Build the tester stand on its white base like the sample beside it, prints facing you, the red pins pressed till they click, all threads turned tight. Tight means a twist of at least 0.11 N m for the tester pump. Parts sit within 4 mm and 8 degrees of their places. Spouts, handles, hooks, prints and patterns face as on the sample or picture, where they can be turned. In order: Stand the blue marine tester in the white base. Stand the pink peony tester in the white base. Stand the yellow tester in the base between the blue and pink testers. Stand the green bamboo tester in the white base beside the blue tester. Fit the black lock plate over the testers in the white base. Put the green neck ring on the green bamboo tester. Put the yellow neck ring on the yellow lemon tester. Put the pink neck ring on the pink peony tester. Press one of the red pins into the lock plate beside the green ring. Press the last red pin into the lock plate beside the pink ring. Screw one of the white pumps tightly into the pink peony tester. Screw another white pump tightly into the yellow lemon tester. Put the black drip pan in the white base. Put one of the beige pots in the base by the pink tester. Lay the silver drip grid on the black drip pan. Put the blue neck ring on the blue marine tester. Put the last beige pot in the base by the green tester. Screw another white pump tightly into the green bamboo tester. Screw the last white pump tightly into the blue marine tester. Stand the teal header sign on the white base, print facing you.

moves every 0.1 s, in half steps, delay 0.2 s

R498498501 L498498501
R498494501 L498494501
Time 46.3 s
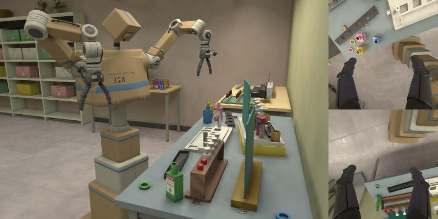C513 R429561534500600500565500576126t500426646i500574647e375476532 L570542680500600500435500424126t500575646i500426647e528468716

R498482501e503472512 L496482501e491474492
R497468503e503448518 L497468503e485452490
R497456503e503440518 L497454503e486442487
R498446501e503438518 L496446501e483440484
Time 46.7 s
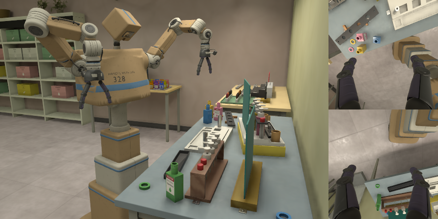C513 R429556534500600500565500576126t500426646i500574647e376471535 L570537680500600500435500424126t500575646i500426647e526463714

R498448501e502444514 L498448501e487444485
R498454501e503448510 L498454501e493450490
R498458501e504452507 L498456501e493454492
R498458501e504454505 L498458501e496456495
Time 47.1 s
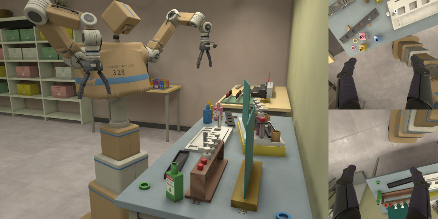C513 R429547534500600500565500576126t500426646i500574647e376458538 L570528680500600500435500424126t500575646i500426647e523450712

R499458502e504452505 L499458502e501458496
R497458503e504452505 L499458502e501460498
R499456502e504452507 L498456501e501458498
R498458501e506452505 L498458501e503460497
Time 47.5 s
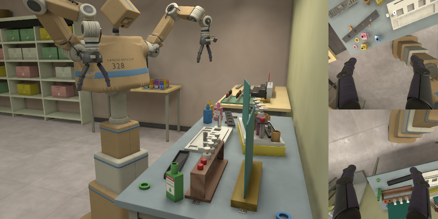C513 R429536534500600500565500576126t500426646i500574647e376448539 L570517680500600500435500424126t500575646i500426647e522441711

R498462501e507454504 L498462501e504462501
R498474501e508460500 L496474501e507468504
R496486501e506476500 L496486501e506482500
hold
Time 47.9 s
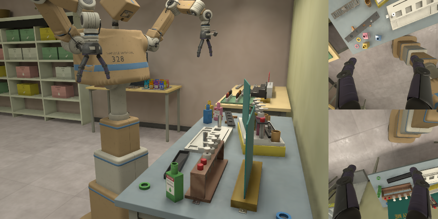C513 R429530534500600500566500576126t500426646i500574647e377438540 L570511680500600500435500424126t500575646i500426647e522433712

hold
hold
hold
L499496502
L500496506499498498500
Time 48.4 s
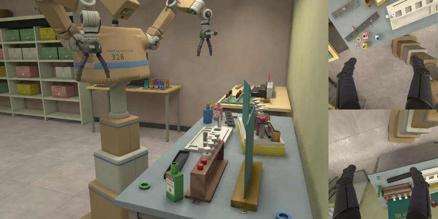C513 R429530534500600500565500576126t500426646i500574647e377437541 L570511680500600500435500424126t500575646i500426647e523432712

L502496514498494499500
L507496525493486498500
L511498538491478497500e492508536
L515500552486470496500e487512548
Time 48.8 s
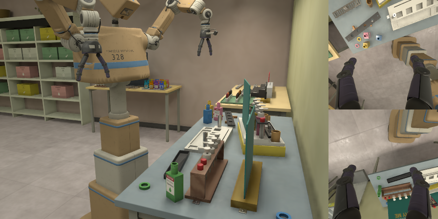C513 R429530534500600500565500576126t500426646i500574647e377437540 L571511682501600498439499421126t500575646i500426647e522433715

L516506560482464495500e486520560
L515516566480458495500e487530569
L513528567477454500500e488540574
L510542564474452503500e489552576
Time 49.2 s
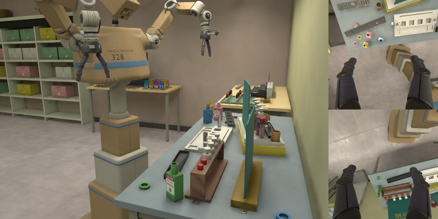C513 R429530534500600500565500576126t500426646i500574647e377437541 L576514696507598483466487407126t500575646i500426647e519437729

L505556553473452506500e491564576
R498498501 L500570535470454511500e494576571
L498584513469456513500
L495594489468458518500
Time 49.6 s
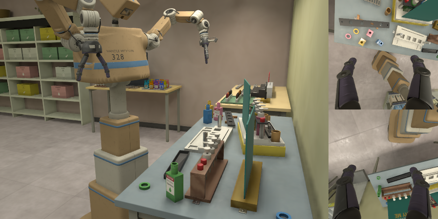C513 R429530535500600500565500576126t500426646i500574647e377437540 L578525705509594467497467406126t500575646i500426647e517451745

L491594463471464521500e520600538
L488598437472468525500e531606522
L484592425481474527500e538596503
L477594430492480529500e547586484
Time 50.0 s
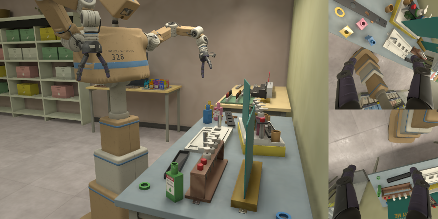C513 R429530535500600500565500576126t500426646i500574647e377437540 L576549695505584446533448421126t500575646i500426647e521473754

L474594441507484529500e554574472
L474588453519490523500e557558458
L475572464526496517500e554544451
L481556472531498512500e553536447
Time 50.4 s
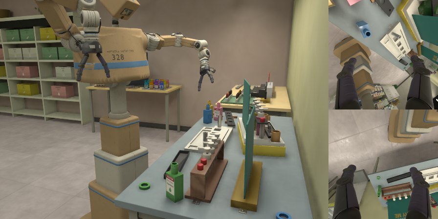C513 R429530534500600500565500576126t500426646i500574647e377437541 L572567684495587450549459423126t500575646i500426647e532489748

L491542482533500507500e550528444
L502526491534504501500e548510442
Re502504499 L513510500534504494500e541480442
L519498509533502490500e537470449
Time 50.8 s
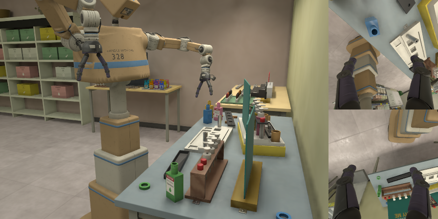C513 R429530534500600500565500576126t500426646i500574647e377437540 L570578680489595472551481416126t500575646i500426647e542495736

L522490512530502489500e528476452
L520488513524502489500e518484461
L520486513520500490500e516482468
L516486512514500492500e510484478
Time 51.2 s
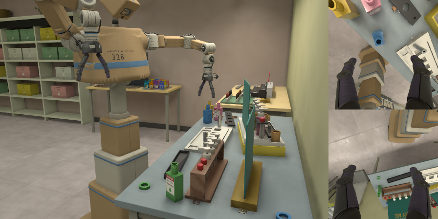C513 R429530534500600500565500576126t500426646i500574647e377437540 L576578683497600495549497413126t500575646i500426647e548489727

L508490506509500495500
L501494502
hold
hold
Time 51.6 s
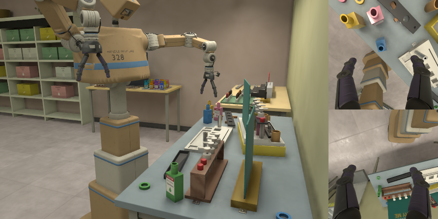C513 R429530534500600500565500576126t500426646i500574647e377437541 L578576685499600500549501413126t500575646i500426647e549487724

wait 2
L494496500
L494494500
hold
L496496501
hold
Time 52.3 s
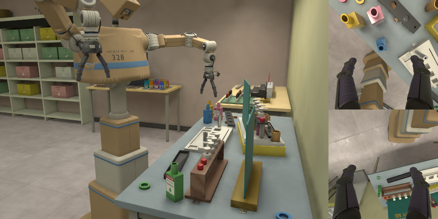C513 R429530534500600500565500576126t500426646i500574647e377437541 L578576685499600500549501413126t500575646i500426647e549487725

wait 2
R496496495499504498500
R495492483498510494500e490498501
R490488467497516490500e478500502
R484484453497524488500e467508501
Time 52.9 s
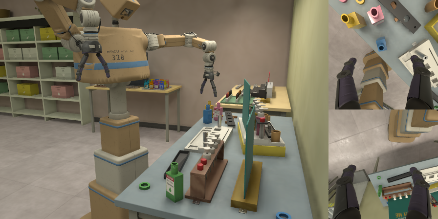C513 R429529532503600499569499572126t500426646i500574647e375437541 L578576685499600500549501413126t500575646i500426647e549487725

R479482442495532485500e457514502
R471480431494538481500e447520505
R461482424496542480500e441528505
R449490419500548477500e437536504
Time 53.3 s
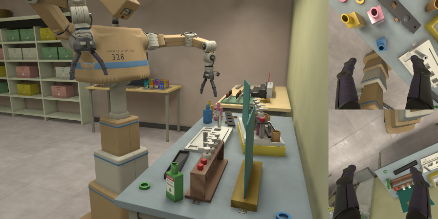C513 R425525518514599495584491553126t500426646i500574647e365440542 L578576685499600500549501413126t500575646i500426647e549487725

R440498416501552477500
R433512422504552478500
R429528427506552479500
R429546437511550480500
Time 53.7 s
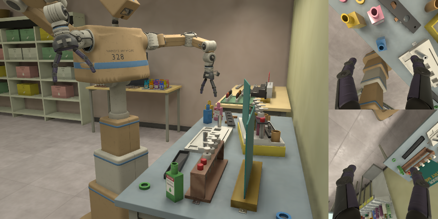C513 R414526502527596490594475522126t500426646i500574647e350451542 L578576685499600500549501413126t500575646i500426647e549487724

R435566448516548483500e463582486
R447582461519544486500e473588481
R460596472522538491500e486590475
R475602485524532497500e503588468
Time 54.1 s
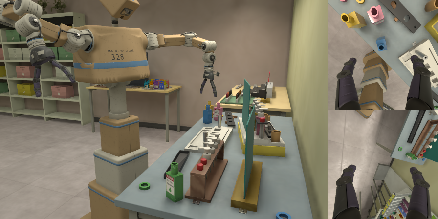C513 R401540490537592490591462485126t500426646i500574647e341469540 L577576685499600500549501413126t500575646i500426647e549487724

R492604494523524501500e516580464
R504598501520518505500e530570462
R511588503517512509500e541560461
R515576502513508515500e551548460
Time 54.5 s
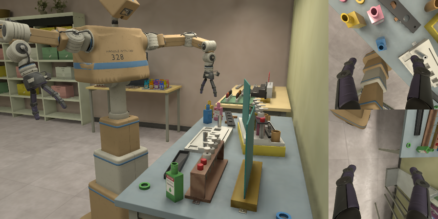C513 R398562488537593500586466461126t500426646i500574647e344486533 L578576684499600500549501413126t500575646i500426647e549487724

R513562500510504520500e555540461
R510546493506502521500e558530464
R508530485502500522500e559514468
R503514480498498521500e554492472
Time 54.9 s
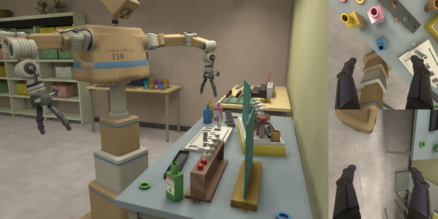C513 R401578487523597507588483456126t500426646i500574647e355495525 L578576684499600500549501413126t500575646i500426647e549486724

R495502476494498523500e550484477
R492494473494498521500e548484480
R490488474493500519500e542486481
R491484476492500515500e531486487
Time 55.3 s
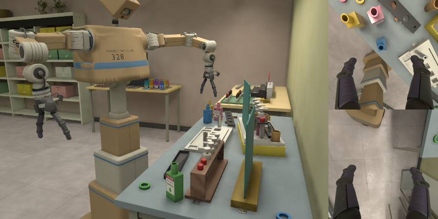C513 R400579481508600505590495457126t500426646i500574647e365493520 L578576685499600500549501413126t500575646i500426647e549487725

R491486482493500512500e526488490
R492490488496500507500
R496494495497500505500
hold
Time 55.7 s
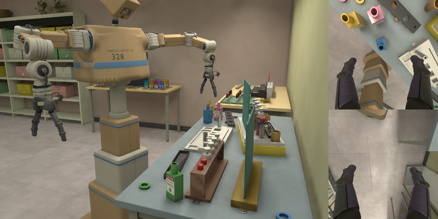C513 R398577477501600501590500457126t500426646i500574647e370490518 L578576684499600500549501413126t500575646i500426647e549486725

R499496502
hold
hold
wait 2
R497496505
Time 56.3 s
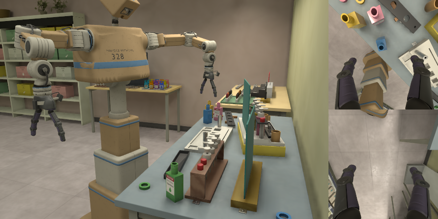C513 R398577476499600500590501457126t500426646i500574647e371490518 L578576684499600500549501413126t500575646i500426647e549486725

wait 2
R499496502
hold
Lt500497500i500504500
L499508504499496498500t500488500i500512500
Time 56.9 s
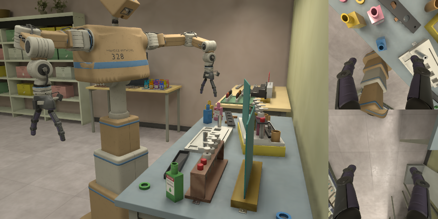C513 R398576477499600500590501457126t500426646i500574647e370490518 L578576684499600500549501413126t500575646i500426647e549486725

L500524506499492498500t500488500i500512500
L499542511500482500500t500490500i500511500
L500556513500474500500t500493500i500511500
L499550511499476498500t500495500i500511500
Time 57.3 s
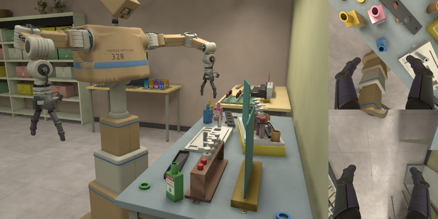C513 R398576477499600500590501457126t500426646i500574647e370490518 L578583686499600500557501418103t500560646i500441647e549488724

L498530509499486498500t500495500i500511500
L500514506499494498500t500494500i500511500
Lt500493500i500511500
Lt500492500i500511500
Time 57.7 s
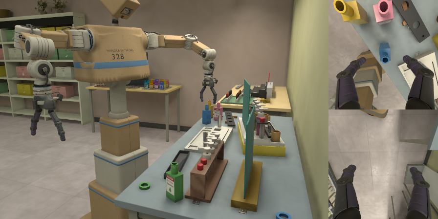C513 R398576477499600500590501457126t500426646i500574647e370490518 L578589687500600500565500424085t500554646i500453647e550492724

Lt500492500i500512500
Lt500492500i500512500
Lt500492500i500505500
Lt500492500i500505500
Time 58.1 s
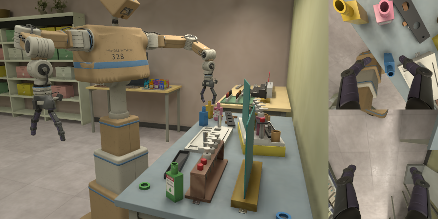C513 R398576477499600500590501457126t500426646i500574647e370490518 L578589687501600500565500424058t500543646i500468647e550492724

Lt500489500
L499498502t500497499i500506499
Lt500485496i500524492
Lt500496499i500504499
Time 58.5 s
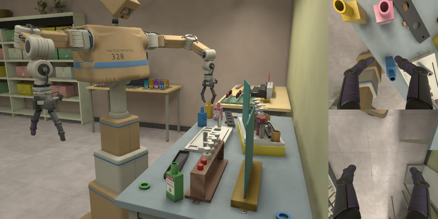C513 R398576477499600500590501457126t500426646i500574647e370490518 L578589687501600500565500424043t500533646i500474646e550492724

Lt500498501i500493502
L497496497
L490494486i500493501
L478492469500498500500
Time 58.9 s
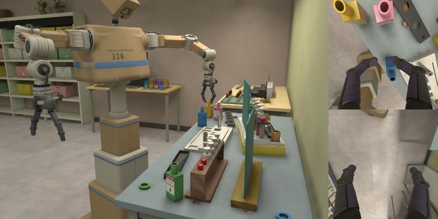C513 R398576477499600500590501457126t500426646i500574647e370490518 L578589687501600500565500424038t500529646i500474647e550492724

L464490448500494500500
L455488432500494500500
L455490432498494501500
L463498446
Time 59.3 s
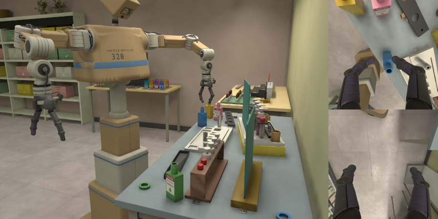C513 R398576477499600500590501457126t500426646i500574647e370490518 L571588676501600500567500426040t500529646i500472646e552492719

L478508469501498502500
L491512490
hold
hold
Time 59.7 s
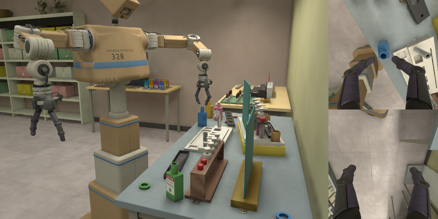C513 R398576477499600500590501457126t500426646i500574647e370490518 L566589668500600501569500427040t500529646i500472646e554493712

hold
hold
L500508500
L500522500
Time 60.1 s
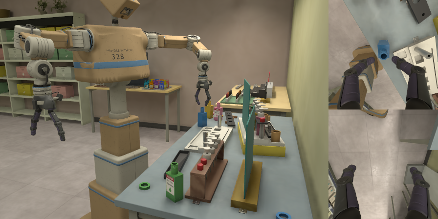C513 R398576477499600500590501457126t500426646i500574647e370490518 L566589668500600500569500427040t500529646i500472646e554493713

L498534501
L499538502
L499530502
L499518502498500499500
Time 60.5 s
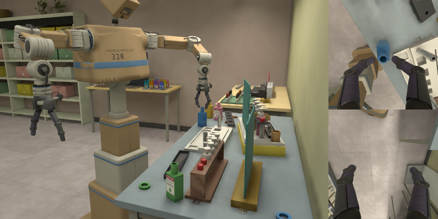C513 R398576477499600500590501457126t500426646i500574647e370490518 L566596667500600501568501427040t500529646i500472646e554496710

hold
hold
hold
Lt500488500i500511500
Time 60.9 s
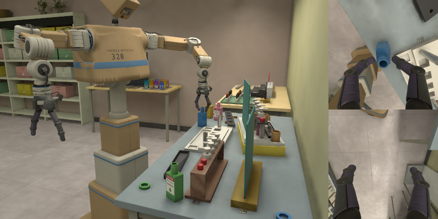C513 R398576477499600500590501457126t500426646i500574647e370490518 L566599668500600500568500427040t500529646i500472646e554498710

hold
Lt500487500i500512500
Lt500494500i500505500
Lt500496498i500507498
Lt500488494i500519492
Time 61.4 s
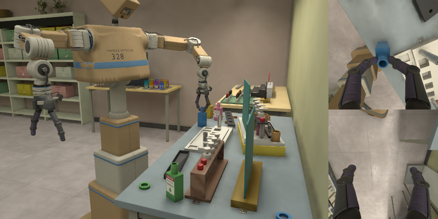C513 R398576477499600500590501457126t500426646i500574647e370490518 L566599667500600500568500427021t500517647i500480647e554498710

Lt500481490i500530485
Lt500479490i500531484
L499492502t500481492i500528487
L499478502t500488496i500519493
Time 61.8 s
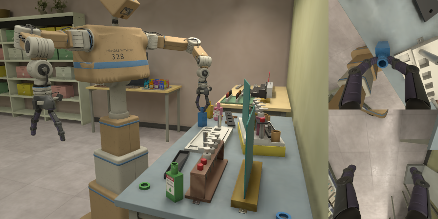C513 R398576477499600500590501457126t500426646i500574647e370490518 L566599668500600500569500427018t500516645i500482646e554498710

L491468484t500491497i500515495
L475466457
L461472432500498500500e513488438
L455478417500496500500
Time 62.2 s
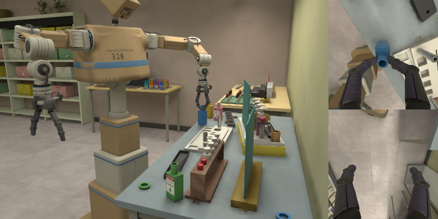C513 R398576477499600500590501457126t500426646i500574647e370490518 L565594665500600499569499427019t500517646i500482647e554496708

L451484412
L449486413501496502500
L450488415501496502500
L452488414500496500500
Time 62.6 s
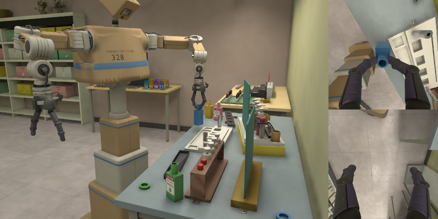C513 R398576477499600500590501457126t500426646i500574647e370490518 L554590644500600500570500429019t500517646i500481647e556495691

L452488414498496501500
L449488411498496501500
L452488414500496500500
L451488412498496501500e462494407
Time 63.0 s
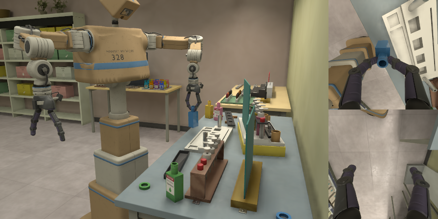C513 R398576477499600500590501457126t500426646i500574647e370490518 L544588627500600500572500431019t500517646i500481647e552495672

L449488413498496501500e454484407
L452488414498496499500t500489496i500517494e446486409
L455490417499496498500t500490496i500515494e439496414
L461494430t500489496i500517494e441502428
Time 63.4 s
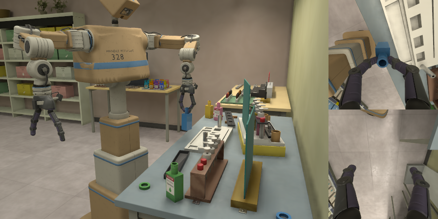C513 R398576477499600500590501457126t500426646i500574647e370490518 L533586607500600500574500433019t500517646i500481647e543493652

L471502450498498501500t500490496i500515494
L484506473
L494510495
hold
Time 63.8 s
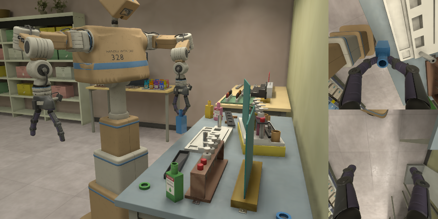C513 R398576476499600500590501457126t500426646i500574647e370490518 L526586593500600500576500435019t500517646i500482646e533494641

hold
L499498502
hold
hold
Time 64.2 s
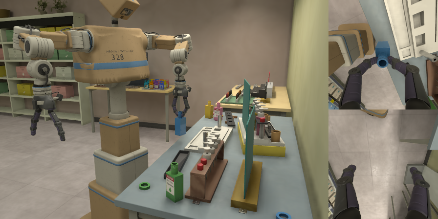C513 R398576477499600500590501457126t500426646i500574647e370490518 L526588592500600500576500435019t500517646i500482646e533495641

hold
hold
L500496508
hold
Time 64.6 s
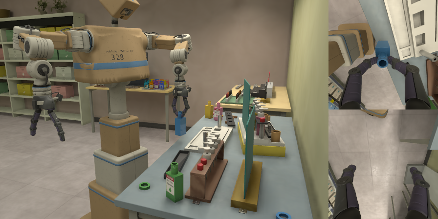C513 R398576477499600500590501457126t500426646i500574647e370490518 L525588592500600500576500435019t500517646i500482646e533495641

hold
L499498504
hold
hold
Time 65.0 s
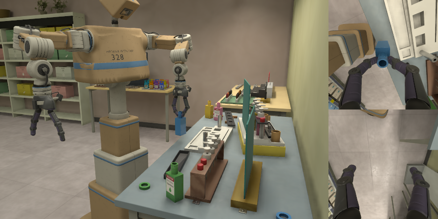C513 R398576477499600500590501457126t500426646i500574647e370490518 L526588593500600499576500435019t500517646i500482646e533495641

B504499504
B510497510
B518494518
B525492525
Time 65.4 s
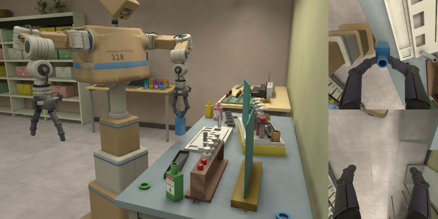C513 R400576476500600500591501458126t500426646i500574647e373490516 L526587593500600499576499435019t500517646i500482646e534495641

B530491530
B535490534
B537489537
B540489540
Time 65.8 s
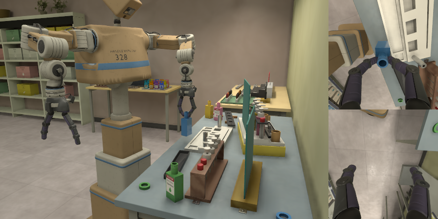C513 R420577463499600501594501465126t500426646i500574647e392490500 L537588590500600500581500442019t500517646i500482646e541495639

B540489540
B538489538
B535489535
B531491530
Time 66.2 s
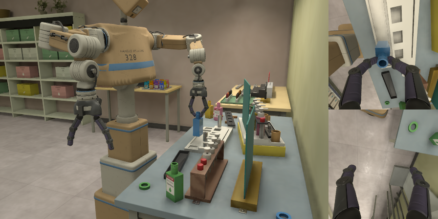C513 R456577446499600500598501478126t500426646i500574647e419490481 L555588588500600500588500453019t500517646i500482646e552495637

B526492526
B520494520
B512496513
B505499505
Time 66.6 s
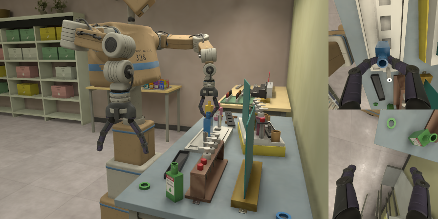C513 R478576439499600500599501486126t500426646i500574647e438490470 L566588588500600500592500460019t500517646i500482646e559495637

hold
hold
hold
hold
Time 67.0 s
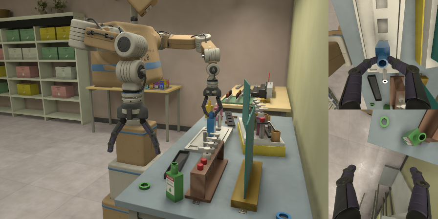C513 R480576439499600500599501487126t500426646i500574647e440490469 L566587588500600499592499461019t500517646i500482646e560495637

hold
hold
hold
L499502502
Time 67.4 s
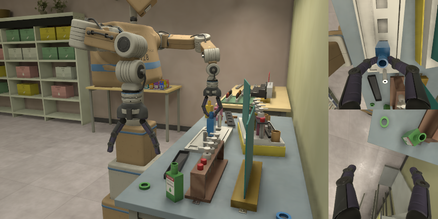C513 R481577438499600500599501487126t500426646i500574647e441490469 L567588588500600500592500461019t500517646i500482646e559495637

L501506502
L500508500501500502500
L498508501
hold
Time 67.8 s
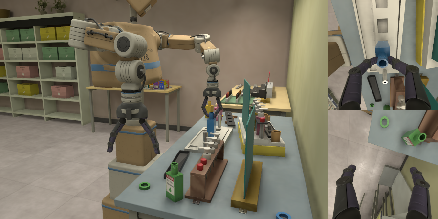C513 R481576438499600500599501487126t500426646i500574647e441490469 L567589587499600500592500461019t500517646i500482646e559496636

L499498504
hold
hold
hold
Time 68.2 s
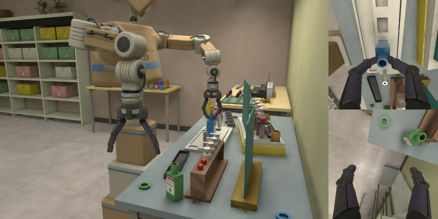C513 R481576438499600500599501487126t500426646i500574647e441490469 L567590587499600500592501461019t500517646i500482646e558497635

L499498504500498500500
L501500504500496500500
L499504504
L499506502
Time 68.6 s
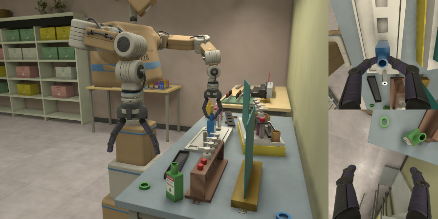C513 R481576438499600500599501487126t500426646i500574647e441490469 L567590587499600500593501462019t500517646i500482646e558497635

L499508502
L497508505
L497506505
L499506502
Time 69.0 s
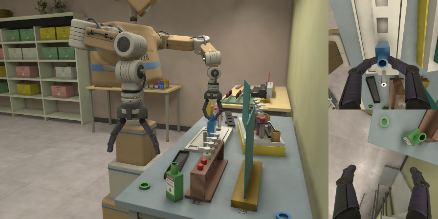C513 R481576438499600500599501487126t500426646i500574647e441490469 L567593587499600500593501463019t500517646i500482646e558498635

L499506502
L497506505
L497508505
L497508503
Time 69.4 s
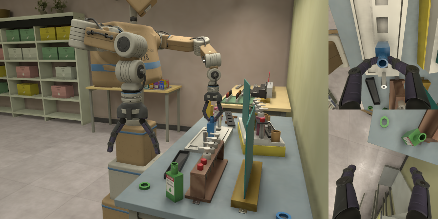C513 R481576438499600500599501487126t500426646i500574647e441490469 L567595587499600500593501463019t500517646i500482646e558500634

L499506502
L499506504
hold
hold
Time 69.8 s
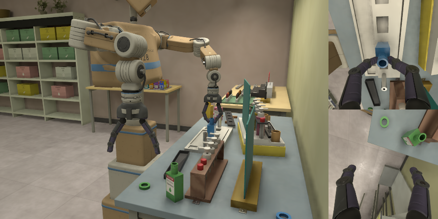C513 R481576438499600500599501487126t500426646i500574647e441490469 L568597587499600500593501463019t500517646i500482646e557501634

hold
Lt500495498i500508497
Lt500499500i500501500
Lt500502500i500498500
Lt500504500i500496500
Lt500511500i500491500
Lt500510500i500491500
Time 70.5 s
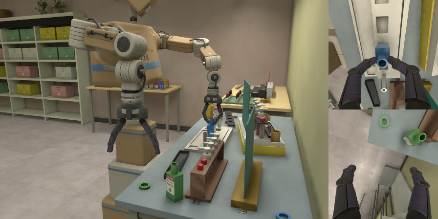C513 R481576438499600500599501487126t500426646i500574647e441490469 L568597587499600500593501463024t500519646i500479647e557501634

Li500495500
Li500499500
L499496511498498501500
L503496524
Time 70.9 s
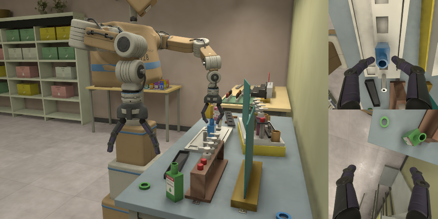C513 R481576438499600500599501487126t500426646i500574647e441490469 L568597587499600500593501463041t500529646i500471647e557501634

L512494547499492498500
L520490575499484498500
L524488597500476500500
L525488605501468502500
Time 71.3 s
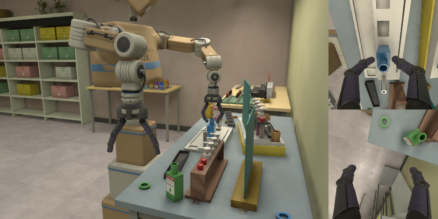C513 R481576438499600500599501487126t500426646i500574647e441490469 L570596597500600499595500469041t500529646i500472647e562500645

L525488607501464502500
L525490607500464500500
L527490605500464500500
L527488607502464501500e499486588
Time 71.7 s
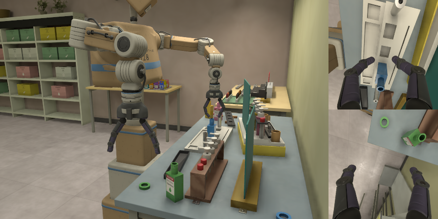C513 R481576439499600500599501487126t500426646i500574647e441490469 L576594617500600499600500491041t500529646i500472647e568499667

L528488609502464499500e494484585
L527488605500464500500
L527488607500464500500
L527490605500466500500
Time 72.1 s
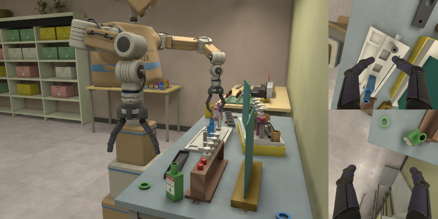C513 R481576438499600500599501487126t500426646i500574647e441491469 L583592642500600499598500522041t500529646i500472647e566497688

L527488607502464501500
L527488605502464501500
L527488607502464499500
L527488607500464500500
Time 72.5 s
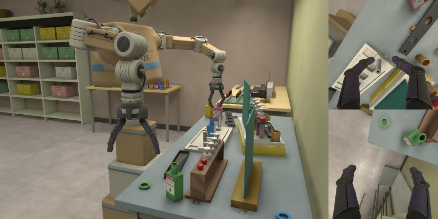C513 R481576439499600500599501487126t500426646i500574647e441491469 L589590665500600500588500547041t500529646i500472647e561495703

L527488607500464500500
L527490607502466499500e479490529
L526492601502472499500
L525494591501478498500
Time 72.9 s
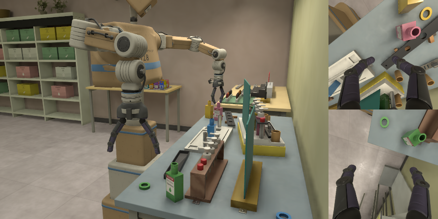C513 R481576439499600500599501487126t500426646i500574647e441490469 L595588688500600500573501569041t500529646i500472647e555494714

L516500570501486498500
L507508540
L503510516
R498498501 L499506504
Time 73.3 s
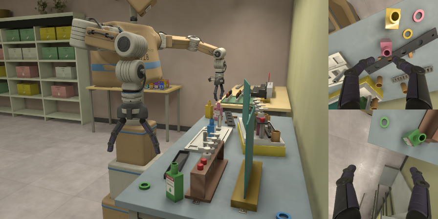C513 R481576439499600500599501487126t500426646i500574647e441490469 L600588703500600500564500576041t500529646i500472647e553494716

hold
hold
L498496501
hold
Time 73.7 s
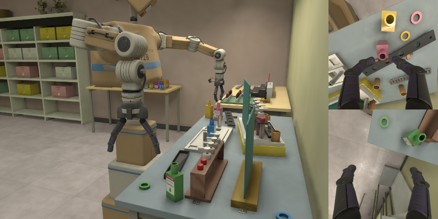C513 R481576439499600500599501487126t500426646i500574647e441490469 L600589704500600500565499576041t500529646i500472647e553495716

hold
L497496497
hold
L498498499
L498498501
hold
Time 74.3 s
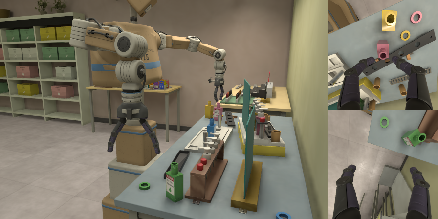C513 R481576439499600500599501487126t500426646i500574647e441490469 L600589703501600500565499576041t500529646i500472647e553495716

L498498501
L498508501
L496520501
L496532501
L498538501
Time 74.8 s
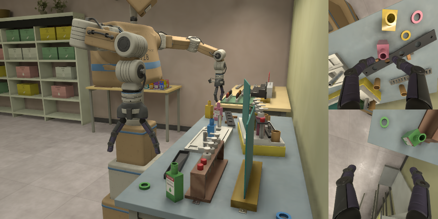C513 R481576439499600500599501487126t500426646i500574647e441490469 L600592703500600500565499576041t500529646i500472647e553496715

L498530501
L498518501
L498506501500500500500
hold
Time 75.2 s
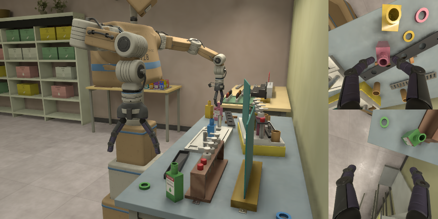C513 R481576439499600500599501487126t500426646i500574647e441490469 L600599703500600500565500576041t500529646i500472647e555499713

hold
Lt500489500i500511500
Lt500487500i500512500
Lt500487500i500513500
Lt500497499i500505499
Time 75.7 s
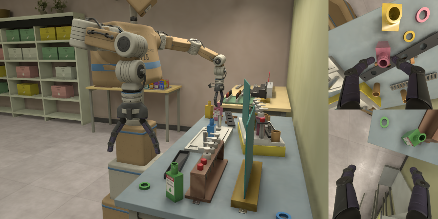C513 R481576439499600500599501487126t500426646i500574647e441490469 L600599703500600500565500576025t500520646i500479647e555499713

Lt500491496i500515494
Lt500483492i500526487
Lt500479490i500530484
Li500529485
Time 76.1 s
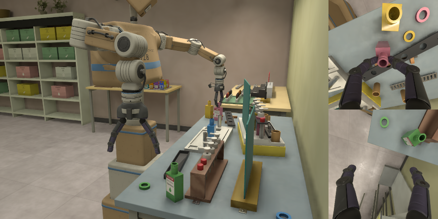C513 R481576439499600500599501487126t500426646i500574647e441490469 L600599703500600500565500576019t500518646i500482647e555499713

L496494495500502500500t500483493i500523490
L494486485500504500500t500490496i500514495
L491472469500510500500t500490497
L486454446500522500500
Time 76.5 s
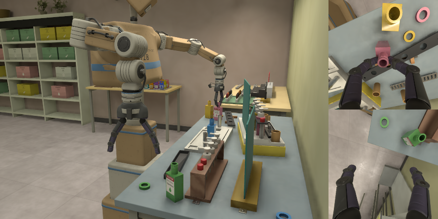C513 R481576439499600500599501487126t500426646i500574647e441490469 L600598702500600501565500576017t500517646i500483646e555499713

L484440430498534501500
L479434423498542501500t500489496i500516494
L480432418501548502500t500486494i500519492e518466476
Re506504498 L480432416501550502500t500484493i500522490e523458466
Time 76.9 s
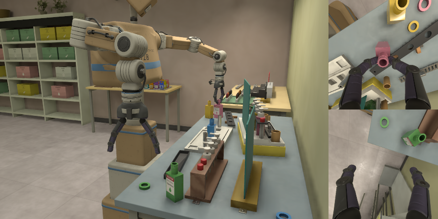C513 R481576439499600500599501487126t500426646i500574647e441490469 L597588690500600500579500562018t500517646i500483646e555493713

L479436414501548502500t500482492i500525489e524448460
L478442411498548501500t500481492i500528487e525448449
L477452409499548502500t500479490i500531484e525458443
L478462404501548502500e527464429
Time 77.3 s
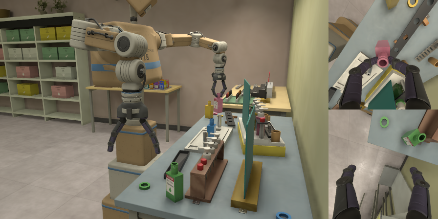C513 R481576439499600500599501487126t500426646i500574647e441491469 L593575671501600500596499529017t500516646i500483646e559483706

L478476402501548502500i500530485e526470419
L477486400498548501500t500485494i500524490e522478419
L474496399498546501500t500491497i500515495
L474506399498544501500i500514495
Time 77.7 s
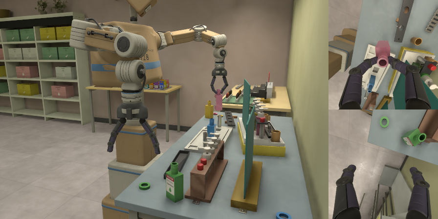C513 R481577438499600500599501487126t500426646i500574647e441491469 L588568647500600501599500488017t500516646i500483646e564476690

L477526409498536501500
L482556426498522501500
L488574453498510501500t500488495i500518493
L495578483t500486494i500521491
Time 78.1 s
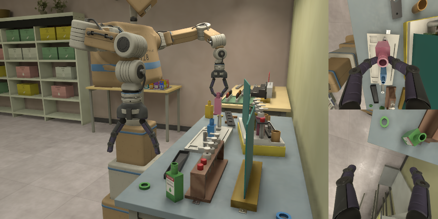C513 R481577438499600500599501487126t500426646i500574647e441491469 L583574626499600501593501463018t500517646i500482647e567480672

L498568501t500484493i500524489
L498546507t500482492i500527487
L499524504499500498500t500480491i500529486
L499508502t500481491i500528486
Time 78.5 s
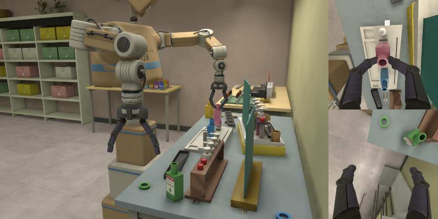C513 R481576438499600500599501487126t500426646i500574647e441491469 L582588624499600501592501462017t500516646i500483646e568489667

Lt500488495i500519492
Lt500491497i500514495
hold
hold
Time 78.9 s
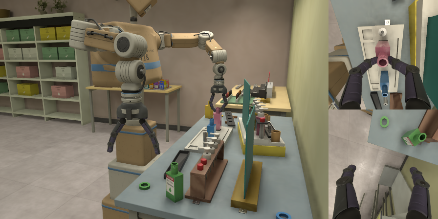C513 R481576438499600500599501487126t500426646i500574647e441491469 L582590624500600500592501461017t500516646i500483646e568490667

Lt500490496
L499496504
hold
L499498504
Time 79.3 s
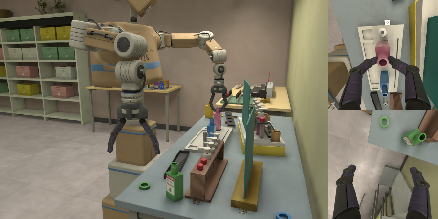C513 R481576438499600500599501487126t500426646i500574647e441491469 L583590624500600500592500462018t500517646i500483646e568490667

hold
hold
hold
L499500502
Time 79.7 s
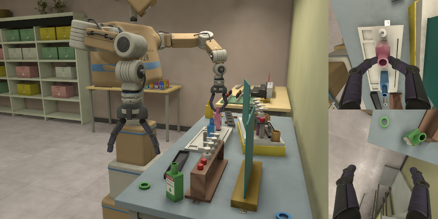C513 R481576438499600500599501487126t500426646i500574647e441491469 L583590624500600500592500462018t500517646i500483646e568490667

L499502502
L499504502
L499506502
L499508502
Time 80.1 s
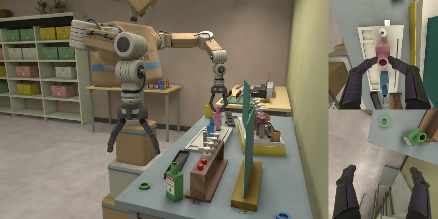C513 R481576438499600500599501487126t500426646i500574647e441491469 L583591624500600500592501462018t500517646i500483646e568491667

L499508502
L499506502
L497506505
L497508505
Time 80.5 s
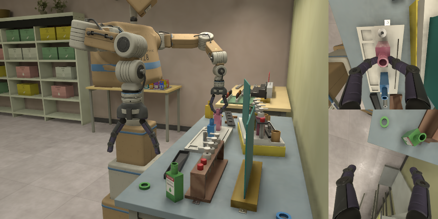C513 R481576438499600500599501487126t500426646i500574647e441491469 L583593624500600500592500462018t500517646i500483646e568492667

L499508502
L499506502
L499506502
L499508502
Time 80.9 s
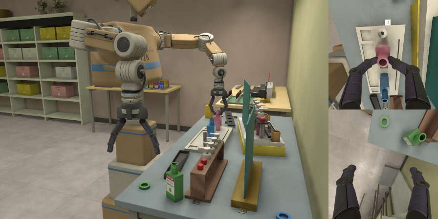C513 R481576438499600500599501487126t500426646i500574647e441491469 L583595624500600500592500462018t500517646i500483646e568494666

L497508503
L497504503
hold
hold
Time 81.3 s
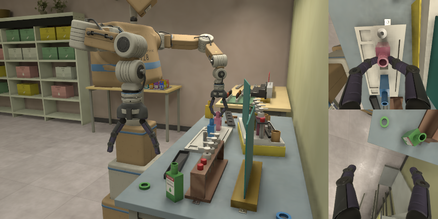C513 R481576438499600500599501487126t500426646i500574647e441491469 L583597624500600500592500462018t500517646i500483646e568495666

Lt500495498i500508497
Lt500499500i500501500
Lt500502500i500498500
Lt500504500i500496500
Lt500509500i500491500
Lt500510500i500491500
Lt500506500i500494500
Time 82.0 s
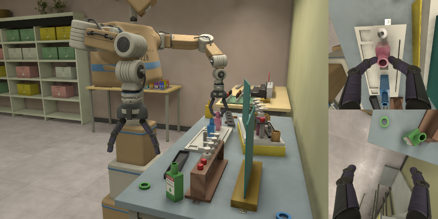C513 R481576438499600500599501487126t500426646i500574647e441491469 L583597624500600500592500462028t500522646i500478647e568495666

Li500498500
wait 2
L498496509
L500496523
L501494548500504500500
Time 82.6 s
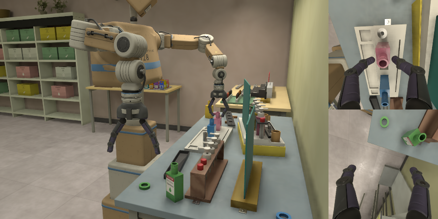C513 R481576438499600500599501487126t500426646i500574647e441491469 L583597625500600500592500462040t500528646i500472647e568495666

L502490577500506500500
L502488598500510500500
L502486606500512500500
L501486610500514500500
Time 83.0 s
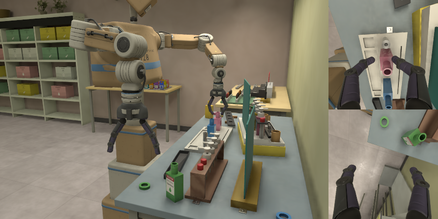C513 R481576438499600500599501487126t500426646i500574647e441491469 L583596636500600500591500458040t500528646i500472647e568492680

Re509500502 L502486612500514500500e474496595
L502486612500514500500e467504593
L502486612500514500500e459506587
L503486610500514500500
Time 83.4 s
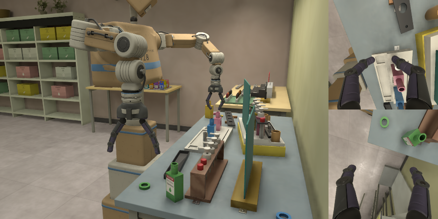C513 R481576439499600500599501487126t500426646i500574647e441491469 L584593663500600500585500448040t500528646i500472647e562491702

L504488612501514502500
L502486612501514502500
L501486610502516499500
L502486608501516498500
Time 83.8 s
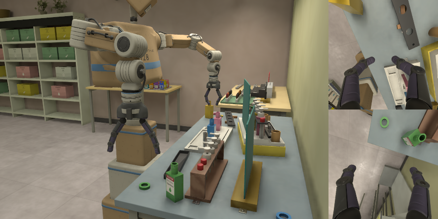C513 R481576439499600500599501487126t500426646i500574647e441491469 L585590684500600500580500440040t500528646i500472647e552491718

L503488610500514500500
L502488608500512500500
L502492598502510499500
L501498575502506499500
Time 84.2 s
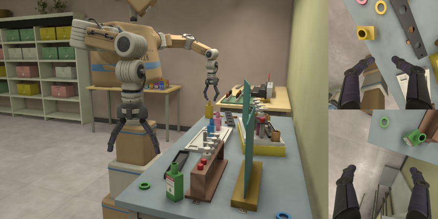C513 R481576439499600500599501487126t500426646i500574647e441491469 L586588710500600499573500431040t500528646i500472647e542491727

L500508544
L499510517
hold
L498500501
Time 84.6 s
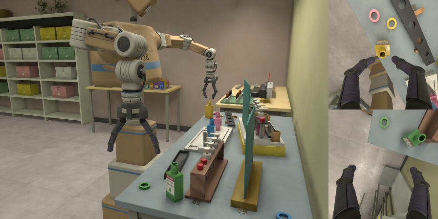C513 R481576439499600500599501487126t500426646i500574647e441491469 L586589721500600500571500429040t500528646i500472647e540492729

hold
hold
hold
hold
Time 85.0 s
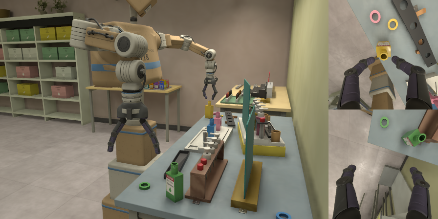C513 R481576439499600500599501487126t500426646i500574647e441491469 L586590721500600500571500430040t500528646i500472647e540492729

L497496497
hold
L498498499
hold
hold
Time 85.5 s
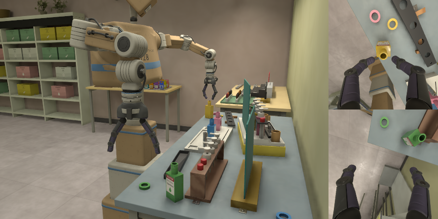C513 R481576439499600500599501487126t500426646i500574647e441491469 L586590721500600500571500430040t500528646i500472647e540492729

L498508501
L496520499
L496532499
L498538501500502500500
L499532502
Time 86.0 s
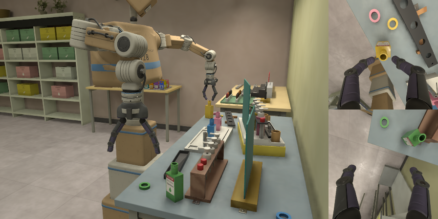C513 R481576439499600500599501487126t500426646i500574647e441491469 L586594721500600500571500429040t500528646i500472647e542493728

L498518501
L498506501
hold
hold
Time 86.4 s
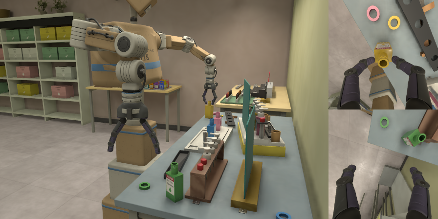C513 R481576439499600500599501487126t500426646i500574647e441491469 L586599721500600500570500429040t500528646i500472647e544495726

hold
Lt500488500i500512500
hold
Lt500488500i500513500
Lt500496499i500506498
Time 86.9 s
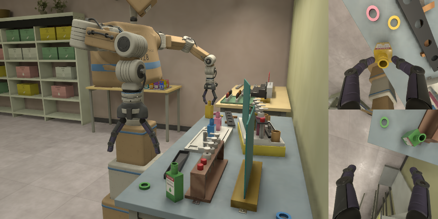C513 R481576439499600500599501487126t500426646i500574647e441491469 L586599721500600500570500429023t500519646i500480647e544495726

Lt500490495i500516493
Lt500482491i500527486
Lt500479489i500530484
Lt500478490i500530485
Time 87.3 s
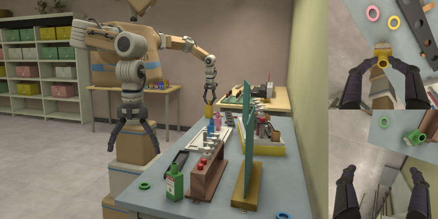C513 R481576439499600500599501487126t500426646i500574647e441491469 L586599721500600500570500429018t500517646i500483646e544495726

L496492493500498500500t500485494i500522491
L494484481500496500500t500491497i500514495
L495470462500488500500
L492454436500474500500
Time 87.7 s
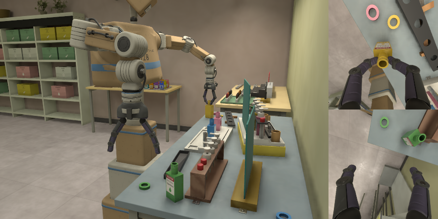C513 R481576439499600500599501487126t500426646i500574647e441491469 L586597718500600500572500431018t500517646i500483646e543494726

L490442417500462500500
L489436412500452500500t500489496i500516494
L490436409500446500500t500487495i500519493
L489434407499444502500t500484494i500522491
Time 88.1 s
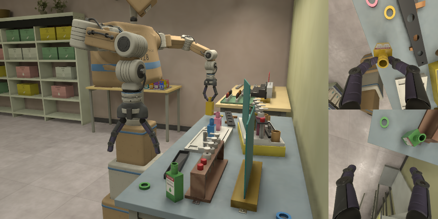C513 R481576439499600500599501487126t500426646i500574647e441491469 L584585700501600500590500456018t500517646i500483646e543491726

L489436407499444502500t500482493i500525489
L489436407499444502500t500481491i500528486e539466455
L489438405499442502500t500479490i500531484e541450448
L489442405501442502500e543440433
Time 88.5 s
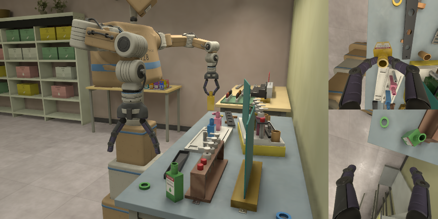C513 R481576439499600500599501487126t500426646i500574647e441491469 L583573682500600500600500491017t500516646i500483646e550486720

L488450401501444502500e541446427
L487458400498444501500e535450421
L486470396498444501500e533460415
L487482393499442502500e535478406
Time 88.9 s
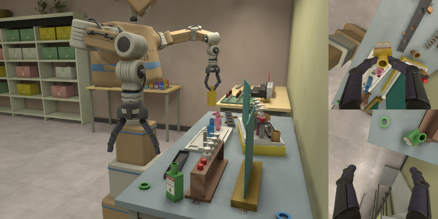C513 R481576439499600500599501487126t500426646i500574647e441491469 L580562657500600500593500537017t500516645i500483646e558474705

L487492391499442502500e533494405
L489496391498444501500e525498401
L489498391498444499500e514488398
L487498393498444499500e507494398
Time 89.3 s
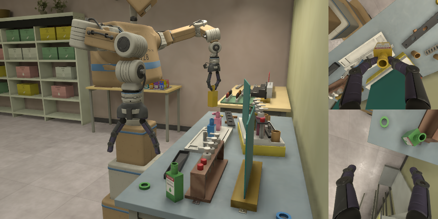C513 R481577438499600500599501487126t500426646i500574647e441491469 L578560636499600500573500568017t500516645i500483646e564471684

L488510397498450501500e504510401
L488530401498460501500
L491556421498472499500
L495584454
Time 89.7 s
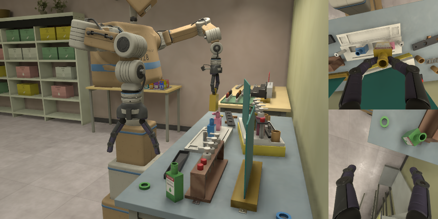C513 R480576438499600500599501487126t500426646i500574647e441491469 L575564613499600500544500590017t500516645i500483646e565473662

L497596482
L498592501
L499574504
L499548504
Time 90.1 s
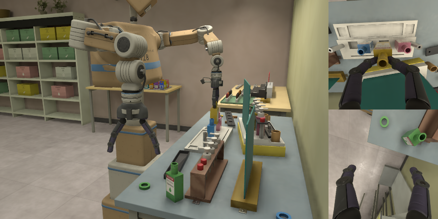C513 R481576438499600500599501487126t500426646i500574647e441491469 L575585605499600499539501592017t500516645i500483646e566486653

L499524504
Lt500482492i500527487
Lt500489496i500518493
Lt500492497i500514495
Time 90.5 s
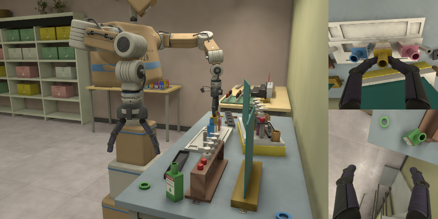C513 R481576438499600500599501487126t500426646i500574647e441491469 L575590605500600499539501592017t500516646i500483646e566491652

hold
Lt500490496
hold
L497498505
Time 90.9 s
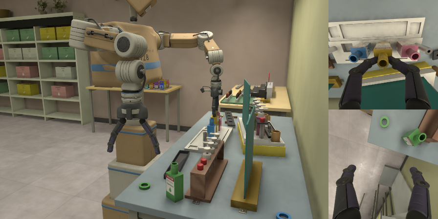C513 R481576438499600500599501487126t500426646i500574647e441491469 L575590606500600499539501592018t500517646i500483646e566491652

L498498507
hold
hold
hold
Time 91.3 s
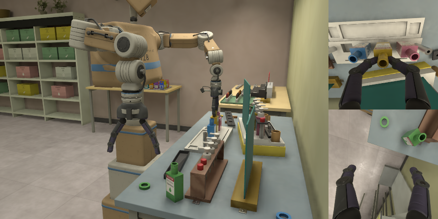C513 R481576438499600500599501487126t500426646i500574647e441491469 L575590606500600499539501592018t500517646i500483646e566491652

L499498502
L501502502
L501504504
L501506504
L499508502
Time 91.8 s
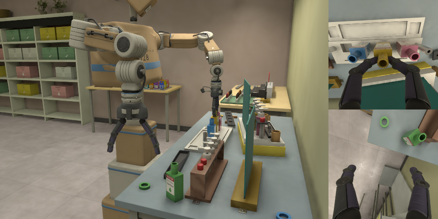C513 R481576438499600500599501487126t500426646i500574647e441491469 L575591606500600499539501592018t500517646i500483646e566492652

L499506502
L499506502
L499508502
L499508502
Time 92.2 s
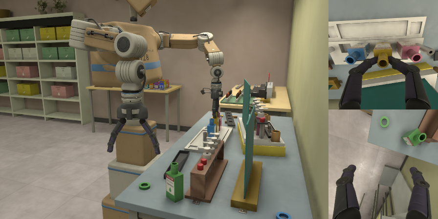C513 R481576438499600500599501487126t500426646i500574647e441491469 L575593606500600499539501592018t500517646i500483646e565493652

L497506505
L497506505
L499508502
L499508502
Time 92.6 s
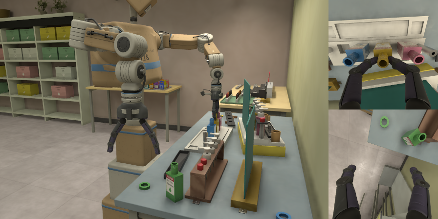C513 R481576438499600500599501487126t500426646i500574647e441491469 L575596606500600499539501592018t500517646i500483646e565495651

L499506502
L499504502
hold
hold
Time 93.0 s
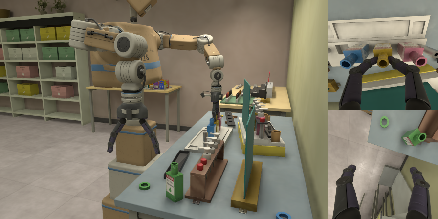C513 R481576438499600500599501487126t500426646i500574647e441491469 L575597606500600499539501592018t500517646i500482646e565496651

Rt500505500i500494500 Lt500493497i500511496
Rt500512500i500488500 Lt500498499i500504499
Rt500511500i500489500 Lt500501500i500499500
Rt500509499i500490499 Lt500503500i500497500
Rt500507500i500489500 Lt500505500i500495500
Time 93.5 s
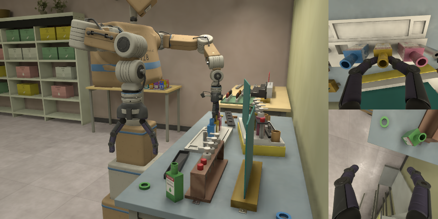C513 R481576438499600500599501487110t500436646i500563647e441491469 L575597606500600499539501592021t500518646i500481647e565496651

Rt500506500i500489500 Lt500507500i500493500
Rt500506500i500488500 Lt500505500i500496500
Rt500507500i500489500
Rt500507500i500489500
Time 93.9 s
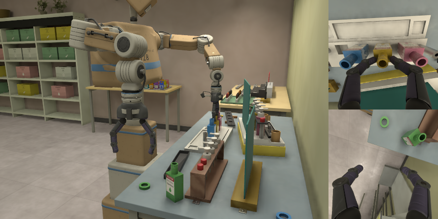C513 R481576438499600500599501487088t500445646i500550647e441491469 L575598606500600499539501592034t500525646i500475647e565496651

Rt500508500i500488500
Rt500508500i500488500
Rt500508500i500489500
Rt500508500i500495500
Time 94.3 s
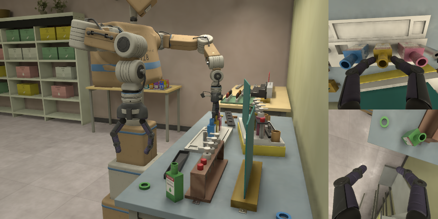C513 R481576438499600500599501487061t500456646i500534647e441491469 L575598606500600499539501592034t500526646i500475647e565496651

Rt500511500i500496500
Rt500512500
Rt500509498i500483496
Rt500504500i500499500
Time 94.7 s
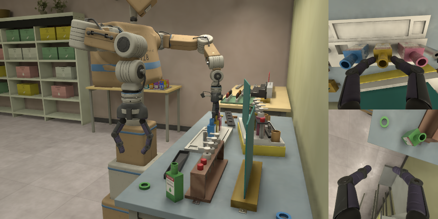C513 R481576438499600500599501487045t500467646i500529647e441491469 L575598606500600499539501592034t500526646i500475647e565496651

hold
R499496504500496500500 L499496502
R502500508500470500500e511492501 L499484502
R505504511500444500500i500501500e512492499 L497468505
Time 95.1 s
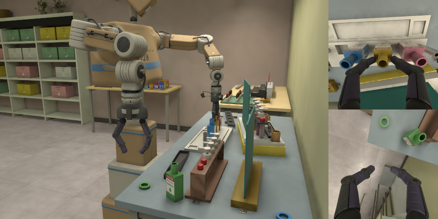C513 R481576438499600500599501488039t500471646i500527647e441491469 L575597606500600499539501592034t500526646i500475647e565496651

R505506511500426500500e512496499 L497448520
R503506512500414500500 L496432537
R505504511500408500500 L491436561
R505506511500406500500 L489446584
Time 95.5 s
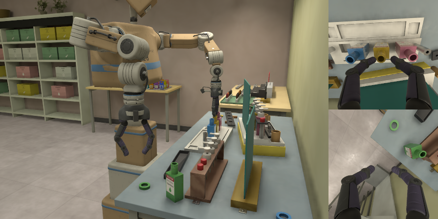C513 R482579440499600500588501547040t500471646i500528647e442489469 L575586611500600498539501592034t500526646i500475647e567489657

R506506513499408498500 L489458597502500501500
R506504513499410498500 L488464600
R505506509500408500500 L488466601e490474586
R505506509500408500500 L490470599e484476586
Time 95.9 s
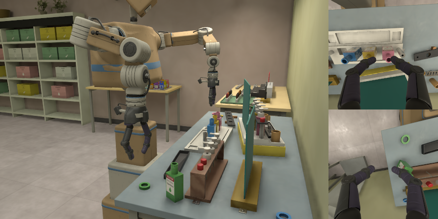C513 R484581442500600500537500593040t500471646i500528647e442489469 L573577631500600499539501592034t500526646i500475647e568483677

R505506509500408500500 L489476591
R505506509499410498500 L490484574
R505508511499410498500 L493496546
R505512509500416500500 L496508522
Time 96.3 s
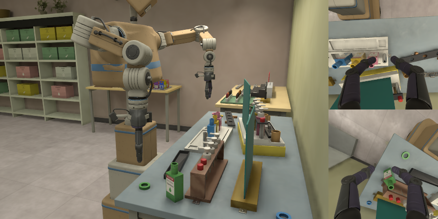C513 R485583443500600500469500595040t500471646i500528647e444489469 L571573649500600499539501592034t500526646i500475647e563479695

R504516505498448501500
R501516504500478500500 L501502502502500499500
R499508504 L499498502
hold
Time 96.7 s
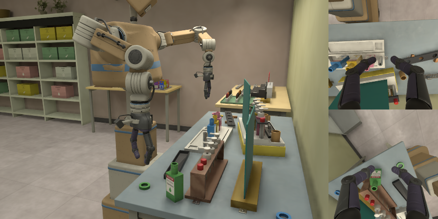C513 R486587444500600500440500580040t500471646i500528647e446490470 L571574650500600500539500592034t500526646i500475647e563480697

hold
hold
hold
hold
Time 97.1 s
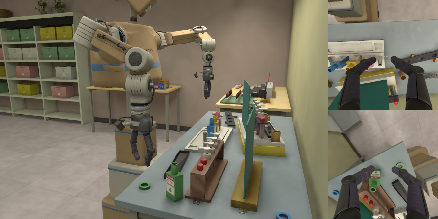C513 R486587444500600500440500580040t500471646i500528647e446490470 L571574650500600500539500592034t500526646i500475647e563480697

L498498501
R501496502
hold
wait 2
B503502500
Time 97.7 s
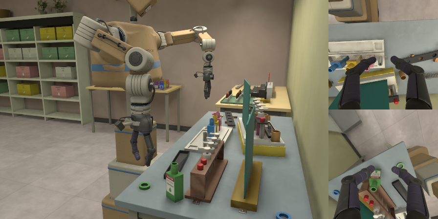C513 R487587444500600500440500580040t500471646i500528647e446490470 L571574650500600500539500592034t500526646i500475647e563480697

B510509500
L503500503 B520519501
R506494507498500501500 B527526501
B531529501
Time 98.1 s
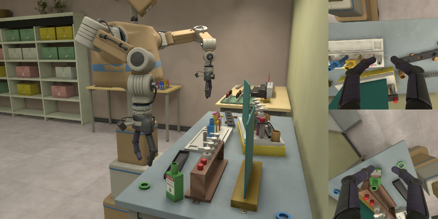C513 R491587446501600500440500580040t500471646i500528647e452490472 L576574651500600501539499592034t500526646i500475647e568480699

B531529501
B527526501
B518518501
B509508501
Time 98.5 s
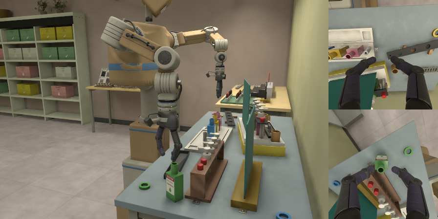C513 R512587454500600499440500580040t500471646i500528647e468490478 L595575659500600500539500592034t500526646i500475647e585480705

hold
hold
hold
hold
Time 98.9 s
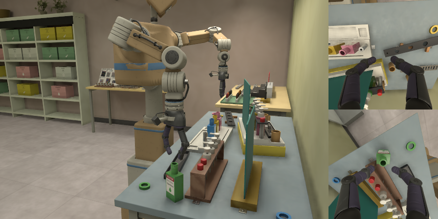C513 R512587454500600499440501580040t500471646i500528647e471490479 L595574660500600500538500592034t500526646i500475647e587480707

hold
hold
hold
hold
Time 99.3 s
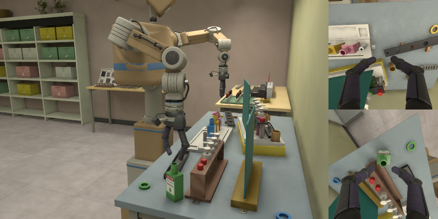C513 R513587454500600499440501580040t500471646i500528647e472490479 L596574660500600500538500592034t500526646i500475647e587480706

hold
R499502502
R499506502
R499508502
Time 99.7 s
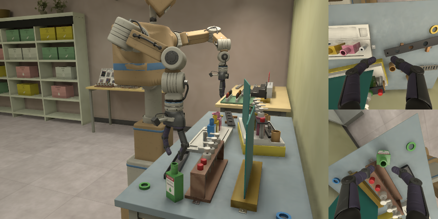C513 R512588454500600500440500580040t500471646i500528647e472490479 L596574660500600500538500592034t500526646i500475647e587480706

R497506505
R497502505
hold
hold
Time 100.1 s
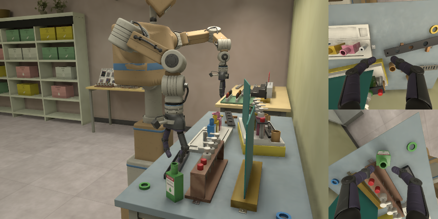C513 R512589454500600500440501580040t500471646i500528647e472491479 L596574660500600500538500592034t500526646i500475647e587480706

R499508502
R498520501
R498532501
R499538502
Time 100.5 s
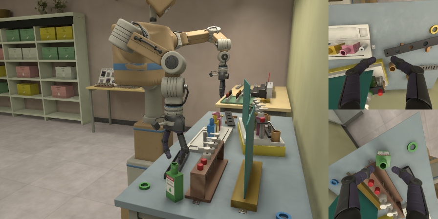C513 R512593453500600500440500580040t500471646i500528647e473492479 L596574660500600500538500592034t500526646i500475647e587480706

R499530502
R499516502500500500500
hold
hold
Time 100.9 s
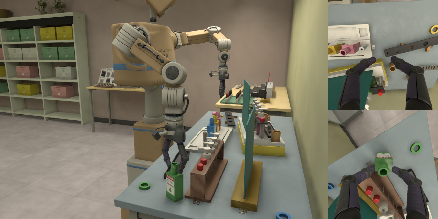C513 R512599453500600500440500580040t500471646i500528647e476496479 L596574660500600500538500592034t500526646i500475647e587480706

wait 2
Rt500506500i500494500
Rt500512500i500488500
Rt500513500i500488500
Rt500503499i500496499
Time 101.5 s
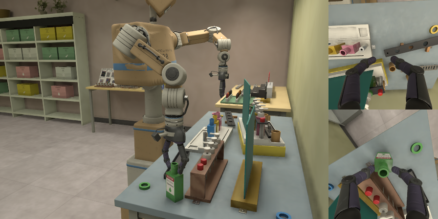C513 R512599453500600500440500580033t500475646i500525647e476496479 L596574660500600500538500592034t500526646i500475647e587480706

Rt500508497i500487495
Rt500516493i500475489
Rt500521490i500470485
R499484502
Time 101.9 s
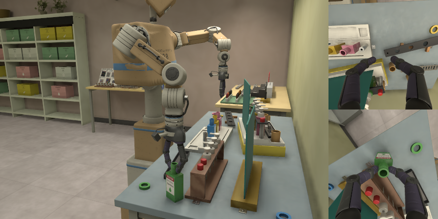C513 R512599453500600500440500580019t500482646i500518646e476496479 L596574660500600500538500592034t500526646i500475647e587480706

R500468508500502500500t500521490i500470485
R512454532500506500500t500518492i500473487
R522448560500508500500t500512496i500482493
R530448581500514500500t500510497i500484495
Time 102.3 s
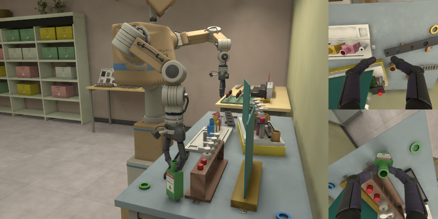C513 R513594456500600500441500581017t500483645i500517646e473493479 L596574660500600500538500592034t500526646i500475647e587480706

R533452590502520501500t500512496i500481493
R533456592502524501500t500515494i500478491
R536458594500528500500t500517492i500475488
R535460592502528501500t500519491i500472486
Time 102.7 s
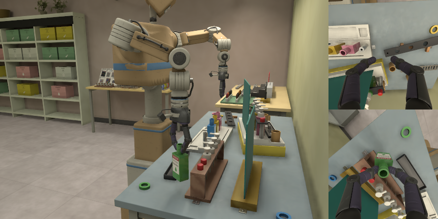C513 R520584472500600500451500587018t500483646i500517646e473489479 L596574660500600500538500592034t500526646i500475647e587480706

R535458592502526501500t500521490i500470484e551480510
R536458596502528501500e561468515
R534460594502528499500e562460519
R535464596502528499500i500470485e571462527
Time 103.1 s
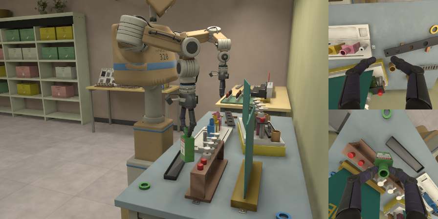C513 R528576491500600500470501595017t500483645i500517646e482485481 L596574660500600500538500592034t500526646i500475647e587480706

R536470594502526501500e574470530
R536476596502528501500e578470540
R535480598502528499500e578474546
R538488599502528499500e577486548
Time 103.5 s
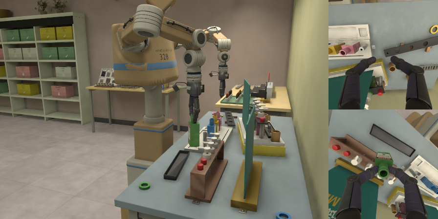C513 R537569514500600500492500600017t500483645i500517646e497477487 L596574660500600500538500592034t500526646i500475647e587480706

R537494598502528499500e577498555
R536496596502528499500e574502562
R537496598502526499500
R538498599502528499500
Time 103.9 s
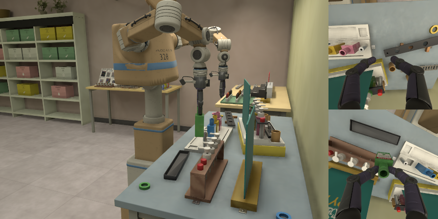C513 R545567533500600500511500599017t500483645i500517646e514475499 L596574660500600500538500592034t500526646i500475647e587480706

R535500598502526499500e559490581
R535506596500524500500e555492588
R535516590499520498500e550514583
R528542573501512498500e539538570
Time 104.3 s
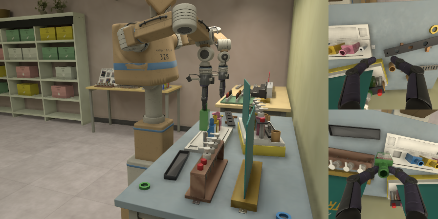C513 R555568557499600500532500595017t500483645i500517646e528474517 L596574660500600500538500592034t500526646i500475647e587480706

R518568555501506498500
R507578525
R500574506
R497552497
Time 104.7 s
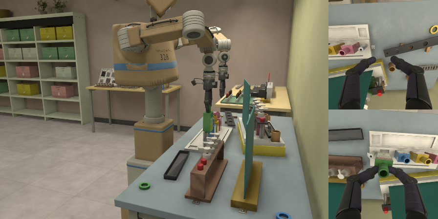C513 R560581570500600500538500593017t500483645i500517646e535485530 L596574660500600500538500592034t500526646i500475647e587480706

R497530497
R497512497
R496502499
hold
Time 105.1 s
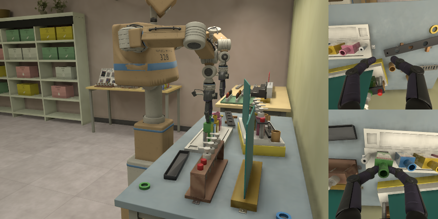C513 R560590570500600500538499593017t500483645i500517646e536491531 L596574660500600500538500592034t500526646i500475647e587480706

hold
hold
hold
R497498497
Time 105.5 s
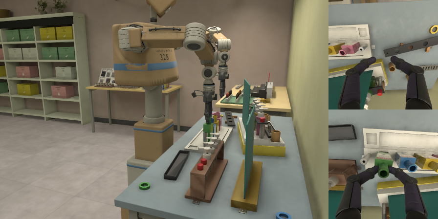C513 R560590570500600501538499593017t500483645i500517646e535491530 L596574660500600500538500592034t500526646i500475647e587480706

R494498495
hold
hold
hold
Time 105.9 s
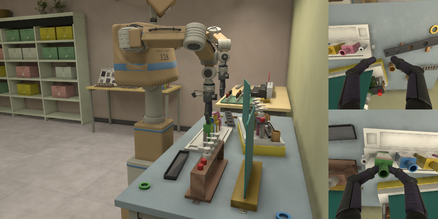C513 R559590569500600501538499593017t500483645i500517646e535491530 L596574660500600500538500592034t500526646i500475647e587480706

R498498499500496500500
R498502499502488499500
R497506497501488498500
R495506497
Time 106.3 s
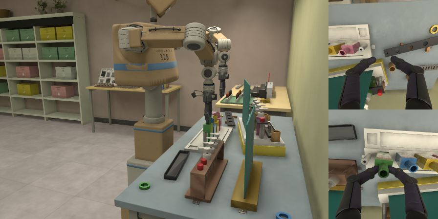C513 R559590569500600501535499593017t500483645i500517646e535491530 L596574660500600500538500592034t500526646i500475647e587480706

R496506499500498500500
R498508501
R498508501
R496508499
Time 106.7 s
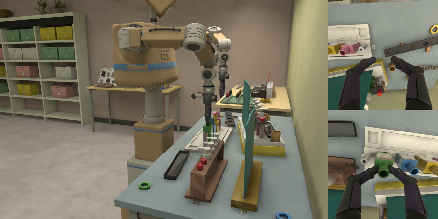C513 R559592569501600501531499595017t500483645i500517646e535492530 L596574660500600500538500592034t500526646i500475647e587480706

R496506499
R498506499
R498506499
R497508497
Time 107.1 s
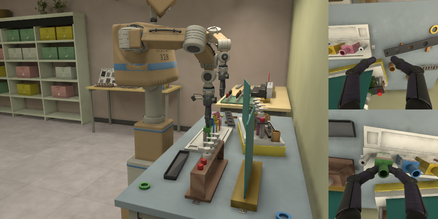C513 R559595569501600501531499595017t500483645i500517646e535494530 L596574660500600500538500592034t500526646i500475647e587480706

R496508499
R496508499
hold
R498500499
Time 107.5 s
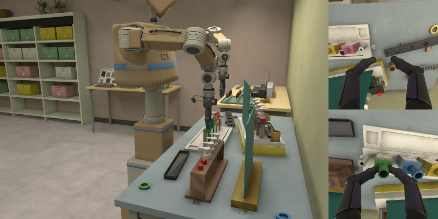C513 R559597569501600501531499595017t500483645i500517646e535496531 L596574660500600500538500592034t500526646i500475647e587480706

hold
hold
Rt500515494i500476490 Lt500506500i500494500
Rt500505498i500492497 Lt500515500i500485500
Rt500499500i500501500
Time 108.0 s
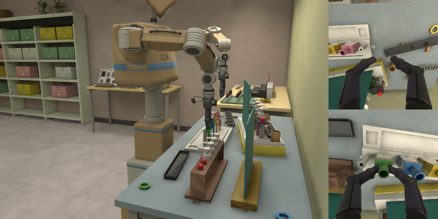C513 R559597569501600501531499595018t500483645i500517646e535496531 L596574660500600500538500592041t500529646i500472647e587480706

Rt500497500i500503500
Rt500496500i500504500
Rt500493500i500506500
Rt500495500
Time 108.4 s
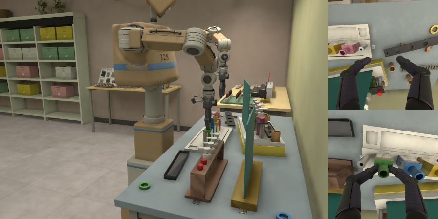C513 R559597569501600501531499595024t500480646i500520646e535496531 L596574660500600500538500592063t500540646i500461647e587480706

Ri500503500
R498496499 L498498501
R498482499 L503506510500504500500
R494466495 L509516522500514500500
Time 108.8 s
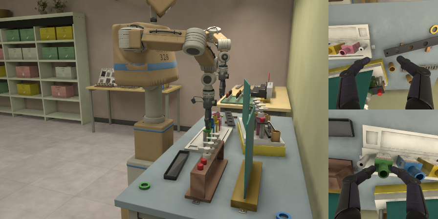C513 R559597569501600501531499595034t500475646i500525647e535496531 L596574660500600500538500592064t500540646i500460647e587480706

R488446481 L521532544500534500500
R480432462 L531548562500554500500
R469440436 L536556573499568498500
R458454414 L540560578499578498500e484544538
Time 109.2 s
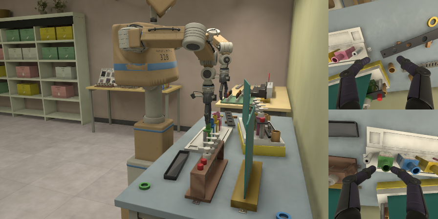C513 R558587565501600501531499595034t500475646i500525647e533488525 L601582669499600500559500581064t500540646i500460647e585484712

R453468403 L540560578499580498500e486544529
R452474401499500502500 L540560578499580498500e487542520
R452474401 L542560577499578498500e494540508
R455474403 L541560576499576498500
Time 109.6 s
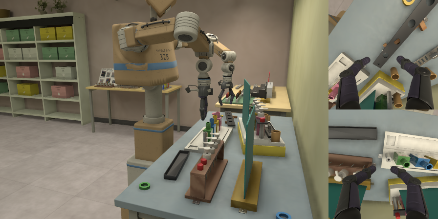C513 R548579545501600501531499595034t500475646i500525647e522481506 L610596686499600500594501534064t500540646i500460647e582493719

R454476401 L537558570499566496500
R453478403499500502500 L530550558501548496500e504538486
R457480410 L516536535501526498500
R463486425 L506524513
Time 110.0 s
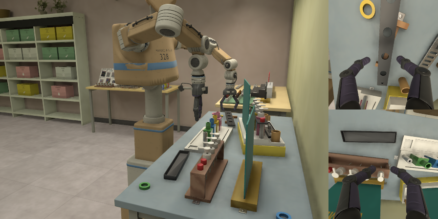C513 R538573521500600501531499595034t500475646i500525647e504478491 L619610703499600500599501485064t500541646i500460647e582500718

R475498451 L501512502
R486508475
R494508493
R498502499
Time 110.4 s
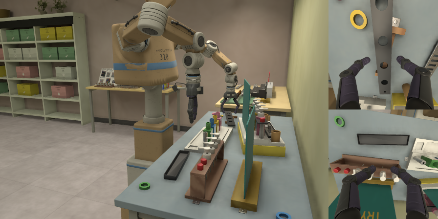C513 R533574512500600501531499595034t500475646i500525647e494478486 L620613704500600500599500484064t500541646i500460647e582503716

hold
hold
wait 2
R498498501 L498496499
R499498502 L497494497
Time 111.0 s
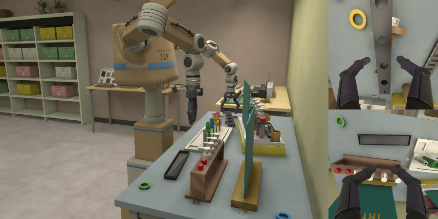C513 R533574512500600500531500595034t500475646i500525647e495478486 L620613703500600500599500484064t500540646i500460647e582503716

hold
L496496499
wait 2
L498508501
L496520501
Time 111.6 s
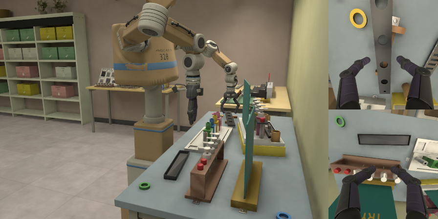C513 R534574513500600500531500595034t500475646i500525647e495478486 L620612703500600500599500484064t500541646i500460647e582503717

L496532499
L496538499
L498528499
L498516501
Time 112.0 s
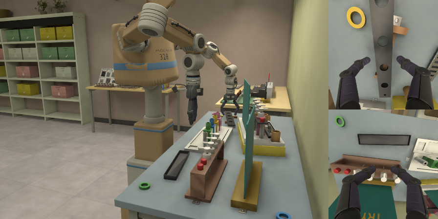C513 R534574513500600500531500595034t500475646i500525647e495478486 L619618703500600500599500484064t500541646i500460647e583508713

hold
hold
hold
Lt500488500i500512500
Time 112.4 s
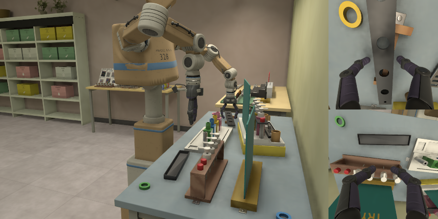C513 R534574513500600500531500595034t500475646i500525647e495478486 L620622703500600500599500484064t500541646i500460647e583510712

hold
Lt500488500i500512500
Lt500498499i500504499
Lt500491497i500515495
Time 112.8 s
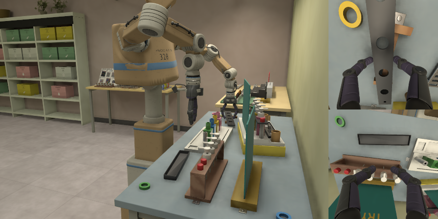C513 R534574513500600500531500595034t500475646i500525647e495478486 L620622703500600500599500484045t500530646i500469647e583510712

Lt500483494i500527490
Lt500479493i500530489
L498496499t500477493i500531489
L498488499
L498474499
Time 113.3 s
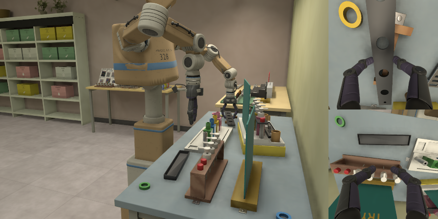C513 R534574513500600500531500595034t500475646i500525647e495478486 L620622703500600500599500484042t500529645i500471646e583510712

L493452492500502500500
L487426479
L477416459500502500500
L469422436500502500500
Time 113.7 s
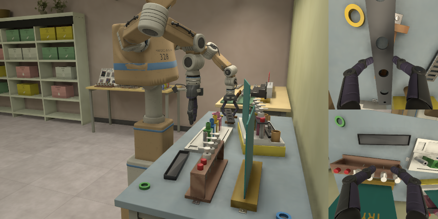C513 R534574513500600500531500595034t500475646i500525647e495478486 L618610700500600500599500483042t500529645i500471646e582503717

L462432421501504502500
L460438414501506502500
L459442412501506502500e520472469
L458442412498506501500
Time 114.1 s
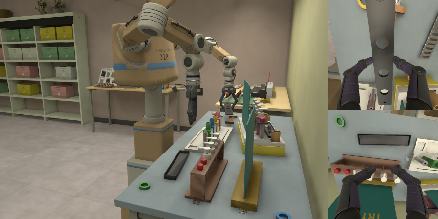C513 R534574513500600500531500595034t500475646i500525647e495478486 L612598685500600500598500480042t500529645i500471646e582496718

L457442410498506501500
L457442410501506502500
L457444410501508502500
L457450410501508502500
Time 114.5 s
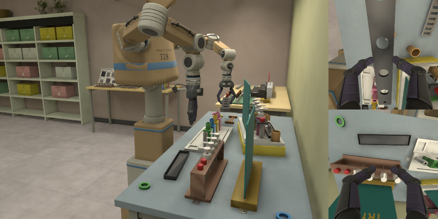C513 R534574513500600500531500595034t500475646i500525647e495478486 L603586666501600500597499476042t500529645i500471646e587490710

L456458409501506502500e524476424
Re505494503 L455468405499506502500e518470411
L453476403498506501500e513470402
L453486403500506500500e507482398
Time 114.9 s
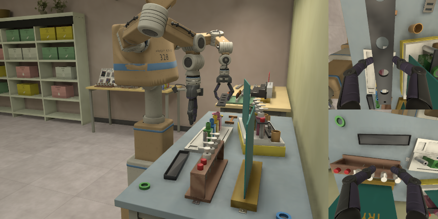C513 R534574512500600500531500595034t500475646i500525647e495478486 L592576643500600500595500470042t500529645i500471646e591484693

L453494403501506502500
L454494401498506501500
L453496403498506501500
L453498403498506501500e476488397
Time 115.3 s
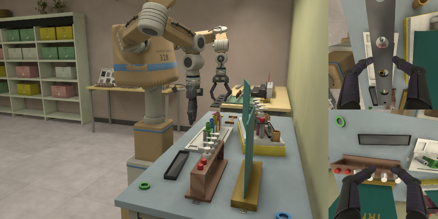C513 R533574512500600500531500595034t500475646i500525647e495478486 L582575621500600500594500466042t500529645i500471646e592482671

L453506403498506501500e467490395
L456516407
L463536425500502500500
L480556460
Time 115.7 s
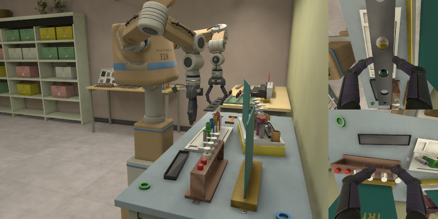C513 R533574512500600500531500595034t500475646i500525647e495477486 L574578602499600500593501463042t500529645i500471646e585483648

L492560486
L498544499
L499522504498500499500
L497508505
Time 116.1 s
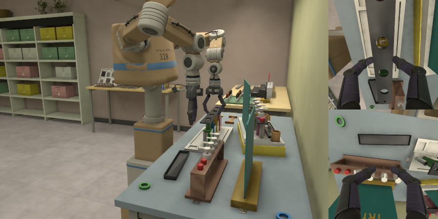C513 R534574512500600500531500595034t500475646i500525647e495477486 L571589596499600501593501462042t500529645i500471646e581491641

hold
hold
hold
hold
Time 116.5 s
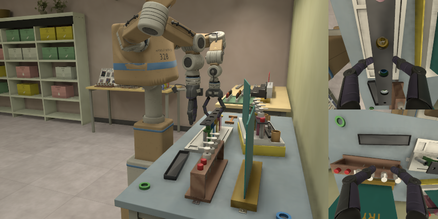C513 R533574512500600500531500595034t500475646i500525647e495477486 L571591596500600500593500462042t500529645i500471646e581492641

hold
L500496506
hold
hold
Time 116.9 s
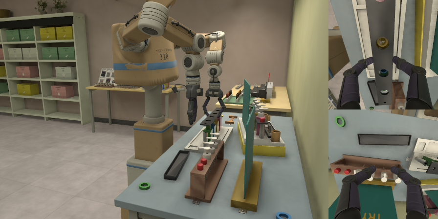C513 R533574512500600500531500595034t500475646i500525647e495477486 L571590597500600500593500462042t500529645i500471646e581492641

hold
L499498504
L501500504502502499500
L501502504
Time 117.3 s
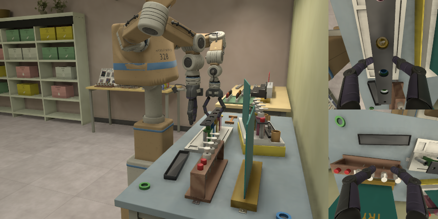C513 R533574512500600500531500595034t500475646i500525647e495477486 L571590597500600500593500462042t500529645i500471646e581492641

L499506502
L499508502
L499508502
L497506503
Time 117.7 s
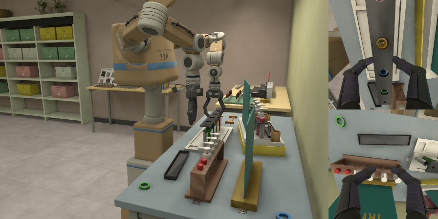C513 R533574512500600500531500595034t500475646i500525647e495477486 L572593597500600501592501461042t500529645i500471646e581493641

L497506505
L499508504
L499508502
L499508502
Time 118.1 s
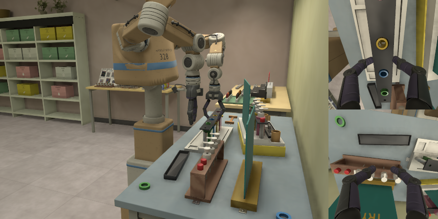C513 R533574512500600500531500595034t500475646i500525647e495477486 L571595597500600501592501461042t500529645i500471646e580495640

L499506502
L499506502
L499508502
L499508502
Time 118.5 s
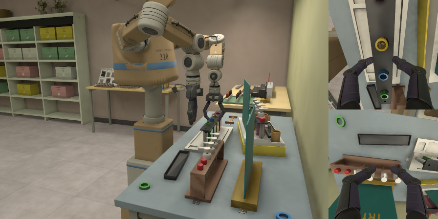C513 R533574512500600500531500595034t500475646i500525647e495477486 L571597597500600501592501461042t500529645i500471646e580497640

L499506504
L499506504
L499508504
L497506503
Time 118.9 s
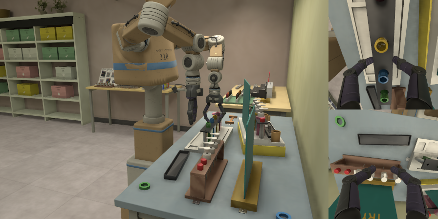C513 R533574512500600500531500595034t500475646i500525647e495477486 L572599597500600501592501461042t500529645i500471646e580498640

hold
L499498502
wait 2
Rt500490500i500510500 Lt500487497i500520495
Rt500488500i500512500 Lt500498500i500504500
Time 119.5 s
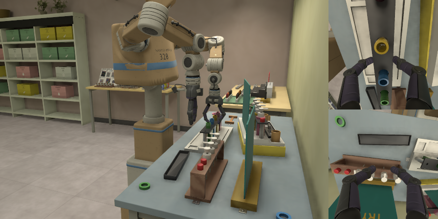C513 R533574512500600500531500595034t500475646i500525647e495477486 L571600597500600501592501461042t500529645i500471646e580499640

Lt500502500i500498500
Lt500503500i500497500
Lt500506500i500494500
Lt500506500i500494500
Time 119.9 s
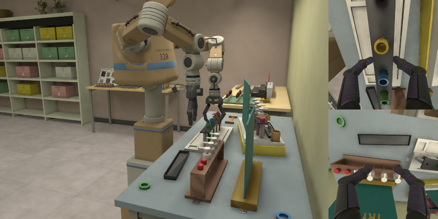C513 R533574512500600500531500595056t500463646i500536647e495477486 L571600597500600501592501461047t500532646i500468646e580499640

Li500496500
hold
R494500500 L499494502
R485508492 L499482502
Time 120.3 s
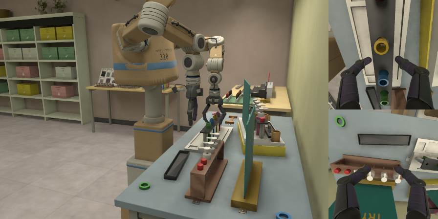C513 R533574512500600500531500595057t500463646i500537647e495477486 L571600597500600501592501461058t500537646i500463646e580499640

R472520481500498500500 L501468512
R452534464500496500500e451536477 L511458538
R434546453500494500500e426550470 L521454565
R426554447498492499500e417556474 L528456581
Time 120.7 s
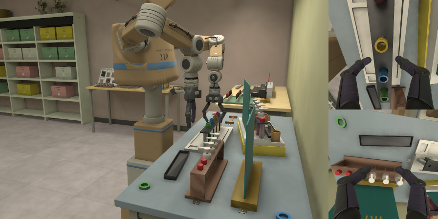C513 R528579507500600501530499595057t500463646i500537647e489481483 L573595600500600501592500461058t500537646i500463646e582495643

R425554445498490499500 L530462589
R427554444500490500500 L531466591
R427554444500492500500e424534497 L533466590
R423558443498492501500 L533466592500500500500
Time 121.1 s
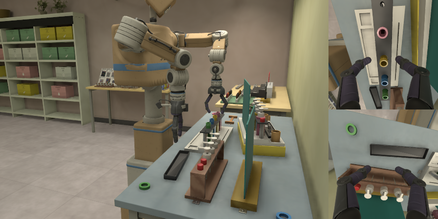C513 R512592495500600501523499597057t500463646i500537647e470491479 L579586618500600501592500461058t500537646i500463646e590488662

R424556441498492499500 L531466593
R425556443498490499500 L531468593
R428554446499492498500 L533468590
R436550452500494500500 L533466590
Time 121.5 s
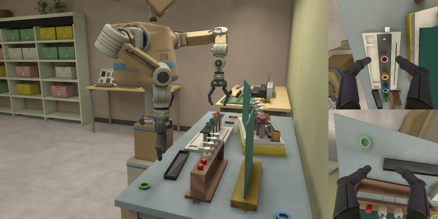C513 R495605482500600500517500599057t500463646i500537647e456497479 L587579638500600500592500461058t500537646i500463646e592482683

R452542464498496499500e489520505 L532470587500500500500
R473532481498498499500 L527478578
R488520493 L519486559
L513500536
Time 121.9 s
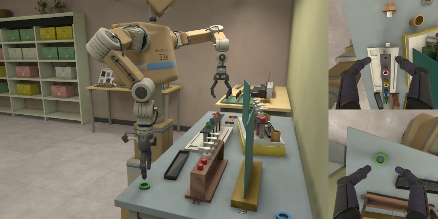C513 R485614474500600500514500599057t500463646i500537647e453500480 L593574654500600499592500461058t500537646i500463646e588478703

L505508515
L500506506500500500500
hold
hold
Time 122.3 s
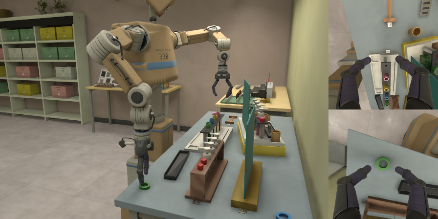C513 R485616473500600500514500599057t500463646i500537647e453501480 L595574660500600500592500461058t500537646i500463646e587479707

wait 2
L498498501
R499496504
L498498501
hold
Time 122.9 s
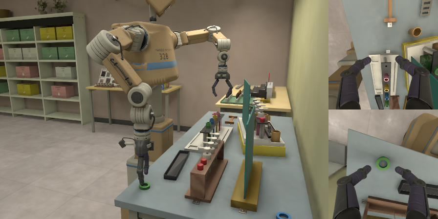C513 R485616473500600500514500599057t500463646i500537647e453501480 L595574660500600500592500461058t500537646i500463646e587479707

hold
R501506502
R501518502
R500528500
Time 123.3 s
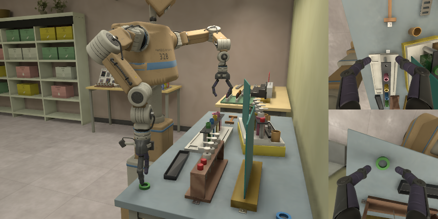C513 R485618473500600500514500599057t500463646i500537647e454501480 L595574660500600500592500461058t500537646i500463646e587479707

R500530500
R499524502
R499514502
hold
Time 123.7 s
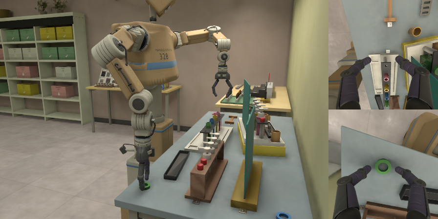C513 R485624473500600500514500599057t500463646i500537647e458505480 L595574660500600500592500461058t500537646i500463646e587479707

hold
hold
Rt500506500i500494500
Rt500512500i500488500
Rt500512500i500488500
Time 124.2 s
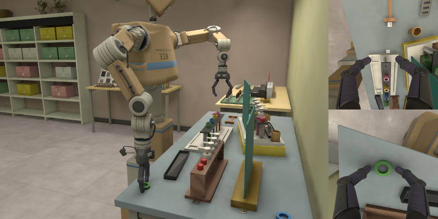C513 R485624473500600500514500599055t500464646i500536647e458505480 L595574660500600500592500461058t500537646i500463646e587479707

Rt500504500i500496500
Rt500503499i500494498
Rt500508498i500487497
Rt500513496i500481494
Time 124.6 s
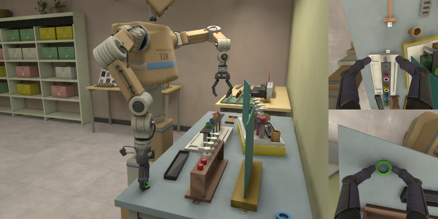C513 R485624473500600500514500599036t500474646i500526646e458505480 L595574660500600500592500461058t500537646i500463646e587479707

hold
R499496504t500514496i500482494
R506490513t500513496
R515480523
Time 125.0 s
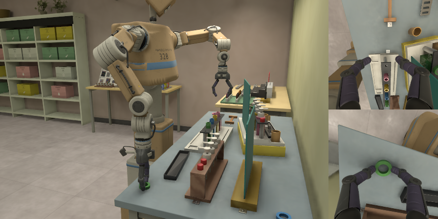C513 R485624473500600500514500599034t500475645i500525646e458505480 L595574660500600500592500461058t500537646i500463646e587479707

R529464543i500481494
R545450560
R552442570
R555440573
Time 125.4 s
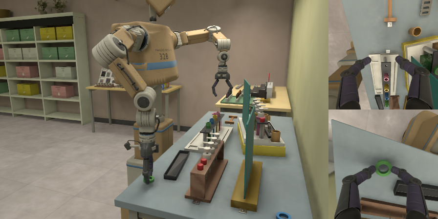C513 R491618482500600500514500599033t500475645i500525646e458503480 L595574660500600500592500461058t500537646i500463646e587479707

R556438575e544486495
R556440575
R555440573
R556440575
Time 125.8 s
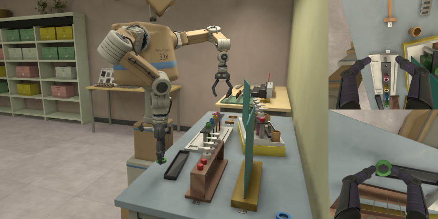C513 R504605497500600499514500599033t500475645i500525646e466500479 L595574660500600500592500461058t500537646i500463646e587479707

R556440577
R556444577
R556452577
R560460583e611472536
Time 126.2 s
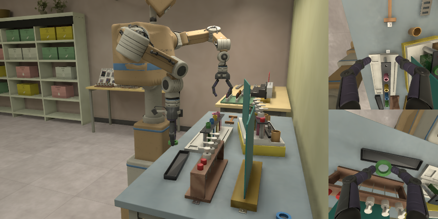C513 R518591516500600500514500599033t500475645i500525646e483498481 L595574660500600500592500461058t500537646i500463646e587479707

R560472584e612468546
R563480586e607482560
R563488586e597492567
R566494589e594486579
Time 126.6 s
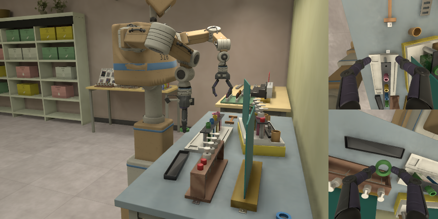C513 R530586531500600499514501599033t500475645i500525646e506493491 L595574660500600500592500461058t500537646i500463646e587479707

R565496587502500499500e579488579
R563498586e570498582
R563498588
R562498584
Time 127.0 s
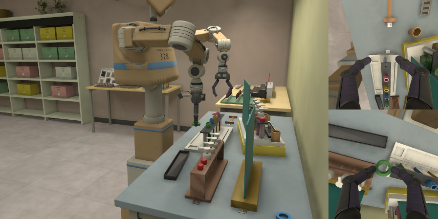C513 R545586550499600500514500599033t500475645i500525646e525491508 L595574660500600500592500461058t500537646i500463646e587479707

R558502577
R549504567
R528508540
R511512517
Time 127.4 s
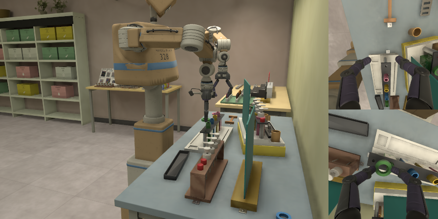C513 R558587567499600500514500599033t500475645i500525646e534493526 L596574660500600500592500461058t500537646i500463646e587479707

R501510504
hold
hold
hold
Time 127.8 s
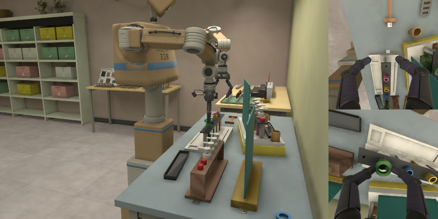C513 R560589570500600500514500599033t500475645i500525646e535495529 L595574660500600500592500461058t500537646i500463646e587479707

hold
hold
R495498497
R494498495
R494498495
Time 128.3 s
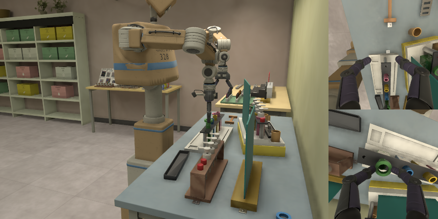C513 R560589570500600500514500599033t500475645i500525646e535495529 L596574660500600500592500461058t500537646i500463646e587479707

hold
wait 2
R497498497
R497502497
R497506497
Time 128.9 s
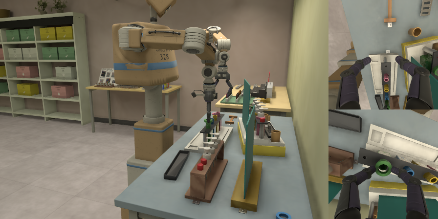C513 R559589569500600500514500599033t500475645i500525646e535495528 L596574660500600500592500461058t500537646i500463646e587479707

R498506499
R496506499
R496508499
R498508499
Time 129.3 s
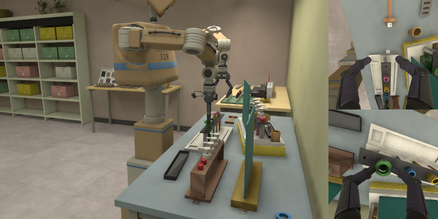C513 R560591569500600500514500599033t500475645i500525646e535496529 L596574660500600500592500461058t500537646i500463646e587479707

R498506499
R498506499
R498508499
R496508499
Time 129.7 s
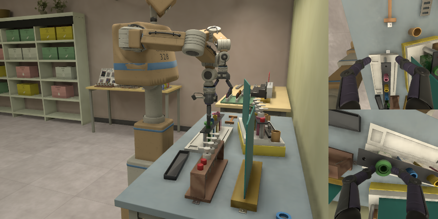C513 R560593569500600500514500599033t500475645i500525646e535497529 L596574660500600500592500461058t500537646i500463646e587479707

R496508499
R498506499
R498506499
R496508499
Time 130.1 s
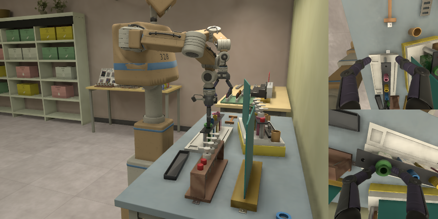C513 R560595569500600500514500599033t500475645i500525646e535499529 L596574660500600500592500461058t500537646i500463646e587479707

R496508499
hold
R498500501
hold
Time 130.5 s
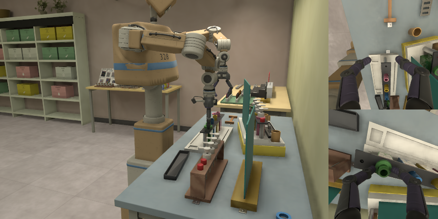C513 R560597569500600500514500599033t500475645i500525646e535500530 L596574660500600500592500461058t500537646i500463646e587479707

hold
Rt500512497i500484496
Rt500505499i500492499
Rt500499500i500501500
Rt500497500i500502500
Rt500496500i500504500
Rt500493500i500508500
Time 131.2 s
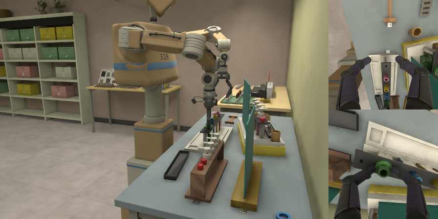C513 R560597569500600500514500599038t500473646i500527646e535500530 L596574660500600500592500461058t500537646i500463646e587479707

Rt500492500i500509500
Rt500492500i500509500
R496498499i500507501
R496488499t500499500 L498502507
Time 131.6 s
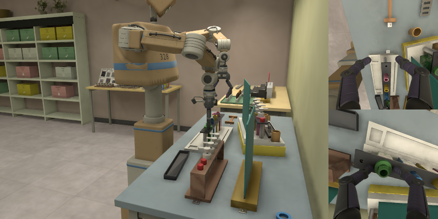C513 R560597569500600500514500599052t500465645i500534646e535500530 L596574660500600500592500461058t500537646i500463646e587479707

R498472499t500502500i500499500 L502510520500498500500
R492452486t500508499i500487498 L506522542500490500500
R482432468t500501500i500499500e491448463 L508534564500480500500
R471436444t500499501i500501501 L510542578500474500500
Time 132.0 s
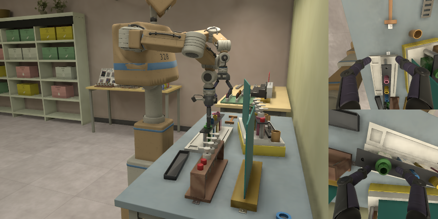C513 R559590567500600500514500599046t500468645i500531646e534497527 L597578667500600499594500466058t500537646i500463646e586481711

R459452418 L513544586500470500500
R455464403 L514548590501466498500e465542558
R454472401 L513548588501466498500e465544550
R452474400 L514548592502466499500
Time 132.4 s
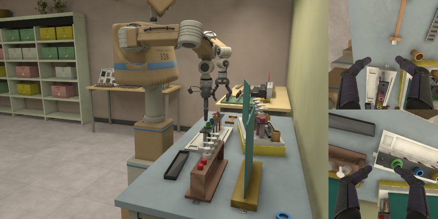C513 R552581552501600500514500599052t500465646i500534647e526488511 L600588683500600499599500486058t500537646i500463646e579489724

R452474400 L514548592500468500500
R452474401e428470440 L514548590499468498500
R452476401e423462445 L514548592501466498500
R455478409e427470457 L516548589501466498500
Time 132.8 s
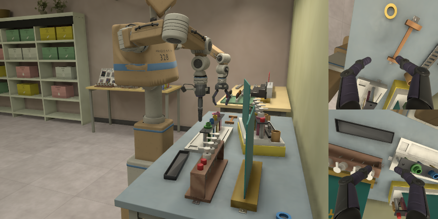C513 R542575531500600500514499599052t500465646i500534647e510483494 L604599703499600499599501510058t500537646i500463646e572495732

R459484416 L516550589501468498500e494530502
R472496441 L515546579501474498500e497532497
R485508469 L510540568499480498500
R492510488 L507534546499490498500
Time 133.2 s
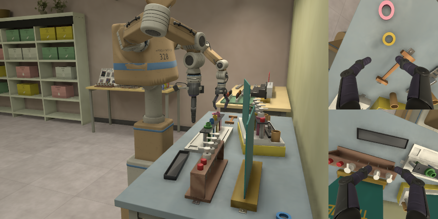C513 R534573514500600501514499599052t500465646i500534647e495479486 L607610723500600500594500533058t500537646i500463646e570500732

R497502497498500501500 L502524522
R498498499 L499512504
L498502501
hold
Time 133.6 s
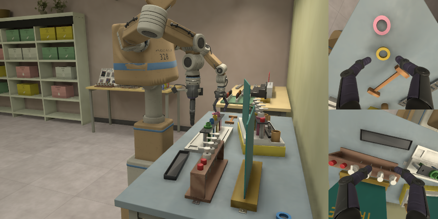C513 R533574512500600500514500599052t500465646i500534647e494480485 L609617729500600499593500537058t500537646i500463646e571504731

hold
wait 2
L497496497
R498498501 L496496495500498500500
hold
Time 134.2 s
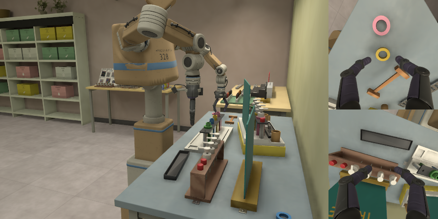C513 R533574512500600500514500599052t500465646i500534647e494480485 L609617729500600500593500537058t500537646i500463646e571504731

hold
L496504499
L496516499
L498526499
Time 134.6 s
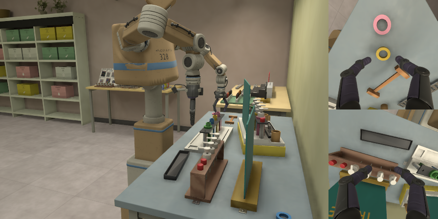C513 R534574513500600500514500599052t500465646i500534647e495480485 L609618729500600499592500538058t500537646i500463646e572505730

L499530498
L498522501
L496512501
L496504499
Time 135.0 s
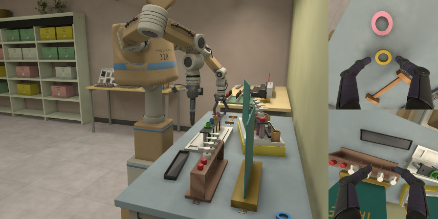C513 R534574513500600500514500599052t500465646i500534647e495480485 L609624729500600500592500538058t500537646i500463646e573509727

hold
hold
Lt500488500i500512500
hold
Lt500488500i500512500
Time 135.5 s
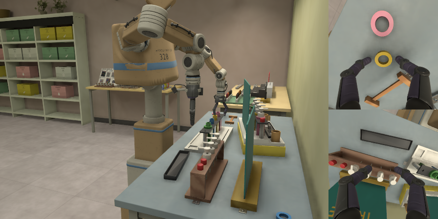C513 R534574513500600500514500599052t500465646i500534647e495480485 L609624729500600499592500538057t500537646i500463646e573510727

Lt500498500i500503500
Lt500495499i500509498
Lt500490497i500516495
Lt500487496i500519494
hold
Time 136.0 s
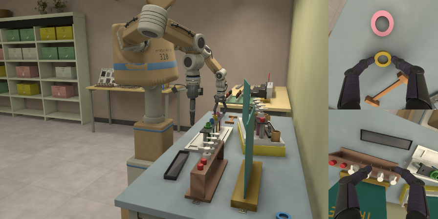C513 R534574513500600500514500599052t500465646i500534647e495480485 L609624729500600499592500538035t500525646i500474646e573510727

L496492493t500486496i500519495
L492486481
L489474464t500487496i500519494
L483460442
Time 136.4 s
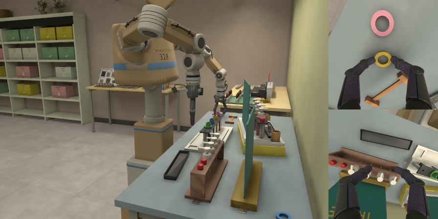C513 R534574513500600500514500599052t500465646i500534647e495480485 L608624728500600500592500538034t500524646i500474646e573509727

L478450425
L474446418
L474442412
L474442412
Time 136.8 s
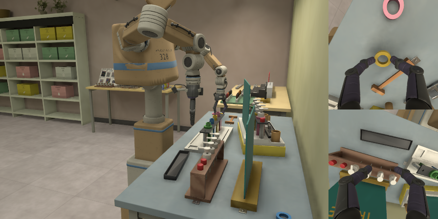C513 R533574513500600500514500599052t500465646i500534647e495480485 L604614712501600500592499538034t500524646i500474646e571503731

L474444412e522480481
L475446414
L473444414
L473444414
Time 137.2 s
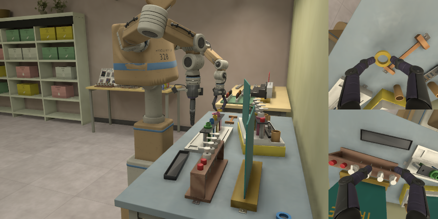C513 R534574512500600500514500599052t500465646i500534647e495480485 L599602693501600500592499538034t500524646i500474646e574498729

L475448414
L474452412
L472458406
L472468404
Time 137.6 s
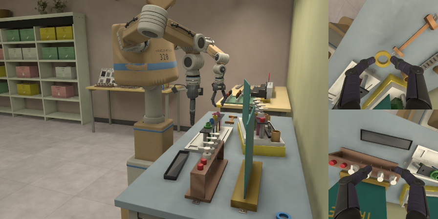C513 R533574512500600500514500599052t500465646i500534647e495480485 L594592676501600500592499538034t500524646i500474646e581496720

L471478402e541490407
R498498501 L471486400e539478391
L469492401e530482389
L471494400
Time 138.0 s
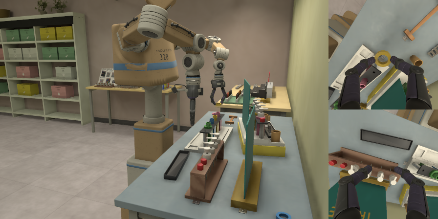C513 R534574512500600500514500599052t500465646i500534647e495480485 L588586653500600500592500538034t500524646i500474646e590493700

L469496401
L469498401e501498391
L471498402e494490389
L471498402e485494394
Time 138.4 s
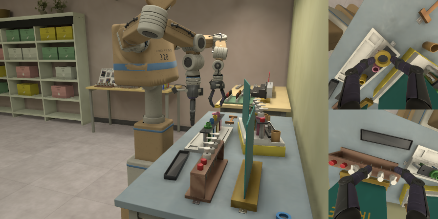C513 R534574512500600500514500599052t500465646i500534647e495480485 L582586633500600500592500538034t500524646i500474646e593492676

L473500408
L476502419
L481506443
L489512470
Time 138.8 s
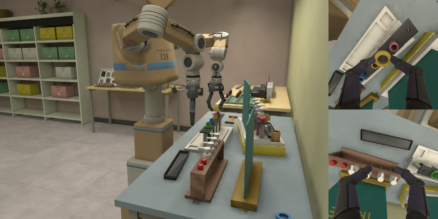C513 R533574512500600500514500599052t500465646i500534647e495480485 L577586612500600500592500538034t500524646i500474646e588492655

L495512491
hold
hold
hold
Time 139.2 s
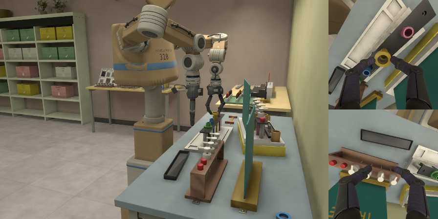C513 R534574512500600500514500599052t500465646i500534647e495480485 L575589605500600500592500538034t500524646i500474646e586494651

L499498502
L499500504
L502502506
L502504506
L500506506
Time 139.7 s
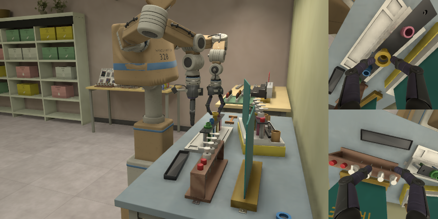C513 R533574512500600500514500599052t500465646i500534647e495480485 L575589606500600500592500538034t500524646i500474646e587495652

L499506504
L499508502
L499508502
L499506502
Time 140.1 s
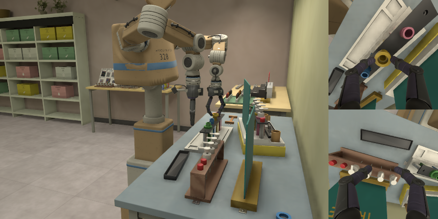C513 R533574512500600500514500599052t500465646i500534647e495480485 L575591606500600500592500538034t500524646i500474646e587496652

L499506502
L499508502
L499508502
L497508503
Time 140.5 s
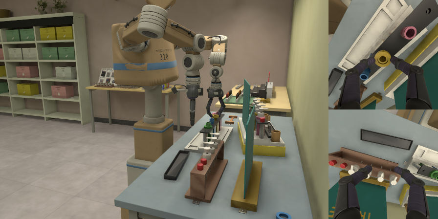C513 R533574512500600500514500599052t500465646i500534647e495480485 L575593606500600500592500538034t500524646i500474646e586497651

L497508505
L499506504
L501506502
L499508502
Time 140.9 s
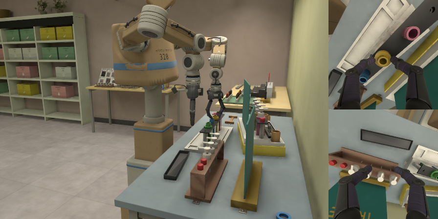C513 R533574512500600500514500599052t500465646i500534647e495480485 L575595606500600500592500538034t500524646i500474646e586499651

L497506503
hold
hold
Lt500490497i500515496
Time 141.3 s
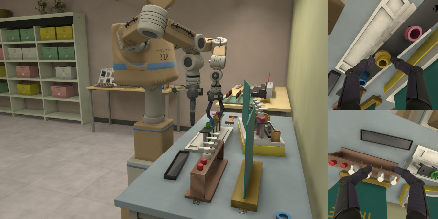C513 R533574512500600500514500599052t500465646i500534647e495480485 L575597606500600500592500538035t500526646i500474646e586500651

Lt500497499i500505499
Lt500501500i500499500
Lt500503500i500497500
Lt500504500i500495500
Lt500509500i500491500
Lt500509500i500490500
Lt500508500i500491501
L499496502t500502500i500493501
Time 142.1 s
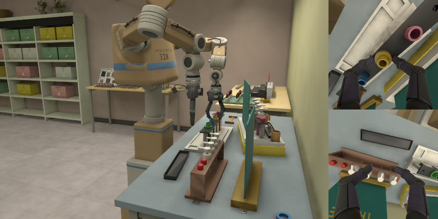C513 R533574512500600500514500599052t500465646i500534647e495480485 L575597606500600500592500538047t500532646i500469646e586500651

L499484502t500499500
L500468506t500497500i500504500
L503448524t500492499i500515498
L508438550t500499500i500504500
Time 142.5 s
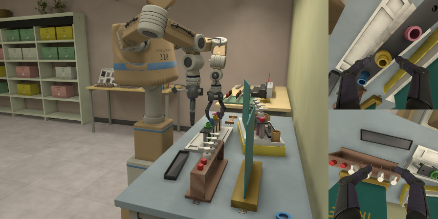C513 R534574512500600500514500599052t500465646i500534647e495480485 L575595606500600500592500538058t500536646i500461647e586498652

L512454578
L517476601e525476591
L520492609e518482597
L518496611
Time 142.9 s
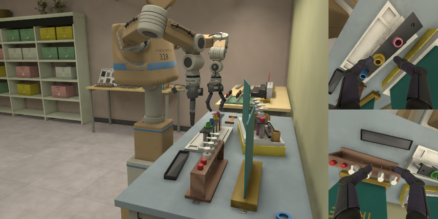C513 R533574512500600500514500599052t500465646i500534647e495480485 L578585621501600499592500538051t500534646i500467647e592491667

L518498609
L518498611
L520498611
L519500607
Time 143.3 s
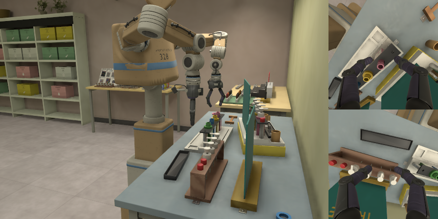C513 R534574512500600500514500599052t500465646i500534647e495480485 L583584645500600499592500538051t500534646i500467647e592489692

L517502608
L517504608
L519510607
L518518605e450504577
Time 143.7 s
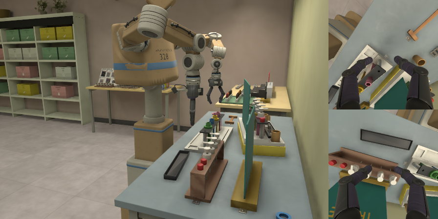C513 R534574512500600500514500599052t500465646i500534647e495480485 L587585669500600499592500538051t500534646i500467647e584490716

L518526605
L517530601
L515536602502502499500
L517536599
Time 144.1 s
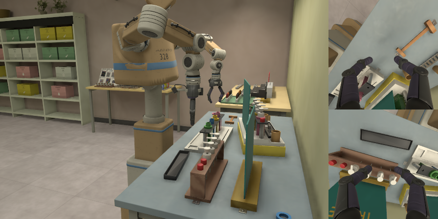C513 R534574512500600500514500599052t500465646i500534647e495480485 L592591692500600499592501538051t500534646i500467647e571492733

L517538599
L517538599
L517538601
L517536599
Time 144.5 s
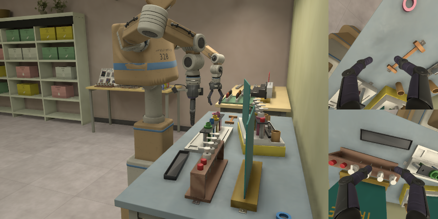C513 R534574513500600500514500599052t500465646i500534647e495480485 L596600714499600499593501538051t500534646i500467647e563495739

L515538600
L516536595
L515534585
L513532571e514532483
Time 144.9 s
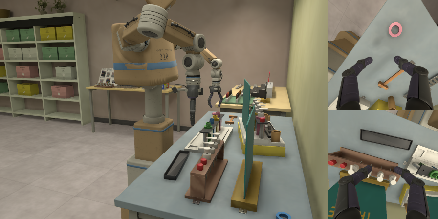C513 R534574513500600500514500599052t500465646i500534647e495480485 L599608733499600499593501537051t500534646i500467647e563498739

L507526544e511532486
L499520519
L497510505
hold
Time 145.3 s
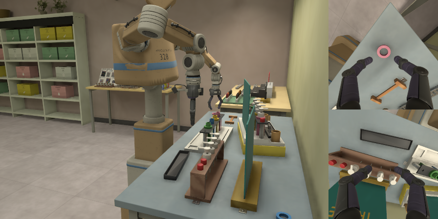C513 R534574513500600500514500599052t500465646i500534647e495480485 L602615746499600499593501537051t500534646i500467647e565503736

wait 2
Lt500503500i500496500
hold
Li500497500
hold
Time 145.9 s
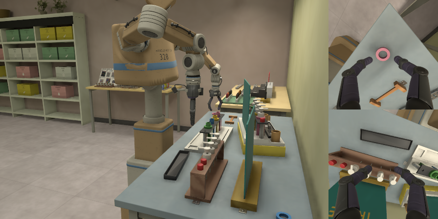C513 R534574513500600500514500599052t500465646i500534647e495480485 L602617746500600500593500537057t500537646i500463647e565504736

L498498499
L498506499
L498516499
L498524499
L496530499
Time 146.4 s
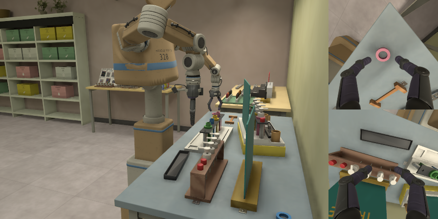C513 R534574513500600500514500599052t500465646i500534647e495480485 L602620746500600500593500538057t500537646i500463647e566505735

L496522499
L498512499
hold
hold
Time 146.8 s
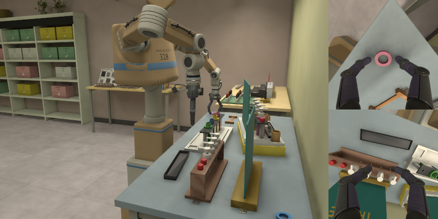C513 R534574513500600500514500599052t500465646i500534647e495480485 L602624746500600500593500537058t500537646i500463647e568510733

L498498499
hold
Lt500494500i500506500
Lt500488500i500512500
Lt500488500i500512500
Lt500494500i500512500
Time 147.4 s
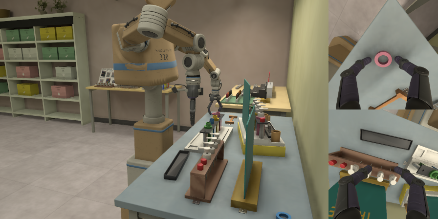C513 R534574513500600500514500599052t500465646i500534647e495480485 L602624746500600500593500537048t500531646i500467647e568510732

Lt500496500i500505500
Lt500497499i500505499
Lt500492498i500511497
Lt500487496i500519494
L498496499i500519494
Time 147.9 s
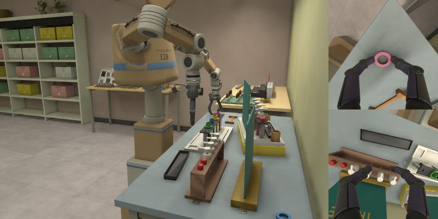C513 R534574513500600500514500599052t500465646i500534647e495480485 L602624746500600500593500537036t500525646i500473647e568510732

L496490487t500487496i500520494
L494480473
L491462447
L485448427
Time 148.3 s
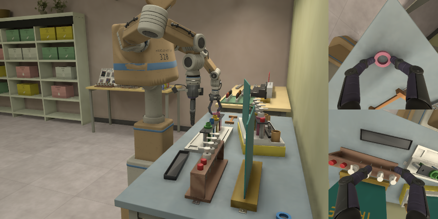C513 R534574513500600500514500599052t500465646i500534647e495480485 L602623744500600500593500537034t500524646i500474646e567508734

L483442413
L484440409
L484440405
L483440407
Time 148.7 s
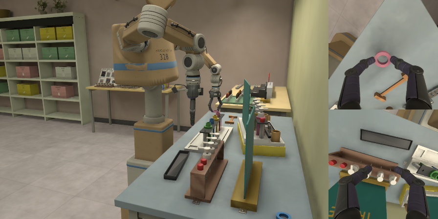C513 R534574513500600500514500599052t500465646i500534647e495480485 L599611726501600500593499537034t500524646i500474646e563500739

L483440407
L483440407
L483442405
L482444403e544486464
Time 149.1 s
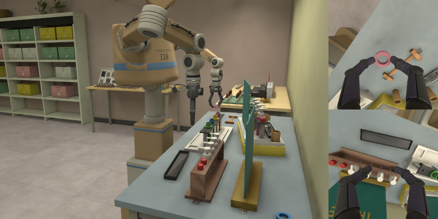C513 R534574513500600500514500599052t500465646i500534647e495480485 L596599706501600500593499537034t500524646i500474646e565497738

L481450401
L483458399
L482472397
L480480391
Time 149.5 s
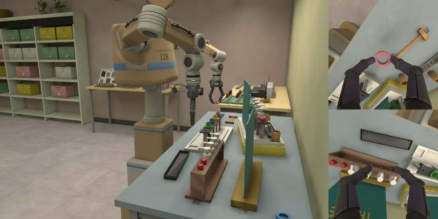C513 R534574512500600500514500599052t500465646i500534647e495480485 L593589687501600500593499537034t500524646i500474646e575495729

L480488391e562490398
L480494391e554490392
L480496389e545490385
L479498392e535490384
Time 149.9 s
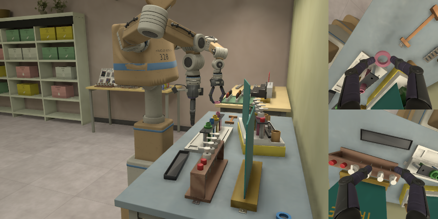C513 R534574512500600500514500599052t500465646i500534647e495480485 L589586661500600500593499537034t500524646i500474646e587493708

L482498395e523492387
L481498393
L483500405
L485504419
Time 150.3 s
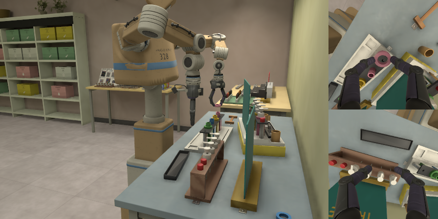C513 R534574512500600500514500599052t500465646i500534647e495480485 L585586640500600500593500537034t500524646i500474646e593492683

L489510447
L494514479
L499508496
L499502502
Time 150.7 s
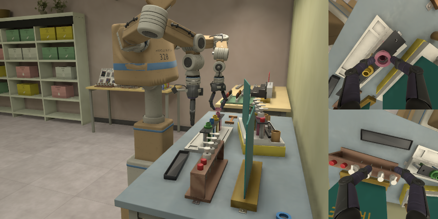C513 R533574512500600500514500599052t500465646i500534647e495480485 L583588624500600500593500538034t500524646i500474646e592495671

hold
hold
hold
hold
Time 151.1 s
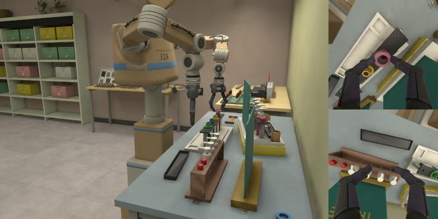C513 R533574512500600500514500599052t500465646i500534647e495480485 L583589624500600500593500537034t500524646i500474646e592495671

L499498504
L500498506
hold
hold
hold
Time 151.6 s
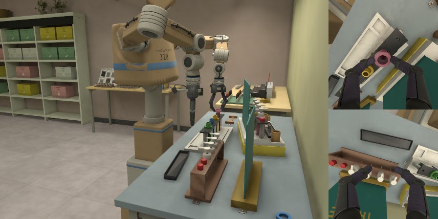C513 R533574512500600500514500599052t500465646i500534647e495480485 L583589625500600500593500537034t500524646i500474646e592495671

L499500502
L501502502
L501504502
L499506502
L499506502
L499506502
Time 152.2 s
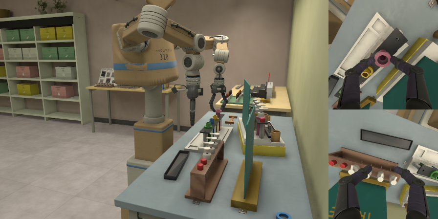C513 R534574512500600500514500599052t500465646i500534647e495480485 L583590625500600500593500537034t500524646i500474646e592496671

L499508502
L499508502
L499508502
L499508502
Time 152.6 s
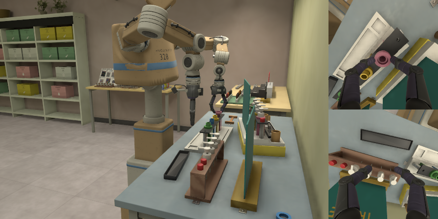C513 R533574512500600500514500599052t500465646i500534647e495480485 L583592625500600500593500538034t500524646i500474646e592498671

L499506502
L499506502
L497508503
L497508503
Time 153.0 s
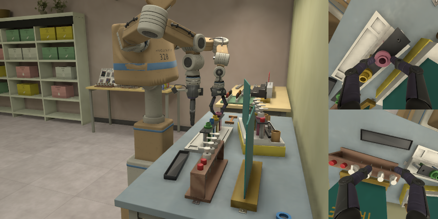C513 R534574512500600500514500599052t500465646i500534647e495480485 L583594625500600500593500537034t500524646i500474646e592499671

L499508502
L499508502
L499504502
L499500502
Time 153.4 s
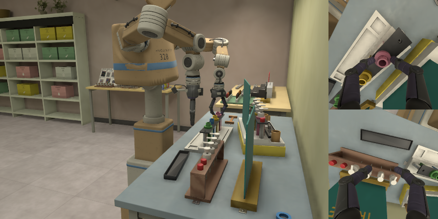C513 R533574512500600500514500599052t500465646i500534647e495480485 L583597625500600500593500537034t500524646i500474646e591501670

L499498502
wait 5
Rt500505500i500495500 Lt500492498i500511498
Lt500499500i500501500
Rt500505500i500495500 Lt500502500i500498500
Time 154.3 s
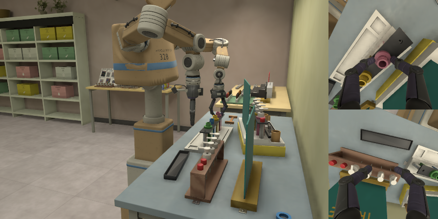C513 R533574512500600500514500599050t500466646i500533647e495480485 L583597625500600500593500537034t500524646i500474646e591501670

Rt500503499i500496499 Lt500504500i500496500
Rt500507499i500490498 Lt500509500i500492500
Rt500503499i500496499 Lt500509500i500491500
Rt500507499i500491498 Lt500507500i500492500
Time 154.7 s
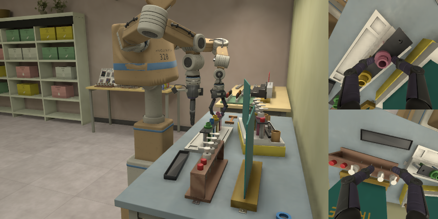C513 R534574512500600500514500599037t500473646i500526646e495480485 L583597625500600500593500537043t500529646i500470646e591501670

Rt500498501i500503501 Lt500502500i500494500
R499498496t500497501 L499492502
R497502484500498500500 L499478502t500499500
R498506463500492500500 L503462516i500502500
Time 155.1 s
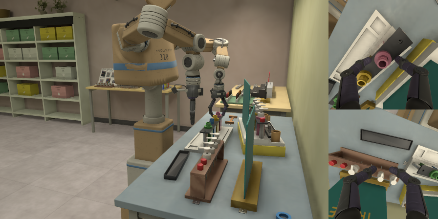C513 R534574511500600500514500599035t500473646i500525646e494480485 L583596625500600500593500537057t500535646i500462646e591500671

R498512438500482500500 L510448541i500504500
R499518419500476500500i500501500 L522442567
R500520406499470498500 L527444584e504450584
R500520402498468499500 L528448590e494444587
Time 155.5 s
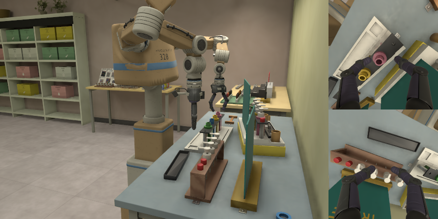C513 R534578496500600501499499600037t500473646i500526646e489482483 L587585635500600500593500537053t500535646i500465646e593494680

R500522402498468499500 L529450592e486452586
R500522400498468499500e506522500 L528452588e480464581
R500520400498468499500e513532502 L525460578
R500522408498472501500 L517476559
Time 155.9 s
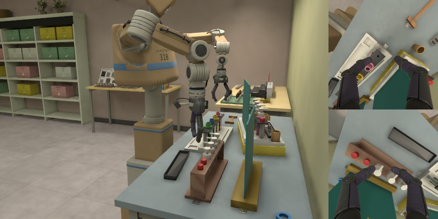C513 R534583474500600501476499597037t500473646i500527646e487485482 L593575654500600499593500537053t500535646i500466646e590483700

R500522421498478499500 L508496535
R500520444498486499500 L503506516
R499520469e524530510
R499514490
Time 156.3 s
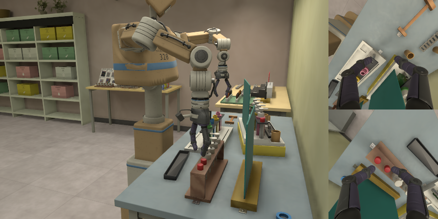C513 R534588459500600501463499593037t500473646i500527646e492491484 L595574660500600500593500537053t500535646i500466646e587482708

R498506501
R499498502
hold
hold
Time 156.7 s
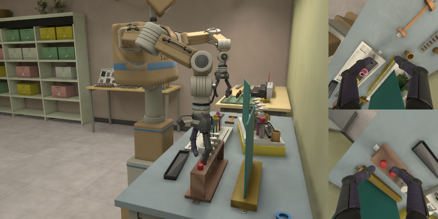C513 R534590457500600500462500593037t500473646i500527646e494494484 L595574660500600500593500537053t500535646i500466646e587482708

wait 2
R497496505 L498498501
hold
R497496505 L498498501
hold
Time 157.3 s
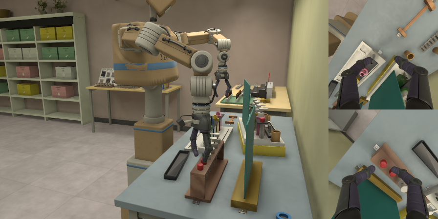C513 R534590458500600500462500593037t500473646i500527646e493494484 L595574660500600500593500537053t500535646i500466646e587482708

hold
R499506502
R498516501
R498526501
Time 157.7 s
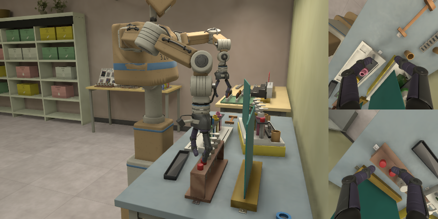C513 R534592458500600500462500593037t500473646i500527646e494494484 L595574660500600500593500537053t500535646i500466646e587482708

R499530502
R499524504
R499512502
R497504503
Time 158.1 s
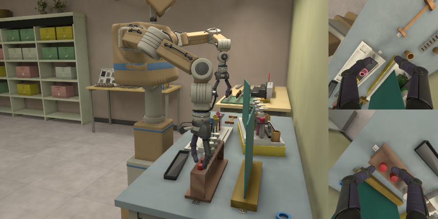C513 R534597457500600500462500593037t500473646i500527646e496498485 L595574660500600500593500537053t500535646i500466646e587482708

hold
hold
hold
Rt500505500i500495500
hold
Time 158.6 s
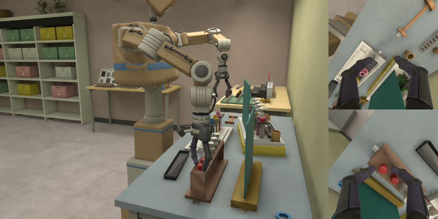C513 R534598458500600500462500593037t500473646i500527646e496499486 L595574660500600500593500537053t500535646i500466646e587482708

Rt500505500i500495500
Rt500505500i500495500
Rt500505500i500495500
Rt500505500i500495500
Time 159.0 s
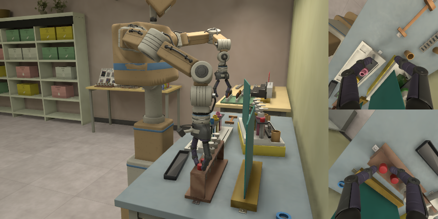C513 R534598457500600500462500593025t500479646i500521646e496499486 L595574660500600500593500537053t500535646i500466646e587482708

Rt500505500i500495500
Rt500501500i500499500
Rt500515493i500478490
Rt500529483i500459474
Rt500538474i500449459
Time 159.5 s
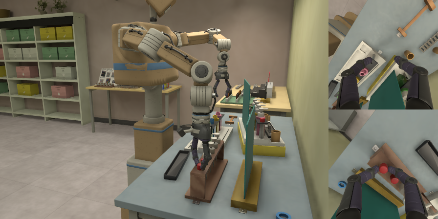C513 R534598457500600500462500593016t500484646i500517646e496499486 L595574660500600500593500537053t500535646i500466646e587482708

Rt500536476i500450460
R499490502
R499478502i500449460
R497462503
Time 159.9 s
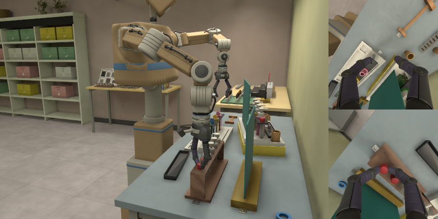C513 R534597457500600500462500593013t500486644i500516646e496499485 L595574660500600500593500537053t500535646i500466646e587482708

R497448503
R498430507
R500412513
R503412532
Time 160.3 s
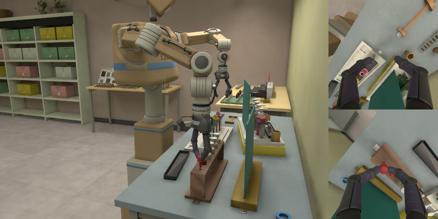C513 R534585458500600500462500593013t500486644i500516646e492492484 L595574660500600500593500537053t500535646i500466646e587482708

R508434564
R514462590
R517488601502500501500e512490505
R518504603e523498508
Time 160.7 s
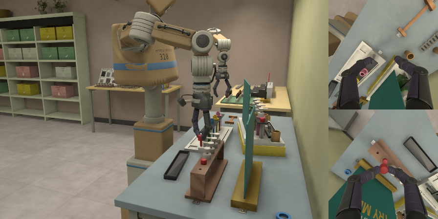C513 R537574470500600499462501593013t500486644i500516646e488485482 L595574660500600500593500537053t500535646i500466646e587482708

R519512607e530504510
R518514605502500501500
R518514605
R516512604
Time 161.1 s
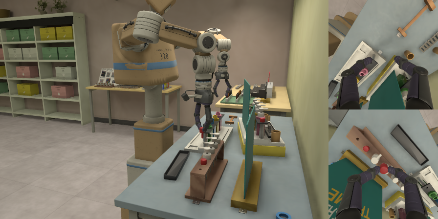C513 R542576495499600500462500593013t500486644i500516646e493485484 L595574660500600500593500537053t500535646i500466646e587482708

R517512601504500501500
R517514601
R518512603e561510538
R518512603e564512546
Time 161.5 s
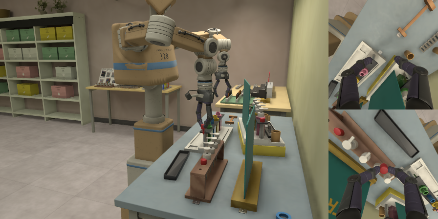C513 R546579514499600501462498593013t500486644i500516646e504488489 L595574660500600500593500537053t500535646i500466646e587482708

R517512601502500499500e562516548
R517514601e563516557
R517514601502500499500
R516514595
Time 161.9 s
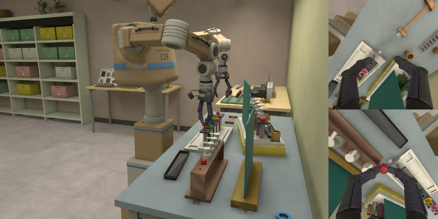C513 R551583539499600502462498593013t500486644i500516646e518491500 L595574660500600500593500537053t500535646i500466646e587482708

R512514584502500499500
R508516562
R503518532
R499514511
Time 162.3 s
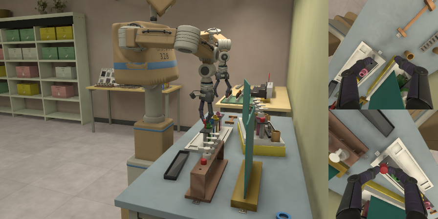C513 R554587556498600503462497593013t500486644i500516646e527495513 L596574660500600500593500537053t500535646i500466646e587482708

hold
hold
hold
Rt500534478i500449459
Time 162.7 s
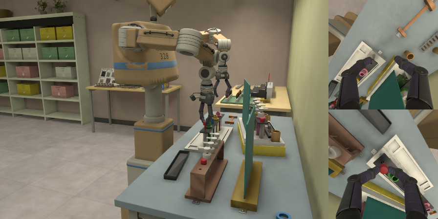C513 R554589556499600503462497593013t500486644i500516646e528497514 L595574660500600500593500537053t500535646i500466646e587482708

hold
R497498497
R496498495
R496498495
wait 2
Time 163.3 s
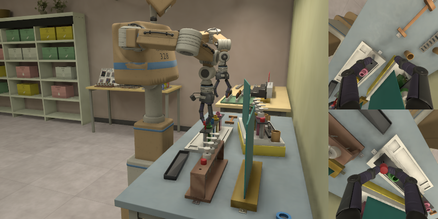C513 R554589556499600503462497593013t500486644i500516646e528496514 L595574660500600500593500537053t500535646i500466646e587482708

hold
R498502499
R497506497
R497508497
R498508499
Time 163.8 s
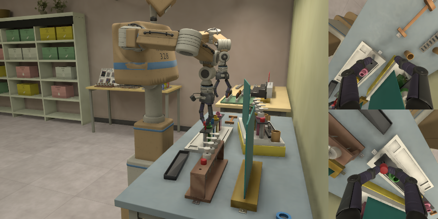C513 R554590556499600503462497592013t500486644i500516646e528497514 L595574660500600500593500537053t500535646i500466646e587482708

R496508499
R496508499
R496508499
R498508499
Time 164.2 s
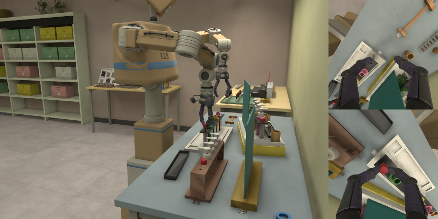C513 R554592555499600503462497593013t500486644i500516646e528499514 L595574660500600500593500537053t500535646i500466646e587482708

R498506499
hold
hold
R496508499
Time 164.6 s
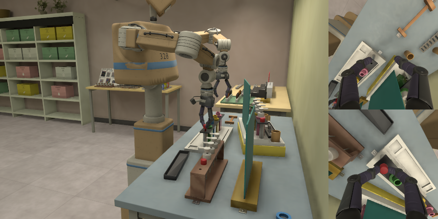C513 R554593555499600503462497592013t500486644i500516645e528499514 L595574660500600500593500537053t500535646i500466646e587482708

R496512501
R496512501
R496512499
R496514499
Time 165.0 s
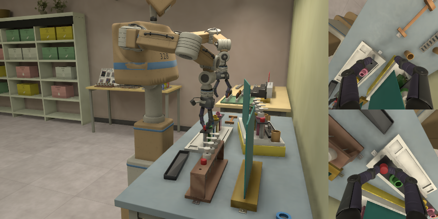C513 R554594555499600503462497593013t500487644i500516645e528500515 L595574660500600500593500537053t500535646i500466646e587482708

R496518499
R494520500
R496520501t500535477i500449461
hold
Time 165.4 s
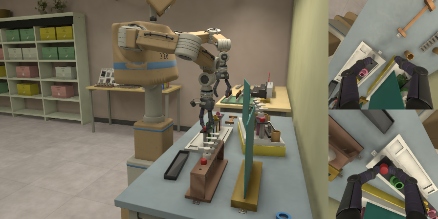C513 R554597555499600503462497593013t500487644i500516645e528502515 L595574660500600500593500537053t500535646i500466646e587482708

hold
hold
R496506501
R494500502
R496496501
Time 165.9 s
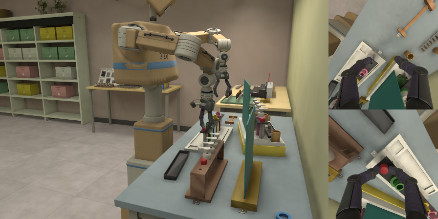C513 R554596555499600503462497593013t500487644i500516645e528502515 L595574660500600500593500537053t500535646i500466646e587482708

R496492501
hold
hold
R496496499
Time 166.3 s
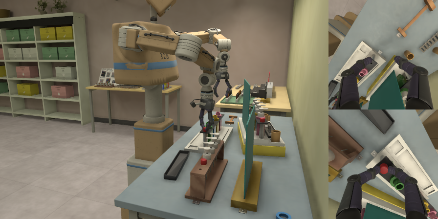C513 R554596555499600503462497593013t500487644i500516646e528502515 L595574660500600500593500537053t500535646i500466646e587482708

hold
hold
hold
R498498499
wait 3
Rt500534478i500451463
Rt500518492i500472487
Rt500499500i500499500
Rt500498500i500502500
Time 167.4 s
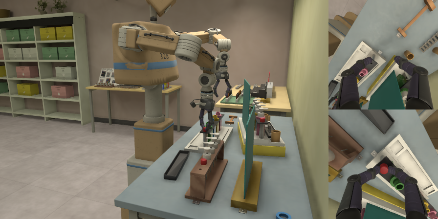C513 R554596555499600503462497593017t500485645i500518646e528502515 L595574660500600500593500537053t500535646i500466646e587482708

Rt500496500i500504500
Rt500491500i500508500
R496498499t500489501i500509500
Rt500493501i500506500
Rt500497501i500502500
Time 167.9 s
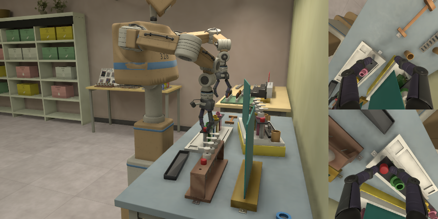C513 R554596555499600503462497593035t500475645i500526646e528502515 L595574660500600500593500537053t500535646i500466646e587482708

R498486499
R498470499t500499500
R491462476
R486462439
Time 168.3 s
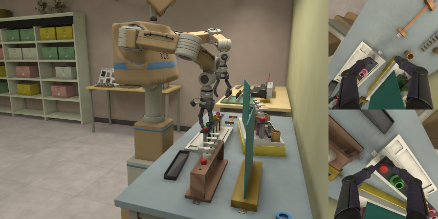C513 R554592555499600503462497592038t500473646i500527646e527500514 L596574660500600500593500537053t500535646i500466646e587482708

R482464409
R479470394
R479478394498500501500
R479480394
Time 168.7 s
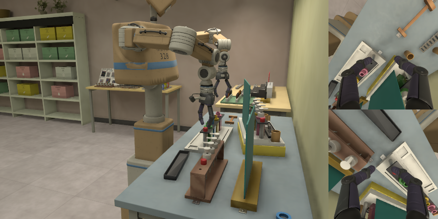C513 R550586535499600503462497593038t500472646i500527646e518494501 L595574660500600500593500537053t500535646i500466646e587482708

R479482394
R479484392498500499500e444480458
R479488394e451480467
R478490390
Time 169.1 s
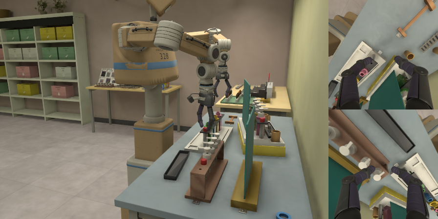C513 R547583515499600502462498593038t500472646i500527646e505490490 L595574660500600500593500537053t500535646i500466646e587482708

R479492392
R479496392498500499500
R481498393
R479502394
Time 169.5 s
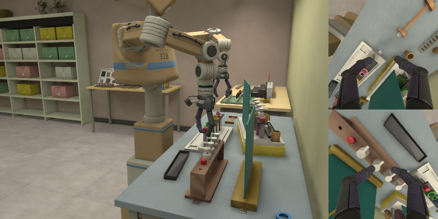C513 R542582487500600502462498593038t500472646i500527646e494488484 L595574660500600500593500537053t500535646i500466646e587482708

R481514408
R484530425496498499500
R491534455
R495530485498500501500
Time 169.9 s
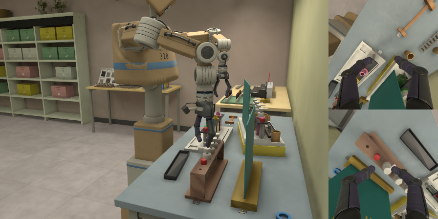C513 R538587468500600501462499592038t500472646i500527646e492491484 L595574660500600500593500537053t500535646i500466646e587482708

R498520501
hold
hold
hold
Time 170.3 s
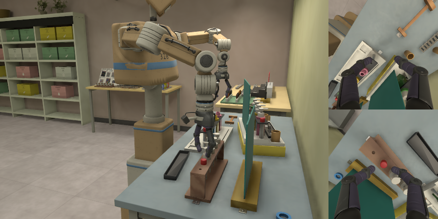C513 R538591467500600501462499592038t500472646i500527646e494494484 L595574660500600500593500537053t500535646i500466646e587482708

hold
hold
R500496506
hold
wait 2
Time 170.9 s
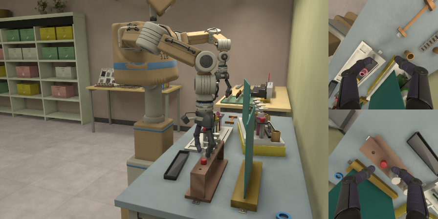C513 R539590468500600500462500592038t500472646i500527646e494493484 L595574660500600500593500537053t500535646i500466646e587482708

R499506504
R499516504
R499526502
R499532502
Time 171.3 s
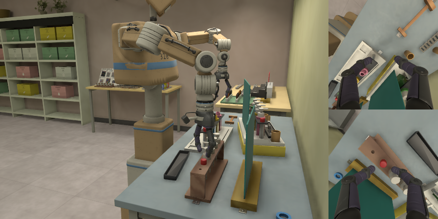C513 R539592468500600500462499592038t500472646i500527646e495495485 L595574660500600500593500537053t500535646i500466646e587482708

R497526503
R496512501
R498502501
hold
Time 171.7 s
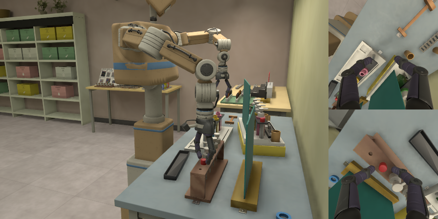C513 R539598468500600500462499592038t500472646i500527646e496498486 L595574660500600500593500537053t500535646i500466646e587482708

hold
Rt500504500i500496500
hold
Rt500504500i500496500
Rt500504500i500496500
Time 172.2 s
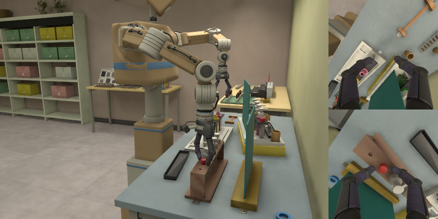C513 R539598468500600500462500592032t500475646i500524646e496498486 L595574660500600500593500537053t500535646i500466646e587482708

Rt500504500i500496500
Rt500504500i500496500
R497498503t500504500i500496500
Rt500504500i500496500
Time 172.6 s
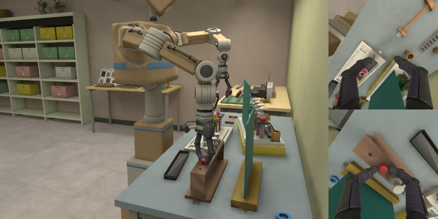C513 R539598468500600500462500592023t500480646i500520646e496498486 L595574660500600500593500537053t500535646i500466646e587482708

Rt500504500i500496500
Rt500506498i500491497
Rt500521490i500469484
Rt500533479i500453466
R499494502t500536475i500450460
R499484502t500536476
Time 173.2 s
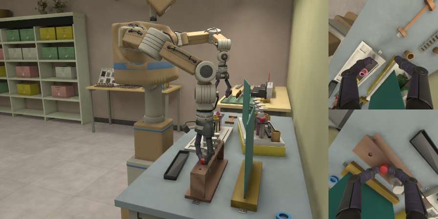C513 R539599468500600500462500592015t500485645i500516646e496498486 L595574660500600500593500537053t500535646i500466646e587482708

R497470503i500450460
R497456503t500535477
R497442503
R496424507e492452494
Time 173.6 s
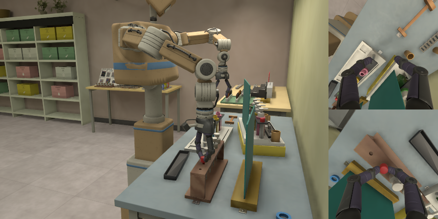C513 R539593468500600500462500592013t500486644i500516645e494495485 L595574660500600500593500537053t500535646i500466646e587482708

R494412516
R488424545500502500500
R483450576
R480480595501504502500
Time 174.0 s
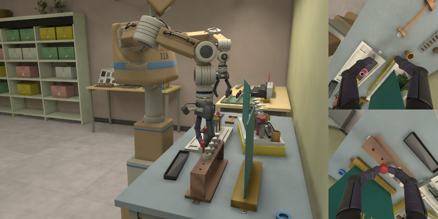C513 R538577472500600500462500593013t500486644i500516645e489485482 L595574660500600500593500537053t500535646i500466646e587482708

R479506600501506502500
R478520602502506501500
R477522600502506499500
R478522602
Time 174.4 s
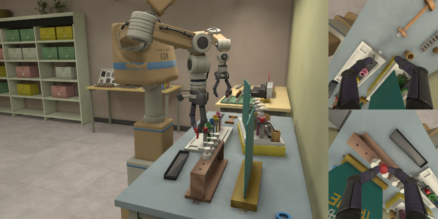C513 R534576490500600499465501594013t500486644i500516645e486486482 L595574660500600500593500537053t500535646i500466646e587482708

R477522600502504501500e539510512
R478522602502506501500
R479522598502506499500
R482522587502504499500
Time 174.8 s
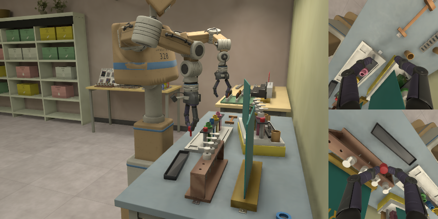C513 R529582515500600499469501595013t500486644i500516645e494489484 L595574660500600500593500537053t500535646i500466646e587482708

R483520570
R488520543500502500500
R493518519
R497510505
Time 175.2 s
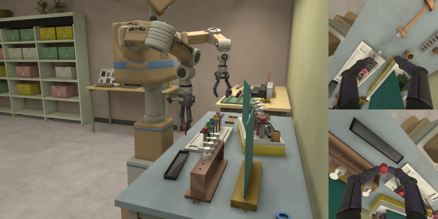C513 R527587530500600499471501596013t500486644i500516645e503494489 L595574660500600500593500537053t500535646i500466646e587482708

R498502499502500499500
hold
hold
hold
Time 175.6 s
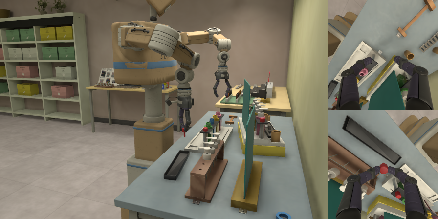C513 R526589530500600500472500596013t500486644i500516645e503495489 L595574660500600500593500537053t500535646i500466646e587482708

hold
hold
R498498499
hold
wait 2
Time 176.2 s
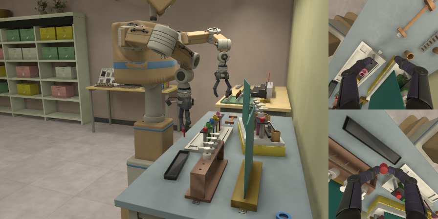C513 R526589530500600500472500596013t500486644i500516645e503495489 L595574660500600500593500537053t500535646i500466646e587482708

B500503502
B498511506
B495522513
B493533519
R501494510498500501500t500534478i500449459 B491543525
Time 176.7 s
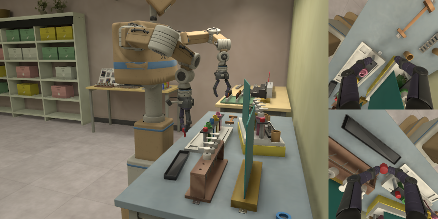C513 R528589533500600501470499596013t500486644i500516645e507495494 L595574663500600500592500539053t500535646i500466646e586482714

B490549528
B489552530
B489555532
B489552531
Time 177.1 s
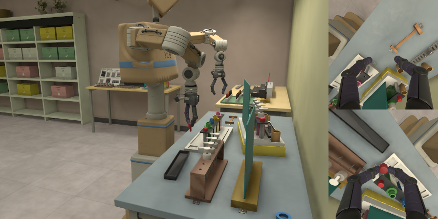C513 R538589557500600500463500593013t500486644i500516645e521495517 L595574692500600500589500546053t500535646i500466646e582482743

B490548528
B491542524
B493533519
B496522513
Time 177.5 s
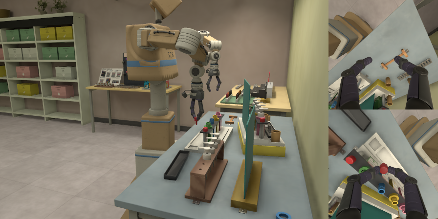C513 R547589584500600500455500589013t500486644i500516645e533495541 L592574724500600500585500553053t500535646i500466646e575482771

hold
hold
hold
hold
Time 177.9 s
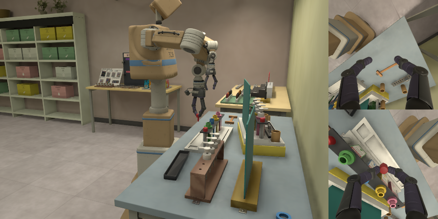C513 R550589593500600500452500588013t500486644i500516645e535495547 L590574734500600500583500556053t500535646i500466646e573482778

hold
R497496505
hold
hold
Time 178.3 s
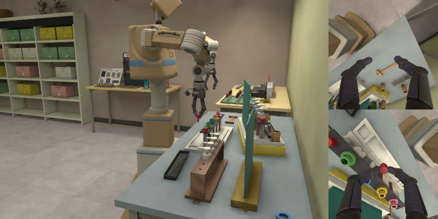C513 R550589593500600500452500588013t500486644i500516645e536495548 L590574734500600500583500556053t500535646i500466646e572482779

hold
R505494509
R515490523
R533482540500502500500e538482539
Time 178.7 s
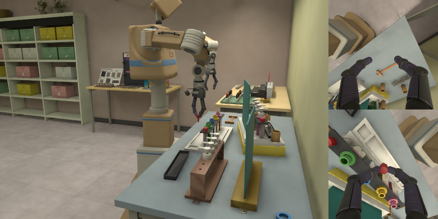C513 R550589593500600500452500588013t500486644i500516645e536495548 L590574734500600500583500556053t500535646i500466646e573482779

R546476557502504499500e550470556
R555472567502506501500e553472566
R559472572502506501500
R561476574502506499500
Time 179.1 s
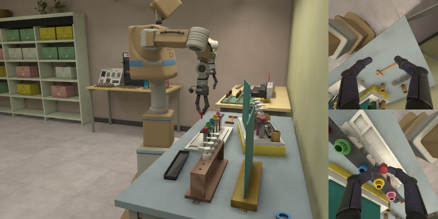C513 R560585604499600501455499589013t500486644i500516645e546490559 L590574734500600500583500556053t500535646i500466646e573482779

R562480576502506499500
R561486574502504501500
R561490574504504499500
R564498575504506499500
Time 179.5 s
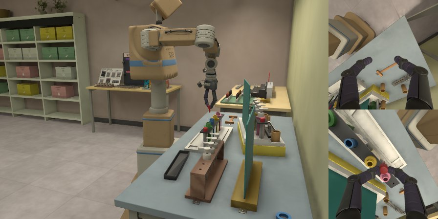C513 R572581619499600502458498591013t500486644i500516645e555489576 L590574734500600500583500556053t500535646i500466646e572482779

R558508570502506499500
R545524555
R529536533
R512534511501500498500
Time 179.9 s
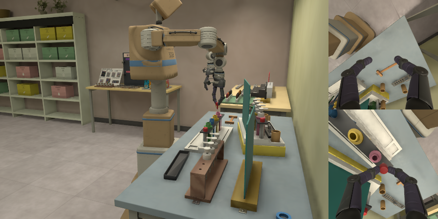C513 R586582635497600503462496592013t500486644i500516645e559492595 L590574734500600500583500556053t500535646i500466646e572482779

R500524500
R497512497
hold
hold
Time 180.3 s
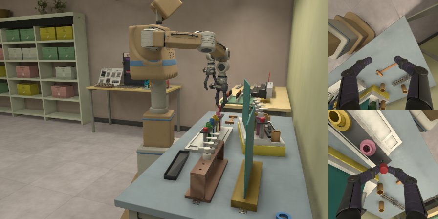C513 R589589638498600504462496592013t500486644i500516645e559496598 L590574734500600500583500556053t500535646i500466646e573482779

hold
hold
hold
R494498495
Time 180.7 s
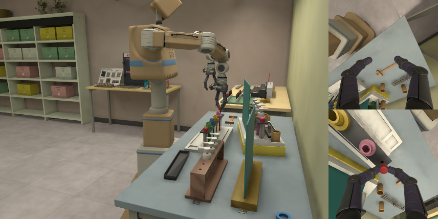C513 R589589638498600504462496592013t500486644i500516645e559496598 L590574734500600500583500556053t500535646i500466646e572482779

hold
R495496497
hold
hold
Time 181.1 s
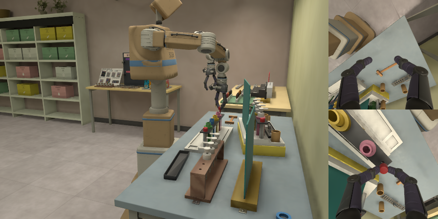C513 R589589638498600504462496592013t500486644i500516645e559496598 L590574734500600500583500556053t500535646i500466646e572482779

R497498497
R497500497t500534479i500449458
R496502495
R494504495
R494508495
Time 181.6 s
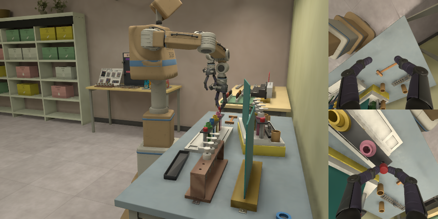C513 R589590637498600504462496592013t500486644i500516645e559496598 L590574734500600500583500556053t500535646i500466646e572482779

R497508497
R498508499
R496508499
R495508497
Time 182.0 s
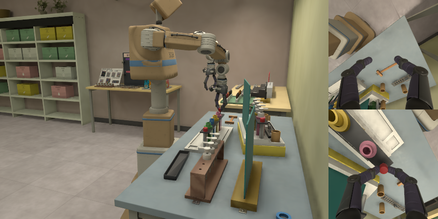C513 R589592637498600504462496592013t500486644i500516645e558497598 L590574734500600500583500556053t500535646i500466646e572482779

R495506497
hold
hold
R498506499
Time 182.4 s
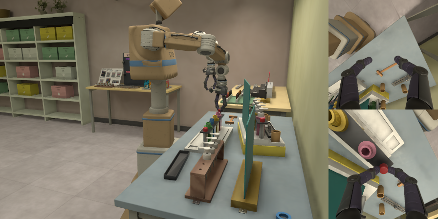C513 R589593637499600504462496592013t500486644i500516645e558498598 L590574734500600500583500556053t500535646i500466646e573482779

R498512499
R497514497
R495512497
R495514497
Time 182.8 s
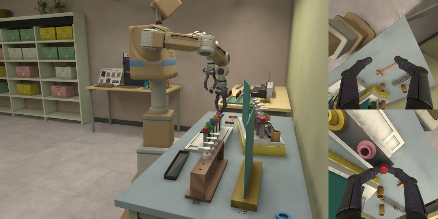C513 R589594637498600504462496592013t500486644i500516645e558499599 L590574734500600500583500556053t500535646i500466646e573482779

R497516497
R495520497
R497518497
hold
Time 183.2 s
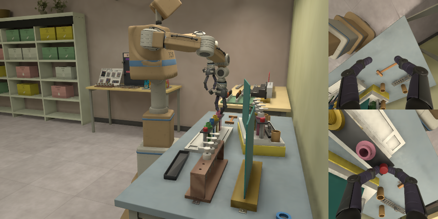C513 R589597637498600504462496592013t500486644i500516645e558501599 L590574734500600500583500556053t500535646i500466646e573482778

R497510497t500535477i500450461
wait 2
R497506497
R497500497
R497496497
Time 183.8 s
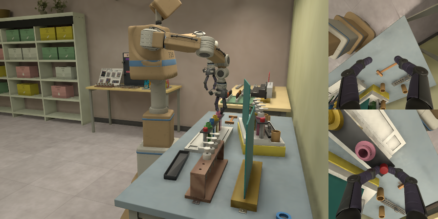C513 R589597637498600504462496592013t500486644i500516645e558501599 L590574734500600500583500556053t500535646i500466646e573482778

R497492497e501490504
hold
hold
hold
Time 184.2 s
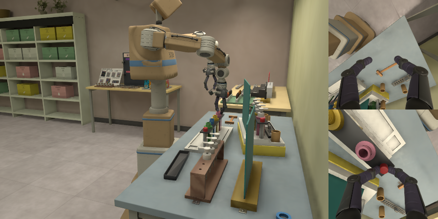C513 R589596637498600504462496592013t500486644i500516645e558500599 L591574734500600500583500556053t500535646i500466646e573482778

hold
R496496499
hold
hold
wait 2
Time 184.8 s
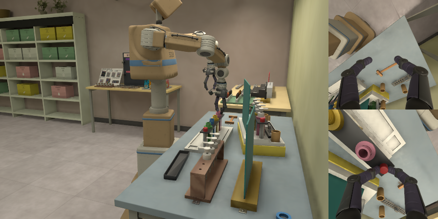C513 R588596637498600504462496592013t500486644i500516645e558500599 L590574734500600500583500556053t500535646i500466646e573482779

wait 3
Rt500534478i500451463
Rt500518492i500472487
Rt500499500i500499500
Rt500498500i500502500
R497498497t500497500i500504500
Rt500489500i500512500
Rt500483501i500515500
Rt500488501i500510500
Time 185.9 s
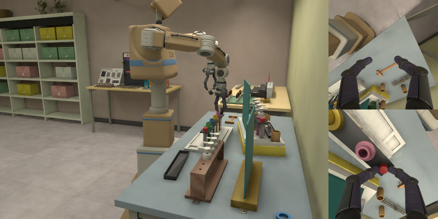C513 R588596637498600504462496592026t500480645i500522646e558500599 L590574734500600500583500556053t500535646i500466646e573482779

hold
hold
hold
R497488497
R497470497
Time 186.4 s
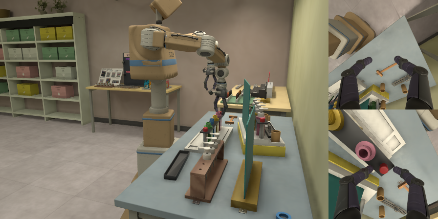C513 R588596637498600504462496592047t500468646i500532646e558500599 L590574734500600500583500556053t500535646i500466646e573482779

R492462471500494500500
R483464434500486500500
R474470405500476500500
R471478394500466500500
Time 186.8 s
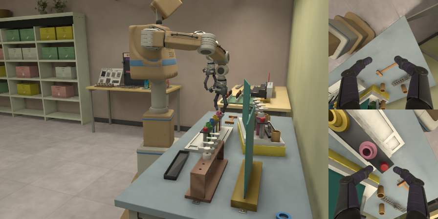C513 R587590631499600503457496590047t500468646i500532646e558495591 L590574734500600500583500556053t500535646i500466646e573482779

R472484391498458501500
R473484393498456501500
R470484392498454501500e465470425
R471486394500454500500e460472428
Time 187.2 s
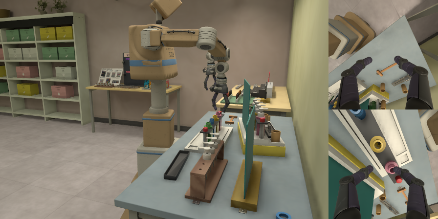C513 R582586607498600502433497574047t500468646i500532646e552489570 L590574734500600500583500556053t500535646i500466646e572482779

R473488393500454500500e458474435
R472490391498454501500
R472490391498454499500
R472492390499454498500e442500438
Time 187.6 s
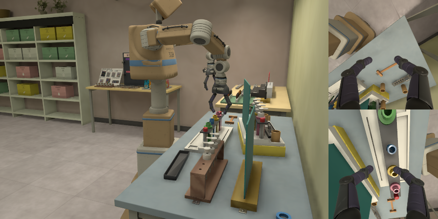C513 R577584587498600502414497550047t500468646i500532646e542483555 L590574734500600500583500556053t500535646i500466646e572482779

R472494391499454498500e439512441
R472496390498452499500e445514454
R472496391498452499500e449510463
R472496391498454499500e451508467
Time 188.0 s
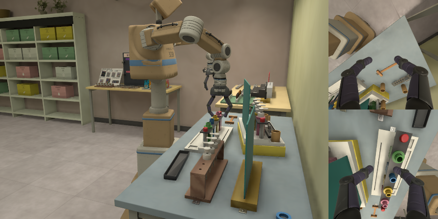C513 R571583563499600501402499518047t500468646i500532646e529484542 L590574734500600500583500556053t500535646i500466646e572482779

R473498393499454498500e454512472
R473498393500454500500e465512479
R472500398498462501500e475512485
R475502409498472499500e483516492
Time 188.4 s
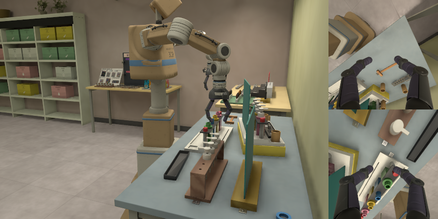C513 R565583539500600501401500483047t500468646i500532646e518486535 L590574734500600500583500556053t500535646i500466646e572482779

R482506432499482498500
R489512464
R497510488
R498502501
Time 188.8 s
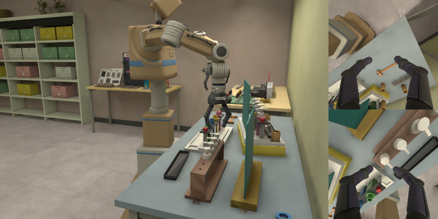C513 R561585521500600501406500466047t500468646i500532646e515489534 L590574734500600500583500556053t500535646i500466646e572482779

hold
hold
hold
hold
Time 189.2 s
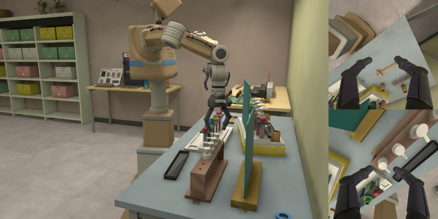C513 R561586520500600501406500466047t500468646i500532646e515489534 L590574734500600500583500556053t500535646i500466646e572482779

hold
R500496506
R500496508
hold
hold
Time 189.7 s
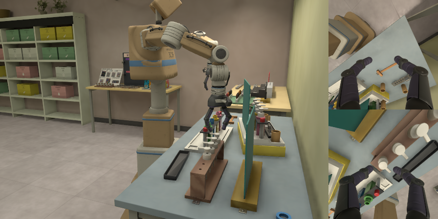C513 R561586521500600501406500466047t500468646i500532646e515489534 L590574734500600500583500556053t500535646i500466646e572482779

hold
R498512501
R498530501498498501500
R496546501
R499550502500498500500
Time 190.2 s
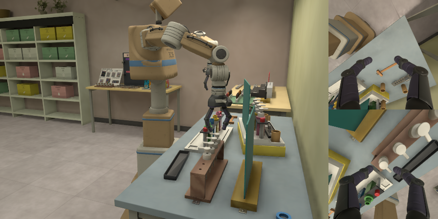C513 R561589521500600500406500465047t500468646i500532646e516491534 L590574734500600500583500556053t500535646i500466646e572482779

R499538502
R497522503
R496508501
R498500501
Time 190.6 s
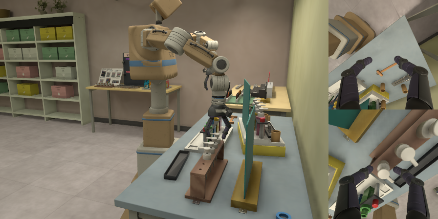C513 R561598521499600500407499464047t500468646i500532646e519496536 L590574734500600500583500556053t500535646i500466646e572482779

hold
hold
R497496503t500506500i500494500
Rt500512500i500488500
Rt500512500
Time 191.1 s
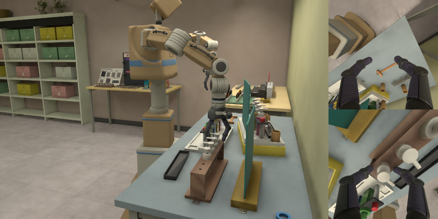C513 R561599521500600500407500465045t500469646i500531646e519496536 L590574734500600500583500556053t500535646i500466646e572482779

Rt500504500i500496500
Rt500507498i500489497
Rt500516493i500475489
Rt500525488i500463481
hold
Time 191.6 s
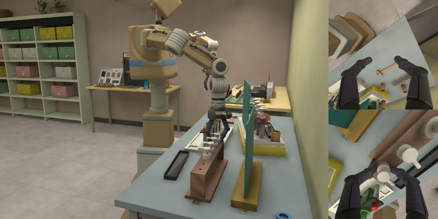C513 R561599521500600500406500465025t500479645i500521646e519496536 L590574734500600500583500556053t500535646i500466646e572482779

R499494502t500525488i500464481
R499484502
R499466502t500524489
R499438502
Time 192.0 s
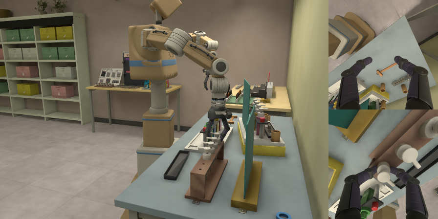C513 R561598521500600500406500465024t500480645i500521646e519495536 L590574734500600500583500556053t500535646i500466646e572482779

R497414503
R496402501
R497394505
R501400518
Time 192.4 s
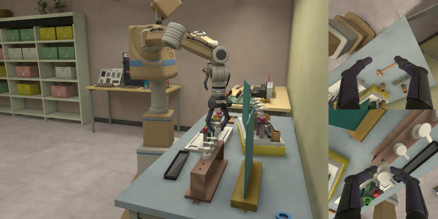C513 R561581521500600500407500465024t500480645i500521646e514487533 L590574734500600500583500556053t500535646i500466646e572482779

R504410536
R512446567e513470509
R517478595e525474514
R518494603501502502500e534484517
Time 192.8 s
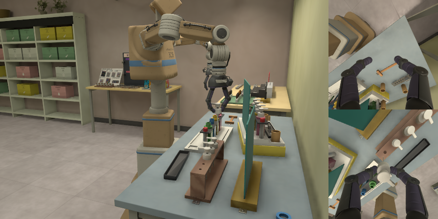C513 R563564529500600500407500465024t500480645i500521646e512479533 L590574734500600500583500556053t500535646i500466646e573482779

R518496605e542490521
R519498607502502499500e547490526
R519498607502504499500e553486532
R518498605e557482539
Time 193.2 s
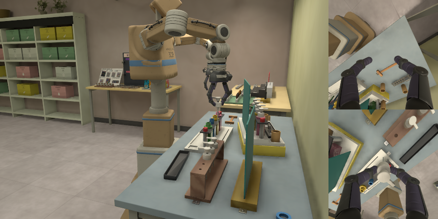C513 R567564551500600500406500466024t500480645i500521646e519476537 L590574734500600500583500556053t500535646i500466646e573482779

R518498603
R520496605500502500500
R520496605
R518498603502502501500
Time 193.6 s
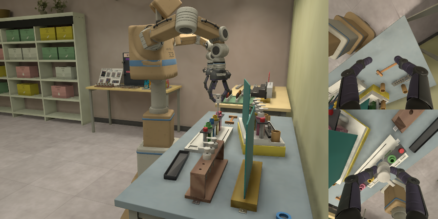C513 R572564574500600499405500467024t500480645i500521646e532473546 L590574734500600500583500556053t500535646i500466646e573482779

R517498601
R518498603502502499500
R518498603e552498578
R518498603500502500500e548496584
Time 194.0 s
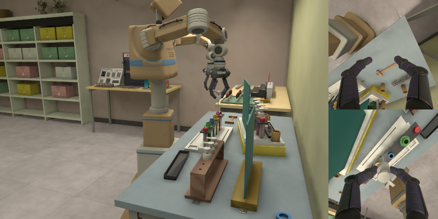C513 R577564596499600500405499469024t500480645i500521646e544473560 L590574734500600500583500556053t500535646i500466646e573482779

R519498599e539488589
R516500591502502499500e531492585
R512502576
R505510544
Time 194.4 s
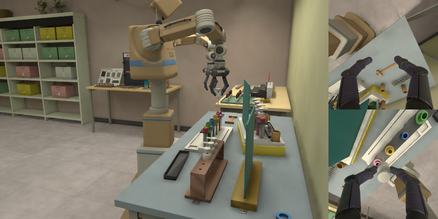C513 R582564620499600500405499470024t500480645i500521646e553471579 L590574734500600500583500556053t500535646i500466646e572482779

R501514516
R499510502
R498502499
hold
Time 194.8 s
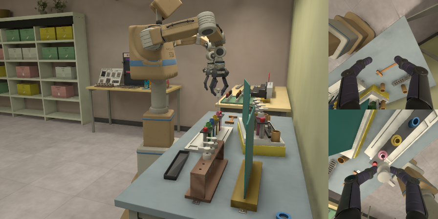C513 R583567625499600500405499470024t500480645i500521646e555474584 L590574734500600500583500556053t500535646i500466646e573482779

hold
hold
hold
R496498495
R496498493
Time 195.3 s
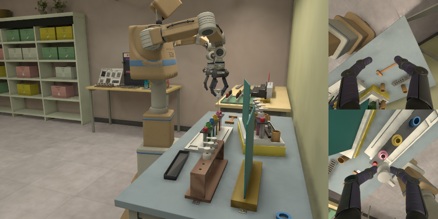C513 R583567625499600500405499470024t500480645i500521646e555474584 L590574734500600500583500556053t500535646i500466646e572482779

R496498493
hold
hold
R496500499
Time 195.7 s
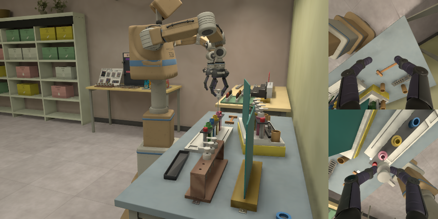C513 R583567624499600500405499470024t500480645i500521646e555474584 L590574734500600500583500556053t500535646i500466646e572482779

R496510501
R498526501
R500544500
R498560501
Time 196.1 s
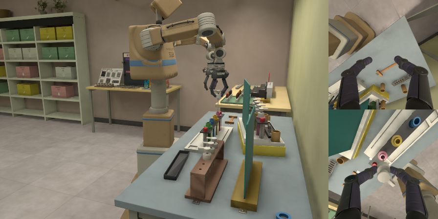C513 R583570624499600500405499470024t500480645i500521646e556476584 L590574734500600500583500556053t500535646i500466646e572482779

R498566499
R497566497
R496552499
R496538499
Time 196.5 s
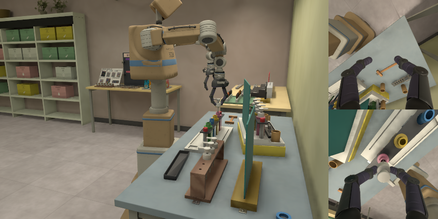C513 R583586624499600500405499470024t500480645i500521646e557486586 L590574734500600500583500556053t500535646i500466646e573482779

R498524499
R498518499
R498512499
R497510497
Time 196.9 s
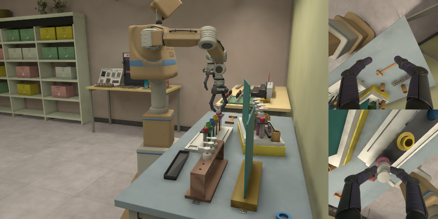C513 R583592625499600500405499470024t500480645i500521646e558491587 L590574734500600500583500556053t500535646i500466646e572482779

R497506497
hold
hold
R498500499500524500500
R497500497500552500500
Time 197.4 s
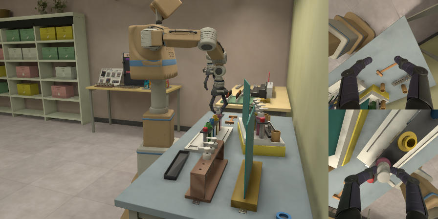C513 R583593625499600500405499470024t500480645i500521645e558492587 L590574734500600500583500556053t500535646i500466646e573482779

R497502497500578500500
R497502497500598500500
R497500497500608500500e499522496
R497500497500608500500
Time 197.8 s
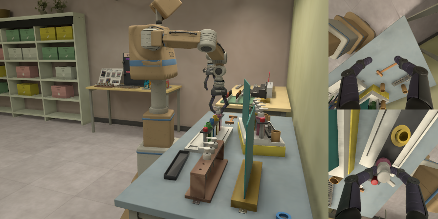C513 R583593624499600501403499524024t500480645i500521645e557496585 L590574734500600500583500556053t500535646i500466646e573482779

R496502499500608500500
R495502497500610500500
R495502497500610500500e498520501
R495502497500610500500e498508501
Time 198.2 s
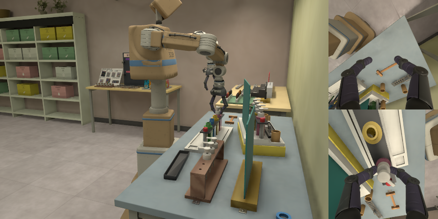C513 R583593624500600501449499586024t500480645i500521645e556500584 L590574734500600500583500556053t500535646i500466646e573482779

R495500497500610500500e501500504
R495500497500612500500e501502504
R496502499500608500500e502500506
R496502499500610500500
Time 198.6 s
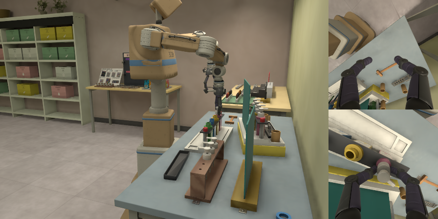C513 R583593624501600500528500596024t500480645i500521645e556501583 L590574734500600500583500556053t500535646i500466646e573482779

R496500499500610500500e499506504
R495500497502608499500e501502502
R496502499502608499500e501500504
R496500499500604500500
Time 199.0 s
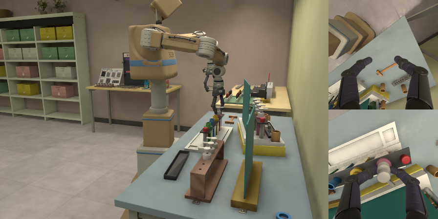C513 R583593624501600500584499554024t500480645i500521645e556501584 L590574734500600500583500556053t500535646i500466646e573482779

R496500499500588500500
R498502499500566500500
R497500497500536500500
R495500497500512500500
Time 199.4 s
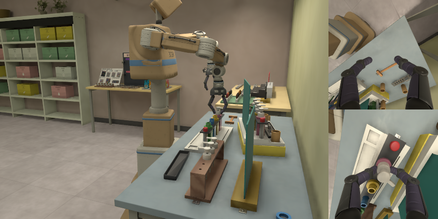C513 R582593624501600499599499488024t500480645i500521645e555503584 L590574734500600500583500556053t500535646i500466646e573482779

hold
hold
R498498499
hold
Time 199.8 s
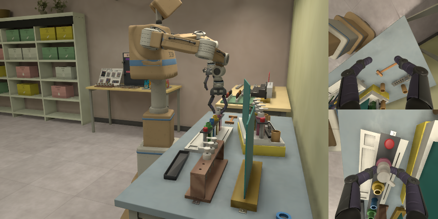C513 R583593624500600499598499478025t500480645i500521646e555504584 L590574734500600500583500556053t500535646i500466646e573482779

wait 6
Rt500518493i500473489
Rt500505499i500492498
Rt500499500i500501500
R498498499t500497500i500503500
Rt500495500i500505500
Rt500487500i500513500
Ri500511500
Rt500493500i500507500
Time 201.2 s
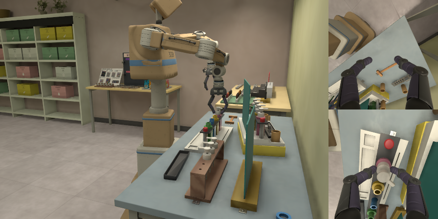C513 R583593624500600499598499478039t500472646i500528646e555504584 L590574734500600500583500556053t500535646i500466646e573482779

hold
hold
R497498497500494500500i500500501
R495500497500474500500
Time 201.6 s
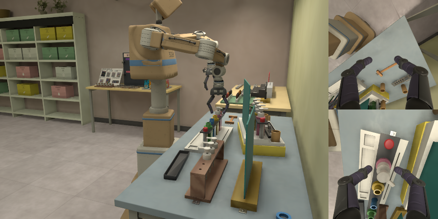C513 R583593624500600499598499479052t500465645i500534646e555504584 L590574734500600500583500556053t500535646i500466646e573482779

R495500497500450500500
R497498497500424500500
R499496498502404499500
R498498499502396499500e506476505
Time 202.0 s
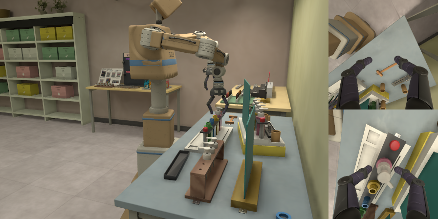C513 R582593624501600499599500514052t500465645i500534647e556502584 L590574734500600500583500556053t500535646i500466646e573482779

R497498497500396500500
R497496497500396500500
R498496499500396500500
R498496499500396500500
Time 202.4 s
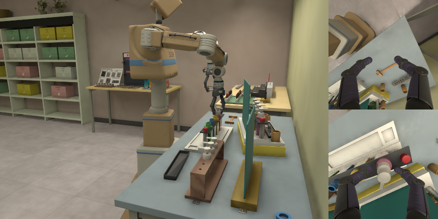C513 R583593624501600500552499585052t500465645i500534647e557497584 L590574734500600500583500556053t500535646i500466646e573482779

R498496499500392500500e506476515
R498498499500394500500
R499498498502394499500
R498496499502394499500e505474515
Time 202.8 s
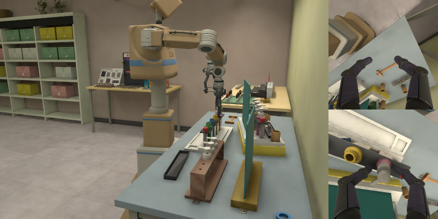C513 R583593624500600500475500597052t500465645i500534647e557493587 L590574734500600500583500556053t500535646i500466646e573482779

R498496499500396500500
R498498499500396500500
R498498501500392500500e503494512
R496496499500394500500e501502504
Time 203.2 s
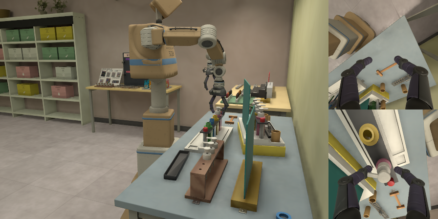C513 R583593624499600501419499558052t500465645i500534647e558487590 L590574734500600500583500556053t500535646i500466646e573481778

R496496499500394500500e503502503
R498496499502394499500e501500504
R498498499500394500500e501504504 Le503496497
R498498499499394498500
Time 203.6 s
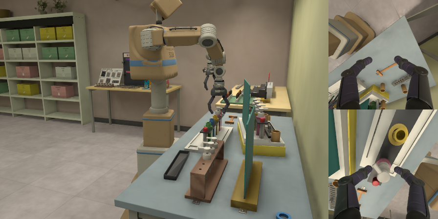C513 R583593624499600500402499483052t500465645i500534647e558487590 L590574734500600500583500556053t500535646i500466646e573481779

R496498499500400500500e502502506
R496496499500418500500
R495498497502442499500e499506496
R498496499502468499500
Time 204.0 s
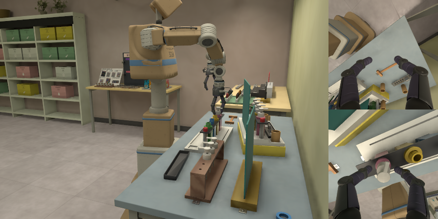C513 R583593624499600499441499419052t500465645i500534647e558487591 L590574734500600500583500556053t500535646i500466646e573481778

R498498499500490500500
hold
hold
Rt500506501i500492500
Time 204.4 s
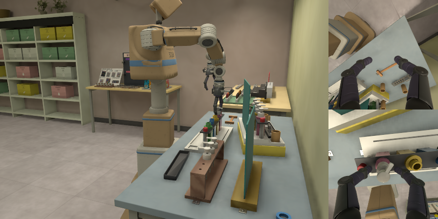C513 R583593625499600500449499414052t500465645i500534647e558487591 L590574734500600500583500556053t500535646i500466646e573481779

Rt500511501i500488500
Rt500512500i500487499
Rt500509500i500492500
Rt500508498i500488497
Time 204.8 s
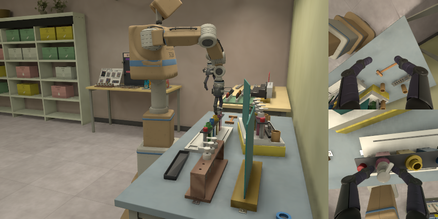C513 R583593625499600500449499414032t500475646i500524647e558487591 L590574734500600500583500556053t500535646i500466646e573481779

Rt500516494i500475490
Rt500525488i500463481
Rt500525488i500463480
R498496499500506500500t500526488i500462480
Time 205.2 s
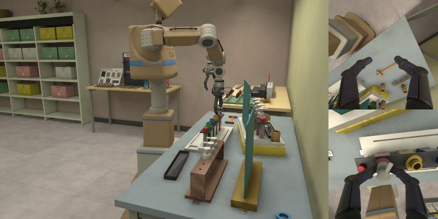C513 R583593624499600499449499414024t500479645i500520646e558487591 L590574734500600500583500556053t500535646i500466646e573481779

R498496499500526500500
R497498497500550500500
R498498499499576498500
R498498499499596498500
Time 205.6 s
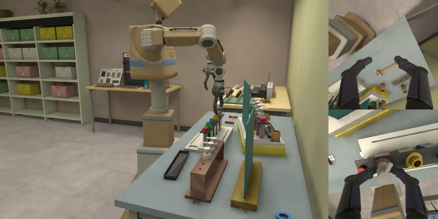C513 R583593624499600500428499431024t500480645i500520646e558489590 L590574734500600500583500556053t500535646i500466646e573481779

R497496497500604500500
R497498497500604500500
R498498499500606500500
R498496499500604500500
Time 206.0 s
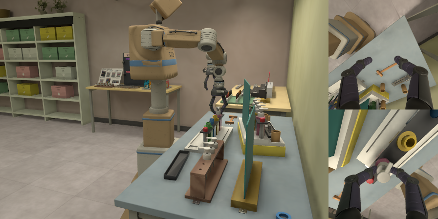C513 R583593624499600500400499492024t500480645i500520646e557494587 L590574734500600500583500556053t500535646i500466646e573481779

R498498499500608500500
R498498499499606498500
R496498499499604498500
R495498497500606500500e498512499
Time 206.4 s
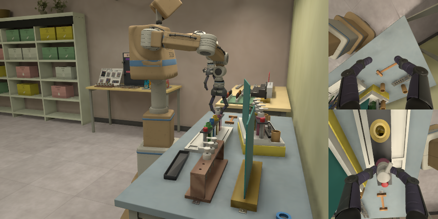C513 R583593624500600500431500572024t500480645i500520646e556500584 L590574734500600500583500556053t500535646i500466646e572481779

R497498497500606500500e498500499
R498496499500606500500e501498504
R498496499500606500500e501500504
R498498499500606500500e501500504
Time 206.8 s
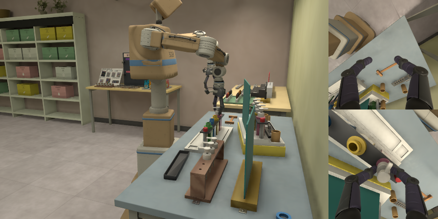C513 R583593624500600501503499600024t500480645i500520646e556501584 L590574734500600500583500556053t500535646i500466646e573481779

R496498499500606500500e501500504
R496496499500606500500e501498504
R498496499499604498500e502498506
R498498499499608498500e502498506
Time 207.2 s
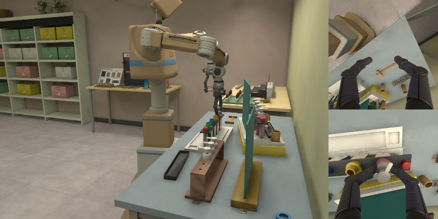C513 R583593624501600500574500568024t500480645i500520646e556501584 L590574734500600500583500556053t500535646i500466646e573481779

R496498499500606500500
R496496499500600500500
R497496497500584500500
R497498497500560500500
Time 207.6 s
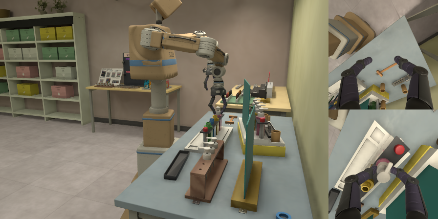C513 R583593624501600499600499506024t500480645i500520646e556503584 L590574734500600500583500556053t500535646i500466646e573481779

R498498499500532500500
R496496499
hold
hold
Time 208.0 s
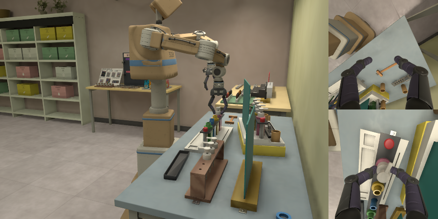C513 R583594624500600499598499478024t500480645i500520646e555505584 L590574734500600500583500556053t500535646i500466646e573481779

Rt500518493i500472488
Rt500505498i500491497
Rt500499500i500501500
Rt500497500i500503500
Rt500495500i500505500
Rt500486500i500513500
Rt500489500i500511500
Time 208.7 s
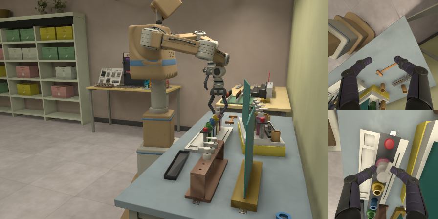C513 R583593624500600499598499478030t500476646i500523647e555505584 L590574734500600500583500556053t500535646i500466646e573481779

Rt500494500
hold
hold
R498498499500496500500
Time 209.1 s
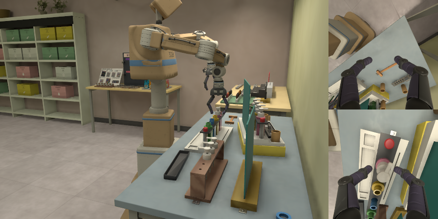C513 R583593624500600499598499478053t500465646i500534647e555505584 L590574734500600500583500556053t500535646i500466646e573481779

R498498499500476500500
R498498499502450499500e502486499
R495496497502424499500
R497496497500406500500
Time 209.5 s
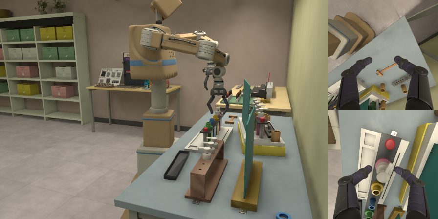C513 R583594624500600499600500491053t500465646i500535646e556503584 L590574734500600500583500556053t500535646i500466646e573481779

R498498499500398500500
R498498499500398500500e504476505
R498496499500398500500
R498496499500398500500
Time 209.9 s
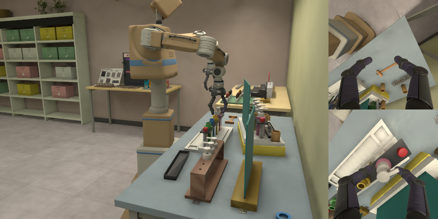C513 R583593624501600500581499558053t500465646i500535646e556499584 L590574734500600500583500556053t500535646i500466646e573481778

R498498499500398500500
R497498497500398500500e503474512
R497498497500398500500
R498496499502396499500
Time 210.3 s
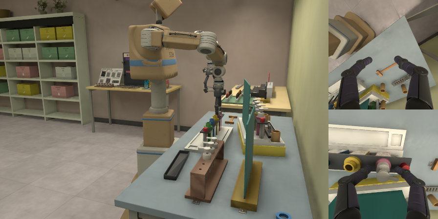C513 R583594624500600500518500598053t500465646i500535646e557494586 L590574734500600500583500556053t500535646i500466646e573481779

R496496499500398500500
R498498499500396500500
R498498499500396500500
R498496499500398500500
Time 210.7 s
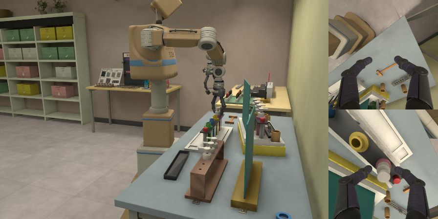C513 R583593624500600500443500582053t500465646i500535646e558489589 L590574734500600500583500556053t500535646i500466646e573481779

R496498499500396500500e502498508
R498498499500396500500
R497498497500396500500e501504504
R498496499502398499500e501506498
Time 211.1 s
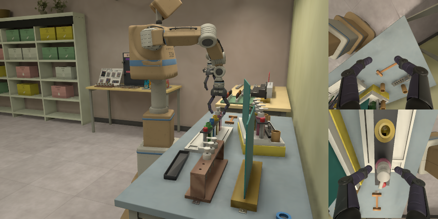C513 R583594624499600500400499510053t500465646i500535646e558487591 L590574734500600500583500556053t500535646i500466646e573482779

R498498499502398499500
R498498499500396500500e502502508
R496496499500396500500e500510500
R495498497500398500500
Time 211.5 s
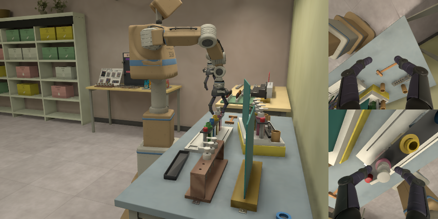C513 R583593625499600500422499437053t500465646i500535646e558487591 L590574734500600500583500556053t500535646i500466646e573481778

R497498497499398498500e501500504
R498496499500400500500e502506501
R496498499500418500500
R498498499500440500500
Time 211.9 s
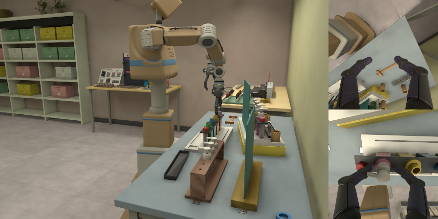C513 R583593624499600499487499401053t500465646i500535646e558488591 L590574734500600500583500556053t500535646i500466646e573481779

R497498497500468500500
hold
hold
Rt500501500i500499500
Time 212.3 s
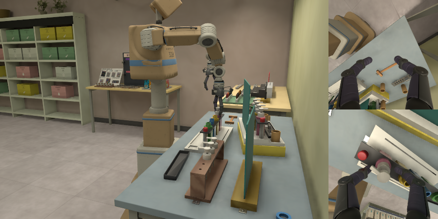C513 R583593624499600499515499401053t500465646i500535646e558486592 L590574734500600500583500556053t500535646i500466646e573481779

Rt500512500i500488500
hold
Rt500512500i500488500
Rt500501500i500498500
Rt500508498i500488497
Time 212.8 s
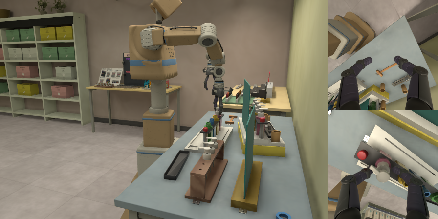C513 R583593624499600499514499401030t500477646i500524647e558486592 L590574734500600500583500556053t500535646i500466646e573481778

Rt500517493i500474489
Rt500526488i500463481
hold
R498496499502514499500t500526488i500464481
R498496499502536499500t500525489
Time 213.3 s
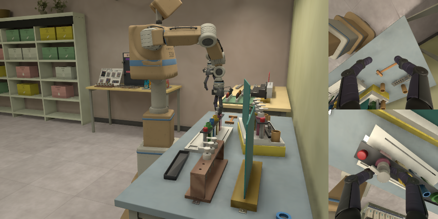C513 R583594624499600499514499401024t500480645i500520646e558486592 L590574734500600500583500556053t500535646i500466646e573481778

R498498499500564500500
R498498501500588500500
R496498499500602500500
R498496499499606498500
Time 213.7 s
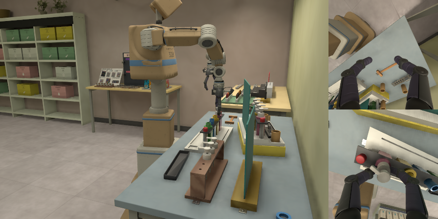C513 R583594624499600500479499402024t500480645i500521646e558490589 L590574734500600500583500556053t500535646i500466646e573481779

R498498499500606500500
R498498499500606500500
R498496499500604500500
R498498499500604500500
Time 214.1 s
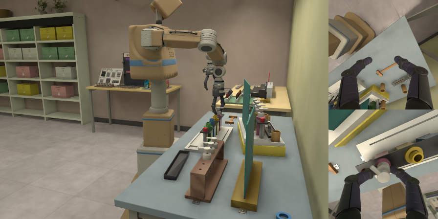C513 R583594624499600500410499456024t500480645i500521646e557495586 L590574734500600500583500556053t500535646i500466646e573481779

R497498497500606500500
R497498497500608500500
R496498499500608500500e498514499
R496498499498606501500e499504504
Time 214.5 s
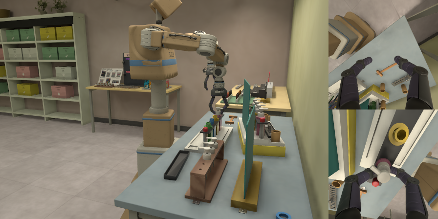C513 R583594624499600501403499524024t500480645i500520646e556501584 L590574734500600500583500556053t500535646i500466646e573481779

R498496499500604500500e501502504
R498496499500604500500e501502502
R498498499500606500500e501502504
R498498499500606500500e501500504
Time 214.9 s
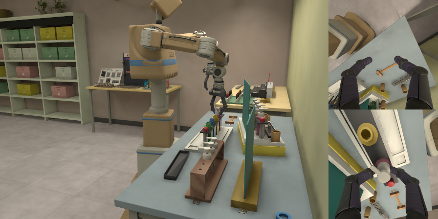C513 R583594624500600501449499586024t500480645i500520646e556502584 L590574734500600500583500556053t500535646i500466646e573481779

R495498497500608500500e501498502
R495498497500606500500e501502502
R498496499500600500500e501498504
R498496499500586500500
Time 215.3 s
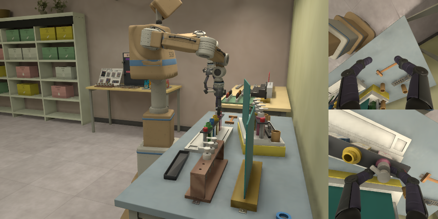C513 R583594624500600501536499593024t500480645i500521646e556502584 L590574734500600500583500556053t500535646i500466646e573481779

R498498499500574500500e502500506
R497498497500564500500
R496496499499552498500e501498504
R496496499500542500500
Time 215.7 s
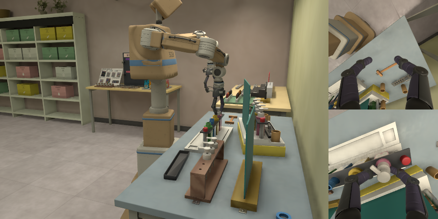C513 R583594624500600500581500558024t500480645i500520646e556502584 L590574734500600500583500556053t500535646i500466646e573481779

R498496499500534500500
R498498499500528500500e501494504
R497498497500518500500
R497496497500508500500
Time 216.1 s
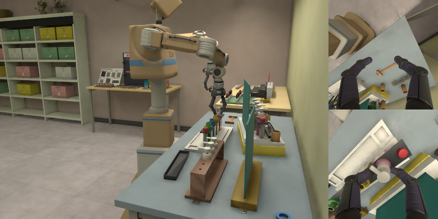C513 R583594624501600500594499535024t500480645i500521646e556501584 L590574734500600500583500556053t500535646i500466646e573481779

hold
hold
Rt500518493i500473489
Rt500505499i500492498
Rt500499500i500501500
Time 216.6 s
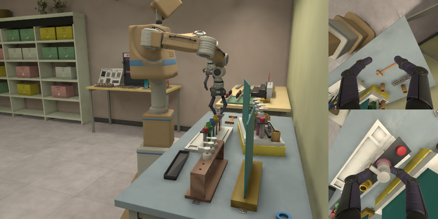C513 R583594624501600500595500532027t500478646i500522646e556501584 L590574734500600500583500556053t500535646i500466646e573481778

R498498499t500497500i500503500
Rt500495500i500505500
Rt500490500i500510500
Ri500508500
Rt500495500
hold
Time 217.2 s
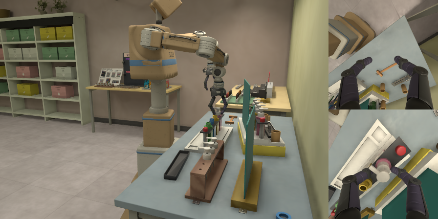C513 R583594624500600500595500532045t500469646i500530646e556501584 L590574734500600500583500556053t500535646i500466646e573481778

hold
R496494499
R496482499
R496466493e502474493
R493448477500496500500e500448479
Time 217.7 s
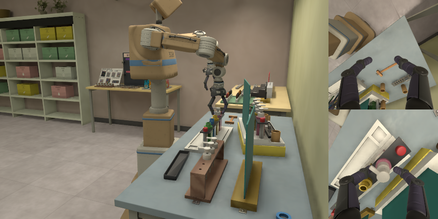C513 R583593624500600500595500532047t500468646i500532646e556500584 L590574734500600500583500556053t500535646i500466646e573481779

R488440453500486500500e495428462
R480456425500462500500e482438439
R474480403500440500500e470462426
R473492395501422502500e462482421
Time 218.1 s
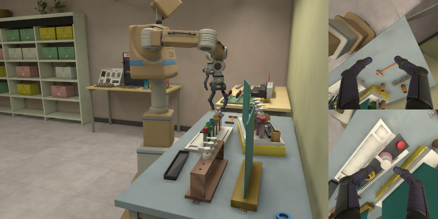C513 R581582615501600500590499544047t500468646i500532646e554488575 L590574734500600500583500556053t500535646i500466646e573481778

R473498395501412502500
R473498393500408500500
R473498393498406501500
R473500395498406501500
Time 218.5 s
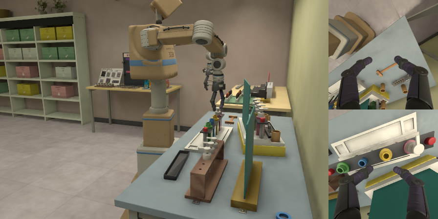C513 R575582592501600501547499588047t500468646i500532646e544484557 L590574734500600500583500556053t500535646i500466646e573481779

R474498397498406501500
R474498397498408501500e449498453
R474500397498408501500e447508455
R473500395500406500500e444516458
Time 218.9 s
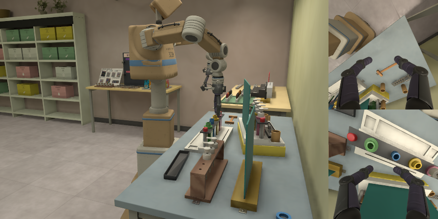C513 R570582570500600501479499598047t500468646i500532646e532482544 L590574734500600500583500556053t500535646i500466646e573481779

R473500395500406500500e448516465
R474498397498406499500e452510470
R474498397498406499500e460512478
R474498397498406501500e468514482
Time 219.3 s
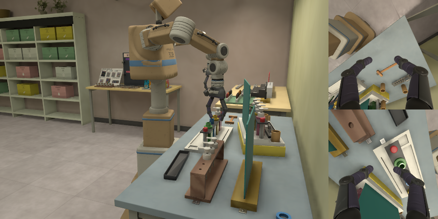C513 R565582546500600501421499562047t500468646i500532646e519484536 L590574734500600500583500556053t500535646i500466646e573481779

R474498397498406499500e473510487
R474498397498410499500e483510492
R474500399498418499500e495510497
R475502409498436499500e504514501
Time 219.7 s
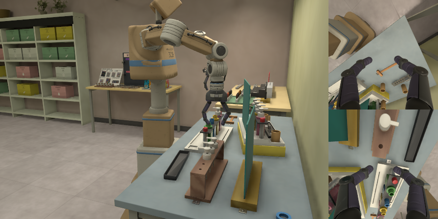C513 R560583527500600501400500506047t500468646i500532646e512487533 L590574734500600500583500556053t500535646i500466646e573481779

R480504427498458499500e516518506 Le499502496
R487510456498478501500e521514506
R495512483
R499504496
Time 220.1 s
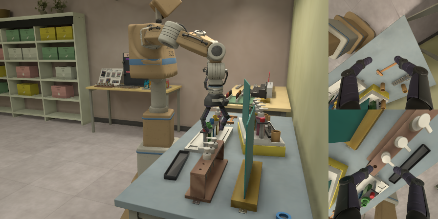C513 R555585507500600501406500465047t500468646i500532646e513490533 L590574734500600500583500556053t500535646i500466646e573482779

hold
R497496503
hold
R499500502
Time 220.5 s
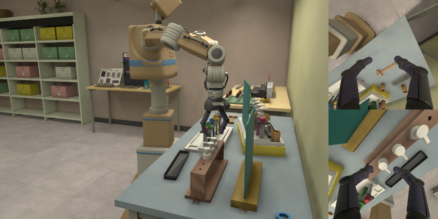C513 R555586507500600500406500465047t500468646i500532646e514490533 L590574734500600500583500556053t500535646i500466646e573482779

R499514502
R497530505
R497544505500502500500
R497550503
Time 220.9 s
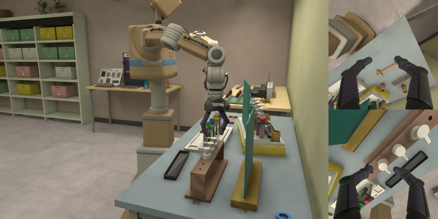C513 R555590507500600500406500465047t500468646i500532646e515492534 L590574734500600500583500556053t500535646i500466646e573482779

R499536502
R496520501
R497508503
hold
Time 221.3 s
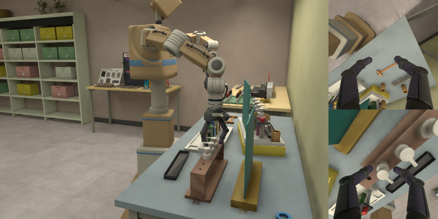C513 R555599507500600500406500466047t500468646i500532646e518498536 L590574734500600500583500556053t500535646i500466646e573482779

hold
hold
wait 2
R497494505
R498494507
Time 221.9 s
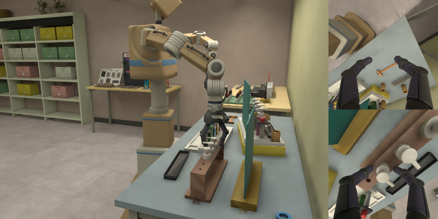C513 R555599507500600500406500466047t500468646i500532646e518498536 L590574734500600500583500556053t500535646i500466646e573482779

hold
hold
Rt500503500i500497500
Rt500511500i500488500
Rt500511500
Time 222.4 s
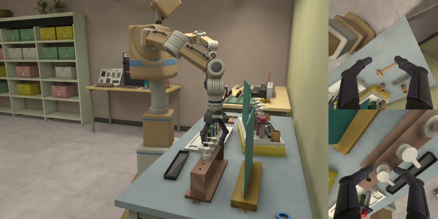C513 R555599507500600500406500466046t500468646i500531646e518498536 L590574734500600500583500556053t500535646i500466646e573482779

Rt500511500i500488500
Rt500504499i500493498
Rt500513495i500480492
Rt500522490i500467484
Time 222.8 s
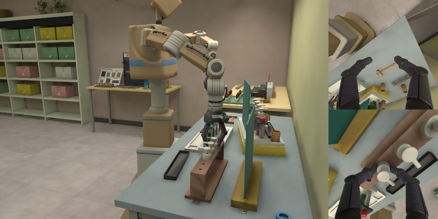C513 R555599507500600500406500466027t500478646i500522647e518498536 L590574734500600500583500556053t500535646i500466646e573482779

Rt500525488i500464481
R499494502t500526488i500463481
R499484502
R497468503
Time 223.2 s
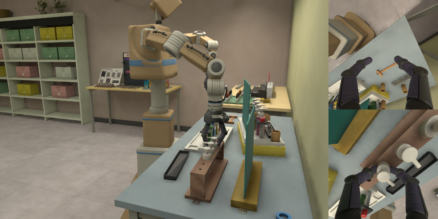C513 R555598507500600500406500465024t500480645i500520646e518498536 L590574734500600500583500556053t500535646i500466646e573482779

R497440503
R497412503
R497396503
R497392505
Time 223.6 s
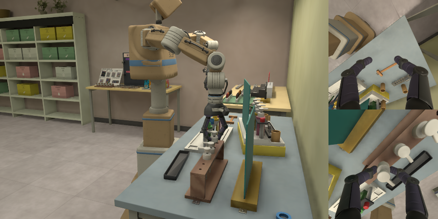C513 R555584507500600500406500465024t500480645i500520646e514491533 L590574734500600500583500556053t500535646i500466646e573482779

R502400522
R507412546500502500500
R512444576
R516478597501502502500e506480505
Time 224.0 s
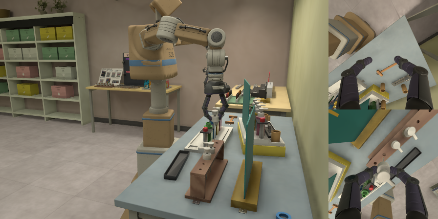C513 R557565514501600499406501466024t500480645i500520646e508481531 L590574734500600500583500556053t500535646i500466646e573482779

R519494607e519482509
R519496613e526486511
R519498613502502501500
R519498613e545488520
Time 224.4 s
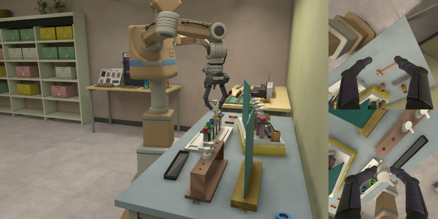C513 R560564533500600499406500467024t500480645i500520646e510478532 L590574734500600500583500556053t500535646i500466646e573482779

R521498613502502499500e554482528
R518498609e558484533
R519498613502502499500
R521498613
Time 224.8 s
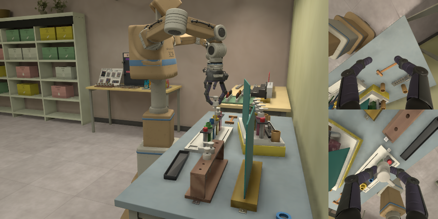C513 R565564557500600499405500468024t500480645i500520646e520475537 L590574734500600500583500556053t500535646i500466646e573482779

R520498611502502501500
R517496608e567488559
R517498608e566480570
R519498607500502500500e564486575
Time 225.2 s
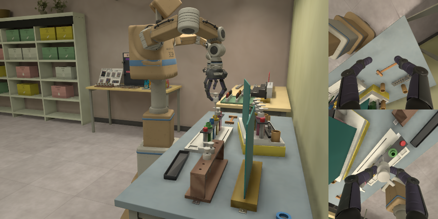C513 R570564584499600499405499469024t500480645i500520646e534473548 L590574734500600500583500556053t500535646i500466646e573482779

R517498601e557496573
R513500588e546504566
R509508560e532510545
R502516529e517514524
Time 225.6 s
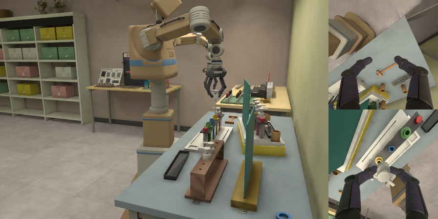C513 R574564605499600499405499470024t500480645i500520646e546471564 L590574734500600500583500556053t500535646i500466646e573482779

R500512506
R498504499
hold
hold
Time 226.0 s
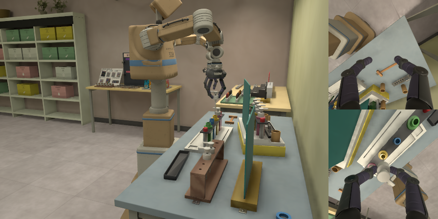C513 R575567606499600499405499470024t500480645i500520646e549473567 L590574734500600500583500556053t500535646i500466646e573482779

hold
hold
R497498497
R496500495
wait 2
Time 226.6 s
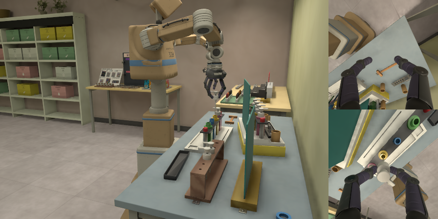C513 R575567606499600499405499470024t500480645i500520646e548473567 L590574734500600500583500556053t500535646i500466646e572482779

hold
R498510499
R498526501
R498544501
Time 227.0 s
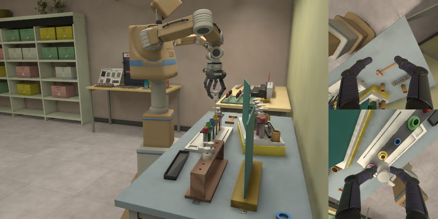C513 R575568606499600499405499470024t500480645i500520646e549474567 L590574734500600500583500556053t500535646i500466646e573482779

R496560499
R498566499
R498568499
R496552499
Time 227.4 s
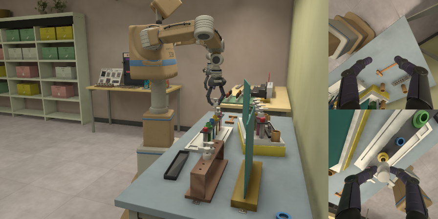C513 R575581606499600499405499470024t500480645i500520646e551482568 L590574734500600500583500556053t500535646i500466646e573482779

R496538499
R498524499
R496518499
R498512499
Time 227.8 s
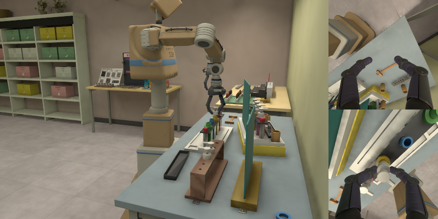C513 R575590606499600499405499470024t500480645i500520646e552489569 L590574734500600500583500556053t500535646i500466646e572482779

R498510499
R498506499
hold
hold
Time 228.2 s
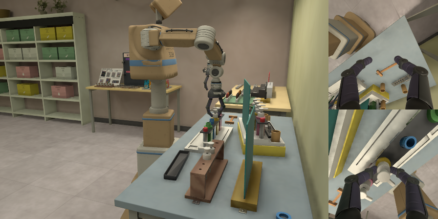C513 R575593606499600499405499470024t500480645i500520646e552491570 L590574734500600500583500556053t500535646i500466646e572482779

R498500499502524499500
R498500499502550499500
R498500499500578500500e500510500
R498500499500600500500
R498500499500610500500
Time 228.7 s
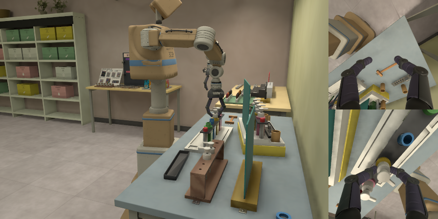C513 R575593606499600500400499503024t500480645i500520646e551492569 L590574734500600500583500556053t500535646i500466646e573482779

R497502497500612500500
R497502497500612500500
R498500499500612500500
R497500497500614500500
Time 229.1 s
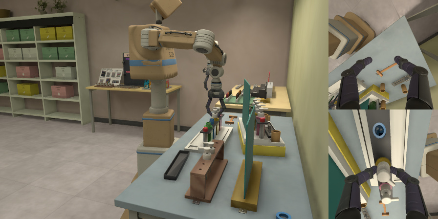C513 R575593606500600501433499574024t500480645i500520646e550497567 L590574734500600500583500556053t500535646i500466646e573482779

R497502497500610500500e498518501
R498500499500610500500e501508504
R496500499500612500500e501502502
R495502497500610500500
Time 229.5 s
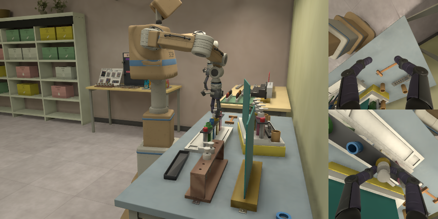C513 R575593606500600500510500599024t500480645i500520646e549500566 L590574734500600500583500556053t500535646i500466646e573482779

R495500497500612500500e500502500
R495500497500612500500
R496500499500612500500e504496505
R496500499500610500500
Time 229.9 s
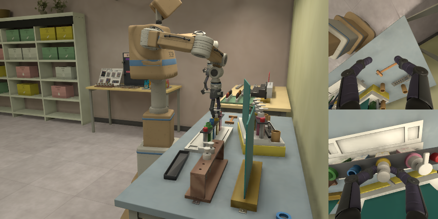C513 R575593606500600500580500560024t500480645i500520646e549501565 L590574734500600500583500556053t500535646i500466646e573482779

R496500499500606500500e498510501
R496500499502588499500
R496500499500566500500
R496500499500536500500
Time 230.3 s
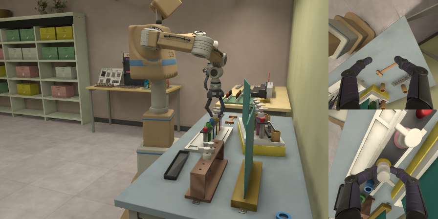C513 R575593606501600500599499490024t500480645i500520646e548502565 L590574734500600500583500556053t500535646i500466646e573482779

hold
R498500499500502500500
hold
R498498499
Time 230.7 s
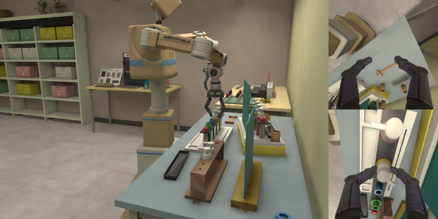C513 R575593606501600500597499474024t500480645i500520646e548503565 L590574734500600500583500556053t500535646i500466646e573482779

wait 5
R498498499
hold
Rt500524490i500465482
Rt500512496i500482494
Rt500499500i500500501
Rt500498500i500502500
Rt500496500i500504500
Rt500489500i500512500
Rt500487500i500513500
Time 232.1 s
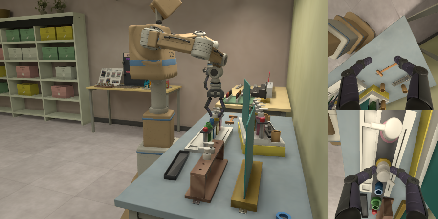C513 R575593606501600500596499474030t500477645i500523646e548503565 L590574734500600500583500556053t500535646i500466646e573482779

Rt500492500i500509500
Ri500503500
hold
hold
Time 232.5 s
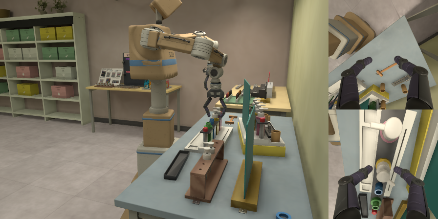C513 R575593606501600500596499474052t500465646i500534647e548503565 L590574734500600500583500556053t500535646i500466646e573482779

R498498499500486500500
R496500499500462500500
R496500499500436500500
R498498499500412500500
R499496498500398500500
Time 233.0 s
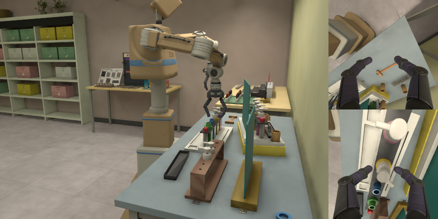C513 R575593606500600500600500500052t500465646i500534647e548502565 L590574734500600500583500556053t500535646i500466646e573482779

R499496498500394500500e505476503
R498498499502394499500
R498498499500394500500
R498496501500394500500
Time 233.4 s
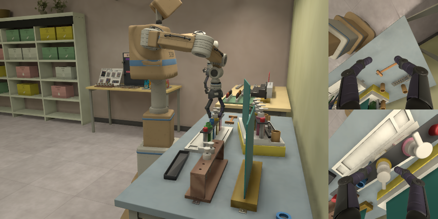C513 R575593606500600500571499571052t500465646i500534647e549498566 L590574734500600500583500556053t500535646i500466646e573482779

R498496501500394500500e507476510
R499498498500394500500
R499498498500394500500
R498498501500394500500
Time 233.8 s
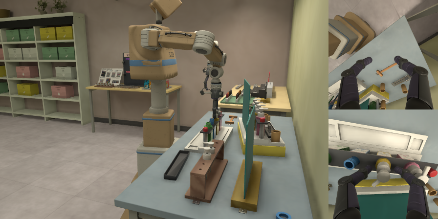C513 R575593606500600500499500600052t500465646i500534647e551494568 L590574734500600500583500556053t500535646i500466646e573482779

R496496501500396500500
R496496501500396500500e511478517
R498496499500396500500
R498498499500394500500
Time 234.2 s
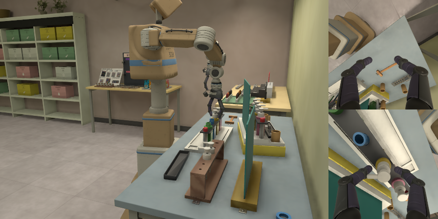C513 R575593606499600500435499576052t500465646i500534647e552490570 L590574734500600500583500556053t500535646i500466646e573482779

R496498499500396500500e504496505
R496496499500392500500
R496496499500394500500e502500501
R498496499502396499500
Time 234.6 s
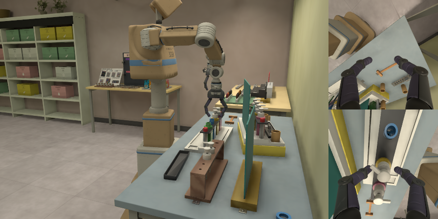C513 R575593606499600500400499507052t500465646i500534647e553487572 L590574734500600500583500556053t500535646i500466646e572482779

R498498499500396500500e502504499
R496498499500408500500
R496498499500428500500
R498496499500456500500e502498499
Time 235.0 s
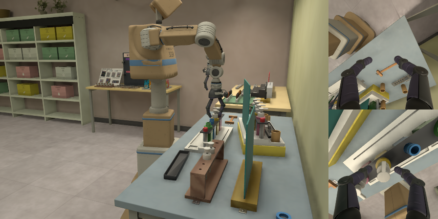C513 R575593606499600499430499429052t500465646i500534647e553487572 L590574734500600500583500556053t500535646i500466646e573482779

R498498499500482500500
hold
hold
Rt500507500i500493500
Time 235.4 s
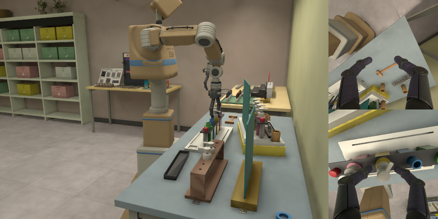C513 R575593606499600499445499416052t500465646i500534647e553487572 L590574734500600500583500556053t500535646i500466646e572482779

Rt500511500i500488500
Rt500511500i500488500
Rt500511500i500488500
Rt500506498i500490497
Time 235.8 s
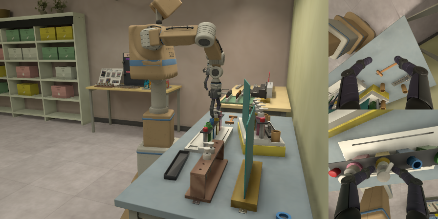C513 R575593606499600499445499416030t500477646i500523647e553487572 L590574734500600500583500556053t500535646i500466646e572482779

Rt500515494i500477490
Rt500524489i500465481
Rt500525489i500465482
R498496499500504500500t500526489i500465482
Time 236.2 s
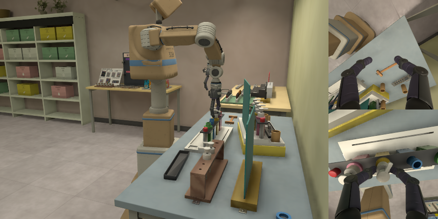C513 R575593606499600499445499416025t500479645i500520646e553487572 L590574734500600500583500556053t500535646i500466646e572482779

R498496499500526500500
R498498499500550500500
R498498499500576500500i500464481
R498498499499596498500
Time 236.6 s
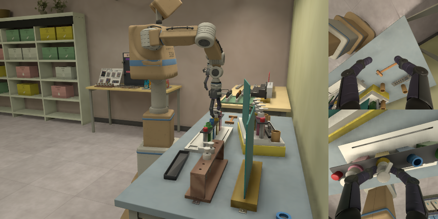C513 R575593606499600499430499429024t500480645i500520646e553488571 L590574734500600500583500556053t500535646i500466646e572482779

R498498499499606498500
R496498499500606500500
R498498499500606500500
R498498499500604500500e496518495
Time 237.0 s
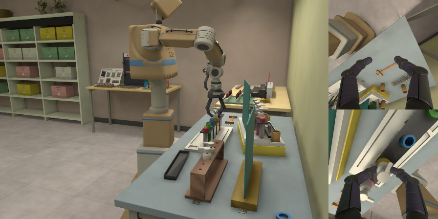C513 R575593606499600500400499505024t500480645i500520646e551493569 L590574734500600500583500556053t500535646i500466646e572482779

R498498499500606500500
R498496499500606500500
R498498499500608500500
R496498499500608500500e498512499
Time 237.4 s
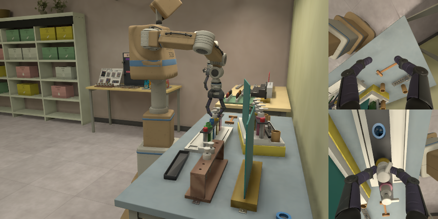C513 R575593606499600500427499568024t500480645i500520646e550497567 L590574734500600500583500556053t500535646i500466646e572482779

R496498499500604500500
R498496499500606500500
R498496499500606500500e498508499
R498498499500606500500e501502502
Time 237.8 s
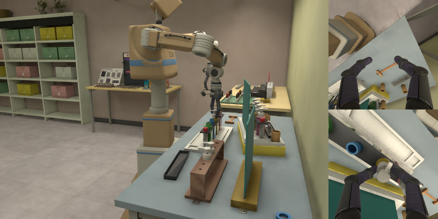C513 R575593606500600501509500600024t500480645i500520646e549500566 L590574734500600500583500556053t500535646i500466646e572482779

R498498499500604500500e503494503
R496498499500606500500
R498496501499604498500e501502502
R498498501499606498500e504496505
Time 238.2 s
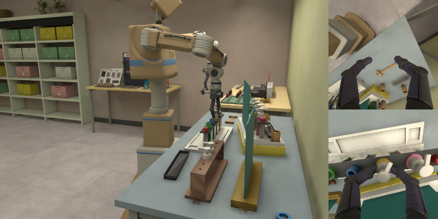C513 R575593606500600500570500572024t500480645i500520646e549501565 L590574734500600500583500556053t500535646i500466646e573482779

R496498499500606500500
R496496499500600500500
R498498499500584500500
R498498499502560499500
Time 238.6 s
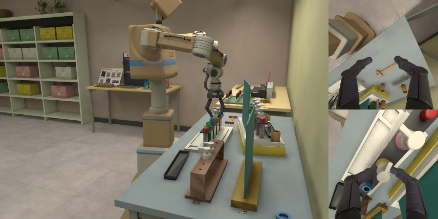C513 R575593606500600500600500494024t500480645i500520646e549502565 L590574734500600500583500556053t500535646i500466646e573482779

R496496499500534500500
hold
hold
Rt500524489i500466483
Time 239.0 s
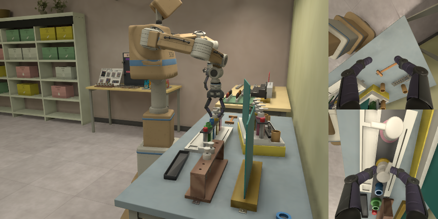C513 R575593606500600500596500473024t500480645i500520646e548504565 L590574734500600500583500556053t500535646i500466646e573482779

Rt500512496i500482494
Rt500499500i500500501
Rt500498500i500502500
R498498499t500496500i500504500
Rt500489500i500511499
Rt500488500i500512500
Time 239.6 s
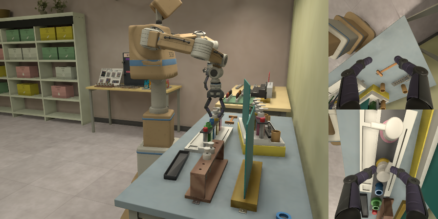C513 R575593606500600500596500474032t500475646i500524646e548503565 L590574734500600500583500556053t500535646i500466646e573482779

Rt500492500i500509500
Ri500504500
hold
hold
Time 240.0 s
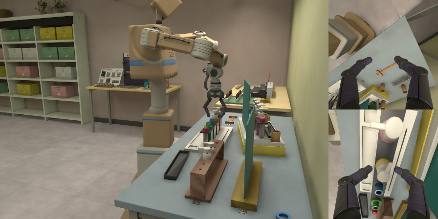C513 R575593606500600500596500474053t500465646i500534646e548503565 L590574734500600500583500556053t500535646i500466646e573482779

R498498499502486499500e502490499
R498498499502462499500
R498496499500436500500
R498496499499414498500
R498498499500400500500
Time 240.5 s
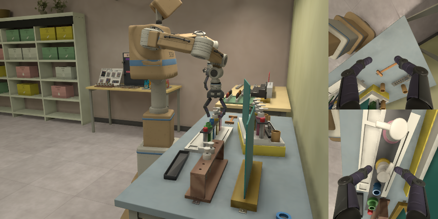C513 R575593606500600500600500492053t500465646i500535646e549501565 L590574734500600500583500556053t500535646i500466646e573482779

R498498499500398500500
R498496501500396500500e509476510
R498498499500396500500
R498498499500396500500
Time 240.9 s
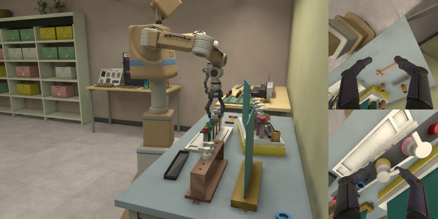C513 R575593606500600500579500561053t500465646i500535646e550498566 L590574734500600500583500556053t500535646i500466646e573482779

R498498499500396500500
R498496499500398500500
R498496501500398500500e508478514
R498498501500398500500
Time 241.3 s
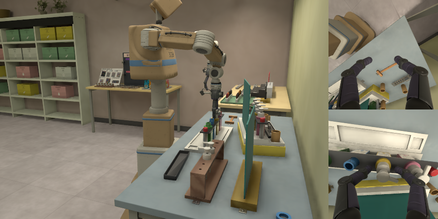C513 R575593606500600500502500600053t500465646i500535646e551494567 L590574734500600500583500556053t500535646i500466646e572482779

R498498499500398500500
R498498499500396500500
R498496499500398500500e508480514
R496498499500396500500
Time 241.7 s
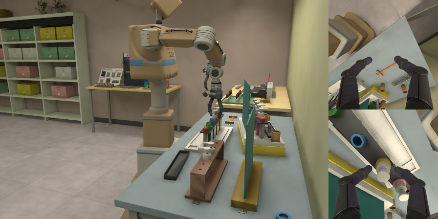C513 R575593606500600500432500574053t500465646i500535646e552490570 L590574734500600500583500556053t500535646i500466646e573482779

R496498499500396500500e504494507
R496498499500400500500
R498496499500398500500e502500501
R498496499500396500500
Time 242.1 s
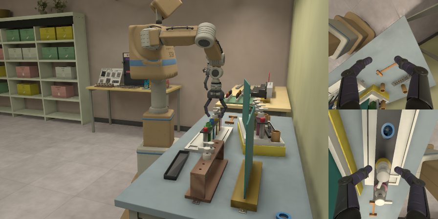C513 R575593606499600500401499514053t500465646i500535646e553487572 L590574734500600500583500556053t500535646i500466646e572482779

R498498499500398500500e502504499
R498498499502396499500
R498498499500398500500e501506498
R498498499500396500500
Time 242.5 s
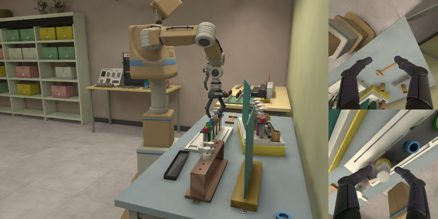C513 R575593606500600499419499441053t500465646i500535646e553487572 L590574734500600500583500556053t500535646i500466646e572482779

R496498499500398500500e500506500
R498496499500410500500e498514494
R498498499500428500500
R498498499500454500500
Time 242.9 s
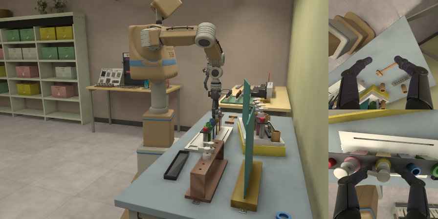C513 R575593606500600499490499401053t500465646i500535646e553489571 L590574734500600500583500556053t500535646i500466646e572482779

hold
hold
R498498499502500499500t500501500i500499500
Rt500511500i500488500
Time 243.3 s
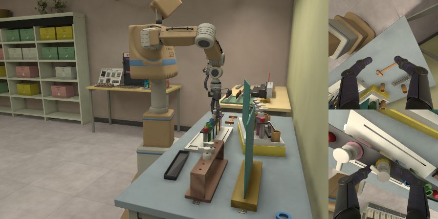C513 R575593606500600499510499401053t500465646i500535646e553488571 L590574734500600500583500556053t500535646i500466646e573482779

hold
Rt500511500i500488500
Rt500501500i500499500
Rt500507498i500489497
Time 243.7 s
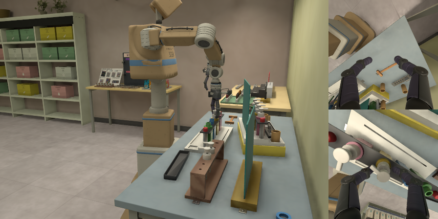C513 R575593606500600500510500401033t500475646i500525646e552488571 L590574734500600500583500556053t500535646i500466646e573482779

Rt500517494i500475490
Rt500526488i500463481
hold
R496498499500514500500t500525489i500464482
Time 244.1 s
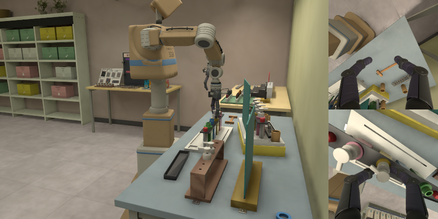C513 R575593606500600500510500401024t500479645i500520645e552488571 L590574734500600500583500556053t500535646i500466646e573482779

R496498499500538500500
R498498499500566500500
R498498499500588500500
R498498499500600500500
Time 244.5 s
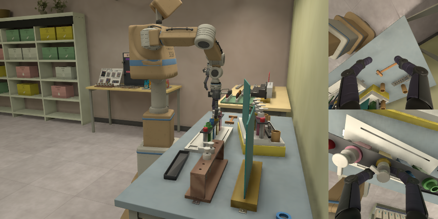C513 R575593606500600500474500403024t500480645i500520646e552490570 L590574734500600500583500556053t500535646i500466646e573482779

R498496499500604500500
R498498499500604500500
R498498499500606500500
R498498499498606501500
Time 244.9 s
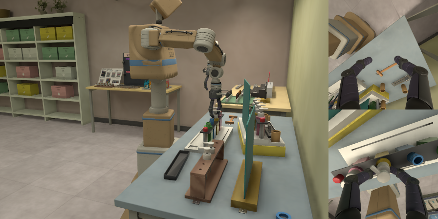C513 R575593606499600500420500441024t500480645i500520646e551495568 L590574734500600500583500556053t500535646i500466646e573482779

R498498499498604501500
R498498501500606500500
R496498499500606500500e498514499
R496498499500604500500
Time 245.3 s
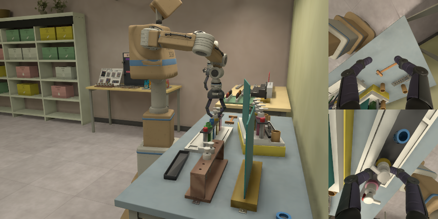C513 R575594606499600500404499526024t500480645i500520646e550499567 L590574734500600500583500556053t500535646i500466646e573482779

R498498499500604500500e500502500
R498498499500604500500
R498496499500606500500e501506502
R498498499500606500500e500498500
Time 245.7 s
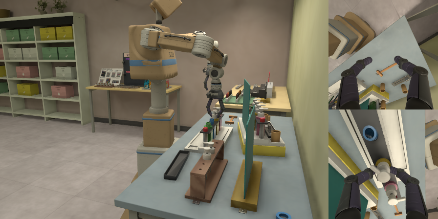C513 R575594606499600501442499581024t500480645i500520646e549501566 L590574734500600500583500556053t500535646i500466646e572482779

R498498499500606500500
R498498501500606500500e504498505
R496498499500606500500
R496496499500600500500e501504502
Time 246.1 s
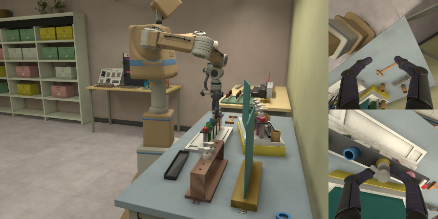C513 R575594606500600501527499596024t500480645i500520646e549501566 L590574734500600500583500556053t500535646i500466646e572482779

R498498499500588500500e504496505
R498498499500576500500
R498498499500564500500
R498496499500552500500
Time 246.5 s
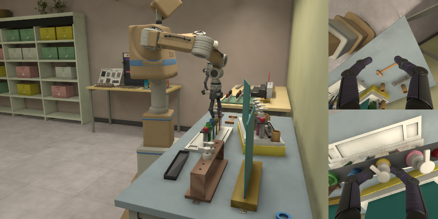C513 R575594606500600501578500562024t500480645i500520646e549501566 L590574734500600500583500556053t500535646i500466646e573482779

R498496499500542500500e503496503
R498498499500536500500e506486505
R496498499500528500500
R496496499500518500500
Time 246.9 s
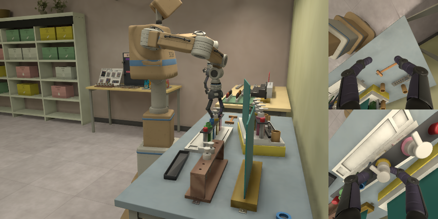C513 R575594606500600500593500536024t500480645i500520646e549501566 L590574734500600500583500556053t500535646i500466646e572482779

hold
R498498499
hold
Rt500523490i500465482
R498496499500502500500t500511496i500482493
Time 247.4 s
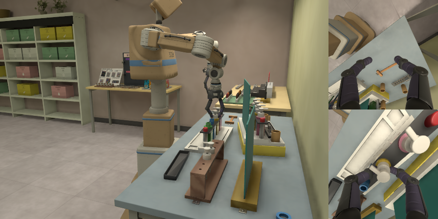C513 R575594606500600500595500532024t500480645i500521646e549501566 L590574734500600500583500556053t500535646i500466646e572482779

Rt500499500i500500501
Rt500498500i500502500
Rt500496500i500504500
Rt500493500i500507500
Rt500493500i500507500
hold
Rt500499501i500502500
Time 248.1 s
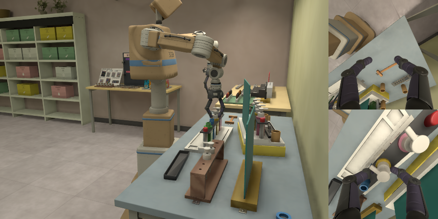C513 R575594606500600500595500531037t500473645i500526646e549501566 L590574734500600500583500556053t500535646i500466646e572482779

R498490501t500500501
R496476501
R495452497e503456495
R494428493e502428493
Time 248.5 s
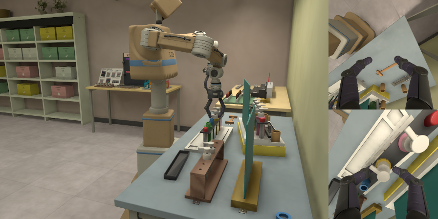C513 R575591606500600500595500531043t500470646i500530646e549499565 L590574734500600500583500556053t500535646i500466646e572482779

R480430475500492500500e489426476
R459454447500480500500e468448449
R445484427500460500500
R441512419501442502500
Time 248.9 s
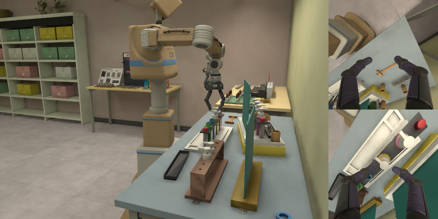C513 R572580602501600500594499535043t500470646i500530646e545485559 L590574734500600500583500556053t500535646i500466646e573481779

R438528418499430502500
R441530419498426501500
R441532419500422500500
R439532420500422500500
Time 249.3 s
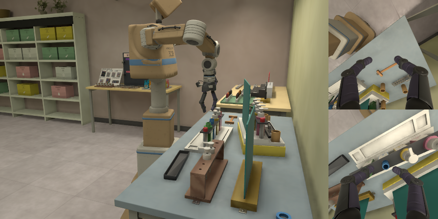C513 R558584583500600500564499577043t500470646i500530646e532487544 L590574734500600500583500556053t500535646i500466646e573481779

R441530421498424501500
R441532421498422501500
R441532419500420500500e415524467
R440530422500422500500
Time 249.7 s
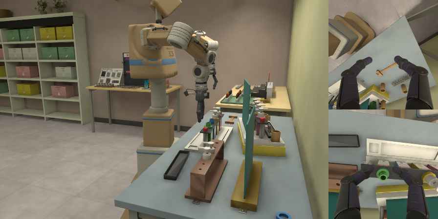C513 R547590567500600500518500598043t500470646i500530646e514490533 L590574734500600500583500556053t500535646i500466646e573481779

R439532420499420498500
R442530423498422499500
R442530423498420499500
R441530421500420500500
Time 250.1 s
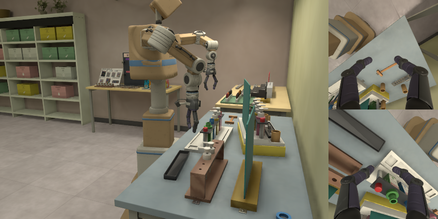C513 R534598550500600501461499592043t500470646i500530646e496494528 L590574734500600500583500556053t500535646i500466646e573482779

R440532422500422500500
R439532420498424499500
R445530427498438499500
R452528435498456499500
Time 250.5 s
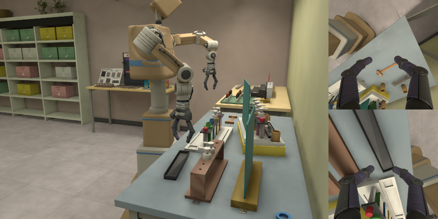C513 R520606530500600501413499550043t500470646i500530646e484495528 L590574734500600500583500556053t500535646i500466646e573482779

R464526454499472498500
R481522478
R494512495e507510502
R498502501498500501500e501508502
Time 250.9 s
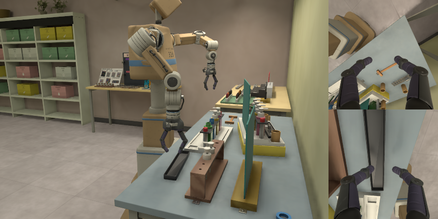C513 R512612520500600501404500529043t500470646i500530646e483496528 L590574734500600500583500556053t500535646i500466646e573482779

hold
hold
hold
hold
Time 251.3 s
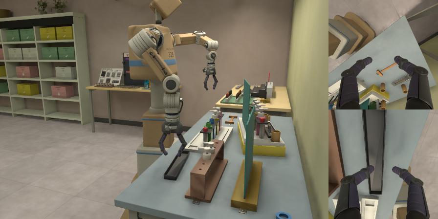C513 R512613519500600500404500529043t500470646i500530646e482497528 L590574734500600500583500556053t500535646i500466646e573482779

R499498504
R500496506
R500496506
hold
hold
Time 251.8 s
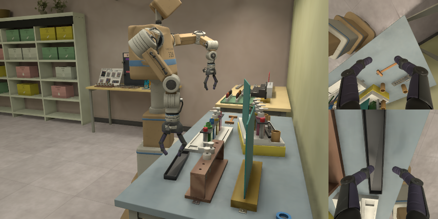C513 R513613520500600500404500529043t500470646i500530646e482497528 L590574734500600500583500556053t500535646i500466646e573482778

hold
R498506501t500511500i500490500
R498518499t500512500i500488500
R498528499t500502500i500499500
R498532499t500508498i500488497
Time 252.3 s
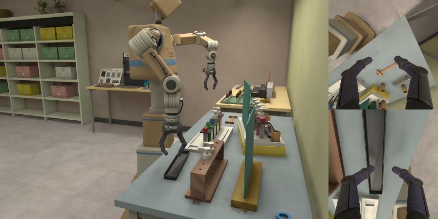C513 R513615520500600500404500529032t500476646i500525647e484498528 L590574734500600500583500556053t500535646i500466646e573482779

R498526501t500503500i500496500
R499514502t500509497i500488496
R497504503t500499500i500501501
Rt500498501
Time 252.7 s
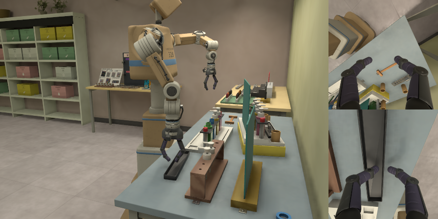C513 R512621519500600500404500529016t500483646i500516646e488502529 L590574734500600500583500556053t500535646i500466646e573482779

hold
hold
Rt500505500i500496500
hold
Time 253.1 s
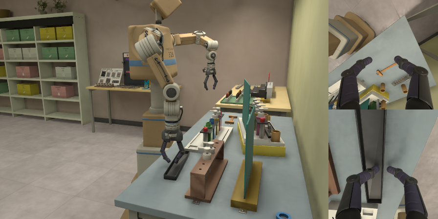C513 R512622519500600500404500529018t500482646i500517646e488502529 L590574734500600500583500556053t500535646i500466646e573482779

Rt500505500i500496500
Rt500505500i500496500
Rt500505500i500496500
Rt500505500i500496500
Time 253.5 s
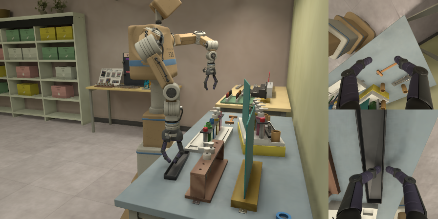C513 R512622519500600500404500529007t500489646i500512646e488502529 L590574734500600500583500556053t500535646i500466646e573482779

Rt500505500i500496500
Rt500501500i500496500
Rt500505497i500492496
Rt500511494i500484492
Rt500516491i500478487
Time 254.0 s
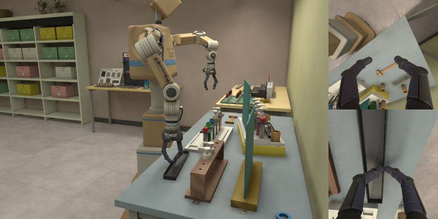C513 R512622519500600500404500529000t500492647i500509647e488502529 L590574734500600500583500556053t500535646i500466646e573482779

Rt500515492i500479489
R499488502t500515492i500479489
R499474502
R509466522
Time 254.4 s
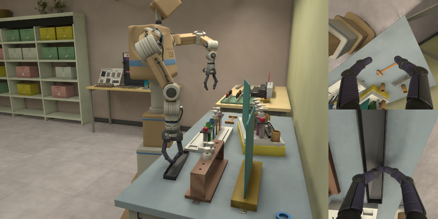C513 R512621519500600500404500529000t500494645i500508646e488501529 L590574734500600500583500556053t500535646i500466646e573482779

R523468556500502500500
R535476584
R541484596501502502500
R543490602501504502500
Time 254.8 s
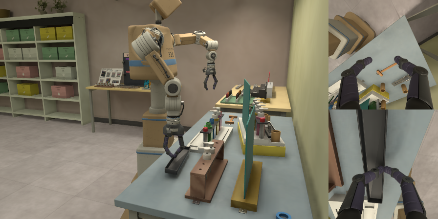C513 R517616530500600500405500530000t500494645i500508646e486499528 L590574734500600500583500556053t500535646i500466646e573482779

R543492604501504502500
R543494604501504502500
R543494604501504502500
R541492603501504502500
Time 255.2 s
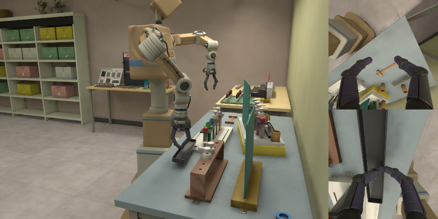C513 R525614549499600500405499532000t500494645i500508645e498503530 L590574734500600500583500556053t500535646i500466646e573482778

R544492606501504502500
R543494602501504502500
R541494603501504502500
R543494604501504502500
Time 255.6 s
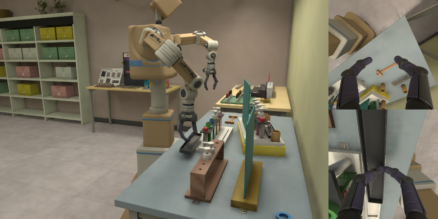C513 R536613574497600500406497535000t500494645i500508645e516510537 L590574734500600500583500556053t500535646i500466646e573482779

R543494602501504502500e589520576
R539494597500504500500
R536496585500504500500
R526502565
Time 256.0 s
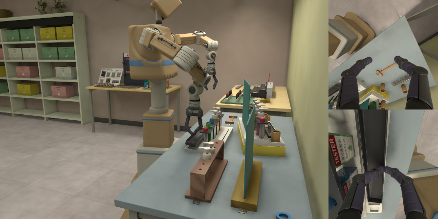C513 R546613596496600500407496538000t500494645i500508645e534515553 L590574734500600500583500556053t500535646i500466646e573482779

R513510536
R503512512
R500506500
R498500499
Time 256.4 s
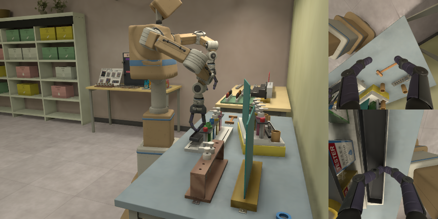C513 R550615606495600500408496539000t500494645i500508645e540518561 L590574734500600500583500556053t500535646i500466646e573482779

hold
hold
hold
hold
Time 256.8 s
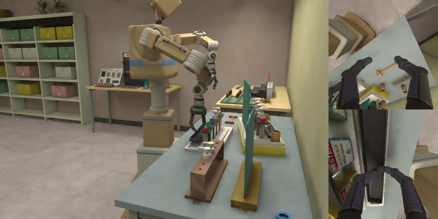C513 R550615606496600500408496539000t500494645i500508645e540518561 L590574734500600500583500556053t500535646i500466646e573482779

R497498497
R496498495
hold
hold
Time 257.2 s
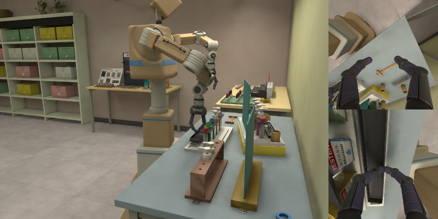C513 R550615605496600500408496539000t500494645i500508645e540518561 L590574734500600500583500556053t500535646i500466646e573482779

hold
R498500501497500497500
R498504501495500491500
R498506499497500488500
R498506499
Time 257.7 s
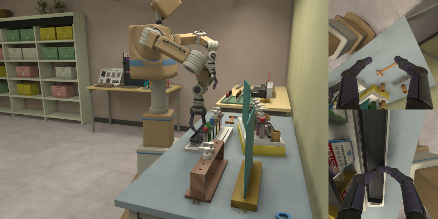C513 R550616605497600499408498539000t500494645i500508645e540519561 L590574734500600500583500556053t500535646i500466646e573482779

R498504501
R501502502
R502498501
R505498503
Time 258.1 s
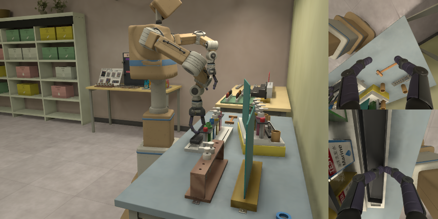C513 R550617605501600498408502539000t500494645i500508645e539520561 L590574734500600500583500556053t500535646i500466646e573482779

R505500503499500498500
R501502504500500494500
R499506504500500492500
R497508505499500490500
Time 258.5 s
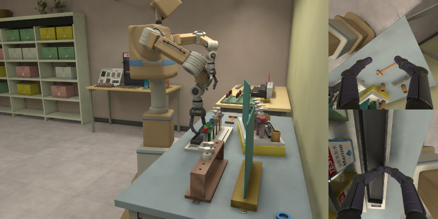C513 R551618605503600497408504538000t500494645i500508646e539520562 L590574734500600500583500556053t500535646i500466646e573482779

R495508506499500488500
R497504505499500490500
hold
hold
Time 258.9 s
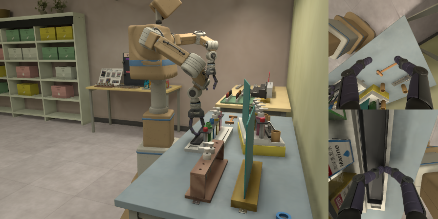C513 R550620605510599496408510538000t500494645i500508645e538522561 L590574734500600500583500556053t500535646i500466646e573482779

R498498501500500500500
hold
hold
hold
R498498501
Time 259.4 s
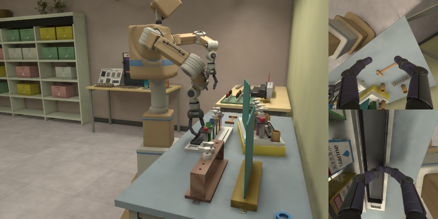C513 R550620605510599496408511538000t500494645i500508645e537522561 L590574734500600500583500556053t500535646i500466646e573482779

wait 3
Rt500513493i500481490 Lt500502500i500498500
Rt500506497i500491496
Rt500499500i500501500 Li500499500
Rt500498500i500503500
Rt500496500i500504500
R498498499t500493500i500506500
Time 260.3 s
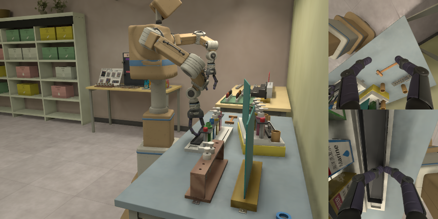C513 R550620605510599496408511538000t500492646i500509646e537522561 L590574734500600500583500556056t500536646i500464646e573482779

Rt500493500i500505501
Ri500503501
hold
R498488501 L497500509500498500500
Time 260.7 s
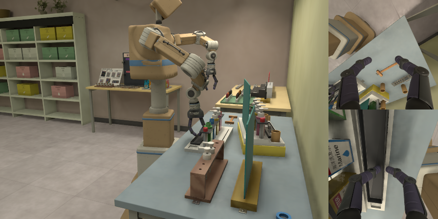C513 R550620605510599496408511538013t500485646i500515646e537522561 L590574734500600500583500556056t500537646i500464646e573482779

R499474502 L496506522500496500500
R501450498 L496514545500486500500
R504426486 L497524568500474500500
R510412470501500504500 L498530584500462500500
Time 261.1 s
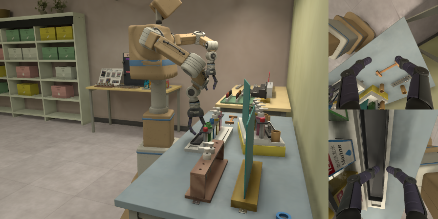C513 R551615605510599496408511538015t500484646i500515647e539519560 L590576739500600500580500560056t500537646i500464646e570483783

R517410451502500506500e500416458 L497532595500454500500
R520412440502500508500e490406451 L497534595501452498500
R520414434502500508500e481404458 L497534595501452498500
R521416431502500508500e471414458 L497532595502452499500
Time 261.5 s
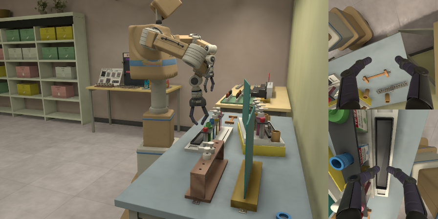C513 R554596596507600498408508538015t500484646i500515647e538503551 L590584759500600499557501582056t500537646i500464646e559488794

R522418433503500510500e466426464 L495532595502452499500
R523424437502500508500e470432476 L497534595501452498500
R519434442500500506500e473446481 L497534597499452498500
R511460459e485474490 L497534595500452500500
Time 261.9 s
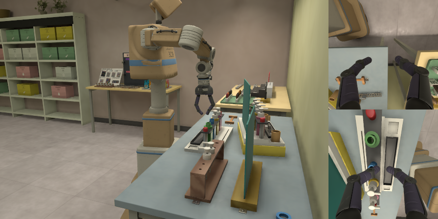C513 R559580583502600500408502538015t500484646i500515647e530485543 L590591778500600500528500596056t500537646i500464646e550491801

R506488477e494494495 L496534593502454499500
R503502489e502500501 L498532584502462499500
R499504496500500500500 L498530571502474499500
L498526549501484498500
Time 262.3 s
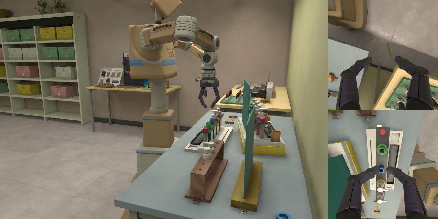C513 R561574576500600500408500538015t500484646i500515647e528482541 L590599798500600500493500600056t500537646i500464646e548495802

L496520522
L497510505
hold
hold
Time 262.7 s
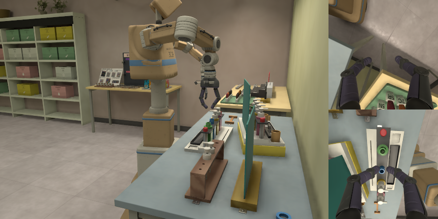C513 R561574576500600500408500538015t500484646i500515647e528482541 L590605807500600500483500599056t500537646i500464646e549497801

hold
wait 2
L497496497
hold
hold
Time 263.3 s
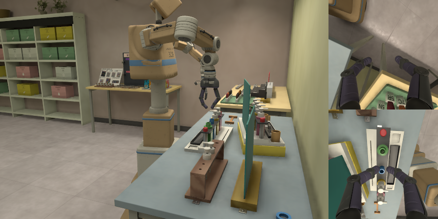C513 R561574576500600500408500538015t500484646i500515647e528482541 L590605807500600500484500599056t500537646i500464646e549497801

hold
B500501497
B500502490
B499504481
B499506472
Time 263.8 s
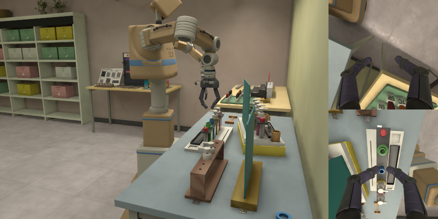C513 R561574576500600500408500539015t500484646i500515647e526482541 L591605807500600500484500599056t500537646i500464646e551497801

L498496499 B499508463
B499509455
B498511448
B498513440
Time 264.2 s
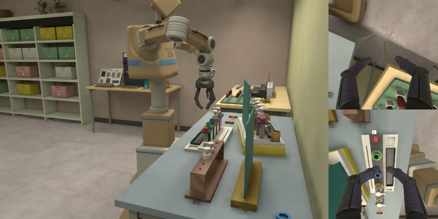C513 R550574572500600500413500549015t500484646i500515647e512482542 L606605798500600500495500600056t500537646i500464646e565497797

B498514436
B498515430
B498516424
B498516421
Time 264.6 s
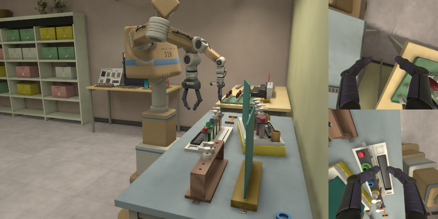C513 R530574569500600500424500565015t500484646i500515647e487482547 L629605780500600500515500599056t500537646i500464646e588497787

B498517418
B498517418
B498517419
B498517419
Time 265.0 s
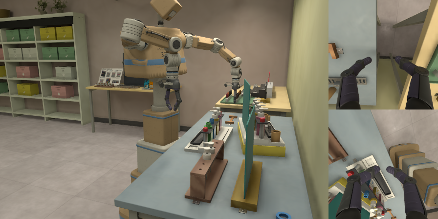C513 R505574571500600500442500581015t500484646i500515647e458482559 L652605752500600500538500592056t500537646i500464646e614497768

B498517423
B498516425
B499515428
B499514434
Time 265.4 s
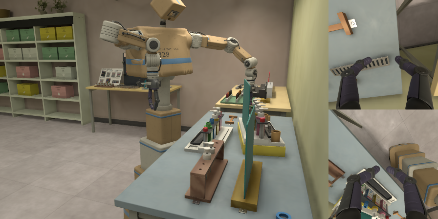C513 R482574578500600500463500593015t500484646i500515647e434482578 L668605719500600500559500581056t500537646i500464646e635497744

B498513439
B498511446
B499510454
B499508464
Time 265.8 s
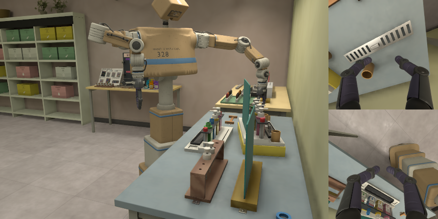C513 R468574586500600500479500598015t500484646i500515647e418482596 L674605694500600500572500570056t500537646i500464646e647497722

B499506471
B499504480
B499502490
hold
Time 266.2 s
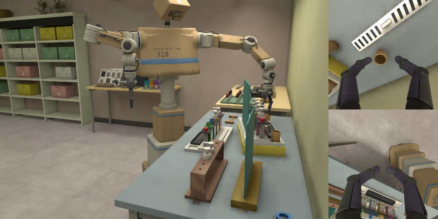C513 R459574593500600500490500599015t500484646i500515647e412482606 L676605678500600500579500561056t500537646i500464646e651497710

hold
hold
hold
L500502506
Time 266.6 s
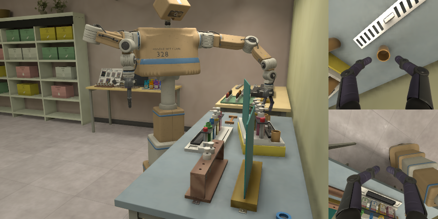C513 R458574594500600500490500600015t500484646i500515647e412482607 L676605677500600500579500561056t500537646i500464646e651497710

L501506510500498500500
L503508512
L503506510500498500500
L500502506
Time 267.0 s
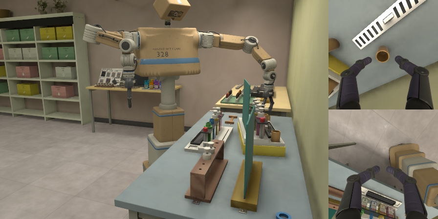C513 R458574594500600500490500600015t500484646i500515647e412482607 L676607679500600500579500562056t500537646i500464646e651498710

hold
hold
L496504495
L496512487
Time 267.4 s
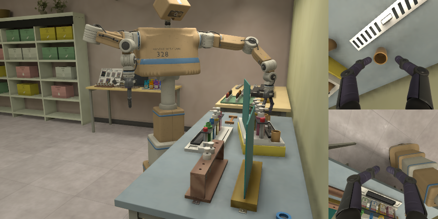C513 R458574593500600500490500600015t500484646i500515647e412482607 L677608679500600500578500562056t500537646i500464646e651498710

L496524487500502500500
L495534491
L494528495499502498500
L496516501499502498500
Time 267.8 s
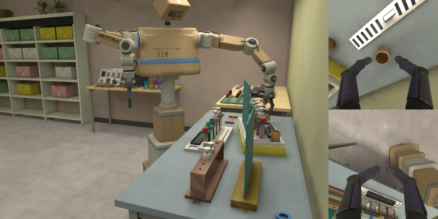C513 R458574593500600500490500600015t500484646i500515647e412482607 L677612677499600500579500562056t500537646i500464646e650502705

L499504502
hold
hold
hold
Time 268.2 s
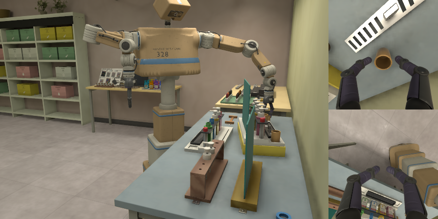C513 R458574594500600500490500600015t500484646i500515647e412482607 L676616677500600500579500561056t500537646i500464646e649504704

hold
Lt500494500i500506500
Lt500488500i500512500
Lt500488500i500512500
Lt500496500i500504500
Lt500496498i500507498
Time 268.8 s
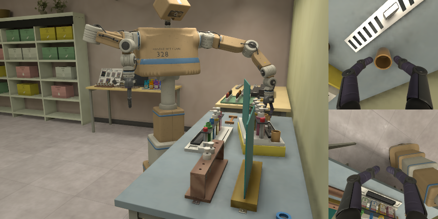C513 R458574594500600500490500600015t500484646i500515647e412482607 L676616677500600500579500561040t500528646i500472646e649504704

Lt500489496i500516495
Lt500484494i500524491
Lt500485495i500523492
L494496502t500484495i500523492
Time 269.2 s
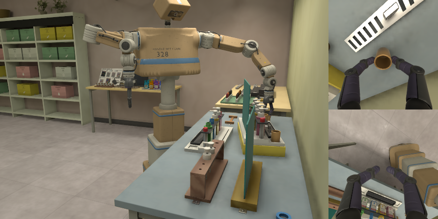C513 R458574593500600500490500600015t500484646i500515647e412482607 L676616677500600500579500561034t500525645i500475646e649504704

L485488498
L473478493
L450464486
L431452477
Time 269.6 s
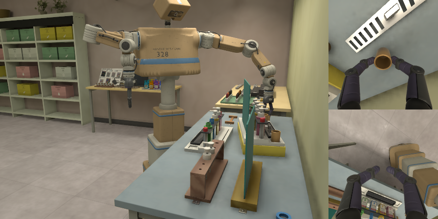C513 R458574593500600500490500600015t500484646i500515647e412482607 L674614676500600500579500561034t500525645i500475646e650502705

L417442474
L411440474
L411440474
L413440473
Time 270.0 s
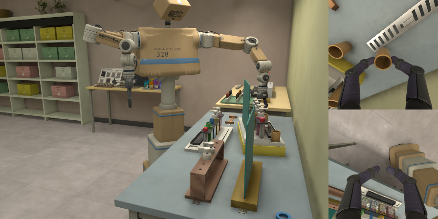C513 R458574594500600500490500600015t500484646i500515647e412482607 L660605671501600500579500561034t500525645i500475646e651496711

L412438472e501480475
L412442472
L408444471
L406450469
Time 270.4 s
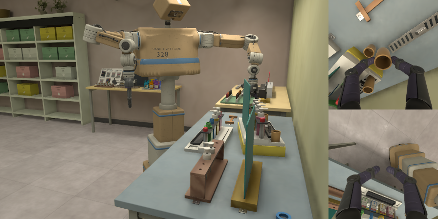C513 R458574593500600500490500600015t500484646i500515647e412482607 L641592665501600499579500561034t500525645i500475646e651492708

L404460470
L402470471
L397480468e471488400
Re504500499 L397490468e458480392
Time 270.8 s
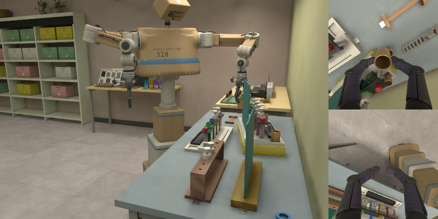C513 R458574593500600500490500600015t500484646i500515647e412482607 L618582657501600500580500561034t500525645i500475646e649490694

L397494468e446486393
L397496468e437496398
L397498468e426502405
L397506470e415494408
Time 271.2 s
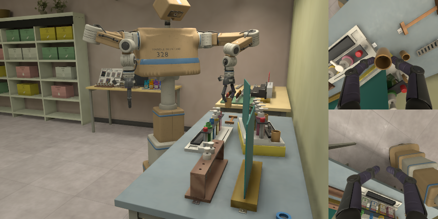C513 R458574593500600500490500600015t500484646i500515647e412482607 L598581650501600500580499561034t500525645i500475646e637487670

L404526472e414508419
L417548474
L445572483
L471592494
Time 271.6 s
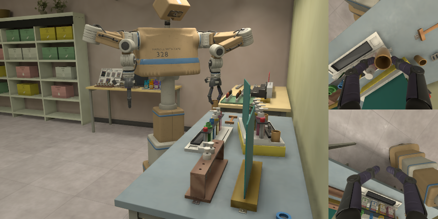C513 R458574593500600500490500600015t500484646i500515647e412482607 L577585643501600500579499561034t500525645i500475646e619490653

L494590502
L503580503
L503558503
L503534503
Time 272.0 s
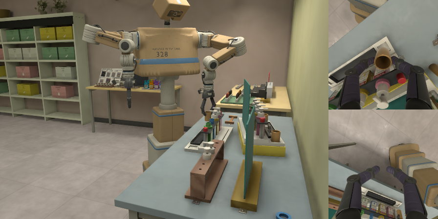C513 R458574593500600500490500600015t500484646i500515647e412482607 L571606641500600501579499561034t500525645i500475646e614505652

L503514503
hold
hold
hold
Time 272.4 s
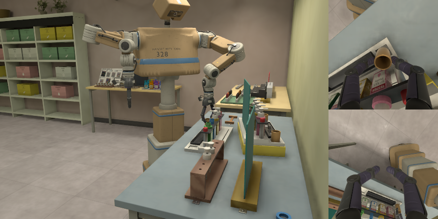C513 R458574593500600500490500600015t500484646i500515647e412482607 L572611642500600500579500561034t500525645i500475646e613509653

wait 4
L503500503
L504502505
L504504505
L503506503
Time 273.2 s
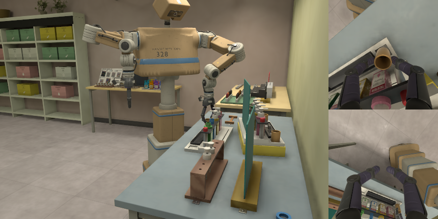C513 R458574593500600500490500600015t500484646i500515647e412482607 L572611642500600500579500561034t500525645i500475646e614509653

L502508501
L501508502
L501506504
L501506502
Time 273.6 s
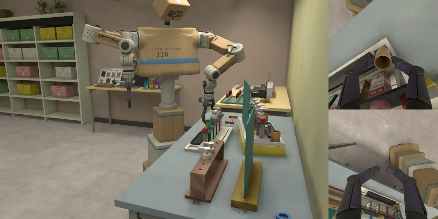C513 R458574593500600500490500600015t500484646i500515647e412482607 L572614642500600500579500561034t500525645i500475646e613511653

L501504502
hold
hold
Lt500492498i500512497
Lt500501500i500501500
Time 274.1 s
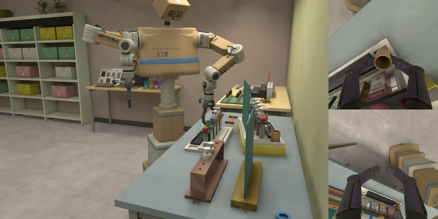C513 R458574593500600500490500600015t500484646i500515647e412482607 L572614642500600500579500561037t500527645i500474646e613511653

Lt500502500i500498500
Lt500504500i500496500
Lt500505500i500494500
Lt500505500
hold
Li500498501
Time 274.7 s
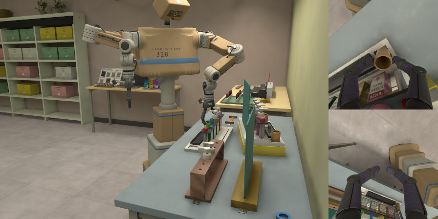C513 R458574593500600500490500600015t500484646i500515647e412482607 L572615642500600500579500561047t500532645i500469646e613511653

L501490502t500501501
L501478502
L503456503
L504430505
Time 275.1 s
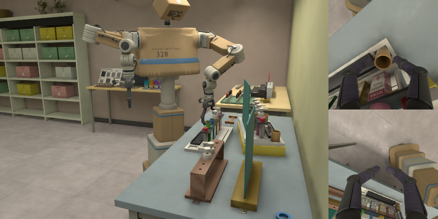C513 R458574593500600500490500600015t500484646i500515647e412482607 L572613642500600500579500561051t500533646i500467647e614510653

L521420515502498499500
L549430531502496499500
L572452546500492500500
L585476556500486500500e577476565
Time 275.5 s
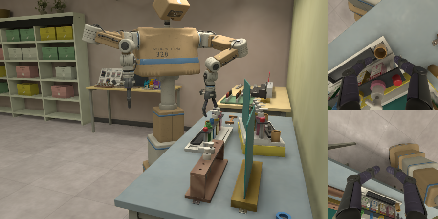C513 R458574593500600500490500600015t500484646i500515647e412482607 L577598645500600500579500562051t500533646i500467647e621500656

L590490557502484499500e576482576
L590496557502484499500e572490587
L590498557500482500500e567490599
L590500557500482500500e558490606
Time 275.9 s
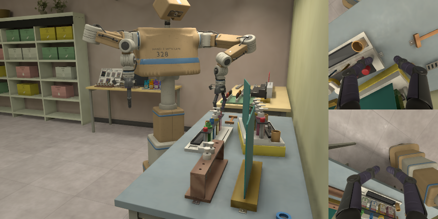C513 R458574593500600500490500600015t500484646i500515647e412482607 L596594656500600500571500570051t500533646i500467647e638496672

L588502558502482499500e546492605
L588506558502482499500e536494608
L585508556499482498500e524500610
L585512556499482498500e514502604
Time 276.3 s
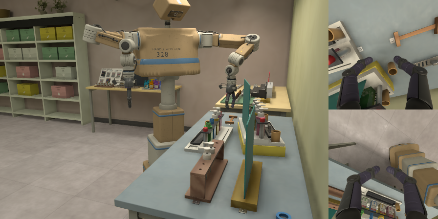C513 R458574593500600500490500600015t500484646i500515647e412482607 L618596670499600500559500580051t500533646i500467647e649494697

L587518554499482498500e505504594
L585520554500484500500e498502578
L585522554500484500500
L584522552499482498500
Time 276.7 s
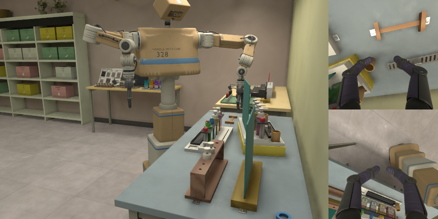C513 R458574594500600500490500600015t500484646i500515647e412482607 L637600682499600500549500587051t500533646i500467647e651495719

L585524554499482498500
L585524554499484498500
L580524552499486498500
L570524546499490498500
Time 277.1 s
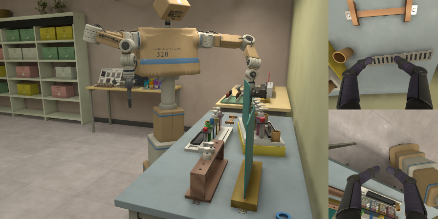C513 R458574594500600500490500600015t500484646i500515647e412482607 L654605692499600500538500592051t500533646i500467647e650494728

L549522533499494498500
L526518517
L507512508
L499504502
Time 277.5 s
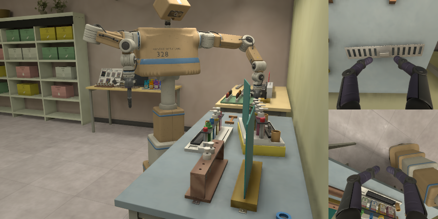C513 R458574594500600500490500600015t500484646i500515647e412482607 L666611699500600500533500594051t500533646i500467647e650496727

hold
hold
hold
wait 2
L496496499
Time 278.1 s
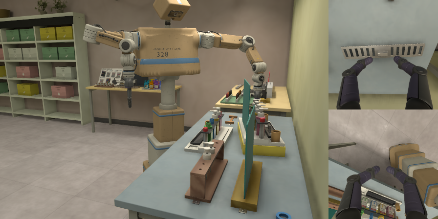C513 R458574594500600500490500600015t500484646i500515647e412482607 L666612699500600500533500594051t500533646i500467647e650496727

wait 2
L496498501
hold
Lt500499500i500501500
L498506501t500494499i500508499
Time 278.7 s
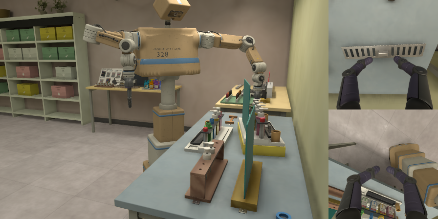C513 R458574594500600500490500600015t500484646i500515647e412482607 L665612699500600500533500594051t500533646i500467647e650496727

L498516501t500499500i500501500
L498528501t500500499i500501500
L496534501500500500500t500501500i500498500
L496526501
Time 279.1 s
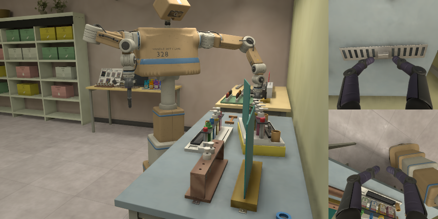C513 R458574594500600500490500600015t500484646i500515647e412482607 L665617698500600500533500594045t500531646i500470647e650498723

L499514502
L499504502
hold
hold
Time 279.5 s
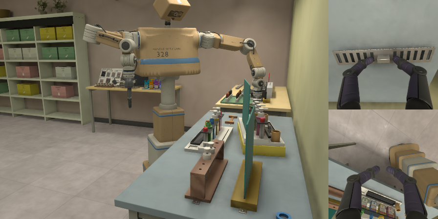C513 R458574594500600500490500600015t500484646i500515647e412482607 L665621699500600500533500594046t500531646i500469647e650501720

Lt500494500i500506500
Lt500488500i500512500
L498496501t500488500i500512500
Lt500496500i500505500
Lt500495498i500508497
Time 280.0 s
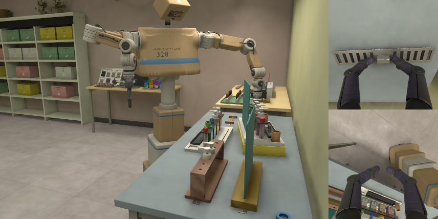C513 R458574594500600500490500600015t500484646i500515647e412482607 L665621699500600500533500594028t500522646i500478647e650501720

Lt500487494i500522491
Lt500478490i500532484
hold
L498494501t500477490i500533484
L498480501
L498462501
L497436503
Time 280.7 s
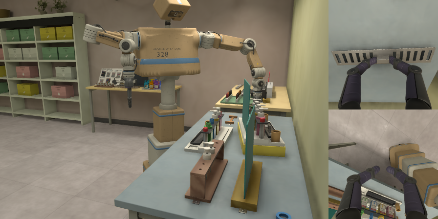C513 R458574593500600500490500600015t500484646i500515647e412482607 L665619698500600500533500594024t500520645i500479646e650500721

L494412502
L483398492
L469404480
L448420463
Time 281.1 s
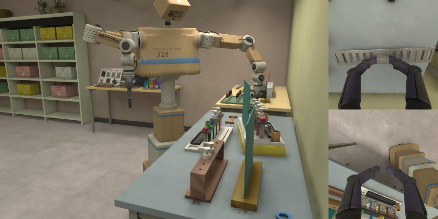C513 R458574594500600500490500600015t500484646i500515647e412482607 L664603698500600500533500594024t500520645i500479646e649493733

L429440450
L419460443
L414472440501502502500
L411476439
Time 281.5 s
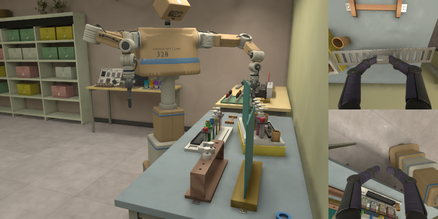C513 R458574593500600500490500600015t500484646i500515647e412482607 L650590688501600500533500594024t500520645i500479646e649491734

L409476437
L411478439500502500500
L412478441
L412478441e494502389
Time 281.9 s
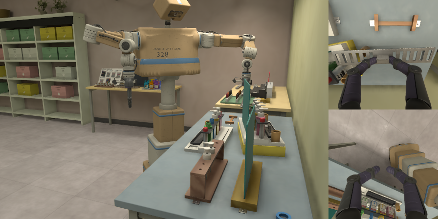C513 R458574593500600500490500600015t500484646i500515647e412482607 L631585674501600500535500594024t500520645i500479646e651493717

L410476441501500502500e486488381
L412476441501502502500e473472374
Re504500499 L414476440e461460376
L414476440e450466386
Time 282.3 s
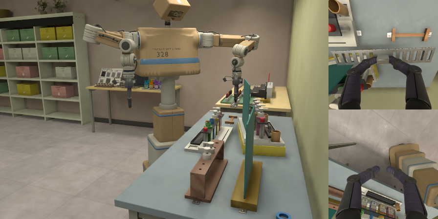C513 R458574593500600500490500600015t500484646i500515647e412482607 L612581660500600500536500593024t500520645i500479646e648491692

L412476441e439462391
L412478442500502500500e433466401
L414476440e428476413
L414478440e428488425
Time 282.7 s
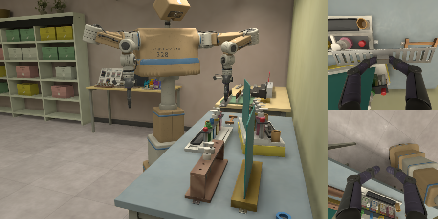C513 R458574593500600500490500600015t500484646i500515647e412482607 L593577647501600501537499593024t500520645i500479646e635483668

L411476439499502502500e422486433
L412478441e416474441
L414476442e414472450
L414476440498502501500e410484456
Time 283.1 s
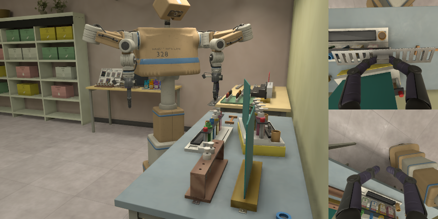C513 R458574593500600500490500600015t500484646i500515647e412482607 L574573633500600501538499593024t500520645i500479646e617478653

L417478443e412494463
L424482447e416500470
L437488456e429500479
L462500476
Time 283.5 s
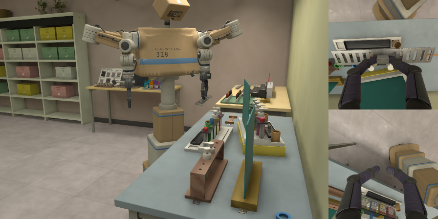C513 R458574593500600500490500600015t500484646i500515647e412482607 L558569622500600501538499592024t500519645i500479646e598476644

L485508490
L499506498
hold
L501498504
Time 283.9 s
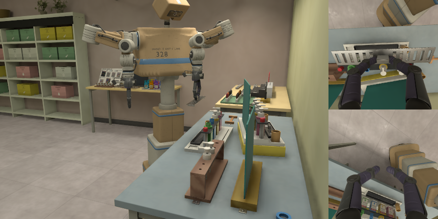C513 R458574593500600500490500600015t500484646i500515647e412482607 L551570616500600501538499592024t500519645i500479646e592477643

hold
hold
hold
L504496505
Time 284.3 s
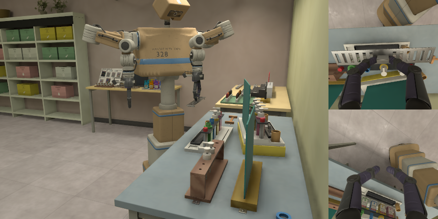C513 R458574593500600500490500600015t500484646i500515647e412482607 L550570616500600500538500592024t500519645i500479646e592477643

L506496507
L504496507
hold
hold
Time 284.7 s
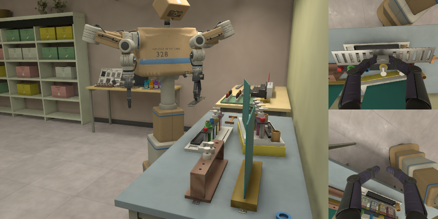C513 R458574593500600500490500600015t500484646i500515647e412482607 L551570617500600500538500592024t500519645i500479646e592477643

hold
R501502504e500516500 L503502503e499514498
R501512504e496540499 L503514503e506538498
R501528504e496560499 L501528504e508562498
R501540502e498570501 L501540504e504576499
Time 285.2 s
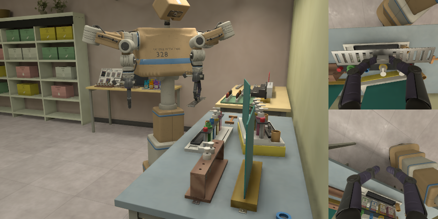C513 R458577593500600500490500600015t500484646i500515647e411486607 L551573617500600500538500592024t500519645i500479646e593481643

R501550502e498576501 L501550504e501582498
R501548504e500572500 L501548502e499574498
R501540504e502560499 L501540502e499560498
R501534504e502548499 L501534504e499550498
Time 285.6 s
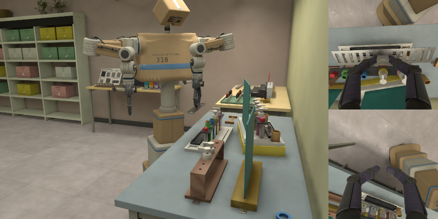C513 R458588593500600500490500600015t500484646i500515647e410501607 L551584617500600500538500592024t500519645i500479646e594498642

R501532504e502540499 L502532506e499542498
R503530503e503534497 L501528504e498536499
R501534504e503538497 L501532502e498538499
R501534502e501542498 L501534502e498540499
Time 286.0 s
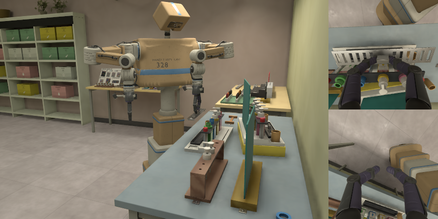C513 R458595593500600500490500600015t500484646i500515647e410511607 L551591617500600500538500592024t500519645i500479646e595508642

R501528502e501540498 L503528503e499536498
R503512503 L503512503e499522496
R501502504 Le499506496
hold
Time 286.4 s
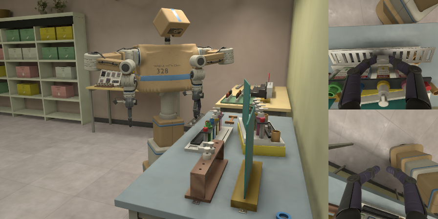C513 R458601593500600500490500600015t500484646i500515647e410518607 L551597617500600500538500592024t500520645i500479646e595515642

hold
hold
L501500502
L503506495501500502500
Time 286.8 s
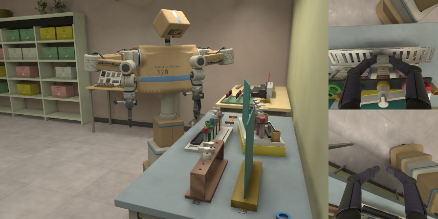C513 R458601593500600500490500600015t500484646i500515647e410518607 L551597617500600500538500592024t500519645i500479646e595515642

L508514483501500504500e497500497
L513528467502500506500e491496498
L519540451501500510500e491504497
L520544446499500511500e487516498
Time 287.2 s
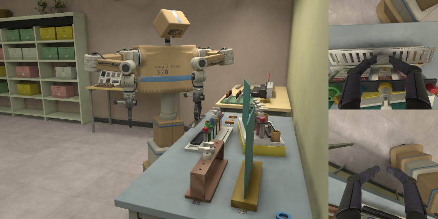C513 R458601593500600500490500600015t500484646i500515647e410518607 L552601613498600502538499592024t500520645i500479646e594515642

L517542458500500508500e481528499
L510532476500500506500e482522495
L504520493
L502508501
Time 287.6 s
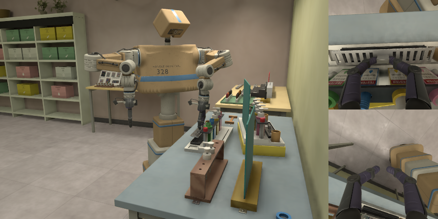C513 R458601593500600500490500600015t500484646i500515647e410518607 L555610603491600503538501592024t500520645i500479646e591519641

hold
hold
hold
L502498501
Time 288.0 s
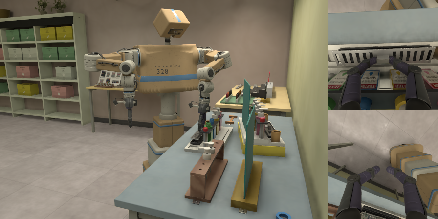C513 R458601593500600500490500600015t500484646i500515647e410518607 L555612603491600502538501592024t500520645i500479646e591520641

L504502501
L504504501
L503504503
L504504505
L506500507
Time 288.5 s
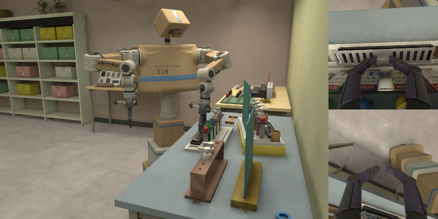C513 R458601593500600500490500600015t500484646i500515647e410518607 L556613602491600502538501592024t500520645i500479646e591521641

L506498507499500502500
L506496507
L504498505499500498500
L501502504499500496500
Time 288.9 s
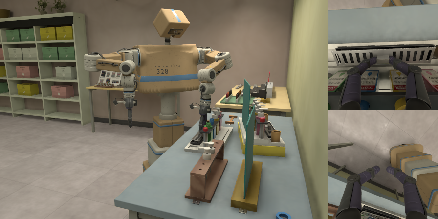C513 R458601593500600500490500600015t500484646i500515647e410518607 L557614603490600502538502592024t500520645i500479646e593521642

L499506504498500494500
L499508504498500492500
L499508504498500492500
L499506504498500494500
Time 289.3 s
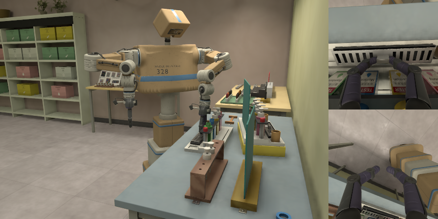C513 R458601593500600500490500600015t500484646i500515647e410518607 L557616603495600501538501592024t500520645i500479646e590522641

L499506502498500494500
L499504502
L499502504499500498500
hold
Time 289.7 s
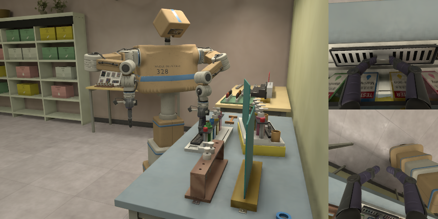C513 R458601593500600500490500600015t500484646i500515647e410518607 L556618603498600500538501592024t500520645i500479646e587523641

hold
L501500504t500489496i500518494
Lt500501500i500501500
Lt500502500i500498500
Lt500504500i500496500
Lt500506500i500495500
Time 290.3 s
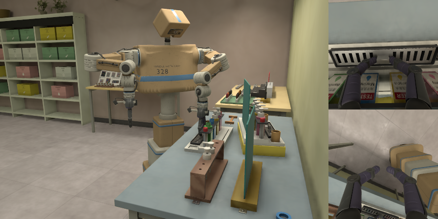C513 R458601593500600500490500600015t500484646i500515647e410518607 L556618603499600500538501592029t500522645i500477646e587523641

Lt500506500i500495500
hold
hold
L501488504t500500501
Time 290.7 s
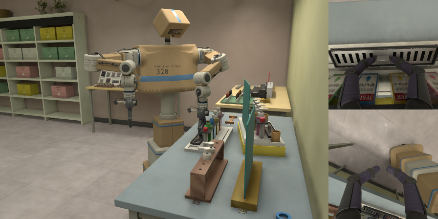C513 R458601593500600500490500600015t500484646i500515647e410518607 L556618603499600500538501592040t500528645i500472646e587523641

L501474504
L498460515
L491446534
L487460554e523464500
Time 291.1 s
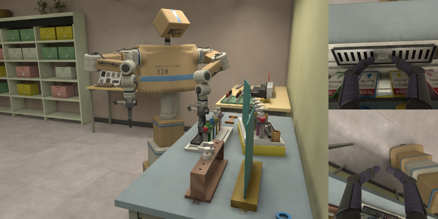C513 R458601593500600500490500600015t500484646i500515647e410518607 L556612605499600500538501592040t500528646i500472646e589520641

L480496568e515482502
L483520561e506508500
L492524536e499522498
L498518513
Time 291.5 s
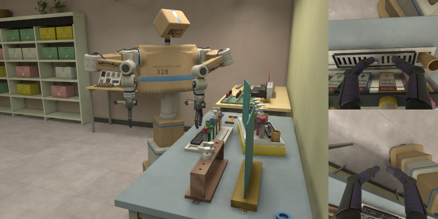C513 R458601593500600500490500600015t500484646i500515647e410518607 L552612617499600500538501592040t500528646i500472646e593517642

hold
L501500504
hold
hold
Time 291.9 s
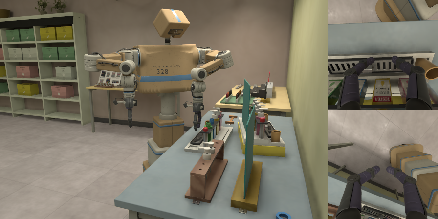C513 R458601593500600500490500600015t500484646i500515647e410518607 L552614617499600500538501592040t500528646i500472646e593519642

B501499498
B506497495
B512493490
B518488485
B524485480
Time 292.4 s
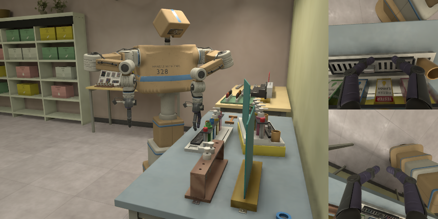C513 R456601592500600500492500600015t500484646i500515647e408518606 L550614614499600500540501592040t500528646i500472646e592519637

B529482475
B533479471
B536476469
B539474466
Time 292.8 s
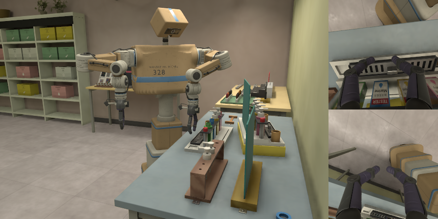C513 R444601582500600500499500600015t500484646i500515647e398518600 L540614598499600500546501589040t500528646i500472646e583519618

B540474465
B541474465
B541473465
B540474466
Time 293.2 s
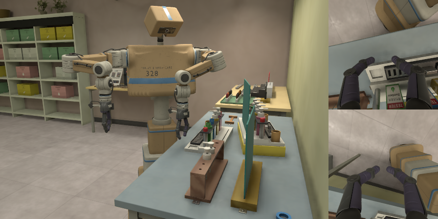C513 R426601569500600500509500600015t500484646i500515647e382518592 L523614575499600500555500583040t500528646i500472646e568519591

B537476469
B535478470
B530480473
B524484479
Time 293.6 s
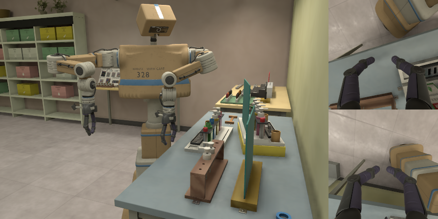C513 R408601559500600500519500598015t500484646i500515647e366518586 L505614555499600500563500577040t500528646i500472646e552519567

B520487483
B515491488
B508495493
B503499497
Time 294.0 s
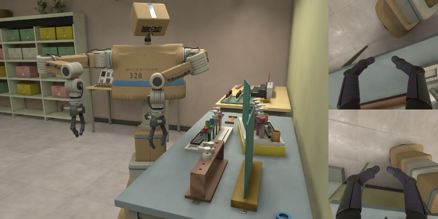C513 R398601555500600500524500597015t500484646i500515647e358518584 L494614546499600500567500574040t500528646i500472646e542519554

B504500497
B509500495
B514501491
B519501488
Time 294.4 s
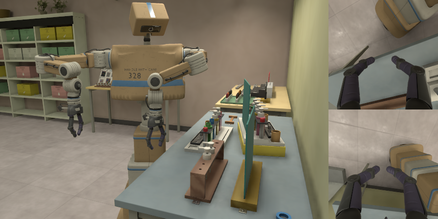C513 R396601553500600500526500597015t500484646i500515647e357518583 L493614543499600500569501573040t500528646i500472646e541519551

B524500485
B528500482
B532501479
B535501478
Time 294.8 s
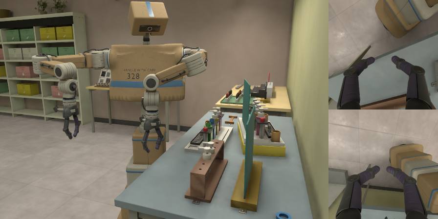C513 R392601546500600500531500595015t500484646i500515647e354518579 L487614531499600501572500569040t500528646i500472646e536519539

B538500476
B541500474
B542500473
B543500472
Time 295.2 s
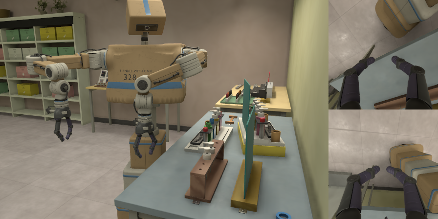C513 R385601536500600500538500593015t500484646i500515647e350518572 L479614514499600501577500564040t500528646i500472646e528519519

B544500471
B542500473
B542500474
B541501474
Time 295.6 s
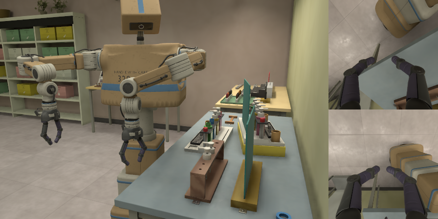C513 R376601526500600500545500589015t500484646i500515647e343518565 L468614496499600501582500557040t500528646i500472646e517519496

B539501474
B536500477
B532500479
B528500482
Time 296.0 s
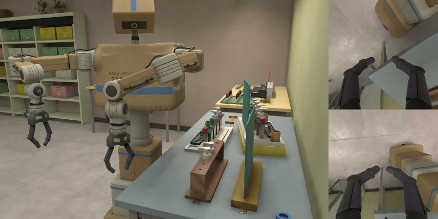C513 R368601519500600500551500586015t500484646i500515647e338518558 L458614482499600501586500551040t500528646i500472646e506519477

B525500484
B521500487
B516501490
B510501493
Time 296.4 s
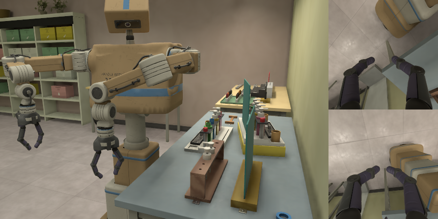C513 R361601513500600500556500583015t500484646i500515647e333518555 L449614472499600501588500547040t500528646i500472646e497519465

B505500496
hold
hold
hold
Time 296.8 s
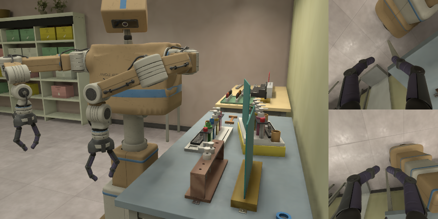C513 R360601512500600500557500582015t500484646i500515647e332518554 L447614470499600501589501546040t500528646i500472646e495519462

hold
L511498486
L518498470500502500500
L532496445500504500500
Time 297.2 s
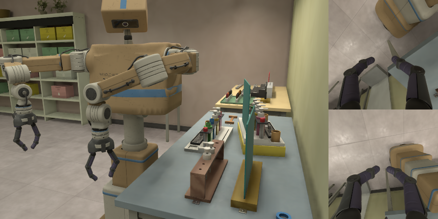C513 R360601512500600500557500582015t500484646i500515647e332518554 L448614469499600501589500546040t500528646i500472646e496519462

L546496422500508500500
L555498409500512500500
L557498404500514500500
L557496402498514501500
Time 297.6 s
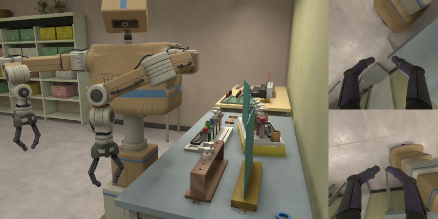C513 R360601512500600500557500582015t500484646i500515647e332518554 L458614451499600501592500539040t500528646i500472646e504518458

L555496405498516501500
L561496409498516501500e515494494
L568498413500516500500e512498497
L580498424498516501500e527504492
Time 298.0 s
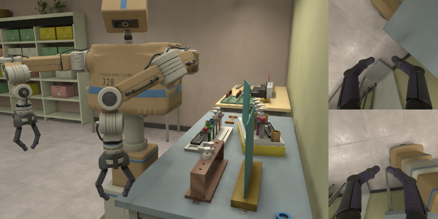C513 R360601512500600500557500582015t500484646i500515647e332518554 L468614432499600501596501530040t500528646i500472646e510516456

L590496438498516501500e540510488
L600496450498516501500e553510491
L606498463499516498500e555508494
L609496468499516498500e555506496
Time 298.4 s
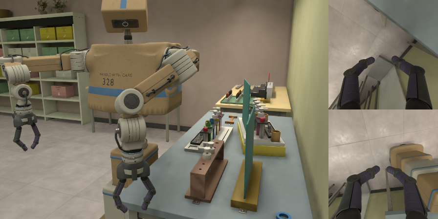C513 R360601512500600500557500582015t500484646i500515647e332518554 L490614416499600501599501516040t500528646i500472646e520517454

L609496472500518500500e556508500
L609498472498518501500
L611500474499516498500
L610496472499516498500e526516503
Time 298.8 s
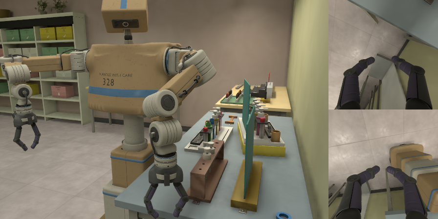C513 R360601512500600500557500582015t500484646i500515647e332518554 L511614410499600501600501505040t500528646i500472646e534518453

L609496472500516500500e518522503
L608496479498516501500e518524503
L608496485498518499500e514522504
L613496500499518498500e523516506
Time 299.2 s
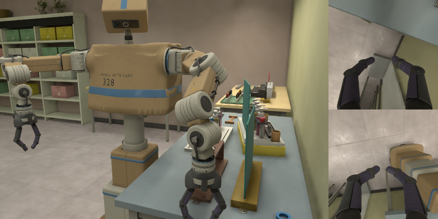C513 R360601512500600500557500582015t500484646i500515647e332518554 L537613403499600501600501492040t500528646i500472646e541521454

L608496514499516498500e538512510
L607496531499516498500e561502515
L603498545500516500500e579490527
L602496556498516501500e591492534
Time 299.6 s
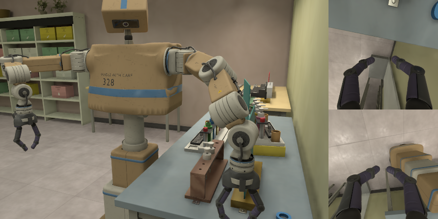C513 R361601512500600500557500582015t500484646i500515647e332518554 L561613406500600501598500479040t500528646i500472646e551522457

L597496559498516499500e585494542
L597496561499516498500e575492543
L592498558500514500500e561498538
L587498554500510500500e548504534
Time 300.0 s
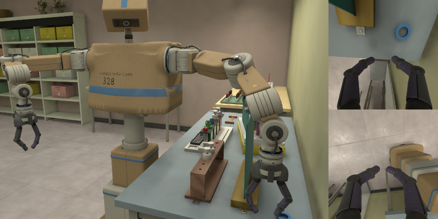C513 R361601512500600500557500582015t500484646i500515647e333518554 L583614418500600500595500468040t500528646i500472646e571520466

L579500548500506500500
L552508535
L524512518
L507508508
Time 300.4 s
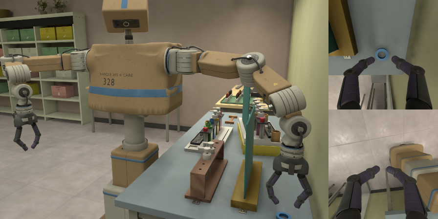C513 R361601512500600500557500582015t500484646i500515647e332518554 L596615426499600500593501464040t500528646i500472646e579521473

L499500504
hold
hold
hold
hold
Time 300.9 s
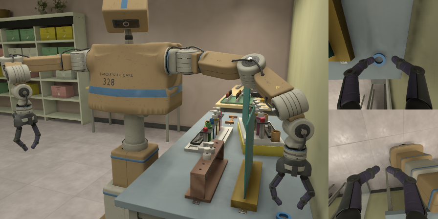C513 R361601512500600500557500582015t500484646i500515647e332518554 L598616427500600500593500464040t500528646i500472646e579521473

L497496503
L492494502
hold
L497496503
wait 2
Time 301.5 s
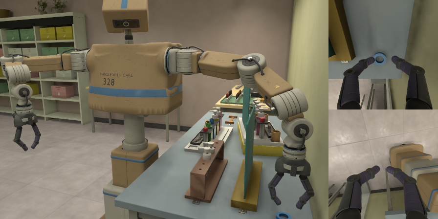C513 R361601512500600500557500582015t500484646i500515647e332518554 L597616426500600500593500464040t500528646i500472646e579521473

L489504497500502500500t500506500i500494501
L478512490t500509500i500491501
L476522488500502500500
L481530491500504500500i500496500
L489526497
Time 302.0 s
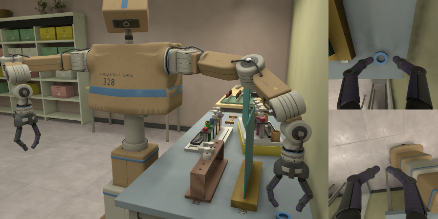C513 R361601512500600500557500582015t500484646i500515647e332518554 L593620424500600500593501463055t500536646i500465647e576523470

L496516501t500501500
L499506502
hold
hold
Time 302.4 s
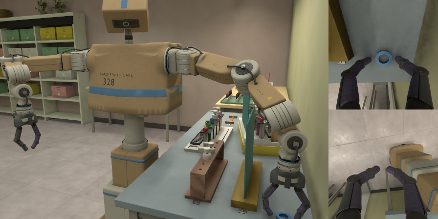C513 R361601512500600500557500582015t500484646i500515647e332518554 L592624423500600500592501462058t500537646i500463647e573527469

Lt500488500i500512500
hold
Lt500487500i500512500
Lt500496499i500506499
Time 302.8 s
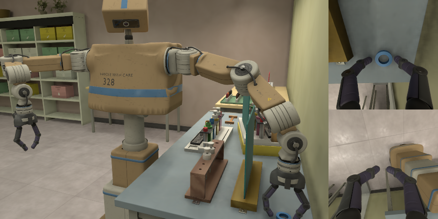C513 R361601512500600500557500582015t500484646i500515647e333518554 L592624423500600500592501462039t500527646i500472647e573527469

Lt500492497i500512496
L499498504t500487495i500520493
L499488504t500486496
L499474504i500519494
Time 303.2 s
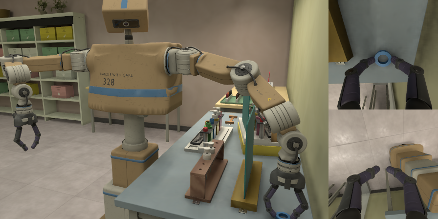C513 R361601512500600500557500582015t500484646i500515647e333518554 L592624423500600500592500462034t500525646i500474646e574527469

L480460497
L446454487
L419454478500502500500
L403460474
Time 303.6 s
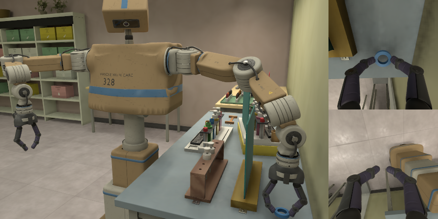C513 R361601512499600500557500582015t500484646i500515647e332518554 L587618422500600500592500462034t500525646i500474646e575522469

L397466474
L396468472
L397466482500502500500
L396464501
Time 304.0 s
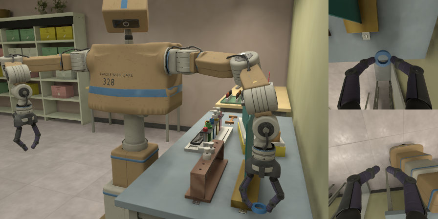C513 R361601512500600500557500582015t500484646i500515647e333518554 L566611415500600500592500461034t500525646i500474646e569518465

L395460520500502500500e482476489
L399460534e481470493
L401460540e480470489
L403462539502502501500e471466486
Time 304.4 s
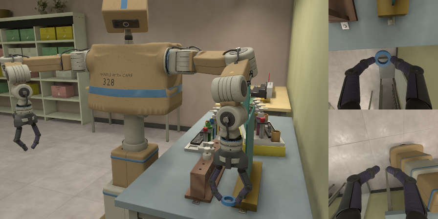C513 R361601512500600500557500582015t500484646i500515647e332518554 L543603418501600499591499460034t500525646i500474646e566513463

L401460540e459462483
L401460540e453462483
L405462538e449466484
L404462541501502502500e439464485
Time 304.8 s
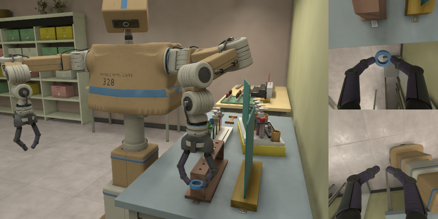C513 R360601512500600500557500582015t500484646i500515647e332518554 L519594427500600500591500459034t500525646i500474646e559505460

L408462548e442468488
L416462562e450464494
L430466575e458466498
L438466587502502499500e460470499
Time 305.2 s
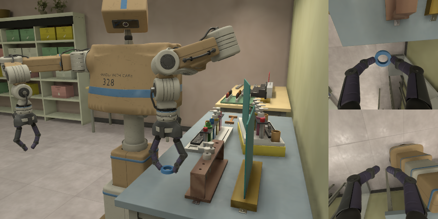C513 R360601512500600500557500582015t500484646i500515647e332518554 L500586438500600499591500458034t500525646i500474646e547497458

L444468592e459462504
L446470593e454462505
L453484583
L462510563
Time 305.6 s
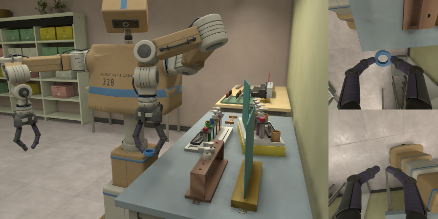C513 R360601512500600500557500582015t500484646i500515647e332518554 L489580455501600499590499457034t500525646i500474646e538489459

L475528543
L491530519501502502500
L502522506
L502508501501500502500
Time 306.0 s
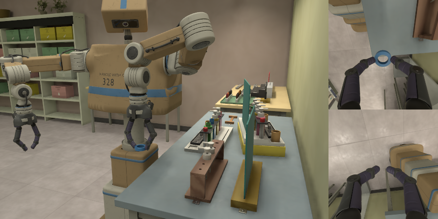C513 R360601512500600500557500582015t500484646i500515647e333518554 L483585465501600500590499457034t500525646i500474646e530491457

hold
hold
hold
hold
hold
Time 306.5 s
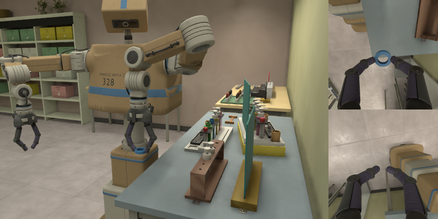C513 R360601512500600500557500582015t500484646i500515647e332518554 L483586465500600500590500457034t500525646i500474646e531492457

L506498500
hold
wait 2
B500500502
B497499510
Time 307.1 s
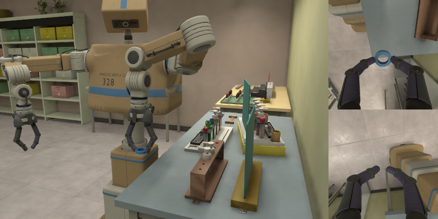C513 R360601512500600500557500582015t500484646i500515647e332518554 L484586465500600500590500457034t500525646i500474646e531492457

B494497522
B490495535
B487494546
L503498503 B484493556
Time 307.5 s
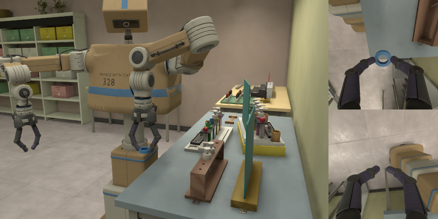C513 R363601508500600500551500586015t500484646i500515647e333518548 L489586468500600500593500462034t500525646i500474646e537492464

B482492564
B481491571
B480490573
B479490576
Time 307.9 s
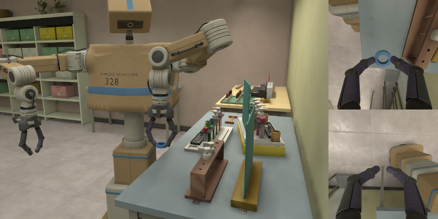C513 R376601497500600500532500595015t500484646i500515647e337518531 L508586485500600500599500483034t500525646i500474646e554493487

B479490577
B480490574
B480491569
B483492561
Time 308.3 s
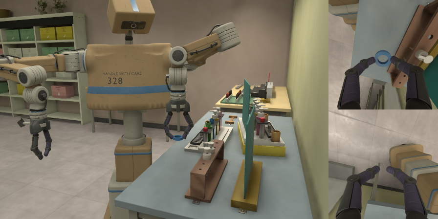C513 R391601488500600500509500600015t500484646i500515647e345518512 L522586506500600500600500506034t500525646i500474646e567493519

B485493553
B488494544
B491496533
B494497521
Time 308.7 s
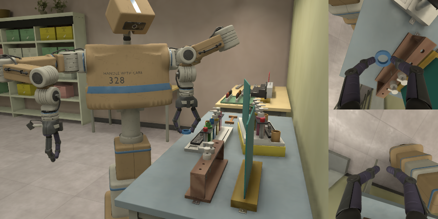C513 R402601484500600500494500600015t500484646i500515647e354518500 L529586521500600500598500521034t500525646i500474646e571493542

B498499509
B500501508
B501503518
B501505531
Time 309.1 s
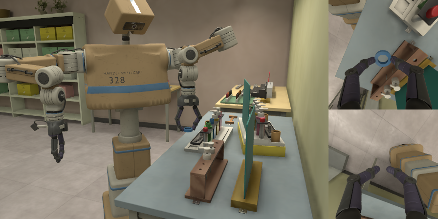C513 R405601482500600500491500600015t500484646i500515647e357518497 L530586524500600500597500524034t500525646i500474646e572493549

B502506543
B502508553
B502509561
B502510569
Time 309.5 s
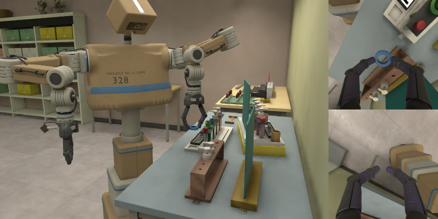C513 R421601477500600500479500598015t500484646i500515647e372518485 L540586534500600500593500536034t500525646i500474646e579493564

B503511575
B503512576
B503511577
B502511575
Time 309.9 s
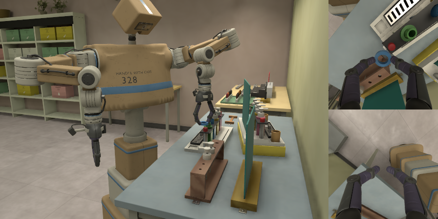C513 R454601472500600500455500589015t500484646i500515647e400518469 L556586557500600500582500558034t500525646i500474646e585493591

B502510569
B502509562
B502508554
B502507546
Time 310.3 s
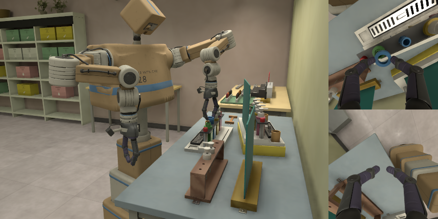C513 R482601474500600500438500579015t500484646i500515647e431518460 L564586578500600500568500573034t500525646i500474646e586493618

B501505533
B501503520
B500501509
hold
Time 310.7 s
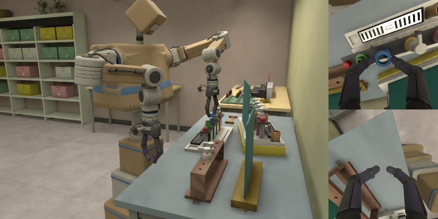C513 R493601477500600500432500573015t500484646i500515647e447518458 L567586587500600500562500579034t500525646i500474646e584493632

hold
hold
hold
hold
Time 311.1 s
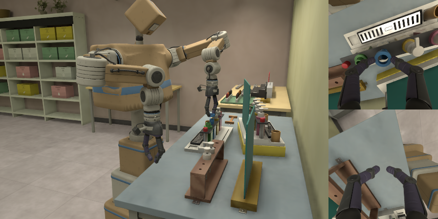C513 R493601477500600500431500573015t500484646i500515647e447518458 L566586587500600500561500579034t500525646i500474646e584493632

hold
L501502498
L505508494500502500500
L505510494
L505508494498502501500
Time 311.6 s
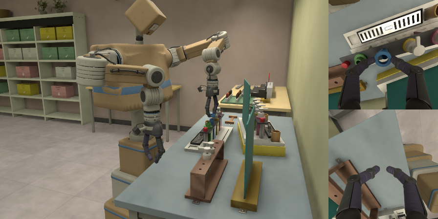C513 R493601477500600500431500573015t500484646i500515647e447518458 L567588586500600500562500578034t500525646i500474646e584493631

L501504498
hold
hold
hold
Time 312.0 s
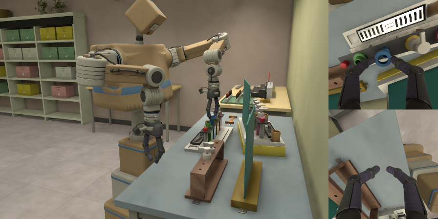C513 R493601477500600500431500573015t500484646i500515647e447518458 L568589585499600499563501578034t500525646i500474646e584495631

hold
L498498507
L498500513
L498500513
L500500513
hold
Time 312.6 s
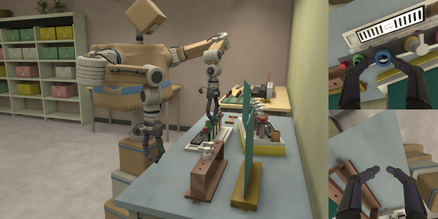C513 R493601477500600500431500573015t500484646i500515647e447518458 L567589587500600499563501578034t500525646i500474646e585495632

L497498505502500499500
hold
hold
hold
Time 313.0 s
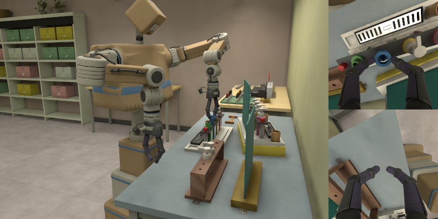C513 R493601477500600500431500573015t500484646i500515647e447518458 L567589588500600500563500578034t500525646i500474646e585495632

hold
L501500502
L500504500
L498508501
L499508502
L499508502
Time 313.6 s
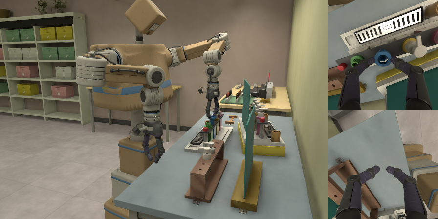C513 R493601477500600500431500573015t500484646i500515647e447518458 L568590587500600500563500578034t500525646i500474646e585496632

L499508502
L499506502
L499506502
L499508502
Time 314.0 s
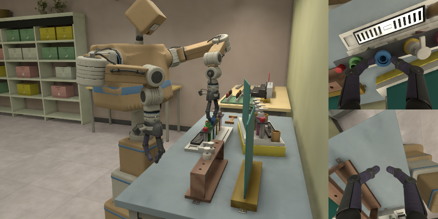C513 R493601477500600500431500573015t500484646i500515647e447518458 L568592588500600500563500578034t500525646i500474646e585497631

L499508502
L499508502
L499506502
L499506502
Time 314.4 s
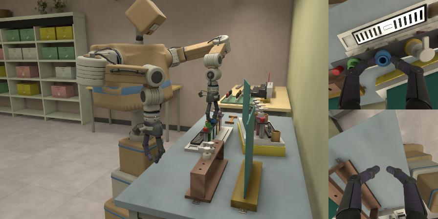C513 R493601477500600500431500573015t500484646i500515647e447518458 L568595588500600500563500578034t500525646i500474646e585499631

L499508502
L499508502
hold
hold
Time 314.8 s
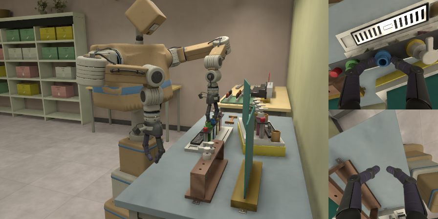C513 R493601477500600500431500573015t500484646i500515647e447518458 L568597588500600500563500578034t500525646i500474646e586500630

L499498502
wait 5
Lt500492497i500512497
Lt500499500i500502500
Lt500502500i500498500
Lt500503500i500496500
Lt500508500i500492500
Lt500510500i500489500
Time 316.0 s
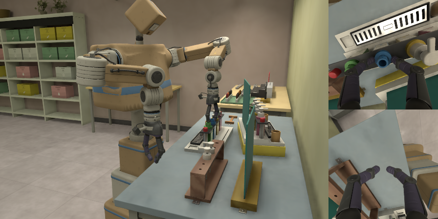C513 R493601477500600500431500573015t500484646i500515647e447518458 L568597588500600500563500578040t500528646i500472646e586500630

Lt500507500i500489500
Li500491500
L499492502
L499478502
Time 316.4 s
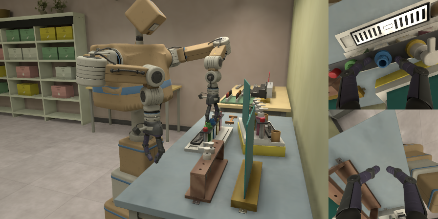C513 R493601477500600500431500573015t500484646i500515647e447518458 L568597588500600500563500578060t500536646i500460646e586500630

L499458502i500503500
L500430506i500504500
L506416521i500504500
L520430553500502500500i500503500
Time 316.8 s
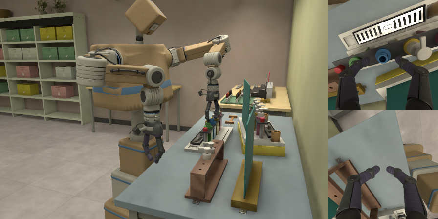C513 R493601477500600500431500573015t500484646i500515647e447518458 L568586588500600500563500578058t500536646i500462646e585495633

L533458582500504500500e497478595
L543484598501506502500e491484605
L549500596501508502500e489500597
L556506592502510499500e489518591
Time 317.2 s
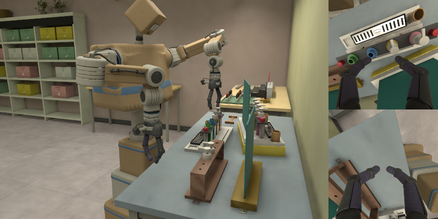C513 R493601477500600500431500573015t500484646i500515647e447518458 L576579606499600499565501576056t500537646i500464646e583488653

L564508590502508499500e487526583
L568508582502508499500
L574506580501508498500
L576506582501508498500
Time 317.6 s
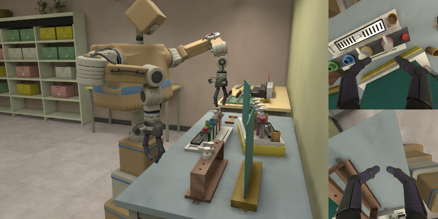C513 R494601477500600500431500573015t500484646i500515647e447518458 L588580622499600499570502572056t500537646i500464646e580493672

L578506579501508498500
L581506576501508498500
L584508571501508498500
L588506566503510497500
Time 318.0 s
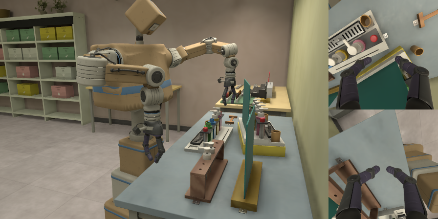C513 R494601477500600500431500573015t500484646i500515647e447518458 L605582639499600499574502567056t500537646i500464646e577499682

L592508558503508497500
L596510549501508498500
L589524541501506498500
L576550530503504495500
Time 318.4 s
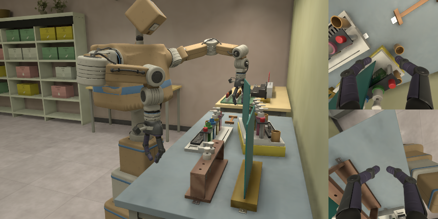C513 R494601477500600500431500573015t500484646i500515647e447518458 L625585652498600499578502562056t500537646i500464646e580500676

L551572518503504495500e531562443
L523582508e520570463
L504576501e512560478
L498554499
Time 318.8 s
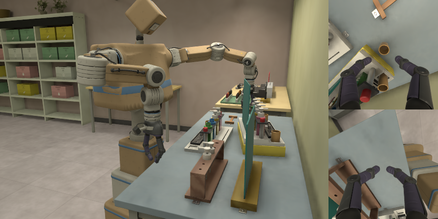C513 R494601477500600500431500573015t500484646i500515647e447518458 L637602657499600500580501560056t500537646i500464646e586511664

L497528497
L497510497
L497500497
hold
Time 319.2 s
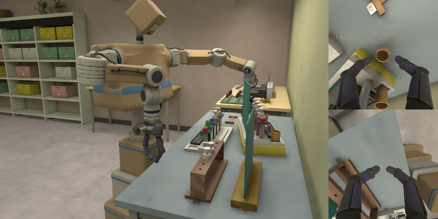C513 R494601477500600500431500573015t500484646i500515647e447518458 L637608657499600500580500560056t500537646i500464646e587516663

hold
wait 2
L493496498
L493494498
hold
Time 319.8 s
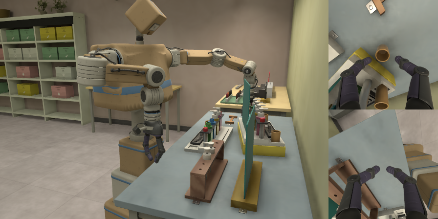C513 R494601477500600500431500573015t500484646i500515647e447518458 L637608656500600500580500560056t500537646i500464646e587516664

hold
L496506499
L494518500
L494528502
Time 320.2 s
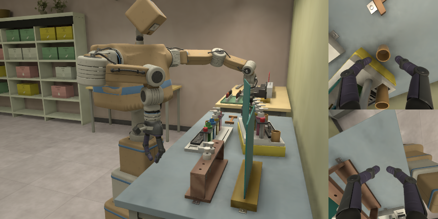C513 R494601477500600500431500573015t500484646i500515647e447518458 L637608656500600500580500560056t500537646i500464646e586517664

L496532501
L496526499
L496512499
L496504499
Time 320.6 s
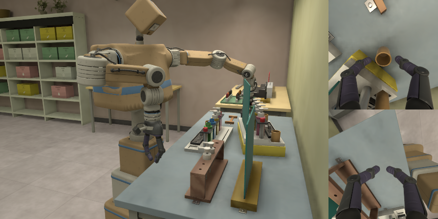C513 R494601477500600500431500573015t500484646i500515647e447518458 L636615656499600500580500560056t500537646i500464646e587521662

L496498501
hold
hold
Lt500494500i500506500
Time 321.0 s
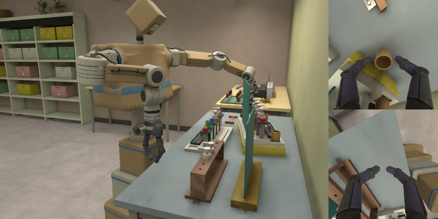C513 R494601477500600500431500573015t500484646i500515647e447518458 L636616657500600500580500560056t500537646i500464646e587521662

Lt500488500i500512500
Lt500488500i500512500
Lt500493500i500507500
Lt500496499i500507499
Lt500490496i500516495
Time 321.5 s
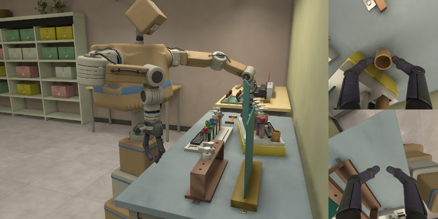C513 R494601477500600500431500573015t500484646i500515647e447518458 L636616657500600500580500560037t500526646i500473647e587521662

Lt500484494i500524491
hold
L496494499t500484495i500524492
L496482499
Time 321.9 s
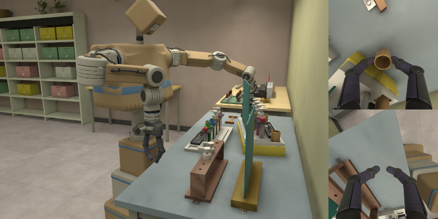C513 R494601477500600500431500573015t500484646i500515647e447518458 L636616657500600500580500560034t500525645i500475646e587521662

L496464499
L496434499
L492412500
L476402497
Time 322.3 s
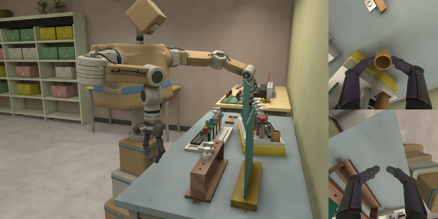C513 R494601477500600500431500573015t500484646i500515647e447518458 L636611656500600500580500560034t500525645i500475646e586517665

L455406490500498500500
L427430486
L405458480501496502500e464482569
L393476471e468488553
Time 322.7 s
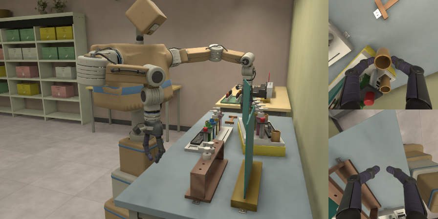C513 R494601477500600500431500573015t500484646i500515647e447518458 L628590655501600500579499561034t500525645i500475646e581507677

L394484460499494502500e477494534
L405478445499494502500e490486509
L417468431499494504500e506474484
L433460420499494504500e516458462
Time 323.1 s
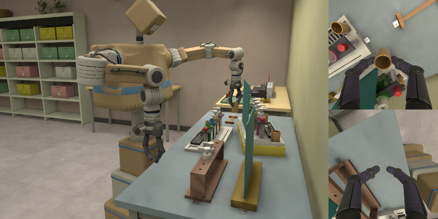C513 R493601477500600500431500573015t500484646i500515647e447518458 L609587648501600500577499564034t500525645i500475646e575505687

L445454414499494502500e520448442
L453452412501494502500e520438432
L456450407499494502500e516438420
L458450408499494502500e509440418
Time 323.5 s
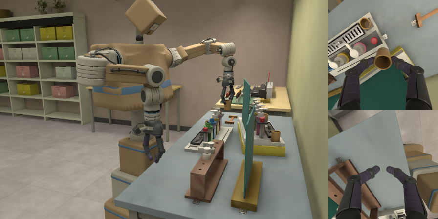C513 R494601477500600500431500573015t500484646i500515647e447518458 L596577628501600500574499567034t500525645i500475646e578494677

L456450409499494502500e502442416
L456448409499494502500e498446415
L459450410499496502500e494456416
L461450409499496502500
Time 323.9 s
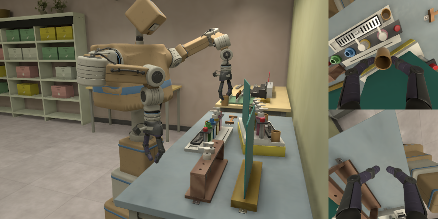C513 R494601477500600500431500573015t500484646i500515647e447518458 L588568611501600500571499570034t500525645i500475646e579481660

L459450410499494502500e480458416
L459450410498494501500e469454415
L459450410498494501500e467462416
L455450411498494501500e465472416
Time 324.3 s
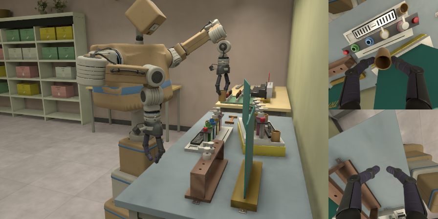C513 R494601477500600500431500573015t500484646i500515647e447518458 L579556589500600500568500573034t500525645i500475646e574472642

L451454419498496501500e463480423
L437460427498496501500e461482430
L420466442498494501500e456478444
L408480464498494501500e460478462
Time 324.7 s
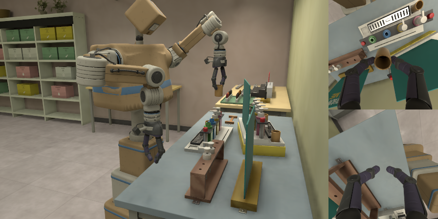C513 R493601477500600500431500573015t500484646i500515647e447518458 L567546570500600500565500576034t500525645i500475646e565466625

L399496484500496500500e473490472
L405524497499496502500e492508471
L421556500499496502500e508528464
L449582503e524550455
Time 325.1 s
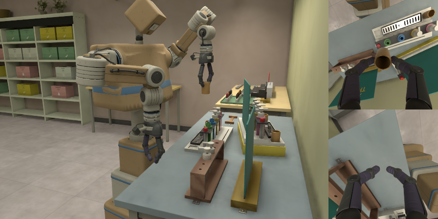C513 R493601477500600500431500573015t500484646i500515647e447518458 L549545564501600500563500578034t500525645i500475646e559463618

L474598503e531560456
L488604503
L495608504
L499606504
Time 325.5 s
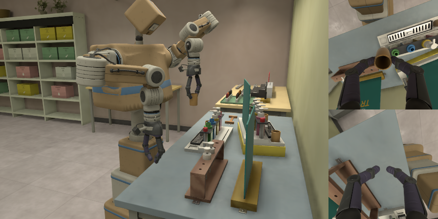C513 R493601477500600500431500573015t500484646i500515647e447518458 L539567564500600500562500579034t500525645i500475646e564475608

L502604506
L501604504e509570466
L499604504
L499596502
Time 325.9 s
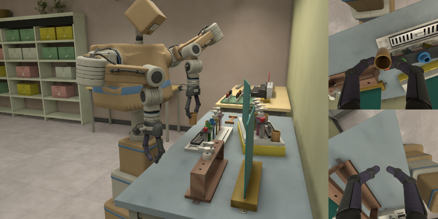C513 R493601477500600500431500573015t500484646i500515647e447518458 L539588564499600500562500579034t500525645i500475646e567491600

L499580502
L499558504
L499534504
L501514504
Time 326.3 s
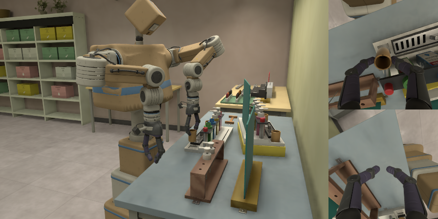C513 R493601477500600500431500573015t500484646i500515647e447518458 L539609564499600500562500579034t500525645i500475646e568504595

hold
hold
hold
hold
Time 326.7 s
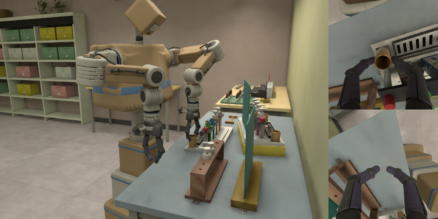C513 R493601477500600500431500573015t500484646i500515647e447518458 L539611564500600500562501579034t500525645i500475646e568506595

hold
L501498504
L502498506
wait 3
L499498502
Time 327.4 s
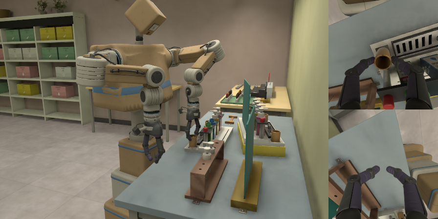C513 R493601477500600500431500573015t500484646i500515647e447518458 L540611564500600500562501579034t500525645i500475646e568506595

L499500502
L499504504
L499506504
L501506502
L501506502
L499506502
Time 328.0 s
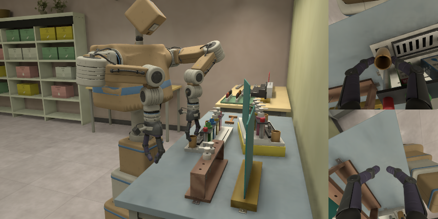C513 R493601477500600500431500573015t500484646i500515647e447518458 L539613564499600500562501579034t500525645i500475646e568508595

L499506502
L501506502
hold
hold
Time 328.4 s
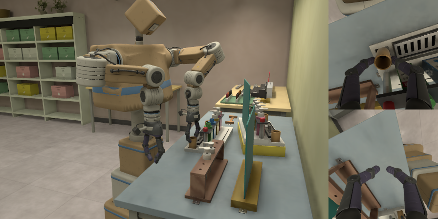C513 R493601477500600500431500573015t500484646i500515647e447518458 L539614564500600500562501579034t500525645i500475646e568509595

hold
Rt500490500i500510500 Lt500490498i500515496
Rt500484500i500517500 Lt500498500i500503500
L499500504t500502500i500498500
Rt500493500 Lt500503500i500496500
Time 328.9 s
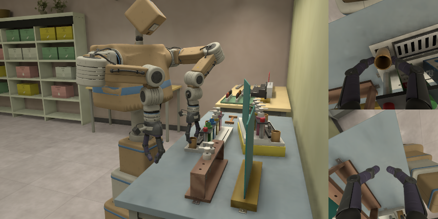C513 R493601477500600500431500573032t500475646i500523647e447518458 L540614564500600500562501579035t500526646i500474646e568509595

Lt500506500i500494500
Ri500501500 Lt500506500i500494500
Li500497500
hold
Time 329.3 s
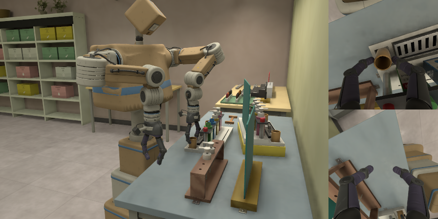C513 R493601477500600500431500573047t500468646i500532647e447518458 L540615564500600500562501579047t500531646i500468646e568509595

R494498500 L499492502
R483498492500496500500e485490498 L499478502e496480499
R467500479500490500500e467480495 L501458504
R443502461500478500500e440474493 L504430505
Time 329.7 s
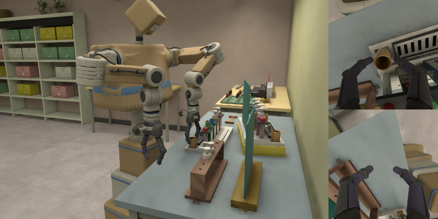C513 R492601476500600500431500572047t500468646i500532647e445517458 L539613565500600500562501579049t500533646i500467646e568507595

R422506448500468500500e418472497 L511412516
R414506442500464500500e411480503 L529414533
R412506441500460500500e409494508 L548424550
R411508439498458501500 L563440565
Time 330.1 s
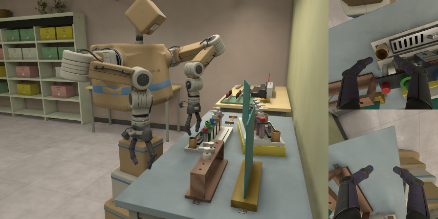C513 R479602466500600500419500559047t500468646i500532647e429512458 L541598566500600499562501579049t500533646i500467646e571494602

R414508440498462499500 L570450573
R422512448498468501500 L572458575
R438514460498478501500 L572460575
R464514477498490501500 L571462573
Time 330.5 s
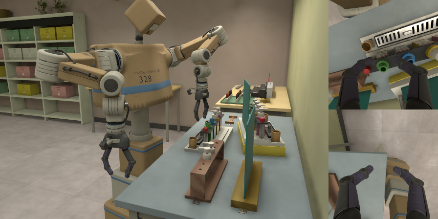C513 R458606452501600500405501531047t500468646i500532647e410515462 L557585582499600499562501579049t500533646i500467646e579485624

R485512492 L572460575e501476596
R496506499 L572462575e495482591
L568464570
R501496502 L562470563
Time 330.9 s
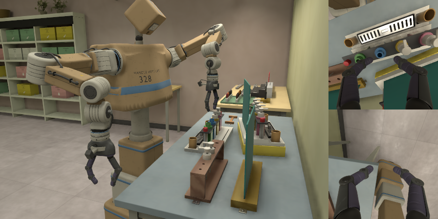C513 R453609448500600500404500527047t500468646i500532647e407516463 L573577598499600499562501579049t500533646i500467646e580481646

L549480552
L528496531
L512508513
L504506505
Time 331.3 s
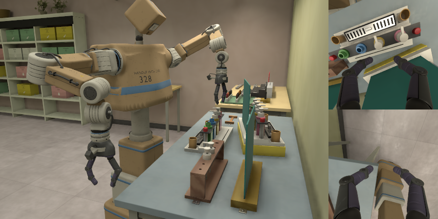C513 R453609448500600500404500527047t500468646i500532647e407516463 L583573608499600499562502579049t500533646i500467646e579482659

L499500502501500498500
hold
L499498502
hold
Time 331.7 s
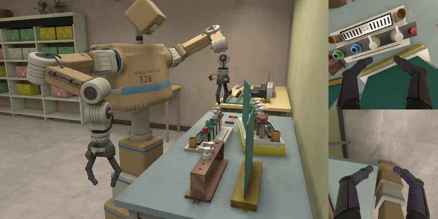C513 R454609448500600499404500527047t500468646i500532647e407516463 L584574608500600500562500579049t500533646i500467646e580483658

hold
R502496506
hold
hold
hold
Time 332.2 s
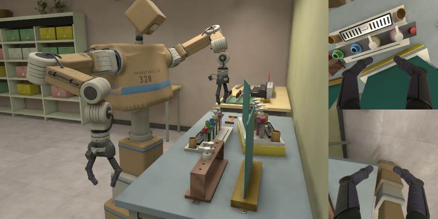C513 R454609448500600499404500527047t500468646i500532647e408516463 L584574608500600500562500579049t500533646i500467646e580483658

R501494502
R501484502e504496499 L501486502e509508502
R499470502e502486499 L501470502e516510506
R497456503e500474500 L499458502e518504505
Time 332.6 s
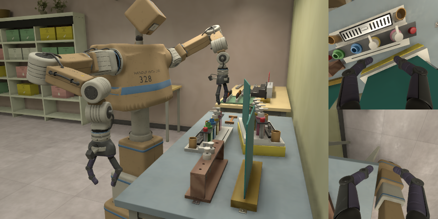C513 R454607448500600499404501527047t500468646i500532647e407516463 L584573608500600500562500579049t500533646i500467646e580483659

R499446504e500466500 L497448505e513494502
R499448504e502466499 L499450504e510488499
R499454502e504466499 L499454502e510482497
R499454502e504464499 L501454502e505472496
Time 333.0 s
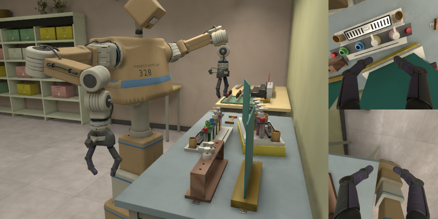C513 R454596449500600499404500527047t500468646i500532647e406509463 L584562608500600500562500579049t500533646i500467646e583482660

R501454502e504466499 L499456502e503464495
R501454502e504464499 L499456502e501458496
R499460502e504466499 L499460502e501460496
R499468502e506472498 L499470502e503466495
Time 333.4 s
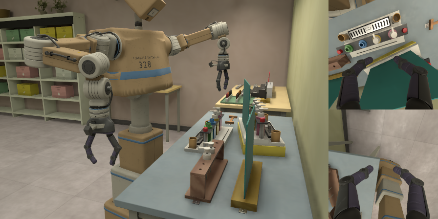C513 R454586448500600499404501527047t500468646i500532647e406501464 L584552608500600500562500579049t500533646i500467646e584475660

R499482502 L499482502e503480495
L499494502e501494498
hold
hold
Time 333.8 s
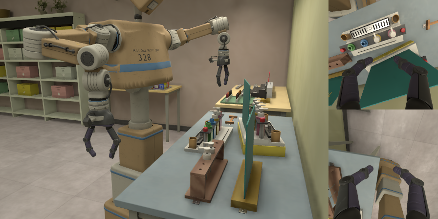C513 R454584448500600500404500527047t500468646i500532647e407497464 L584550608500600500562500579049t500533646i500467646e584470660

hold
hold
B500501505
B500502516
B499504529
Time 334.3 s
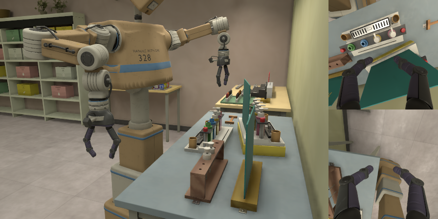C513 R454584448500600499404500527047t500468646i500532647e407497463 L584549608500600500562500579049t500533646i500467646e584470661

B499506541
B499508552
B499509561
B498510568
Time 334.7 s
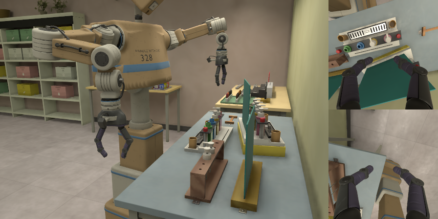C513 R473584450500600500401501515047t500468646i500532647e424497459 L582549624500600500551500586049t500533646i500467646e576470676

B498511573
B498512575
B498511574
B498511573
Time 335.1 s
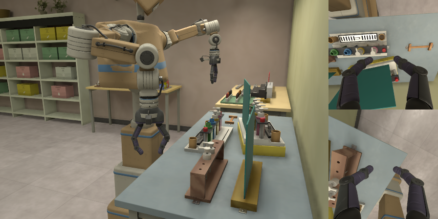C513 R505584458500600500400500493047t500468646i500532647e455497456 L575549652500600500532500595049t500533646i500467646e557470701

B499510566
B499509561
B499508551
B499506539
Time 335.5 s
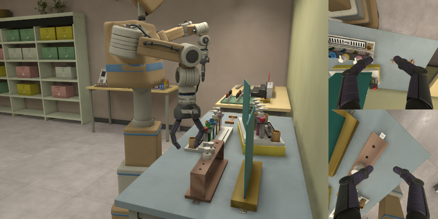C513 R530584470500600500403500475047t500468646i500532647e485497460 L563549674500600500514500599049t500533646i500467646e534470720

B499504527
B499502514
hold
hold
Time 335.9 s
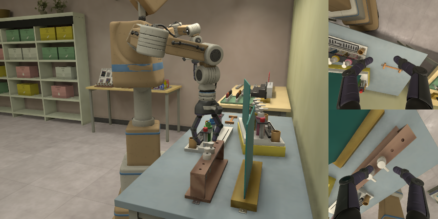C513 R544584479500600500406500465047t500468646i500532647e497497463 L555550685500600500503500600049t500533646i500467646e524470727

hold
hold
hold
R494500502
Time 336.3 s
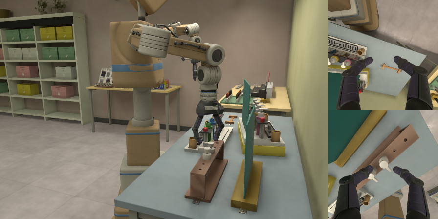C513 R544584479501600500406500465047t500468646i500532647e497497463 L555549685500600500503500600049t500533646i500467646e524470727

R492504500
R490506501
R492506502
R494502502
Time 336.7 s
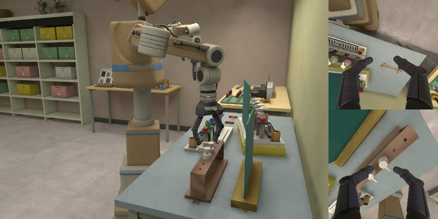C513 R543585479501600500406500465047t500468646i500532647e496497463 L555549685500600500503500600049t500533646i500467646e524470727

hold
hold
hold
R501506502
R503516503501500502500
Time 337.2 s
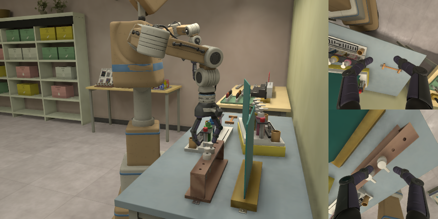C513 R543586479501600500406501465047t500468646i500532647e496497463 L555549685500600500503500600049t500533646i500467646e524470727

R503530503
R502540501
R498540501
R497534503
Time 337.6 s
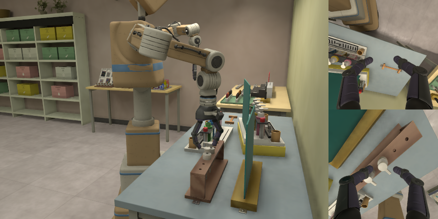C513 R543591479499600500406499465047t500468646i500532647e498500464 L555549685500600500503500600049t500533646i500467646e524470727

R497524503
R498512501
R498504501
hold
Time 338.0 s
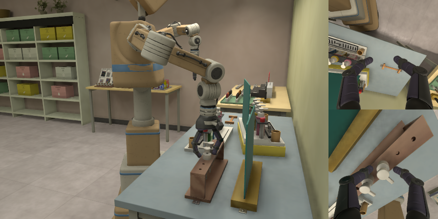C513 R543598479499600500406500465047t500468646i500532647e500502465 L555549685500600500503500600049t500533646i500467646e524470727

hold
Rt500505500i500494500
Rt500511500i500488500
Rt500511500i500488500
Rt500505500i500495500
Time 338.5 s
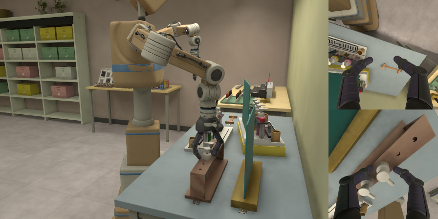C513 R543599479500600500406500465037t500473646i500527647e500502465 L555549685500600500503500600049t500533646i500467646e524470727

Rt500506498i500490497
Rt500515494i500476490
Rt500524489i500464481
Rt500525489i500464481
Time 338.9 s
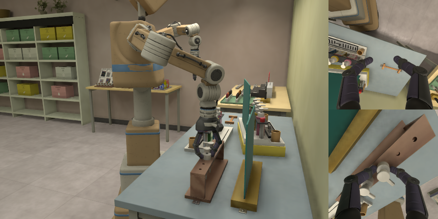C513 R543599479500600500406500465026t500478646i500521646e500502465 L555549685500600500503500600049t500533646i500467646e524470727

R499494502t500526489i500464481
R499482502
R498462501t500525489
R498434501i500463481
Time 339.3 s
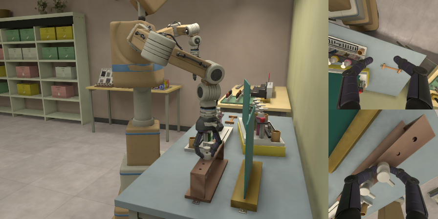C513 R544596479500600500406500465024t500480645i500520646e499502465 L555549685500600500503500600049t500533646i500467646e524470727

R497412503
R497428503
R498450501
R499464502
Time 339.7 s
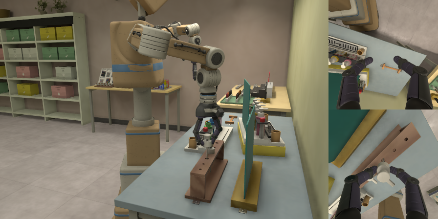C513 R543583479500600500406500465024t500480645i500520646e496496463 L555549685500600500503500600049t500533646i500467646e524470727

R499464502e504482501 Le501498498
R498464501e504474501 Le501498498
R498464501e504472501 Le501498498
R500464506e507470502 Le501498498
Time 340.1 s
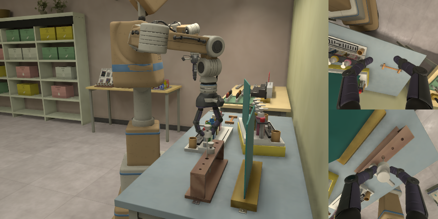C513 R543575479500600500406500465024t500480645i500520646e496493463 L555549685500600500503500600049t500533646i500467646e524470727

R502460520e514466504 Le501498498
R503456530e517460508
R504456536e521458508
R509466558500502500500e538456516
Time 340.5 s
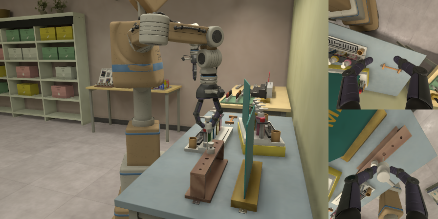C513 R544568483500600500406500465024t500480645i500520646e497486463 L555549685500600500503500600049t500533646i500467646e524469727

R513484588
R517494608500502500500
R517498616
R517498614502502501500
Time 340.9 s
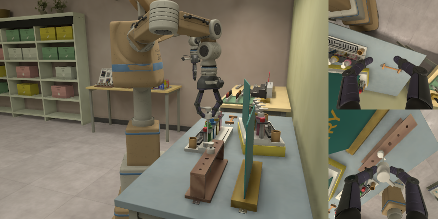C513 R547564500500600499406500466024t500480645i500520646e509477469 L555549685500600500503500600049t500533646i500467646e524469726

R517498614e587468568
R516498612502502499500
R517496614502504499500
R517498614
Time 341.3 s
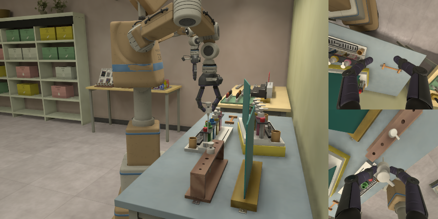C513 R551564524499600499405499467024t500480645i500520646e528470483 L555549685500600500503500600049t500533646i500467646e524469727

R517498614
R516498612502502499500e556494598
R518498609e546496599
R515498602502502499500e536502594
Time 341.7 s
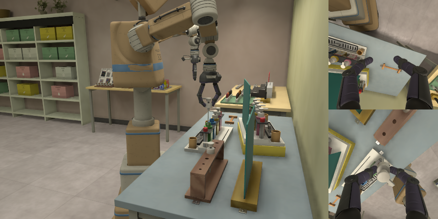C513 R556564551499600499405499470024t500480645i500520646e543468504 L555549685500600500503500600049t500533646i500467646e524469727

R514500592e527506584
R508508564
R503516532
R500512506
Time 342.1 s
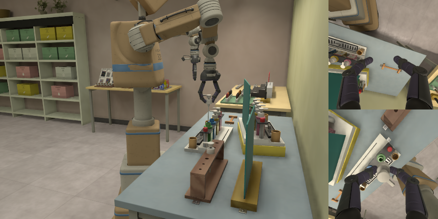C513 R559565569499600499405499470024t500480645i500520646e549469522 L555550686500600500503500600049t500533646i500467646e524469727

R498504499
hold
hold
hold
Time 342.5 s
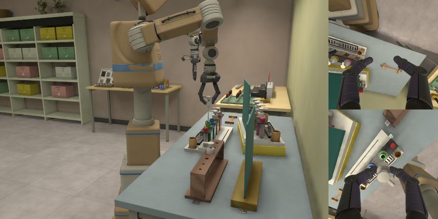C513 R559567569499600500405499470024t500480645i500520646e550470524 L555549685500600500503500600049t500533646i500467646e524469727

hold
R498498494
R498498492
hold
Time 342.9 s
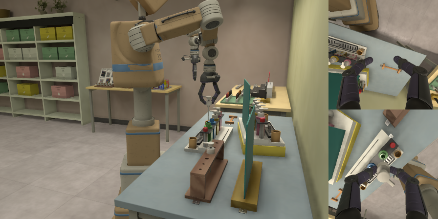C513 R559567569499600500405499470024t500480645i500520646e550470523 L555550686500600500503500600049t500533646i500467646e524469727

hold
hold
R498510499
R498526501
R498546501
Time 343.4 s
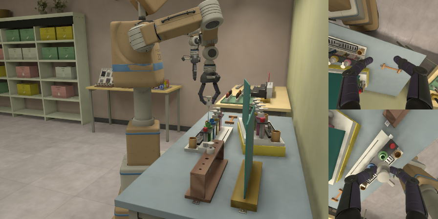C513 R559567569499600500405499470024t500480645i500520646e550471523 L555550686500600500503500600049t500533646i500467646e524469727

R498560499502498499500
R497566497
R497566497501498498500
R497552497
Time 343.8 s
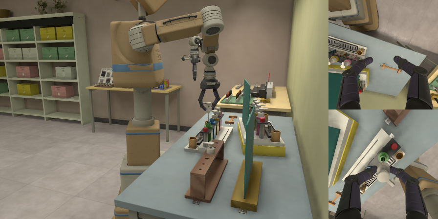C513 R560578569499600500405499469024t500480645i500520646e552480525 L555550686500600500503500600049t500533646i500467646e524469727

R498538499
R498526499
R498518499500498500500
R497512497
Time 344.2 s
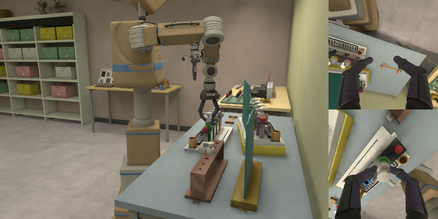C513 R560590569500600500405500469024t500480645i500520646e553487526 L555550686500600500503500600049t500533646i500467646e524469727

R497510497
R498506499501500498500
hold
hold
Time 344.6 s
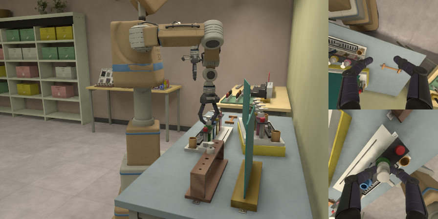C513 R559592569500600500405500468024t500480645i500520646e553489527 L555550686500600500503500600049t500533646i500467646e524469727

R498500499500524500500e501502502
R498500499500550500500
R498502499500572500500
R499502496500588500500
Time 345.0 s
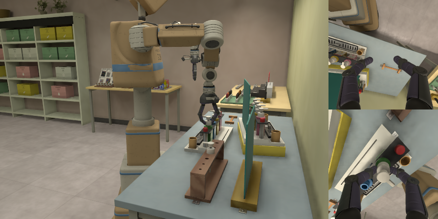C513 R559592569500600500402500480024t500480645i500520646e553490526 L555550686500600500503500600049t500533646i500467646e524469727

R499502496500596500500
R497502497500600500500e498516494
R498502499500598500500 Le504508501
R498502499500598500500
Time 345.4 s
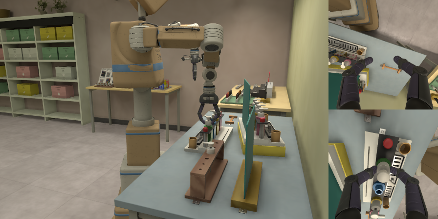C513 R560593569500600500410500543024t500480645i500520646e553493525 L555550686500600500503500600049t500533646i500467646e524469727

R497500497502600499500
R497502497502596499500
R497502497500600500500
R497502497500600500500e498518501
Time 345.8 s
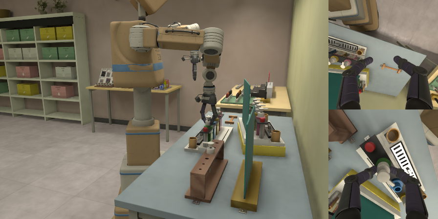C513 R560593569500600500461500592024t500480645i500520646e552498522 L555550686500600500503500600049t500533646i500467646e524470727

R499502498500598500500e501500502
R497502497500600500500
R497500497500598500500e499510504
R497502497500598500500e501496502
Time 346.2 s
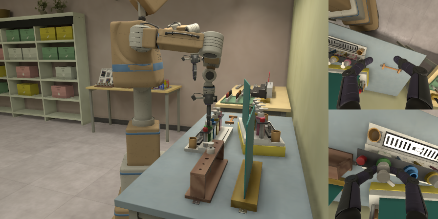C513 R560593569500600500533500594024t500480645i500520646e552499522 L555550686500600500503500600049t500533646i500467646e524471727

R497502497500600500500
R497500497500596500500
R497502497500582500500e498512499
R497502497500560500500
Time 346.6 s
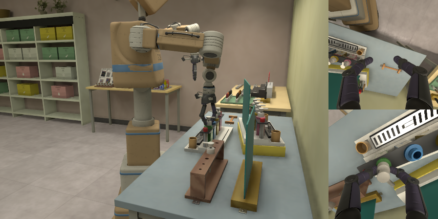C513 R559593569500600500592500540024t500480645i500520646e552501522 L555550686500600500503500600049t500533646i500467646e524471727

R497502497500534500500
hold
hold
R498498499
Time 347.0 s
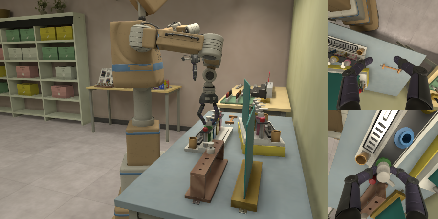C513 R559593569500600500599500513024t500480645i500520646e551501522 L555550686500600500503500600049t500533646i500467646e524470727

hold
hold
hold
R498498499
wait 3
Rt500524489i500465483
Rt500512496i500482494
Rt500499500i500500501
Rt500498500i500502500
Rt500496500i500504500
Rt500489500i500512499
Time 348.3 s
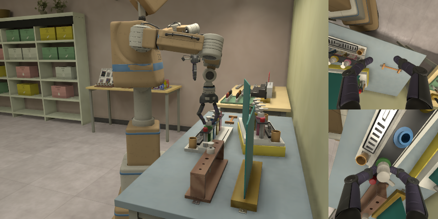C513 R560593569500600500599500513027t500478645i500521647e551501522 L555550686500600500503500600049t500533646i500467646e524470727

Rt500486500i500513500
Rt500492500i500509500
hold
hold
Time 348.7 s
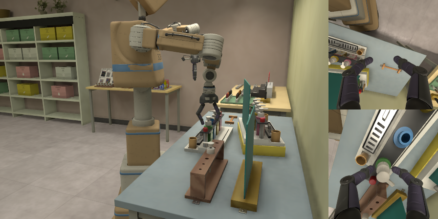C513 R560593569500600500599500513052t500465645i500534646e551501522 L555550686500600500503500600049t500533646i500467646e524470727

hold
R497498497500486500500
R497500497500464500500
R497500497500434500500
R497498497500408500500
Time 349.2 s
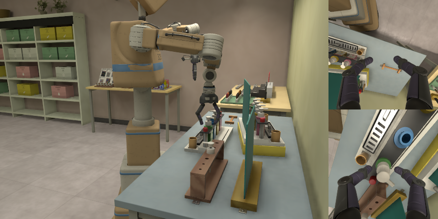C513 R559593569500600499598500520053t500465646i500534646e551501522 L555550686500600500503500600049t500533646i500467646e524470727

R499498498500396500500e504478505
R499498498500392500500
R499496498500390500500
R498496499500390500500
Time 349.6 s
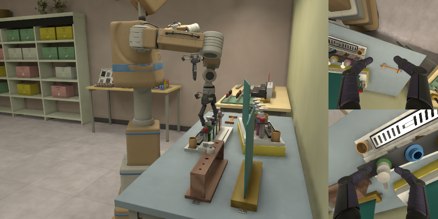C513 R560593569500600499554500584053t500465646i500534646e552497523 L555550686500600500503500600049t500533646i500467646e524471727

R498498499500390500500e501478510
R498498499500392500500
R499498498500390500500
R498498499500392500500
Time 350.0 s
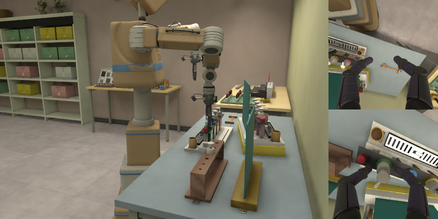C513 R560593569500600500484500599053t500465646i500534646e553493525 L555549686500600500503500600049t500533646i500467646e524469727

R498496499500388500500e503476512
R498496499500392500500
R497496497501390502500
R498494499500388500500e501490504
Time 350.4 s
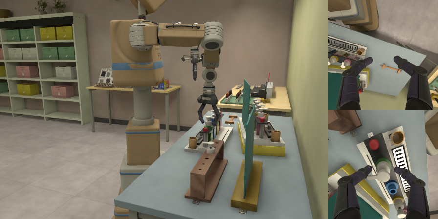C513 R560593569500600500412500547053t500465646i500534646e553489528 L555550686500600500503500600049t500533646i500467646e524471727

R498498499500390500500e502500499
R498498499500390500500e501502502
R497498497500390500500e500504500
R497498497500390500500
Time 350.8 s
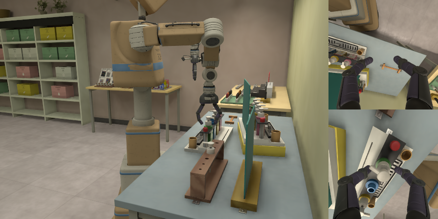C513 R560593569500600500406500467053t500465646i500534646e553487528 L555550686500600500503500600049t500533646i500467646e524470727

R497498497500388500500e500504500
R498496499502390499500
R497498497502404499500
R498498499500428500500e501506498
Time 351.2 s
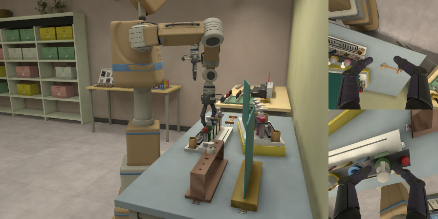C513 R559593569500600500461500408053t500465646i500534646e553487528 L555550686500600500503500600049t500533646i500467646e524470727

R498498499500456500500
R497498497500482500500
R497498497500496500500
hold
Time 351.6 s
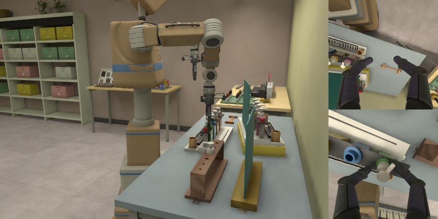C513 R559593569500600500496500400053t500465646i500534646e553488528 L555550686500600500503500600049t500533646i500467646e524470727

Ri500499500
Rt500511500i500488500
hold
Rt500511500i500488500
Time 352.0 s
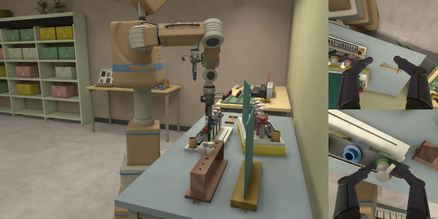C513 R559593569499600500497500400047t500468646i500532646e553488528 L555550686500600500503500600049t500533646i500467646e524470727

Rt500501500i500498500
Rt500508498i500488497
Rt500517494i500475490
Rt500526489i500463481
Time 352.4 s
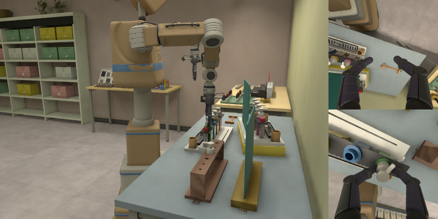C513 R559593569499600500497500400027t500478645i500521646e553488528 L555550686500600500503500600049t500533646i500467646e524470727

hold
R498496499500514500500t500526488i500464481
R498496499500538500500
R498498499500566500500
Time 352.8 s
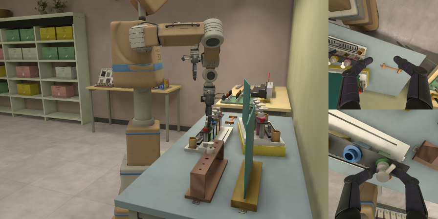C513 R559593569499600500489500401024t500479645i500520646e553488528 L555550686500600500503500600049t500533646i500467646e524470727

R498498499500592500500
R499498498499604498500
R498498499499610498500
R498498499500610500500
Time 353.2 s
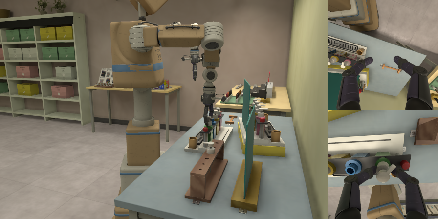C513 R560593569500600500435500424024t500479645i500520646e553492526 L555550686500600500503500600049t500533646i500467646e524470727

R498498499500610500500
R497498497500610500500
R497498497500610500500
R499498498500610500500
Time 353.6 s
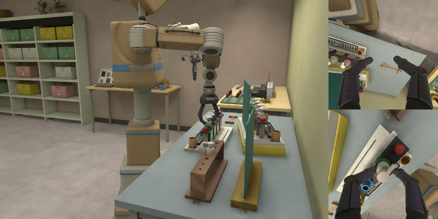C513 R559593569500600500400500495024t500479645i500520646e552497523 L555550686500600500503500600049t500533646i500467646e524470727

R498498499500610500500e498516501
R498498499499612498500e501498502
R498498499499610498500
R497498497500610500500e501498502
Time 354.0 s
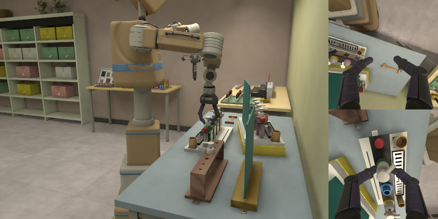C513 R560593569501600500436500577024t500479645i500520646e552500522 L555550686500600500503500600049t500533646i500467646e524470727

R497498497500610500500e501494502
R498496499500610500500
R498498499500610500500e501498502
R497498497500610500500
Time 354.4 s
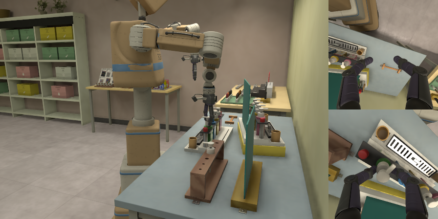C513 R559593569500600500514500599024t500479645i500520646e552500522 L555550686500600500503500600049t500533646i500467646e524470727

R498498499500610500500e501496502
R497498497500610500500
R497496497500608500500e499506498
R497498497500598500500
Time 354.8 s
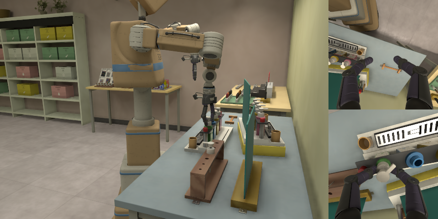C513 R559593569500600499576500565024t500479645i500520646e552500523 L555549686500600500503500600049t500533646i500467646e524470727

R498498499500574500500
R498498499500546500500
hold
R497498497500504500500
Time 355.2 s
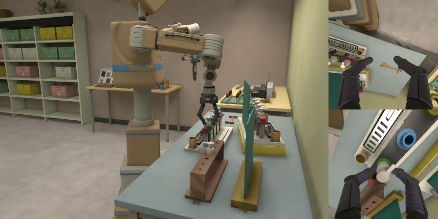C513 R559593569500600500599500513024t500479645i500520646e551502522 L555550686500600500503500600049t500533646i500467646e524470727

hold
Rt500524489i500465482
R498496499t500512496i500482494
Rt500499500i500500501
Rt500498500i500502500
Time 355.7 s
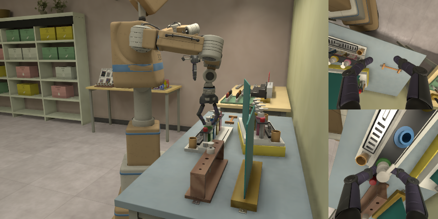C513 R559593569500600500599500512025t500479645i500521646e551502522 L555550686500600500503500600049t500533646i500467646e524470727

Rt500496500i500504500
Rt500489500i500512499
Rt500488500i500513500
Rt500492500i500509500
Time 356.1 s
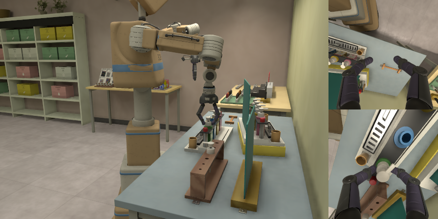C513 R559593569500600500599501513037t500473645i500526646e551502522 L555550686500600500503500600049t500533646i500467646e524470727

hold
hold
hold
R498498499499486498500
R498498499499462498500
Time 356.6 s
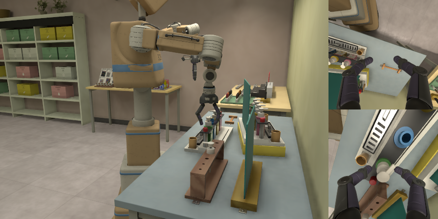C513 R559593569500600500599500514053t500465645i500534646e551502522 L555550686500600500503500600049t500533646i500467646e524470727

R497498497500436500500
R497498497501412502500e502480501
R498498499500398500500
R500496500502392499500
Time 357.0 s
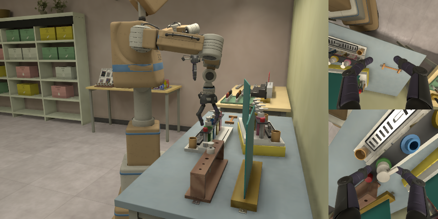C513 R559593569500600499578500562053t500465645i500535646e552500522 L555549686500600500503500600049t500533646i500467646e524470727

R499496498500392500500
R497498497500396500500e503482512
R498498499500392500500
R499498498500392500500
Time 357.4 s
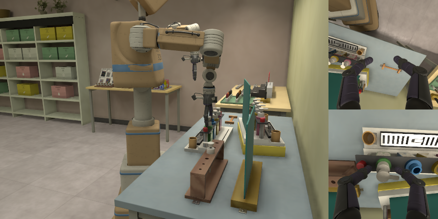C513 R559593569500600500510500600053t500465645i500535646e552496524 L555549686500600500503500600049t500533646i500467646e524470727

R498498499500394500500e501476510
R498496499500394500500
R497496497500394500500
R497498497500396500500
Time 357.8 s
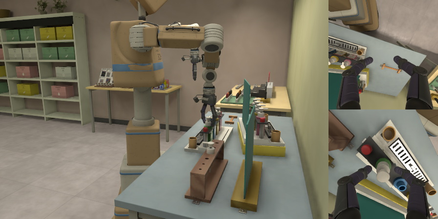C513 R560593569501600500435500576053t500465645i500535646e553491526 L555550686500600500503500600049t500533646i500467646e524470727

R498498499500394500500
R498498499500392500500
R498496499500396500500e500496506
R498496499500394500500e501506496
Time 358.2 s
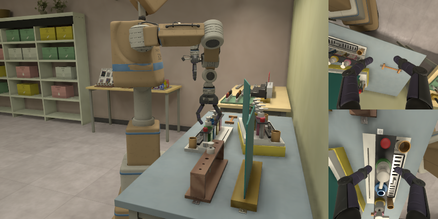C513 R560593569500600500400500507053t500465645i500535646e553488528 L555550686500600500503500600049t500533646i500467646e524470727

R497498497500392500500
R497498497500392500500e501498502
R498498499500392500500
R498498499500394500500e501500502
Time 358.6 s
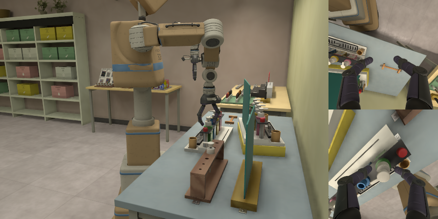C513 R559593569500600500426500433053t500465645i500535646e553488528 L555550686500600500503500600049t500533646i500467646e524470727

R498498499500394500500e500508500
R497498497500394500500e501506496
R499498496500406500500
R499498498500428500500e501496504
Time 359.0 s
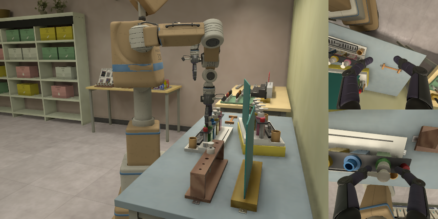C513 R559593569500600500495500400053t500465645i500535646e553488528 L555550686500600500503500600049t500533646i500467646e524470727

R498498499500454500500
R498498499500480500500
hold
hold
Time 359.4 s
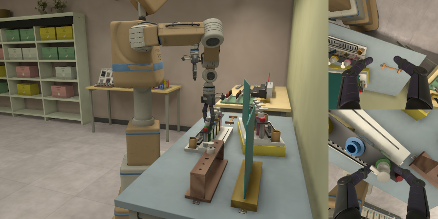C513 R559593569500600499524499403053t500465645i500535646e553487529 L555550686500600500503500600049t500533646i500467646e524470727

Ri500499500
Rt500511500i500488500
hold
Rt500511500i500488500
Rt500502500i500499500
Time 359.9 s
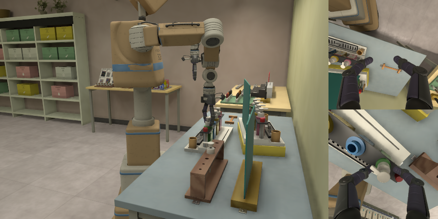C513 R559593569500600499523500403037t500473646i500526646e553487529 L555550686500600500503500600049t500533646i500467646e524470727

Rt500507498i500489497
Rt500517494i500475490
Rt500525489i500464481
Rt500525489i500465482
R497496497502514499500t500525489i500465482
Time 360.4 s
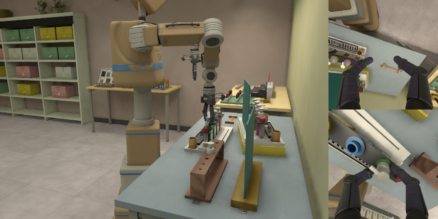C513 R560593569500600499523500403024t500479645i500520645e553487529 L555550686500600500503500600049t500533646i500467646e524470727

R497496497502538499500
R498498499500566500500
R498498499500590500500
R498498499500606500500
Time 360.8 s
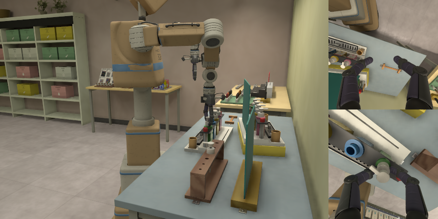C513 R559593569500600500504500400024t500479645i500520645e553489527 L555550686500600500503500600049t500533646i500467646e524470727

R498498499500608500500
R498498499500610500500
R497498497500608500500
R497498497500608500500
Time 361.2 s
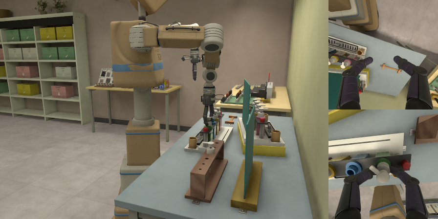C513 R560593569500600500425500434024t500479645i500520645e553494524 L555550686500600500503500600049t500533646i500467646e524470727

R498498499500610500500e499514496
R498498499500610500500
R498498499500608500500
R498498499500608500500
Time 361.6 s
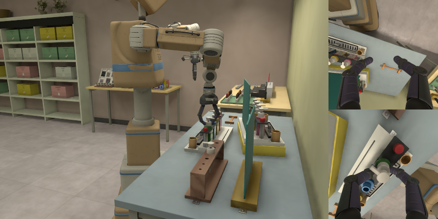C513 R559594569500600500400500509024t500479645i500520645e552498523 L555550686500600500503500600049t500533646i500467646e524470727

R497498497500610500500e499506504
R497498497500610500500
R498496499500608500500e501498504
R498498499500610500500e502496508
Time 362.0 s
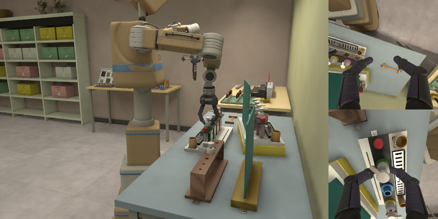C513 R559594569500600500430500572024t500479645i500520645e551501522 L555549686500600500503500600049t500533646i500467646e524470727

R498498499500610500500
R498498499500608500500e501498502
R498498499500608500500
R498496499500602500500e502496506
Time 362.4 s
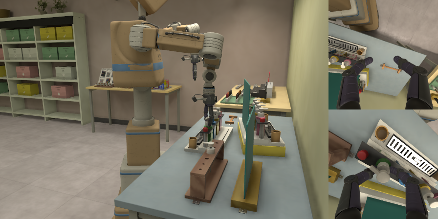C513 R559594569500600500505500600024t500479645i500520645e552500522 L555550686500600500503500600049t500533646i500467646e524470727

R497496497500590500500e501494504
R497498497500574500500
R497498497500564500500
R498498499500554500500
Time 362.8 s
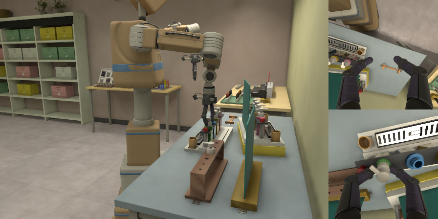C513 R559594569500600499569500572024t500479645i500520645e552500523 L555549686500600500503500600049t500533646i500467646e524470727

R498498499500544500500
R498496499500534500500
R498496499499528498500e501500502
R497498497499518498500
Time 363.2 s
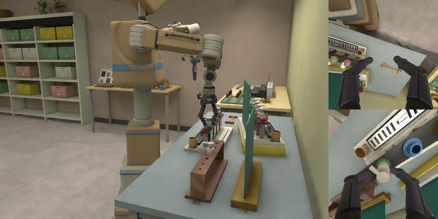C513 R559594569499600499592501539024t500479645i500520645e551503522 L555550686500600500503500600049t500533646i500467646e524470727

R497498497500508500500
hold
hold
Rt500518493i500474489
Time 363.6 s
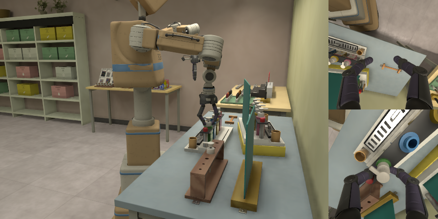C513 R559594569500600499595500531025t500479645i500520646e551503522 L555550686500600500503500600049t500533646i500467646e524470727

Rt500505499i500492498
Rt500499500i500501500
Rt500497500i500503500
Rt500495500i500505500
Rt500490500i500510500
Rt500492500
Ri500505500
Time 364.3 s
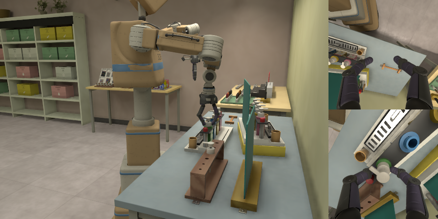C513 R559594569500600499595500531034t500474645i500525646e551503522 L555550686500600500503500600049t500533646i500467646e524470727

R499494498t500499501
R499480498e504474499
R498464494502498499500e505456496
R494442481500488500500i500500501e501444481
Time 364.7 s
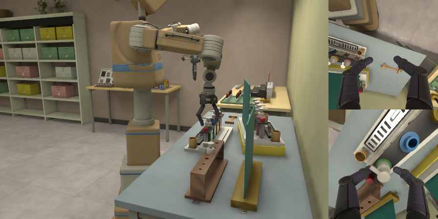C513 R559593569500600499595500531047t500468646i500531646e552500522 L555550686500600500503500600049t500533646i500467646e524470727

R493434460500472500500e496432466 Le503498497
R488460439500444500500e487450450
R487486427501420502500e481472437
R488498424501410502500e478482438
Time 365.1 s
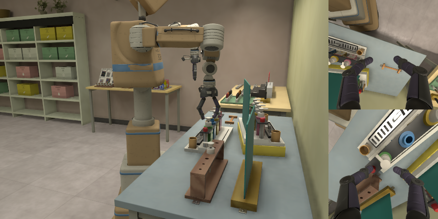C513 R558582561501600500585499552047t500468646i500532647e550488514 L555550686500600500503500600049t500533646i500467646e524470727

R489500426500406500500
R490498430498404501500
R490500430498404501500
R490500430500404500500
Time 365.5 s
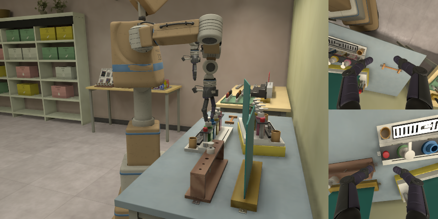C513 R556582545500600500532500595047t500468646i500532647e545485501 L555549685500600500503500600049t500533646i500467646e524470727

R488500431500406500500
R487498429498404501500
R490498430498406501500
R490500432500406500500
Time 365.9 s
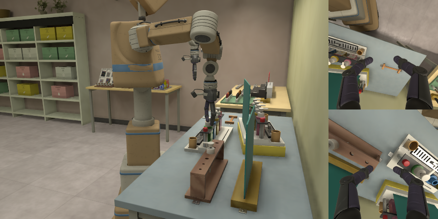C513 R554582532500600500469500595047t500468646i500532647e536484488 L555549685500600500503500600049t500533646i500467646e524470727

R490500430500404500500e452510451
R488498431499404498500
R488498431499404498500
R490498430498404499500
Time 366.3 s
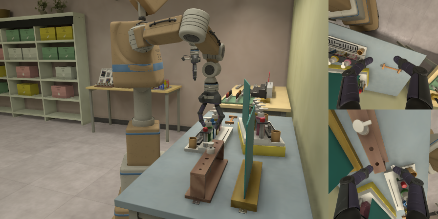C513 R552582515500600501410500545047t500468646i500531647e525485477 L555549685500600500503500600049t500533646i500467646e524470727

R489500428498406501500
R488502431500420500500
R488506433500436500500e457516475
R491512457498466499500e478518488
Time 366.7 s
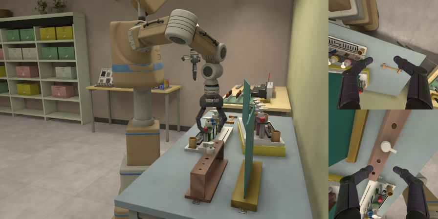C513 R551583501500600501401500486047t500468646i500531647e514486470 L555549685500600500503500600049t500533646i500467646e524470727

R495514483
R499508496
R498500501
R497496503500500500500
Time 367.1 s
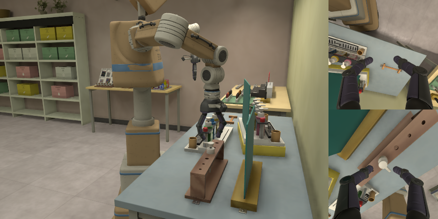C513 R549586493500600500406500465047t500468646i500531647e510489468 L555549685500600500503500600049t500533646i500467646e524470727

hold
hold
hold
hold
R499498504
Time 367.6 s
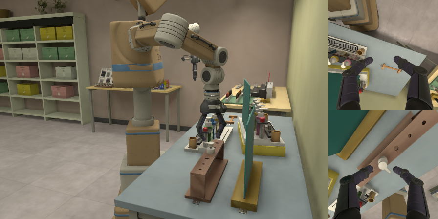C513 R549586493500600500406500465047t500468646i500531647e510489468 L555549685500600500503500600049t500533646i500467646e524470727

hold
R499496502
hold
hold
R496500501
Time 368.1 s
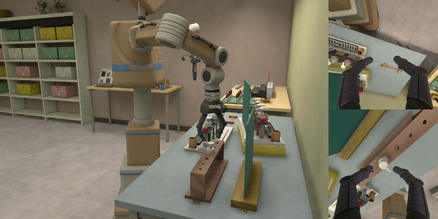C513 R550586493500600500406500465047t500468646i500531647e511489468 L555549685500600500503500600049t500533646i500467646e524470727

R496512501
R498528501
R499544502
R499552502e513532509
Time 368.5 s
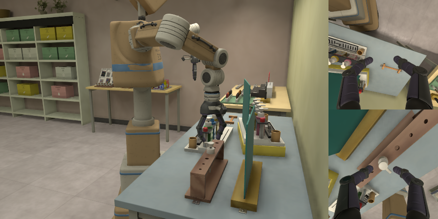C513 R550591493500600500406500465047t500468646i500531647e512490468 L555549685500600500503500600049t500533646i500467646e524470727

R498540501499502498500e510524505
R496524501e507510504
Re505504503
hold
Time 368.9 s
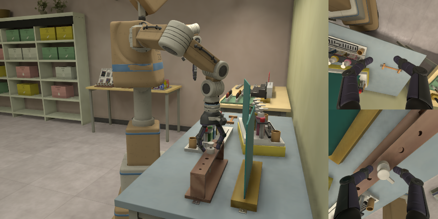C513 R550598493500600500406500466047t500468646i500531647e514495470 L555550685500600500503500600049t500533646i500467646e524470727

hold
R498498501
Rt500506500i500493500
Rt500513500i500487500
Rt500513500i500487500
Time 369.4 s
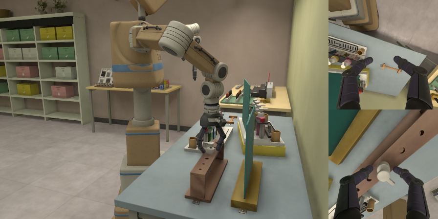C513 R549599493500600500406500466040t500471646i500528647e514495470 L555549685500600500503500600049t500533646i500467646e524470727

Rt500504499i500494499
Rt500511495i500482493
Rt500521491i500469485
R498494501t500526488i500463480
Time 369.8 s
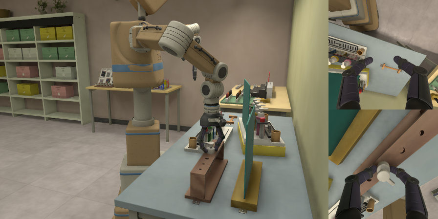C513 R549599493500600500406500466026t500478646i500521647e514495470 L555549685500600500503500600049t500533646i500467646e524470727

R498482501
R496464501t500526488i500463480
R496436501
R498410501
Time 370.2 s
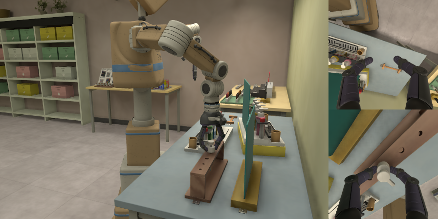C513 R549595493500600500406500466024t500480645i500520646e513494469 L555549685500600500503500600049t500533646i500467646e524470727

R499394502
R499392504
R503400524e508452506
R506414548e531440520
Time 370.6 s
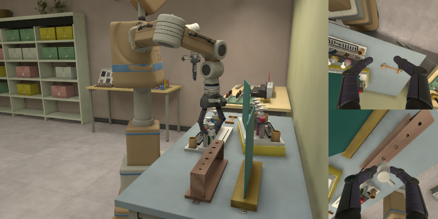C513 R550575494501600500406501466024t500480645i500520646e507487467 L555549685500600500503500600049t500533646i500467646e524470727

R512444578e556440536
R515474600501502502500e576450553
R518490609501502502500
R518492611501502502500
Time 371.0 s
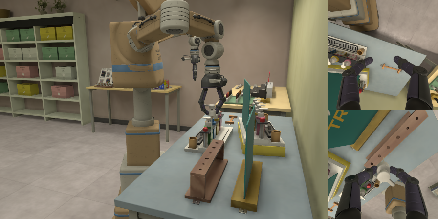C513 R553562512500600499406500467024t500480645i500520646e517476473 L555549685500600500503500600049t500533646i500467646e524470727

R516490610
R515490608
R517492608502502499500
R516492606e556486590
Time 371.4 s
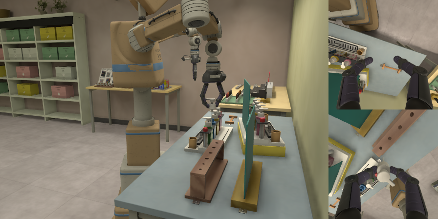C513 R557561536500600499405499467024t500480645i500520646e535471490 L555549685500600500503500600049t500533646i500467646e524470727

R516490606502502499500
R517490608502502499500
R516492606
R518490605502502499500
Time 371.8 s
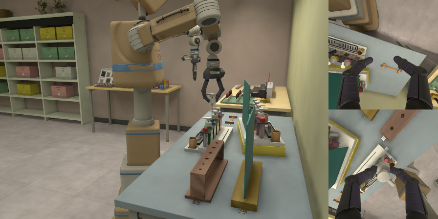C513 R562560559499600499405499469024t500480645i500520646e546469511 L555550686500600500503500600049t500533646i500467646e524470727

R517490608
R515496602
R513514580
R508534554
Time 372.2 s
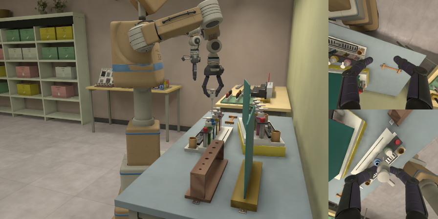C513 R566559580499600499405499470024t500480645i500520646e550469533 L555550686500600500503500600049t500533646i500467646e524470727

R503538526
R499528504
R499514496
hold
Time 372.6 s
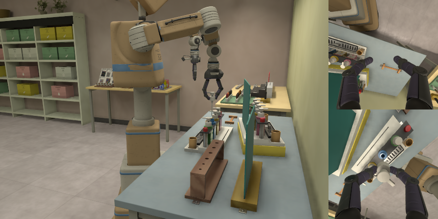C513 R567566588499600500405499470024t500480645i500520646e551475541 L555550686500600500503500600049t500533646i500467646e524470727

hold
hold
hold
hold
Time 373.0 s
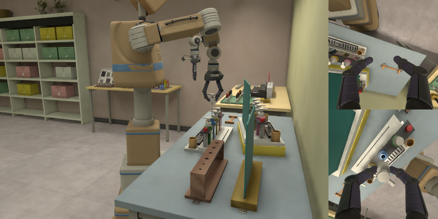C513 R567567588500600500405500470024t500480645i500520646e551475541 L555550686500600500503500600049t500533646i500467646e524470727

R496498493
hold
R496498495500502500500
hold
hold
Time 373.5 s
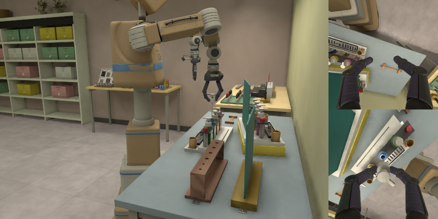C513 R567567587500600500405500470024t500480645i500520646e551475540 L555550686500600500503500600049t500533646i500467646e524470727

R498510501e499502511
R498526501
R498544501
R498560499
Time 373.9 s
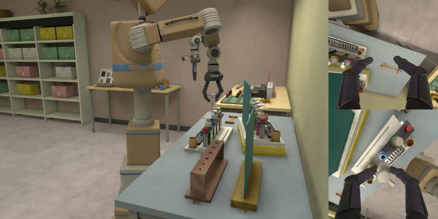C513 R567570588499600500404499471024t500480645i500520646e551476541 L555550686500600500503500600049t500533646i500467646e524470727

R497566497
R497566497
R497552497
R497538497
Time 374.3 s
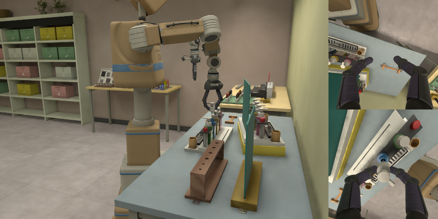C513 R567582588499600500404499471024t500480645i500520646e553486544 L555550686500600500503500600049t500533646i500467646e524470727

R498524499
R498516499
R497512497
R497512497
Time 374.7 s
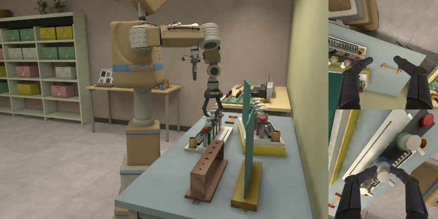C513 R567590588499600500404499471024t500480645i500520646e553491545 L555550686500600500503500600049t500533646i500467646e524470727

hold
hold
R499500498500522500500
R499500498500548500500
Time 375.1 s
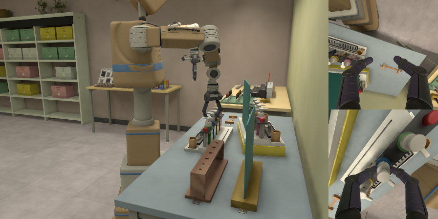C513 R567592588500600500404500471024t500480645i500520646e553492545 L555550686500600500503500600049t500533646i500467646e524470727

R498500499500574500500
R497500497500592500500
R499500496500598500500
R497500497500598500500
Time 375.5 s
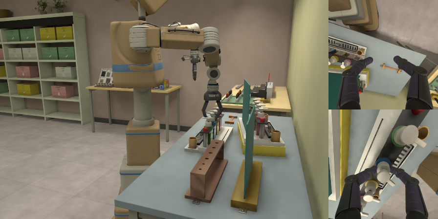C513 R567593588499600500402499521024t500480645i500520646e553496543 L555550686500600500503500600049t500533646i500467646e524470727

R497500497500598500500e500518500
R497500497500600500500
R497500497500600500500e498508501
R497500497500600500500
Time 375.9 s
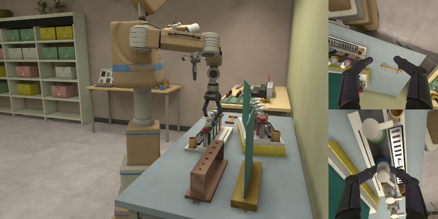C513 R567593588500600500433499575024t500480645i500520646e552500542 L555550686500600500503500600049t500533646i500467646e524470727

R499500496500600500500e501500502
R497500497500598500500
R497500497500600500500e501500502
R497500497500600500500
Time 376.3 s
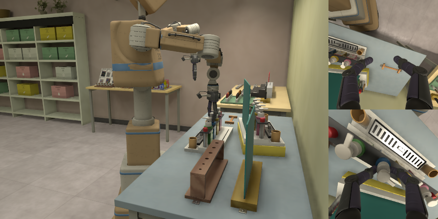C513 R567593587500600500510500599024t500480645i500520646e552501541 L555550686500600500503500600049t500533646i500467646e524470727

R497500497500598500500e499500504
R497500497500600500500
R497500497500598500500e499502504
R497500497500596500500
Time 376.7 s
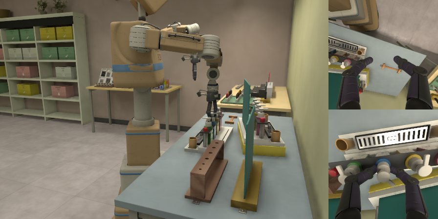C513 R567593587500600500568500573024t500480645i500520646e552501541 L555549686500600500503500600049t500533646i500467646e524470727

R497500497500580500500
R497498497500562500500
R497498497500534500500
hold
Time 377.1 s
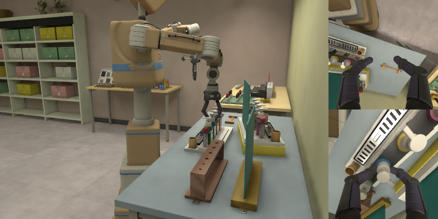C513 R567593587500600500599500517024t500480645i500520646e552503541 L555550686500600500503500600049t500533646i500467646e524470727

R497500497499502498500
hold
hold
R498498499500500500500
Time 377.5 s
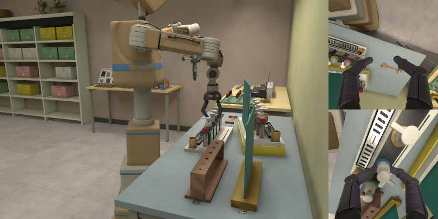C513 R567593587501600500600499507024t500480645i500520646e552504541 L555550686500600500503500600049t500533646i500467646e524470727

hold
hold
R497498497
Rt500522491i500467484
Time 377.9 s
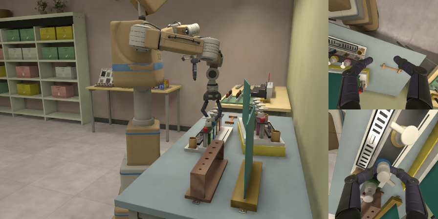C513 R567593587501600500600499506025t500479645i500521646e552504541 L555550686500600500503500600049t500533646i500467646e524470727

Rt500509497i500485495
Rt500499500i500501500
Rt500497500i500503500
Rt500496500i500504500
Rt500487500i500513500
hold
Ri500508500
Rt500498500
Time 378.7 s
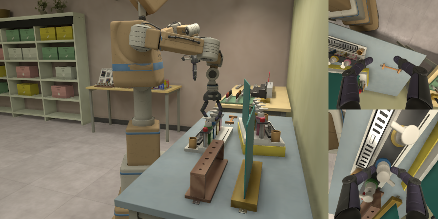C513 R567593587501600500600499507048t500467646i500532646e552504541 L555550686500600500503500600049t500533646i500467646e524470727

hold
R498496499500498500500
R498498499500480500500
R497498497500456500500
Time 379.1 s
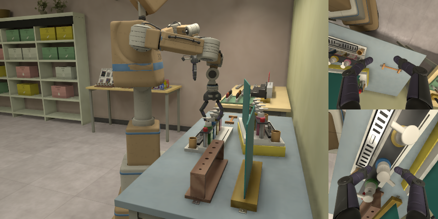C513 R567593587501600500600499509053t500465646i500534646e552504541 L555550686500600500503500600049t500533646i500467646e524470727

R499498496500428500500
R499498496500406500500
R498496499501392502500
R499496498501390502500e501470510
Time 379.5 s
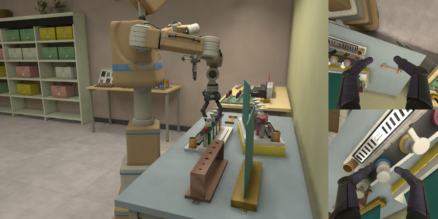C513 R567593587500600500578500563053t500465646i500534646e552501541 L555550686500600500503500600049t500533646i500467646e524470727

R499498498502390499500
R498498499502392499500
R498498499500390500500
R498496499500392500500
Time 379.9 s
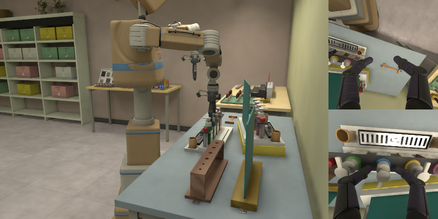C513 R567593587500600501516499599053t500465646i500534646e553496543 L555550686500600500503500600049t500533646i500467646e524469727

R497496497500390500500e499472517
R497496497500390500500
R498496499500390500500
R498496499500390500500
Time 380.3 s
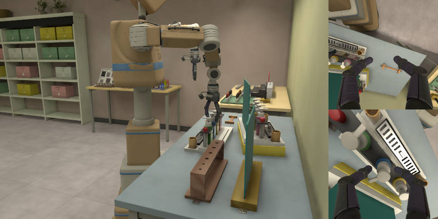C513 R567593587499600500431500573053t500465646i500534646e552490546 L555550686500600500503500600049t500533646i500467646e524470727

R498498499500388500500e500488513
R498498499502392499500e499498504
R495498497500390500500e501504502
R497496497500390500500e501504502
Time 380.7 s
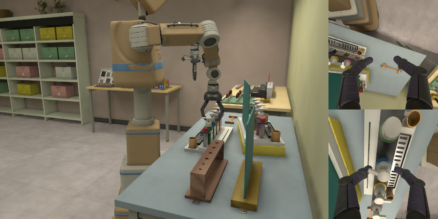C513 R567593588499600500400499498053t500465646i500534646e552487548 L555549686500600500503500600049t500533646i500467646e524470727

R498498499500390500500e501502504
R497498497500390500500e501504502
R495498497500390500500e502506499
R497496497502392499500
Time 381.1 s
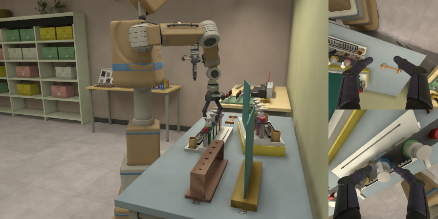C513 R567593588500600499434499425053t500465646i500534646e552488548 L555550686500600500503500600049t500533646i500467646e524470727

R497496497502410499500e499496502
R497496497500434500500
R499498498500460500500
R498498499
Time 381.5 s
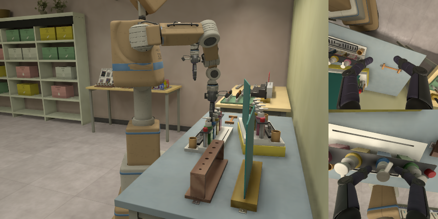C513 R567593587500600499489499401053t500465646i500534646e552486548 L555550686500600500503500600049t500533646i500467646e524469727

hold
hold
Rt500503500i500497500
Rt500511500i500488500
Rt500511500
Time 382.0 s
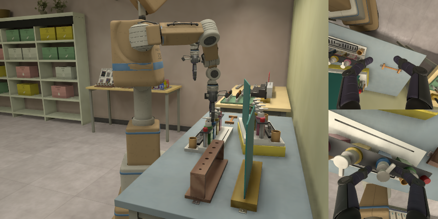C513 R567593588500600500492500400052t500465646i500534646e552486549 L555550686500600500503500600049t500533646i500467646e524469727

Rt500511500i500488500
Rt500501500i500497500
Rt500509497i500486495
Rt500519493i500472488
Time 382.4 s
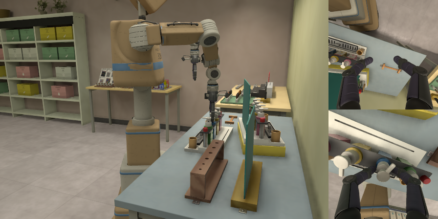C513 R567593588500600500492500400029t500477646i500522647e552486549 L555550686500600500503500600049t500533646i500467646e524469727

Rt500526488i500464481
Ri500465482
R498498499500518500500t500526489i500464482
R498498499500542500500t500525489
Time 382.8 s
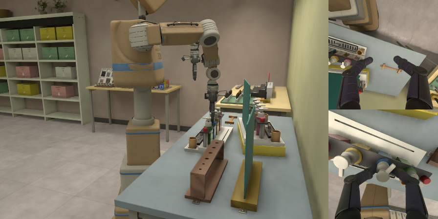C513 R567593588500600500490500401024t500479645i500520646e552486549 L555550686500600500503500600049t500533646i500467646e524469727

R497498497500568500500
R497498497499588498500
R499496498499596498500
R499498498500600500500
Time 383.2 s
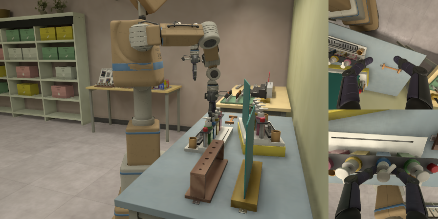C513 R567593588500600499447499415024t500480645i500520646e552490547 L555550686500600500503500600049t500533646i500467646e524469727

R497498497500598500500
R497498497500600500500
R498498499500600500500
R498498499500602500500
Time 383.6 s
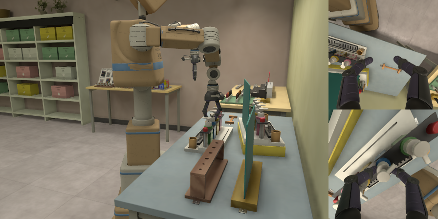C513 R567593588499600500401499483024t500480645i500520646e552495544 L555550686500600500503500600049t500533646i500467646e524469727

R498498499500600500500
R498498499500600500500
R497498497499600498500e499508498
R497498497499600498500
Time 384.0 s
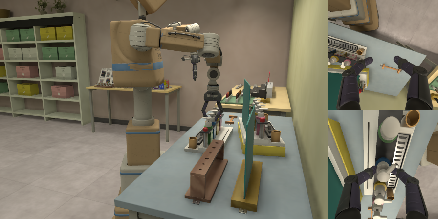C513 R567593588499600500412499548024t500480645i500520646e552501542 L555550686500600500503500600049t500533646i500467646e524469727

R497496497500600500500e501498502
R499496496500600500500
R498498499500600500500e499498502
R497498497500598500500e499498504
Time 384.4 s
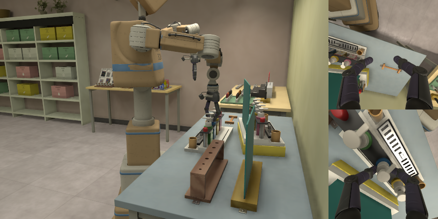C513 R567593587500600500478500598024t500480645i500520646e552501541 L555550686500600500503500600049t500533646i500467646e524470727

R497496497500598500500e501498502
R497498497500600500500e501500502
R497498497500600500500e499502502
R498496499500600500500e499498502
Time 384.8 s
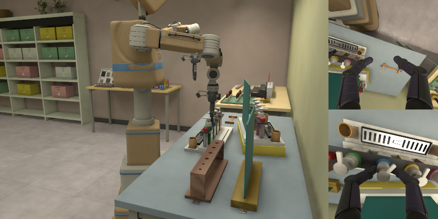C513 R567593587500600500551500586024t500480645i500520646e552501541 L555550686500600500503500600049t500533646i500467646e524470727

R497498497500598500500e499502502
R497498497500598500500
R497498497500584500500
R498498499500568500500
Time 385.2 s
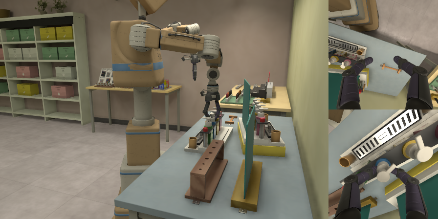C513 R567593587500600500592500539024t500480645i500520646e552502541 L555549686500600500503500600049t500533646i500467646e524469727

R498496499499540498500
hold
hold
Rt500521491i500468485
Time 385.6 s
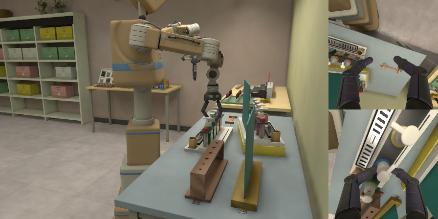C513 R567593587501600500600499507024t500480645i500520646e551504541 L555550686500600500503500600049t500533646i500467646e524469727

Rt500509497i500486495
Rt500499500i500501500
Rt500497500i500503500
Rt500496500i500504500
Rt500488500i500512500
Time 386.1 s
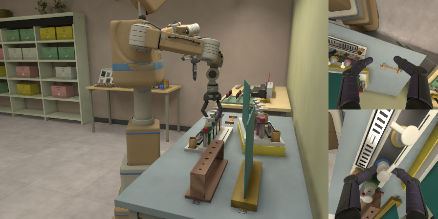C513 R567593587501600500600499507029t500477645i500523646e551504541 L555550686500600500503500600049t500533646i500467646e524469727

hold
R497498497
Rt500498501
Rt500499501
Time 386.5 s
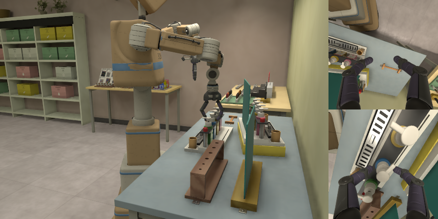C513 R567593587501600500600499507052t500465645i500534646e551504541 L555550686500600500503500600049t500533646i500467646e524469727

hold
R498498499500482500500
R498498499500458500500e502488506
R497496497500430500500
R498496499500408500500
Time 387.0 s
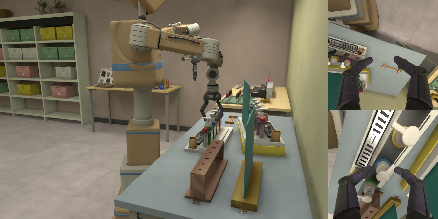C513 R567593587501600500598500522053t500465646i500535646e552503541 L555550686500600500503500600049t500533646i500467646e524469727

R498498499501396502500e502476508
R497498497501394502500
R497496497500394500500
R498496499502396499500
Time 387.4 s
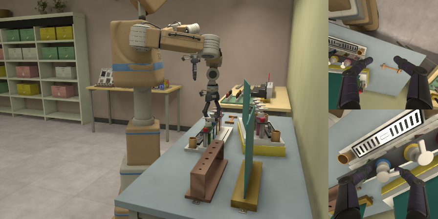C513 R567593587500600500557500582053t500465646i500535646e552499542 L555550686500600500503500600049t500533646i500467646e524470727

R498498499500392500500e498472515
R499496498500392500500
R497496497500394500500
R497498497500392500500
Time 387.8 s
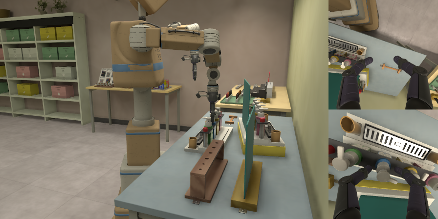C513 R567593588500600500482500598053t500465646i500535646e552493545 L555549686500600500503500600049t500533646i500467646e524470727

R498498499500394500500
R498498499500396500500
R498496499500396500500
R497496497500394500500e500494506
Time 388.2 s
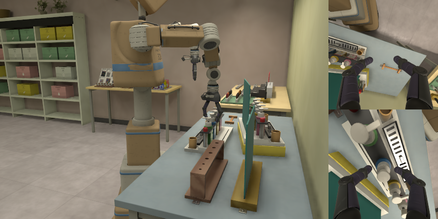C513 R567593588500600500416500555053t500465646i500535646e552489548 L555550686500600500503500600049t500533646i500467646e524470727

R497498497500394500500e502506499
R497498497500396500500
R498498499500394500500e501502504
R498498499500394500500e502508499
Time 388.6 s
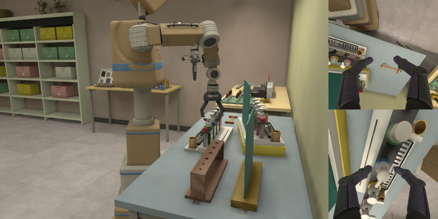C513 R567593587500600499402500478053t500465646i500535646e552487549 L555550686500600500503500600049t500533646i500467646e524470727

R497498497500396500500e500506500
R497498497500394500500e501502502
R497496497500396500500e502502499
R497498497500394500500
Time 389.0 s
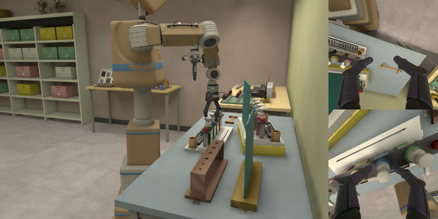C513 R567593588500600499447499415053t500465646i500535646e552488548 L555550686500600500503500600049t500533646i500467646e524470727

R498498499501408502500e501500504
R498496499500432500500
R497498497502460499500
hold
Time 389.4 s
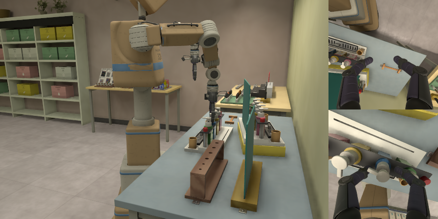C513 R567593588500600499505499400053t500465646i500535646e552487549 L555550686500600500503500600049t500533646i500467646e524470727

R499496498500498500500
hold
Rt500504500i500497501
R497498497t500512500i500489501
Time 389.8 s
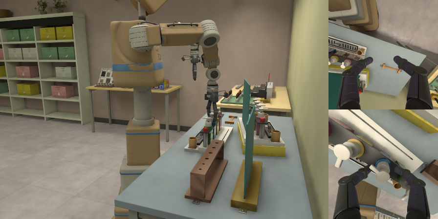C513 R567593588500600499518499402053t500465646i500535646e552487549 L555550686500600500503500600049t500533646i500467646e524470727

Rt500512500i500488500
Rt500513500i500487500
Rt500503499i500495499
Rt500511496i500484495
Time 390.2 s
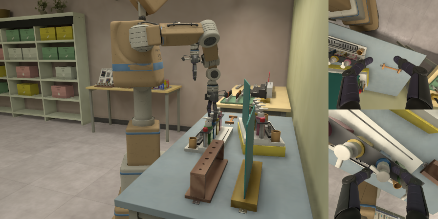C513 R567593587500600499517499402032t500476646i500525647e552487549 L555550686500600500503500600049t500533646i500467646e524470727

Rt500520492i500471487
Rt500527487i500463480
R498498499500502500500t500526488
R498498499500518500500t500526488i500463481
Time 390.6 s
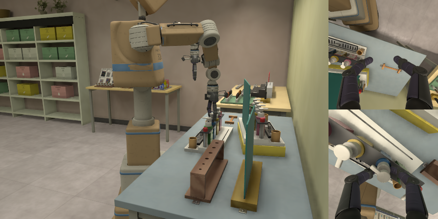C513 R567593587500600499517499401024t500480646i500521646e552487549 L555550686500600500503500600049t500533646i500467646e524470727

R498496499500542500500i500462480
R497496497500570500500
R497498497500594500500
R498498499500606500500
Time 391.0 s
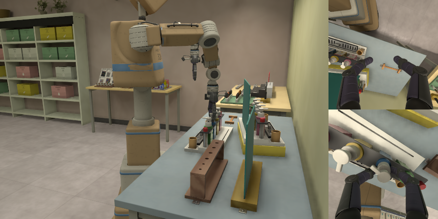C513 R567593588500600499496499400024t500481645i500521646e552489547 L555550686500600500503500600049t500533646i500467646e524470727

R498498499499606498500
R497498497499608498500
R497496497500606500500
R498498499500606500500
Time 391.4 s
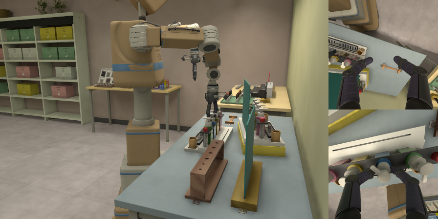C513 R567593588500600499426499433024t500481645i500521646e552495544 L555550686500600500503500600049t500533646i500467646e524470727

R498498499500608500500
R497498497500604500500
R497498497500606500500e498516499
R497496497500608500500e501504502
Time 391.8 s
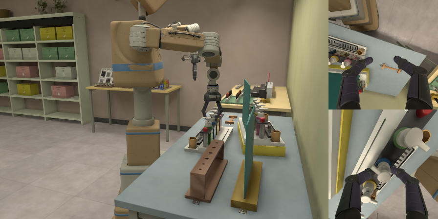C513 R567594588499600500400499506024t500481645i500521646e552501542 L555550686500600500503500600049t500533646i500467646e524470727

R498498499500608500500e501502502
R498498499500606500500e499506502
R497496497500606500500e501498502
R497498497500608500500
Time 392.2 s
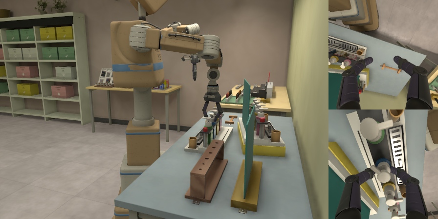C513 R567594588499600500443499582024t500481645i500521646e552502542 L555549686500600500503500600049t500533646i500467646e524470727

R497496497500608500500e501498502
R497496497500608500500e499496504
R498498499500608500500e499498504
R498498499500598500500e499500504
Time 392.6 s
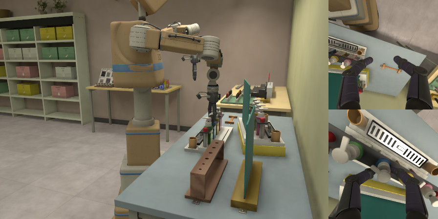C513 R567594587500600500510500600024t500480645i500521646e552501541 L555549686500600500503500600049t500533646i500467646e524469727

R497496497500584500500e501498502
R497496497500572500500
R497496497500562500500
R498498499500552500500e499502502
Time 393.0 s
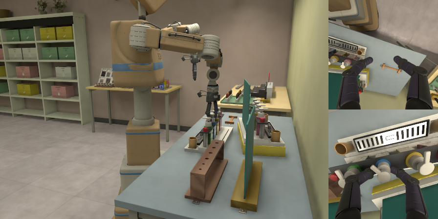C513 R567594587500600500571500570024t500481645i500521646e552502541 L555550686500600500503500600049t500533646i500467646e524470727

R498498499499542498500
R497496497499532498500e499498504
R497496497500526500500
R499498496500516500500
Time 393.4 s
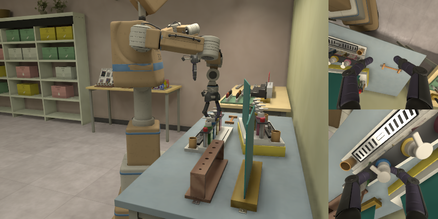C513 R567594588501600500593500538024t500480645i500521646e552502541 L555549686500600500503500600049t500533646i500467646e524470727

hold
hold
Rt500522490i500467484
Rt500509497i500485495
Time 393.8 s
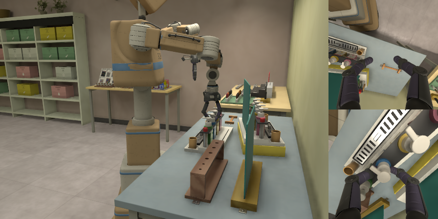C513 R567594587500600500595500532026t500479646i500522646e552502541 L555550686500600500503500600049t500533646i500467646e524469727

R498496499t500499500i500501500
Rt500497500i500503500
Rt500496500i500504500
Rt500492500i500507500
hold
Ri500504500
hold
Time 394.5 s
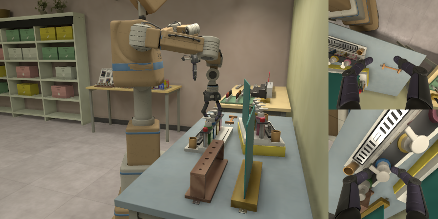C513 R567594588500600500595500531038t500472646i500527646e552502542 L555550686500600500503500600049t500533646i500467646e524469727

R497486497
R498472494
R501454477500492500500e506454477
R504438451500480500500e509422460
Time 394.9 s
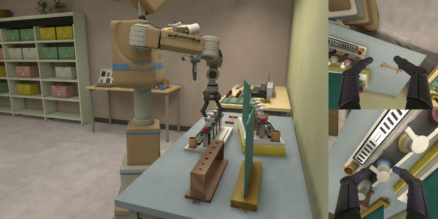C513 R567591587500600500595500531043t500470646i500530646e552501541 L555550686500600500503500600049t500533646i500467646e524469727

R506434427500464500500e505418438
R506436415501450502500
R509436410501440502500
R509440410499436502500
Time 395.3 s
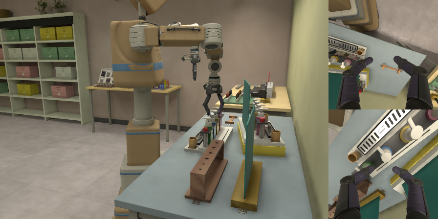C513 R569579576501600500587499550043t500470646i500530646e553485527 L555549686500600500503500600049t500533646i500467646e524469727

R509438412498432501500
R508438414500434500500
R509438410498432501500e465450437
R509440410498432501500e464454448
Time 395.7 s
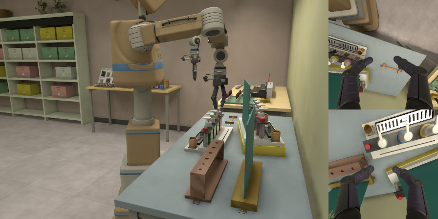C513 R572565554501600501548499588043t500470646i500530646e547474510 L555550686500600500503500600049t500533646i500467646e524469727

R511438409498432501500e461456451
R509444410498434501500
R509460403498432501500
R511476397498432501500
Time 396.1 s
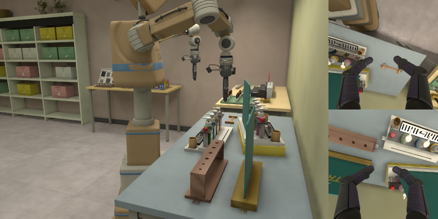C513 R574553537500600501505499600043t500470646i500530646e538465498 L555549685500600500503500600049t500533646i500467646e524470727

R511490397498432501500
R511496395498432501500
R513498394498432501500
R513498394499432498500
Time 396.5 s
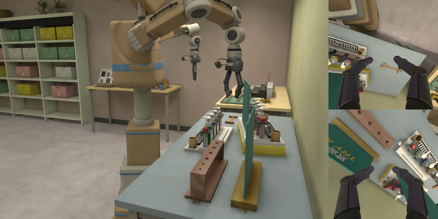C513 R577549515500600501456499590043t500470646i500530646e531464489 L555549685500600500503500600049t500533646i500467646e524470727

R511496395499434498500
R511496397498438499500
R511500403498450499500
R511502416498466499500
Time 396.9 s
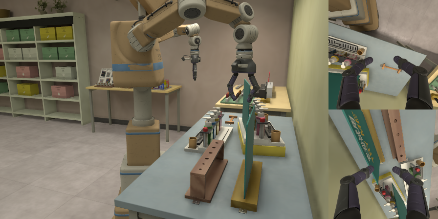C513 R580549489499600501415499553043t500470646i500530646e527464485 L555549685500600500503500600049t500533646i500467646e524470727

R506508444498480499500
R501514475e513522502
R498512492
hold
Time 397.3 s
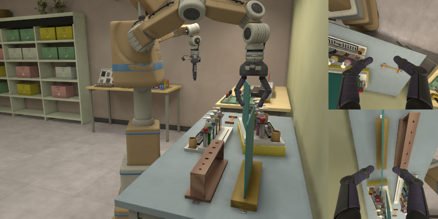C513 R582551476500600501408499538043t500470646i500530646e529468485 L555549685500600500503500600049t500533646i500467646e524470727

hold
hold
hold
hold
R495496506
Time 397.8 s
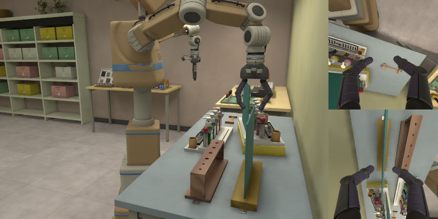C513 R582552475500600500408500538043t500470646i500530646e529468485 L555549685500600500503500600049t500533646i500467646e524470727

R496496507
hold
hold
hold
R496510501t500510500i500490500
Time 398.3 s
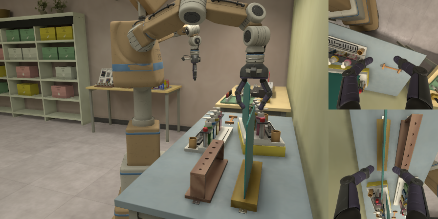C513 R582552476500600500408500538043t500470646i500530646e529468485 L555549685500600500503500600049t500533646i500467646e524470727

R496522501t500503499i500495499
R496534501t500511497i500482495e507530496
R496538501t500504500i500496500
R496532501t500502502i500498502
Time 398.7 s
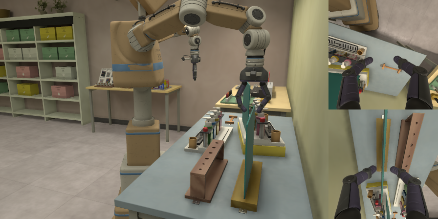C513 R581558476500600500408500538022t500479644i500518644e529471484 L555549685500600500503500600049t500533646i500467646e524470727

R496518501t500501502i500501503
Rt500505499i500491498
Rt500517493i500475489
Rt500500501i500501500
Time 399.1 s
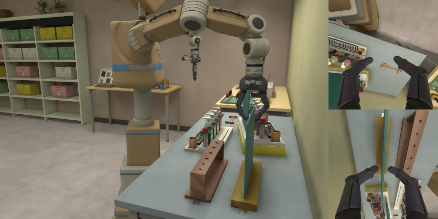C513 R581562476500600500408500538014t500483645i500513645e530475483 L555549685500600500503500600049t500533646i500467646e524470727

Rt500495502
Rt500498501i500503502
Rt500512495i500482493
Rt500503501i500498501
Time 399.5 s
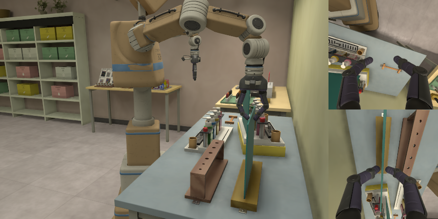C513 R581562476500600500408500538014t500483645i500514645e530474483 L555549685500600500503500600049t500533646i500467646e524470727

Rt500500502i500501503
Rt500504499i500494498
Rt500517492i500476487
Rt500524486i500466477
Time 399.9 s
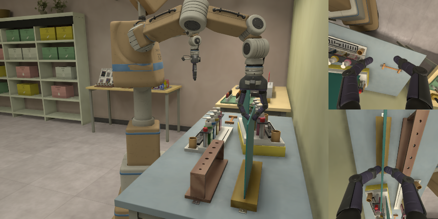C513 R581562476500600500408500538002t500489645i500508645e530474483 L555549685500600500503500600049t500533646i500467646e524470727

Ri500469479
R497494503t500522488
R497484503
R496470501
R496452501
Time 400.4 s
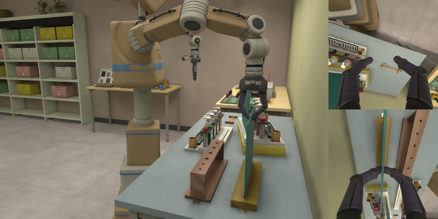C513 R581562476500600500408500538000t500491644i500505644e530474483 L555549685500600500503500600049t500533646i500467646e524470727

R495438506
R497424526
R498422551
R500440577
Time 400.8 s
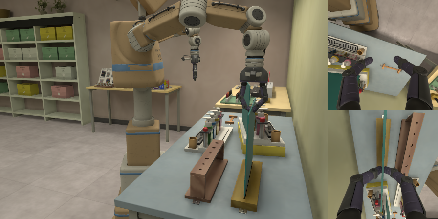C513 R581551477500600500408500538000t500491644i500505644e528468484 L555549685500600500503500600049t500533646i500467646e524470727

R499462594e513468530
R499476602501500502500e516472535
R499484604e521482537
R500488606502500501500e523480543
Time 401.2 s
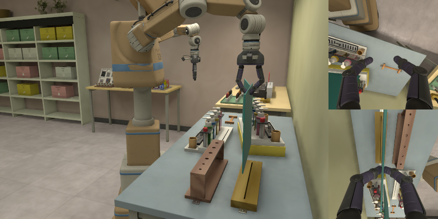C513 R582540494500600500408500538000t500491644i500505644e529461489 L555549685500600500503500600049t500533646i500467646e524470727

R499488604e526482547
R499486604502500501500e527486550
R499486604502500501500e530492554
R499486604504500501500e528488560
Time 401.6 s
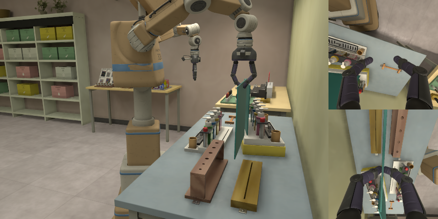C513 R583538519499600500408499538000t500491644i500505644e534457498 L555549685500600500503500600049t500533646i500467646e524470727

R499488604e524482568
R499486604502500501500e523488572
R499486604e524496576
R500488600502500501500e523502577
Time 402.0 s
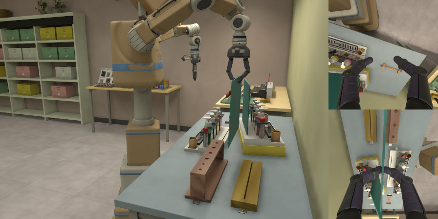C513 R584536540498600502408498538000t500491644i500505644e539453512 L555549685500600500503500600049t500533646i500467646e524470727

R500488600e517502580
R499488602
R501488602504500499500
R501494602
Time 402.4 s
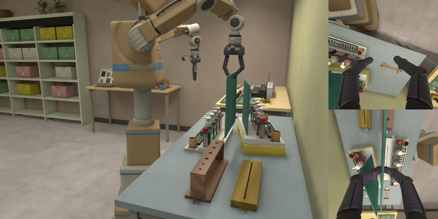C513 R584534565497600502408497538000t500491644i500505644e543453530 L555550686500600500503500600049t500533646i500467646e524470727

R499506596502500501500
R498536580
R498562557
R498574528
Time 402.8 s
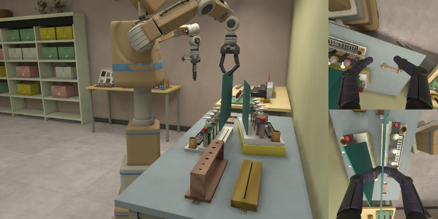C513 R585535585497600504408496538000t500491644i500505644e544458549 L555550686500600500503500600049t500533646i500467646e524470727

R497570505
R497554497
R496530495
R495512497
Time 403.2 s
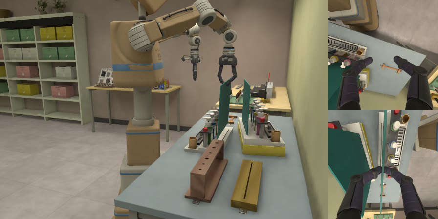C513 R585552591497600504408495538000t500491644i500505644e548467551 L555550685500600500503500600049t500533646i500467646e524470727

hold
hold
hold
hold
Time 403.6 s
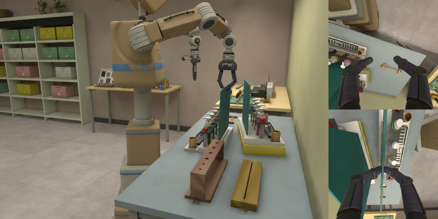C513 R585554591497600504408496538000t500491644i500505644e548469551 L555550686500600500503500600049t500533646i500467646e524470727

hold
R496496495
R495496491
hold
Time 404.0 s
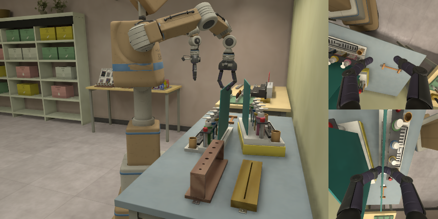C513 R585554591497600504408496538000t500491644i500505644e548469550 L555550686500600500503500600049t500533646i500467646e524470727

hold
hold
R497498497
hold
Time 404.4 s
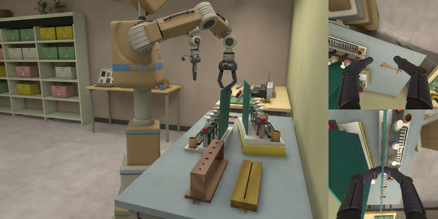C513 R585554590497600504408496538000t500491644i500505644e548468550 L555550686500600500503500600049t500533646i500467646e524470727

R499500496
R501500496
hold
R499500496
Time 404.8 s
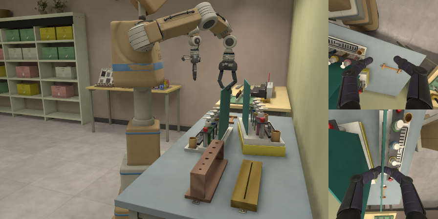C513 R586554590497600504408496538000t500491644i500505644e548469550 L555550686500600500503500600049t500533646i500467646e524470727

R499500496
R499500496
R499500496
R497500497
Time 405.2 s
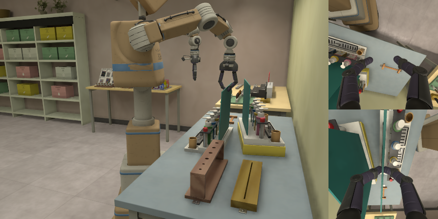C513 R586555590497600504408496538000t500491644i500505644e548469550 L555550686500600500503500600049t500533646i500467646e524470727

R497502497t500522487i500470480
R496504495
R496504493
R493502492
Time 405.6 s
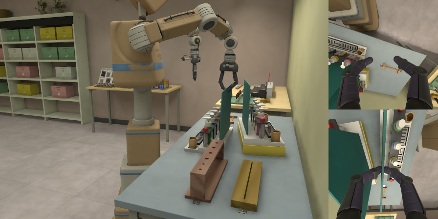C513 R587556589497600504408496538000t500491644i500505644e549470550 L555550686500600500503500600049t500533646i500467646e524470727

R494502493
R494504495
R495506497
R494506500499500498500
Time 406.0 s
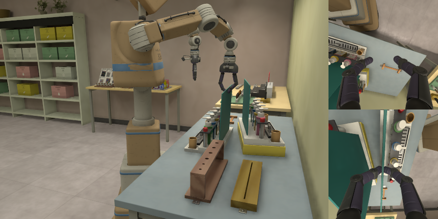C513 R586557589497600504408496538000t500491644i500505644e549471549 L555550686500600500503500600049t500533646i500467646e524470727

R494506502498500499500
R493506504498500499500
R493506504498500499500
R494506502498500499500
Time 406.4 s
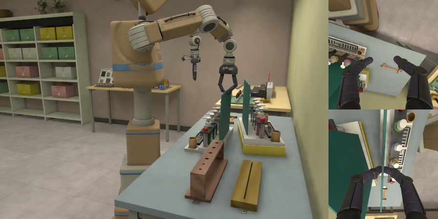C513 R586559590498600503408497538000t500491644i500505644e549472550 L555550686500600500503500600049t500533646i500467646e524470727

R494506502
R494506502498500499500
R494504500
hold
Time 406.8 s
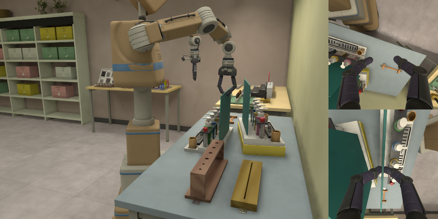C513 R585562591498600501408498538000t500491644i500505644e549473553 L555550686500600500503500600049t500533646i500467646e524470727

R495498497
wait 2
Rt500516492i500478488
Rt500505498i500493497
Rt500499500i500501500
R497500497t500497500i500503500
Rt500497500i500503500
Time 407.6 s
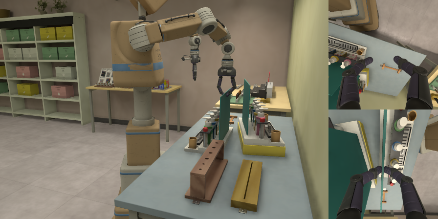C513 R585562591498600500408498538001t500490645i500507645e549473553 L555550686500600500503500600049t500533646i500467646e524470727

hold
Ri500503500
Rt500498501i500504501
R495494497t500497501i500505501
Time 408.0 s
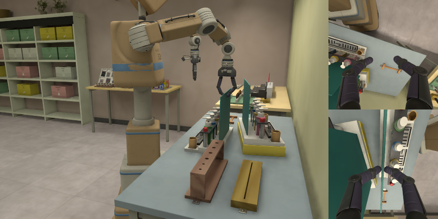C513 R585562591498600500408498538007t500487645i500510645e549474553 L555550686500600500503500600049t500533646i500467646e524470727

R495484497i500504501
R495470497i500503501
R490450495
R474438489
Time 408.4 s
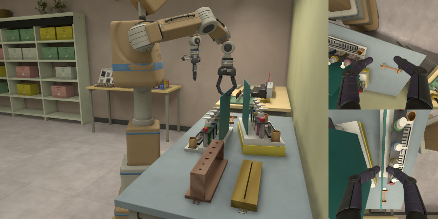C513 R585558591499600501408498538014t500484646i500515646e548472553 L555550686500600500503500600049t500533646i500467646e524470727

R444456479t500499500
R421480471e500470437
R418490470e496472445
R426494474e496482457
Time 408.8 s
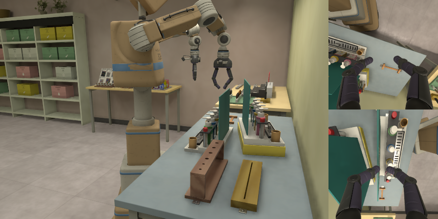C513 R573550587499600501408499538015t500484646i500515646e548463542 L555549686500600500503500600049t500533646i500467646e524470727

R447496482
R468498491
R484498494
hold
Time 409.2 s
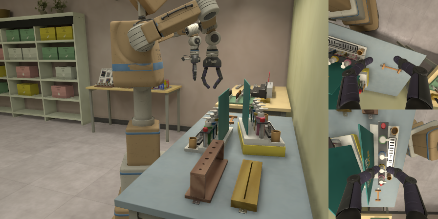C513 R564550584499600501408499539015t500484646i500515646e547461535 L555550686500600500503500600049t500533646i500467646e524470727

hold
hold
hold
hold
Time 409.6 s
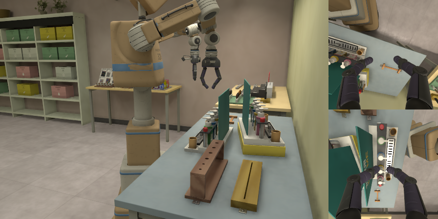C513 R563550584499600500408498538015t500484646i500515646e547461535 L555550686500600500503500600049t500533646i500467646e524470727

hold
hold
hold
hold
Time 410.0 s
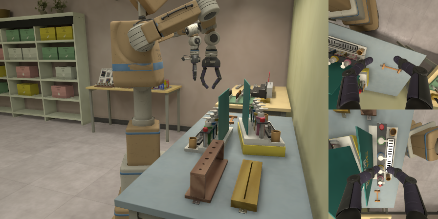C513 R563550584498600500408498538015t500484646i500515646e547461535 L555550686500600500503500600049t500533646i500467646e524470727

done
